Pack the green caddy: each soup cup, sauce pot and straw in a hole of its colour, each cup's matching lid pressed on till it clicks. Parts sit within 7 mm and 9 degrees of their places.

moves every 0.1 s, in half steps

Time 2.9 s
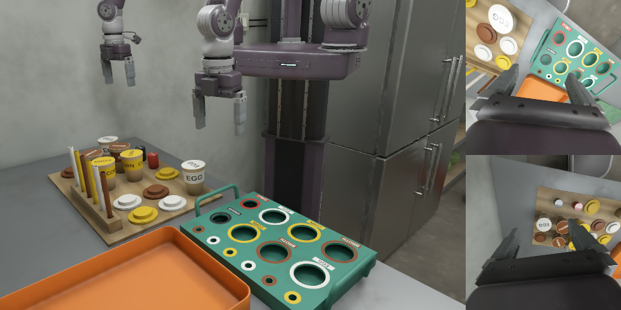C522 R408551541500600500587500451094e447436540 L497561437501600500587500450094e530446458

R504498500 L504498500
B499500503
L502498500 B498501511
B496503523
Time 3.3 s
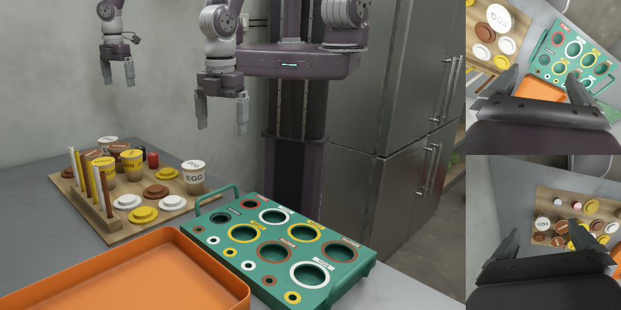C522 R408551539500600500588500453094e448436539 L499561437501600500588499452094e531446458

B494505535
B492506546
R506496501 B491506555
B489507564
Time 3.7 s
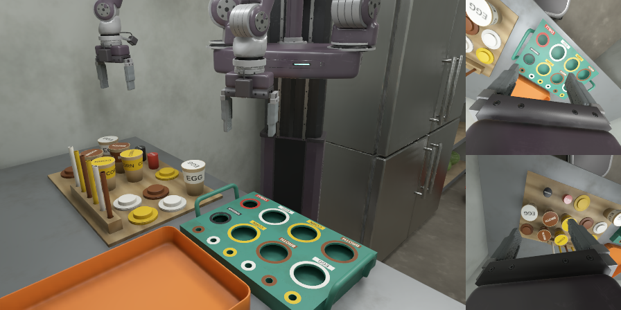C522 R412551521500600500594500466094e450436528 L516561433501600501594500465094e544446459

B488508571
B487509577
B487509579
B486509580
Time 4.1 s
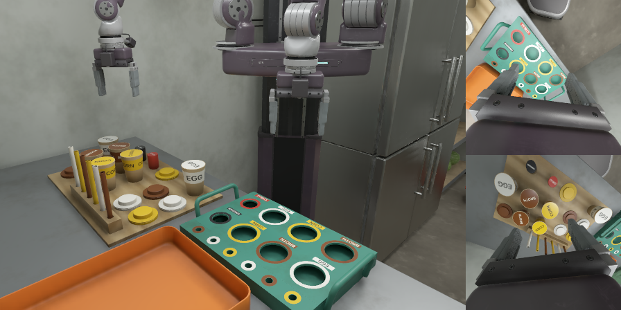C522 R422551495500600500599500488094e458436510 L544561431500600501599500487094e564446463

B486509582
B486509579
B487509575
B488508570
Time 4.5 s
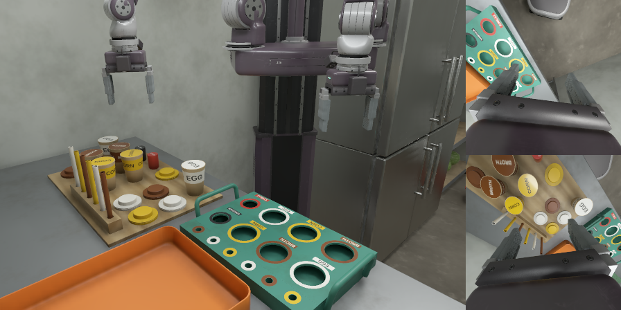C522 R439551471500600500599500510094e470437494 L571561437500600501600500509094e584446472

B490507562
B491507554
B492506543
B494504533
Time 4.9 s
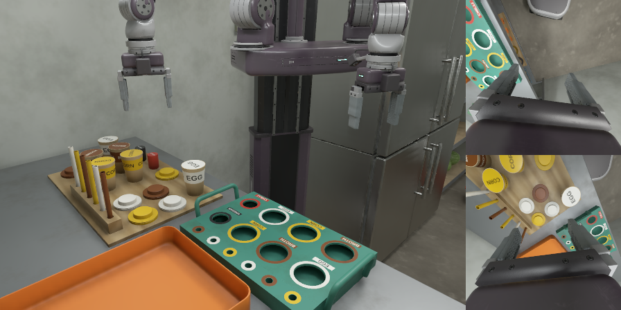C522 R453551458500600500597500525094e481437484 L588561443500600501597500524094e597446481

B496502522
hold
hold
hold
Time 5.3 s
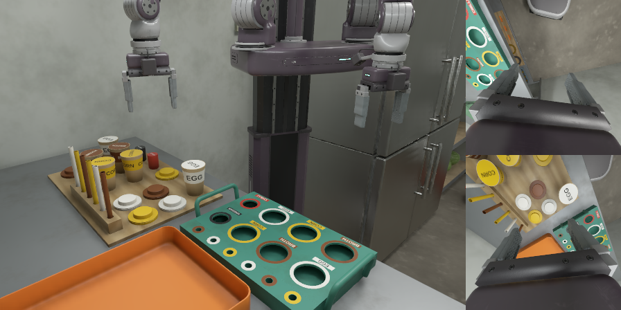C522 R455551456500600500596500528094e483437482 L591561445500600501596500527094e600446484

hold
hold
hold
hold
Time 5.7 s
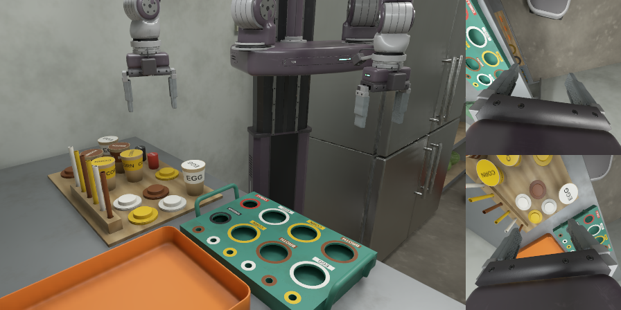C522 R455551456500600500596500528094e483436482 L591561445500600501596500526094e600446484

hold
hold
L502498502
R502496502e504502502 Le500502504
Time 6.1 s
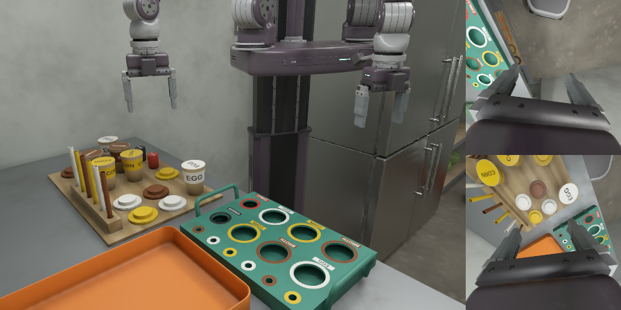C522 R455551456500600500596500528094e483437482 L591561445500600501596500526094e600446484

Re505506507 Le501504508
Re509510509 L502496504e501506510
R502496504e511512511 Le503508514
Re515516514 Le502514516
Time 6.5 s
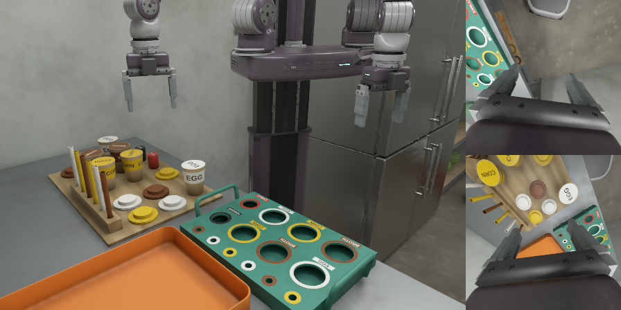C522 R455551456500600500596500528094e485438484 L591561445500600501596500526094e600447486

Re515518514 Le502516518
Re515518514 Le502516518
Re515520514 Le502516516
R502498502e515520514 Le502516516
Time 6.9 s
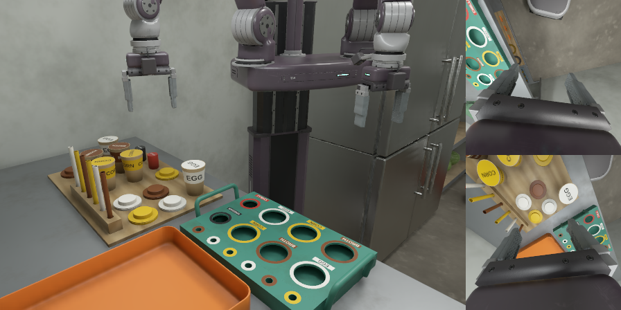C522 R455551456500600500596500527094e489442487 L591561445500600501596500526094e601450490

Re513520511 Le502516516
Re513520511 Le503518514
Re511520511 L502500502e503518514
Re511520511 Le503518514
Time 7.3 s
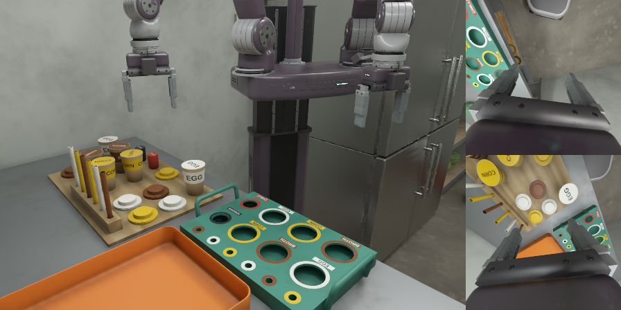C522 R455551456500600500596500527094e492446490 L591561445500600501596500526094e602454493

R502500502e511520509 Le503518514
Re505516507 Le501512508
hold
hold
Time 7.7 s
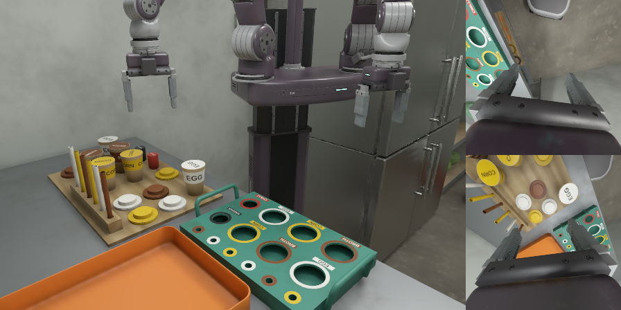C522 R455551456500600500596500527094e493449491 L591561445500600501596500526094e602456495

hold
hold
hold
R495494510500508500500
R488492519500518500487
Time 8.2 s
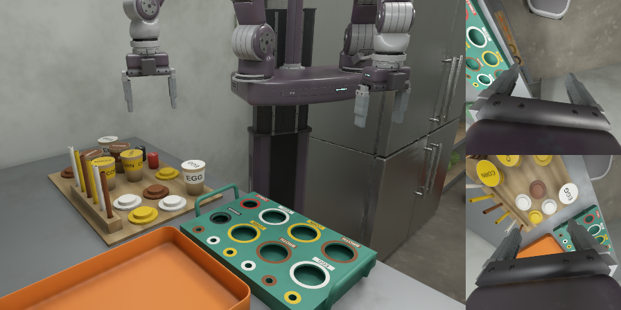C522 R454551456500600500597500526094e493449492 L591561445500600501596500526094e602456495

R479498528498528500500
R474506536498534500500
R474510538500536500500
R474512538500538500500
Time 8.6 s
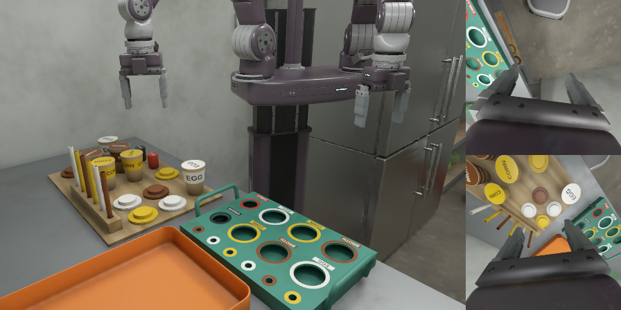C522 R449552462500600499600500503081e491449494 L591561445500600501596500526094e602456495

R472514535498538502500
R472516537498538502500
R474516538500538502500
R472516537500538500500
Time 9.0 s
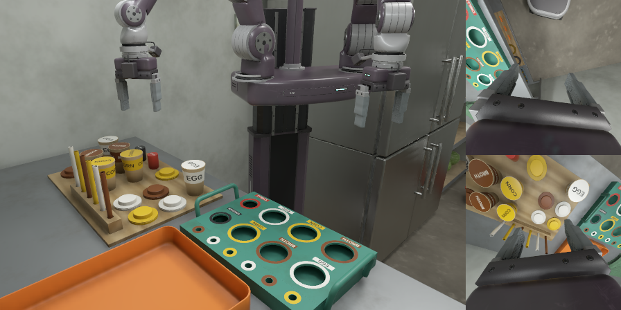C522 R443555470500600498597500475081e486450496 L591561445500600501596500526094e602456495

R472518535498536500500
R472518535498536502500
R472518537500538502500
R472518537500538502500
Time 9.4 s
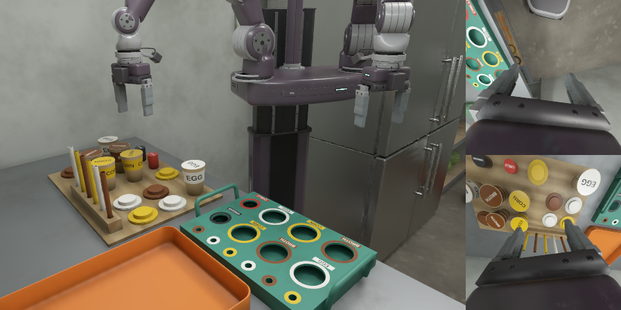C522 R437559477499600497587499450081e482453499 L591561445500600501596500526094e602456495

R470518537500538502500
R472520539498538502500
R470520539498538504500
R470520537500538504500
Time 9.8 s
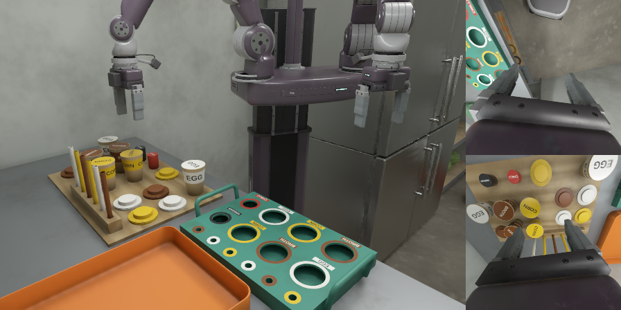C522 R430564484497600496569499428081e476456502 L591561445500600501596500526094e602456495

R472520537500538502500
R472520537500536502500
R472520539500536504500
R470522541500538504500
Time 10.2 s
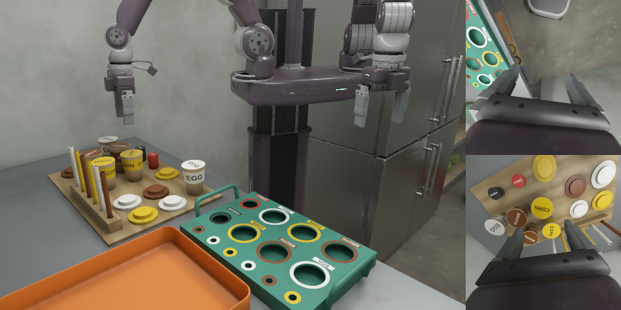C522 R424569492495600497547500412081e471459505 L591561445500600501596500526094e602456495

R470522539500538504500
R470522541500538504500
R465522543500536504500
R461528548500534504500
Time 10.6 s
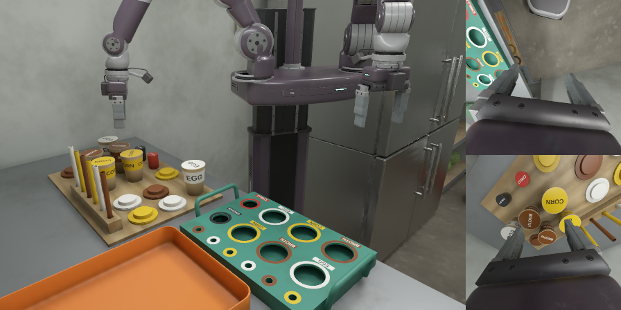C522 R417574500492600498521500402081e466464509 L591561445500600501596500526094e602456495

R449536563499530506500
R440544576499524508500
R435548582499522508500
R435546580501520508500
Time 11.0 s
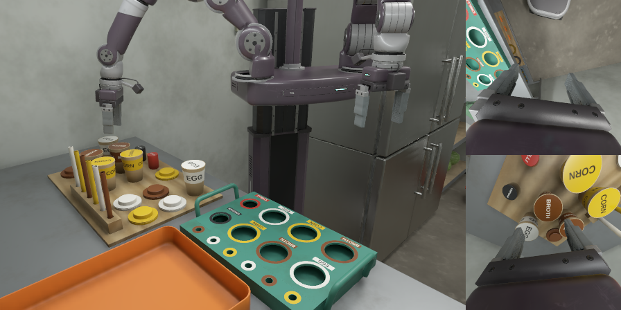C522 R405583515488599499502499400081e457474516 L591561445500600501596500526094e602456495

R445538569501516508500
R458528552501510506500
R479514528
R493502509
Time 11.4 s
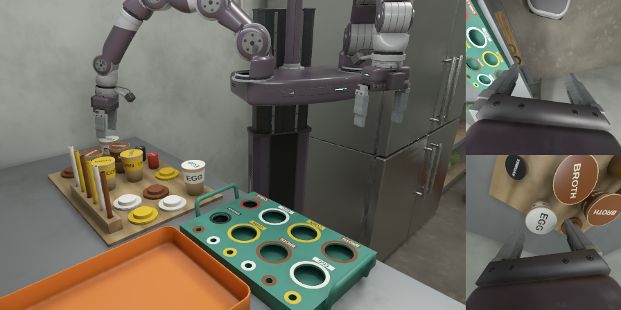C522 R395590526485599500493499400081e452483522 L591561445500600501596500526094e602456495

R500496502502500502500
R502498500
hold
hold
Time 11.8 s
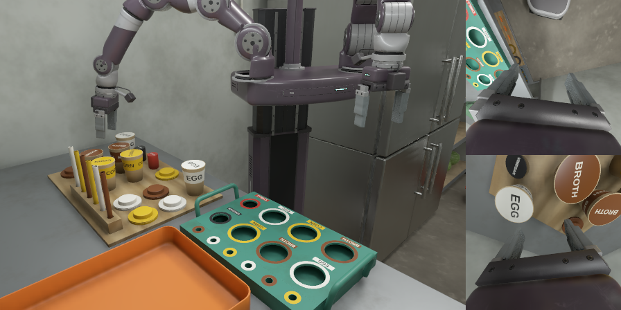C522 R395590526485599501493500400081e452483522 L591561445500600501596500526094e602456495

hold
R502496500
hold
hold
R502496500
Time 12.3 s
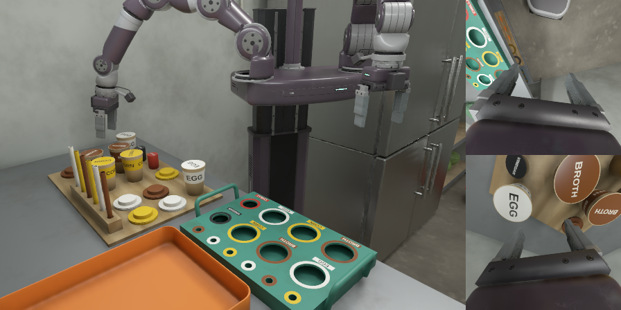C522 R395589526484599501493500400081e452483522 L591561445500600501596500526094e602456495

hold
hold
R511492509500502500500
R522486520500506500500
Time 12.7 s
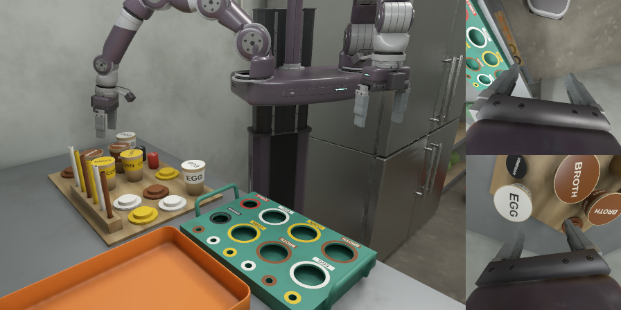C522 R396589526485599501492500400081e452482522 L591561445500600501596500526094e602456495

R538490536500510500500
R548500545500512500500
R546506543500510500500
R535506534500508500500
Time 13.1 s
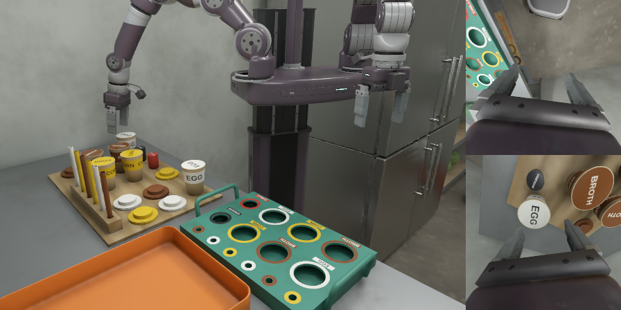C522 R404588535484599502485500401081e456478527 L591561445500600501596500526094e602456495

R520502520500506500500
hold
hold
hold
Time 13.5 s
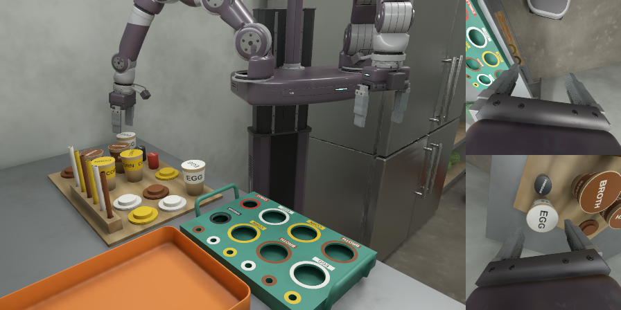C522 R406589537484599503482500402081e457477528 L591561445500600501596500526094e602456495

R504512498
R506526497500500500497
R506538499
R504538500500500500497
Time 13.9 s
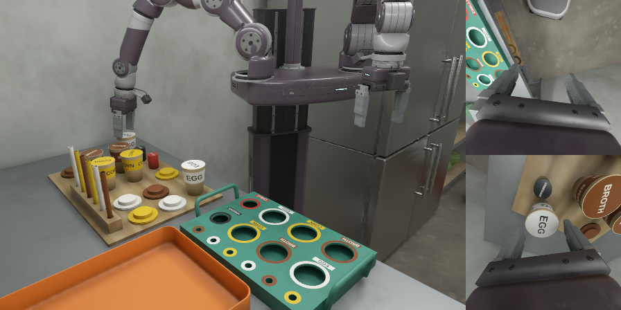C522 R407594537485599503483500402078e455481529 L591561445500600501596500526094e602456495

R502534500500500500497
R502524500500500500497
R502514500500500500497
R502506500500500502497
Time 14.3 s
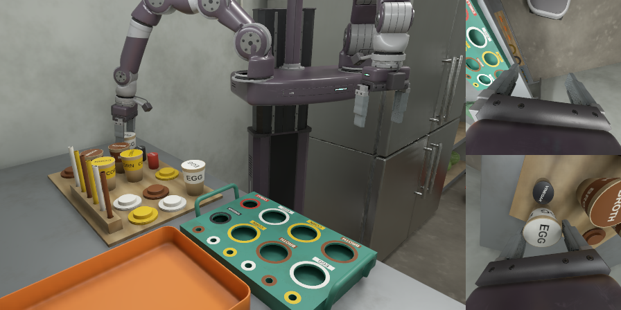C522 R407600537485599503483500402072e453485529 L591561445500600501596500526094e602456495

R504502500500500502497
R504500500500500500497
R502500500500500500497
hold
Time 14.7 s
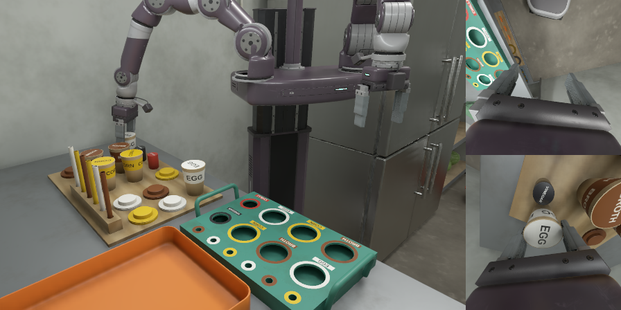C522 R407600537485599503483500402068e453485529 L591561445500600501596500526094e602456495

hold
R502476498
R502448498
R503416494500498500500
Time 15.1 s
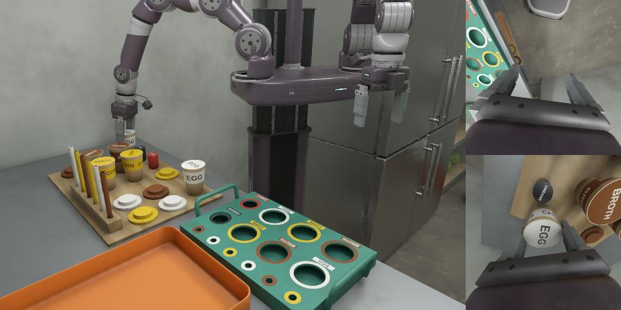C522 R407596536484599503483500402068e455482529 L591561445500600501596500526094e602456495

R510398485500496500500
R518396464500490500500
R528408443500486500500
R538430424500482500500
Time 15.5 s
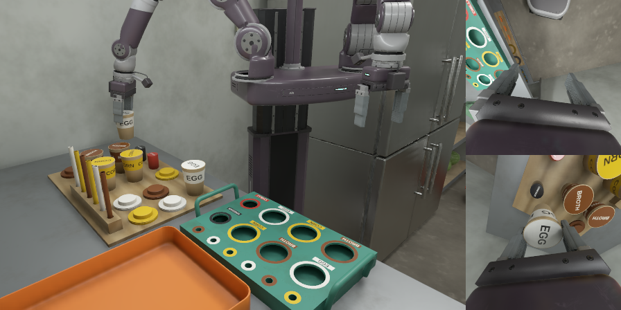C522 R411577530484599502489500401068e464467524 L591561445500600501596500526094e602456495

R546446410500478500500
R552460405500474500500
R554468403498472500500
R557478401498470498500
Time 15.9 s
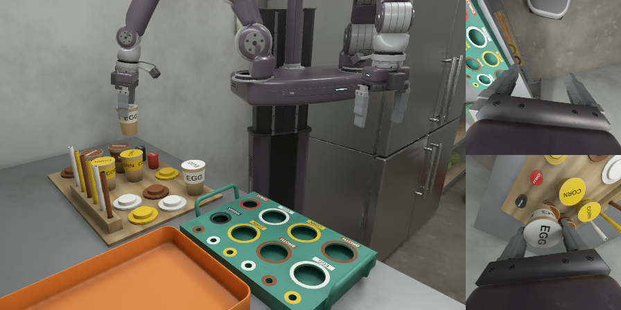C522 R420568510484599499506500400068e473458514 L591561445500600501596500526094e602456495

R559484402498468498500
R561488402498466500500
R560490404498466500500
R562494404500464500500
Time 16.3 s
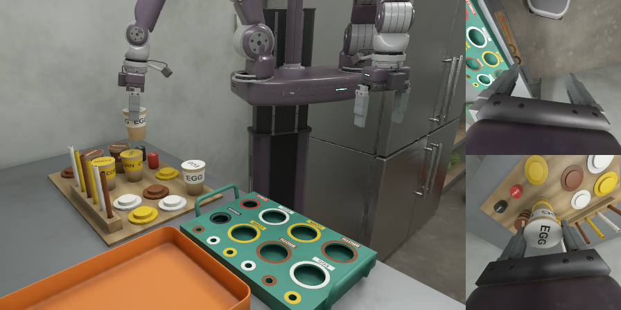C522 R433566490485599496529500404068e481454505 L591561445500600501596500526094e602456495

R564498404500464500500
R566500404498464500500
R566502406498464498500
R568504409498462498500
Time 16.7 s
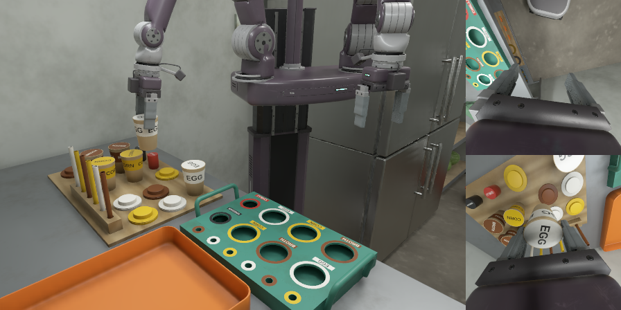C522 R446567470486599493553501415068e487453496 L591561445500600501596500526094e602456495

R570504409498462500500
R570506411498462500500
R572506411498464500500
R576508411498464498500
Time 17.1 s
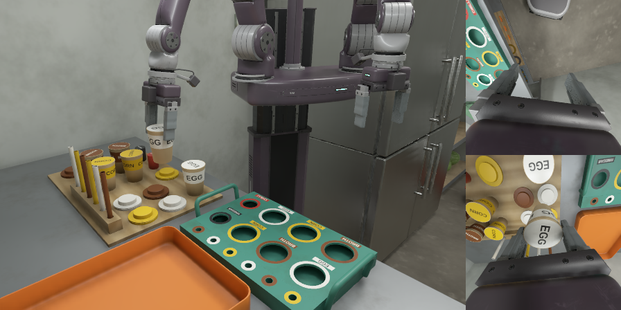C522 R460569451489599489573501432068e492454486 L591561445500600501596500526094e602456495

R575508413498464498500
R577508414498464500500
R577508416498466500500
R579510416498468500500
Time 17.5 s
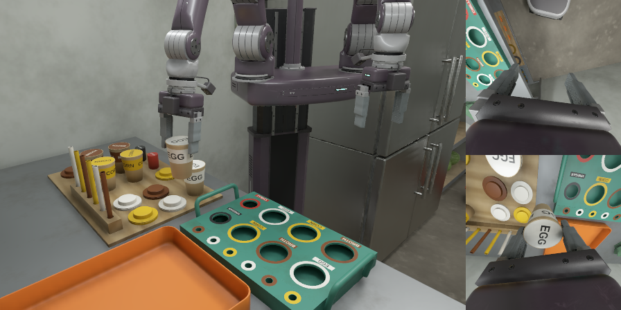C522 R475571433492599487588501452068e498458476 L591561445500600501596500526094e602456495

R581510418498468498500
R581510420498470498500
R583510420496470500500
R585510420496472500500
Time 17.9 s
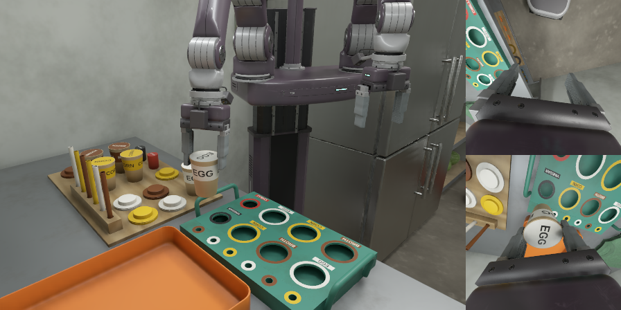C522 R491574416495599486596501472068e506463466 L591561445500600501596500526094e602456495

R586510423498474500500
R586512425498474500500
R588512425498476498500
R588514427498478498500
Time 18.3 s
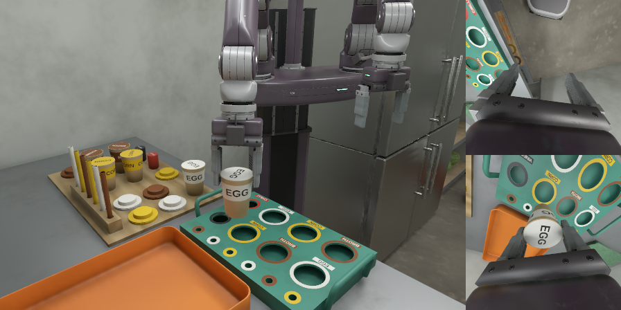C522 R508577400498599485599500489068e514470456 L591561445500600501596500526094e602456495

R590514429498478500500
R590516431498478500500
R589518433498480500500
R589524437498482498500
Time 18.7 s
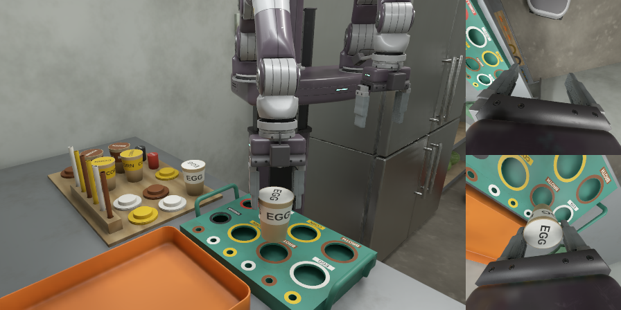C522 R526581385500599485600501504068e524481448 L591561445500600501596500526094e602456495

R582526442498484498500
R563530458498488500500
R539530476496492500500
R519518490
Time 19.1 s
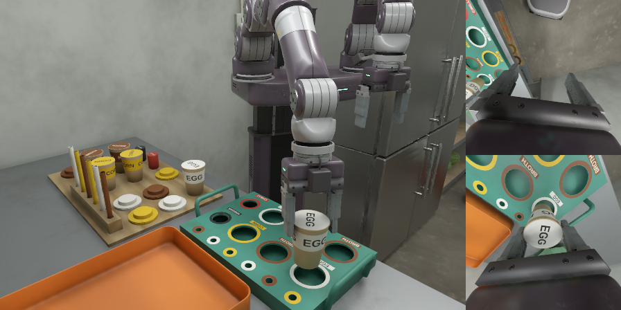C522 R539588376502599485599500513068e530493442 L591561445500600501596500526094e602456495

hold
hold
hold
R502512498504500500500
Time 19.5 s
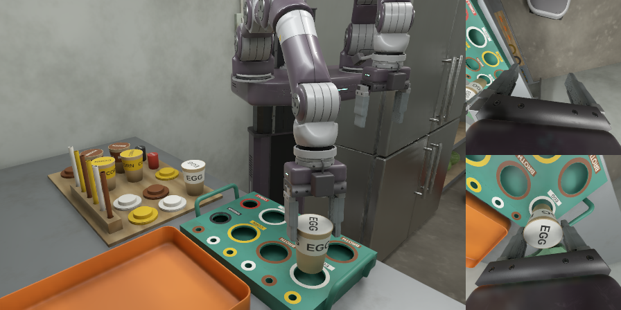C522 R540589375502599484599500514068e531494442 L591561445500600501596500526094e602456495

R503528494506500499500
R502538496
R500538500502500500500
R500534504
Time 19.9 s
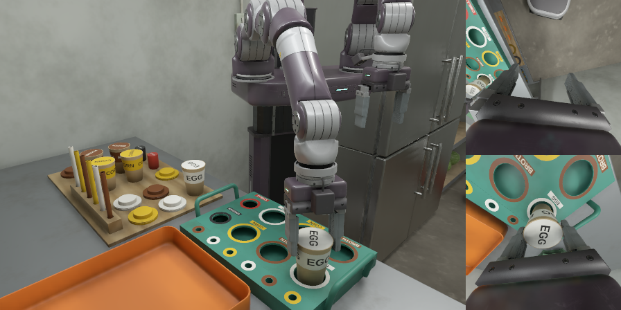C522 R540597374503599488599499514068e531503439 L591561445500600501596500526094e602456495

R500528504
R502518504
R502510504498500500512
hold
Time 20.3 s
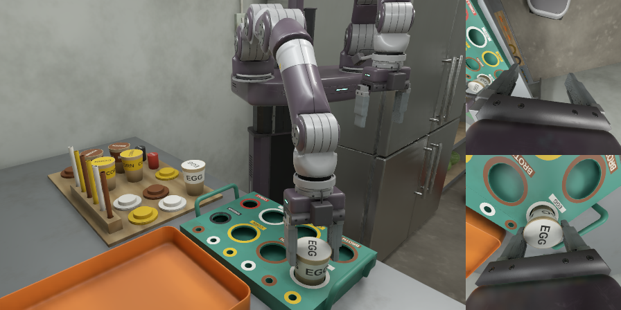C522 R540601374502599487599499514070e531507439 L591561445500600501596500526094e602456495

hold
hold
R500498502
hold
hold
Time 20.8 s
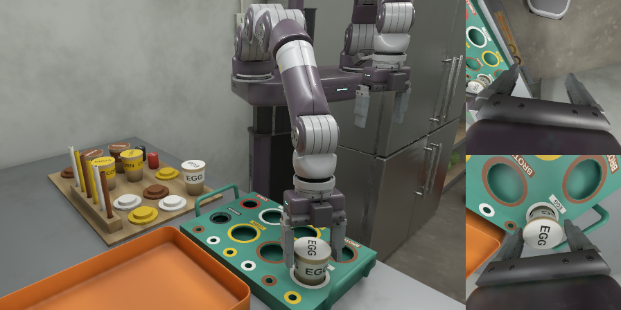C522 R540602374502599487599499514080e531507439 L591561445500600501596500526094e602456495

hold
hold
hold
R502498504
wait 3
R500472502
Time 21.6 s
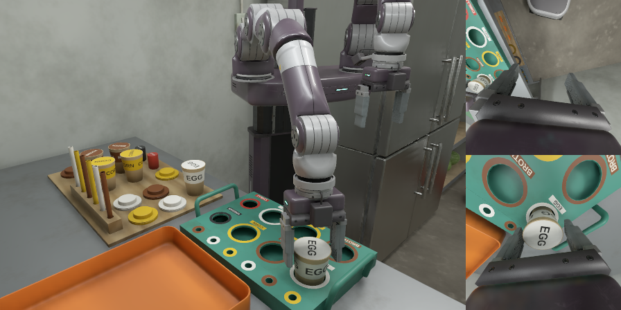C522 R540602375502599487599499514080e531507439 L591561445500600501596500526094e602456495

R498446504
R491418509500502500500
R480408520502504500500
R455426542502508500500
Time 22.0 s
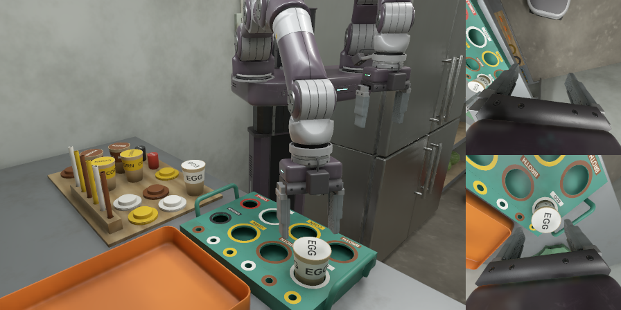C522 R537586377502599487599499512080e529494442 L591561445500600501596500526094e602456495

R429454561504514500500
R414474573504518500500
R410484575504520500500
R412490575504520500500
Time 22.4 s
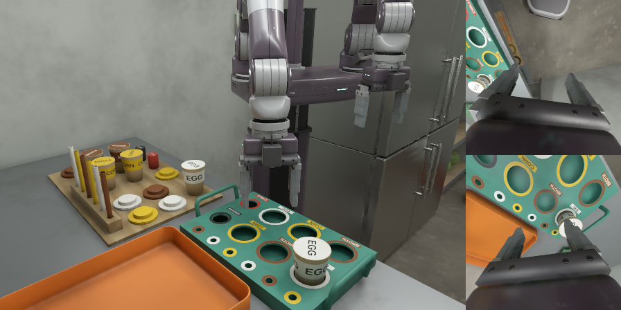C522 R519581391501599489600499499080e520479449 L591561445500600501596500526094e602456495

R412494575504520500500
R410496575504522502500
R412498575504526502500
R412500577504526500500
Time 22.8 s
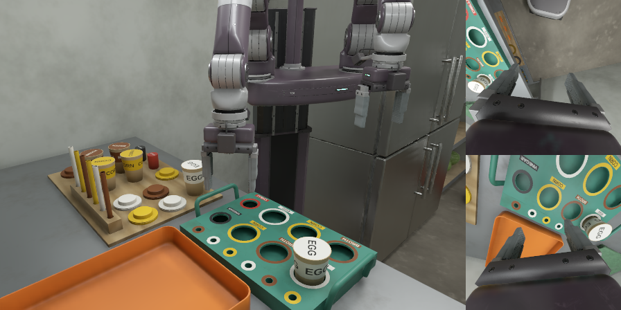C522 R501581407499600490598499482080e510472456 L591561445500600501596500526094e602456495

R412500575504526500500
R410502575504530500500
R412502575502530500500
R410504577502532502500
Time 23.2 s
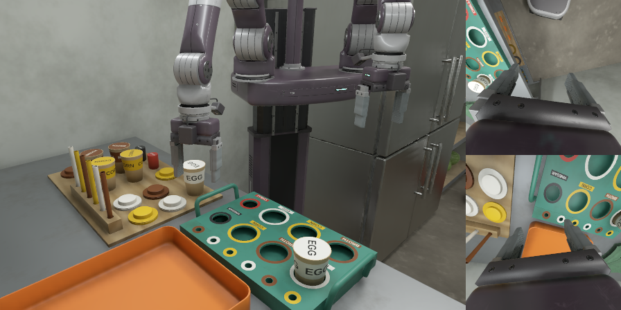C522 R482582422498600492593498463080e500468463 L591561445500600501596500526094e602456495

R412504577504532502500
R410504577502532500500
R412506575502534500500e441496528 Le500502500
R410506575502534500500
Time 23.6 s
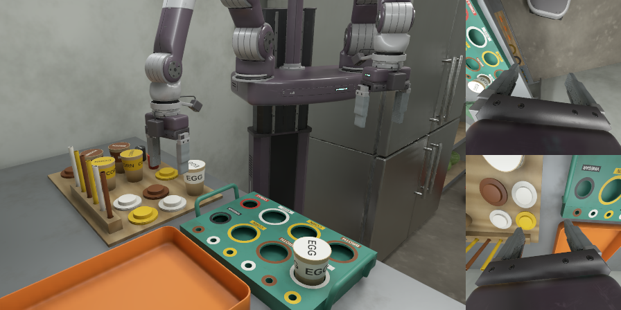C522 R463583437497600494581499442080e488467470 L591561445500600501596500526094e602456495

R410506575502534502500
R410504575502534502500
R410504577502534502500
R410506577502534500500
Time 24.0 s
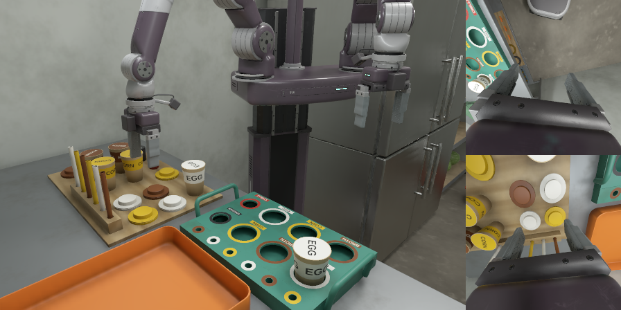C522 R445584452496600495565499424080e477468478 L591561445500600501596500526094e602456495

R410506577502534500500
R410506577502532502500
R410506575502530502500
R410506575500530502500
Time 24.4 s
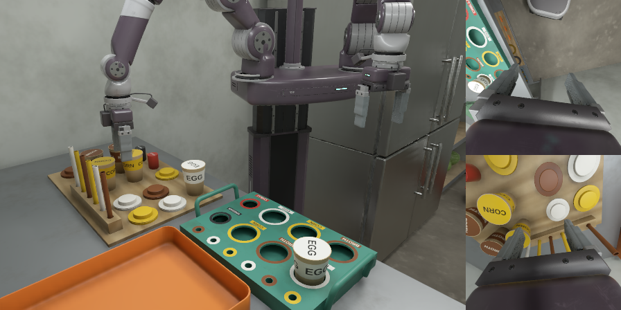C522 R426586467495600497547499412080e466472487 L591561445500600501596500526094e602456495

R412506575500528500500
R412506575502526500500
R412506575502526502500
R412506575502524502500
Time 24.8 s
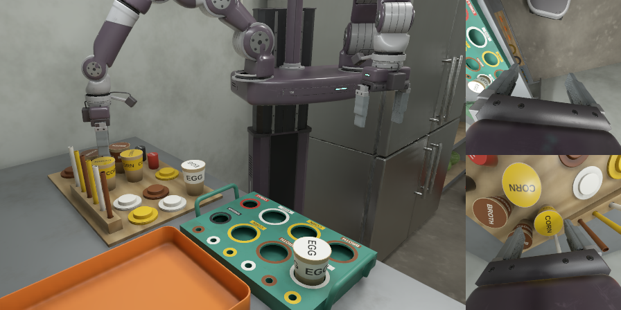C522 R408587482495600498529499404080e457478496 L591561445500600501596500526094e602456495

R414506573502522502500
R427504561500518500500
R445502547500514502500
R469502527
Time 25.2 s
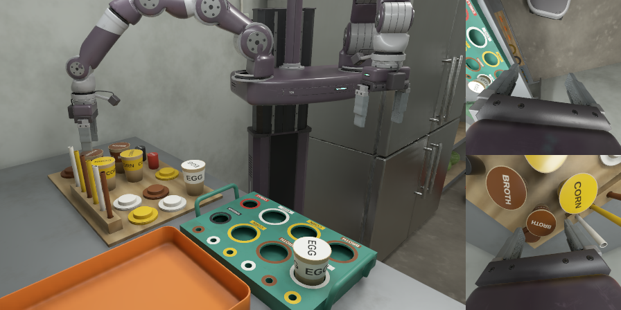C522 R394588494495600498518499402080e450487504 L591561445500600501596500526094e602456495

R491500511
hold
hold
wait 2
R500498500
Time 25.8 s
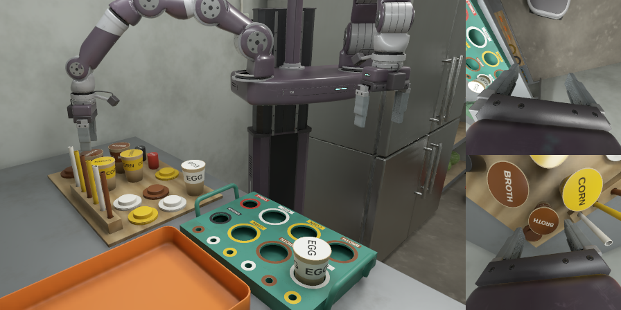C522 R393588494494600499518500402080e449487505 L591561445500600501596500526094e602456495

hold
hold
R502498500
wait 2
R504512500
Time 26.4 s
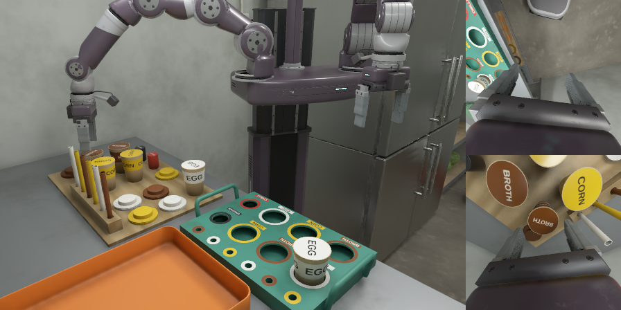C522 R393588494494600499518500402080e449488504 L591561445500600501596500526094e602456495

R506528499500500500497
R506538499
R504540500
R504534502
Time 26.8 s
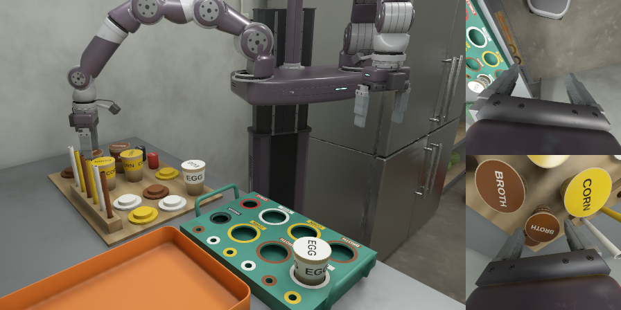C522 R394596494495600499518500402080e448493504 L591561445500600501596500526094e602456495

R502524502
R502514502
R502506500500500500497
R502502500
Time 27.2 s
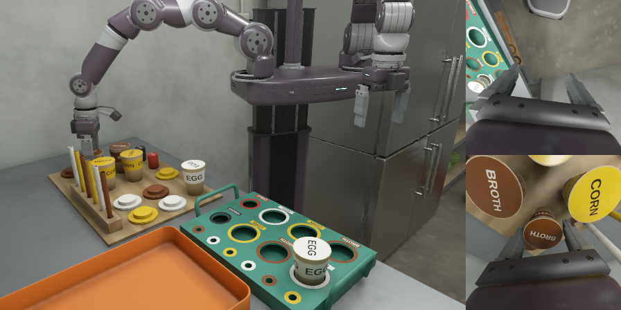C522 R394600494495600499518500402074e447496504 L591561445500600501596500526094e602456495

R502500500500500500497
R502498502
R502496502500500500497
hold
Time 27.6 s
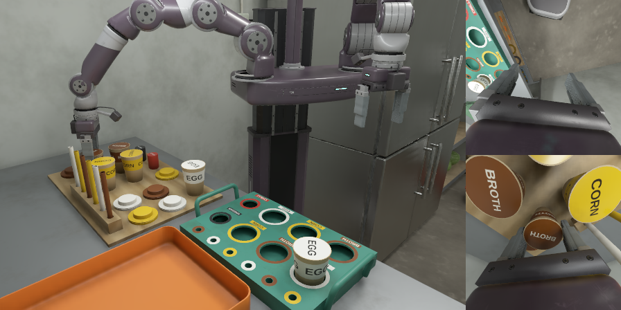C522 R394600494495600499518500402068e447496504 L591561445500600501596500526094e602456495

R502498500500500500497
hold
hold
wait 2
R504474500
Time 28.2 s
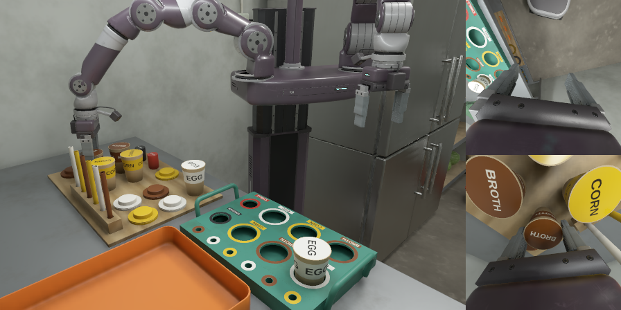C522 R394600494495600499518500402067e447496504 L591561445500600501596500526094e602456495

R504448498
R511416495500498500500
R519398490500496500500
R534392481500494500500
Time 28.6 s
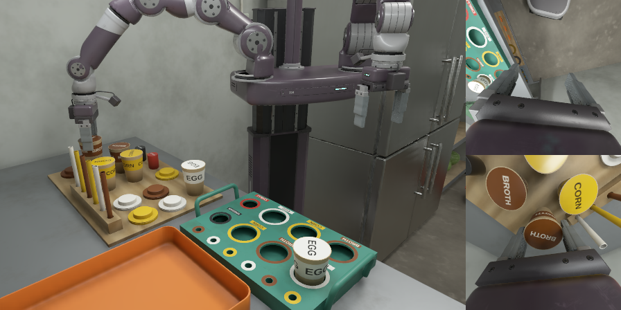C522 R396586493495600499519500402067e451484504 L591561445500600501596500526094e602456495

R549400471500492500500
R562414462500488500500
R573424455500484500500
R584440450500482498500
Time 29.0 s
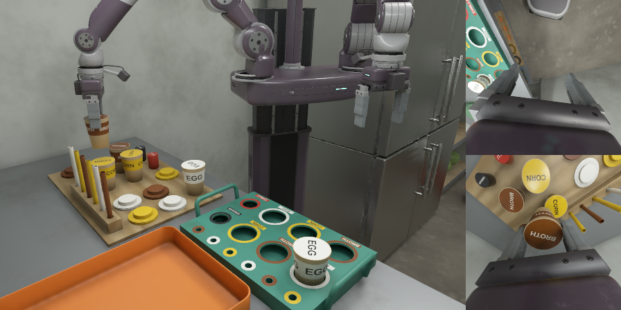C522 R408568485494600499527500404067e463467501 L591561445500600501596500526094e602456495

R592454447500480498500
R594466443498476500500
R596476444498474500500
R597484442500474498500
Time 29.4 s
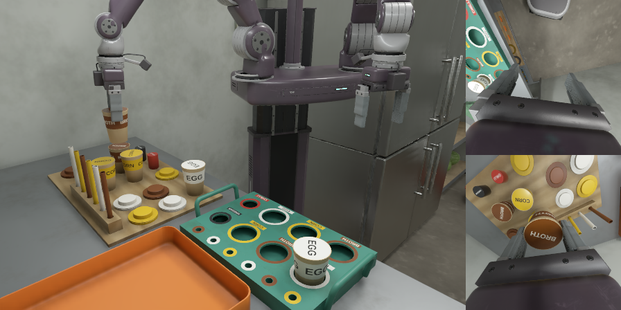C522 R426561473494600498542500409067e476457496 L591561445500600501596500526094e602456495

R599488442500472498500
R599494442500470498500
R601498442500468498500
R599504442498466498500
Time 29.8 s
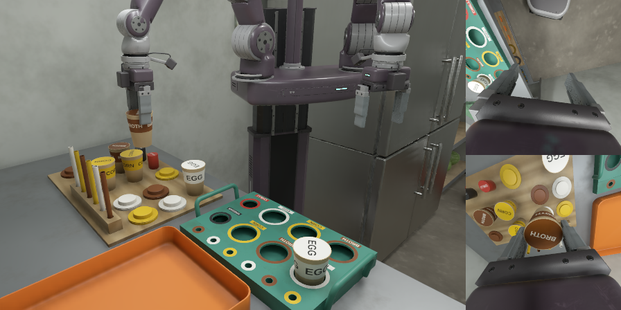C522 R446560461495600498560501420067e487453491 L591561445500600501596500526094e602456495

R599506442498464498500
R598508444500464500500
R599512442500464500500
R596514444498462498500
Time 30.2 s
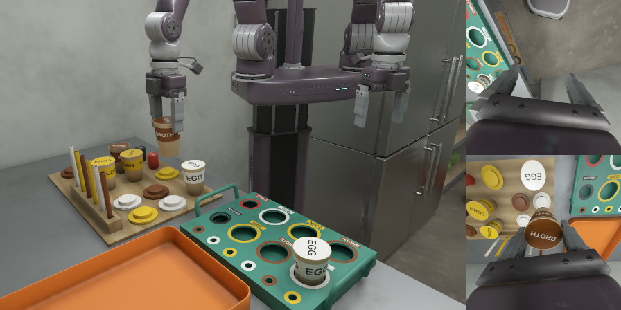C522 R466563448496600497578501438067e496452485 L591561445500600501596500526094e602456495

R598516444498462498500
R596516446498462498500
R596516444498464498500
R596516444498464500500
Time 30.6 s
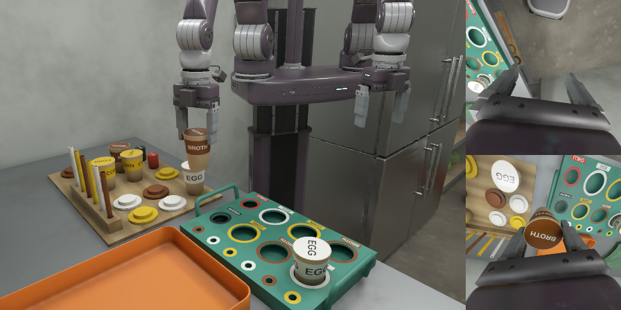C522 R486567436498600495592500460067e504454477 L591561445500600501596500526094e602456495

R598516444500464500500
R596516444500466498500
R596518444498466498500
R596520444498468498500
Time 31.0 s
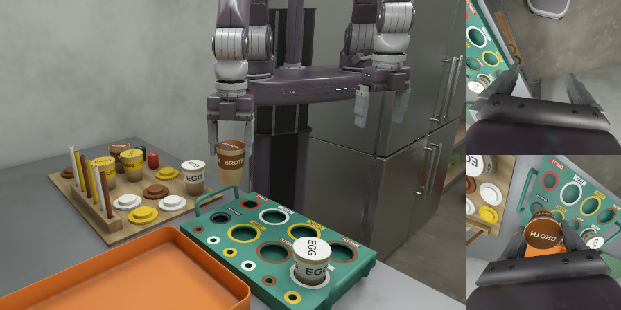C522 R506571424499600496599501484067e513458468 L591561445500600501596500526094e602456495

R599520442498470500500
R596520444498472500500
R598520444498472498500
R596520444498474498500
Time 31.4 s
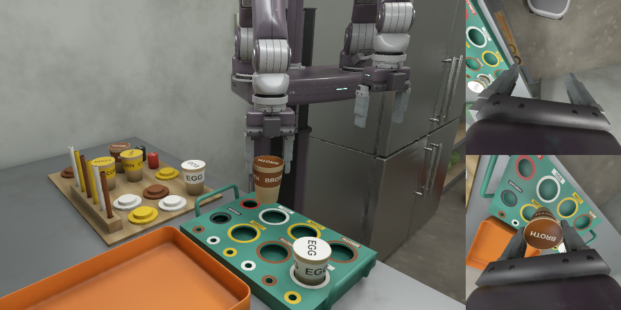C522 R525576412500600495600501505067e523466460 L591561445500600501596500526094e602456495

R596522444498476498500
R596526444498478500500
R596528444498480500500
R594530445498480498500
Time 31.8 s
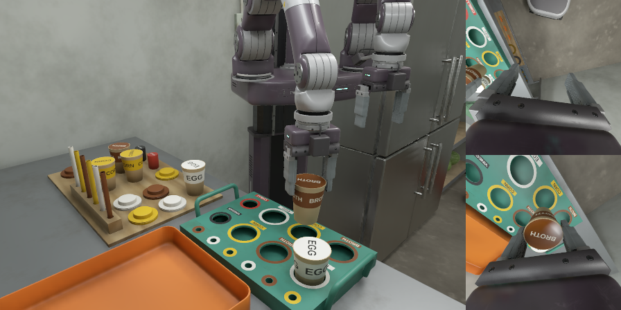C522 R545581400500600496598501520067e534476452 L591561445500600501596500526094e602456495

R586534451498482498500
R562536464498488500500
R538534480498494500500
R517520492
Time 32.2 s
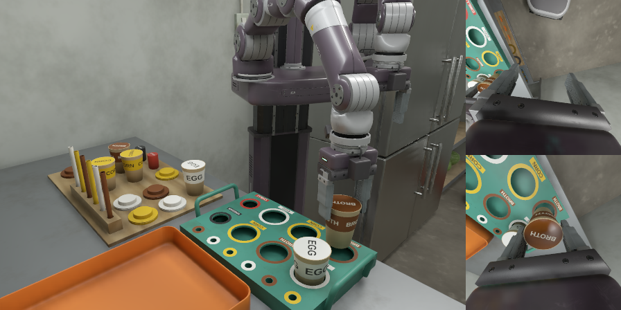C522 R558588392501600496596501529067e542489447 L591561445500600501596500526094e602456495

R506506499
hold
hold
R500508504
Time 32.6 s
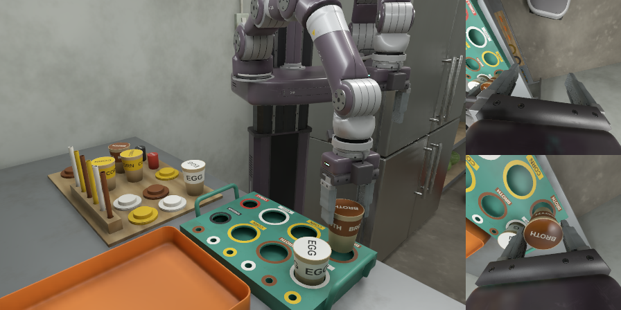C522 R559590392501600495596500529067e542490446 L591561445500600501596500526094e602456495

R498520504
R498530504
R500534504
R500534502
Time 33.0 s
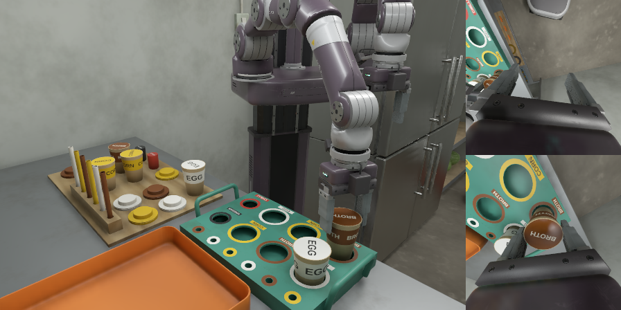C522 R559596392501600495596500529067e542494445 L591561445500600501596500526094e602456495

R500530504
R500518502
R502510502498500500512
hold
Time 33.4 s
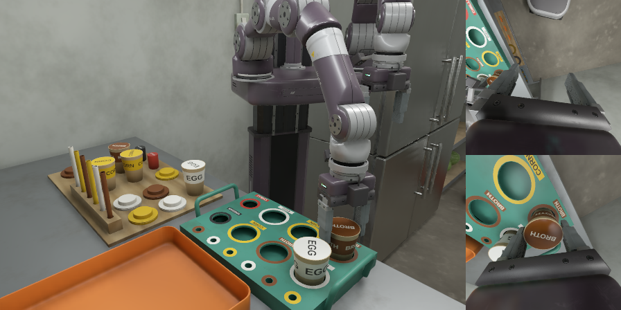C522 R559601392501600495596500529076e543498444 L591561445500600501596500526094e602456495

hold
hold
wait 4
R500496504
hold
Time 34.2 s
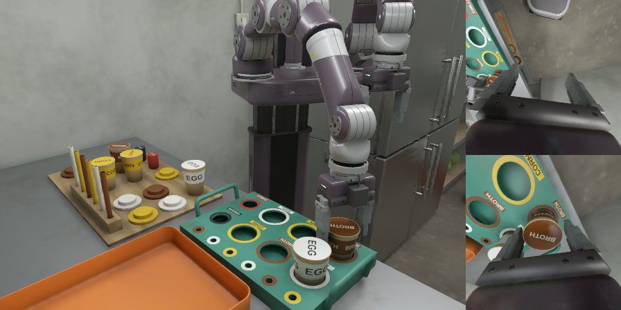C522 R559602392501600495596500529079e543498444 L591561445500600501596500526094e602456495

R500498504
hold
hold
R500472502
R498444502
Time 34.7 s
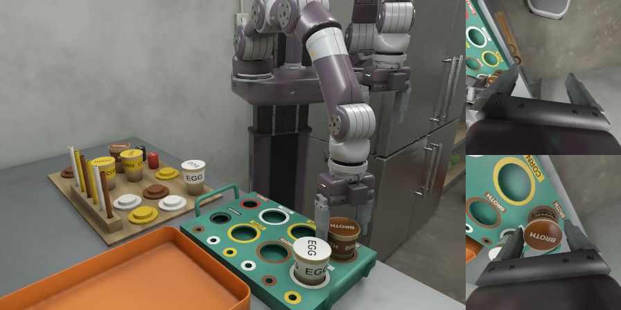C522 R559600392501600495596500529079e542496444 L591561445500600501596500526094e602456495

R485422505500502500500
R465416508502508500500
R430438517502514500500
R401466526502520500500
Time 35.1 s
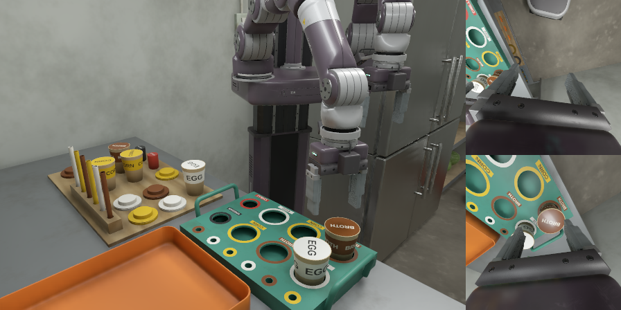C522 R551585394501600495597500524079e537483448 L591561445500600501596500526094e602456495

R388486533502524500500
R388490535502526500500
R389494541504526502500
R391496545504528502500
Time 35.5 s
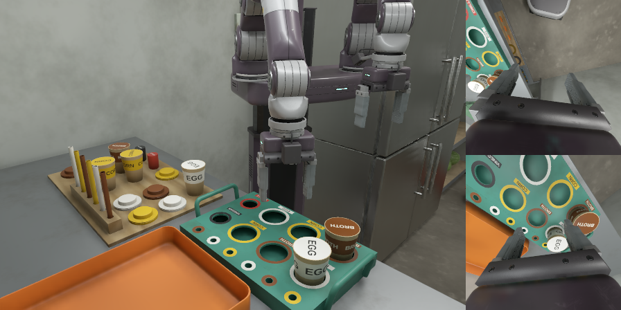C522 R528583401501600496600500507079e524476451 L591561445500600501596500526094e602456495

R391498547502528502500
R390500551502530500500
R394500553502530500500
R396500555502530502500
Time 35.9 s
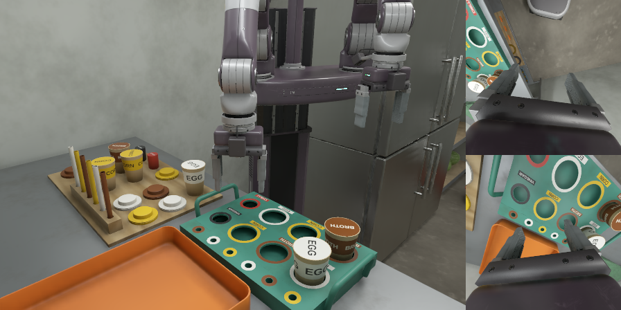C522 R508583409501600497599499488079e511472455 L591561445500600501596500526094e602456495

R397500560502530502500
R397500564502532502500
R400502568502532500500
R402502570502534500500
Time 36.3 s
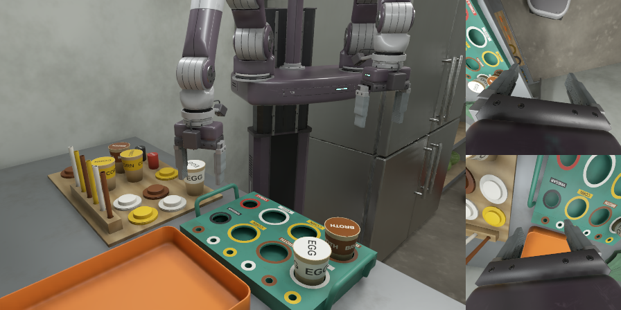C522 R484584423500600498593499464079e498470461 L591561445500600501596500526094e602456495

R404504572502534502500
R408504575502534502500
R410504577502534502500
R411502581502536500500
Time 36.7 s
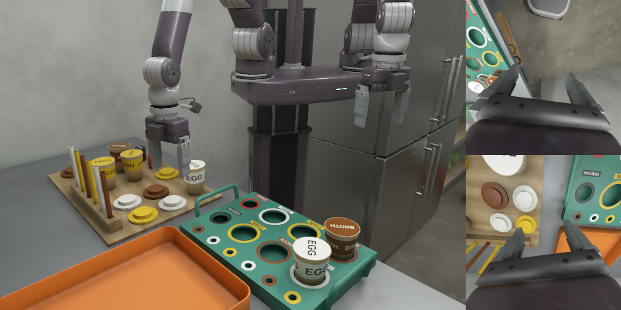C522 R464585438500600498582499443079e486469469 L591561445500600501596500526094e602456495

R415504584502536500500
R417504586502536500500
R418504588502536502500
R422504590502536502500
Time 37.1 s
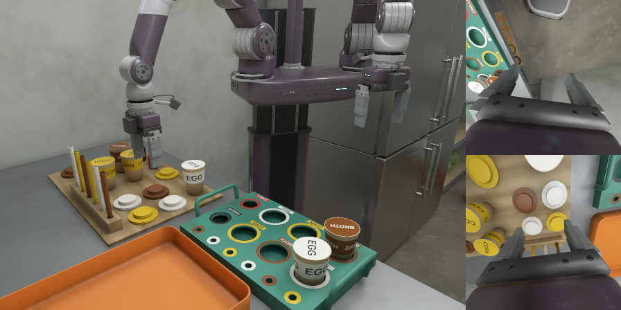C522 R446586455500600499564499424079e475470479 L591561445500600501596500526094e602456495

R424504593502534500500
R426504595502534500500
R430504597502534502500
R431504601502534502500
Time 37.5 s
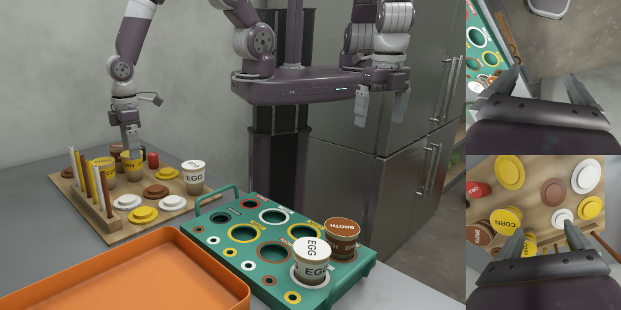C522 R431587474500600499544499410079e466472491 L591561445500600501596500526094e602456495

R433502602502534500500
R437504602502534500500
R441504604502532500500
R445504603500530502500
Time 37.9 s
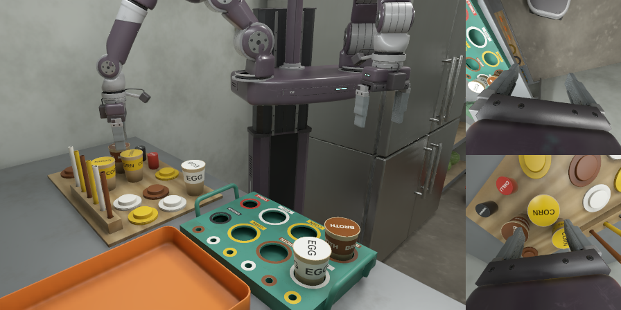C522 R418588494501600500521499402079e458475504 L591561445500600501596500526094e602456495

R459504588500524502500
R469502569502520502500
R482500540
R494500515502504500500
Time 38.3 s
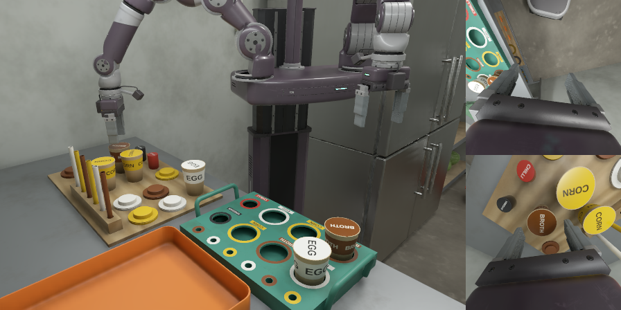C522 R411588509500600499508499400079e455478512 L591561445500600501596500526094e602456495

hold
hold
hold
hold
R502498500
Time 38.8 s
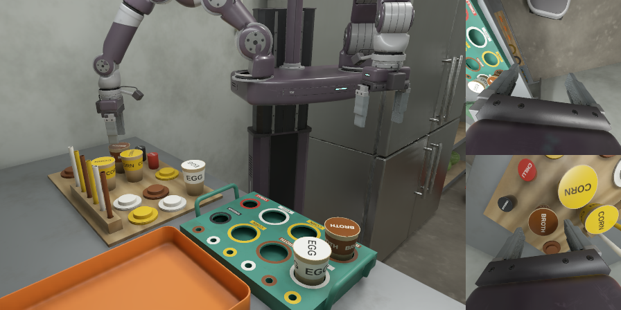C522 R410588509500600500507500400079e455478512 L591561445500600501596500526094e602456495

R504498498
hold
R502498500
hold
hold
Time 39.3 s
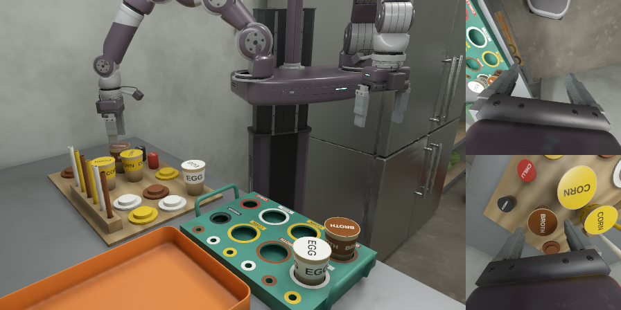C522 R411588509500600500507500400079e455478512 L591561445500600501596500526094e602456495

R502512502
R504528504500500500497
R504538504
R504540502500500500497
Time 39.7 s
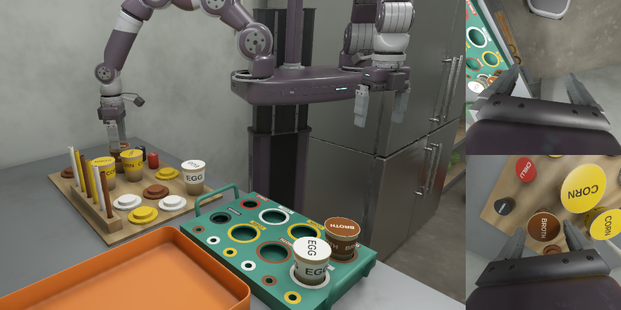C522 R411595509500600500507500400075e453482512 L591561445500600501596500526094e602456495

R502534500
R502524500500500502497
R502514500
R502508500500500500497
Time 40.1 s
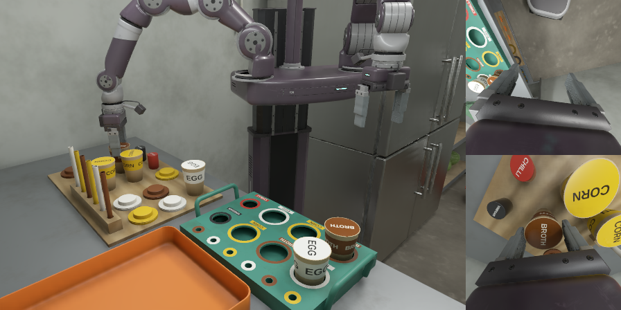C522 R411600509500600500507500400069e451486512 L591561445500600501596500526094e602456495

hold
R502498502500500500497
R502498502
R502498502500500502497
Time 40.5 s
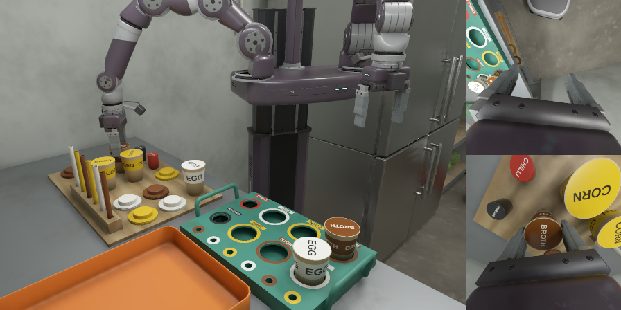C522 R411600509500600500507500400068e451487512 L591561445500600501596500526094e602456495

hold
hold
R502474500
R502446500
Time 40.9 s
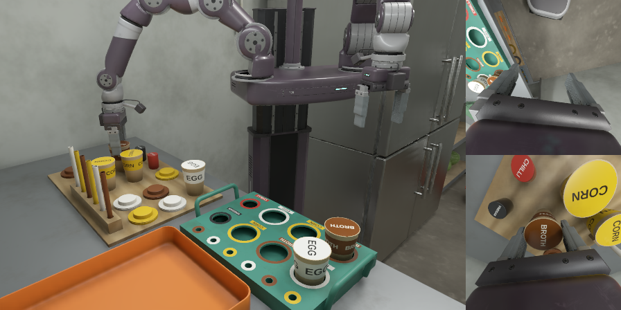C522 R411599509500600500507500400068e452485512 L591561445500600501596500526094e602456495

R502414498
R507396493500498500500
R519394474500492500500
R531404453500486500500
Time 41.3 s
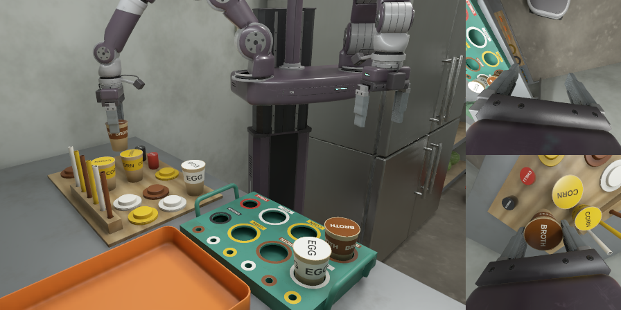C522 R413577505499600500511500401068e460471511 L591561445500600501596500526094e602456495

R547432433500480498500
R559460418500476498500
R566484410500472500500
R570498409498470500500
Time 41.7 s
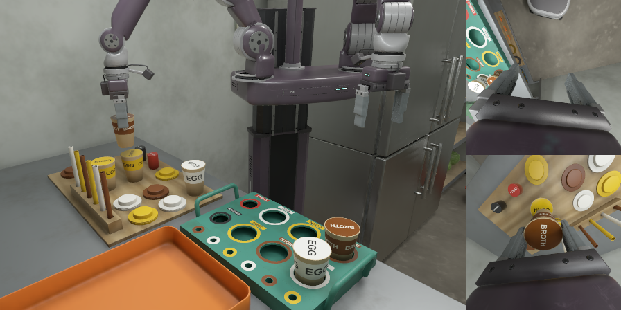C522 R425571488499600500529501404068e469462503 L591561445500600501596500526094e602456495

R572506411498468498500
R571510413500466498500
R574510411500466500500
R575510413498466500500
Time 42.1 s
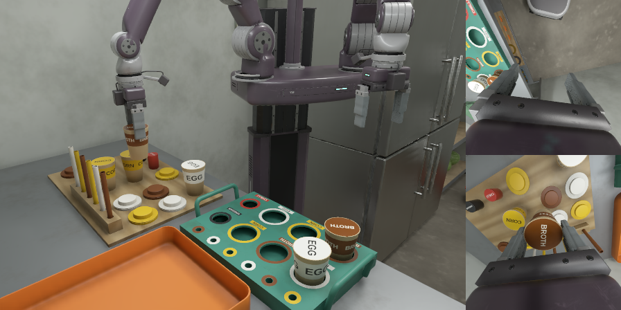C522 R440573470499600501550501414068e476461492 L591561445500600501596500526094e602456495

R577510414498464500500
R577510416498464498500
R577510418498464498500
R579510420498464500500
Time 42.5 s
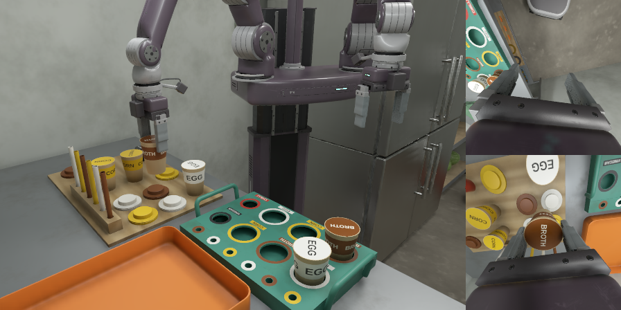C522 R455576452500600500571501429068e483462481 L591561445500600501596500526094e602456495

R579510420498464500500
R583510420498464500500
R583510422498466500500
R584510424498466498500
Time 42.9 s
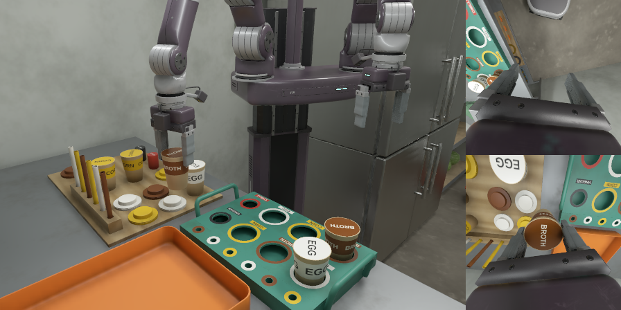C522 R472579435499600500586501449068e492464471 L591561445500600501596500526094e602456495

R584510424500466498500
R586510425500466500500
R588510425498468500500
R590510427498470498500
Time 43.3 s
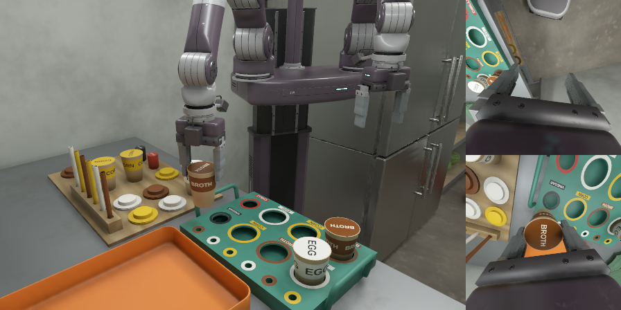C522 R490581419499600501595501470068e501469461 L591561445500600501596500526094e602456495

R590510431498472498500
R592510431498472500500
R592510431498474500500
R593512433498474500500
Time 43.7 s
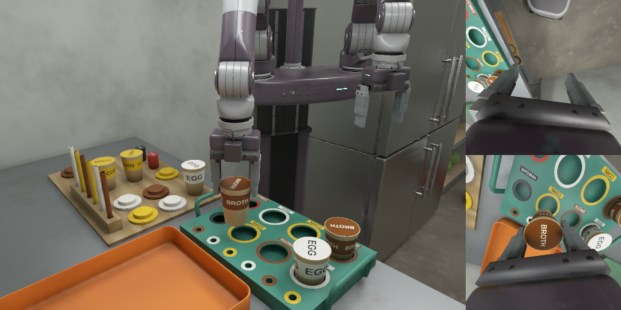C522 R508584404499600501599501489068e512476453 L591561445500600501596500526094e602456495

R593514437498476498500
R586516443498478498500
R567522457498484500500
R545524473498490500500
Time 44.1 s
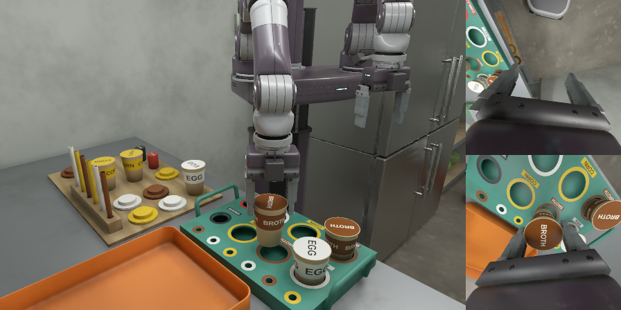C522 R523589394499600501600501502068e522485446 L591561445500600501596500526094e602456495

R521514488
hold
R502498502
hold
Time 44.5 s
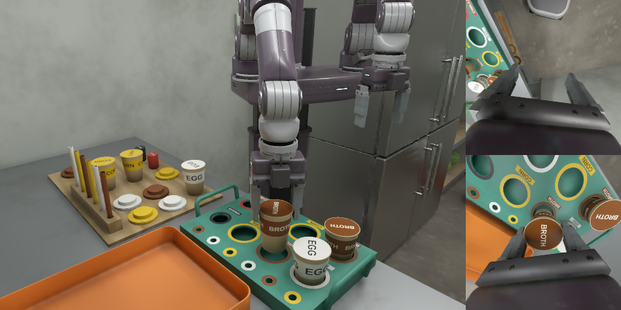C522 R525590393500600500600500503068e523487445 L591561445500600501596500526094e602456495

R502498502
R502506502
R502516502
R500528504
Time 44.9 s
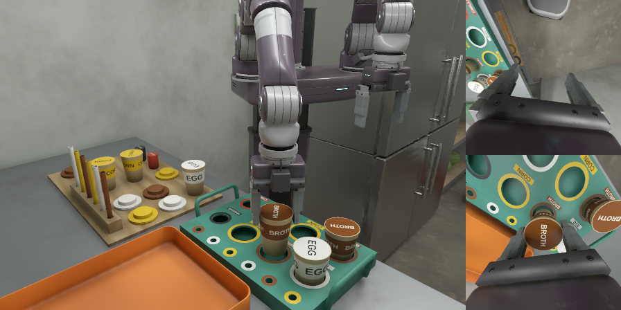C522 R525593392500600500600500503068e523489444 L591561445500600501596500526094e602456495

R500534504
R502534504
R502528502
R502518502
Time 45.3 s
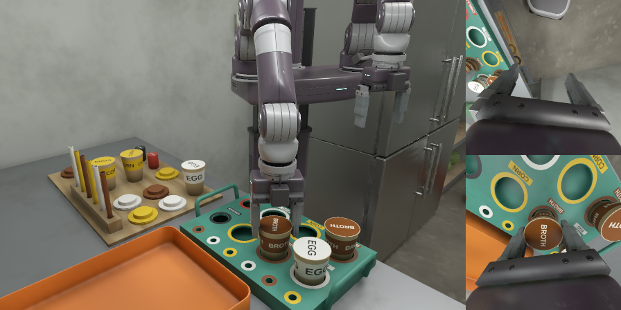C522 R525601392500600500600500503068e523495442 L591561445500600501596500526094e602456495

R502510504500498500512
R502502502
hold
hold
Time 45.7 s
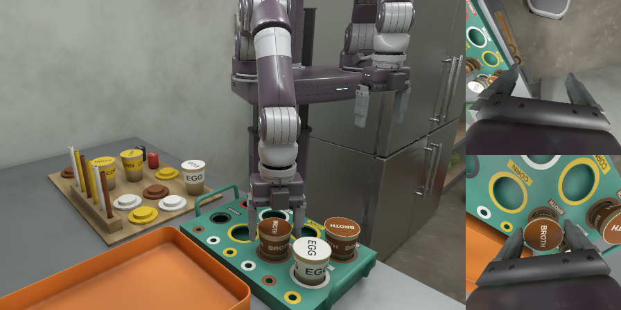C522 R525602393500600500600500504080e523496442 L591561445500600501596500526094e602456495

R500474502
R500446504
R489424511500504500500
R473422523500508500500
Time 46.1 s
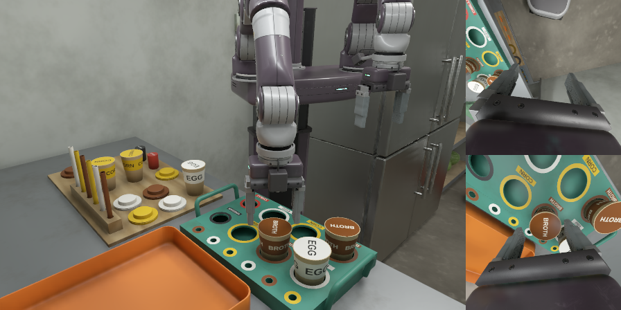C522 R523591394500600500600500502080e522489444 L591561445500600501596500526094e602456495

R446442541500514500500
R422470558500520500500
R410488569502524500500
R410494573502524500500
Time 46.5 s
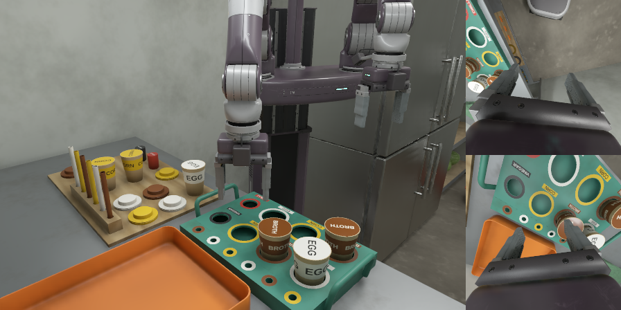C522 R507585405501600499599499488080e514477451 L591561445500600501596500526094e602456495

R412496573502526502500
R412498575500526502500
R414500577500528502500
R415500580502530500500
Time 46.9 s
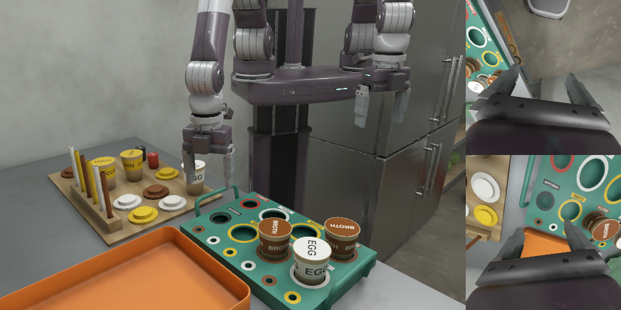C522 R489585421500600499595499469080e503472459 L591561445500600501596500526094e602456495

R415502580502532500500
R415502582502532502500
R417502584502532502500
R421502584502534502500
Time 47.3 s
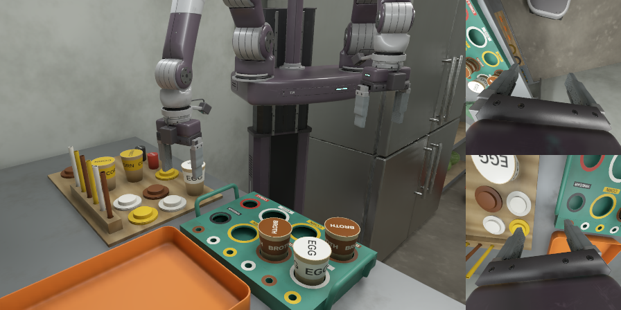C522 R472586437501600500585499448080e491469467 L591561445500600501596500526094e602456495

R423504584502534502500
R423502584500536502500
R422502588500536500500
R424504589502536500500
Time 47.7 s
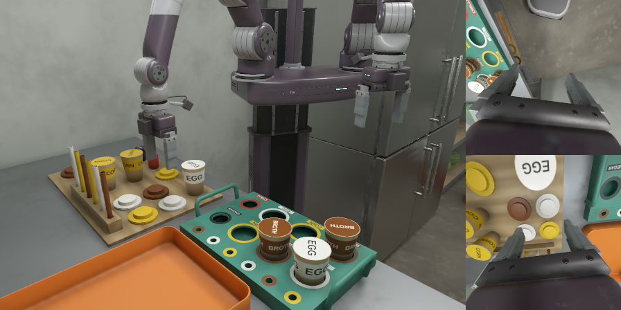C522 R455587454501600499569499428080e481469477 L591561445500600501596500526094e602456495

R424504591502536502500
R426504591502536502500
R428502591502536502500
R430502593502536500500
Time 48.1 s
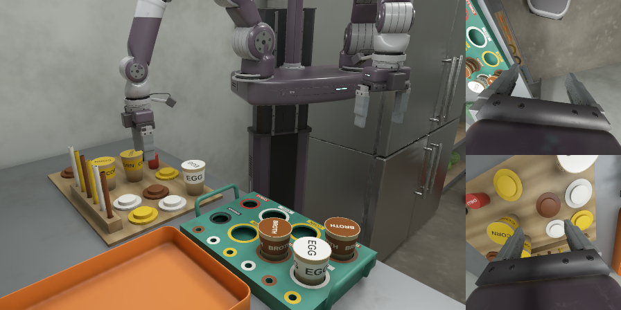C522 R440588472500600499548499413080e471470488 L591561445500600501596500526094e602456495

R432504593502536500500
R434504592502534502500
R446502577502528502500
R458502560500520502500
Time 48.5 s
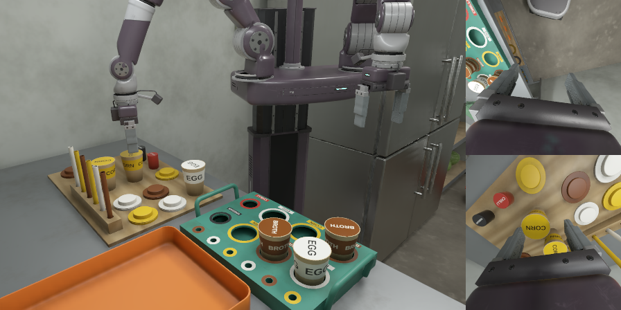C522 R428588489500600499528499404080e463472499 L591561445500600501596500526094e602456495

R476500534500510502500
R495500514502504500500
hold
hold
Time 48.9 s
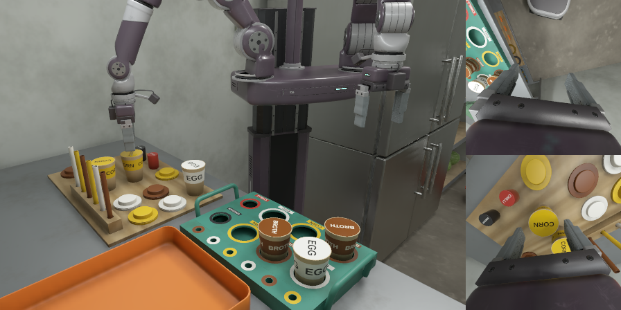C522 R426589492500600500525500403080e462473502 L591561445500600501596500526094e602456495

R500512500
R500528500500500502497
R502540500
R504542500
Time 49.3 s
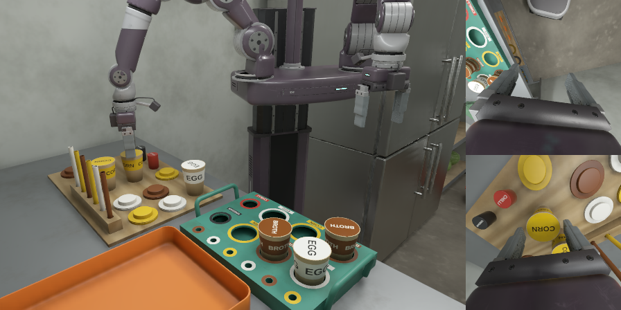C522 R426594492500600500525500403077e460477501 L591561445500600501596500526094e602456495

R502534500
R502524502500500500497
R502514502
R502506502500500500497
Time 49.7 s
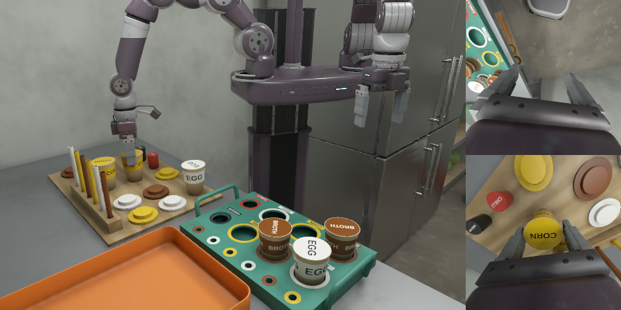C522 R426600492500600500525500403071e457482500 L591561445500600501596500526094e602456495

R502502502
R502500502500500500497
hold
R502498500500500502497
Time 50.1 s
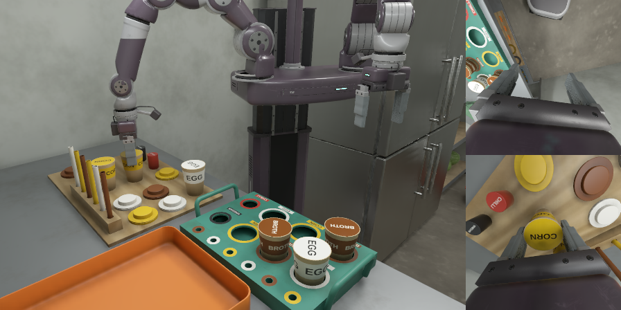C522 R426601492500600500525500403067e457482500 L591561445500600501596500526094e602456495

hold
hold
R507476495498496500500
R514456483498492500500
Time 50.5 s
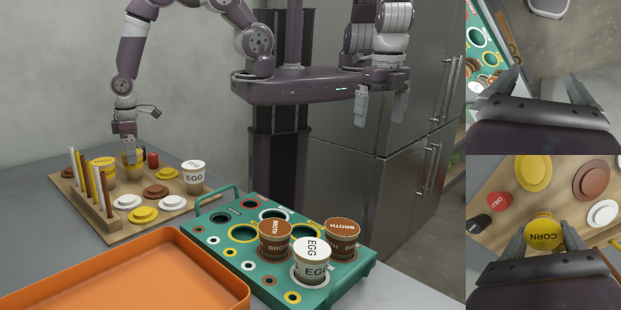C522 R426598491500600500527500404067e458481500 L591561445500600501596500526094e602456495

R535448457500484500500
R555452433500476500500
R567458420500470500500
R571466417500468500500
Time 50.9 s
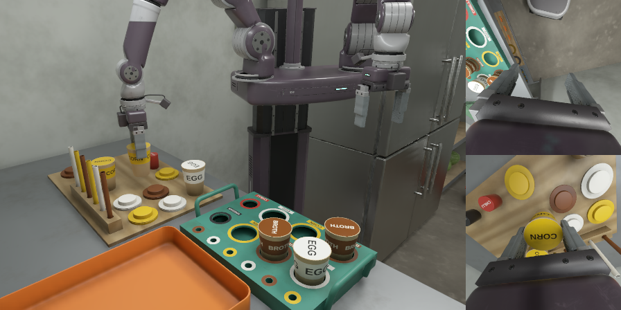C522 R437589477499600500543501410067e467472493 L591561445500600501596500526094e602456495

R573474417500466498500
R575476415500464498500
R575476417498464498500
R577476420498464500500
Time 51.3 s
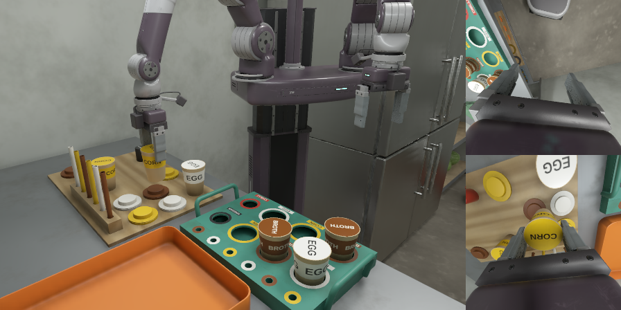C522 R453585459500600500565501424067e477467482 L591561445500600501596500526094e602456495

R579478422498464500500
R581480422498464500500
R583482420498464498500
R583484422500464498500
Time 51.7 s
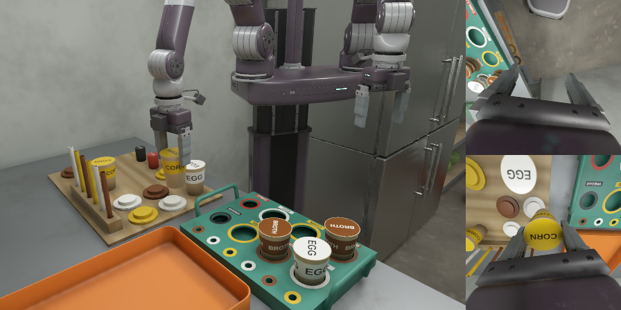C522 R469581443499600500582501443067e489465474 L591561445500600501596500526094e602456495

R584486426500464498500
R586486427498464500500
R586488427498466500500
R588492427498468498500
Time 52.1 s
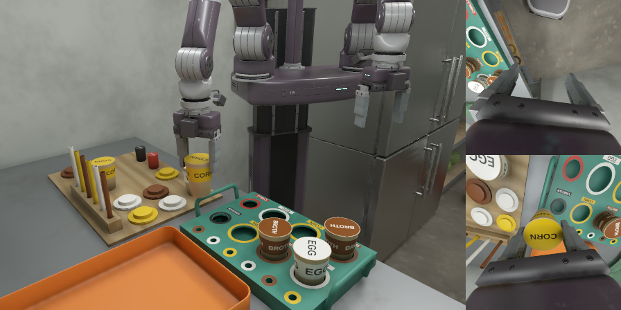C522 R487579427499600501594501465067e500466466 L591561445500600501596500526094e602456495

R590498431498470498500
R590506431498470500500
R587520437498472500500
R578534446498476498500
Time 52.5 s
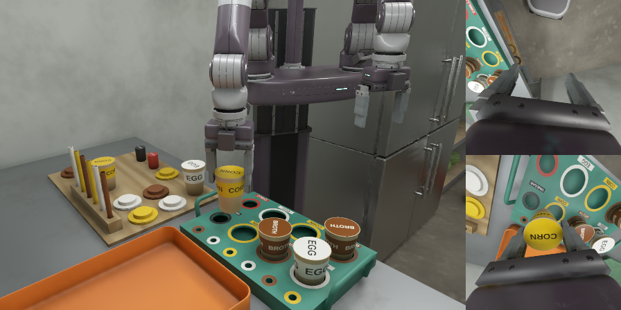C522 R505582413499600500599501485067e510470458 L591561445500600501596500526094e602456495

R554544465498484498500
R528544483498492500500
R509528495
R502508500
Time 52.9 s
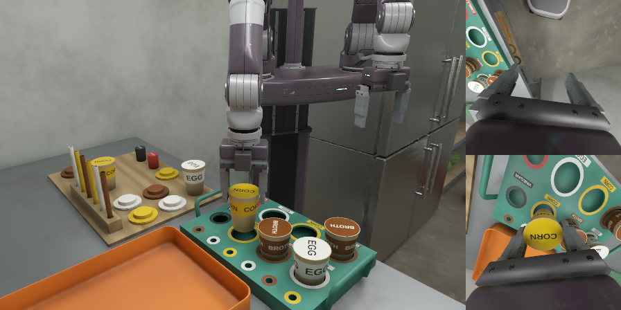C522 R510590409499600500600501490067e514478452 L591561445500600501596500526094e602456495

hold
hold
R502510504
R502524504
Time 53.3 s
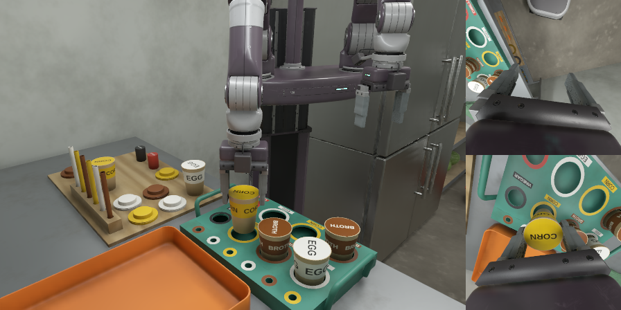C522 R510592410500600500600500490067e514479451 L591561445500600501596500526094e602456495

R502534504
R502536500
R502534502
R502526504
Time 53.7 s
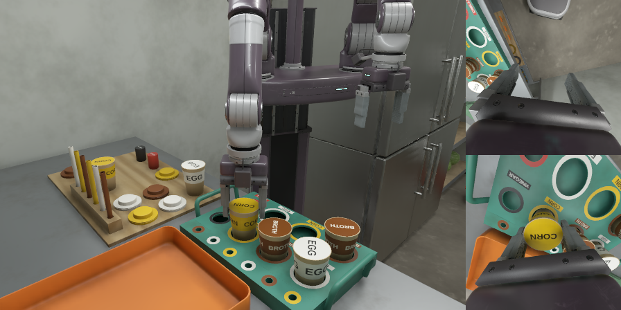C522 R510599409500600500600500490067e514485449 L591561445500600501596500526094e602456495

R502516502
R502510502500500500513
hold
R502502504
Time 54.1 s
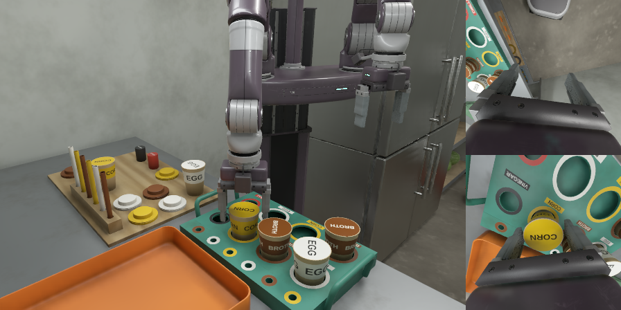C522 R510602409500600500600500490080e514487448 L591561445500600501596500526094e602456495

hold
hold
hold
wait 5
R500472504
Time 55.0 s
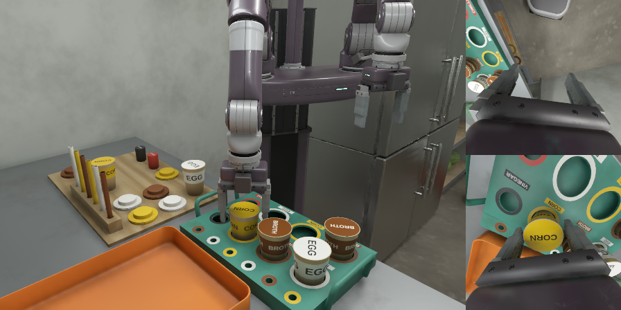C522 R510602409500600500600500490080e514487448 L591561445500600501596500526094e602456495

R499444506
R494420515500502500500
R485418533500506500500
R465442563500512500500
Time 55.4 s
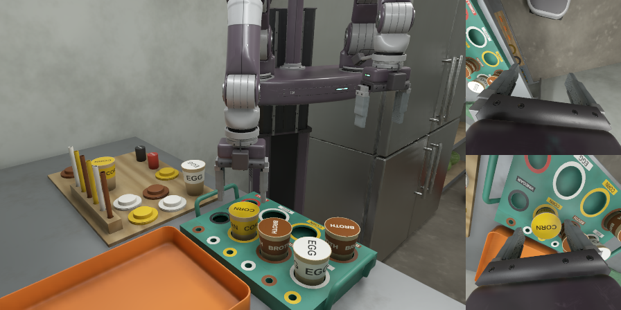C522 R508589413500600499599500489080e513475454 L591561445500600501596500526094e602456495

R450474589502518500500
R443494603502522500500
R441500604502526500500
R441504604500528500500
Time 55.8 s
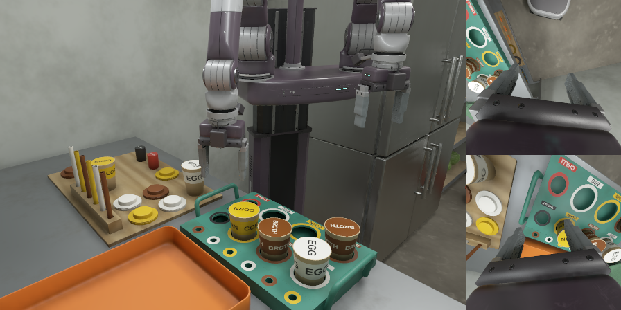C522 R497586432500600499597500474080e506467464 L591561445500600501596500526094e602456495

R443506607502532500500
R443506605502534500500
R443506605502536502500
R445506599502538502500
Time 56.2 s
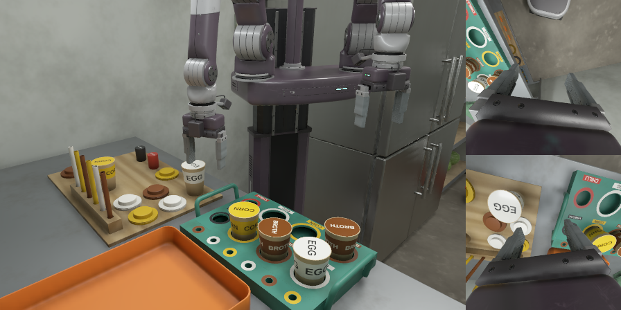C522 R485587453500600499588499452080e496465473 L591561445500600501596500526094e602456495

R452506592502538500500
R460504572500532500500
R472504555502524502500
R485502533502514502500
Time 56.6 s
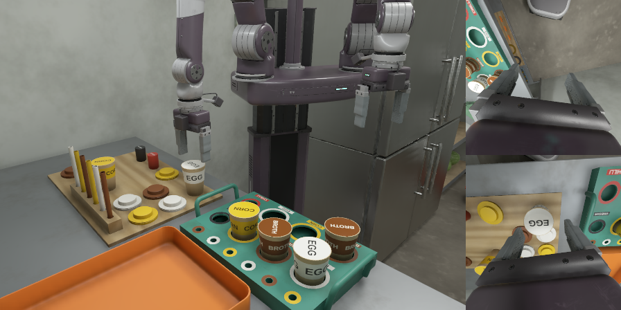C522 R477589468500600499575499434080e488464481 L591561445500600501596500526094e602456495

hold
R500498504
hold
R500500502
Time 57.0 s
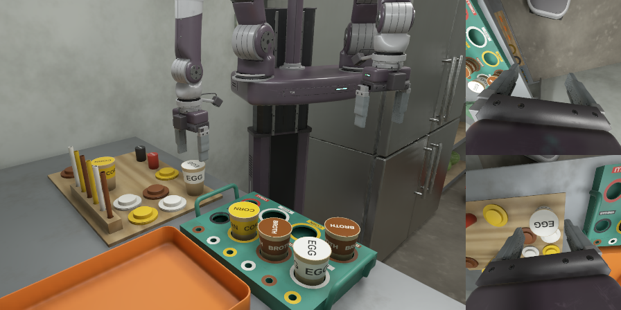C522 R476589469500600500573500432080e487464482 L591561445500600501596500526094e602456495

R500512502
R502526502500500500497
R502538502
R502540500
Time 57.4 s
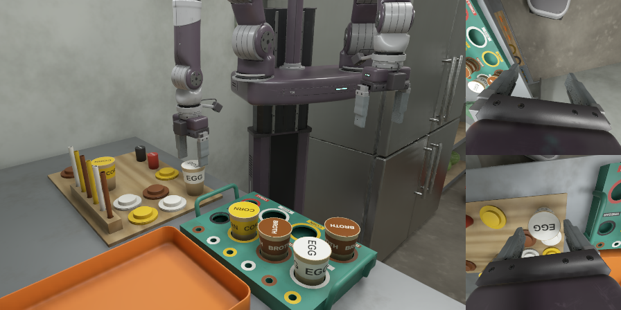C522 R476594469500600500573500432077e485469479 L591561445500600501596500526094e602456495

R502534502e491534491 Le500498500
R502524502498498500497e498526500 Le500496500
R502514502e500516500
R502506502500500502497e502510502 Le500498500
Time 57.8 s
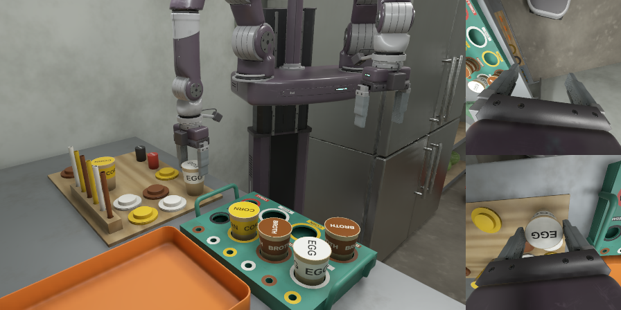C522 R476600469500600500574500432074e484474478 L591561445500600501596500526094e602456495

hold
R500498502500500500497
hold
R502498502500500500497
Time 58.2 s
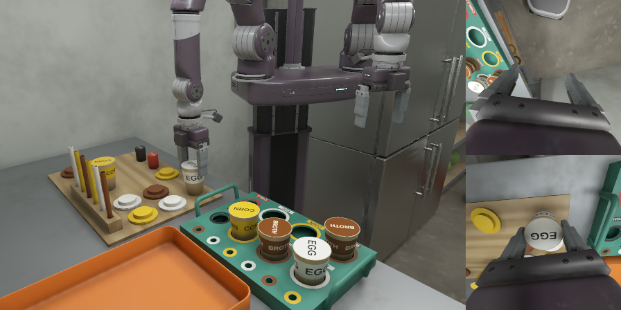C522 R476600469500600500574500432068e484475478 L591561445500600501596500526094e602456495

hold
hold
R502476502
R506452499500498500500
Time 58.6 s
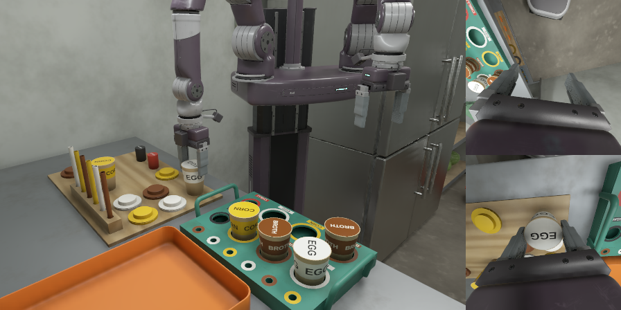C522 R476599469500600500574500432067e485473479 L591561445500600501596500526094e602456495

R520428486500490500500
R537418474500480500500
R552430461500470500500
R561452452500466500500
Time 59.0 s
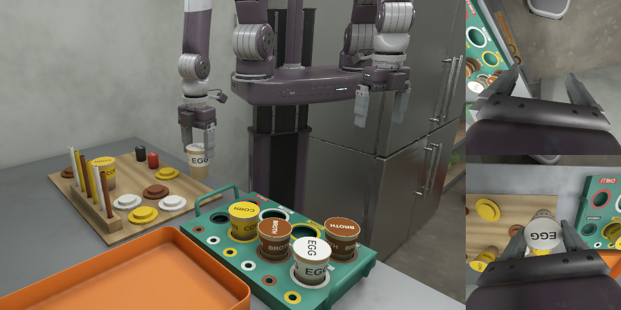C522 R482584464500600500582501442067e496461482 L591561445500600501596500526094e602456495

R566470447498464500500
R568482447498464498500
R570490445500464498500
R574494443500464498500
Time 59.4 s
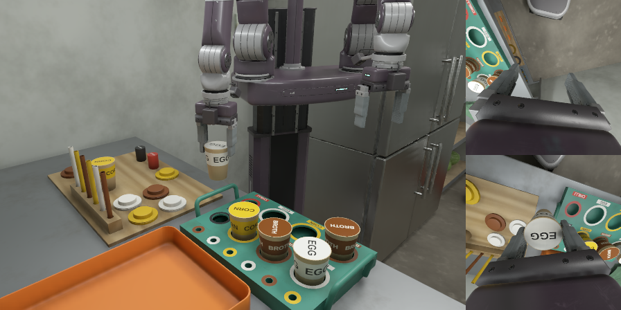C522 R496580452499600500594501465067e506459478 L591561445500600501596500526094e602456495

R579498440498464500500
R583500436498464500500
R587506435500464498500
R585510432500466498500
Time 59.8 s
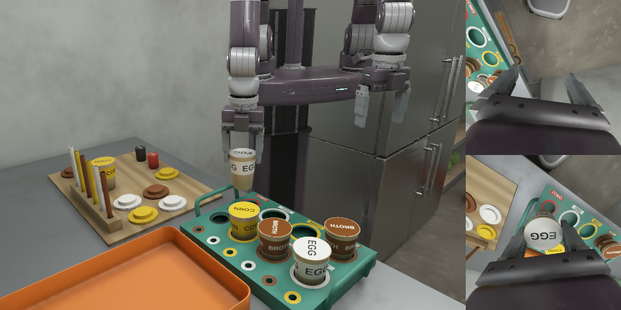C522 R512581439499600501599501490067e516462470 L591561445500600501596500526094e602456495

R583518434498470498500
R574526441498476498500
R554534459498484498500
R530536479498490500500
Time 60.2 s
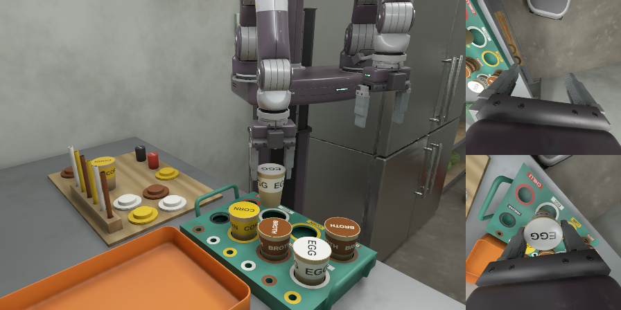C522 R527587427499600501600500507067e525470461 L591561445500600501596500526094e602456495

R513524493
hold
hold
hold
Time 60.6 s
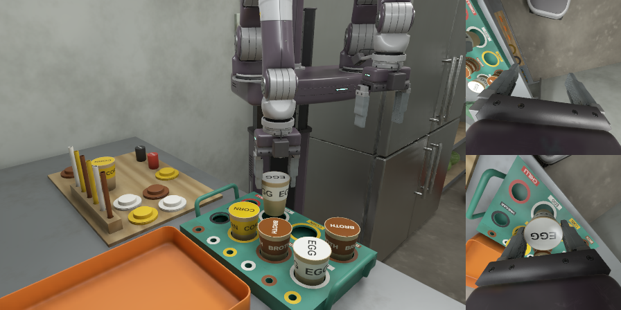C522 R529590426499600500600501509067e526472459 L591561445500600501596500526094e602456495

R502510502502500498500
R502524502506500499500
R500534502
R500536502502500500500
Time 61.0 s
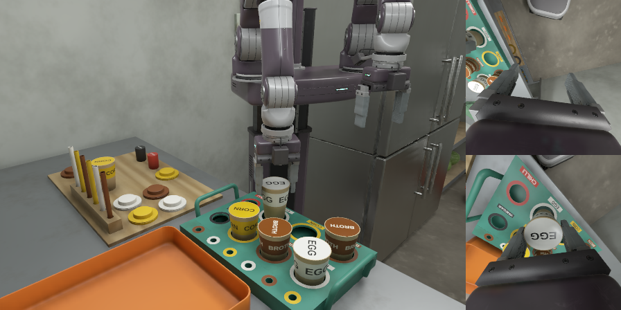C522 R529595426500600503600500509067e526476456 L591561445500600501596500526094e602456495

R502534504
R502528504
R502518502
R500510502500500500512
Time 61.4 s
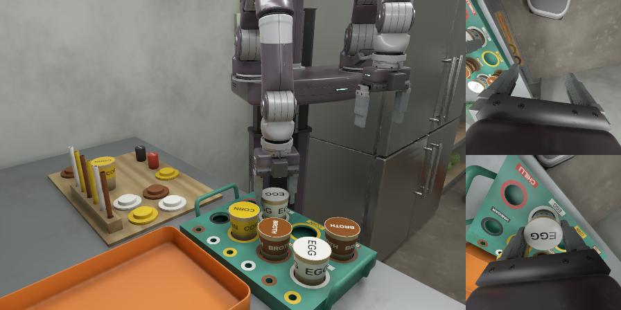C522 R529601426500600504600500509068e526482454 L591561445500600501596500526094e602456495

R500504502
hold
hold
hold
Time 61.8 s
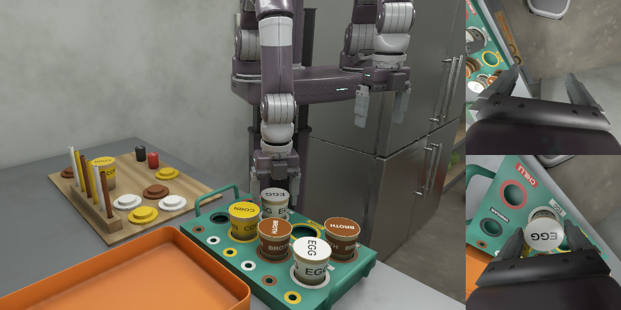C522 R529602426500600504600499509079e526482453 L591561445500600501596500526094e602456495

hold
R502472502
R498446502
R484424502500504500500
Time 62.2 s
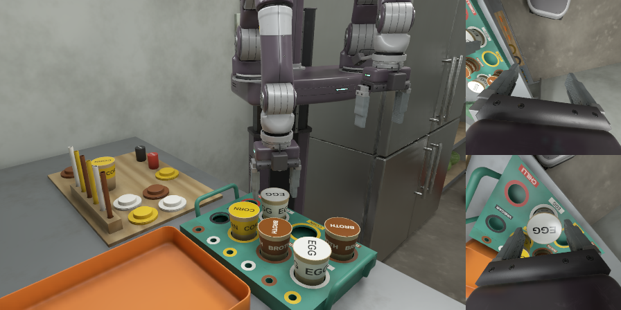C522 R528595426500600503600500509079e525478455 L591561445500600501596500526094e602456495

R463422506500510500500
R431444511500520500500
R400472514500530500500
R384490516500534500500
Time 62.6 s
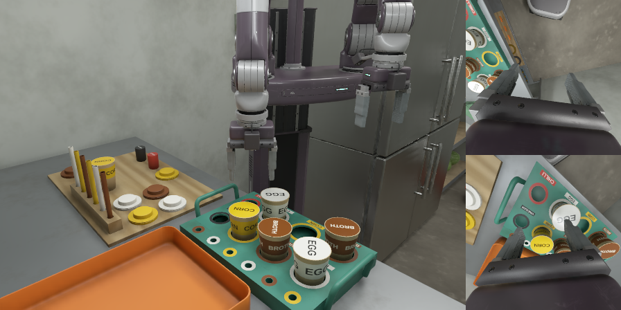C522 R512586428501600503600499493079e517469461 L591561445500600501596500526094e602456495

R383496520500534502500
R385498526502534502500
R386498530502534502500
R386500534500534502500
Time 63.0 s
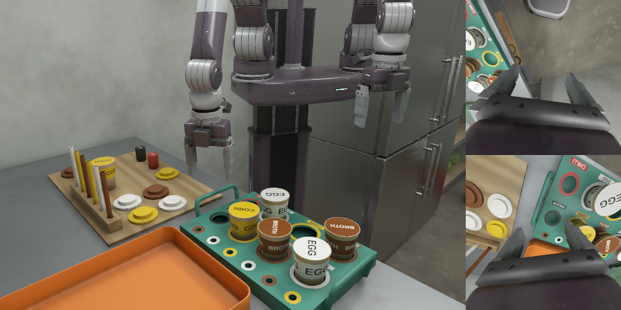C522 R488585432502600503595499470079e502469464 L591561445500600501596500526094e602456495

R388502537500532502500
R389502541500532502500
R391504545500532504500
R391504547500532504500
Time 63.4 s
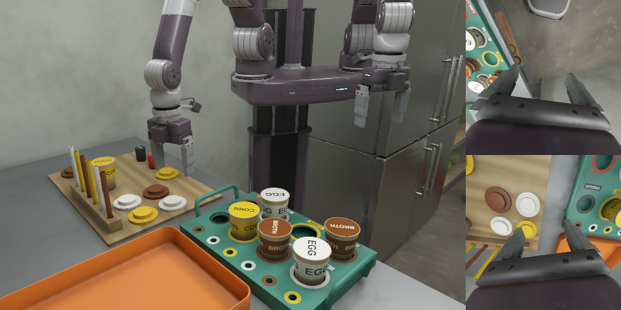C522 R465586441502600502586499449079e488471470 L591561445500600501596500526094e602456495

R392504551500530502500
R394502555500530502500
R397504560500530504500
R397504562500528504500
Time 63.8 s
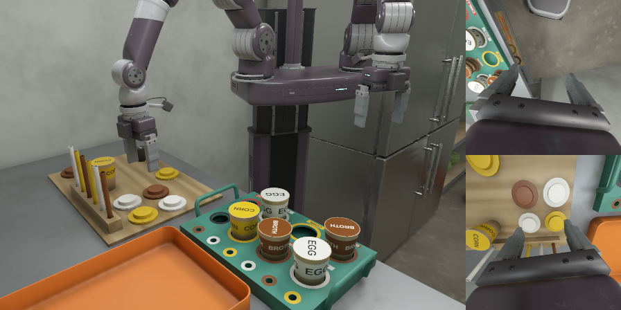C522 R443587452502600501573499432079e475474477 L591561445500600501596500526094e602456495

R401504564500526502500
R402504568500526502500
R404504572500526504500
R408504575502524504500
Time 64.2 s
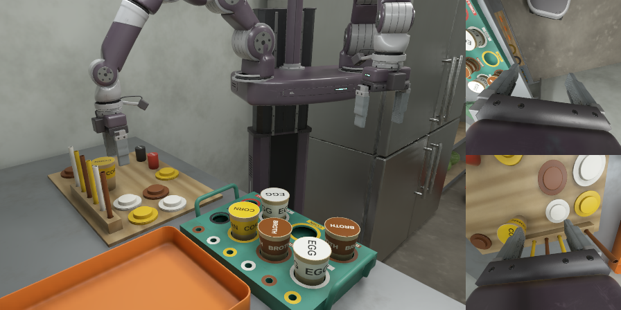C522 R423588465501600500560499420079e464479486 L591561445500600501596500526094e602456495

R414504573502522502500
R429504565500518502500
R446502553500514502500
R469500531
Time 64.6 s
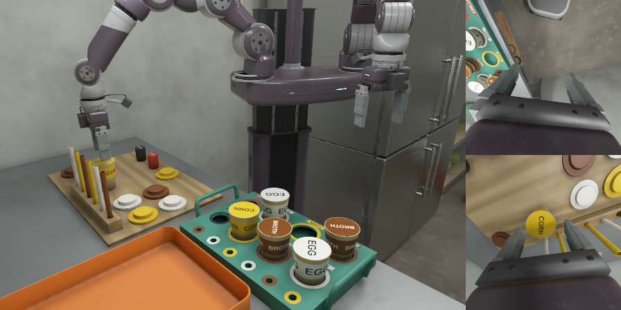C522 R409589477501600500550499413079e457484494 L591561445500600501596500526094e602456495

R491500511500504502500
R500498502
hold
R502500502
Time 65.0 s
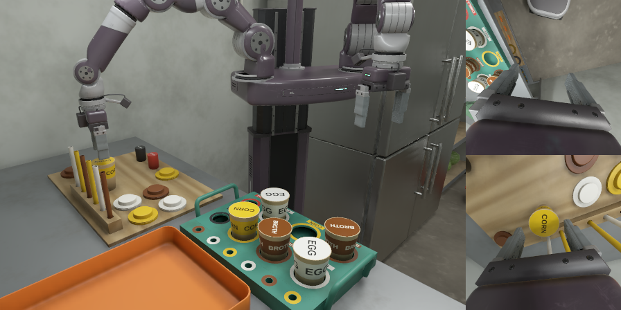C522 R409589477500600499549500413079e456484495 L591561445500600501596500526094e602456495

R502512500
R504526498500498500497
R504536498
R502540500
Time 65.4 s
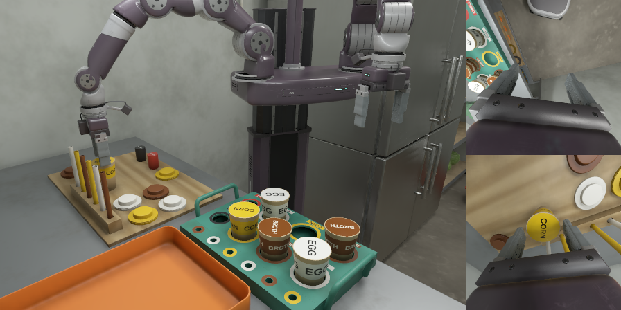C522 R409595477500600500550500413076e455488494 L591561445500600501596500526094e602456495

R502534500
R502524502500500502497
R502514502
R502506502500500500497
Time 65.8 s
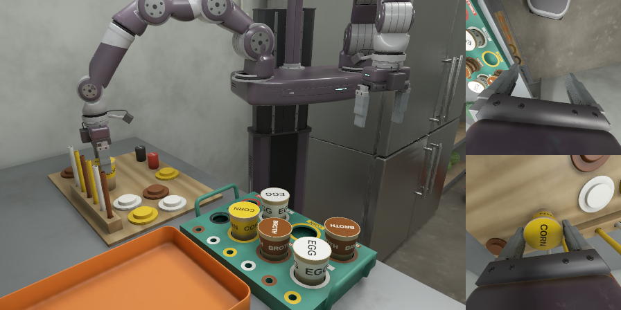C522 R409600477500600500550500413070e453492493 L591561445500600501596500526094e602456495

hold
R502498500500500500497
hold
R502498502500500500497
R504494500
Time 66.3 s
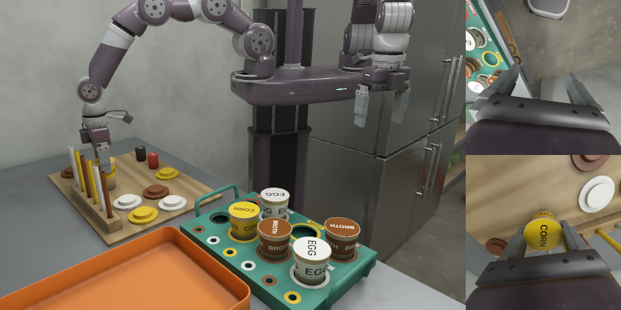C522 R409600477500600500550500413068e453492493 L591561445500600501596500526094e602456495

R510478497
R521456490500496502500
R551446477500490502500
R580448464500486500500
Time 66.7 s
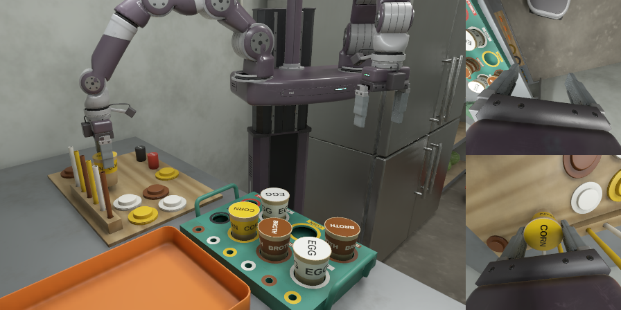C522 R414594474499600500552500415068e457485492 L591561445500600501596499526094e602456495

R597454454500484498500
R600460450500480498500
R602466450500478498500
R601468452500476500500
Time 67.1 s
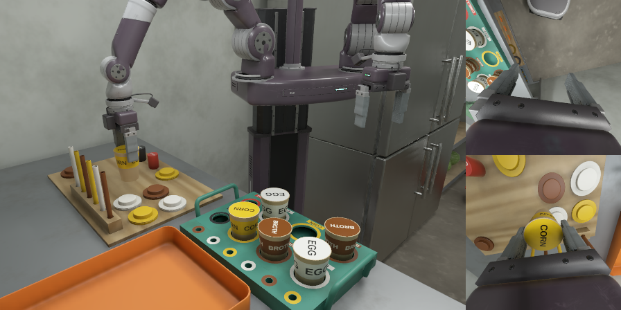C522 R434586464499600500563501423068e469473486 L591561445500600501596500526094e602456495

R603470452500474500500
R603470452498472498500
R602472450498472498500
R604472450500470498500
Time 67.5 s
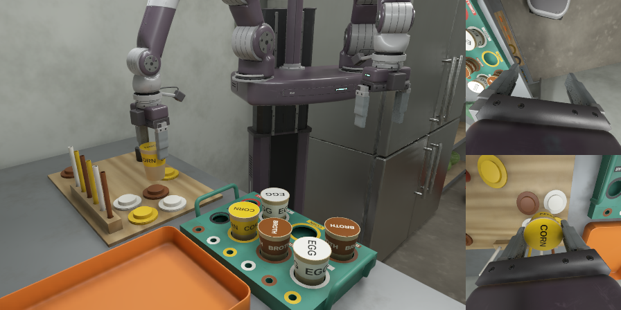C522 R455581454499600500577501436068e483466481 L591561445500600501596500526094e602456495

R604474450500468498500
R601476452500466498500
R602476450500466498500
R604476450498466498500
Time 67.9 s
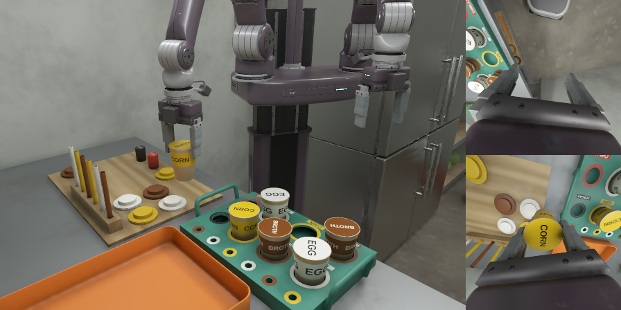C522 R476576443499600501590501456068e496461476 L591561445500600501596500526094e602456495

R603478452498466498500
R604478450498466498500
R604480448500466500500
R604484448500466500500
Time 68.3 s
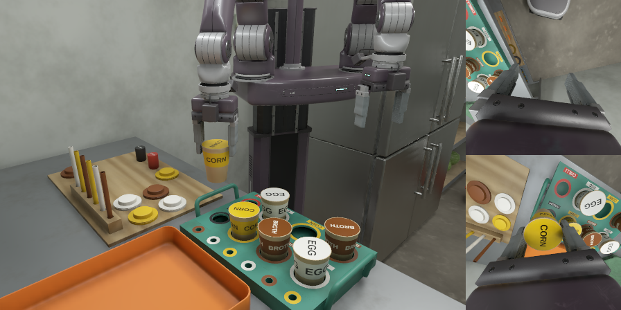C522 R497572432499600500598501479068e508459472 L591561445500600501596500526094e602456495

R606488449498468498500
R606492449498470498500
R604500450500472498500
R606506451500472498500
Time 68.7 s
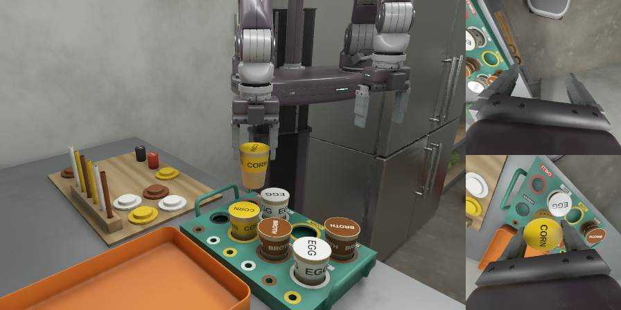C522 R519571422499600500600501501068e520462467 L591561445500600501596500526094e602456495

R602518450498474498500
R600532452498478498500
R585554461498482500500
R566568469498486500500
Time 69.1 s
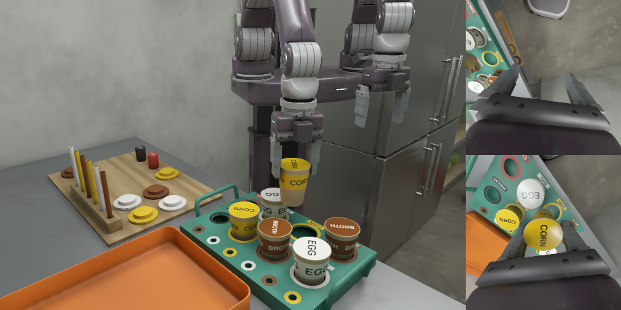C522 R538578412499600500599501517068e531471458 L591561445500600501596500526094e602456495

R540570482
R517556494498496498500
R504532500
hold
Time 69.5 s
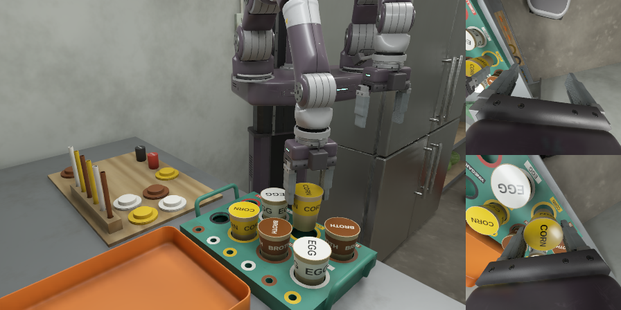C522 R544590409500600500598500521068e534480453 L591561445500600501596500526094e602456495

hold
hold
hold
hold
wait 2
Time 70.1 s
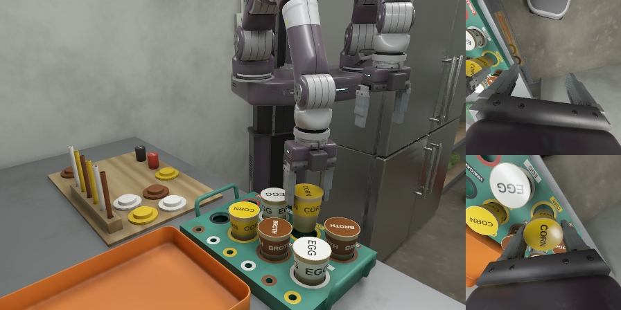C522 R544591409500600500598500521068e534480453 L591561445500600501596500526094e602456495

hold
R502510502
R502522502
R502532502
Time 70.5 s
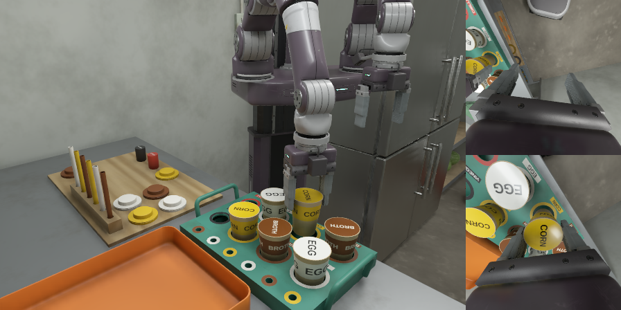C522 R544594409500600500598500521068e534482452 L591561445500600501596500526094e602456495

R502534502
R500534504
R500528504
R500518502
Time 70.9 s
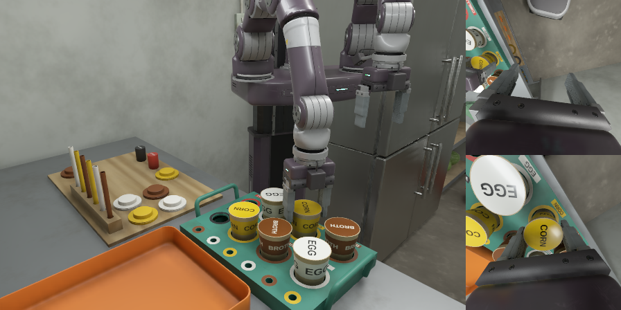C522 R544601409500600500598500521068e535488449 L591561445500600501596500526094e602456495

R502512502500500500512
hold
hold
hold
hold
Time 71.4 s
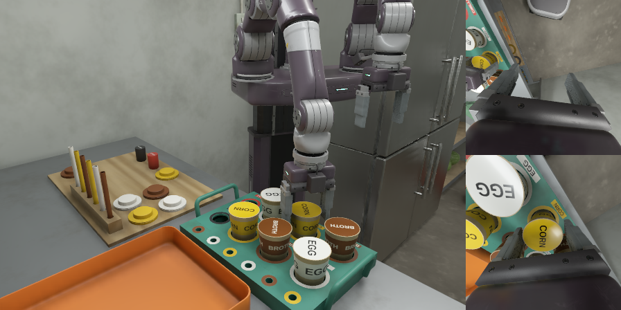C522 R544602409500600500598500521080e535489449 L591561445500600501596500526094e602456495

hold
hold
hold
R500498504
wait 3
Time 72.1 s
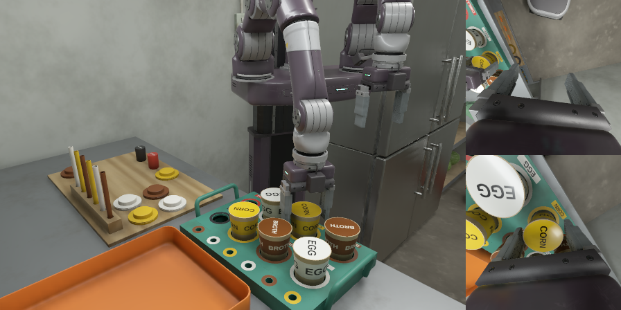C522 R544602409500600500598500521080e535489449 L591561445500600501596500526094e602456495

R500472502
R500446502
R490420501500504500500
R471412505500508500470
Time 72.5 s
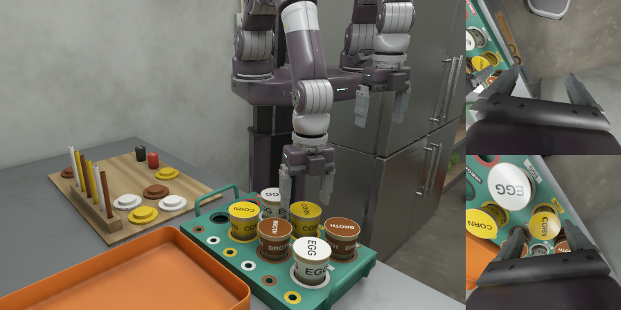C522 R542590409500600500598500520080e534482452 L591561445500600501596500526094e602456495

R437430508500516500500
R406460510500524500500
R390482517502530500500
R385492522502532502500
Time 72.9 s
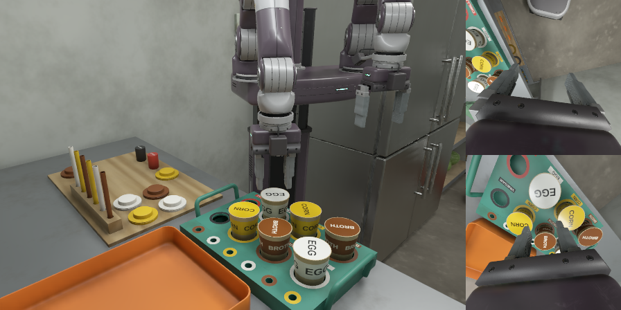C522 R523583412501600500600499502050e523473456 L591561445500600501596500526094e602456495

R384498528500532502500
R388500535500532502500
R389502541500532502500
R393504547500532502500
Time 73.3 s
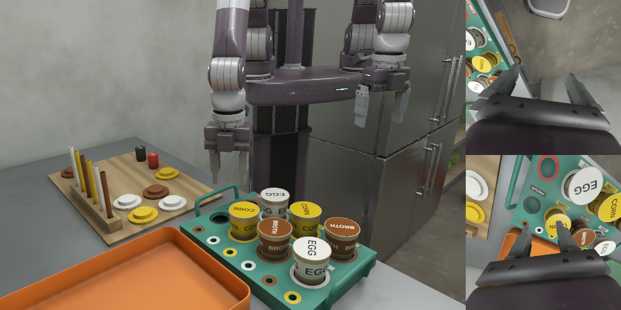C522 R500583419500600499598499479050e510471459 L591561445500600501596500526094e602456495

R394506551500534502500
R398506556500534502500
R399506560502534502500
R401508566502534502500
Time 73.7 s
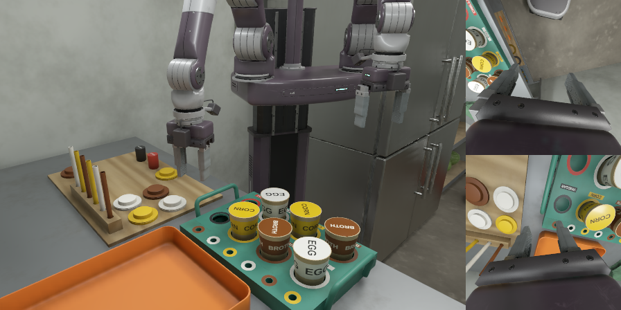C522 R479585430500600500590499456050e497470465 L591561445500600501596500526094e602456495

R406510571500534502500
R408510575500534502500
R411510579502536502500
R415510584502536502500
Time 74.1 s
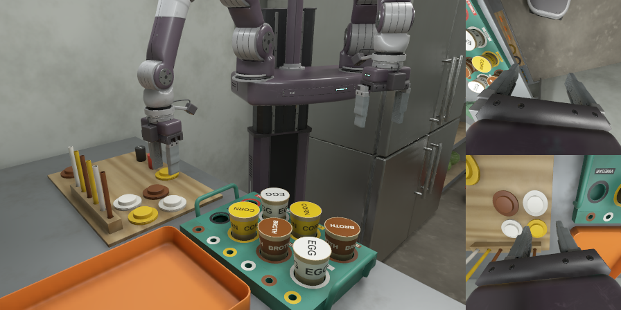C522 R460588445500600500576500435050e485471472 L591561445500600501596500526094e602456495

R420512588500536502500
R424512589500536502500
R428512595502536500500
R432510597502536500500
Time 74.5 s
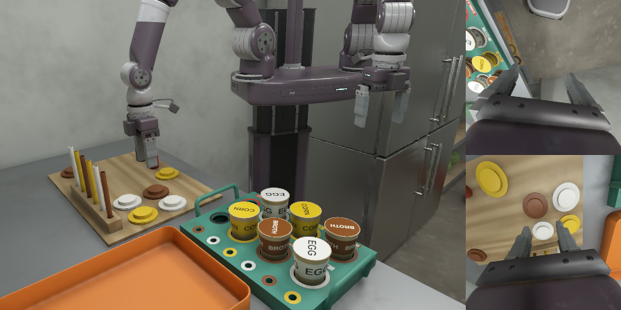C522 R444590463501600499557499418050e474473482 L591561445500600501596500526094e602456495

R437510600502536502500
R443512603502536502500
R447512607502536502500
R450512609502536502500
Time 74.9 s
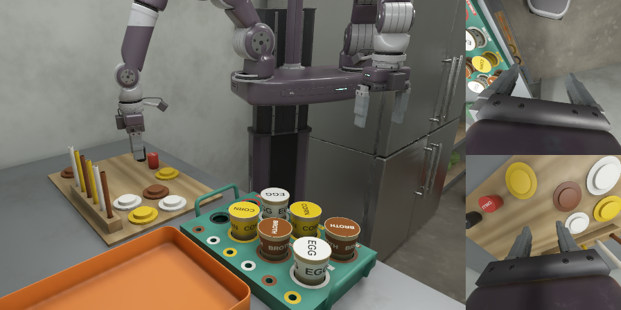C522 R432593484500600499535499406050e465475495 L591561445500600501596500526094e602456495

R456512610502536500500
R462512611500534500500
R468510613502534502500
R474512614502534502500
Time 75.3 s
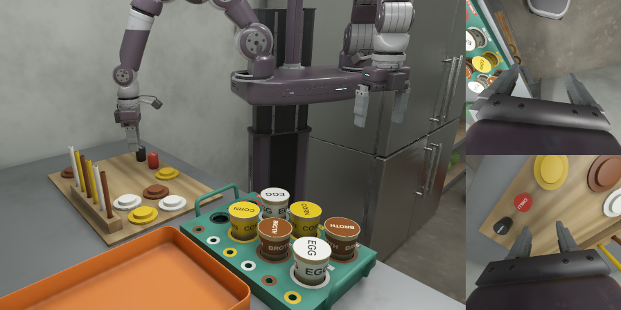C522 R424595507500600499510499401050e460478509 L591561445500600501596500526094e602456495

R480512617502534500500
R484512611502532500500
R490508595502528500500
R496506574502522502500
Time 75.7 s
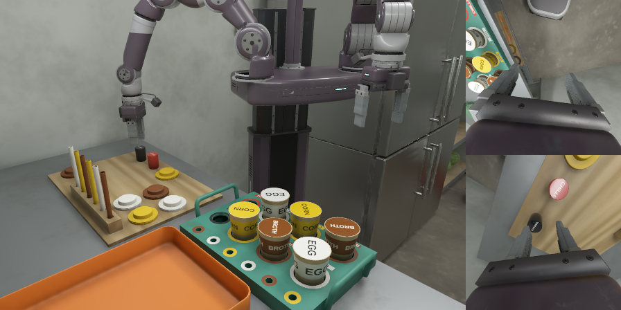C522 R421598528500600499489499401050e457481523 L591561445500600501596500526094e602456495

R500504542
R503502514502504500500
R502498502
hold
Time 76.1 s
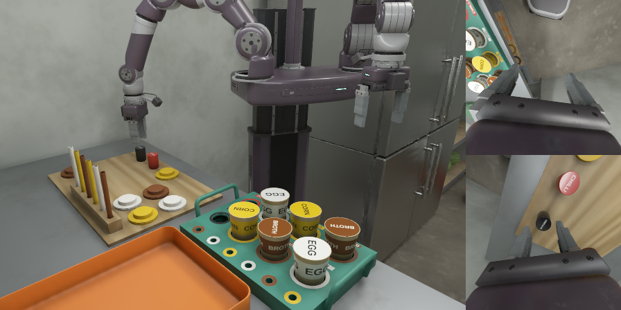C522 R421598531500600500486500401050e457482526 L591561445500600501596500526094e602456495

R500500502
R500512502
R500524502500500500497
R500534500
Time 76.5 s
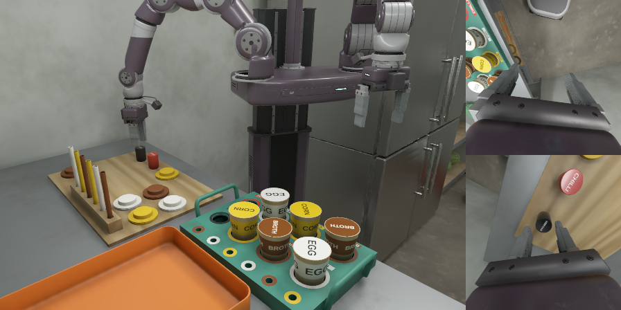C522 R421602531500600500486500401047e456484527 L591561445500600501596500526094e602456495

R500536500500500502497
R502530500
R502522500500500500497
R502514500500500500500
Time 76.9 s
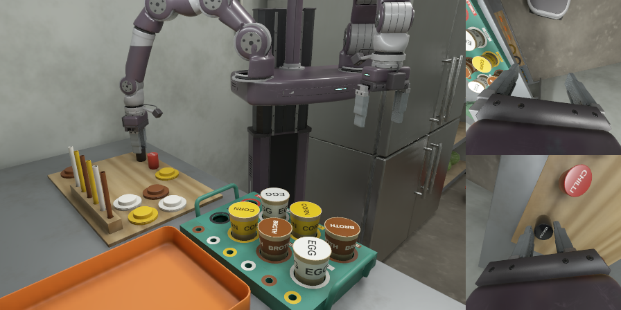C522 R421608531500600500486500401041e454490527 L591561445500600501596500526094e602456495

R502506500500500500497
R502502500
R502500500500500502497
hold
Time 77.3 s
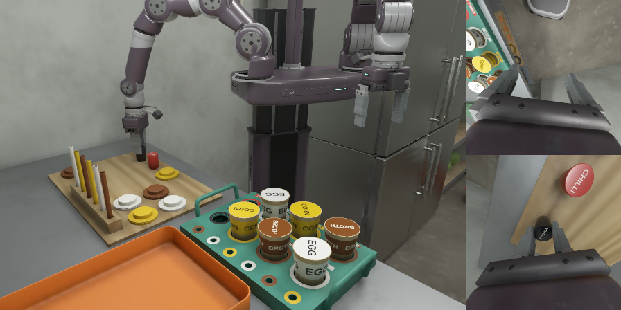C522 R421609531500600500486500401035e453491527 L591561445500600501596500526094e602456495

R502498500500500500497
hold
hold
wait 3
R504498498
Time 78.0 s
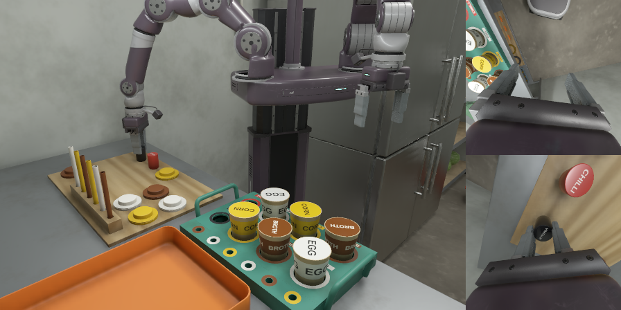C522 R421609531500600500486500401035e453491527 L591561445500600501596500526094e602456495

hold
hold
hold
R503478492500498500500
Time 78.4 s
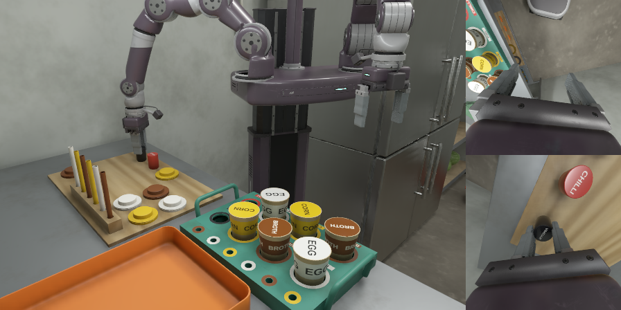C522 R421609531500600500486500401035e453490527 L591561445500600501596500526094e602456495

R502458480500494500500
R505450448500486500500
R513454417500476500500
R519462399500470500500
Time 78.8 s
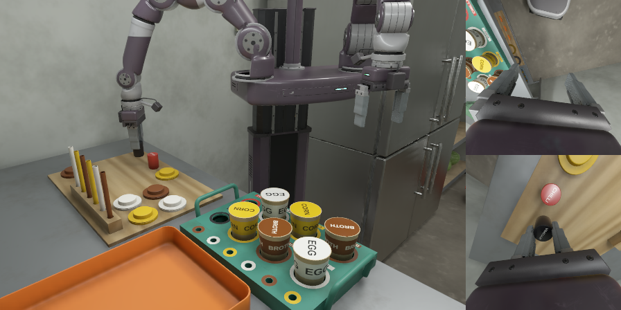C522 R423599518500600500498500400035e456483520 L591561445500600501596500526094e602456495

R521468396500468500500
R527472396498468500500
R533474397498468500500
R539476399498468500500
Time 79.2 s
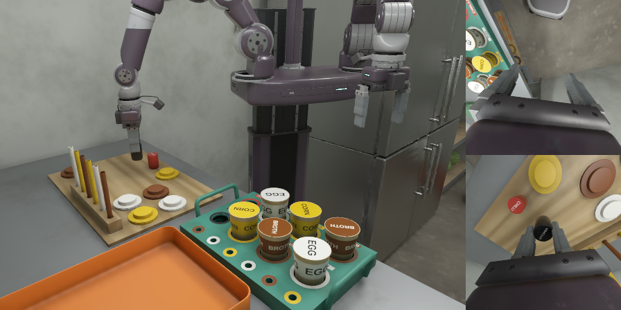C522 R428594497499600501521501402035e461477506 L591561445500600501596500526094e602456495

R543478398498466500500
R549480400498466498500
R552480403498466498500
R556480405498464500500
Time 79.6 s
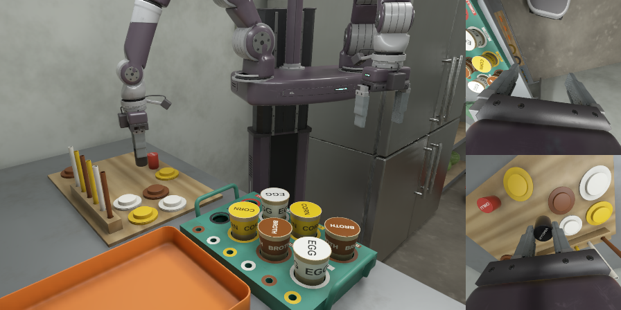C522 R438590476500600500544500410035e468473493 L591561445500600501596500526094e602456495

R560480408498464500500
R565482412498466500500
R569482415498466500500
R573484417500464498500
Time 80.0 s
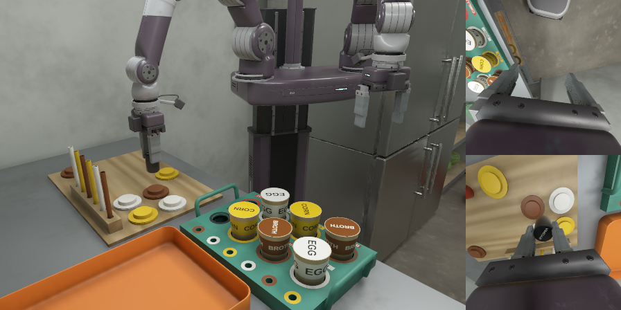C522 R451586457499600500565501424035e477470482 L591561445500600501596500526094e602456495

R579486422500464498500
R582488424498464498500
R586490429498464498500
R587494433498466500500
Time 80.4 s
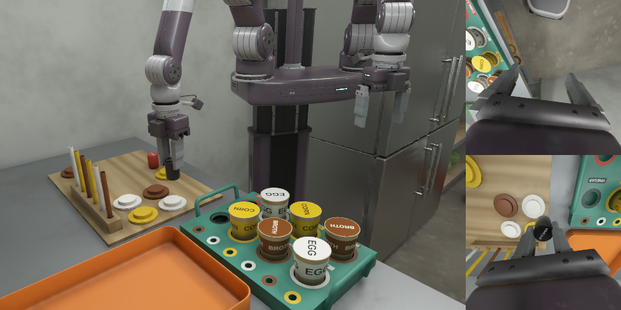C522 R468584441499600501582501443035e488468473 L591561445500600501596500526094e602456495

R591500437498466500500
R595506441498464498500
R596514446498466498500
R589532455498470498500
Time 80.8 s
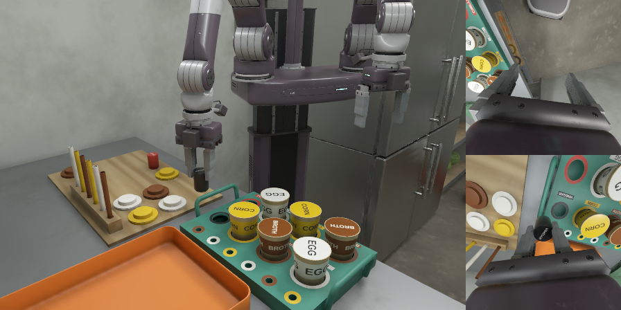C522 R487587429499600500593501464035e499470464 L591561445500600501596500526094e602456495

R578546466500474498500
R552554479500482498500
R525550491498492500500
R508530501
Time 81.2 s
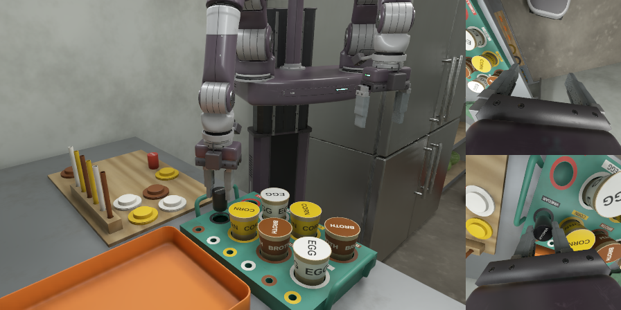C522 R496597425499600501597501474035e505478457 L591561445500600501596500526094e602456495

R504508502498498500500
hold
hold
R500508502
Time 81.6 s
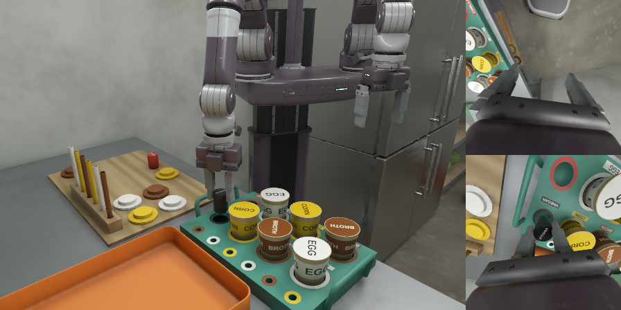C522 R497598425500600500597500475035e505479456 L591561445500600501596500526094e602456495

R500518502
R500516502
R500508502
R502506502
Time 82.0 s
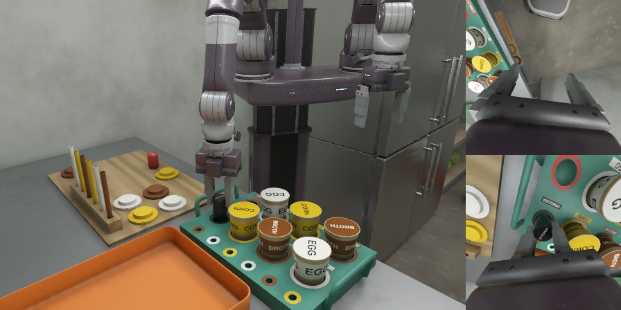C522 R496601425500600500597500475035e504482455 L591561445500600501596500526094e602456495

R502506502
R500506500
R500506500
R500508502
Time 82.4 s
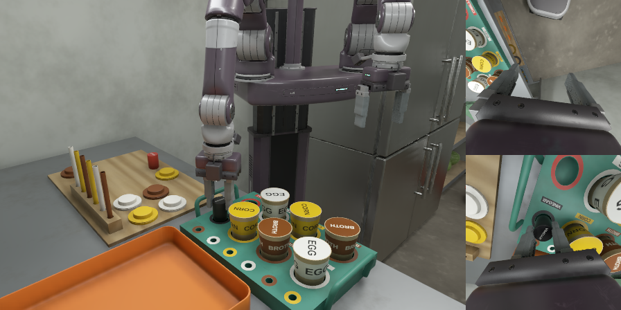C522 R496603424500600500597500475035e504483454 L591561445500600501596500526094e602456495

R502510504
R502510504
R502508502
R502504502
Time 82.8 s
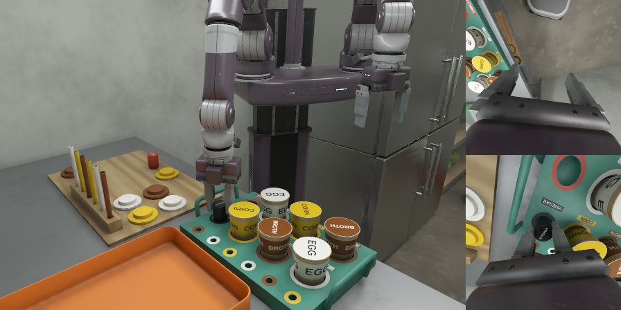C522 R496606425500600500597500475035e504485453 L591561445500600501596500526094e602456495

R502500502
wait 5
R500498504
hold
hold
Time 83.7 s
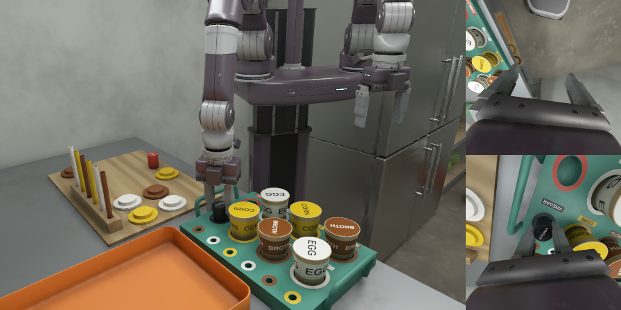C522 R496606425500600500597500475035e503486453 L591561445500600501596500526094e602456495

R502496502
R502498502
R502510502
R502520502
R502520504
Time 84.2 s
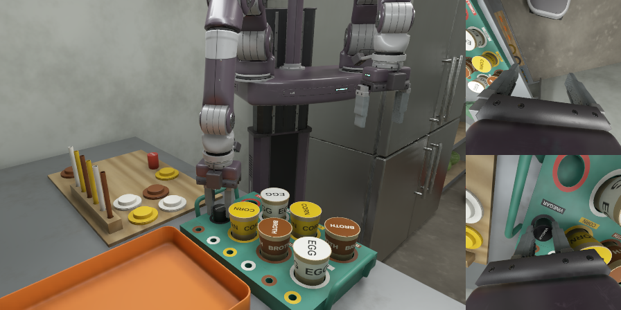C522 R496609425500600500597500475035e503488453 L591561445500600501596500526094e602456495

R502512502500500500512
R502506502
hold
hold
hold
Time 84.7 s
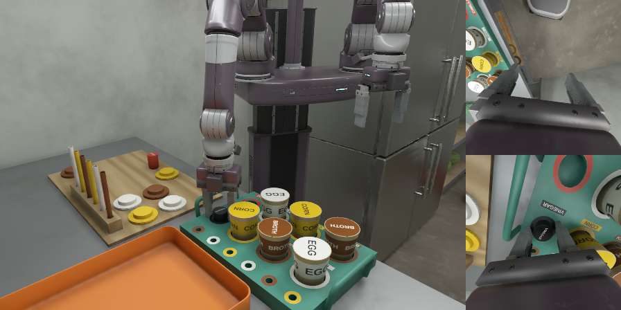C522 R496610425500600500597500475047e503489452 L591561445500600501596500526094e602456495

hold
R500474502
R498448504
R487426509498506500500
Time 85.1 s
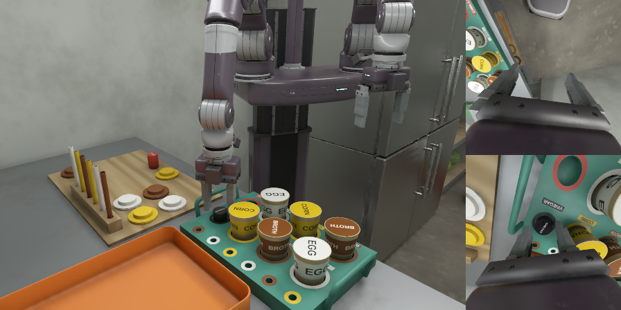C522 R496604425500600500597500475047e503485454 L591561445500600501596500526094e602456495

R472422521500512500503
R444440536500520500500
R420468552500528500500
R409486565500534500500
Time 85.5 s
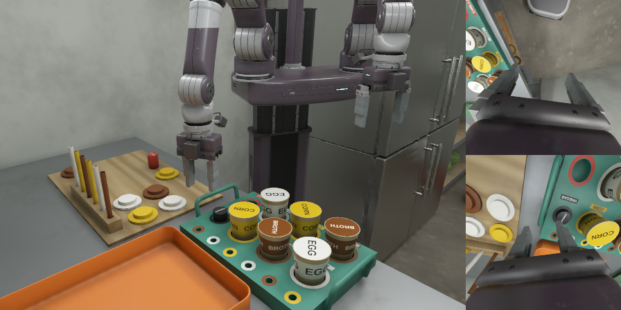C522 R483593433500600499591499459050e497475462 L591561445500600501596500526094e602456495

R412494571502536500500
R415500578502536500500
R419502580502536502500
R423502584502536502500
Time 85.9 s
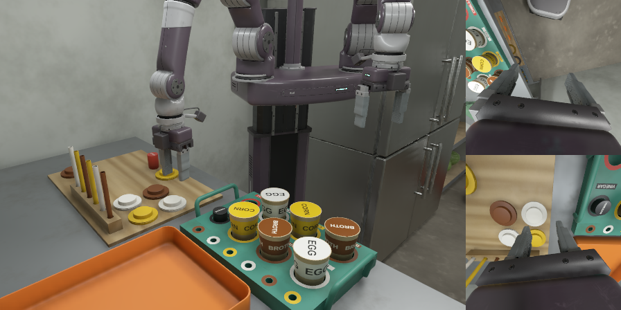C522 R465593449500600499578499437050e485474471 L591561445500600501596500526094e602456495

R429504587502538502500
R434506592500538500500
R436506594500538500500
R442506596502536502500
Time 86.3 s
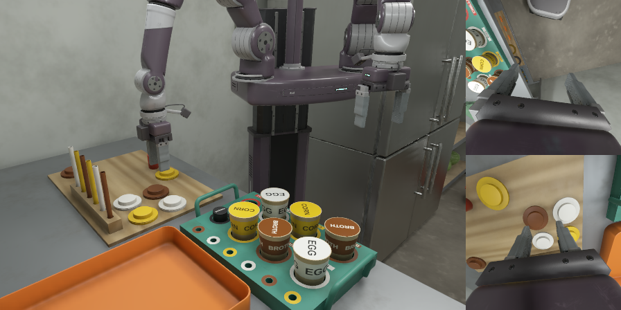C522 R451595467501600499559499419050e475474482 L591561445500600501596500526094e602456495

R450506597502536502500
R455506600502536500500
R457506602502538500500
R463506603502538502500
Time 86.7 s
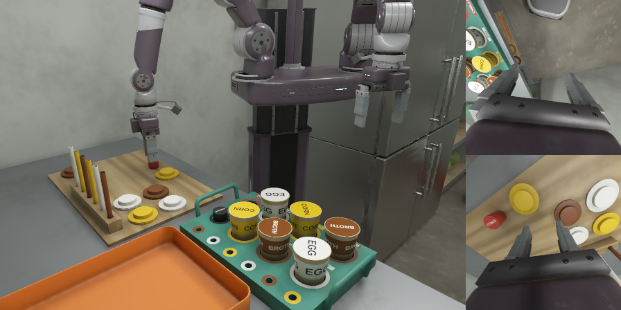C522 R442596487500600499535499406050e467475495 L591561445500600501596500526094e602456495

R467506603502536502500
R473506606502536500500
R479506604502536500500
R485506587502530500500
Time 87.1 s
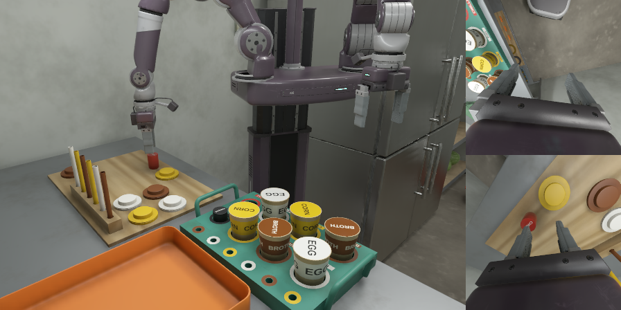C522 R437598508500600499511499401050e462476510 L591561445500600501596500526094e602456495

R491504567502522502500
R496502540502512502500
R500500516502506500500
hold
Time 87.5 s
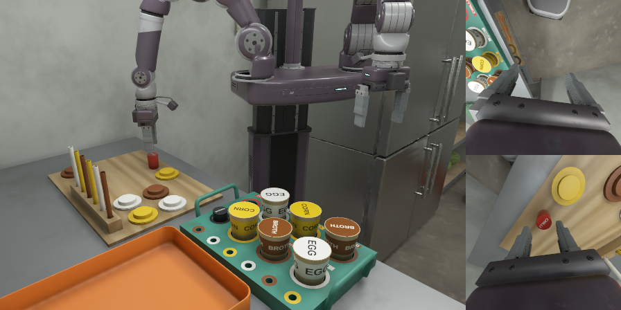C522 R436598515500600500503500400050e462477516 L591561445500600501596500526094e602456495

hold
hold
hold
R502512500
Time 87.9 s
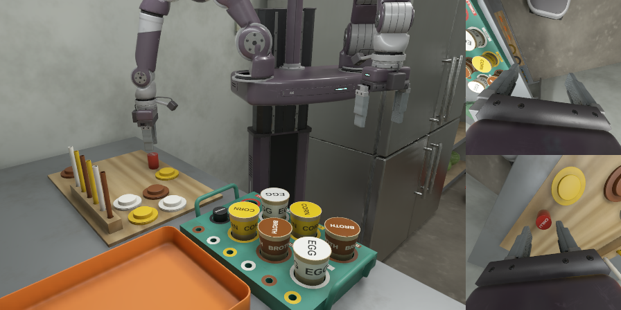C522 R435598515500600500503500400050e461477516 L591561445500600501596500526094e602456495

R504526500500500500497
R504536500
R502536500500500502497
R502530500
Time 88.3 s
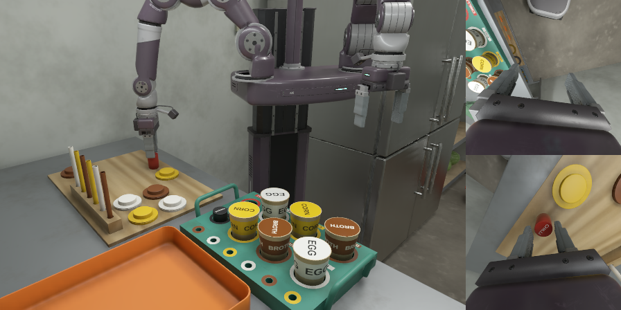C522 R436606514500600500503500400044e459482515 L591561445500600501596500526094e602456495

R502522500500500500497
R502514500
R502506500500500500497
R502502502
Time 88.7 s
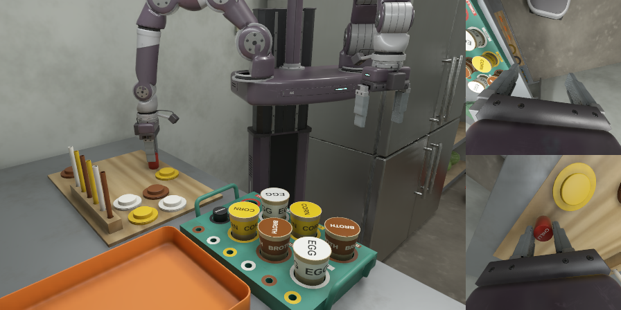C522 R436609514500600500503500400038e457486515 L591561445500600501596500526094e602456495

R502498502500500502497
hold
R502498500500500500497
hold
hold
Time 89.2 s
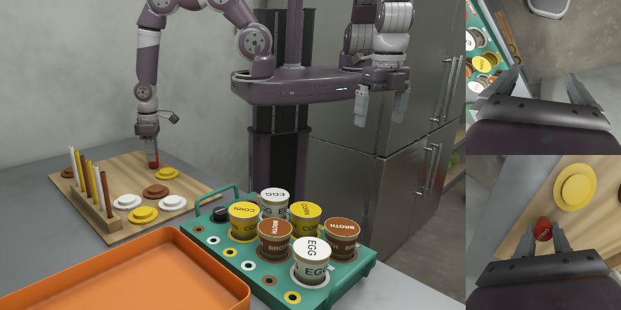C522 R436609514500600500503500400035e457486515 L591561445500600501596500526094e602456495

hold
hold
R503476494500498500500
R508456481500492500500
R519450452500482500500
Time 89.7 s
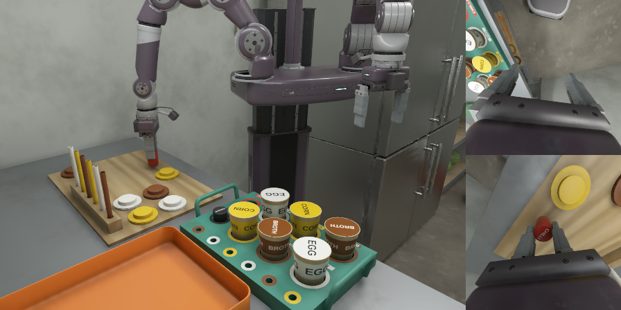C522 R436605513500600500505500400035e459482514 L591561445500600501596500526094e602456495

R530454423498472500500
R538462407498466500500
R544468406500464500500
R550474409500464500500
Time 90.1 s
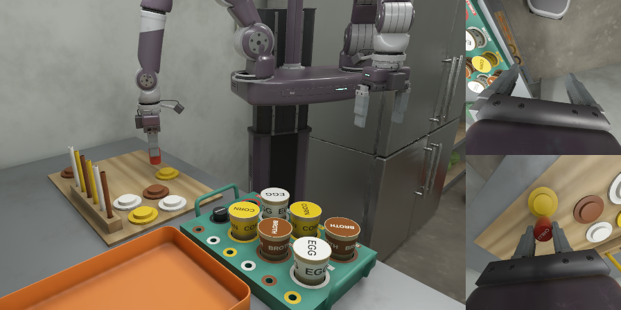C522 R443597495499600501527501404035e466474501 L591561445500600501596500526094e602456495

R553476413498464500500
R557480417498464498500
R560480422498464498500
R564482424498462500500
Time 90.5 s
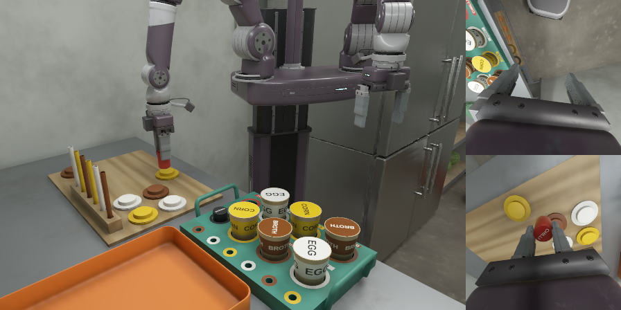C522 R455593477499600500551501414035e475470489 L591561445500600501596500526094e602456495

R568484431498462500500
R569484433498464498500
R573484437500464498500
R574484441500464498500
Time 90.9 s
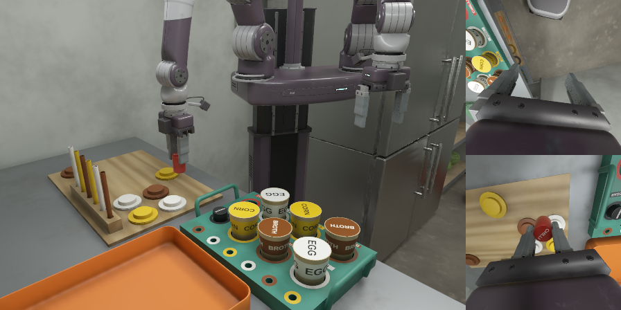C522 R469590463499600501572501431035e485467480 L591561445500600501596500526094e602456495

R578486446498464498500
R580488450498464498500
R583490454498462500500
R587494457498462500500
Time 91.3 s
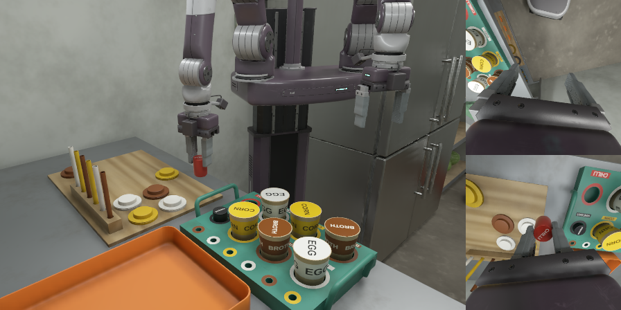C522 R485587452499600500588501452035e497465473 L591561445500600501596500526094e602456495

R586498463498464498500
R588502467500464498500
R592508469500464498500
R591522475500464498500
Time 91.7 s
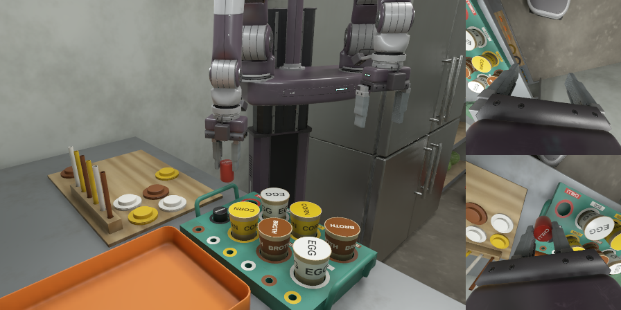C522 R503588444499600500597501476035e509466468 L591561445500600501596500526094e602456495

R582536482498468498500e551534473 Le500498500
R555544490498478498500
R530544497
R512528501500496498500
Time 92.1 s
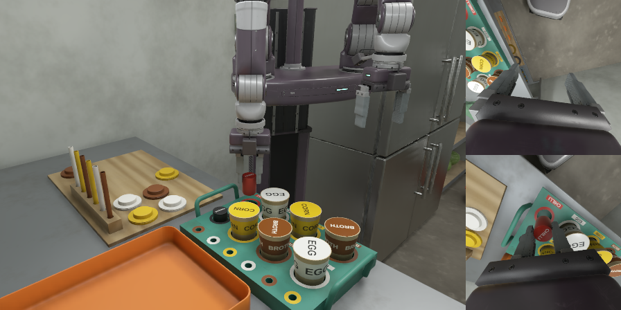C522 R515596441499600500600501492035e516473462 L591561445500600501596500526094e602456495

R504510502
hold
R502498502498500500500
hold
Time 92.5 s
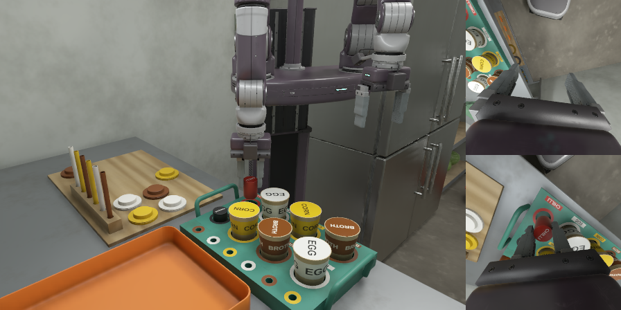C522 R515598441500600500600500493035e516474461 L591561445500600501596500526094e602456495

hold
R500498502
hold
R500504504
R502512504
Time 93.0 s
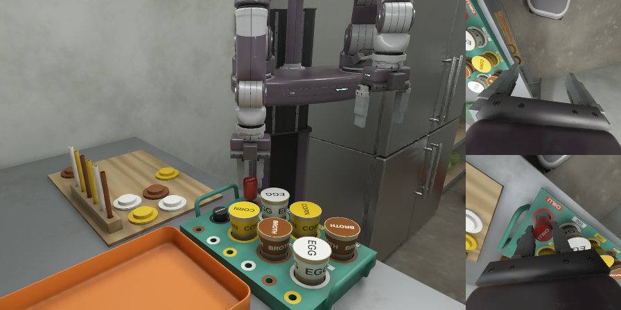C522 R515599441500600500600500493035e516475461 L591561445500600501596500526094e602456495

R502516504
R500514504
R500508504
R500506502
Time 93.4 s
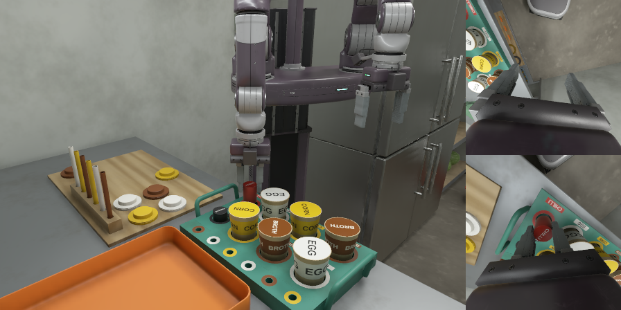C522 R515602442500600500600500493035e516477460 L591561445500600501596500526094e602456495

R500506502
R500506500
R502508500
R502508502
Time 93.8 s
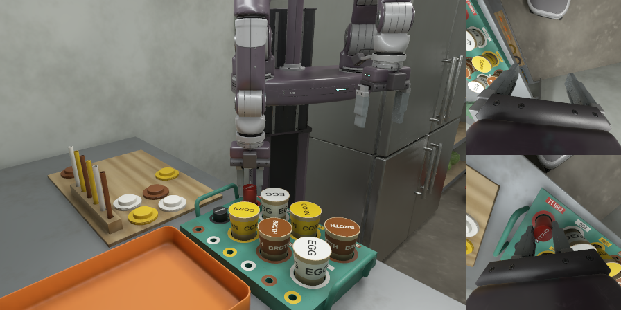C522 R515604441500600500600500493035e516479459 L591561445500600501596500526094e602456495

R502510504
R500510502
R500508502
hold
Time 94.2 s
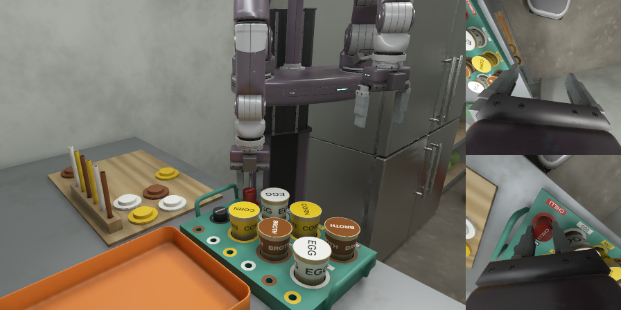C522 R515606441500600500600500493035e516481458 L591561445500600501596500526094e602456495

R502498502
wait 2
R502510502
R502522502
R502522502
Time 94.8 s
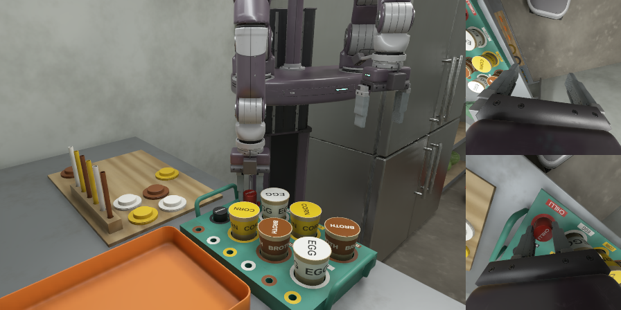C522 R515608441500600500600500493035e516483456 L591561445500600501596500526094e602456495

R500514502500500500512
hold
hold
hold
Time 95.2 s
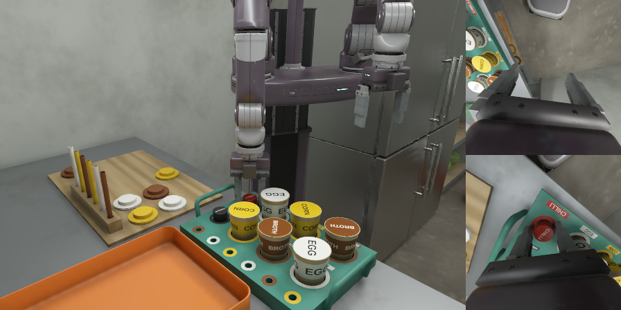C522 R515610441500600500600500493047e516485456 L591561445500600501596500526094e602456495

hold
hold
R502474502
R498446502500502500500
R481422504498508500500
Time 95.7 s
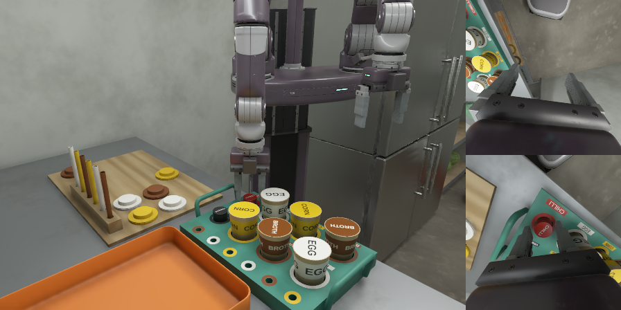C522 R515605441500600500600500493047e516481458 L591561445500600501596500526094e602456495

R461412508498516500481
R434422513498526502500
R414440515498534502500
R404458516498536502500
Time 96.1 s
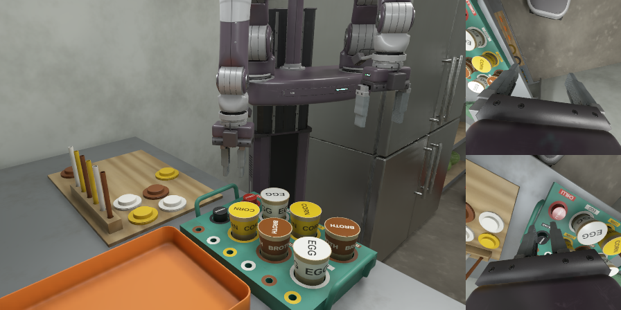C522 R502590443500600498597500476028e508468468 L591561445500600501596500526094e602456495

R398466515496536502500
R395472519496538504500
R393474519495538506500
R389478519495536506500
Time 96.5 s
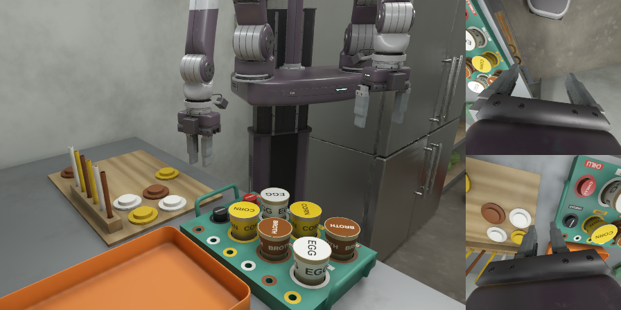C522 R481584446497600494587499451028e497464475 L591561445500600501596500526094e602456495

R387482520493536505500
R385482520493534507500
R383484520493532509500
R383486520493530509500
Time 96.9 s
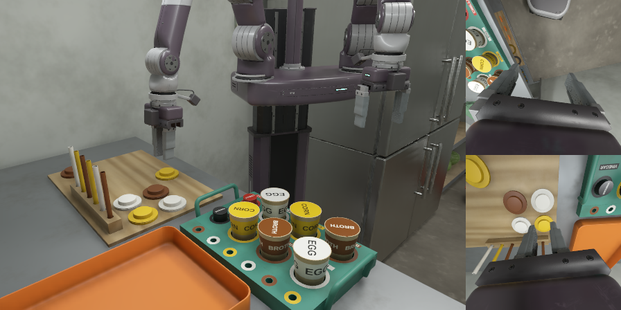C522 R457581450492599491573499432028e486464481 L591561445500600501596500526094e602456495

R383484520493528509500
R383484522495526510500
R381486522495524512500
R383488520495522512500
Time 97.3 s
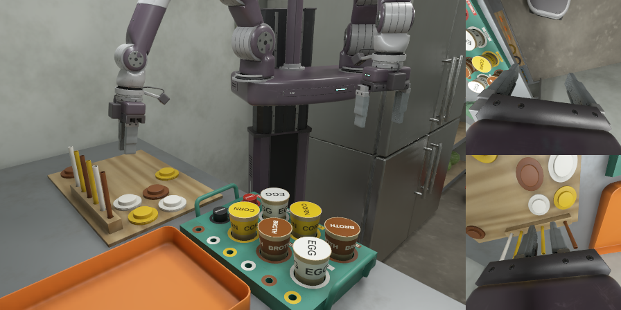C522 R433578454485598488559500419028e476467485 L591561445500600501596500526094e602456495

R383488520493522511500
R383488522493520511500
R387492520495516512500
R404496518497514512500
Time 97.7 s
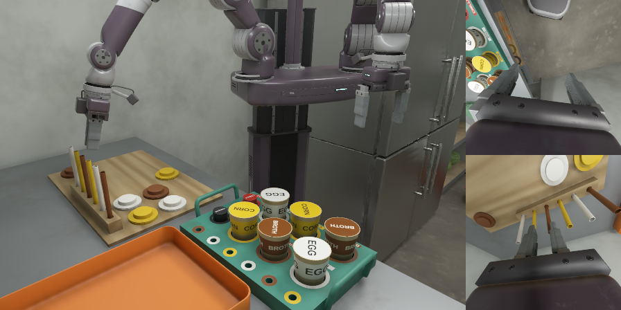C522 R409576457477596487547499412028e467473488 L591561445500600501596500526094e602456495

R428500515497510510500
R459500510497506506500
hold
hold
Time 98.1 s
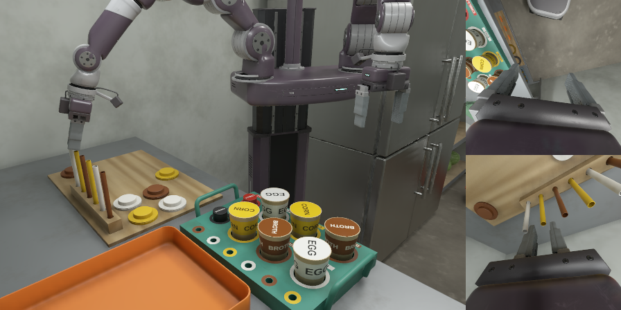C522 R399577459473595487543500410028e462477490 L591561445500600501596500526094e602456495

hold
R502510500
R502524498500500500497
R502532498
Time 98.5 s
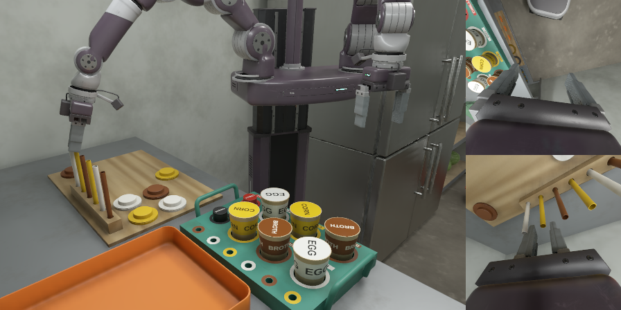C522 R399579459472595487543500410026e462479489 L591561445500600501596500526094e602456495

R502534500
R502528502500500502497
R502520502
R502510502500500500497
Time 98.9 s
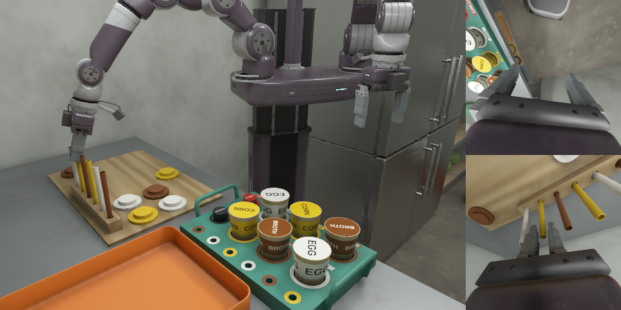C522 R399585458472595487543500410022e460483488 L591561445500600501596500526094e602456495

R502504502
R502502502500500500497
hold
R502498502498500500497
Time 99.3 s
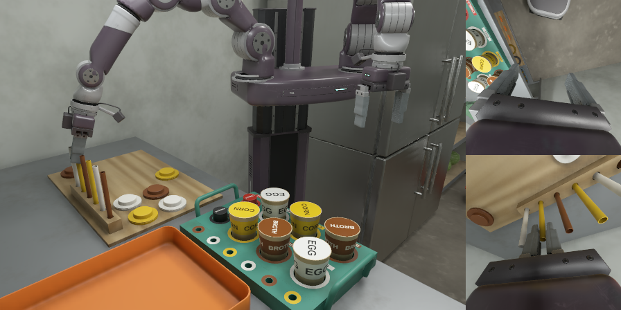C522 R399586458472595487543500410016e460484488 L591561445500600501596500526094e602456495

hold
R502496504500500502497
hold
R502498502500500500497
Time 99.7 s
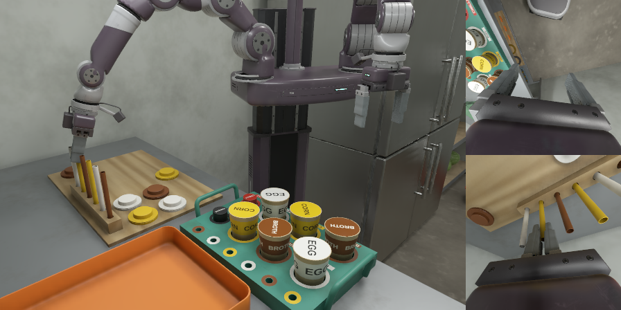C522 R399586459472595487543500410011e460483488 L591561445500600501596500526094e602456495

hold
hold
R502474502
R502446500
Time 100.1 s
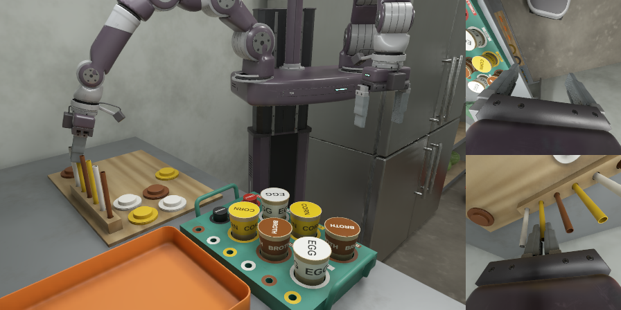C522 R399585458472595487543500410011e460482488 L591561445500600501596500526094e602456495

R502416500
R504400500500498500500
R508390499
R513388493500498500500
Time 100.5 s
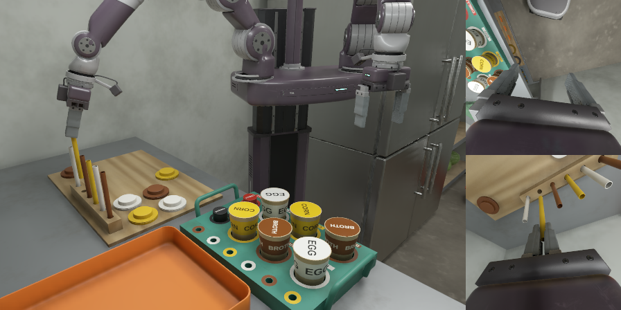C522 R399566458472595486544500410011e466471491 L591561445500600501596500526094e602456495

R522390486500494498500
R533394477500492498500
R550406465500488500500
R565422454500484500500
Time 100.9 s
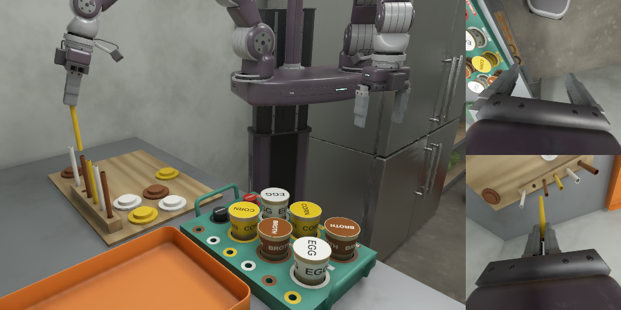C522 R406545453472595485548500413011e476459492 L591561445500600501596500526094e602456495

R578446444500480498500
R587468439500476498500
R591490435500474498500
R593504435500474498500
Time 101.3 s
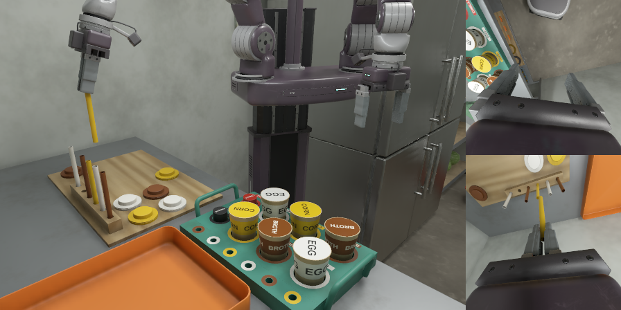C522 R423537441475595481562501421011e486453490 L591561445500600501596500526094e602456495

R593518437500474498500
R593528437500472500500
R591532437498472500500
R591536437498472498500
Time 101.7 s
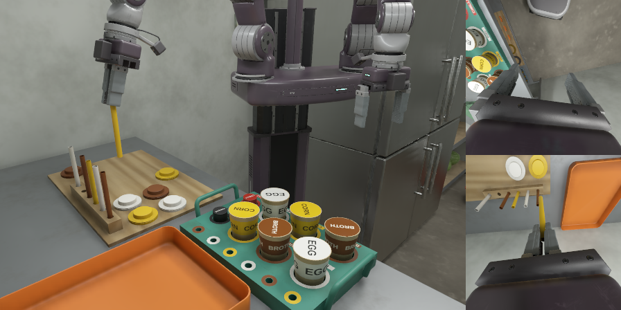C522 R441542427479595477575501434011e493453485 L591561445500600501596500526094e602456495

R591536439498472498500
R593538439500472498500
R591536439500474500500
R591536437498474500500
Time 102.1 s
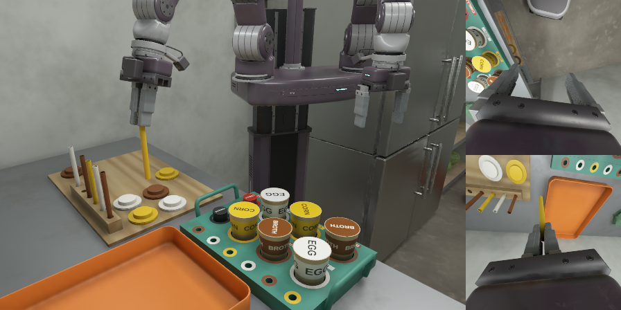C522 R460550414484595474587501450011e498456478 L591561445500600501596500526094e602456495

R591536439498474498500
R593536437498472498500
R591536439498474500500
R591536439498474500500
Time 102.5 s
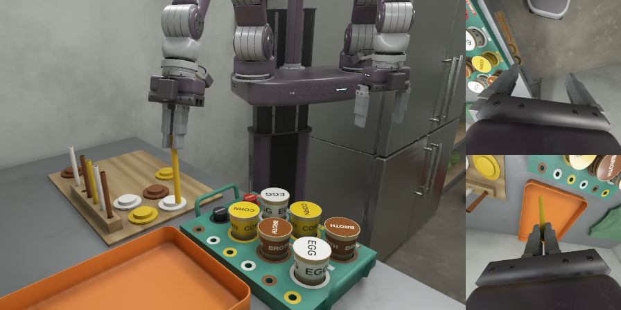C522 R478558401489595471594501467011e503461469 L591561445500600501596500526094e602456495

R591534439498476498500
R591536439500476498500
R591538439500476500500
R591536439498476500500
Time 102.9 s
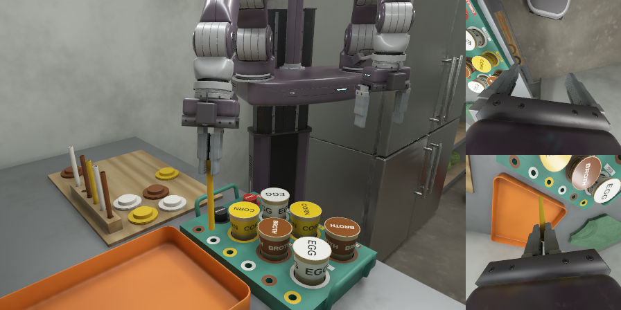C522 R494564389494595471598501481011e509469459 L591561445500600501596500526094e602456495

R591536441498478500500
R591536441498480498500
R588534443498480498500
R584532446498482500500
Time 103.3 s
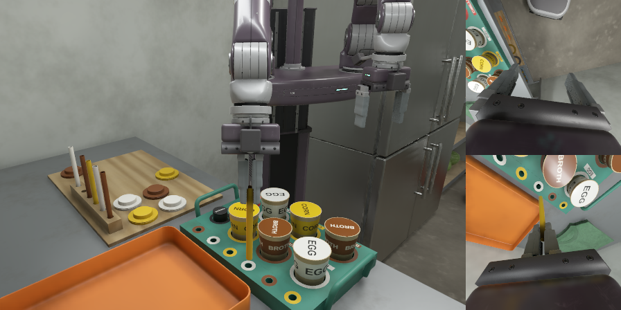C522 R514573375499595470600500498011e517480450 L591561445500600501596500526094e602456495

R569528455498486500500
R549520469498490500500
R528510485
hold
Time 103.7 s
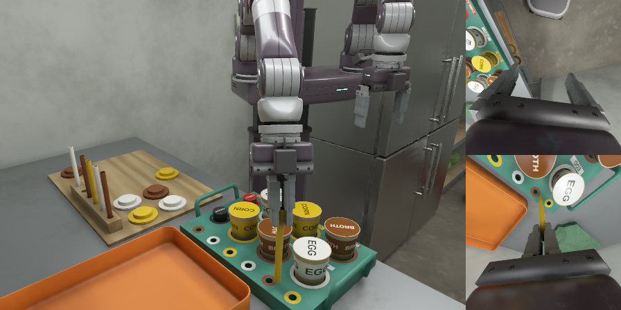C522 R524577367501595470600501505011e522488445 L591561445500600501596500526094e602456495

R504498502498498498500
hold
hold
R516502484
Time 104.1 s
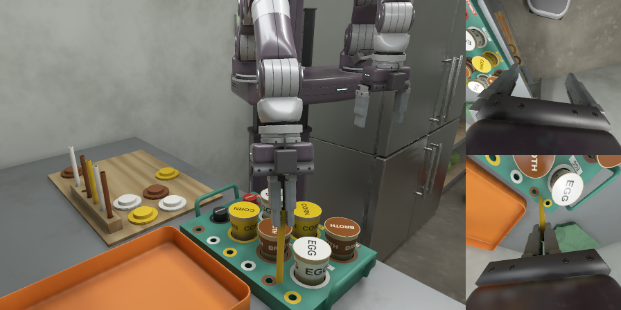C522 R525577367502595469600500506011e522488445 L591561445500600501596500526094e602456495

R529504469
R529504471
R518502484
R509502493
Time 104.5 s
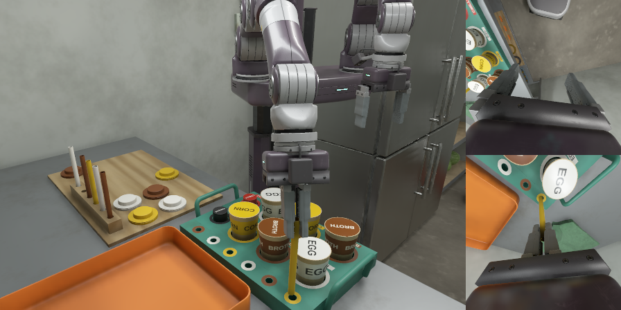C522 R529579361502595470600500506011e525494442 L591561445500600501596500526094e602456495

R502504496
R500506498
R500508498
R502508500
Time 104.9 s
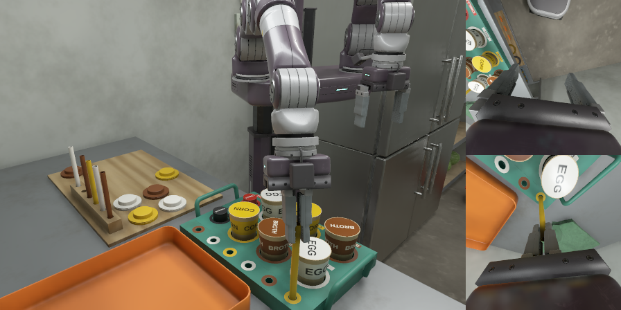C522 R530580360502595469600500506011e525497441 L591561445500600501596500526094e602456495

R502510504
R502508504
R502508504
R502504504
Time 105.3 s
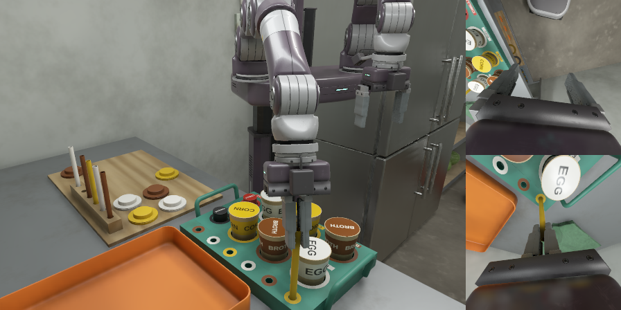C522 R530583360502595469600500506011e525498440 L591561445500600501596500526094e602456495

hold
hold
R500510502
R500522502
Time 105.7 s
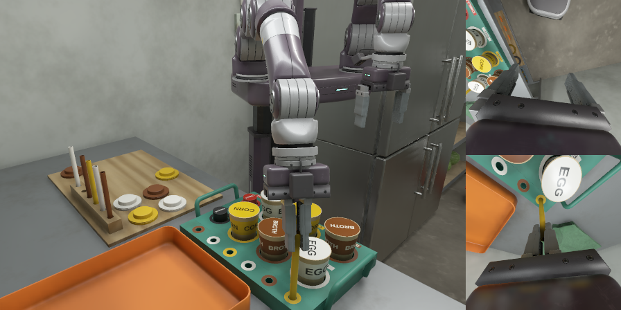C522 R530585360502595469600500506011e525499440 L591561445500600501596500526094e602456495

R502522504
R502512502500500500514
R502504504
hold
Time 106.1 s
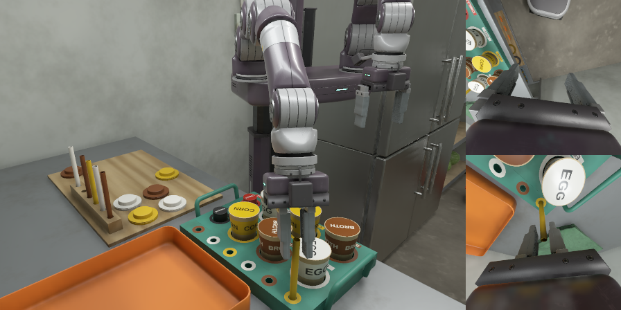C522 R530588360502595469600500506025e525502440 L591561445500600501596500526094e602456495

hold
hold
hold
hold
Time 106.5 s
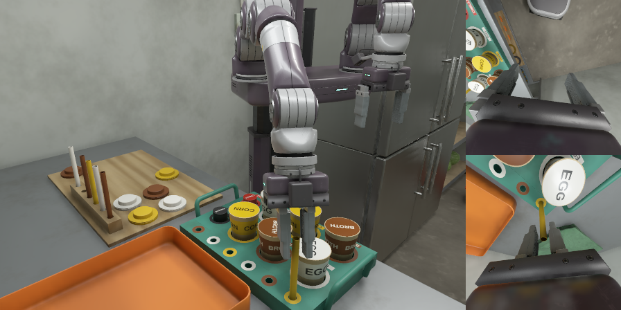C522 R530588360502595469600500506025e525502440 L591561445500600501596500526094e602456495

hold
hold
R502474502
R500448502
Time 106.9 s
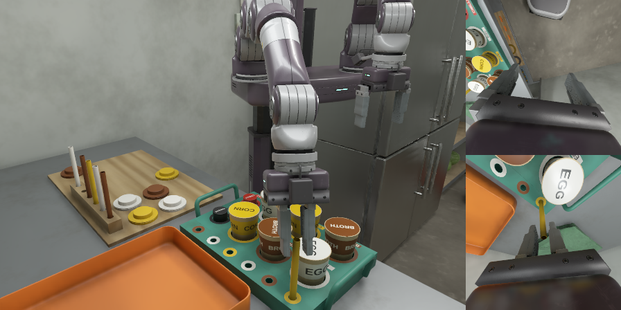C522 R530585360502595469600500506025e525501440 L591561445500600501596500526094e602456495

R493420507500502502500
R480414518500504500503
R452434537500510500500
R426468557502514500500
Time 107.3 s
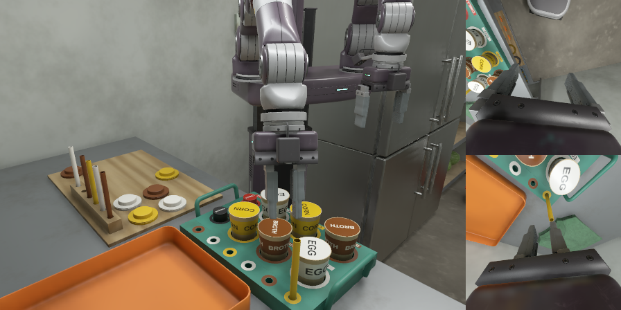C522 R523571365500595469600500501028e522487444 L591561445500600501596500526094e602456495

R411488567504518500500
R406496571504518500500
R404498572504520500500
R406500571502522500500
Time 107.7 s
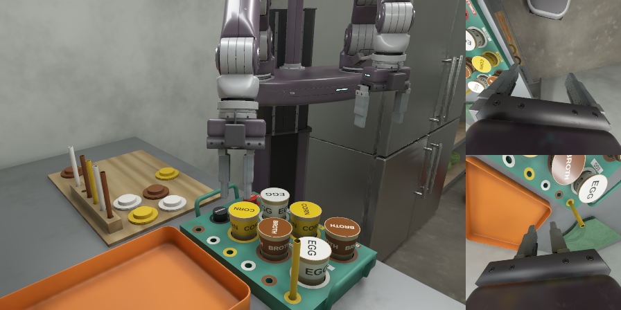C522 R503570379497596471599500488028e513477452 L591561445500600501596500526094e602456495

R408500571502522500500
R408502571504522500500
R406502571504524500500
R404504570502524502500
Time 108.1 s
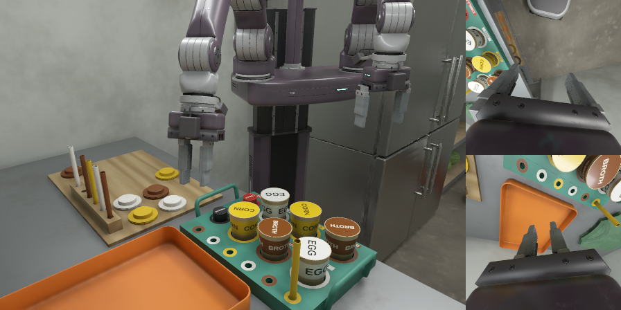C522 R484571393493596473596499471028e504471459 L591561445500600501596500526094e602456495

R406504571502524502500
R406504571502526500500
R408504571502526500500
R406504571502528500500
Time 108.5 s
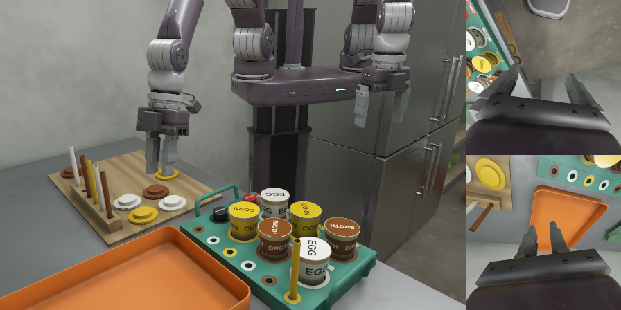C522 R465572407488596475589499455028e495469465 L591561445500600501596500526094e602456495

R408504571502528500500
R406504573502528500500
R406504571502528502500
R406504571502528502500
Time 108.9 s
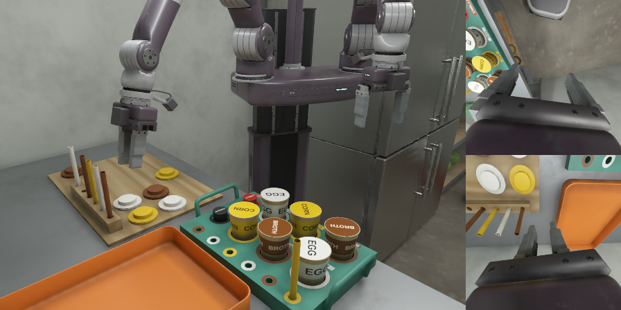C522 R445574421484596479579500438028e486469471 L591561445500600501596500526094e602456495

R406504571500528502500
R406506573500528500500
R408506571502526500500
R406504571502526502500
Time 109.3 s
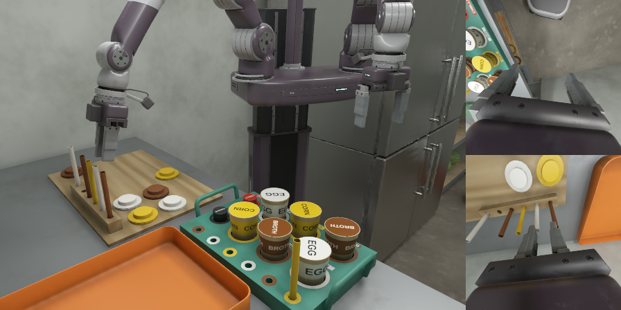C522 R426575435481597483566499424028e476471477 L591561445500600501596500526094e602456495

R408504571502526502500
R410504569500524500500
R426504559500520500500
R441502546500516502500
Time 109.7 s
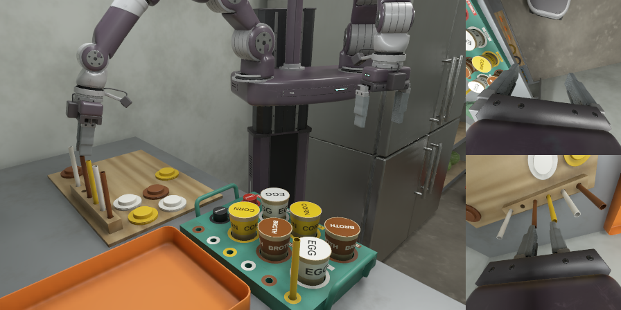C522 R409576448479597486553499415028e467475483 L591561445500600501596500526094e602456495

R469500527
R491498511502504502500
hold
hold
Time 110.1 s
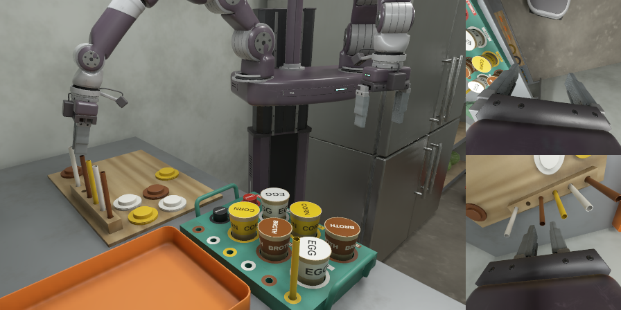C522 R406576450477597487550500414028e465477485 L591561445500600501596500526094e602456495

hold
R500510502
R500524504500500500497
R502532504
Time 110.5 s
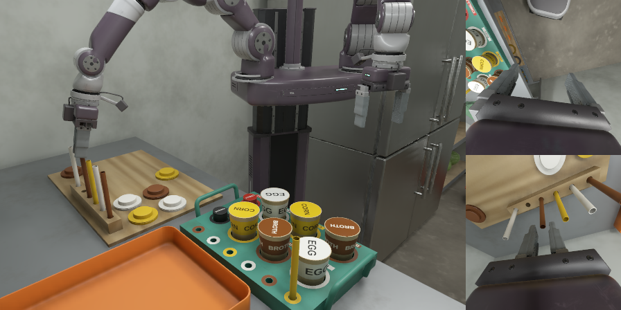C522 R406580450478597487550500414025e464478484 L591561445500600501596500526094e602456495

R502534502498500500497
R502528502
R502522502500500500497
R502512502
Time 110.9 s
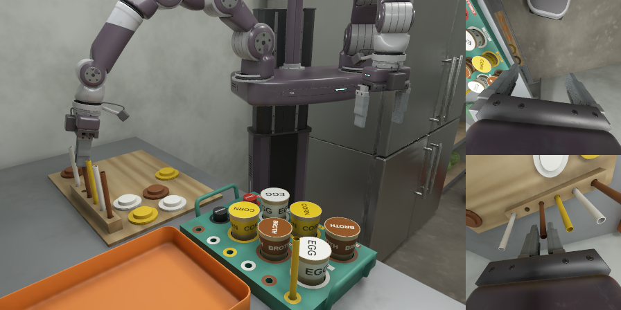C522 R406586450478597487550500414019e463482483 L591561445500600501596500526094e602456495

R504506502500500500497
hold
R502498502500500500497
hold
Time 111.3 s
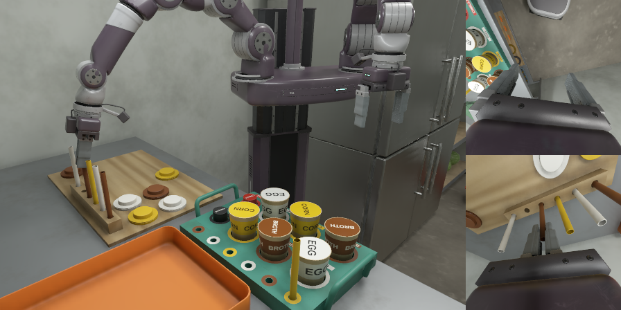C522 R406586450478597487550500414013e462483483 L591561445500600501596500526094e602456495

R502498502500500502497
hold
R502498502500500500497
hold
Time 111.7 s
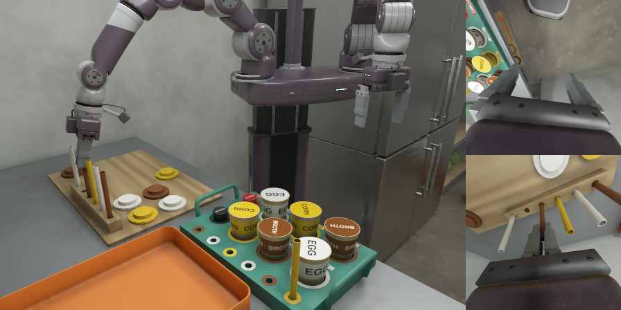C522 R406586450477597487550500414011e462483483 L591561445500600501596500526094e602456495

hold
hold
hold
hold
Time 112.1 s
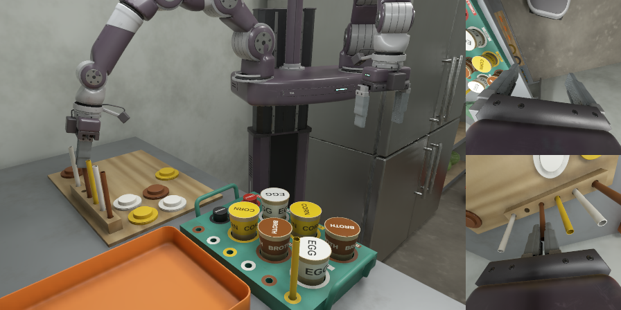C522 R406586450478597487550500414011e462483483 L591561445500600501596500526094e602456495

R502474502
R502448502
R502416502
R502398502
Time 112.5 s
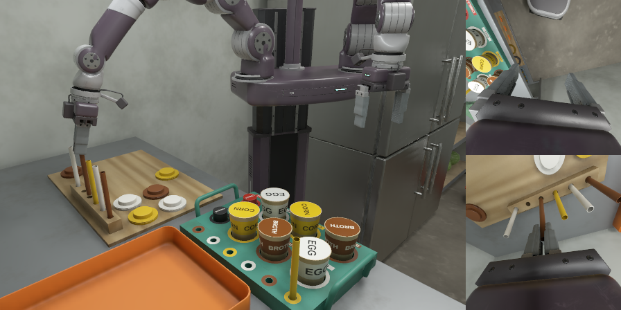C522 R406574450477597487550500414011e465477484 L591561445500600501596500526094e602456495

R506388499500498500500
R513388493500496500500
R524392486500494498500
R537398478500492498500
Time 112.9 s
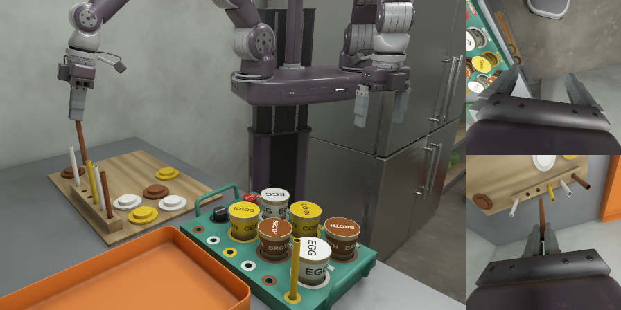C522 R410552448478597486553500415011e473464488 L591561445500600501596500526094e602456495

R554412465500486500500
R571428455500482500500
R584452446500478498500
R590472443500476498500
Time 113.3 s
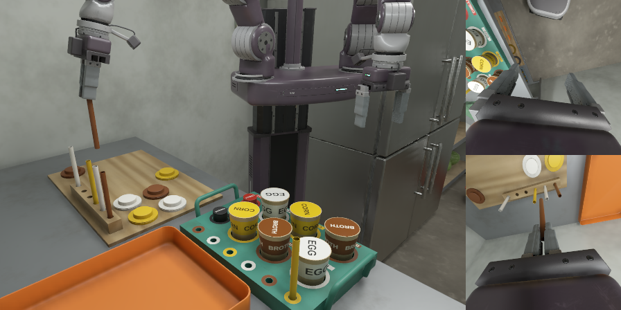C522 R425539438480597484564501423011e484456488 L591561445500600501596500526094e602456495

R595494439500474498500
R595508439500472498500
R595518439498472498500
R593526441498472500500
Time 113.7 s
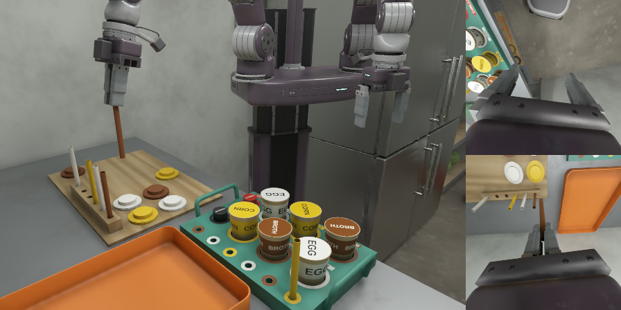C522 R444542425483597480578500437011e492454484 L591561445500600501596500526094e602456495

R594532443498472500500
R592536443500474498500
R592540443500474498500
R590542443498474500500
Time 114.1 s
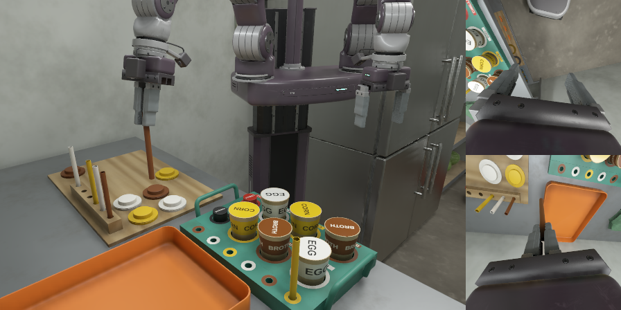C522 R462550412487597478588501453011e497456477 L591561445500600501596500526094e602456495

R590544443498472500500
R590542445498474498500
R590542445498474498500
R592544445498474500500
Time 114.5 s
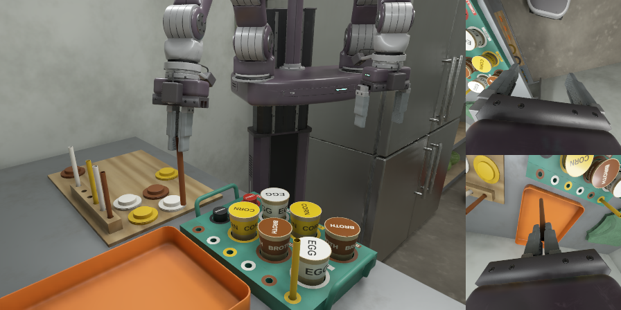C522 R481559401492597476595501470011e503461468 L591561445500600501596500526094e602456495

R590544445498476500500
R590544445498476500500
R590544443500476498500
R588542445500478498500
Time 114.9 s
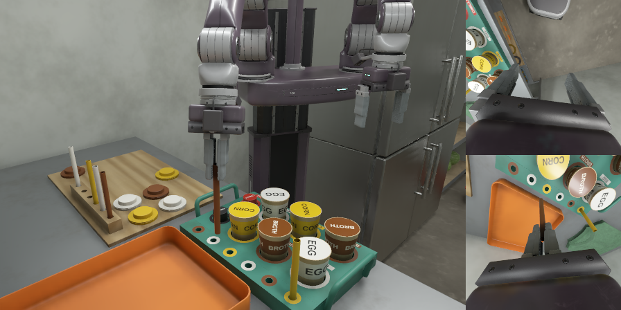C522 R499568389496597475599501486011e509470458 L591561445500600501596500526094e602456495

R588542447498478500500
R586540451498480500500
R569532459498484500500
R551524471498488498500
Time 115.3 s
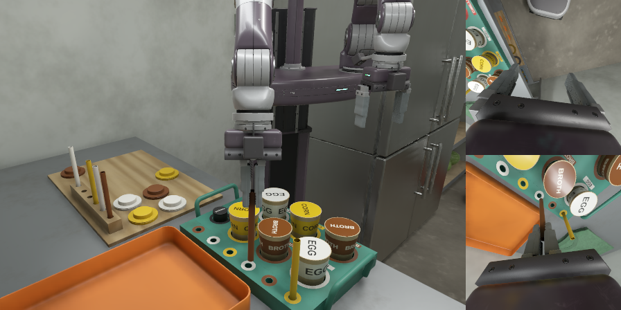C522 R514576379499597475600501499011e517479450 L591561445500600501596500526094e602456495

R528512485
hold
hold
hold
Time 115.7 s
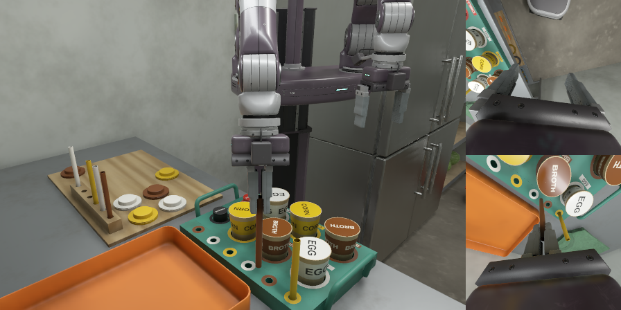C522 R516577377500597474600500500011e518482448 L591561445500600501596500526094e602456495

R515502488
R527504473
R525504472
R516502484
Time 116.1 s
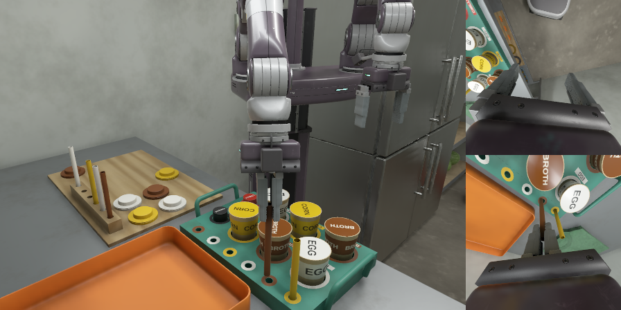C522 R520578372500597475600500500011e520486446 L591561445500600501596500526094e602456495

R509502493
R502504498
R500504498
R500506498
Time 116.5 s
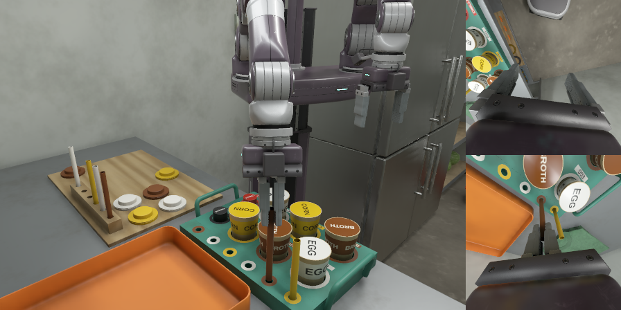C522 R520580371500597474600500500011e520488445 L591561445500600501596500526094e602456495

R502508500
R502510504
R502510504
R502510504
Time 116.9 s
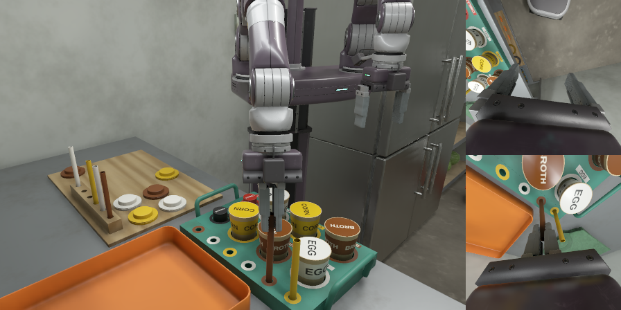C522 R521582371500597474600500500011e520489444 L591561445500600501596500526094e602456495

hold
hold
hold
R500510502
R500522502
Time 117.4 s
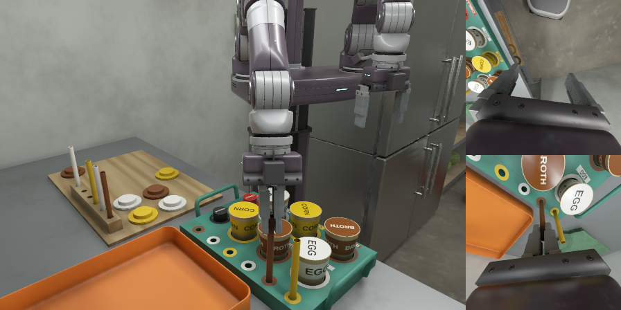C522 R520584371500597474600500500011e520491444 L591561445500600501596500526094e602456495

R502522504
R502512502498500500514
hold
hold
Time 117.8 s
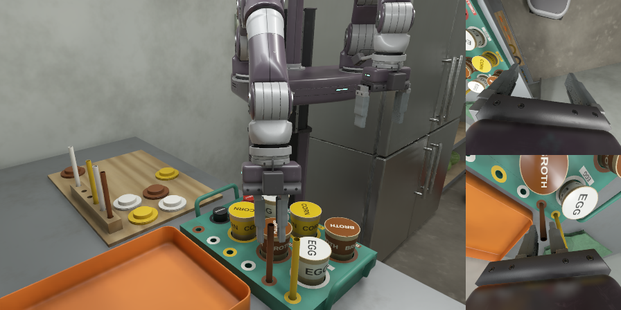C522 R520588371500597474600500500025e520493443 L591561445500600501596500526094e602456495

hold
hold
hold
hold
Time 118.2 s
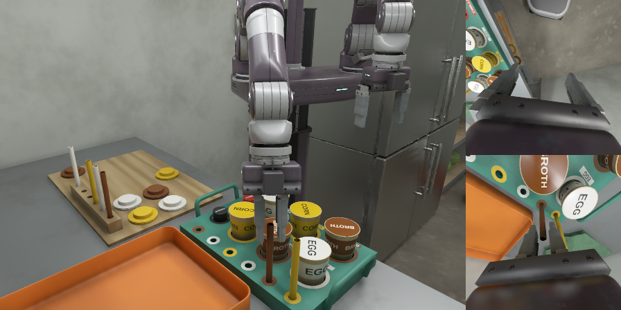C522 R520587371500597474600500500025e520493443 L591561445500600501596500526094e602456495

hold
hold
hold
hold
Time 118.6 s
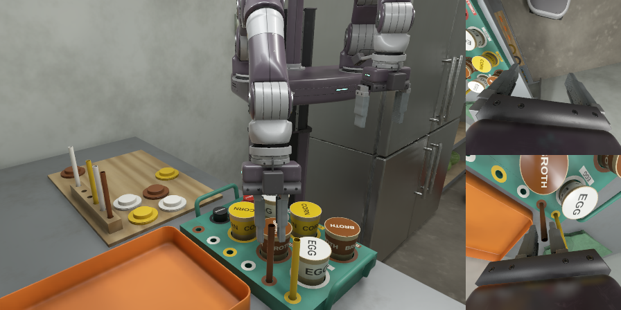C522 R520587371500597474600500500025e520493443 L591561445500600501596500526094e602456495

R502474502
R500448504
R495424508
R484416516502504500503
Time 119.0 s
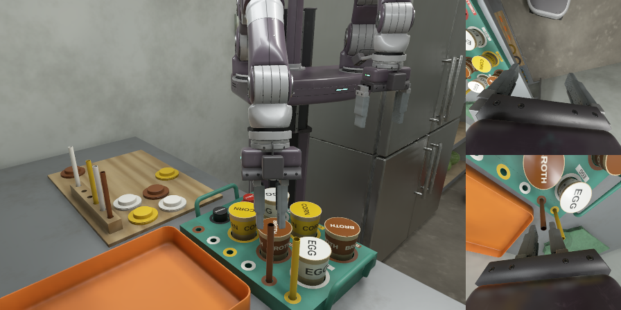C522 R520579371500596474600500500025e520486445 L591561445500600501596500526094e602456495

R456436536502510500500
R428466557500516502500
R413488567500518500500
R408494569500520500500
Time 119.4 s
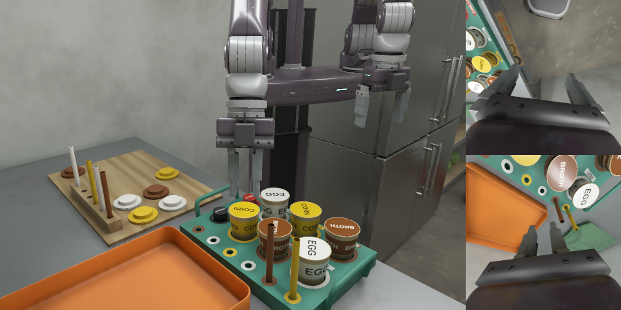C522 R507570381498596474600500491028e514475453 L591561445500600501596500526094e602456495

R408498569502522500500
R408500571502524502500
R410500571502524502500
R410500571502524500500
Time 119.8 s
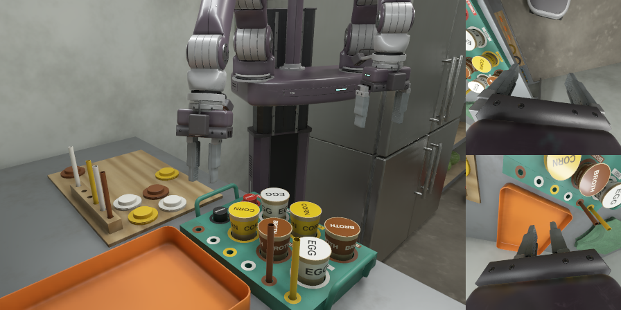C522 R488570395493596474597500475028e505469460 L591561445500600501596500526094e602456495

R410502569500524500500
R408504569500526502500
R408504571502528502500
R410504571502528500500
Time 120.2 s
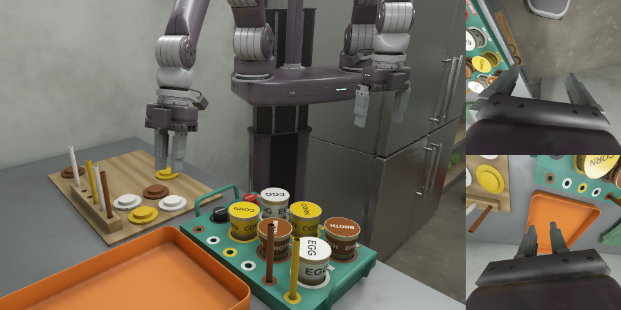C522 R469571409489596476590500457028e496467467 L591561445500600501596500526094e602456495

R410504571500528500500
R410504571500528502500
R410504571502528502500
R408504571502528500500
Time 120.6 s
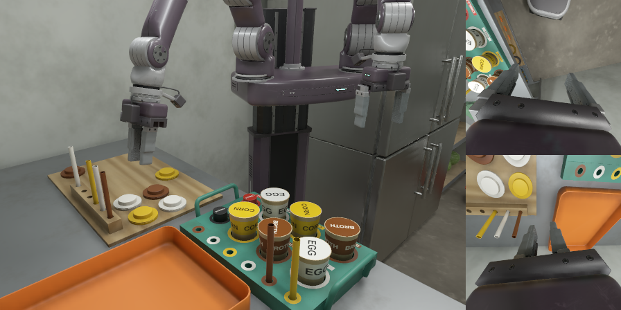C522 R451572423485597479580499441028e488466473 L591561445500600501596500526094e602456495

R408504571500528500500
R410504571500528502500
R410504571502528502500
R408504571502528502500
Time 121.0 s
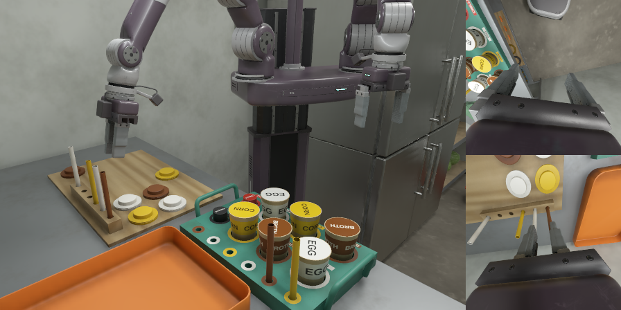C522 R432573437481597482567499426028e478468479 L591561445500600501596500526094e602456495

R408506571500528502500
R408506573500526502500
R410506573502526500500
R410504573502524500500
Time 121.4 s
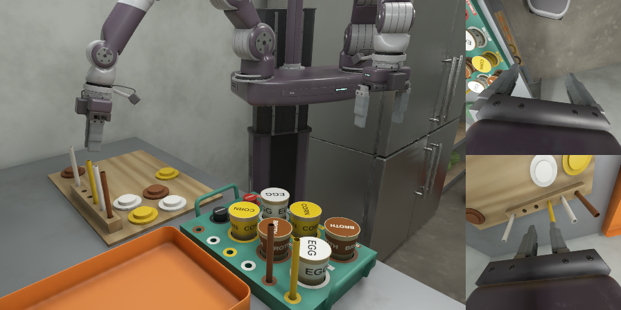C522 R413575451479597486552499415028e469472486 L591561445500600501596500526094e602456495

R412504571500522502500
R415504568500522502500
R428504557500518502500
R445504545500514502500
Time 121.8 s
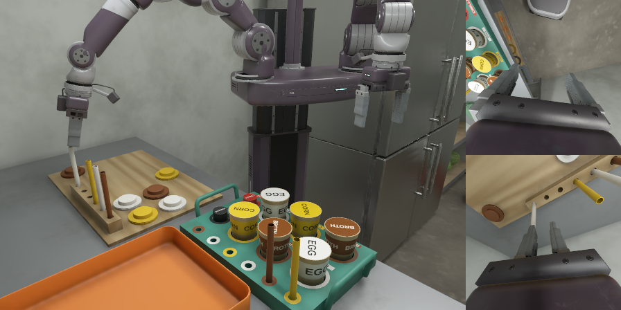C522 R396576464477597489539499408028e460479492 L591561445500600501596500526094e602456495

R469500525
R489498511
hold
hold
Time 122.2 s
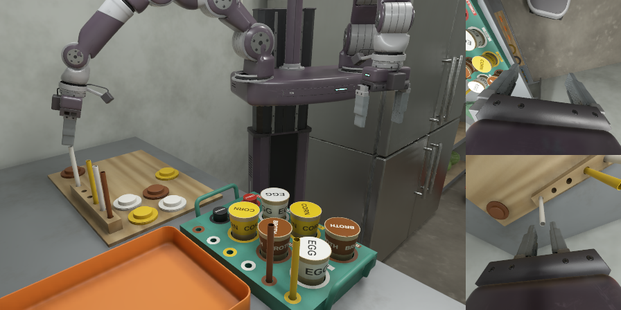C522 R391576467476597490536499407028e458480493 L591561445500600501596500526094e602456495

R502510502
R502524502500502500497
R502532502
R502534502
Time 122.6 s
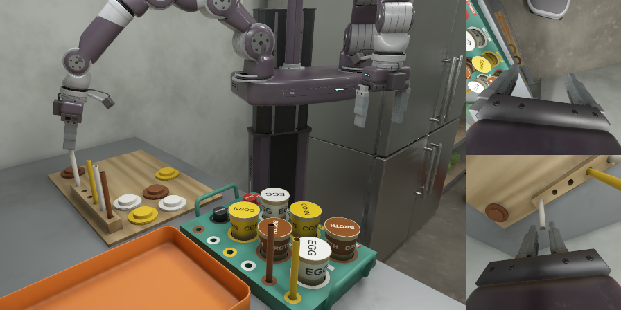C522 R391581467476597490536499407025e457483493 L591561445500600501596500526094e602456495

R502528502500500500497
R504520502
R504510502500500502497
R502506502
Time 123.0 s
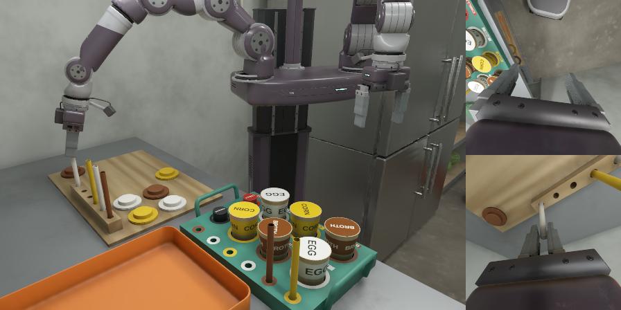C522 R392586467476597490536500407019e455486492 L591561445500600501596500526094e602456495

R502502502500500500497
hold
R502498502500500500497
hold
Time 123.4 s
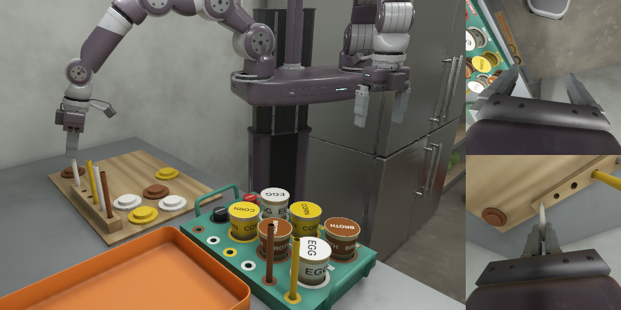C522 R391586467476597491536500407013e455487492 L591561445500600501596500526094e602456495

R502496502500500500497
hold
R502494500500500500497
R502474500
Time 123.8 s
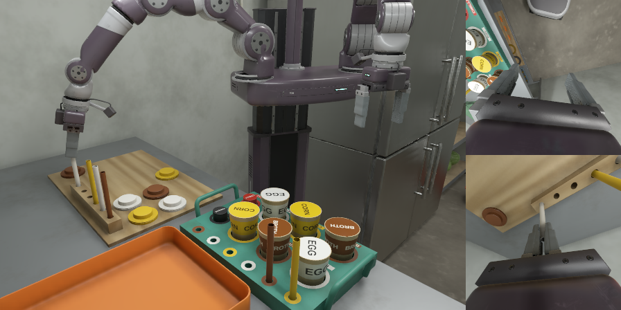C522 R392586467476597491536500407011e455486492 L591561445500600501596500526094e602456495

R502448500
R506418499500498500500
R519406492500496500500
R547426471500490500500
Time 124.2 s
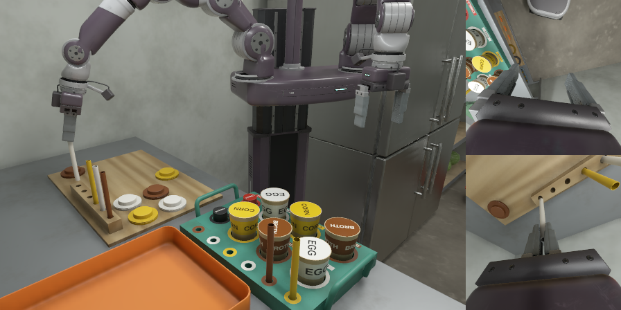C522 R393572466476597490537500407011e460477493 L591561445500600501596500526094e602456495

R578458448500482500500
R593482435500478500500
R597492434500476498500
R597498436500474498500
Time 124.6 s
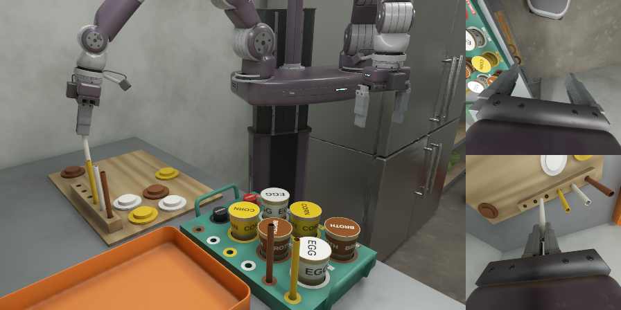C522 R410566454477596487550501413011e471468488 L591561445500600501596500526094e602456495

R599500436500472498500
R599504436498472498500
R601504434498472498500
R599506436500472500500
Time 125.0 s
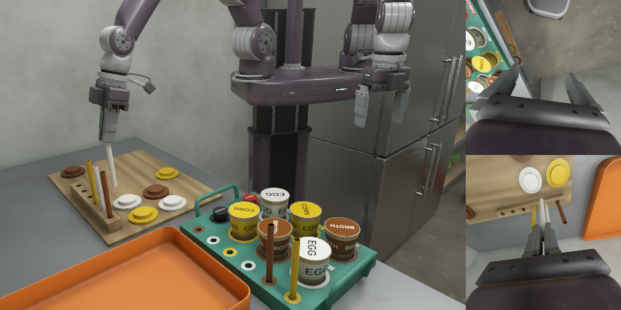C522 R430567440480597483566500425011e480464483 L591561445500600501596500526094e602456495

R597506436500470500500
R599508434498470498500
R599508434498470498500
R601508436498468498500
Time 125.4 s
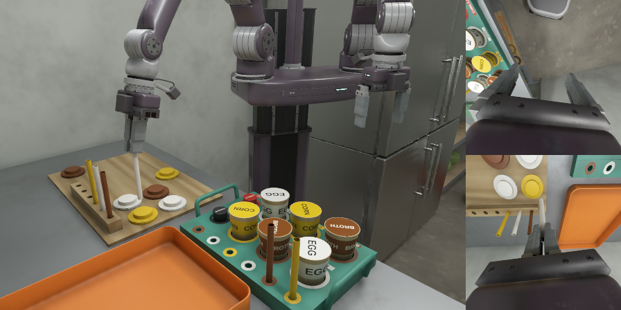C522 R450569426484597480580501440011e489463476 L591561445500600501596500526094e602456495

R601508436500468498500
R599508436500470500500
R599510436498470500500
R599510436498470498500
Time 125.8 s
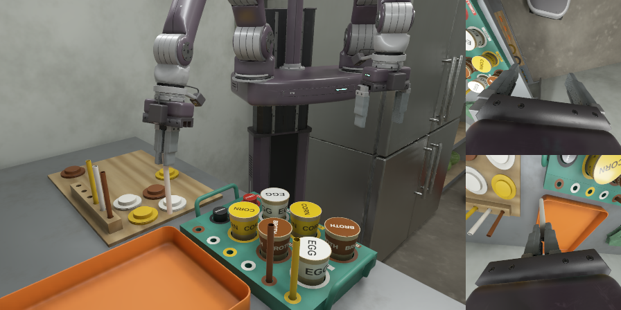C522 R471571413488597477591501458011e498465469 L591561445500600501596500526094e602456495

R599510436498470498500
R599510438498470498500
R599510438498472500500
R599512436498472500500
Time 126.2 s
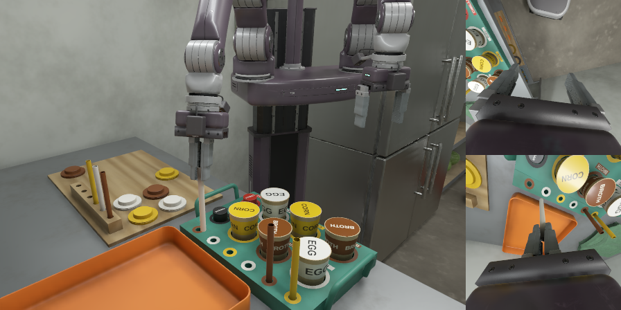C522 R491573399494597475598501478011e506469461 L591561445500600501596500526094e602456495

R593514441500476498500
R575514452500480498500
R554512467498486500500
R530506483
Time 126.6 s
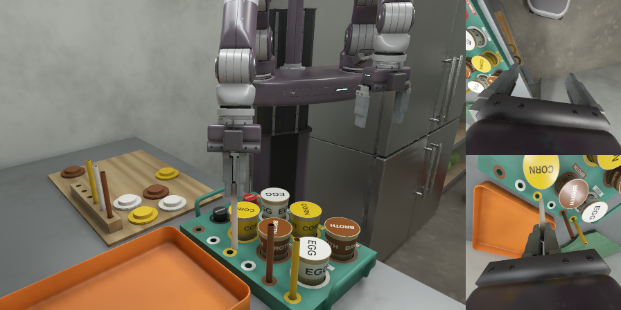C522 R506577389497597475600501492011e513475455 L591561445500600501596500526094e602456495

hold
hold
hold
R514504485
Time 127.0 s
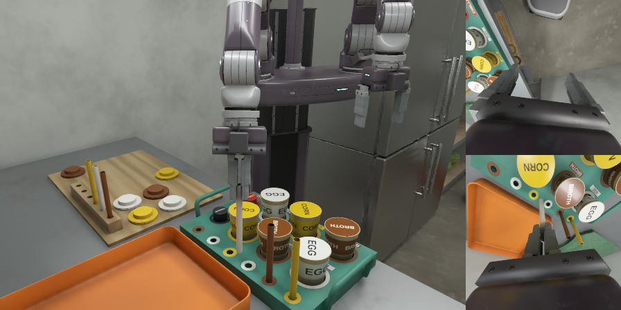C522 R507577388498597474600500493011e514475454 L591561445500600501596500526094e602456495

R525508470500498500500
R525508470
R516504482
R509502493
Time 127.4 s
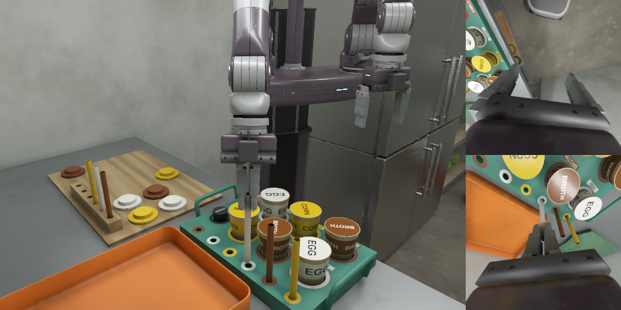C522 R511579382498597474600501494011e516479451 L591561445500600501596500526094e602456495

R502504498
R500506500
R500506498
R502508500
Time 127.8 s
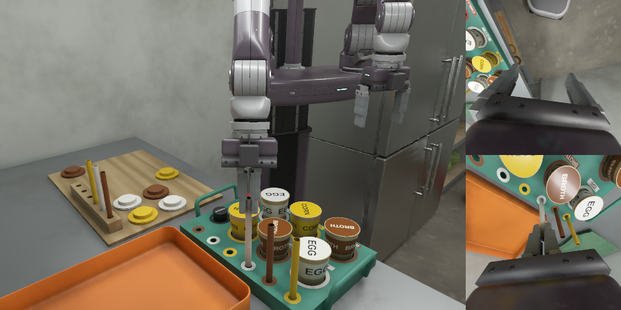C522 R511580381498597474600500494011e516481450 L591561445500600501596500526094e602456495

R502510502
R502510504
R502508504
hold
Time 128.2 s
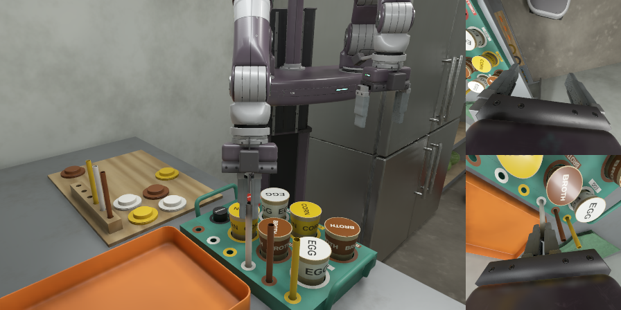C522 R511583381498597474600500494011e516482449 L591561445500600501596500526094e602456495

R502500502
hold
hold
R500510504
R500522504
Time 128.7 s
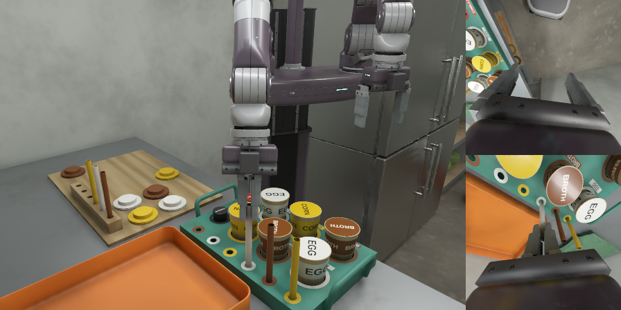C522 R511584381498597474600500494011e516483449 L591561445500600501596500526094e602456495

R502522502
R502512502500500500514
R502504502
hold
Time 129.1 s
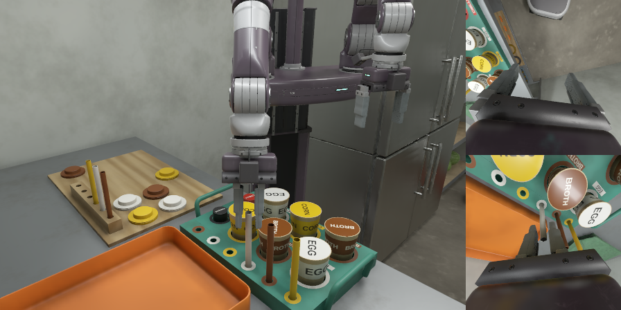C522 R511588381498597474600500494025e516486448 L591561445500600501596500526094e602456495

hold
hold
hold
hold
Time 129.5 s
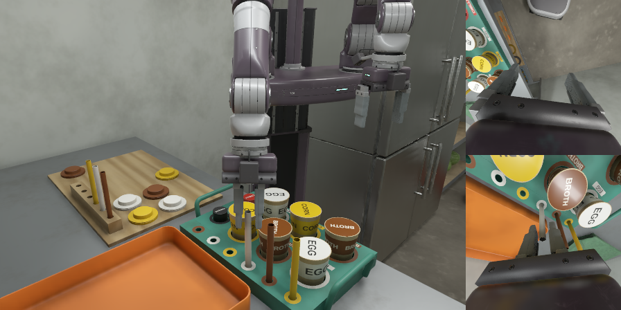C522 R511588381498597474600500494025e516486448 L591561445500600501596500526094e602456495

hold
hold
R502474502
R500448504
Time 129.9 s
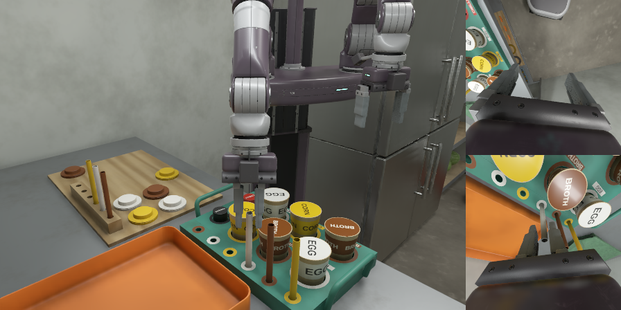C522 R511588381498597475600500494025e516485448 L591561445500600501596500526094e602456495

R493420505498502500500
R482414514500504500503
R453434531500512500500
R422466550500520500500
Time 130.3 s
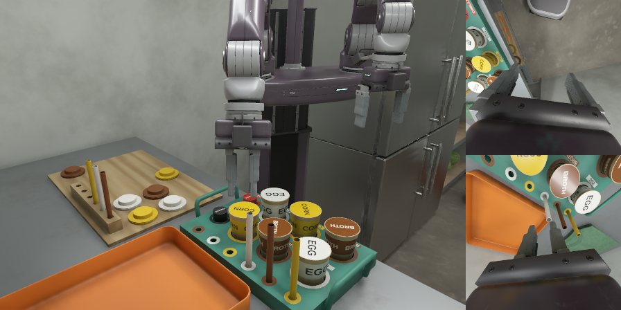C522 R507571384497596474599500490028e514474454 L591561445500600501596500526094e602456495

R407490561502522500500
R403498560502524500500
R401500562500526500500
R405502562500526500500
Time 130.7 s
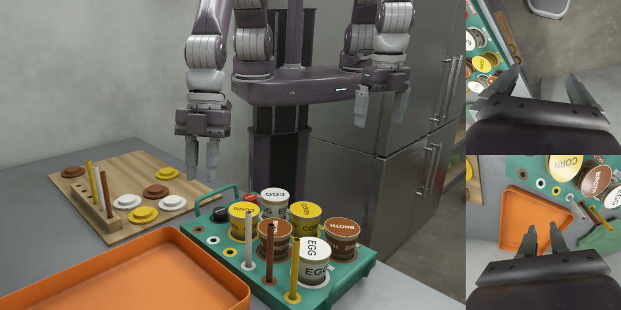C522 R487570396493596475596499473028e505469461 L591561445500600501596500526094e602456495

R403502562502526502500
R403504562502526502500
R403506562500526502500
R403506562500526502500
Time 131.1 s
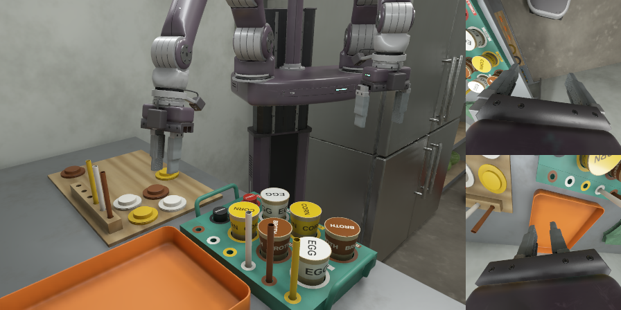C522 R467572409489596476590499456028e495468467 L591561445500600501596500526094e602456495

R403508564502528500500
R403508564502528500500
R403506562500528502500
R405506562500528502500
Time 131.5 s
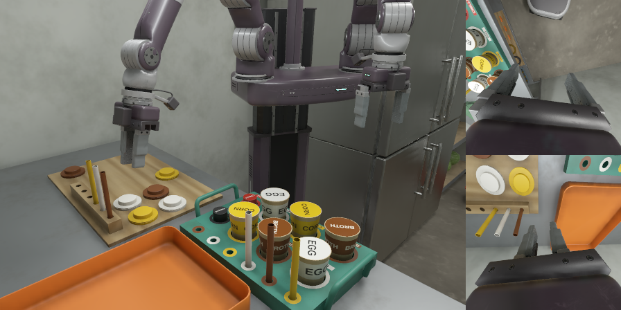C522 R447573421485597479579499439028e485469472 L591561445500600501596500526094e602456495

R405506562500528502500
R403508564502526502500
R403506562502526502500
R409506559500524500500
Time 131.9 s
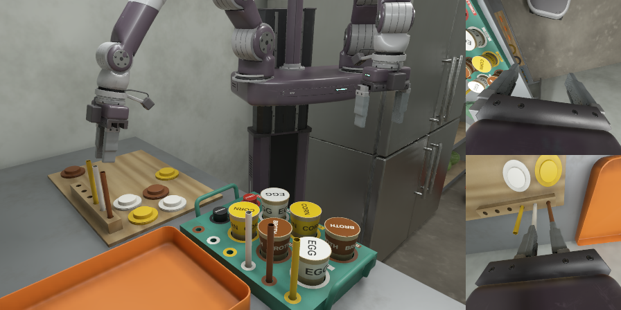C522 R427575433481597483567500425028e475472477 L591561445500600501596500526094e602456495

R422504552500520502500
R440502540500516502500
R467500523
hold
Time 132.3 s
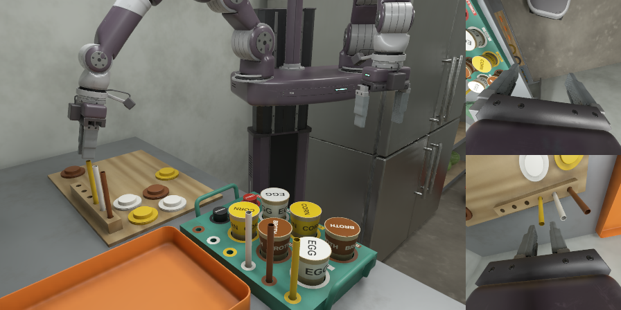C522 R414576442480597485558499418028e469475481 L591561445500600501596500526094e602456495

hold
hold
R500510502
R500524502500500500497
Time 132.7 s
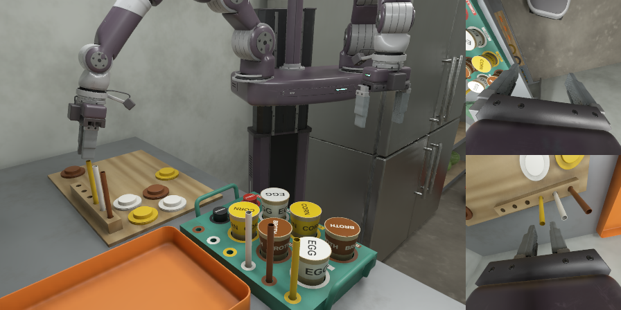C522 R414577441479597485558500418028e469476480 L591561445500600501596500526094e602456495

R502534504
R504534504500500500497
R504528502
R502520502500500502497
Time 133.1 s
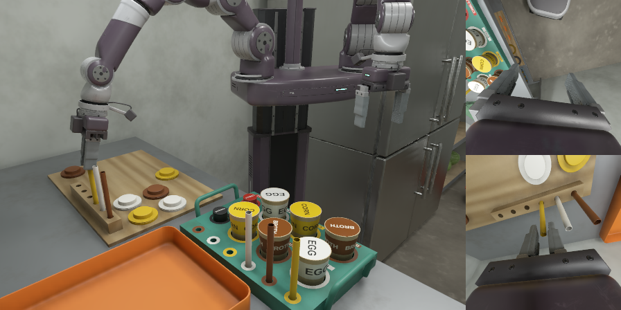C522 R414584442479597485558500418022e467481479 L591561445500600501596500526094e602456495

R500510502
R502506502500500500497
hold
R502498502500500500497
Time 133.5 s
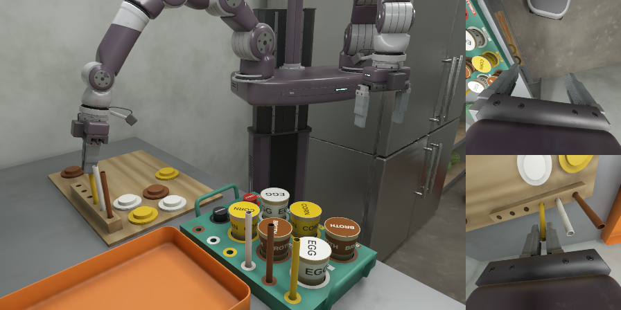C522 R414586441479597485558500418016e466482479 L591561445500600501596500526094e602456495

hold
R502498502500500500497
hold
R502494502
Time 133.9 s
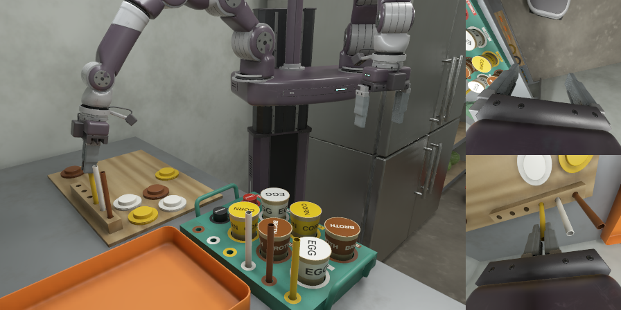C522 R414586441479597485558500418011e466482478 L591561445500600501596500526094e602456495

R502474502
R502448502
R502420502
R504400502
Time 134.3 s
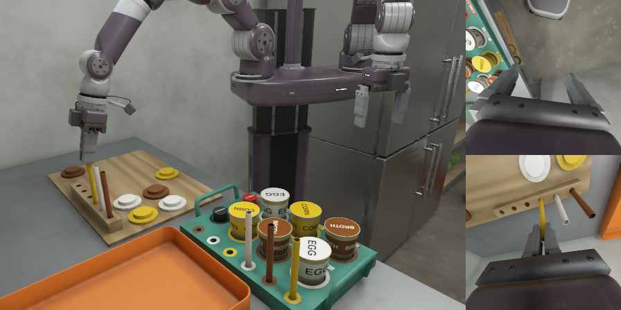C522 R414577441479597485558500418011e469476480 L591561445500600501596500526094e602456495

R508390499500498500500
R515388495
R525392489500494500500
R538400480500490500500
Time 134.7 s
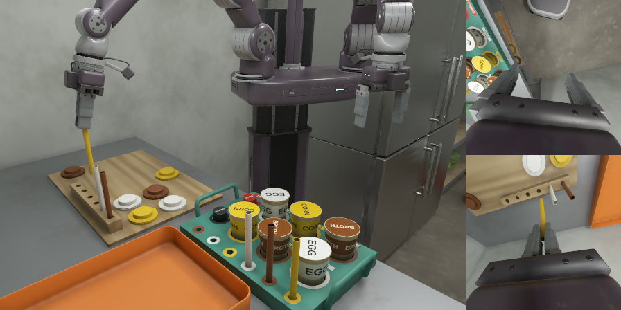C522 R417555440478596485559500420011e477463484 L591561445500600501596500526094e602456495

R559418470500484498500
R578438462500480498500
R591468455500478498500
R598494452500474500500
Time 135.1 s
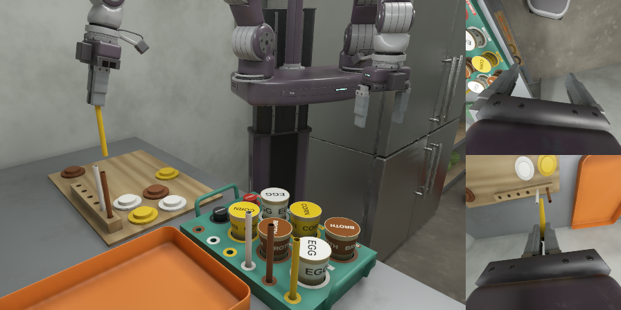C522 R431542432481596482569500428011e487455485 L591561445500600501596500526094e602456495

R600518452500472500500
R597532454500474498500
R595542454500474498500
R591548455498474498500
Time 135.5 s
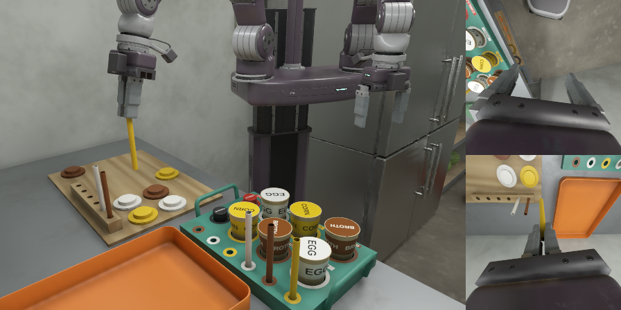C522 R451548422484597479582501442011e494455481 L591561445500600501596500526094e602456495

R591552457498474498500
R591552457500474500500
R591552457500472500500
R591554457498472498500
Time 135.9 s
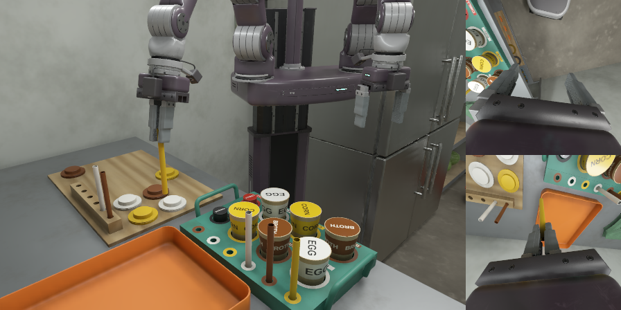C522 R467557414488597477590501456011e499459474 L591561445500600501596500526094e602456495

R593554457498474498500
R591554457498474500500
R589552459498474500500
R584550463500476498500
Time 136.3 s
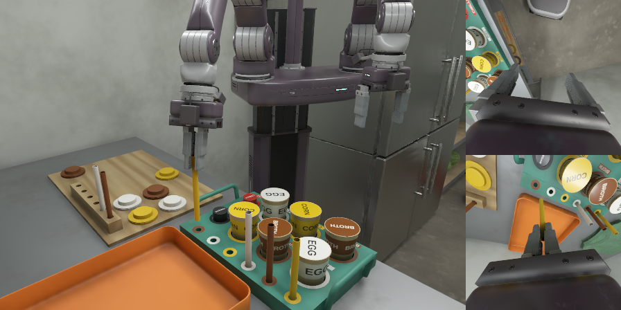C522 R487570403493597475597501475011e505466465 L591561445500600501596500526094e602456495

R570540469500480498500
R551530477498486500500
R529516489498492500500
hold
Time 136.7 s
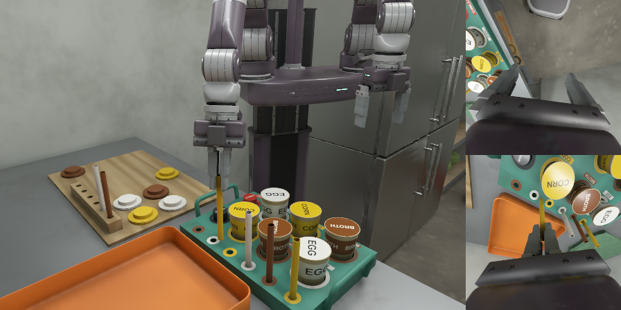C522 R498577398496597475599501485011e509471459 L591561445500600501596500526094e602456495

hold
hold
R516502486
R527506471
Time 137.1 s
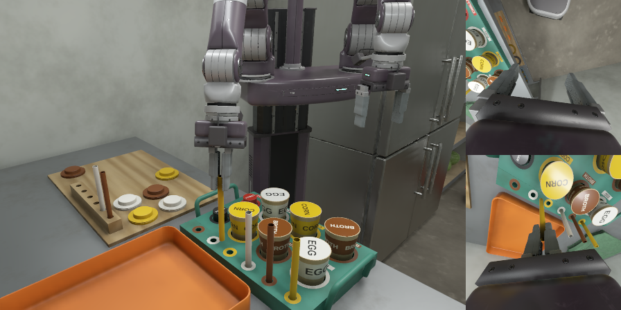C522 R499577397496597474599500486011e510472458 L591561445500600501596500526094e602456495

R527508473
R516504484
R507502493
R502504498
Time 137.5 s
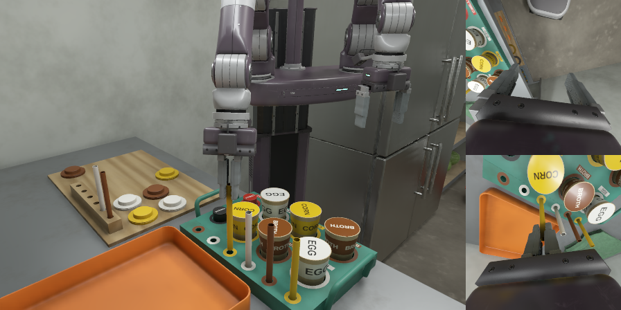C522 R502579392496597475599500486011e511474455 L591561445500600501596500526094e602456495

R500506500
R500506498
R500508500
R502510502
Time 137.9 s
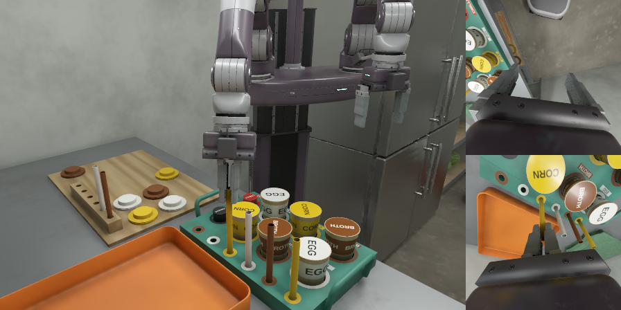C522 R502581391496597475599500486011e511476454 L591561445500600501596500526094e602456495

R502510504
R502508504
R502504504
hold
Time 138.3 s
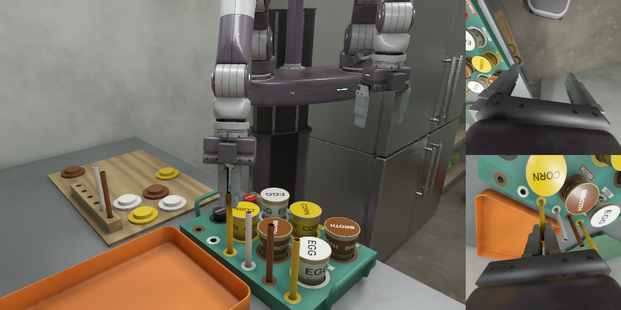C522 R502583392496597475599500486011e511477454 L591561445500600501596500526094e602456495

R502498502
hold
R500500502
R500510502
R502520502
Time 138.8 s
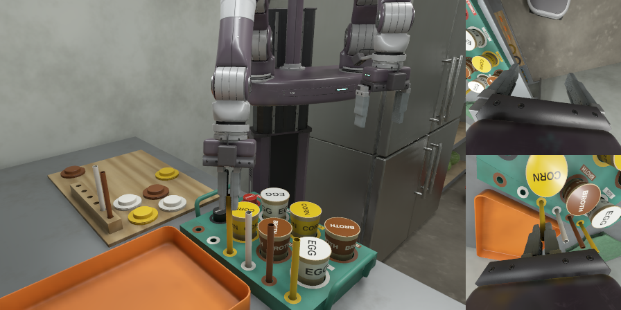C522 R502585392496597475599500486011e511478453 L591561445500600501596500526094e602456495

R502520502
R502512502498500500514
R502504504
R502500504500500500500
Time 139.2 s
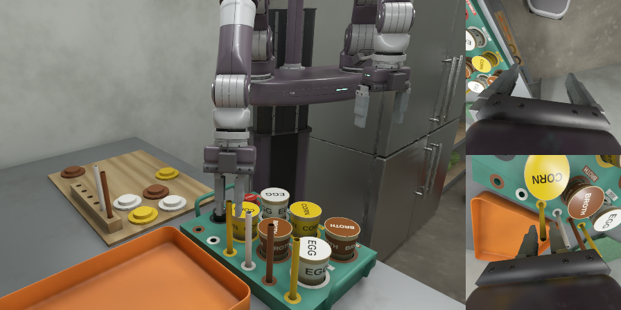C522 R502588392496597474599500486025e511480452 L591561445500600501596500526094e602456495

hold
hold
hold
hold
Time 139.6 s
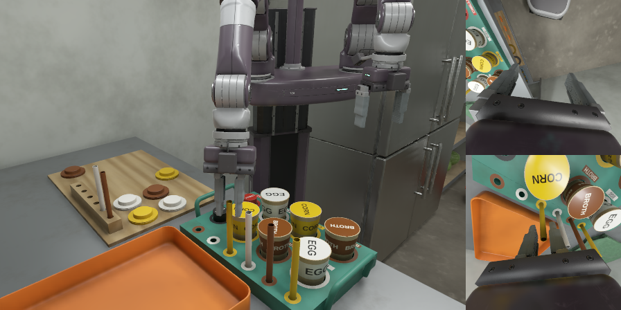C522 R502588391496597474599500486025e511481452 L591561445500600501596500526094e602456495

hold
R502474504
R500448504
R489422507500504500500
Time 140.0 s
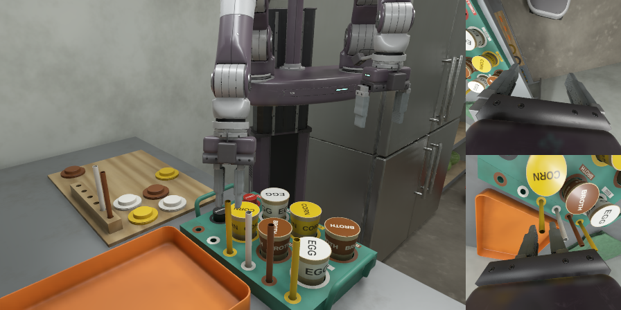C522 R502581392496597474599500486025e511477454 L591561445500600501596500526094e602456495

R474414515500508500503
R445432530500514500500
R419460544502520500500
R404482552502524500500
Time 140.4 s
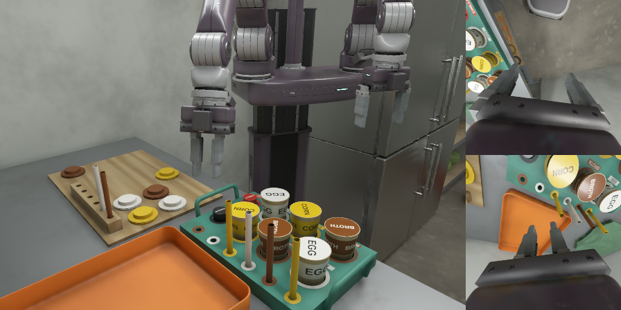C522 R489569398494597475597500474028e507468462 L591561445500600501596500526094e602456495

R400494552502526500500
R398502554502528500500
R400506554502528500500
R402508556502526502500
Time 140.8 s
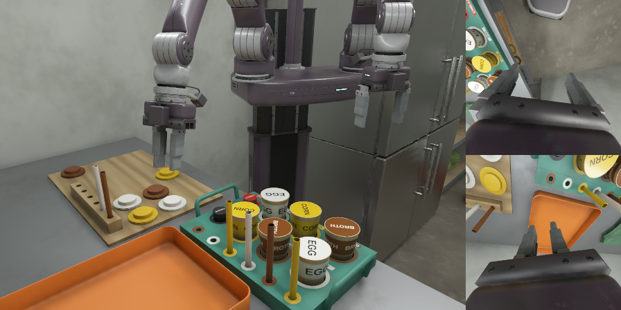C522 R468570409490597477590499456028e497466466 L591561445500600501596500526094e602456495

R402510554502526502500
R400512554502528500500
R400512554500528500500
R402512554500526502500
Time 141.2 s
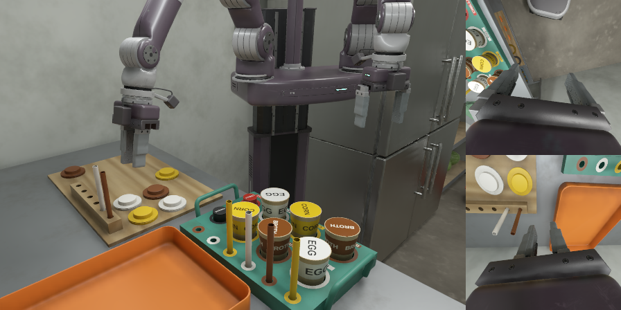C522 R447573420486597480580499440028e487469470 L591561445500600501596500526094e602456495

R402512554502526502500
R402512554502524500500
R406512553502524500500
R421510544500520502500
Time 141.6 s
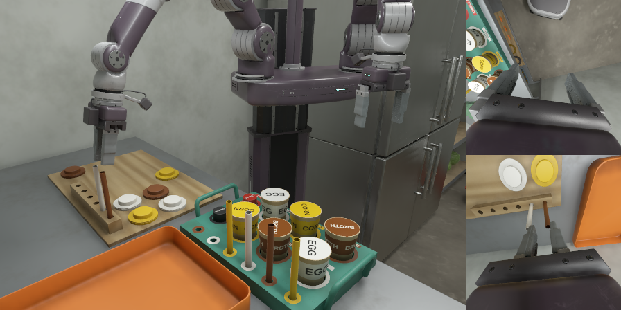C522 R428575430484597484568499427028e476473474 L591561445500600501596500526094e602456495

R440506534500514502500
R468502521500508502500
R489498509
hold
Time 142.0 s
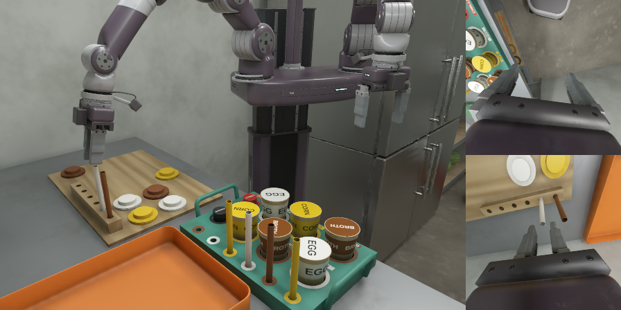C522 R421576433482597485565500424028e472475476 L591561445500600501596500526094e602456495

hold
R502512502
R502524502500500500497
R502532502
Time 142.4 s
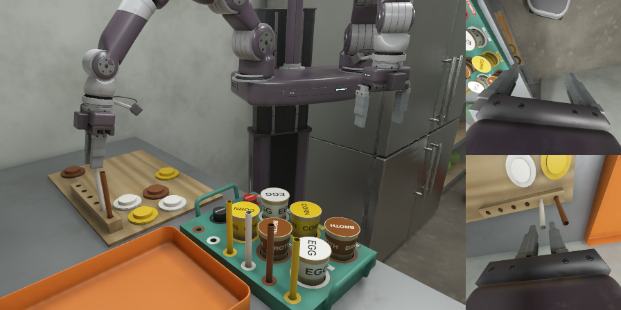C522 R421580433482597485565500424025e471477476 L591561445500600501596500526094e602456495

R502534502500500500497
R502530502
R502520502500500500497
R502512502
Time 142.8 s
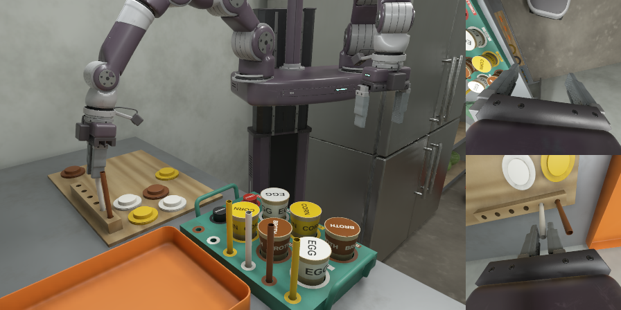C522 R421586433483597485565500424019e470481474 L591561445500600501596500526094e602456495

R502506502500500502497
hold
R502498504500500500497
hold
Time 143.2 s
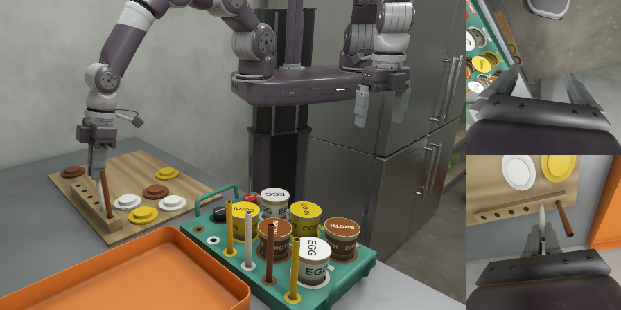C522 R421587433482597485565500424013e469482474 L591561445500600501596500526094e602456495

R502496502500500500497
hold
R502498502498500500497
hold
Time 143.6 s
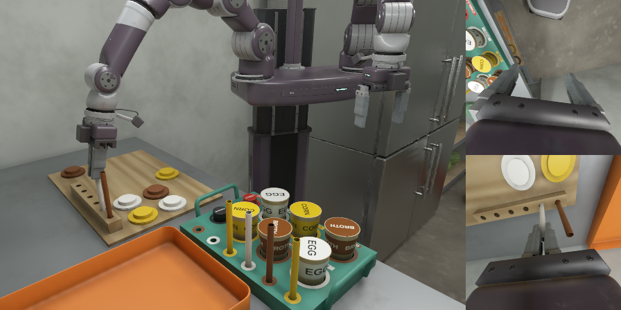C522 R421587433482597485565500424011e469482474 L591561445500600501596500526094e602456495

hold
R502476502
R502450502
R502422502
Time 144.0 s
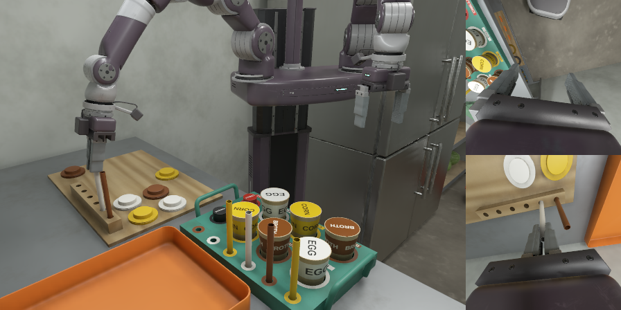C522 R421580433482597484565500424011e471479475 L591561445500600501596500526094e602456495

R510410499500498500500
R544430486502490500500
R579462472502482500500
R600490466500476500500
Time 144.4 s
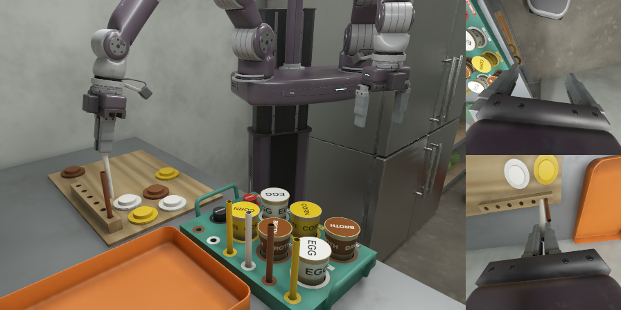C522 R432568429483597484571501430011e478469476 L591561445500600501596500526094e602456495

R604500463500474498500
R604506465500474498500
R604508465500472498500
R604512467500472498500
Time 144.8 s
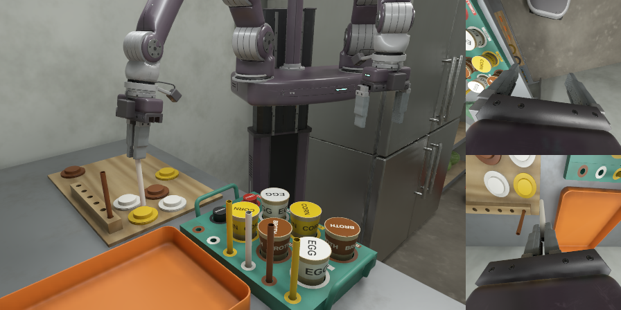C522 R454570421487597481583501445011e488465473 L591561445500600501596500526094e602456495

R604512465498472500500
R604514465498470500500
R604514465500470498500
R602516466500472498500
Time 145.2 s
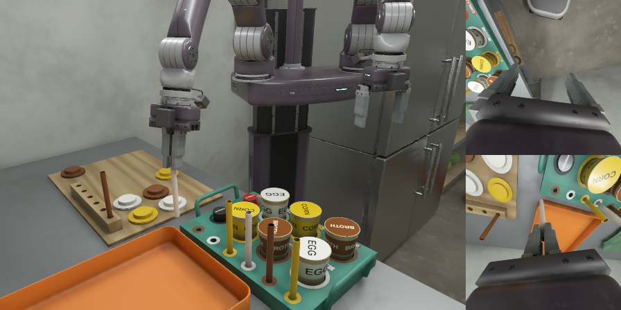C522 R475573413491597479593501463011e498465468 L591561445500600501596500526094e602456495

R596518470500474498500
R577518476498478498500
R552516483498484498500
R529510493
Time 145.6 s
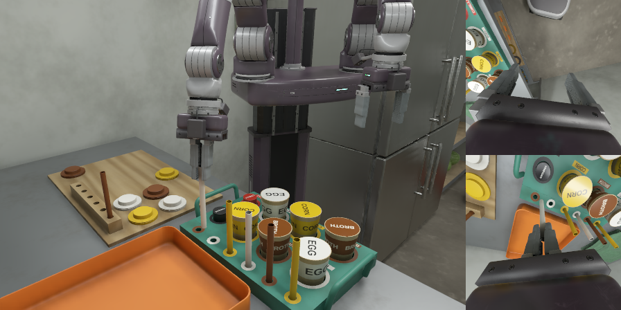C522 R488577409494597478597500476011e504468464 L591561445500600501596500526094e602456495

R512502499500496500500
hold
hold
R514504485
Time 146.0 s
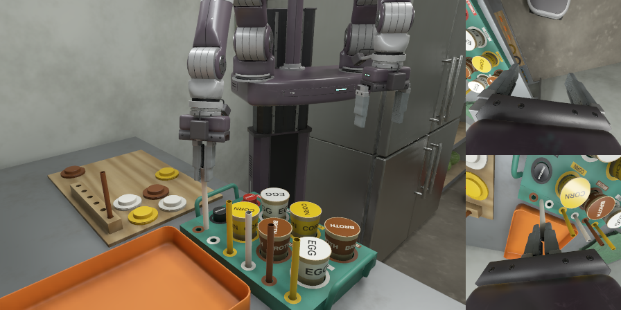C522 R489577408494597478597500477011e505468464 L591561445500600501596500526094e602456495

R525508470
R525506470
R516504482
R507502493
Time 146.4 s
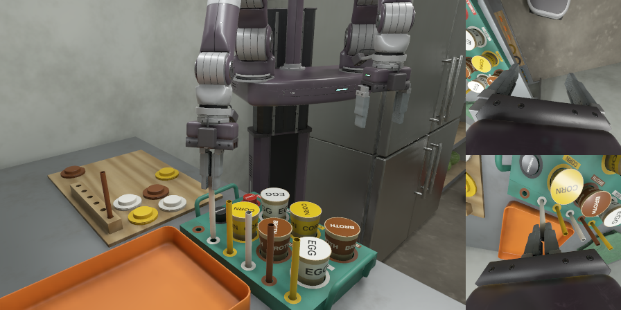C522 R493579402494597478597501477011e507471460 L591561445500600501596500526094e602456495

R502504498498500500500
R500506500
R500508500
R500508500
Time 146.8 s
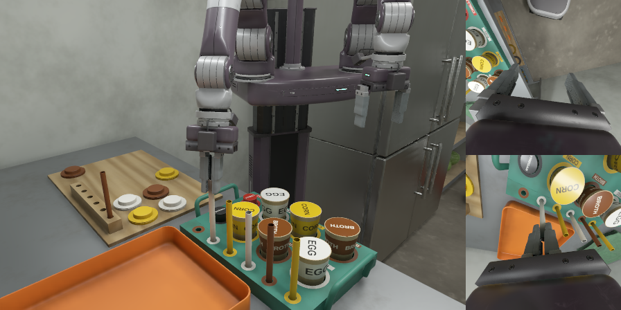C522 R493581402494597477597500477011e507472459 L591561445500600501596500526094e602456495

R502508502
R502510504
R502510504
hold
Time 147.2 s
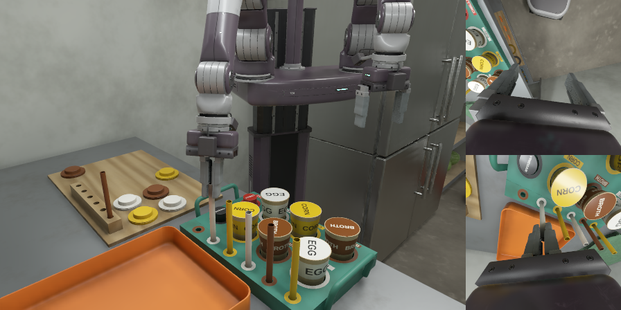C522 R493583402494597477597500477011e506474458 L591561445500600501596500526094e602456495

hold
hold
R502510502
R502522502
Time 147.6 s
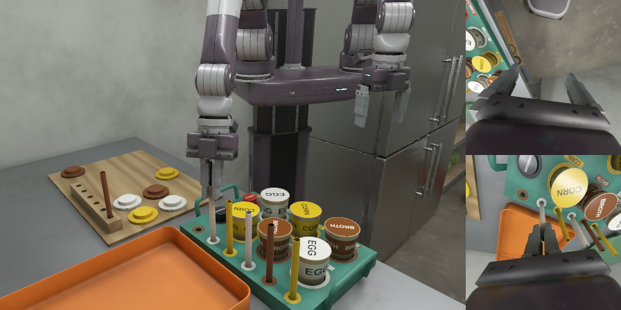C522 R493585402494597477597500477011e506475457 L591561445500600501596500526094e602456495

R502522502
R502512502500500500514
R502504502
hold
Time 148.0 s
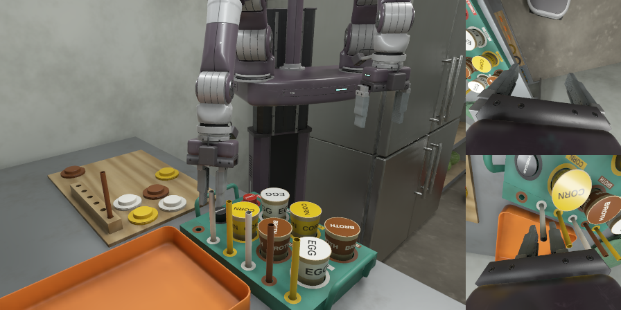C522 R493588402495597478597500477025e506477456 L591561445500600501596500526094e602456495

hold
hold
hold
R500474502
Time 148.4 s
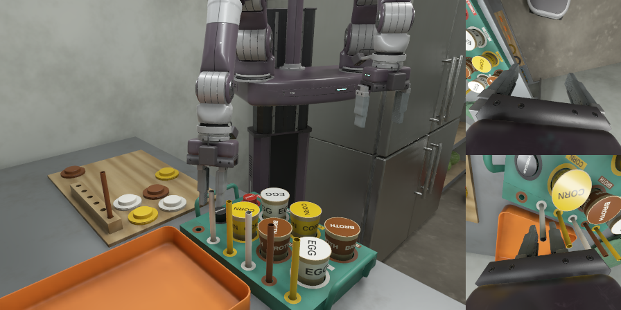C522 R493588402495597478597500477025e506477456 L591561445500600501596500526094e602456495

R500446504
R493420507500502500500
R481414510500506500503
R446438520500514500500
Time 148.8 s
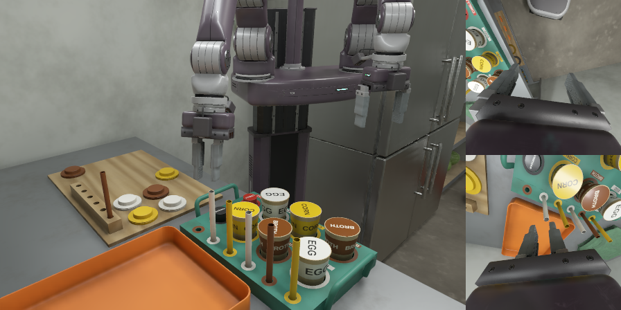C522 R490572403494597477597500474028e506468462 L591561445500600501596500526094e602456495

R412472533502522500500
R395496539502528498500
R391504541502528500500
R393508541502528500500
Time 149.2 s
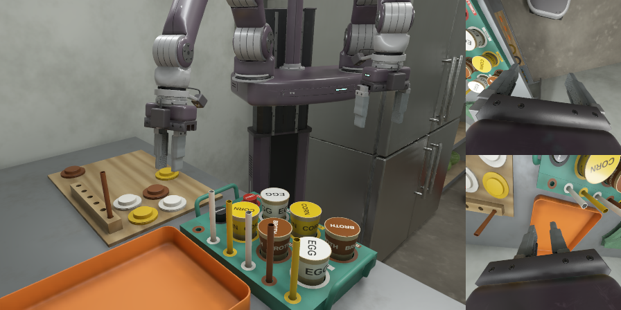C522 R468571410491597480590499457028e497467466 L591561445500600501596500526094e602456495

R393510541502528500500
R393512541502528500500
R393512541502526502500
R393512541500526502500
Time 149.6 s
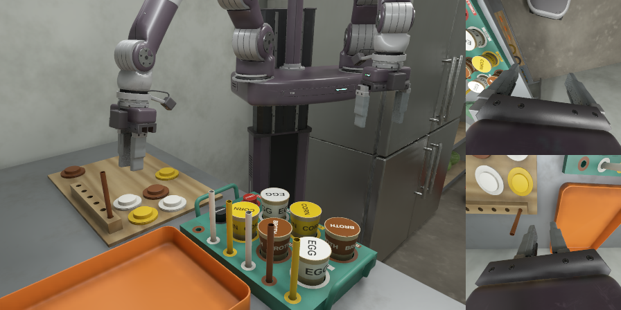C522 R446574418488598483580499440028e485471469 L591561445500600501596500526094e602456495

R399512540500524502500
R414510535502520500500
R435508527502516500500
R464502516
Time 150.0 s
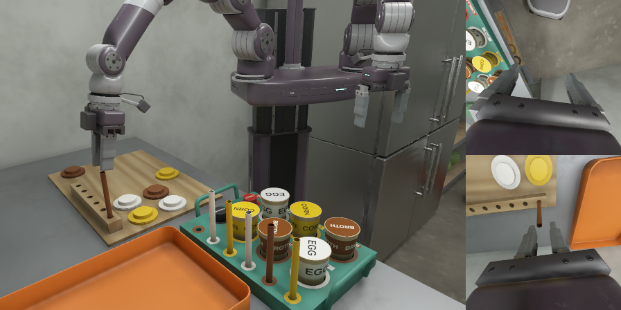C522 R430576424486598485571499430028e476476471 L591561445500600501596500526094e602456495

R487500509
hold
R502498502500500502500
hold
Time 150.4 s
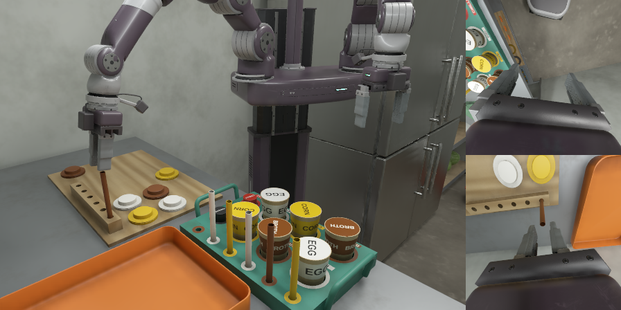C522 R429576425485598485571500430028e475476471 L591561445500600501596500526094e602456495

hold
R502510504
R502522504500500500497
R502532504
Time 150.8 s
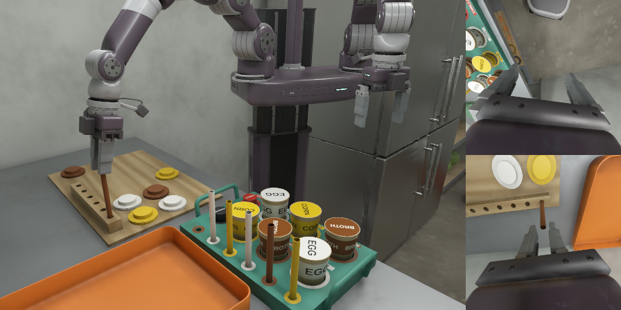C522 R429580425485598486571500430025e474478471 L591561445500600501596500526094e602456495

R502534502498500500497
R502530502
R502520502500500502497
R502510502
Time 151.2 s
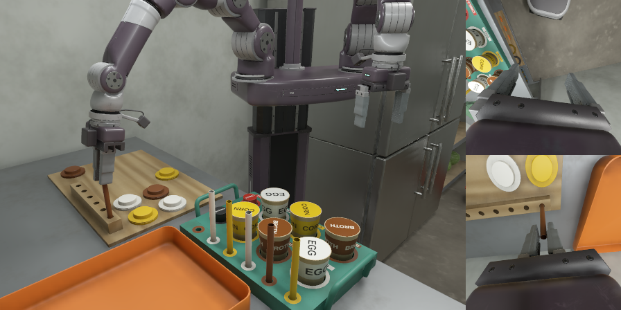C522 R429586425485598485571500430019e473482469 L591561445500600501596500526094e602456495

R502504502500500500497
hold
R502498502500500500497
R502498502
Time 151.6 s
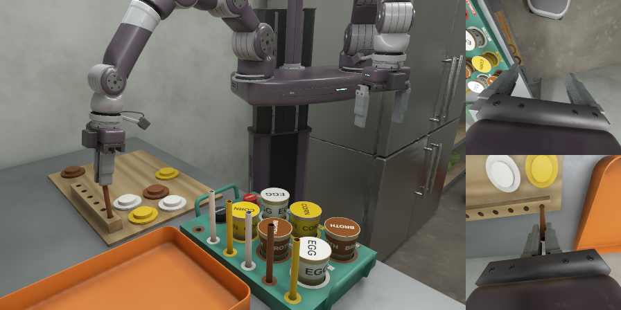C522 R429586425485598486571500430013e473483469 L591561445500600501596500526094e602456495

R502498502498500500497
hold
R502498504500500500497
hold
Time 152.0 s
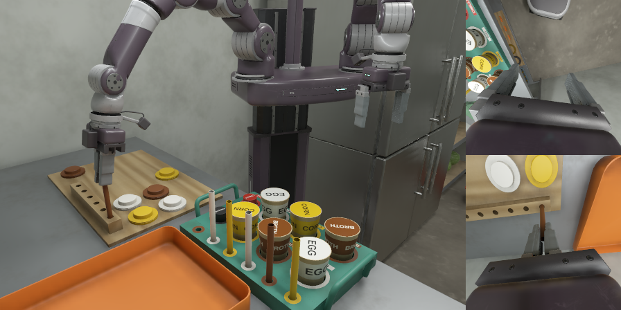C522 R429586425486598485571500430011e473483469 L591561445500600501596500526094e602456495

hold
R502474502
R502448502
R504418500
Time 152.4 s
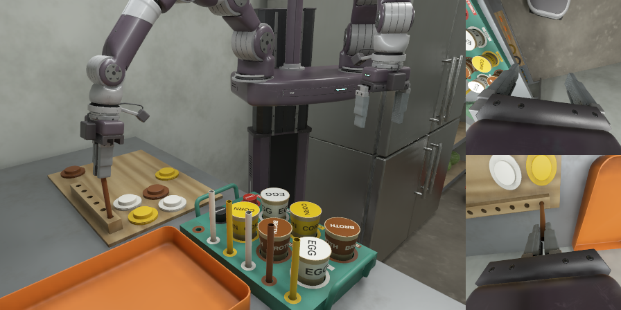C522 R429580425485598485571500430011e474479470 L591561445500600501596500526094e602456495

R516408502500498500500
R551432497500490500500
R589468493500480500500
R610496489500476500500
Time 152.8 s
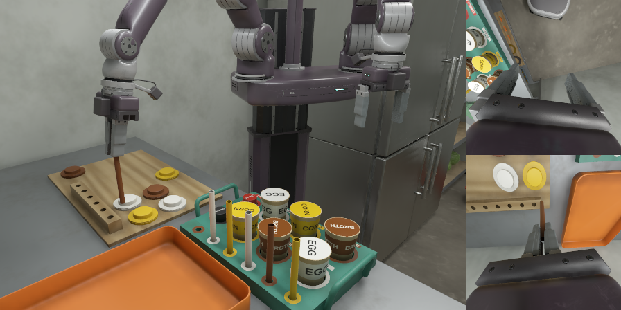C522 R441568423486598483577500437011e482468473 L591561445500600501596500526094e602456495

R614508488500474498500
R614516490500472498500
R611518492500470498500
R608520491500470500500
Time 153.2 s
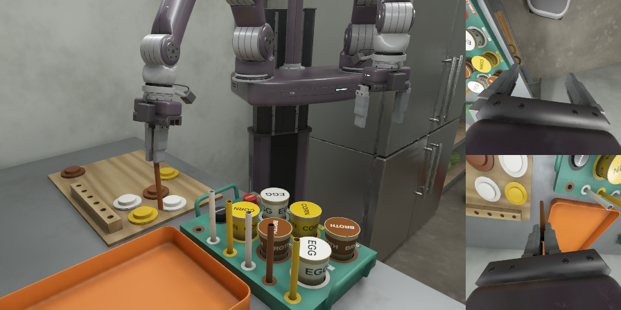C522 R464572421490598481588500453011e493465472 L591561445500600501596500526094e602456495

R604522491500472500500
R583524495500478498500
R559522496500484498500
R532514499
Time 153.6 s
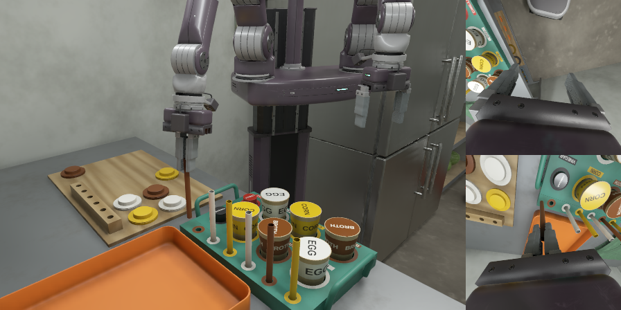C522 R479577419492598480594501466011e500465469 L591561445500600501596500526094e602456495

R512504501500496498500
hold
hold
R515502488
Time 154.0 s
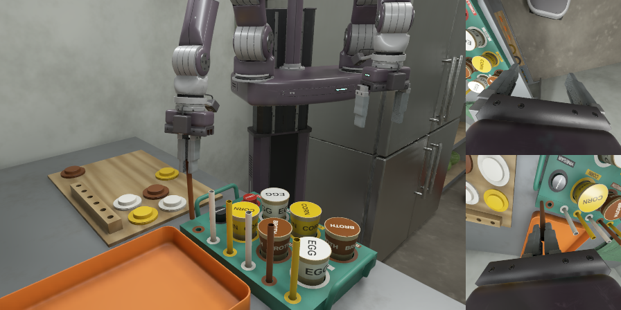C522 R480577419493598480594500467011e500466468 L591561445500600501596500526094e602456495

R527506473
R525506472
R516502482
R507502493
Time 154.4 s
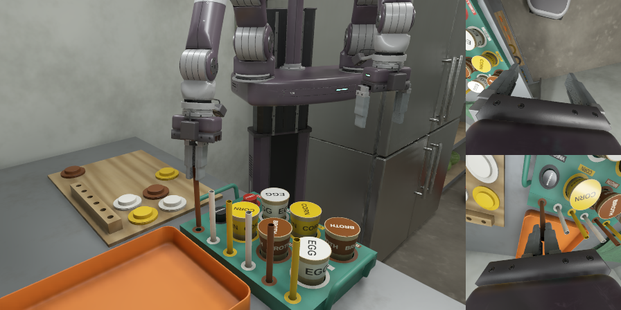C522 R484579413493598481594500467011e502468465 L591561445500600501596500526094e602456495

R502504498
R500506500
R500508500
R500508500
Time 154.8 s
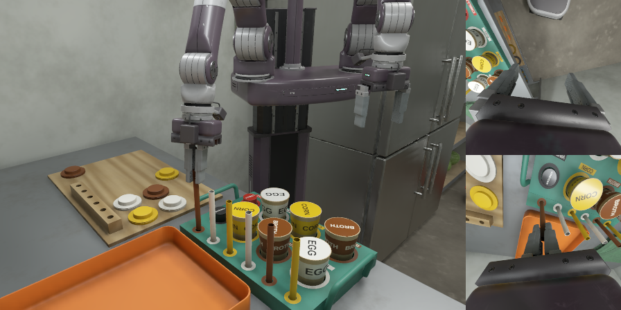C522 R484581413493598481594500467011e502469464 L591561445500600501596500526094e602456495

R502508502
R502510504
R502510504
hold
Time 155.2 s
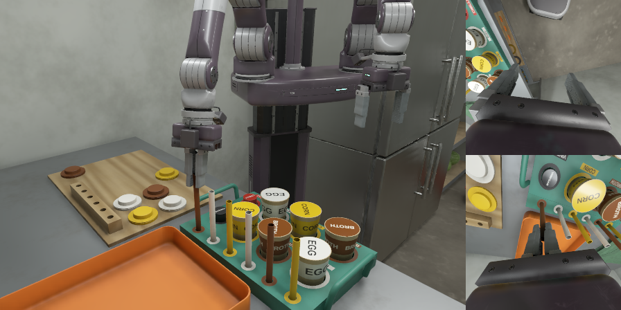C522 R484583413493598480594500467011e501471463 L591561445500600501596500526094e602456495

R502500502
hold
hold
R502510502
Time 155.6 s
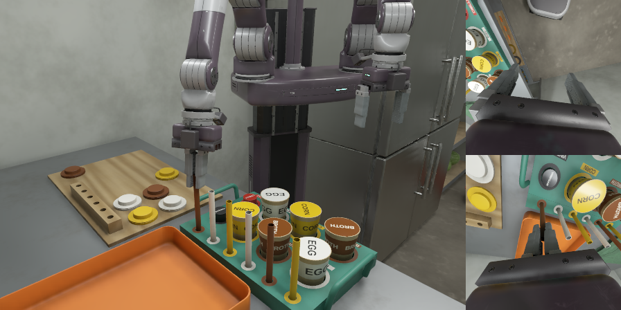C522 R484583413493598480594500467011e501471463 L591561445500600501596500526094e602456495

R502520502
R500520502
R500514504500500500514
R502506504
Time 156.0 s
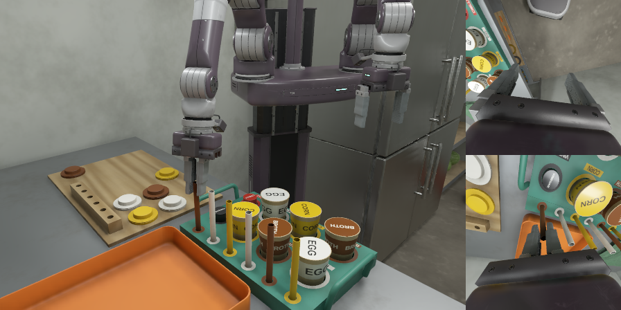C522 R484588413493598481594500467025e500474461 L591561445500600501596500526094e602456495

hold
hold
hold
hold
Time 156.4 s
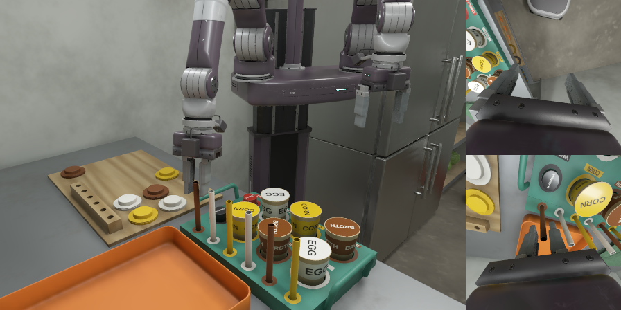C522 R484588413493598480594500467025e501474461 L591561445500600501596500526094e602456495

hold
hold
hold
hold
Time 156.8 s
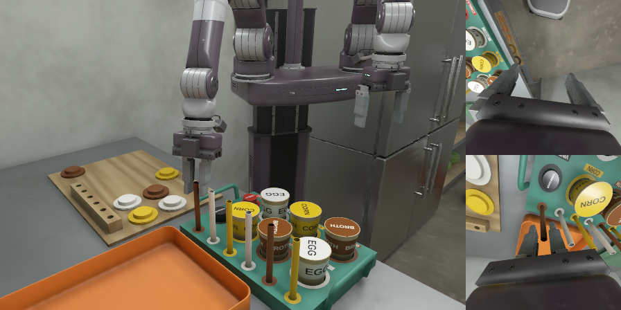C522 R484588413493598481594500467025e501474461 L591561445500600501596500526094e602456495

hold
hold
R502476502
R500450502
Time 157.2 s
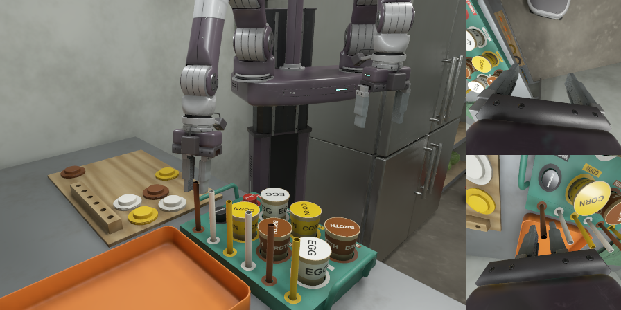C522 R484585413493598480594500467025e501473461 L591561445500600501596500526094e602456495

R498424504
R489418511500504500535
R462454532500514500500
R434502551500522500500
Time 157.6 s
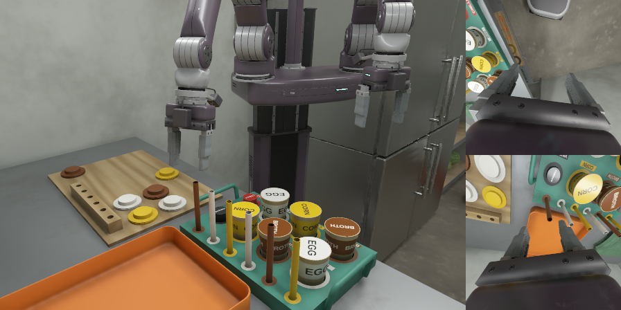C522 R479573417492598480592500461060e501464468 L591561445500600501596500526094e602456495

R421536562500526500500
R421546560500526500500
R423550560502526500500
R425548561502526502500
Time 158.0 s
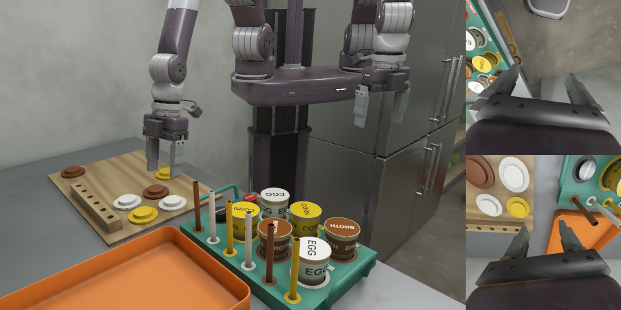C522 R462583429490598483584499445060e491468471 L591561445500600501596500526094e602456495

R427550563500526502500
R425550563500528502500
R423552562500528502500
R425552561500526502500
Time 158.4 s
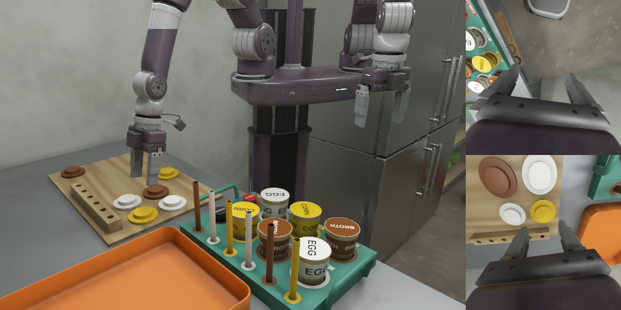C522 R447594441486598485572499430060e480476473 L591561445500600501596500526094e602456495

R425552561500524502500
R428548559500524502500
R440540550500520502500
R456530540500516500500
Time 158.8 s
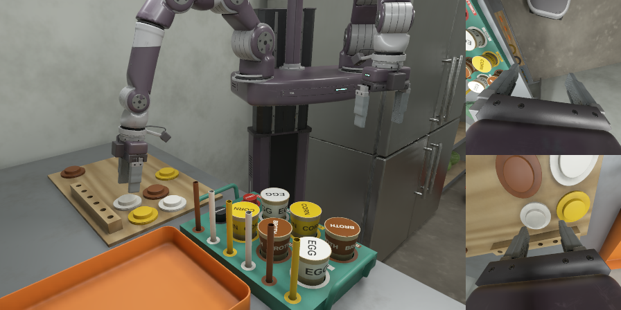C522 R433604451484598487560499420060e469485478 L591561445500600501596500526094e602456495

R475516524
R491504511500504502500
hold
R502498502
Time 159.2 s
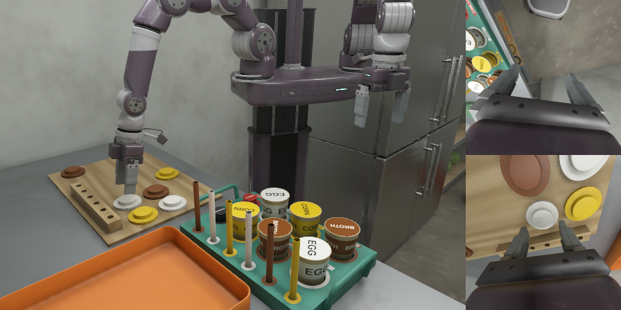C522 R431605453483598488558500419060e467487479 L591561445500600501596500526094e602456495

R502500502
R500510502
R498520502500500500496
R498528502
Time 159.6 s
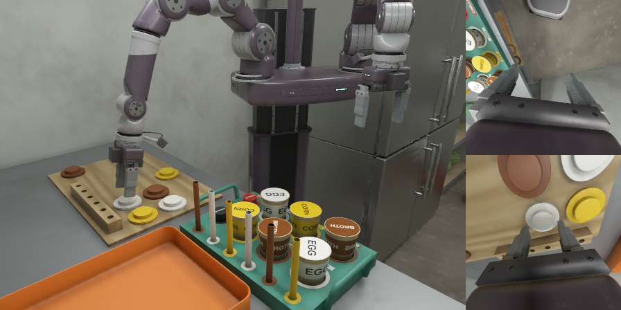C522 R430608453483598488558500419056e466489478 L591561445500600501596500526094e602456495

R500530500
R502526502
R502518502500500500496
R502510502
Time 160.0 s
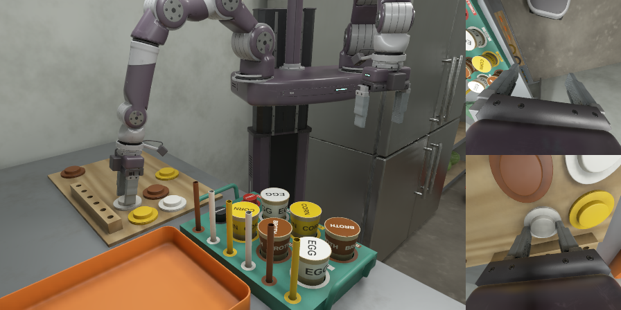C522 R430613453483598488558500419052e464495477 L591561445500600501596500526094e602456495

R502506502500500500496
hold
R502500502500500500496
hold
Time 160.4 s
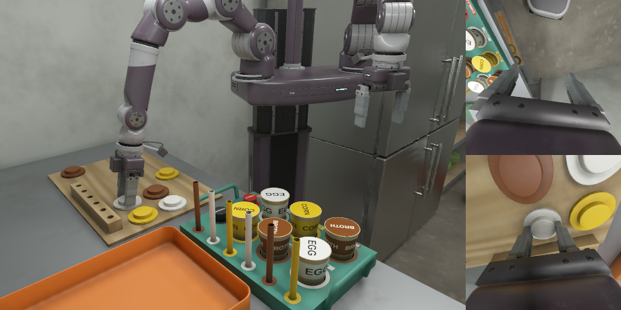C522 R430614453483598488558500419047e464495477 L591561445500600501596500526094e602456495

R502498502500500500496
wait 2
R502474500
R506446499
R517416492500496500500
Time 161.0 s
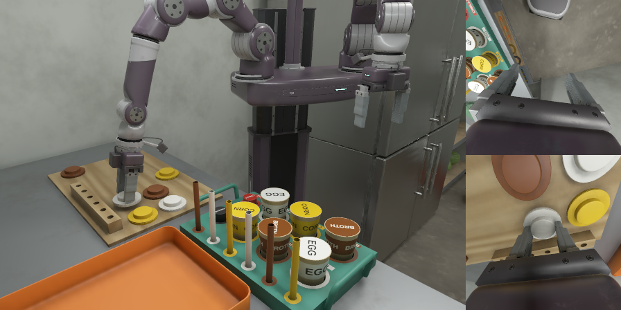C522 R430609452483598488558500419047e466491478 L591561445500600501596500526094e602456495

R530402483500490500500
R546402469500484500500
R561412456500480498500
R574426445500476498500
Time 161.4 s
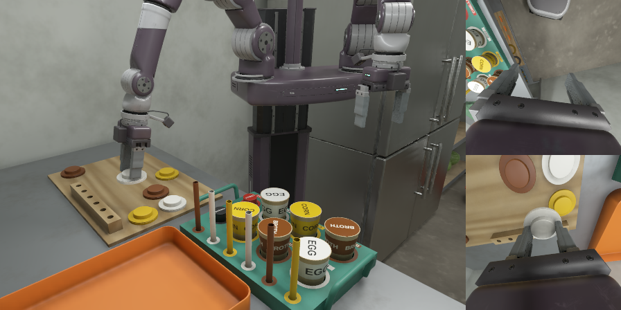C522 R439590446484598486566500425047e476475478 L591561445500600501596500526094e602456495

R582440442500474498500
R589452437500472500500
R591460435500470500500
R595468436498468498500
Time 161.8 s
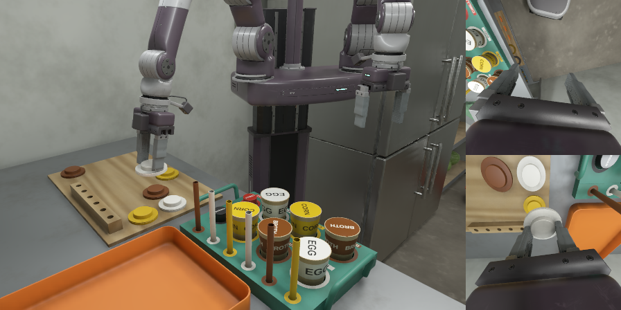C522 R454581435486598484578501437047e489467474 L591561445500600501596500526094e602456495

R597472434498468498500
R598478432500468498500
R598482430500468498500
R598486432498468498500
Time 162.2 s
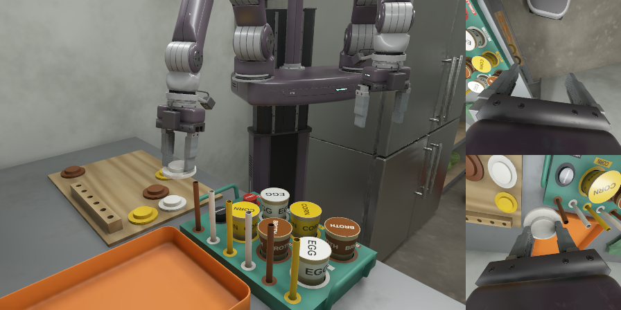C522 R476575419490598482591501458047e499465469 L591561445500600501596500526094e602456495

R599488434498468498500
R600490432498470498500
R597492434498472498500
R598494432498472500500
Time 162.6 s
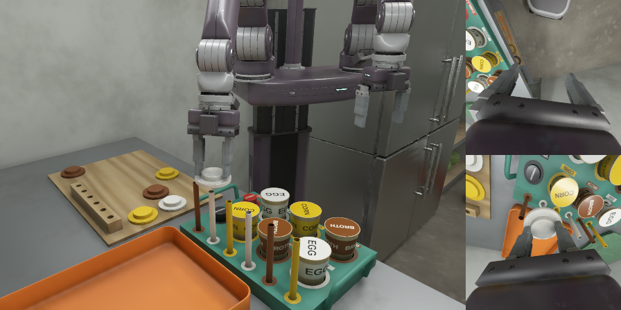C522 R496573405495598480598501479047e509467463 L591561445500600501596500526094e602456495

R600496432500474500500
R600498432500474498500
R599500434498476498500
R600506432498478498500
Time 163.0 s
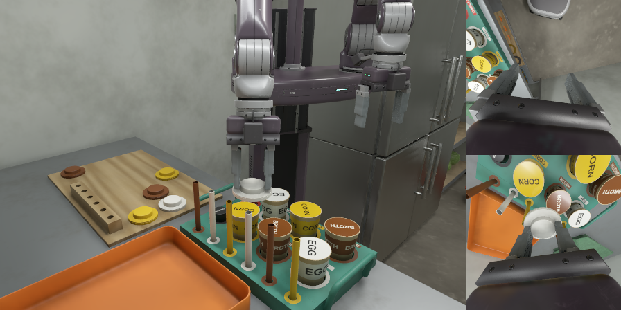C522 R516573390499598480600501496047e518472455 L591561445500600501596500526094e602456495

R597512434498478500500
R593524437498480500500
R586536443498482498500
R560544460498488498500
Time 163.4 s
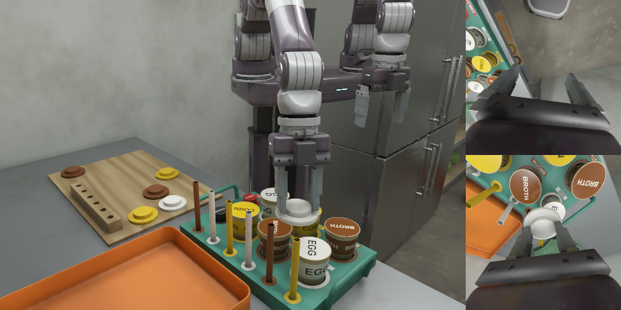C522 R535578377501598480599501510047e528485446 L591561445500600501596500526094e602456495

R534542479
R515526493
R506508501498498500500
hold
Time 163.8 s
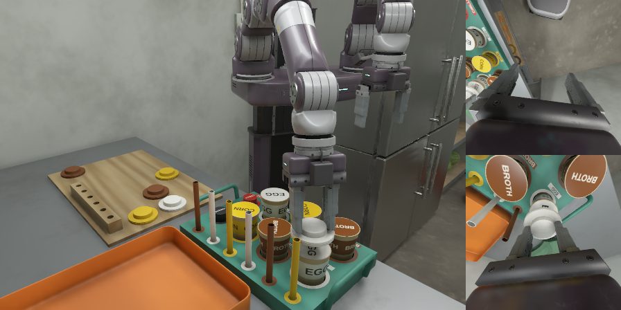C522 R539584374503598480599500513047e530491444 L591561445500600501596500526094e602455495

R502498502
R502500502498500500500
R503510506494500499500
R503520510488500499500
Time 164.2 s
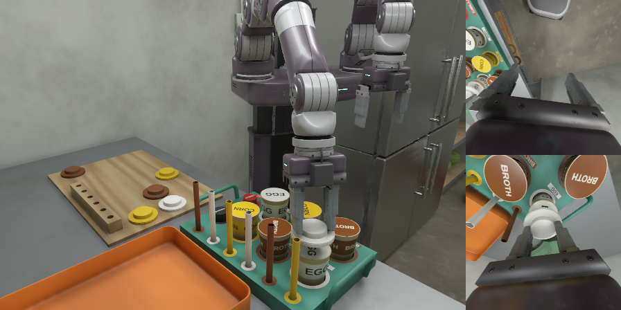C522 R540585374503597478599500513047e530491444 L591561445500600501596500526094e602456495

R503526512484500498500
R503524512482500498500
R501518508
R500514504496500500500
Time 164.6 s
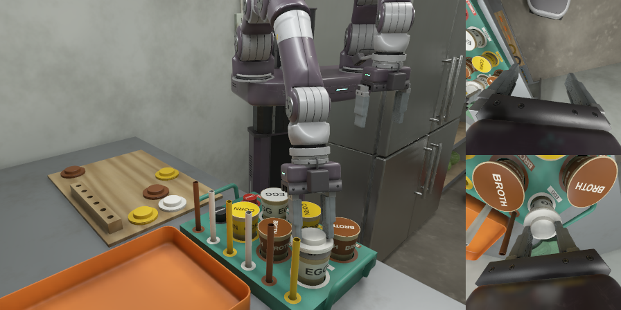C522 R540591376504595468599500513047e530491446 L591561445500600501596500526094e602456495

R500506496
R503502494
R502500496506500501500
R502502498512500501500
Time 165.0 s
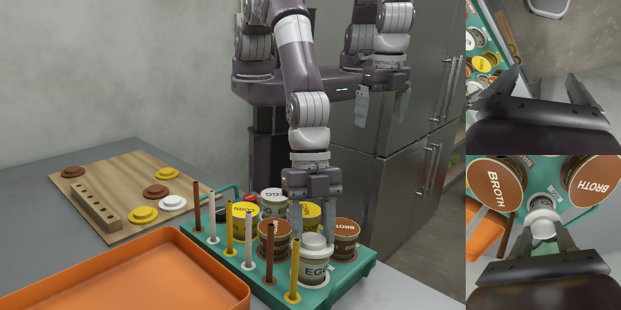C522 R540592375504595469599500513047e530493445 L591561445500600501596500526094e602456495

R500504500516500502500
R500506500516500502500
R502510502
R502512504
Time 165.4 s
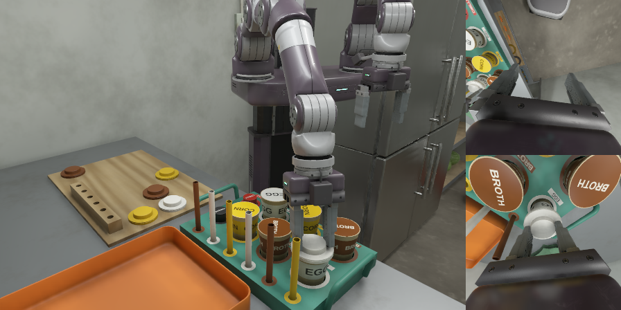C522 R540594374503598479599500513047e530498442 L591561445500600501596500526094e602456495

R502514504
R500520504
R500526504
R500532504
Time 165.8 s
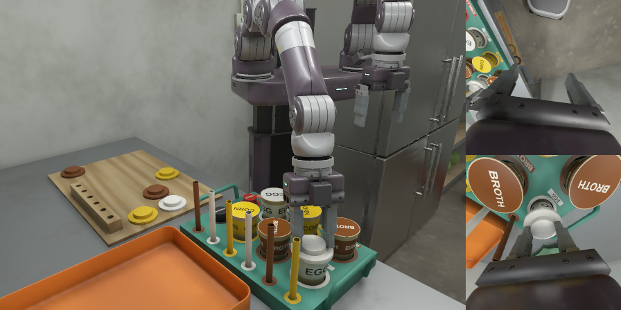C522 R540594374503598478599500513047e530498442 L591561446500600501596500526094e602456494

hold
R500528504
R500516504
R500502504
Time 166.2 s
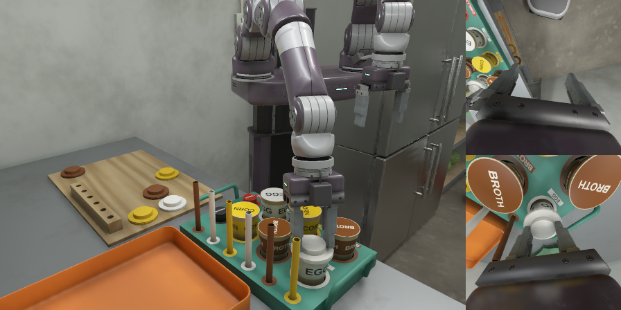C522 R540594375503598478599500513047e530498442 L591561446500600501596500526094e602456494

R502486502
R502472502
R502470504500500500500
hold
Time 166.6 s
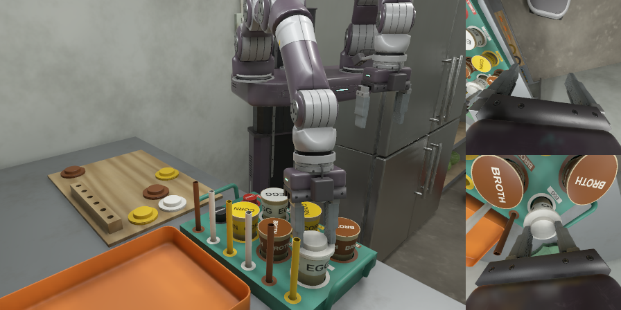C522 R540591374503598479599500513047e530495443 L591561445500600501596500526094e602456495

R499492506
hold
hold
hold
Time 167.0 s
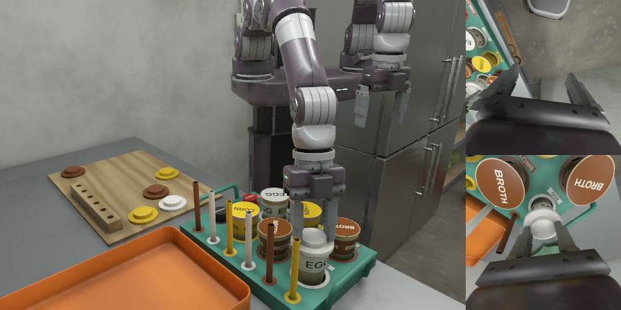C522 R540591375503598480599500513047e530495443 L591561445500600501596500526094e602456495

R502496502
R502500504
R502510504
R502516502
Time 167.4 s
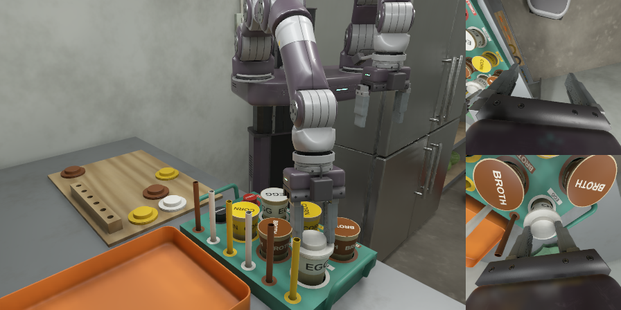C522 R540592375503598480599500513047e530496443 L591561445500600501596500526094e602455495

R500514502
R500508502500500500511
hold
hold
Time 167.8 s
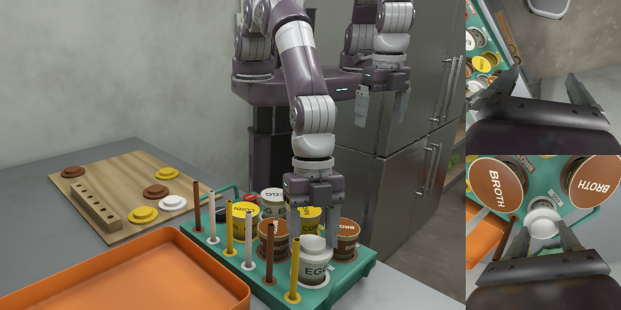C522 R540594375503598480599500513058e530498442 L591561445500600501596500526094e602455495

hold
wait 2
R500474504
R493450509500502500500
R471434525498506500500
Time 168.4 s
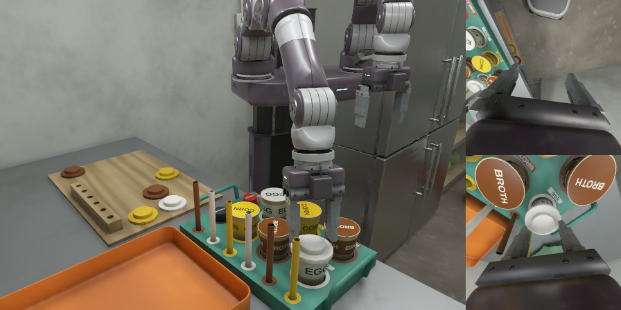C522 R539589375503598479599500513058e530494443 L591561445500600501596500526094e602456495

R447434543500510500500
R428444557500514500500
R417462566502518500500
R412476569502520500500
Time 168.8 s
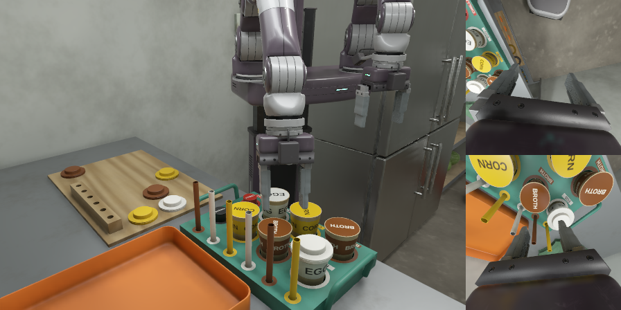C522 R526579386501598478600499503058e523478451 L591561445500600501596500526094e602456495

R410484569502520502500
R408490571502522502500
R410494571502522500500
R410498573500524500500
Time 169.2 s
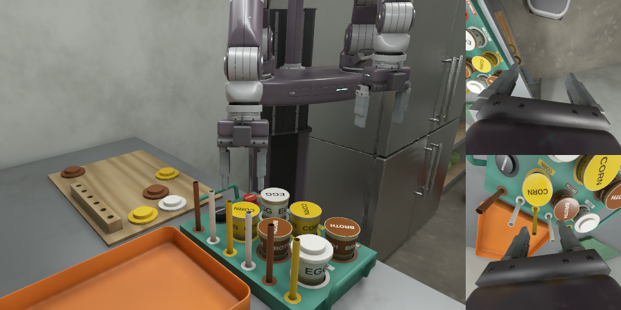C522 R507577400498598479599499488058e513470459 L591561445500600501596500526094e602456495

R408500573500526502500
R408502571502528502500
R410504571502528502500
R410506571502530500500
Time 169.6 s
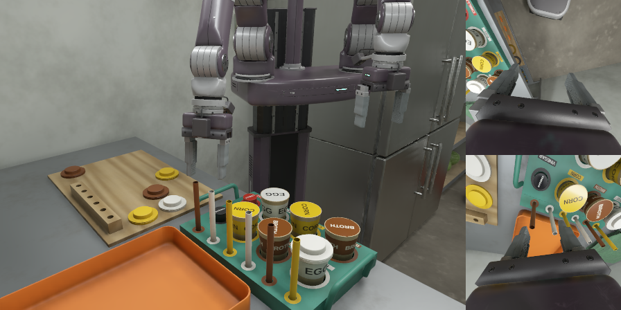C522 R488577414494598480595499469058e504466466 L591561445500600501596500526094e602456495

R410508573502530500500
R408508573500530502500
R408510571500532502500
R410510571502532502500
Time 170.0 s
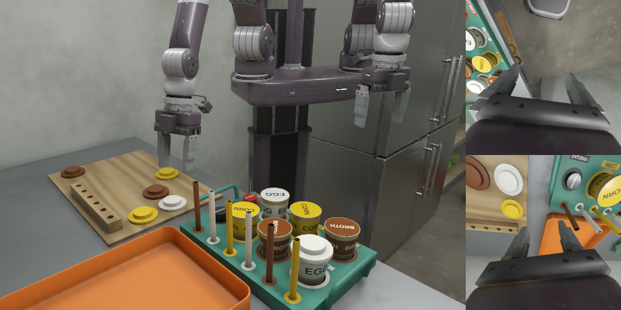C522 R469579428490598481586499449058e494466472 L591561445500600501596500526094e602456495

R408510573502532502500
R408512573502532502500
R410512573500534502500
R408512573500534502500
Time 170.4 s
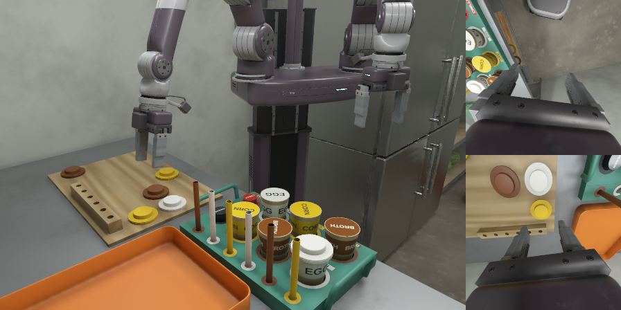C522 R450582443486598484572499431058e484467479 L591561445500600501596500526094e602456495

R408512573500532500500
R410514573502530500500
R410514575502530502500
R410514573502530502500
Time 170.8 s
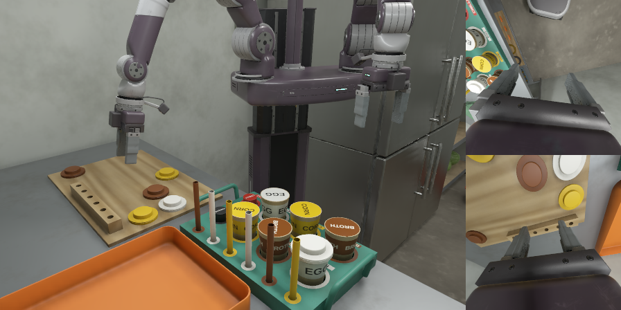C522 R431585457484598488555499417058e473471486 L591561445500600501596500526094e602456495

R410514573500528502500
R408516573500526502500
R410516571502526502500
R412518571502524502500
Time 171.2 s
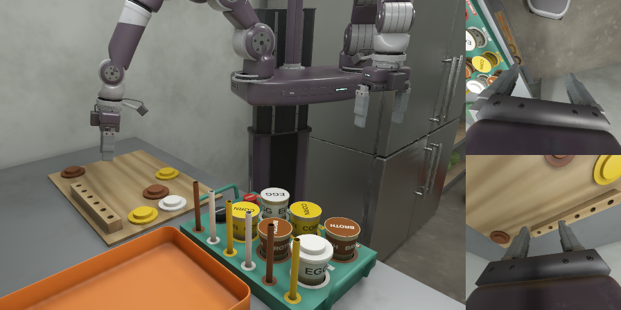C522 R412589472482598492538499408058e463478493 L591561445500600501596500526094e602456495

R412518571500522502500
R410520573500522502500
R412522571502522502500
R412526571502520502500
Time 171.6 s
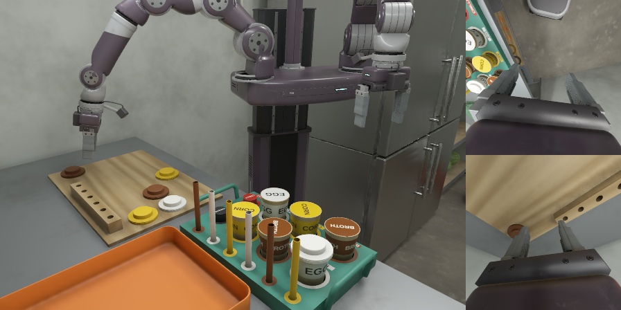C522 R394593486481598495523499403058e453488501 L591561445500600501596500526094e602456495

R412528571500518502500
R415532568500516502500
R421538564502514502500
R440542550502512502500
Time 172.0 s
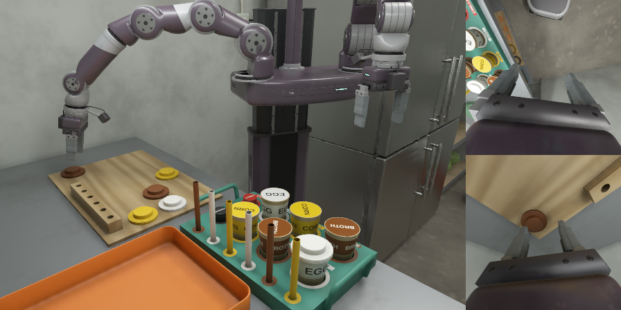C522 R376599500480598497512499401058e445504508 L591561445500600501596500526094e602456495

R460540534
R480524518500504502500
R493508507
hold
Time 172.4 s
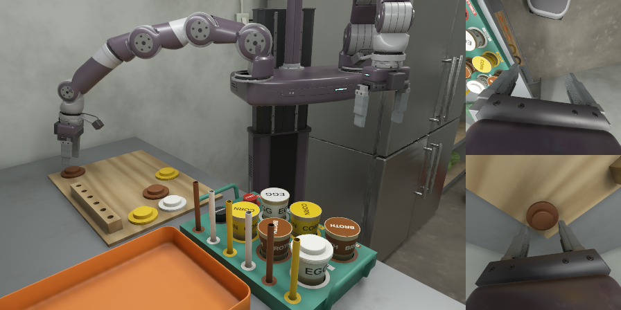C522 R371605504480598498508500400058e442515511 L591561445500600501596500526094e602456495

hold
hold
hold
R502500498
hold
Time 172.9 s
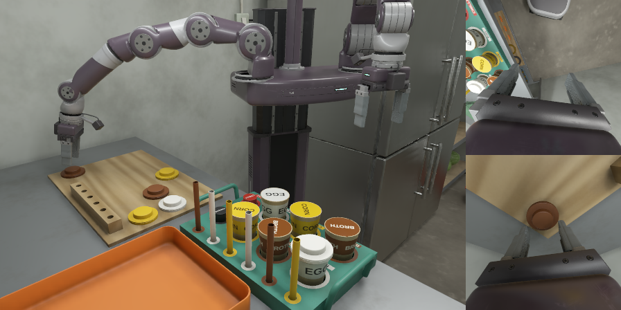C522 R371605504480598498508500400058e443515511 L591561445500600501596500526094e602456495

hold
hold
R500508502
R498518502500500502495
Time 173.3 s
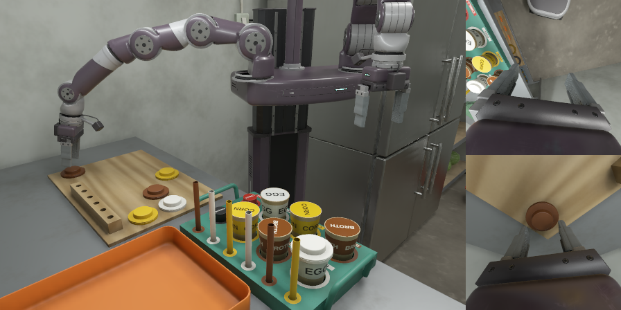C522 R370607504480598498508500400057e442516511 L591561445500600501596500526094e602456495

R498526502
R500528500
R502524500
R504516500500500500496
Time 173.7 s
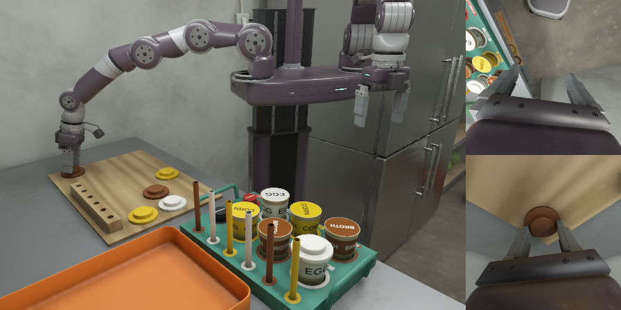C522 R370612504479598498508500400053e442522511 L591561445500600501596500526094e602456495

R502508502
R504504502500500500496
R502500500
R502500500500500500496
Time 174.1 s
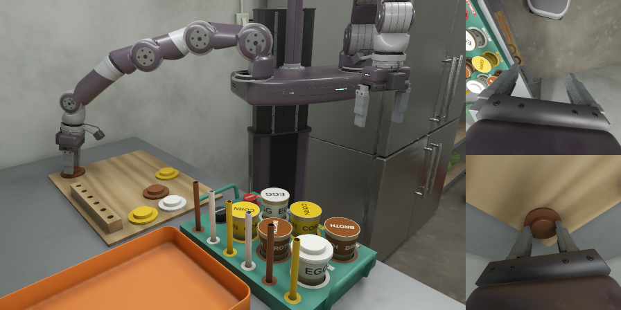C522 R370613504479598498508500400047e442524511 L591561445500600501596500526094e602456495

hold
R502500500500500500496
R504496500
R508478497
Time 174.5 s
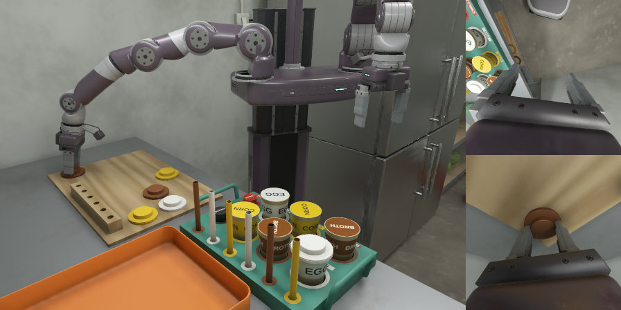C522 R370613504479598498508500400047e442524511 L591561445500600501596500526094e602456495

R519458490500498500500
R547448473500494500500
R577450458500490500500
R594458447500486500500
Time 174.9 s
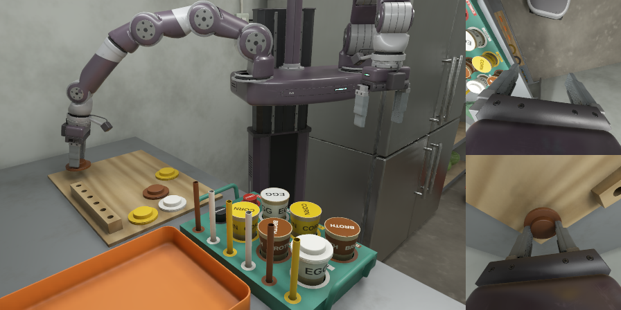C522 R381604498478598497513500401047e445506508 L591561445500600501596500526094e602456495

R599466442500484498500
R599474442500484496500
R599476442500482496500
R599478442500480498500
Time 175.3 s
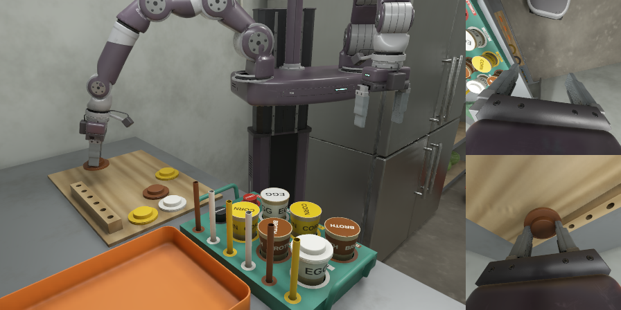C522 R398599487479598495524500403047e453490501 L591561445500600501596500526094e602456495

R599480442500480498500
R601482442500478498500
R601484442500478498500
R599484442498476498500e552472467 Le498498500
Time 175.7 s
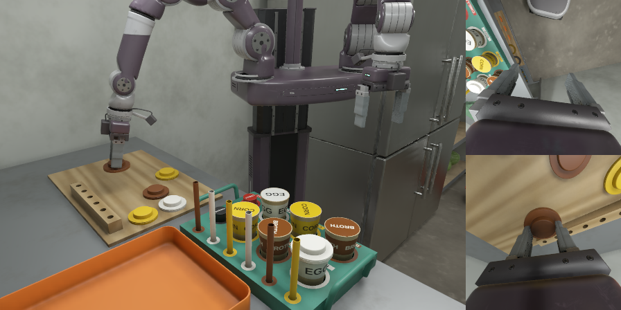C522 R421595473480598492540501408047e463480493 L591561445500600501596500526094e602456495

R601486440498474498500
R601486440500472498500
R601486440500470500500
R601486440500468500500
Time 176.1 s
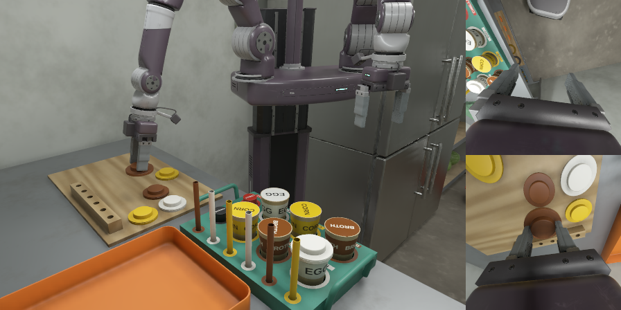C522 R441593461482598488557501418047e474475486 L591561445500600501596500526094e602456494

R601488440500466498500
R603488440500466498500
R603488438498464498500
R605488439498464498500
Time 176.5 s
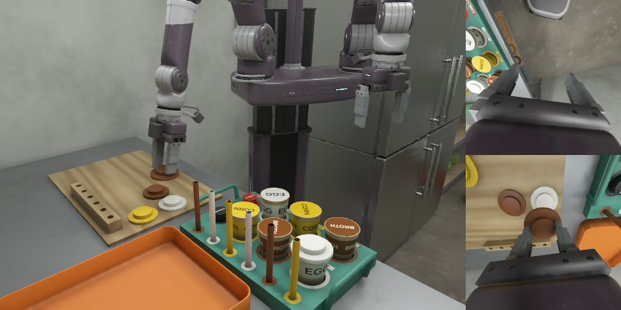C522 R461591449486598484576501435047e486471479 L591561445500600501596500526094e602456494

R605490439500462498500
R605490437500462500500
R607488437500462500500
R607488439500462500500
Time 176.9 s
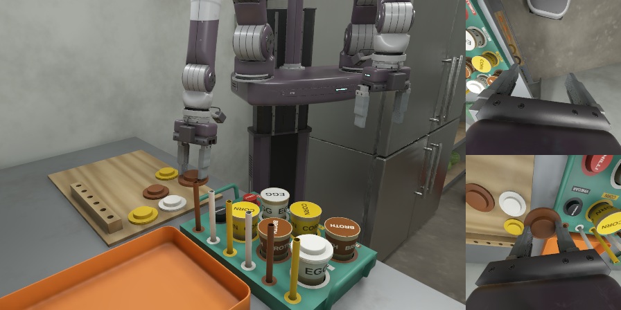C522 R482589436490598482590501457047e498469473 L591561445500600501596500526094e602456494

R607488441498462498500
R607490441498464498500
R607490441500464498500
R605490441500466498500
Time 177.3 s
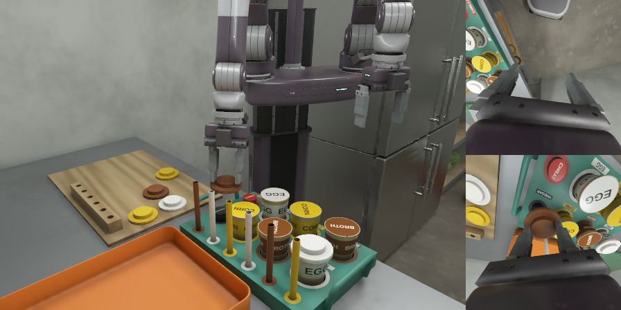C522 R503587424495598480598501482047e510469467 L591561445500600501596500526094e602456494

R605490443498468498500
R605490443498470498500
R605490443500470500500
R605490441500472500500
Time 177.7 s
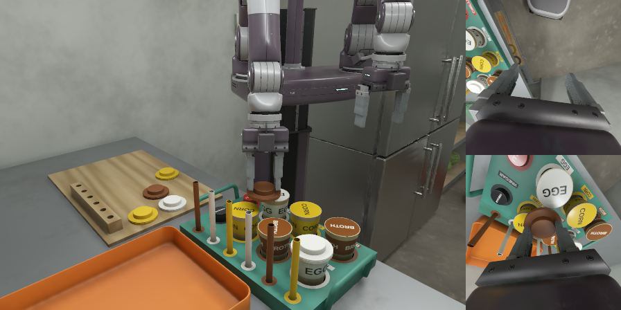C522 R524585411499598480600501503047e521471462 L591561445500600501596500526094e602455495

R603490442498474498500
R603490442498476498500
R601492442498476498500
R600494444498478498500
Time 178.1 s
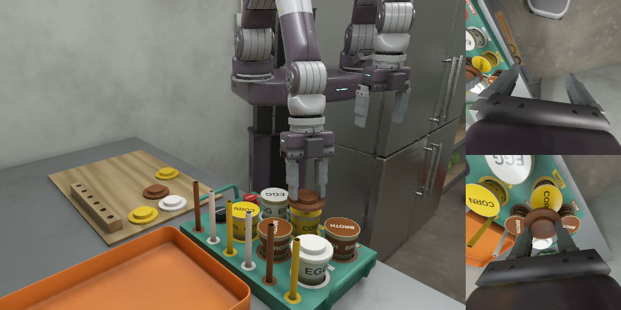C522 R544584399503598480598501520047e532475457 L591561445500600501596500526094e602455495

R594494447500482498500
R579496456500486500500
R557500470498488500500
R532502485
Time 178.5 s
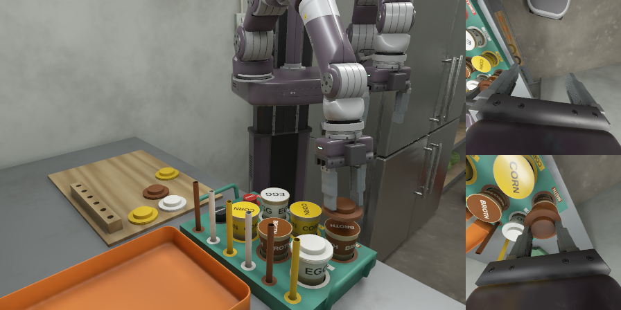C522 R559584391505598480596501529047e539482453 L591561445500600501596500526094e602455495

hold
hold
hold
R500498500
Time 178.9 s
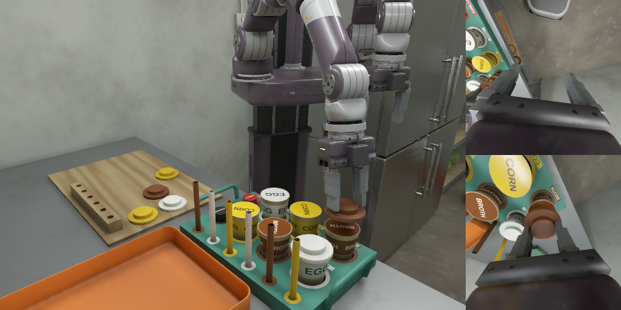C522 R559584391506598480596501529047e540482452 L591561445500600501596500526094e602455495

hold
R500504504498500498500
R499518510492500497500
R499526512486500497500
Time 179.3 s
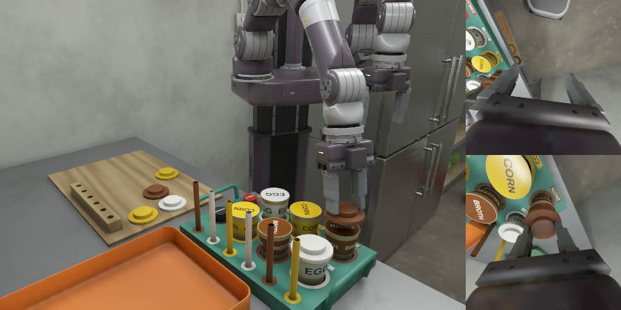C522 R559587391507597477596500529047e540483452 L591561445500600501596500526094e602455495

R499528512483500494500
R497522510485500494500
R497516506
R500510500
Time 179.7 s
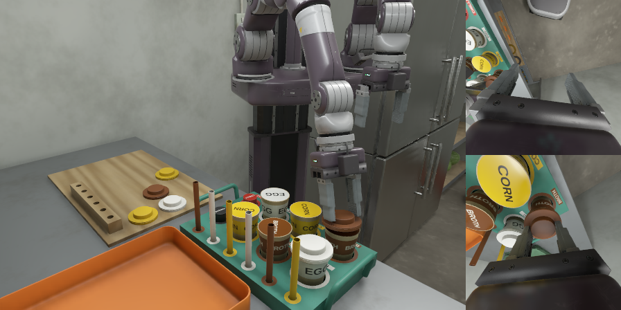C522 R558591393510595469596500529047e539484453 L591561445500600501596500526094e602455495

R502504496
R503500494504500502500
R502502498510500503500
R502504498514500505500
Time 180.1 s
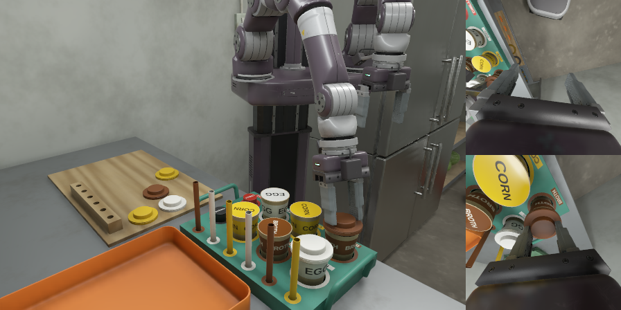C522 R559592391508596473596500529047e540486452 L591561445500600501596500526094e602455495

R502504500515500506500
R502506500512500503500
R500510502
R500514504
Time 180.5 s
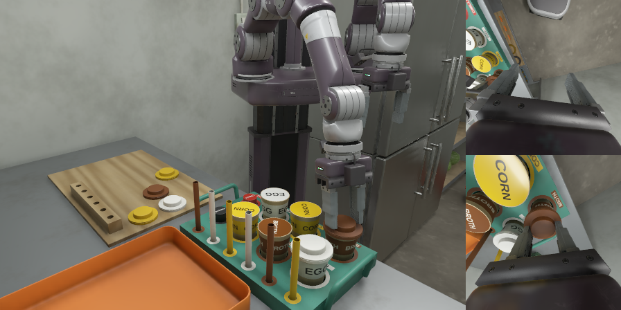C522 R559594391506598480596500529047e541489450 L591561445500600501596500526094e602455495

R500518504
R500524504
R500530502
R500530502
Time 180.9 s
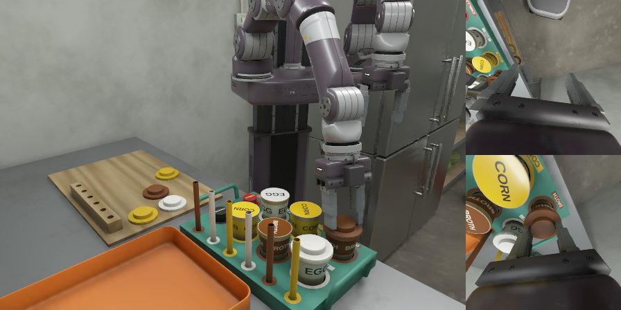C522 R559594391506598479596500529047e541490449 L591561446500600501596500526094e602456494

R500530502
R500520502
R500506502
R500490502
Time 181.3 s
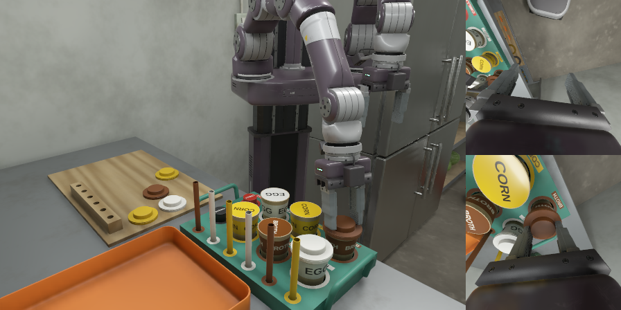C522 R559594391506598480596500529047e541490450 L591561445500600501596500526094e602456494

R500474502502500500500
R500468502
R499476506
hold
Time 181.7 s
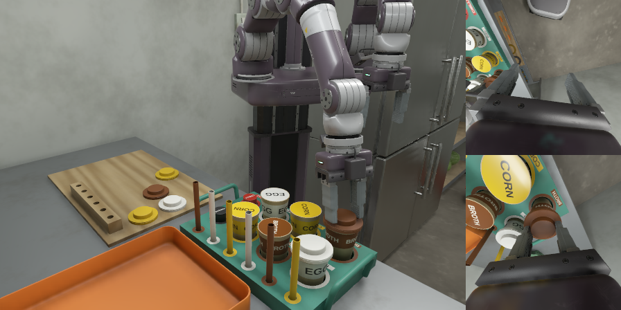C522 R559590391506598480596500529047e540487451 L591561445500600501596500526094e602455495

R502494502
hold
R502504502
R500514504
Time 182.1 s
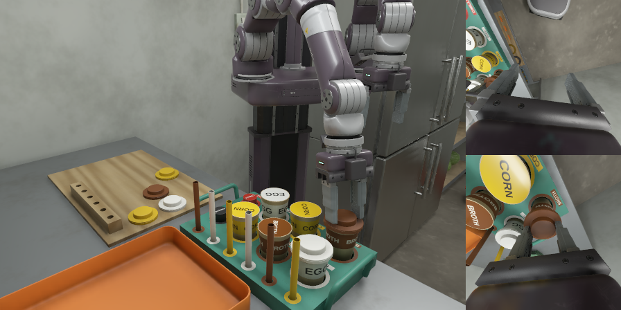C522 R559591391506598480596500529047e540487451 L591561445500600501596500526094e602455495

R500518504
R500512502
R500508502500500500511
hold
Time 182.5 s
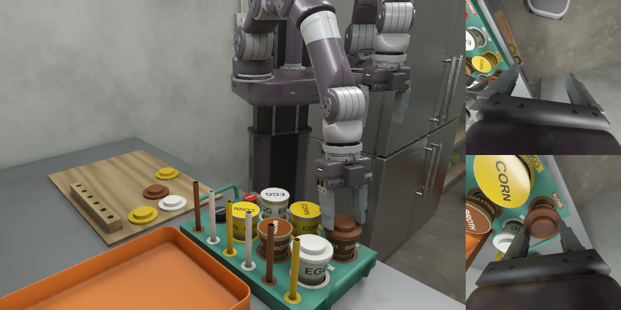C522 R559594391506598480596500529058e541489450 L591561445500600501596500526094e602455495

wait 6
R500498504
hold
hold
hold
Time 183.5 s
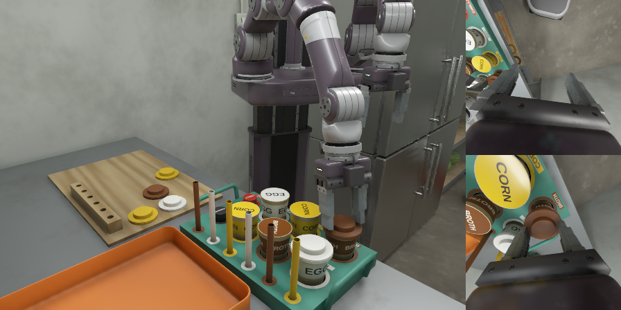C522 R559594391506598480596500529058e541489450 L591561445500600501596500526094e602455495

R500472502
R494450503500502500500
R460452514500508500500
R421472526500516500500
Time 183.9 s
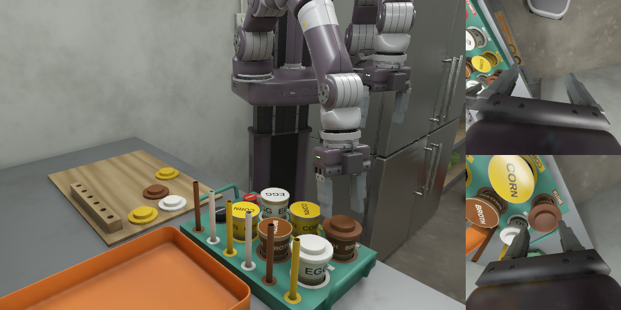C522 R555587392505598480596500527058e538483452 L591561445500600501596500526094e602455495

R398488534500522500500
R392500537500524500500
R389508541500524502500
R393510545500524502500
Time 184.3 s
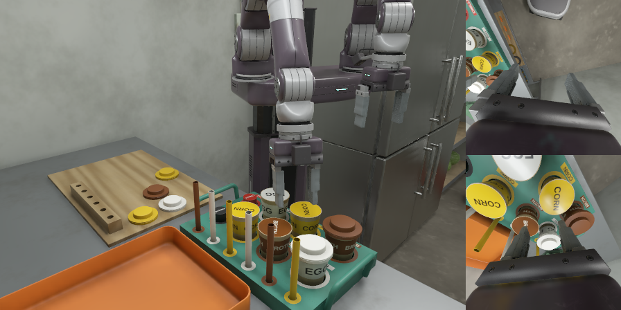C522 R533587399503598479599500511058e527477455 L591561445500600501596500526094e602455495

R396512550502526502500
R396512554502528500500
R398512556500528502500
R397514558500528502500
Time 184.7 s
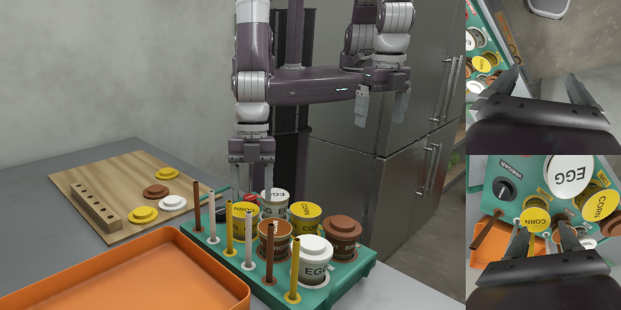C522 R511590410499598479600500491058e515475459 L591561445500600501596500526094e602455495

R403514562500528502500
R403514564500530502500
R404514568500532500500
R406516571502534500500
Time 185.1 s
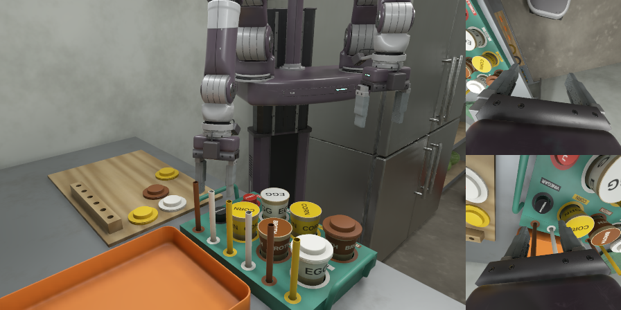C522 R492593423494598480596499471058e503474463 L591561445500600501596500526094e602455495

R408516575502534502500
R407516579500534502500
R411516581500534502500
R413516583500536500500e432508531 Le498500500
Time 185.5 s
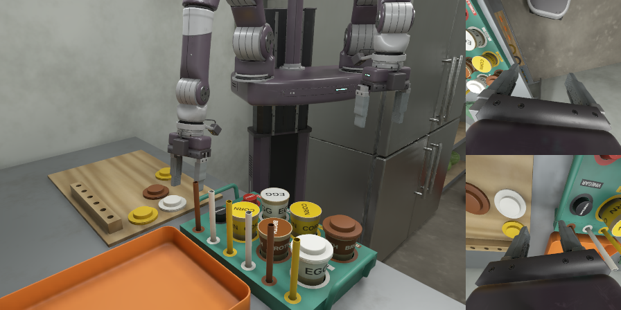C522 R473597438489598482586500448058e492475468 L591561445500600501596500526094e602455494

R412516587500536500500e430510535
R414516590500536500500e432512539 Le500504502
R418518592500538502500e433514545
R426520589500536502500e441518546
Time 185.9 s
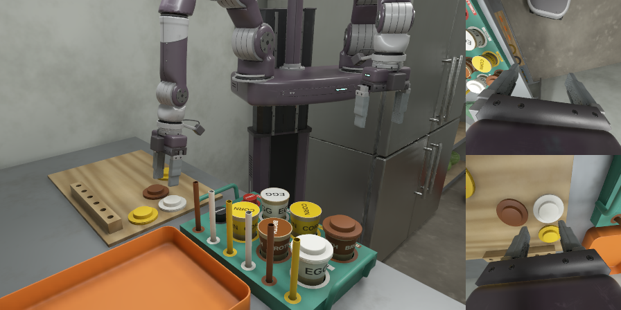C522 R457601455485598485569499428058e477478476 L591561445500600501596500526094e602456495

R440520578502530502500e453520543
R458518560502522500500
R476510534500512502500
R493502513500506502500
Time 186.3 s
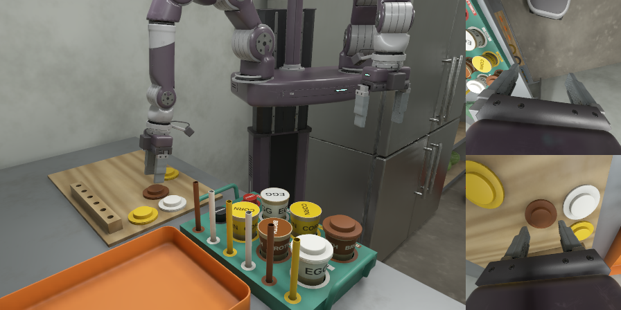C522 R447605467483598488556500417058e470481483 L591561445500600501596500526094e602456495

R500500504
hold
R500500502
R500510502
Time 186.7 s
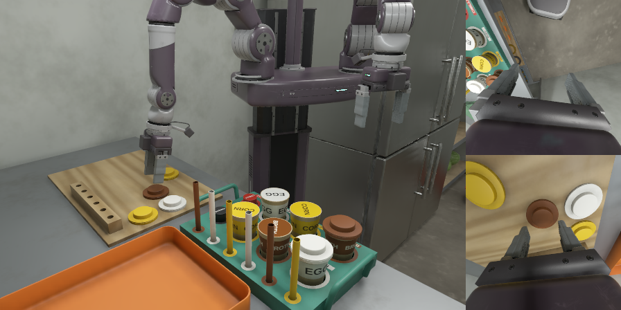C522 R447605467482598488555500417058e470481483 L591561445500600501596500526094e602456495

R500522502500500500495
R500530502
R502532502
R502528502
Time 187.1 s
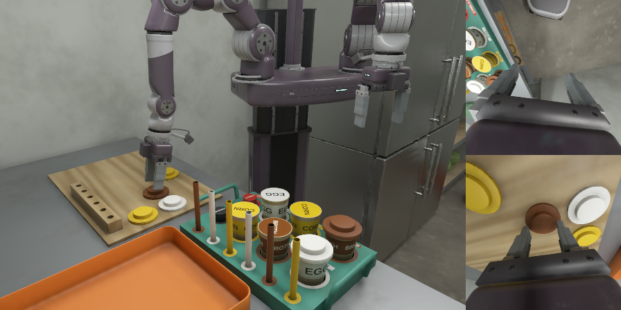C522 R447611467483598489555500417053e468487482 L591561445500600501596500526094e602456495

R502518502500500500496
R502510502
R502506502500500500496
hold
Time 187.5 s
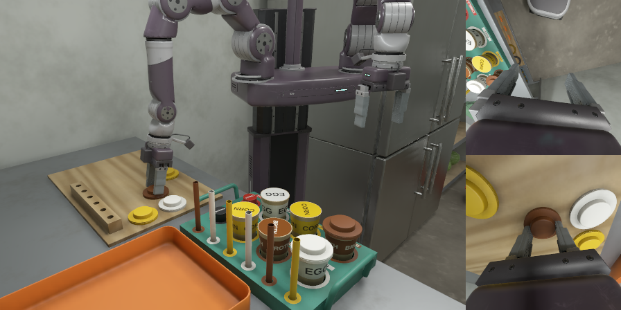C522 R447614467483598489555500417047e467490481 L591561445500600501596500526094e602456495

R502500502500500500496
hold
R502500500500500500496
hold
hold
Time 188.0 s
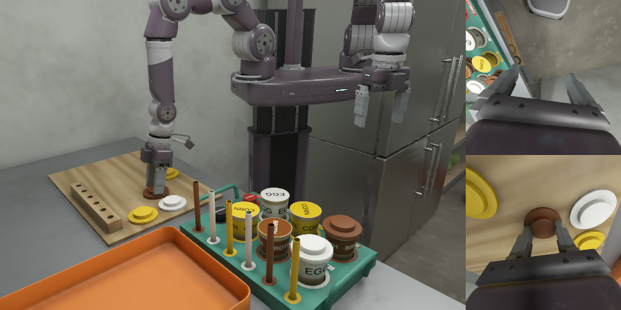C522 R447614467483598489555500417047e467490481 L591561445500600501596500526094e602456495

R504476500500498500500
R509452493500496500500
R529434475500486500500
R551428455500478500500
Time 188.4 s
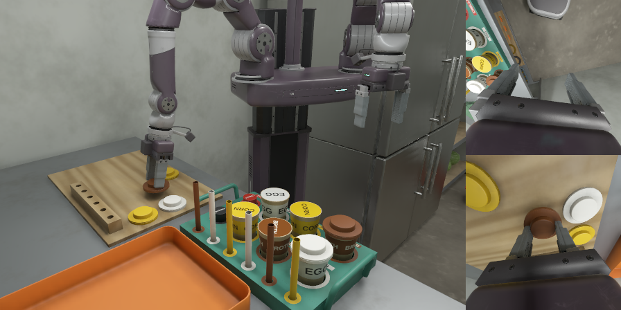C522 R449606465483598488559500419047e471482481 L591561445500600501596500526094e602456495

R567436439500470500500
R576450427498466498500
R581462422498464498500
R583468420498464500500
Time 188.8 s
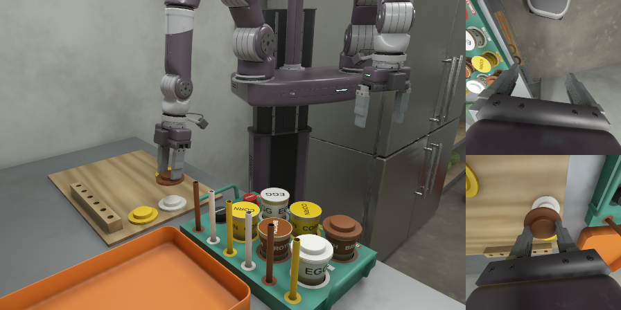C522 R463595451486598484576500435047e484473475 L591561445500600501596500526094e602456495

R587472421500462500500
R588476423500464500500
R591480421500464500500
R593482419500466500500
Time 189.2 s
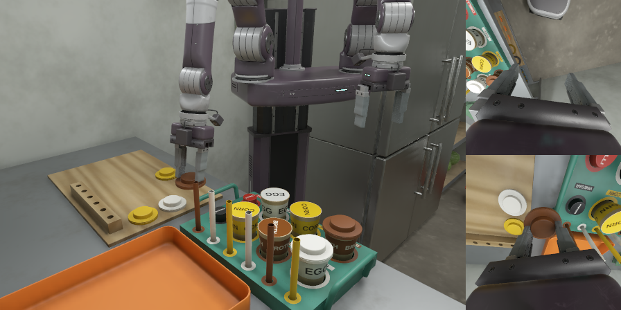C522 R480590435490598482590501456047e497470469 L591561445500600501596500526094e602456495

R593484417500466498500
R591484419498468498500
R591484421498470498500
R588484423498472500500
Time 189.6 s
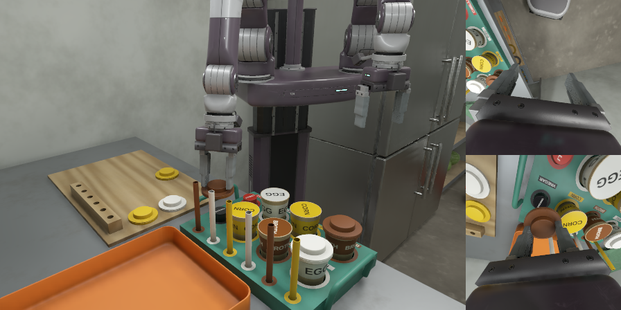C522 R497587418495598480597501478047e508470462 L591561445500600501596500526094e602456495

R587484421498474500500
R586486423498474498500
R584486424498476498500
R580490428500480498500
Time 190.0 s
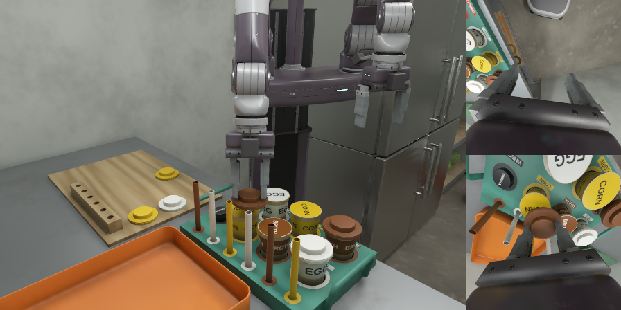C522 R515584401499598479600500496047e517473456 L591561445500600501596500526094e602456495

R564496442500486500500
R547500457498490500500
R526500479498494500500
hold
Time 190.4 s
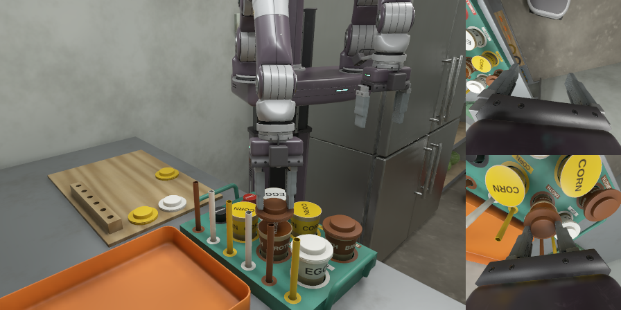C522 R525584392500598480600500503047e523478451 L591561445500600501596500526094e602456495

hold
R500498502
R500500502498500500500
R502512504494500499500
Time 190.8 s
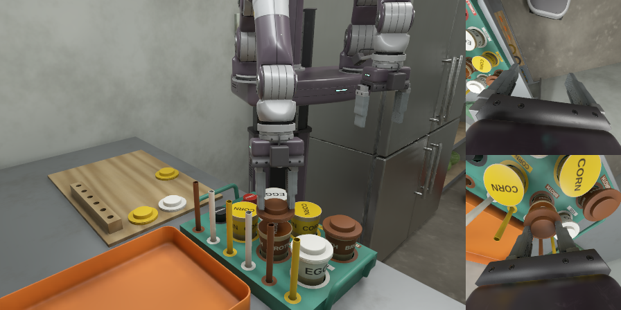C522 R525584392500598479600500504047e523478451 L591561445500600501596500526094e602456495

R501522506488500499500
R499526506484500500500
R499524508482500500500
R501520508
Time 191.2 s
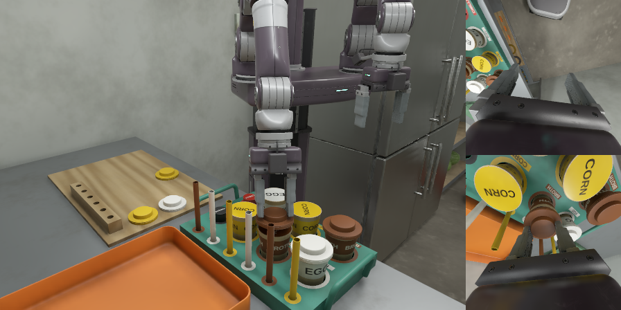C522 R525589392501596471600500503047e523479452 L591561445500600501596500526094e602456495

R502514504
R502506498
R501500494
R500502496506500501500
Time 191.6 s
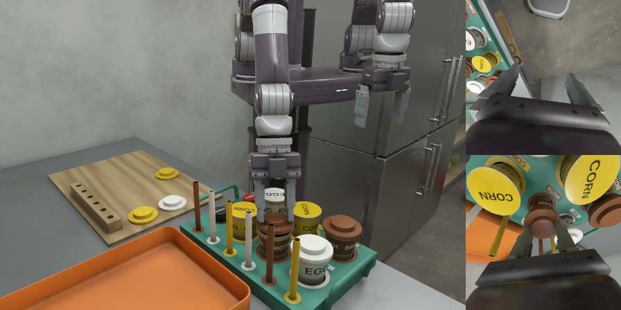C522 R525592392501595468600500504047e523481451 L591561445500600501596500526094e602456495

R500504498512500499500
R502504500516500500500
R502504500514500501500
R500508502510500501500
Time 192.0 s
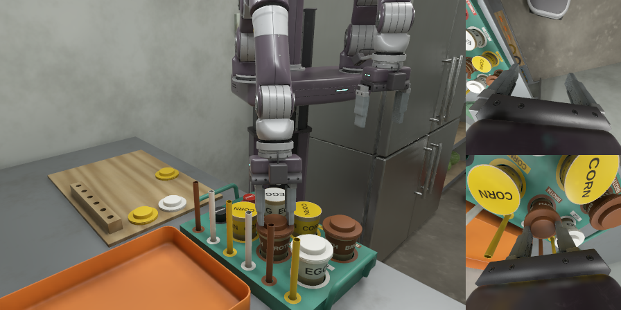C522 R525593391501597478600500504047e523484448 L591561445500600501596500526094e602456495

R500512504
R502514504500500500500
R500522504
R500526504
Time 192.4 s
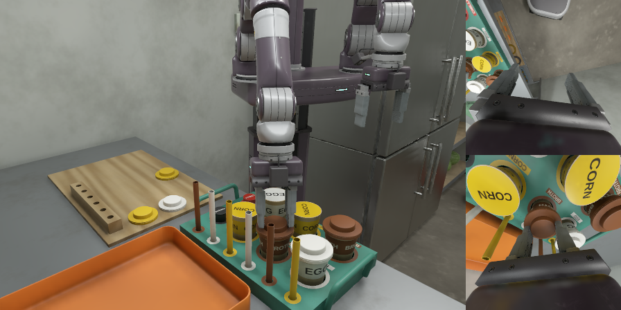C522 R525594391501598479600500504047e523485448 L591561446500600501596500526094e602456495

R500530504
R500532504
R500528504
R500514504
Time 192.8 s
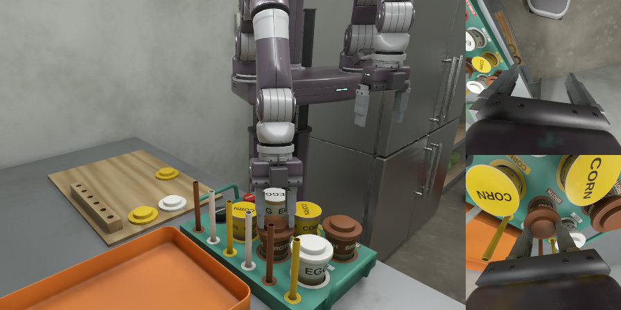C522 R525594391501598478600500504047e523486447 L591561446500600501596500526094e602456495

R500498504
R500482504
R500470504
R502470504
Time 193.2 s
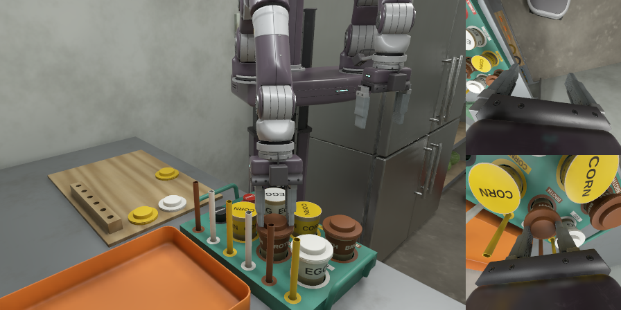C522 R525592391501598480600500504047e523483449 L591561444500600501596500526094e602456495

R501484506
R502492502
hold
hold
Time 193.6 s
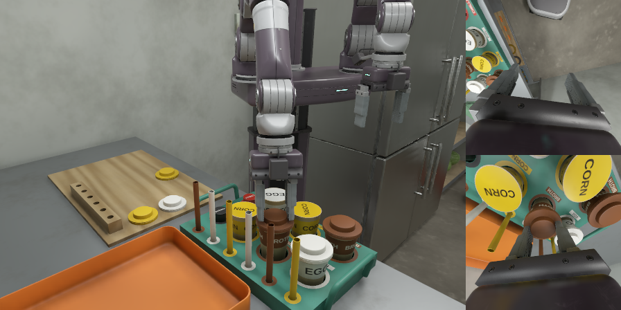C522 R525590392501598479600500504047e523482449 L591561445500600501596500526094e602456495

hold
hold
R502506504
R502516504
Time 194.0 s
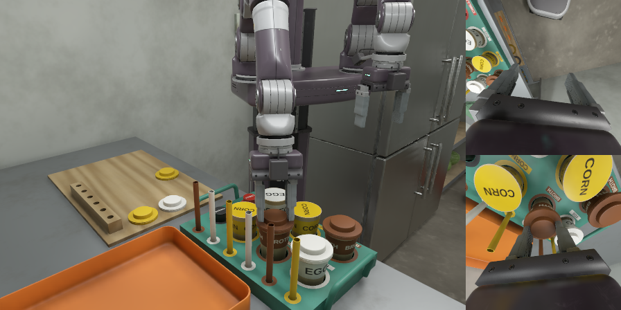C522 R525591391501598479600500504047e523483449 L591561445500600501596500526094e602456495

R502516502
R500510502500500500511
R500504502
hold
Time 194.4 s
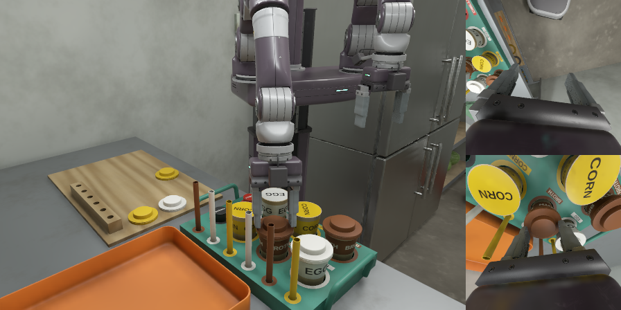C522 R525594391501598479600500504058e523485448 L591561445500600501596500526094e602456495

R502498504
hold
hold
hold
R502474502
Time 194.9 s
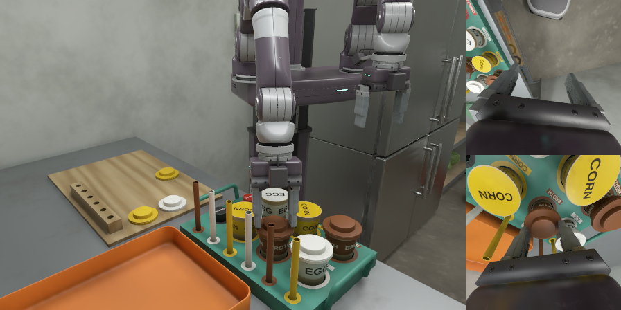C522 R525594392501598480600500504058e523485448 L591561445500600501596500526094e602456495

R498450504
R478432516500506500500
R453428529500512500500
R427444543500518500500
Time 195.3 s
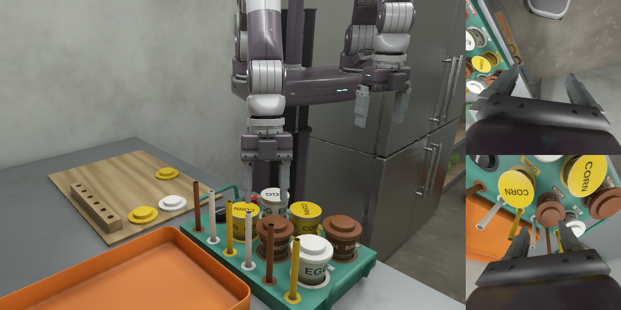C522 R518580395500598479600500498058e520475453 L591561445500600501596500526094e602456495

R412464551500522500500
R406480555502524500500
R402488556502526502500
R402494556502526502500
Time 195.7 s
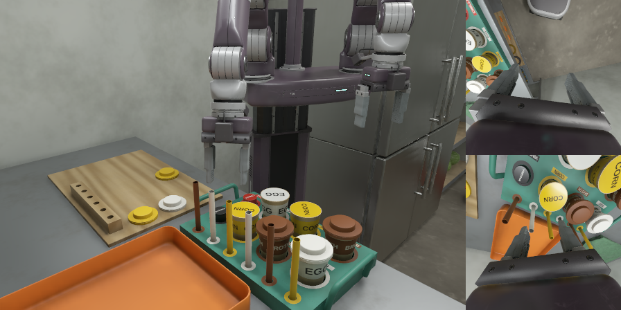C522 R499577406496598479598500481058e511468461 L591561445500600501596500526094e602456495

R401496558500528502500
R401498558500530500500
R401502558502530500500
R401508558502530502500
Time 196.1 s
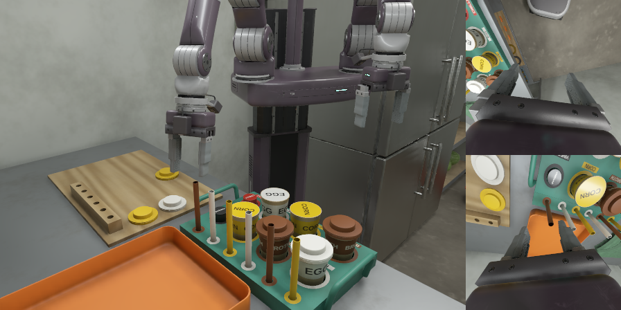C522 R478577417493598480592499461058e500466466 L591561445500600501596500526094e602456495

R403514558502530502500
R403522558500530502500
R406530557500528502500
R412544553502528502500
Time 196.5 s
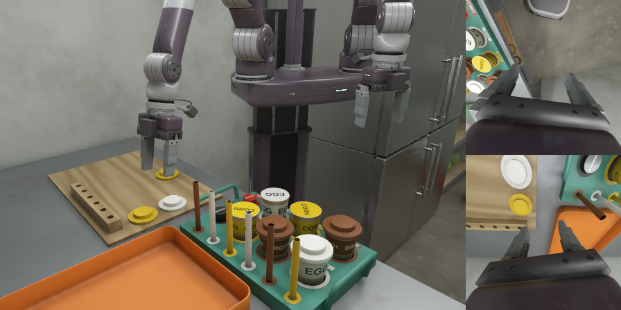C522 R458582428489598482582499443058e489468470 L591561445500600501596500526094e602456495

R421558548502526500500
R436576540500520500500
R453586531500514502500
R472580521
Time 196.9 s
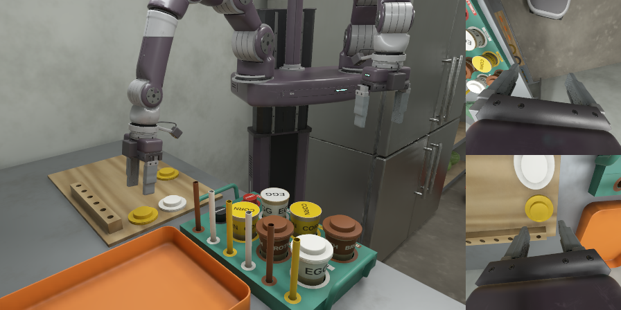C522 R446598435487598485574500433058e477480469 L591561445500600501596500526094e602456495

R487564513500504502500
R497536508
hold
hold
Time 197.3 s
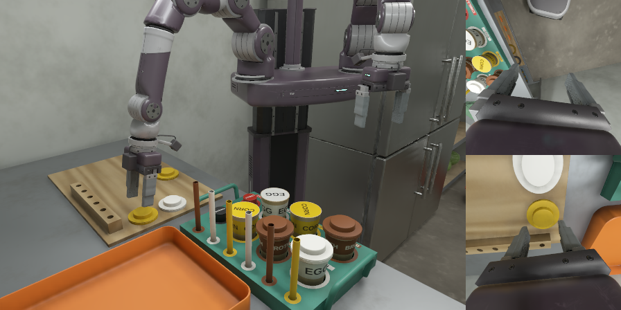C522 R445605436486598485573500432058e474487468 L591561445500600501596500526094e602456495

hold
R502510500
R502522500500500500495
R502530500
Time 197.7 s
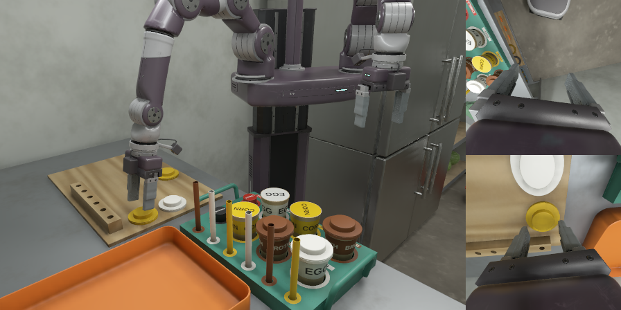C522 R445608436486598485573500432058e474489467 L591561445500600501596500526094e602456495

R502530500
R504526502
R502518502
R500510502498500502496
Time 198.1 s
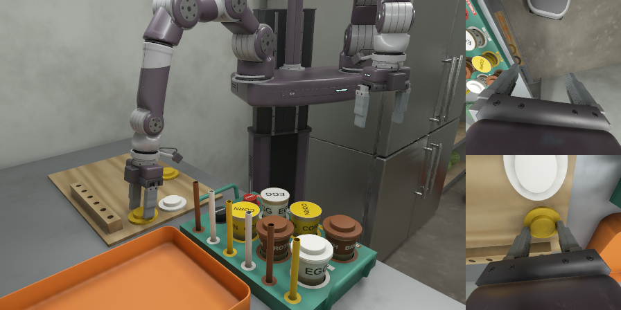C522 R445614435486598485573500432050e473494466 L591561445500600501596500526094e602456495

R502504504
R502500504500500500496e505508507 Le498498500
hold
R502498502500500500496
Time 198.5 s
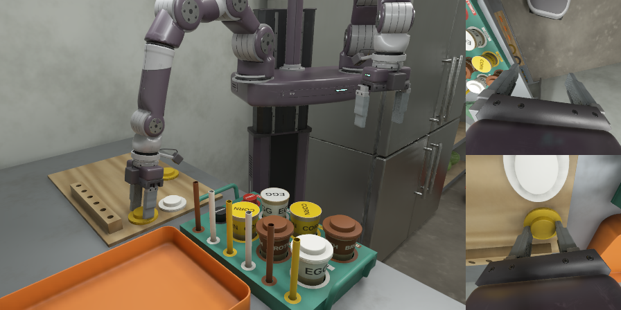C522 R445614436486598485573500432047e473496467 L591561445500600501596500526094e602456495

hold
R500494502500500500496
R502474502
R504450500
R510420499500498500500
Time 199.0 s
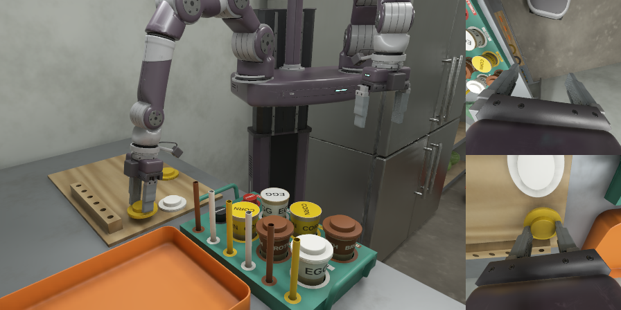C522 R446608435486598485573500432047e475491468 L591561445500600501596500526094e602456495

R518402498500494500500
R533396493500492500500
R548400487500488498500
R566412481502484498500
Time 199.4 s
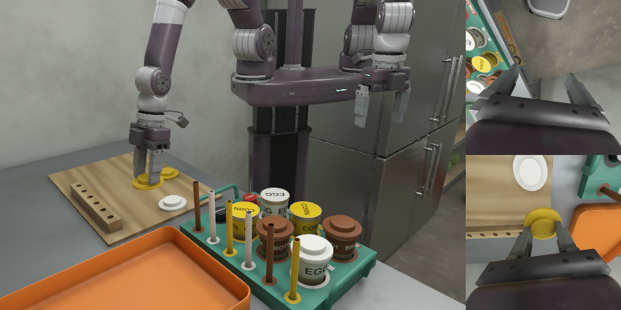C522 R453587433487598483578500437047e483474472 L591561445500600501596500526094e602456495

R581426478500478498500
R593442474500474500500
R601460472500472498500
R606474471500470498500
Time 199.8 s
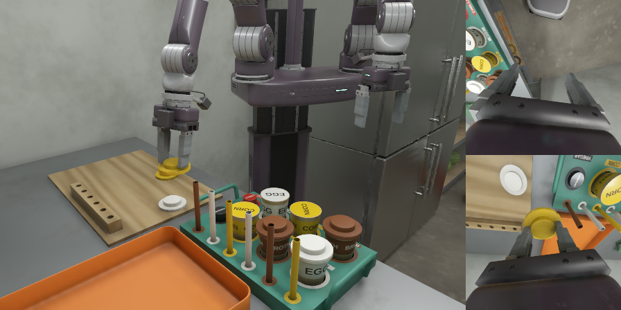C522 R472576428489598482588501452047e496464473 L591561445500600501596500526094e602456495

R610484471500468498500
R612492471500466498500
R614500470500466498500
R612504469500466498500
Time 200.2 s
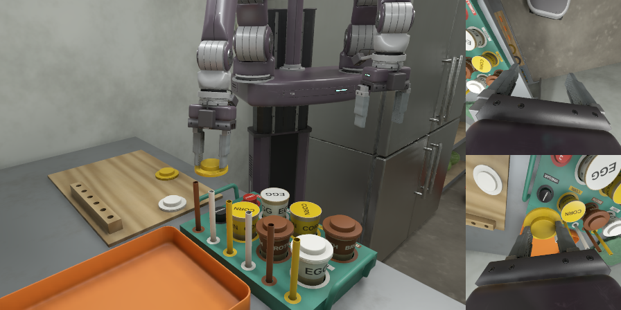C522 R495576421494598480597501475047e507462471 L591561445500600501596500526094e602456495

R614506470500466498500
R614508472498468498500
R612510471498468498500
R614512472498468498500
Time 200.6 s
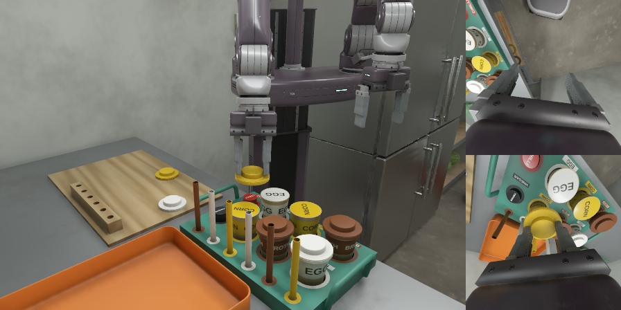C522 R517578415499598479600501497047e518464467 L591561445500600501596500526094e602456495

R612512471500470498500
R609516473500472498500
R601520474500474498500
R578524480498480498500
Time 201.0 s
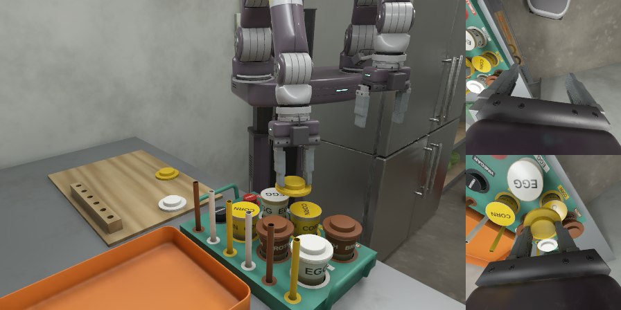C522 R539581409503598480599500517047e529469462 L591561445500600501596500526094e602456495

R555524490498486500500
R528514497
R510504499
hold
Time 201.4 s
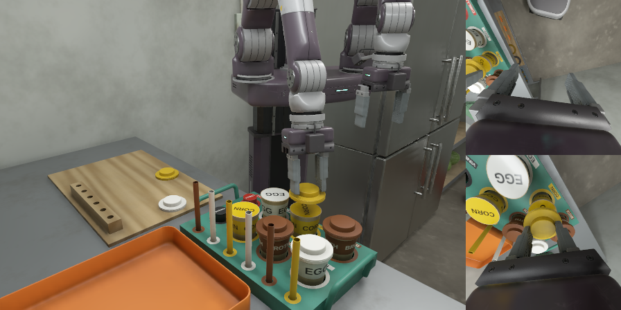C522 R544584407504598479598501521047e533472460 L591561445500600501596500526094e602456495

hold
R499512506494500497500
R499526512488500497500
R499530514484500496500
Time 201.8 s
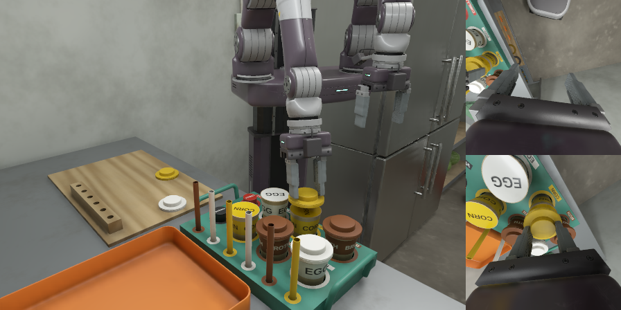C522 R544588408505597474598500521047e533474459 L591561445500600501596500526094e602456495

R499524510482500496500
R499518506
R500514502
R502508498
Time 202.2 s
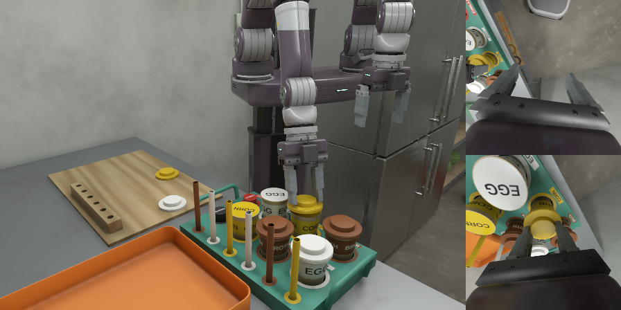C522 R543592409507595468598500521047e533476459 L591561445500600501596500526094e602456495

R502502496
R502500496506500503500
R502502498512500503500
R500504500516500504500
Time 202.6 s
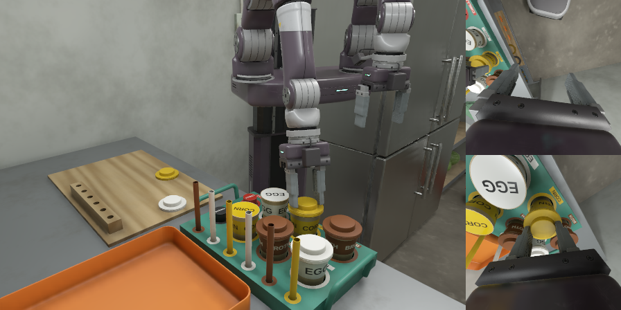C522 R544593408505596474598500521047e533478457 L591561445500600501596500526094e602456495

R500506502516500504500
R500510502
R502512504
R502514504
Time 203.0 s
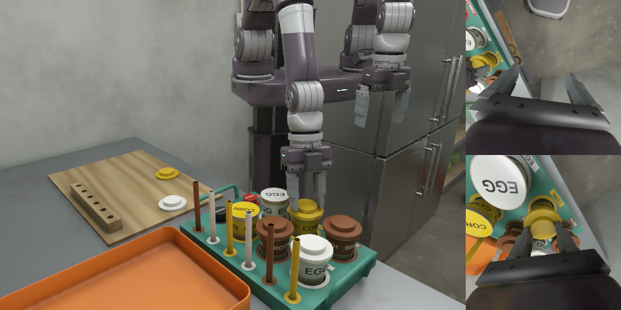C522 R544594408504598479598500521047e533479455 L591561445500600501596500526094e602456495

R500522504
R500526504
R500530504
R500532504
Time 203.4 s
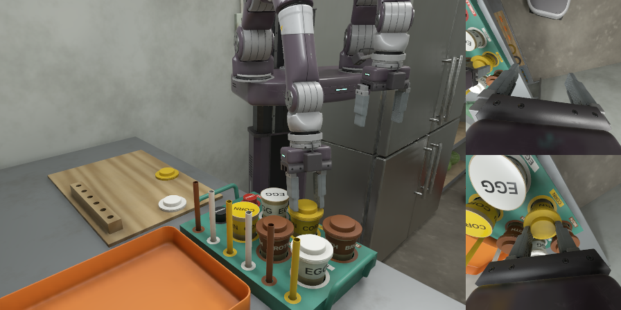C522 R544595408504597478598501521047e534480455 L591561446500600501596500526094e602456495

R500530504
R500516504
R500502504
R500486504
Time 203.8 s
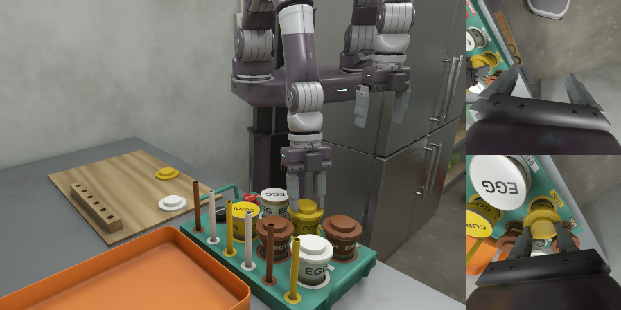C522 R544595408504598479598500521047e534480455 L591561445500600501596500526094e602456495

R500472504
R500472504
hold
R502494504
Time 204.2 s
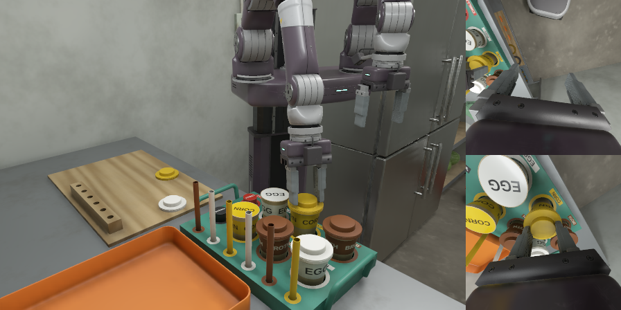C522 R544591408504598479598500521047e533477457 L591561445500600501596500526094e602456495

hold
hold
hold
R500496502
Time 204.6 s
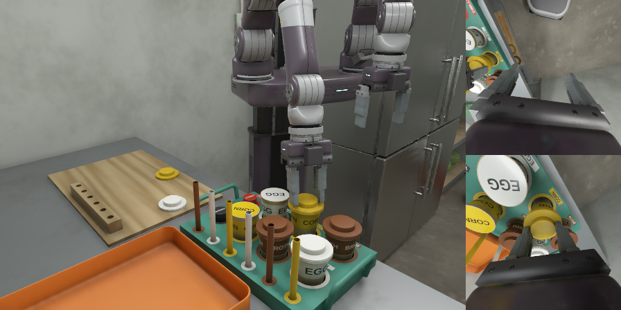C522 R544591408504598479598500521047e533477457 L591561445500600501596500526094e602456495

R500502502
R500512502
R502516502
R502512502
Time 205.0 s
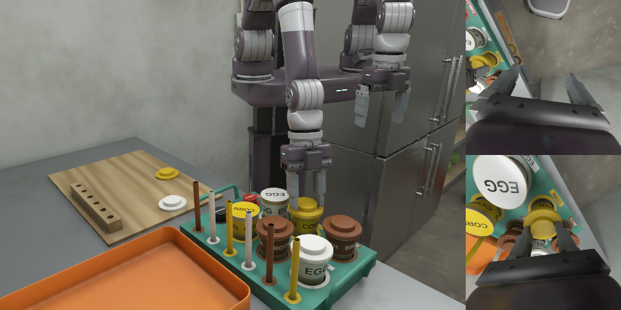C522 R544594408504598479598500521047e533479456 L591561445500600501596500526094e602456495

R500506502500500500511
R500502504
hold
hold
hold
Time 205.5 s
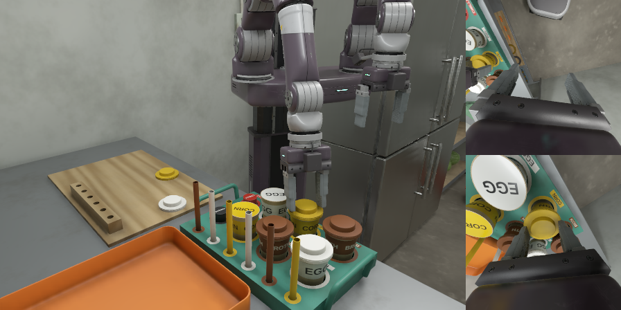C522 R544595408504598479598500521058e533479455 L591561445500600501596500526094e602456495

hold
R498476504
R489452507500502500500
R460446518500510500500
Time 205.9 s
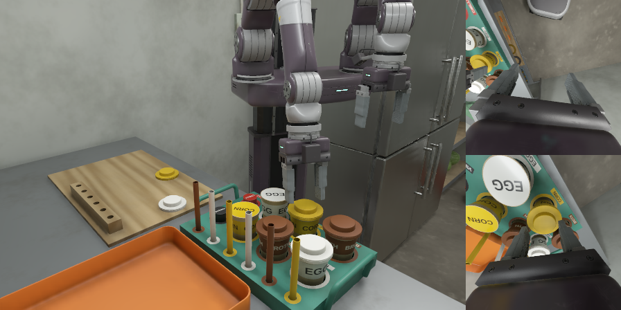C522 R542588409504598479598500519058e533476458 L591561445500600501596500526094e602456495

R428454531500518500500
R407472541500524500500
R399488548500526500500
R398502552502528500500
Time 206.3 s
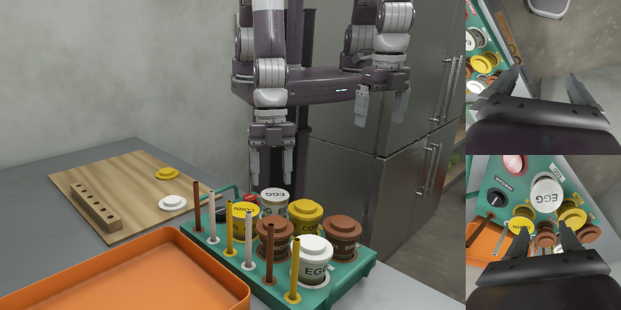C522 R523584417501598478600499503058e523468464 L591561445500600501596500526094e602456495

R402508556502530500500
R403510560500532502500
R405514564500532502500
R408518569500532502500
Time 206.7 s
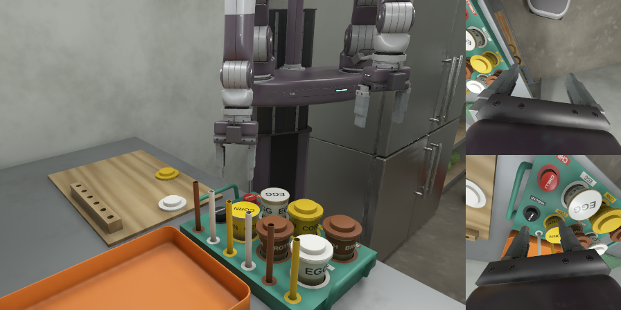C522 R503587429496598479598500480058e512467467 L591561445500600501596500526094e602456495

R408518571500534500500
R410520575500536500500
R410520577500536500500
R415522580500536500500
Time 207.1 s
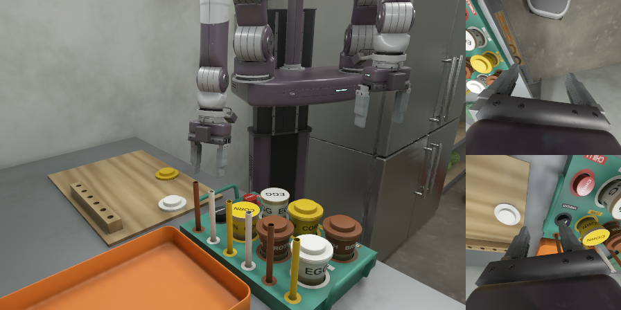C522 R486591444491598481590499457058e501468471 L591561445500600501596500526094e602456495

R419522582500538500500
R427520581502538502500
R433518580502536502500
R437518580500536502500
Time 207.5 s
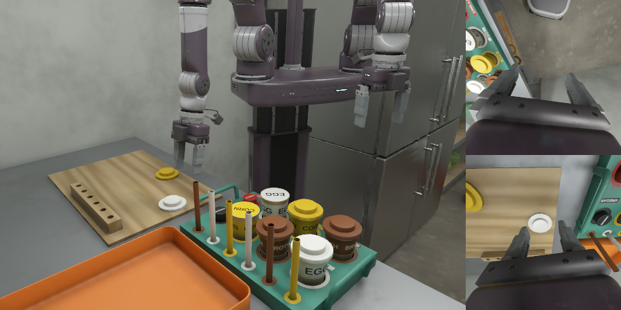C522 R471596460487598484576499435058e489471478 L591561445500600501596500526094e602456495

R441520580500538502500
R447520581502538502500
R449518581502538502500
R453518582502536500500
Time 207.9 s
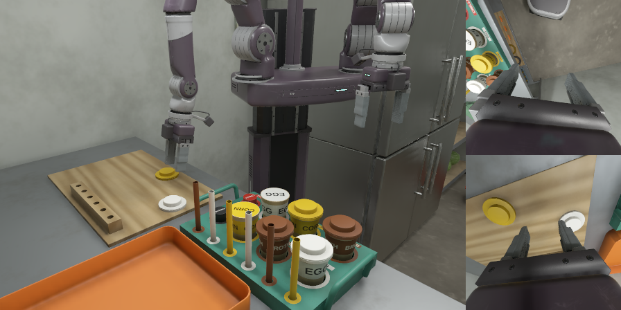C522 R460600476483598488556499417058e478475487 L591561445500600501596500526094e602456495

R455518582500536500500
R457518584500538502500
R461518580502536502500
R469516569502530502500
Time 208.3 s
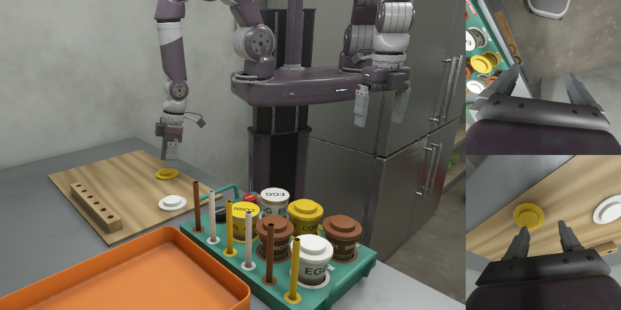C522 R452604492481598492533499406058e470478498 L591561445500600501596500526094e602456495

R478510554502522502500
R489506531502514500500
R497502514
hold
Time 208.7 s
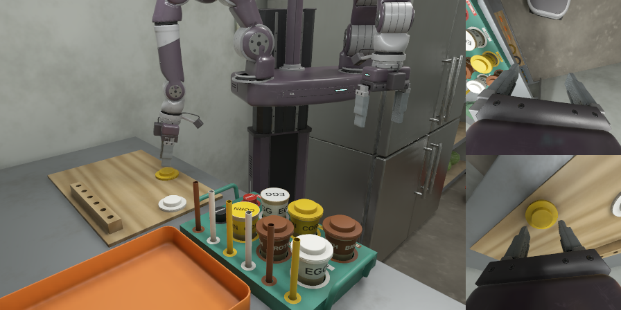C522 R449605498480598494526500403058e467480503 L591561445500600501596500526094e602456495

hold
hold
hold
R502510502
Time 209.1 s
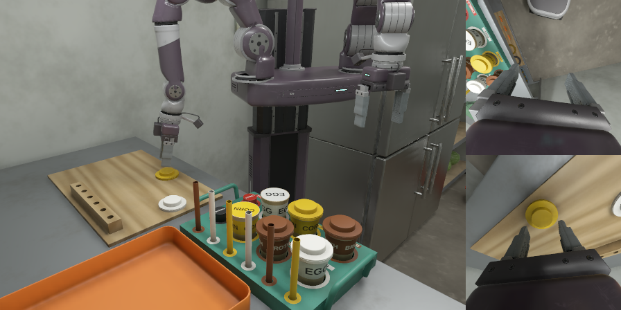C522 R449606498480598495526500403058e467480503 L591561445500600501596500526094e602456495

R502522502500500502495
R502530502
R500530502
R500526502
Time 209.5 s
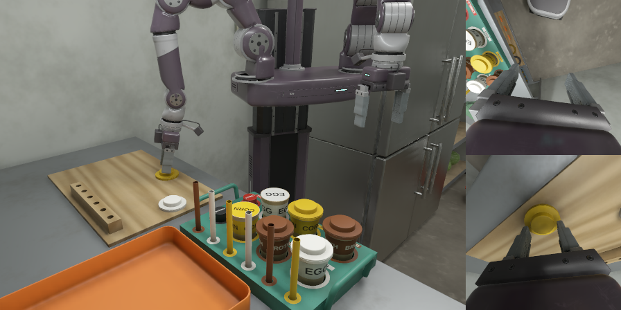C522 R449612498480598495526500403053e465486502 L591561445500600501596500526094e602456495

R504518502500500500496
R504510502
R502506502500500500496
hold
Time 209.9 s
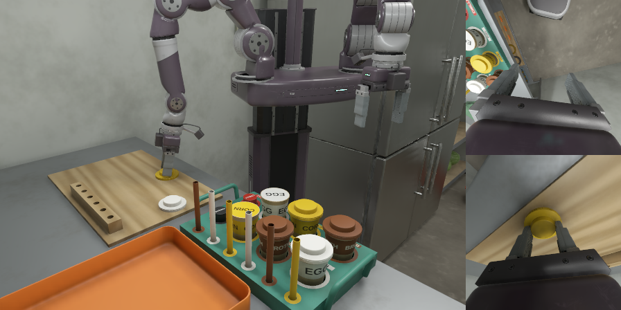C522 R449614498480598495526500403047e463489502 L591561445500600501596500526094e602456495

R500500500500500500496
hold
R500500502500500500496
hold
hold
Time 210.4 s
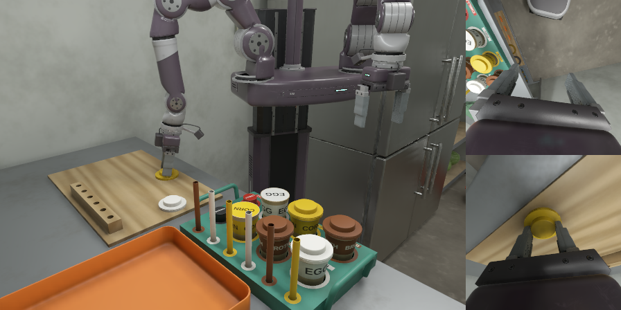C522 R449614498480598495526500403046e463489502 L591561445500600501596500526094e602456495

R505480490500496500500
R512460477500490500500
R525452452500478500500
R538456428500468500500
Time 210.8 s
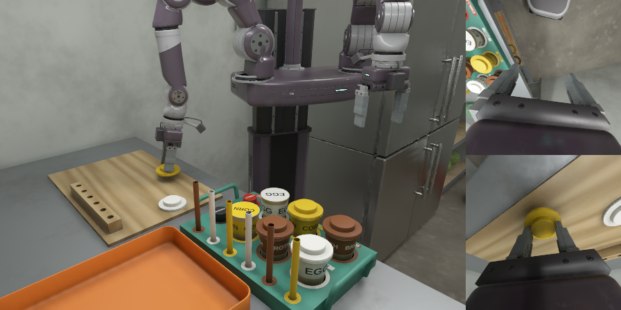C522 R453607491480598493536501407046e467483498 L591561445500600501596500526094e602456495

R545462416498464500500
R545464414498462500500
R547468416498460498500
R549470415498460498500
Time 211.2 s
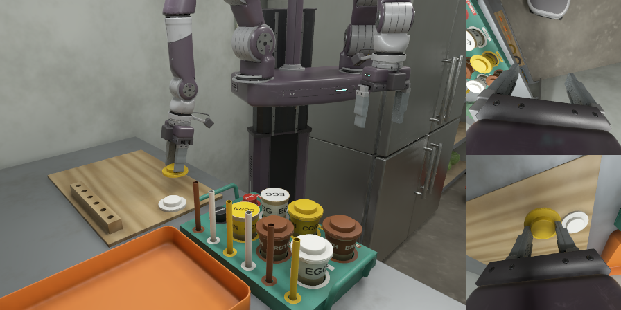C522 R462600473483598488560501420046e478476487 L591561445500600501596500526094e602456495

R551470415498462500500
R555470413498460500500
R557470411498460498500
R562470408500462498500
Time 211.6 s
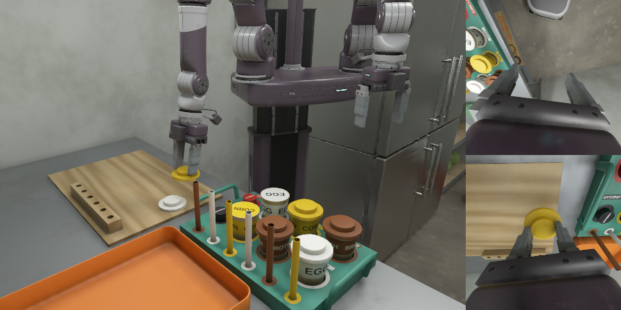C522 R473594455487598484580500439046e489471478 L591561445500600501596500526094e602456495

R564470408500462500500e549480455 Le500502500
R570470407498462500500e547482453 Le500504500
R574470405498464498500e554486461
R576470403498466500500e555494470
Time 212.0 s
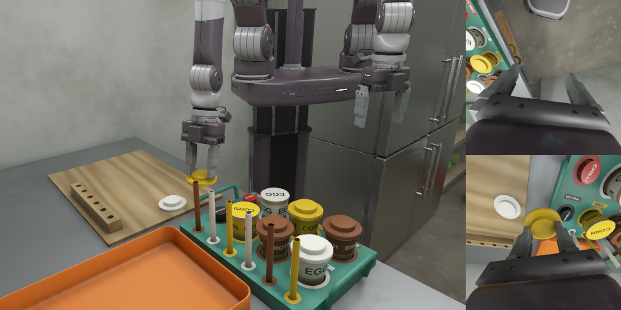C522 R486588435492598481592500462046e499467469 L591561445500600501596500526094e602456495

R580472408500468500500e555498472
R584472410500470500500e553502471
R584476412498472498500e549506471
R577482420498474498500e541512472
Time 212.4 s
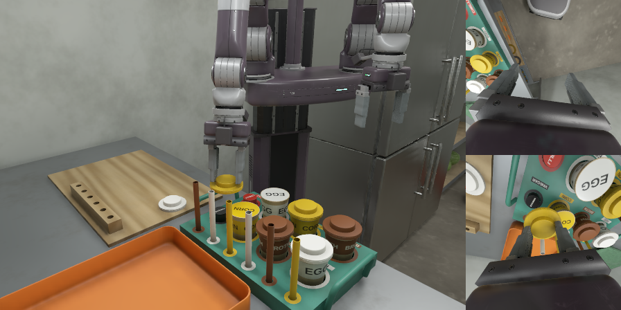C522 R502583417496598480598500482046e510467464 L591561445500600501596500526094e602456495

R563494436498480500500e533518473
R545504456498486500500e523520476
R525504476e510514485
Re503506494
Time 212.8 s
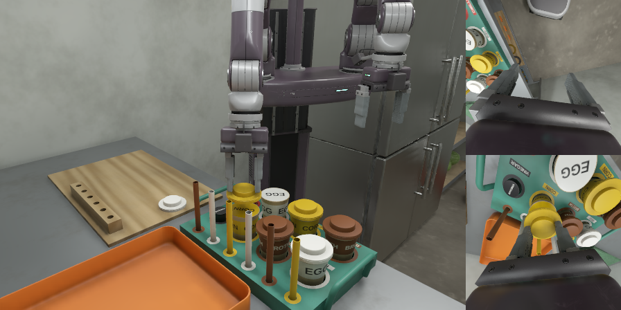C522 R510584408498598479599500490046e515470459 L591561445500600501596500526094e602456495

R502498502500498500500
hold
R502498502500500500500
R502500502
R502512504494500499500
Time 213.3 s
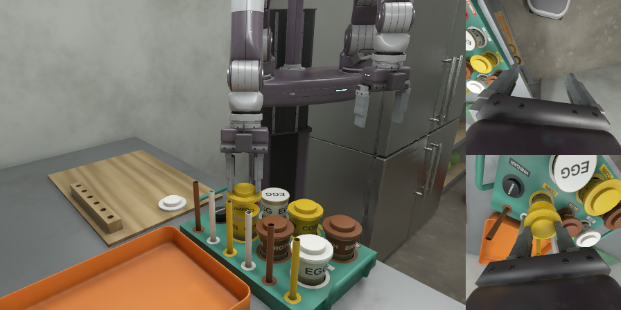C522 R510584409498598479600500491046e515470459 L591561445500600501596500526094e602456495

R501524508488500501500
R499530510484500502500
R501526508482500502500
R501518506
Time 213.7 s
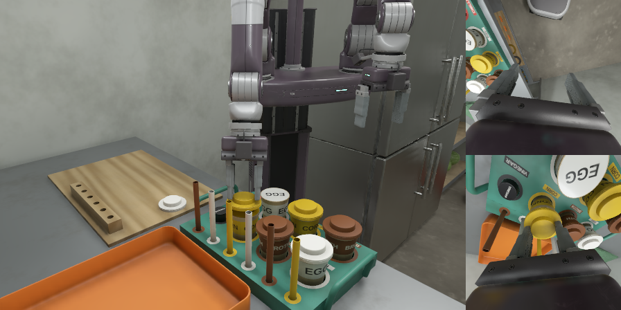C522 R510590410497595469600500490046e515473458 L591561445500600501596500526094e602456495

R502512504
R500506500
R501502494
R501500494506500501500e498502484 Le500502498
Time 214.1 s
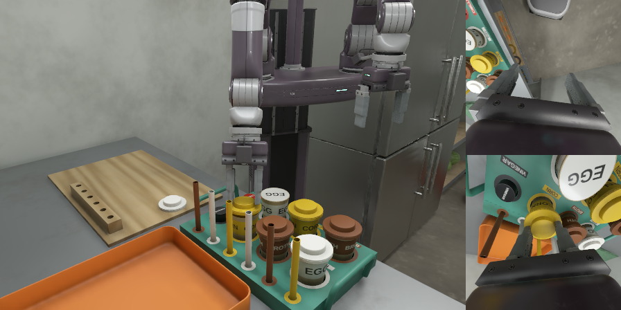C522 R510592409497595468600500490046e515475457 L591561445500600501596500526094e602456495

R500502498512500499500e498504482
R500504500516500500500
R500506500514500497500
R502508502508500499500
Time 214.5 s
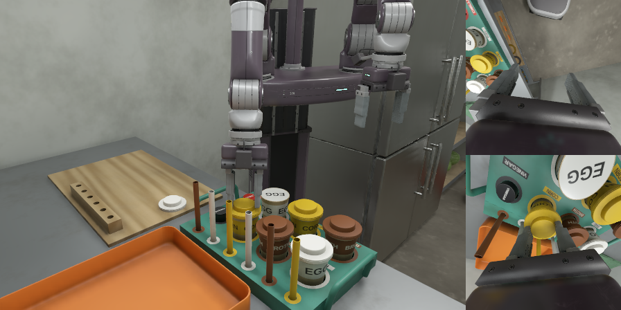C522 R510593408498598478600500490046e514476454 L591561445500600501596500526094e602456495

R502512504
R502514504
R502522504
R502528504
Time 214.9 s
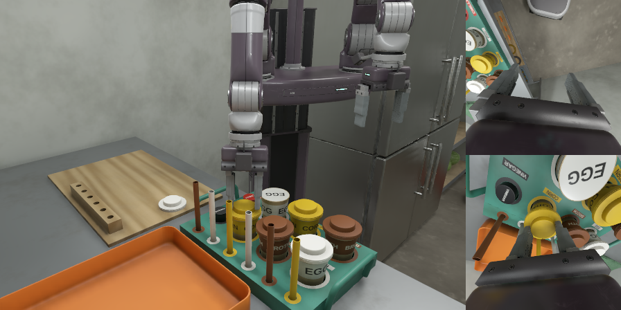C522 R510594409498598478600500491046e514477453 L591561446500600501596500526094e602456495

R500530502
R500530504
R500526504
R500514504
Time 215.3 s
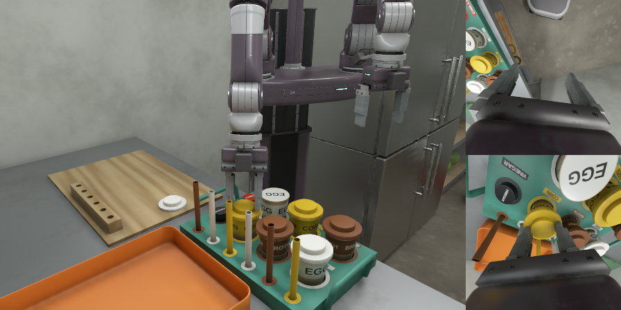C522 R510595409498597478600500491047e514478453 L591561446500600501596500526094e602457495

R502500504
R502484502
R502470502
R502470504500500500500
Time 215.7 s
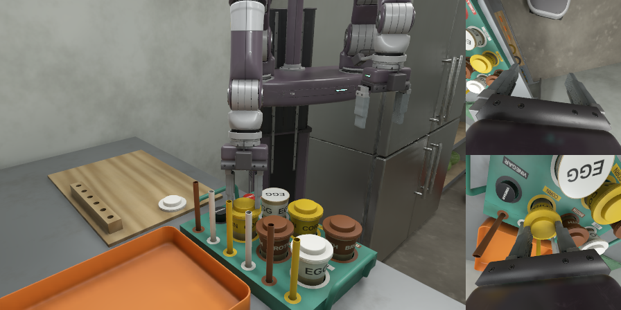C522 R510592408498598479600500491047e514475454 L591561444500600501596500526094e602457495

hold
hold
R500496500
R500498500
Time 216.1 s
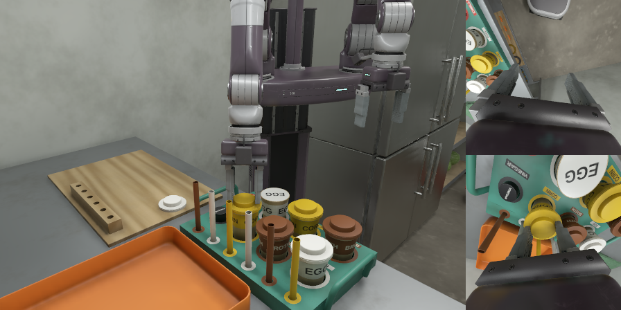C522 R510591409498598479600500491047e514474455 L591561445500600501596500526094e602456495

R502508502
R502516504
R502514504
R502510504500500500511
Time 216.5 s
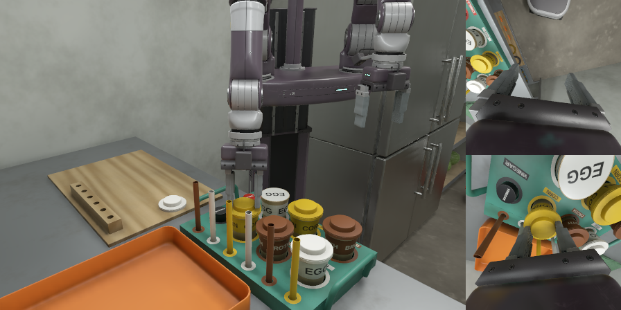C522 R510594409498598479600500491047e514477454 L591561445500600501596500526094e602456495

R502504502
hold
hold
hold
hold
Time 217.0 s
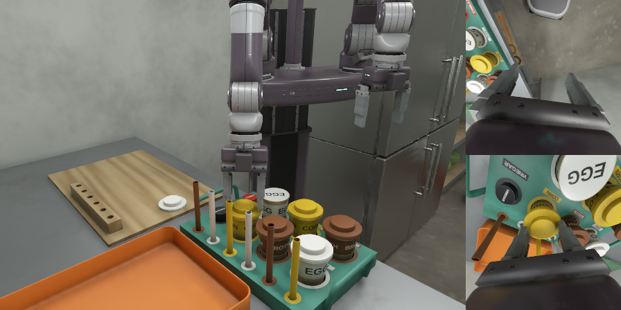C522 R510594408498598479600500491058e514477453 L591561445500600501596500526094e602456495

R500472504
R495450508500502500500
R469456531500510500500
R438478558500520500500
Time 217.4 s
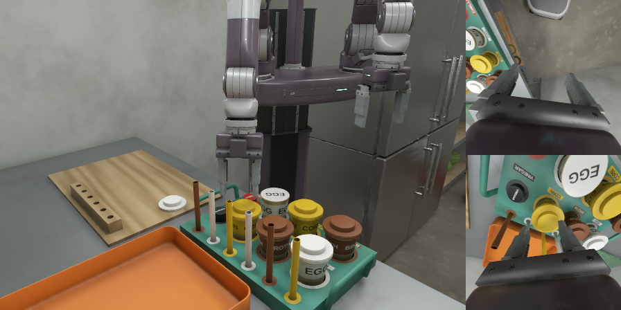C522 R506587412497598479599500486058e513471457 L591561445500600501596500526094e602456495

R416500572500526500500
R410516575500528500500
R412526577500532500500
R410530577500534502500
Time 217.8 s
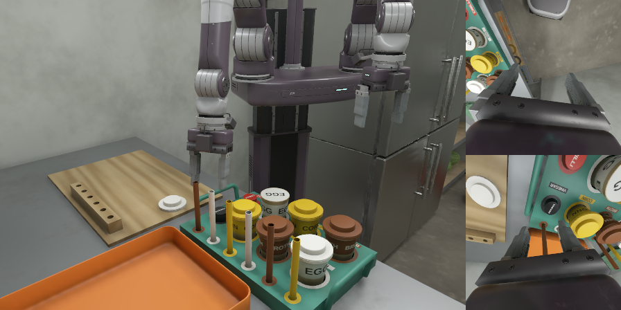C522 R488591427493598480594499465058e502470463 L591561445500600501596500526094e602456495

R409532579500534502500
R409534581502534500500
R411538581500536500500
R414542575500534500500
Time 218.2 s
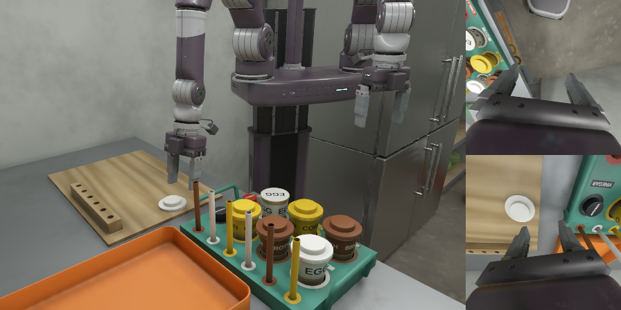C522 R470599443488598483582500443058e489475467 L591561445500600501596500526094e602456495

R431544563500528500500
R453540543500520502500
R475524524
hold
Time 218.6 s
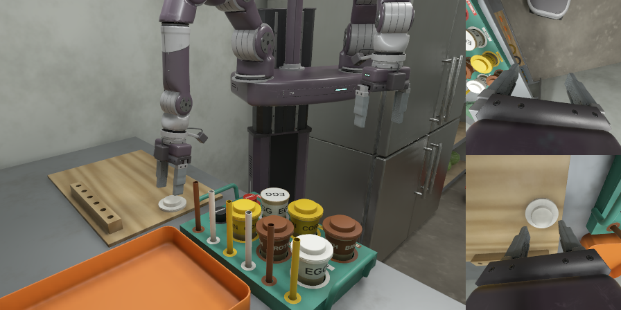C522 R461605450486598484575500434058e479481470 L591561445500600501596500526094e602456495

hold
hold
R503510506
R503522506500500500495
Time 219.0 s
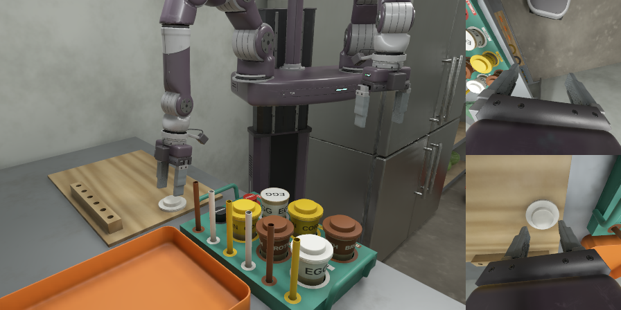C522 R462607450486598484575500434058e479482470 L591561445500600501596500526094e602456495

R504530504
R502530502
R502524502
R502518504500500500496
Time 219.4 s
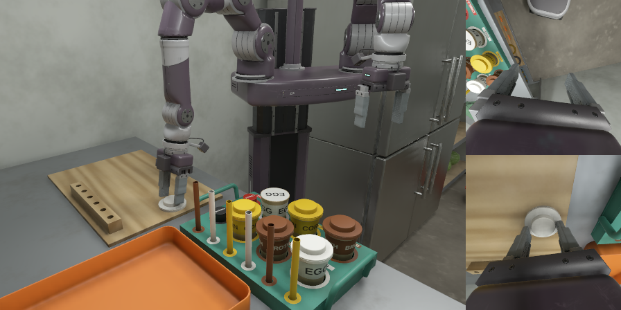C522 R462613450486598485575500434049e477488468 L591561445500600501596500526094e602456495

R502510502
R502506502500500500496
hold
R502500502500500500496
hold
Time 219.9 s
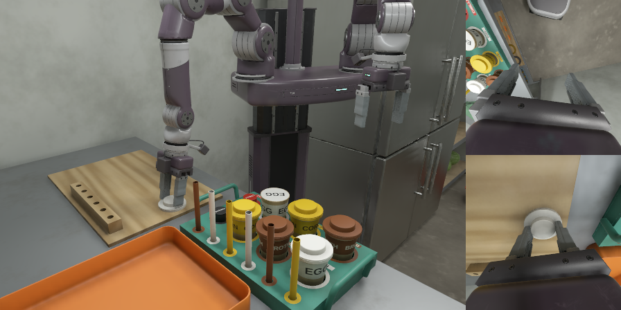C522 R462614450486598485575500434047e477490468 L591561445500600501596500526094e602456495

R502500502500500500496
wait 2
R504474502
R508446499500498500500
R526422487498490500500
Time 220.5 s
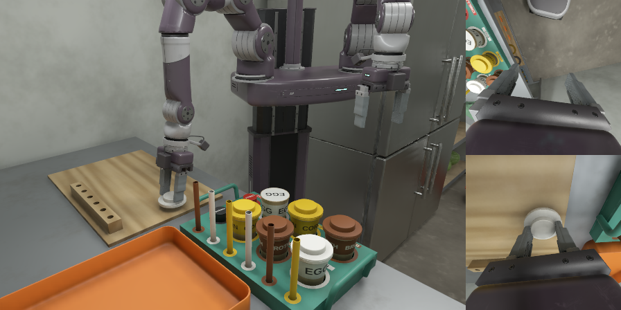C522 R462609450486598485575500434047e478485469 L591561445500600501596500526094e602456495

R547410475500482500500
R568416461500474500500
R585436455500470498500
R598452450500466498500
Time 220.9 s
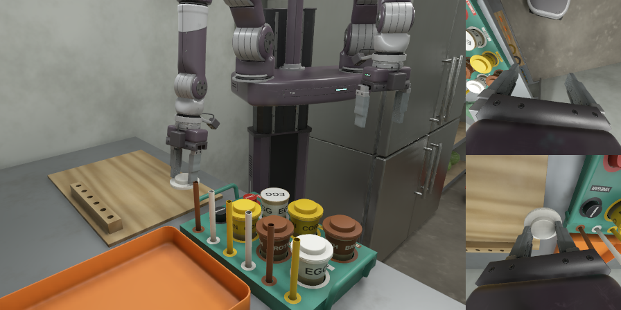C522 R475593443489598482585500448047e491470470 L591561445500600501596500526094e602456495

R606464451500462498500
R613474455500460500500
R619478458500460500500
R621480462500462500500
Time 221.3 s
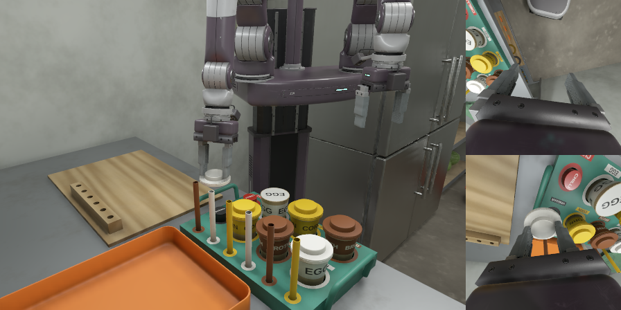C522 R493587434493598480595500470047e506465467 L591561445500600501596499526094e602456495

R622484466500462500500
R622488470498462500500
R619490476498464498500
R600496484500470498500
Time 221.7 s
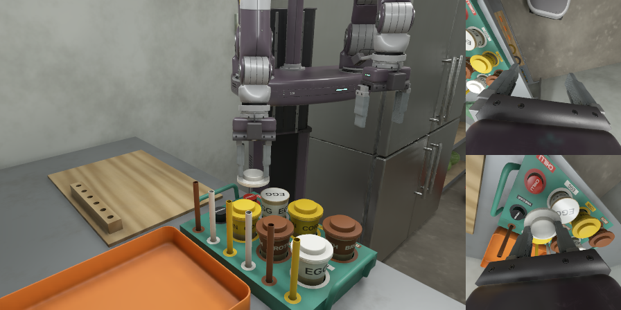C522 R519584426499598479600501499047e520464465 L591561445500600501596500526094e602456495

R575502492500478498500
R543502496
R518500500500496500500
R504498502500498500500
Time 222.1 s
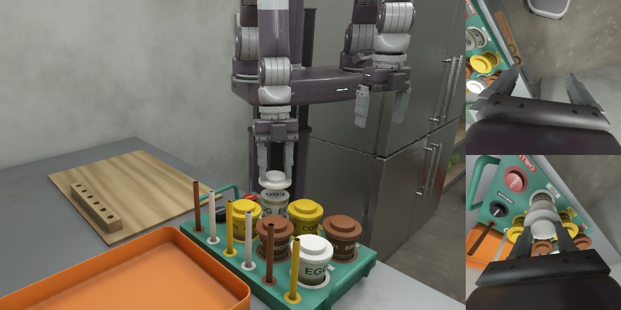C522 R529584424502598479600500509047e525465464 L591561445500600501596500526094e602456495

hold
hold
R501512506494500499500e500512502
R503526508488500499500e502524504 Le500498496
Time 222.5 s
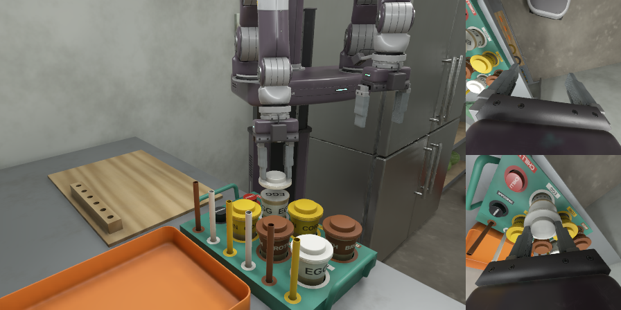C522 R529585425502598478600500509047e525465464 L591561445500600501596500526094e602457496

R503532512484500498500
R501524510482500498500
R499520510488500499500
R500514504
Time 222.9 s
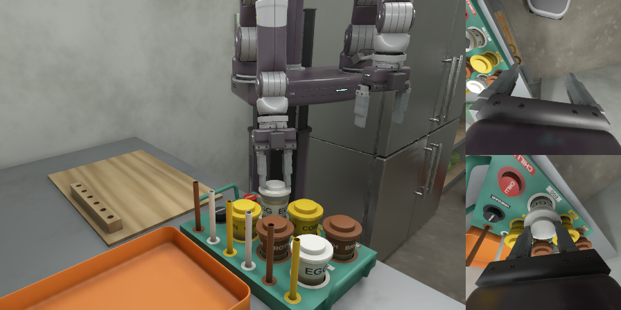C522 R529591426503595468600500509047e525470464 L591561445500600501596500526094e602456495

R500508498
R503502494
R502500496506500501500
R502502498514500501500
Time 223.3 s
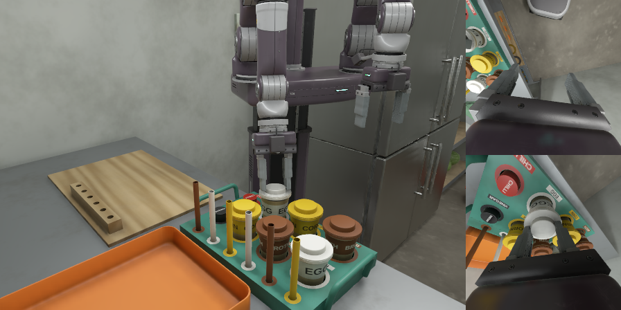C522 R529593425503595469600500509047e525472463 L591561445500600501596500526094e602456495

R500504500516500502500
R502506500514500501500
R502510502510500501500
R500512504
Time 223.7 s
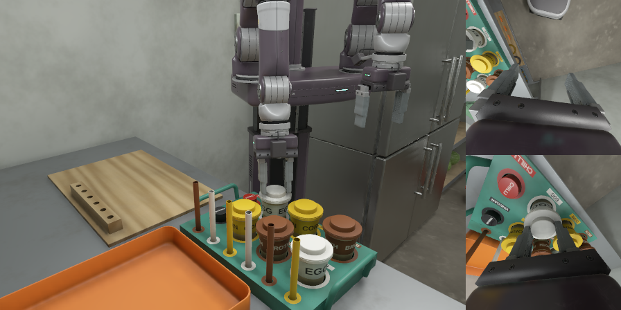C522 R529594425502598479600500509047e526473460 L591561445500600501596500526094e602456495

R500516504e500520502 Le500498498
R502524504e500524502
R500528502e500528500 Le500500500
R500532502e500528496 Le500498500
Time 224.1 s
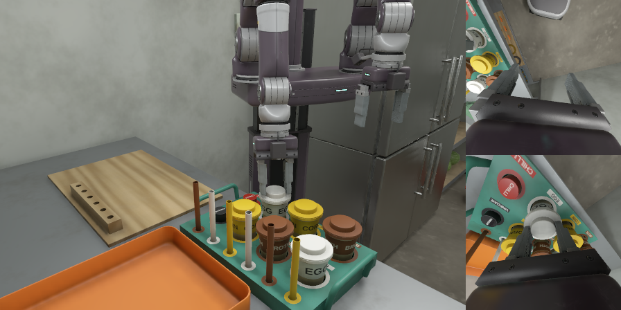C522 R529595425502598478600500509047e525475462 L591561446500600501596500526094e602456495

hold
R500528504
R500516502
R500500502
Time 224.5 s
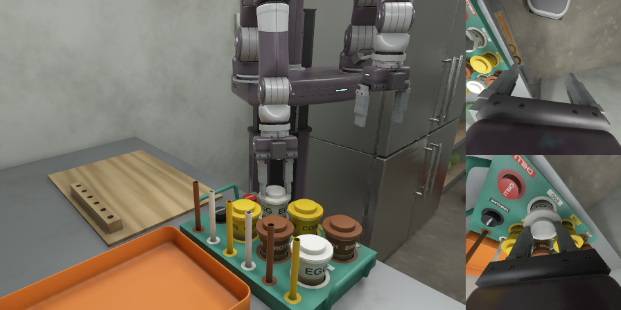C522 R529595425502598479600500509047e525475462 L591561446500600501596500526094e602456495

R500486502
R500472502
R502472504
hold
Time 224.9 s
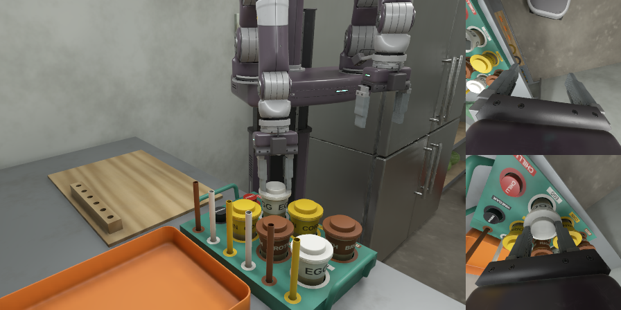C522 R529592425502598480600500509047e525472465 L591561445500600501596500526094e602456495

R502494504
hold
hold
R500508502
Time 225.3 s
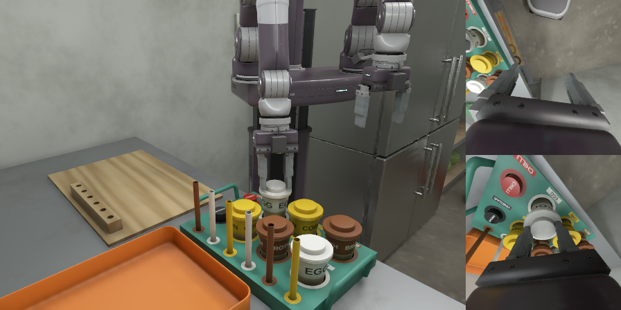C522 R529591425502598480600500509047e525471465 L591561445500600501596500526094e602456495

R500516504
R502516502
R502510502500500500511
hold
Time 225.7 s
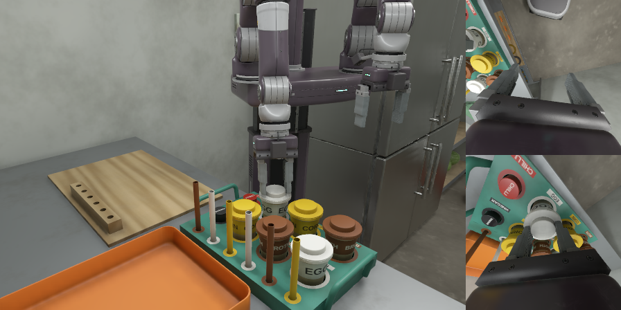C522 R529595425502598480600500509056e525474463 L591561445500600501596500526094e602456495

hold
hold
hold
hold
R500478502
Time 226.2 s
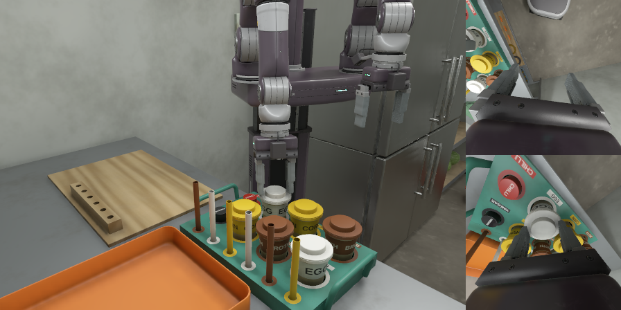C522 R529595425502598480600500509058e525474463 L591561445500600501596500526094e602456495

R499454506
R500430522504500500500
R498418540510500501536
R496414554514500501500
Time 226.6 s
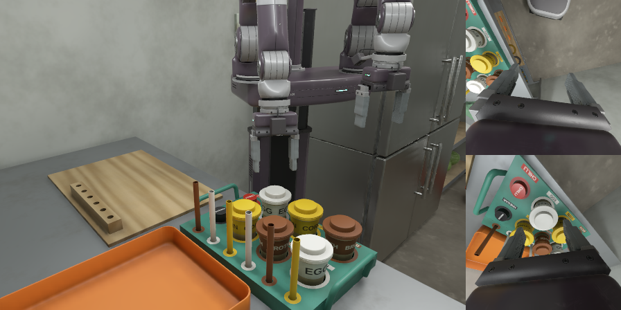C522 R528580431502599483600500509091e525464471 L591561445500600501596500526094e602456495

R495416564516500502500
R495422572518500502500
R494432574520500502500
R495464564518500502500
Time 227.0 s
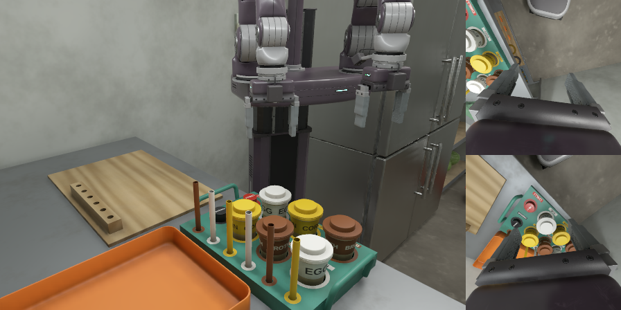C522 R527565445500600495600500509094e523452486 L591561445500600501596500526094e602456495

R497494548514500501500
R499506526
R499504510
R500500504
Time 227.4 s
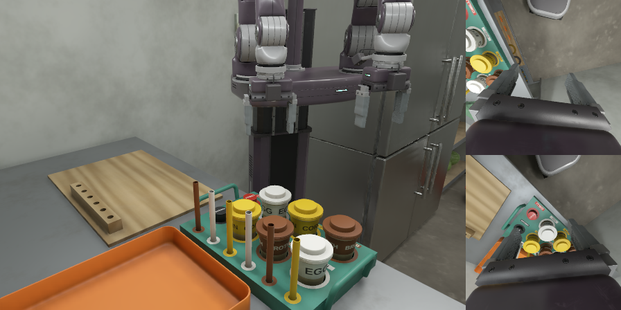C522 R527566449500600500600500509094e523451488 L591561445500600501596500526094e602456495

hold
hold
hold
hold
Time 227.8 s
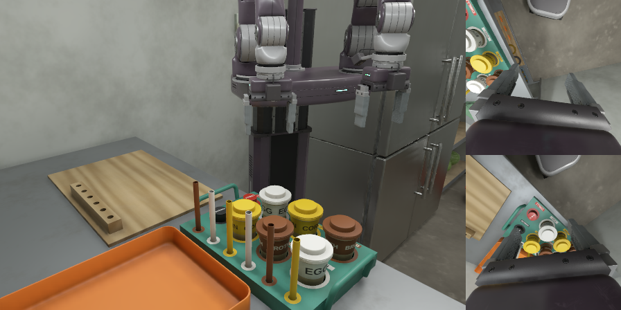C522 R527566449500600500600500509094e523451488 L591561445500600501596500526094e602456495

hold
hold
hold
hold
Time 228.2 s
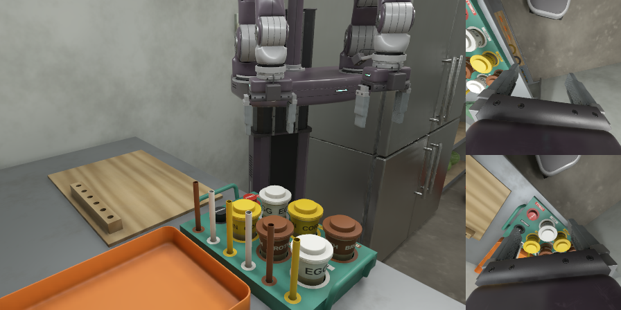C522 R527566449500600500600500509094e523451488 L591561445500600501596500526094e602456495

hold
hold
hold
hold
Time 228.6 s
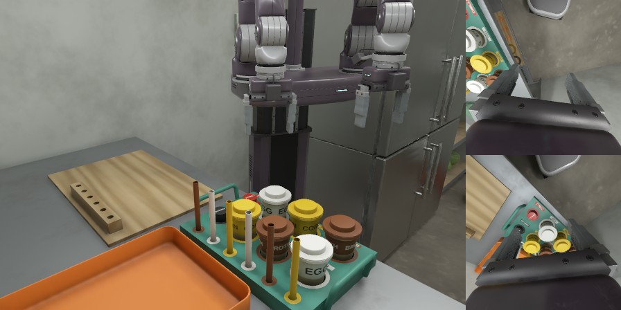C522 R527566449500600500600500509094e523451488 L591561445500600501596500526094e602456495

done
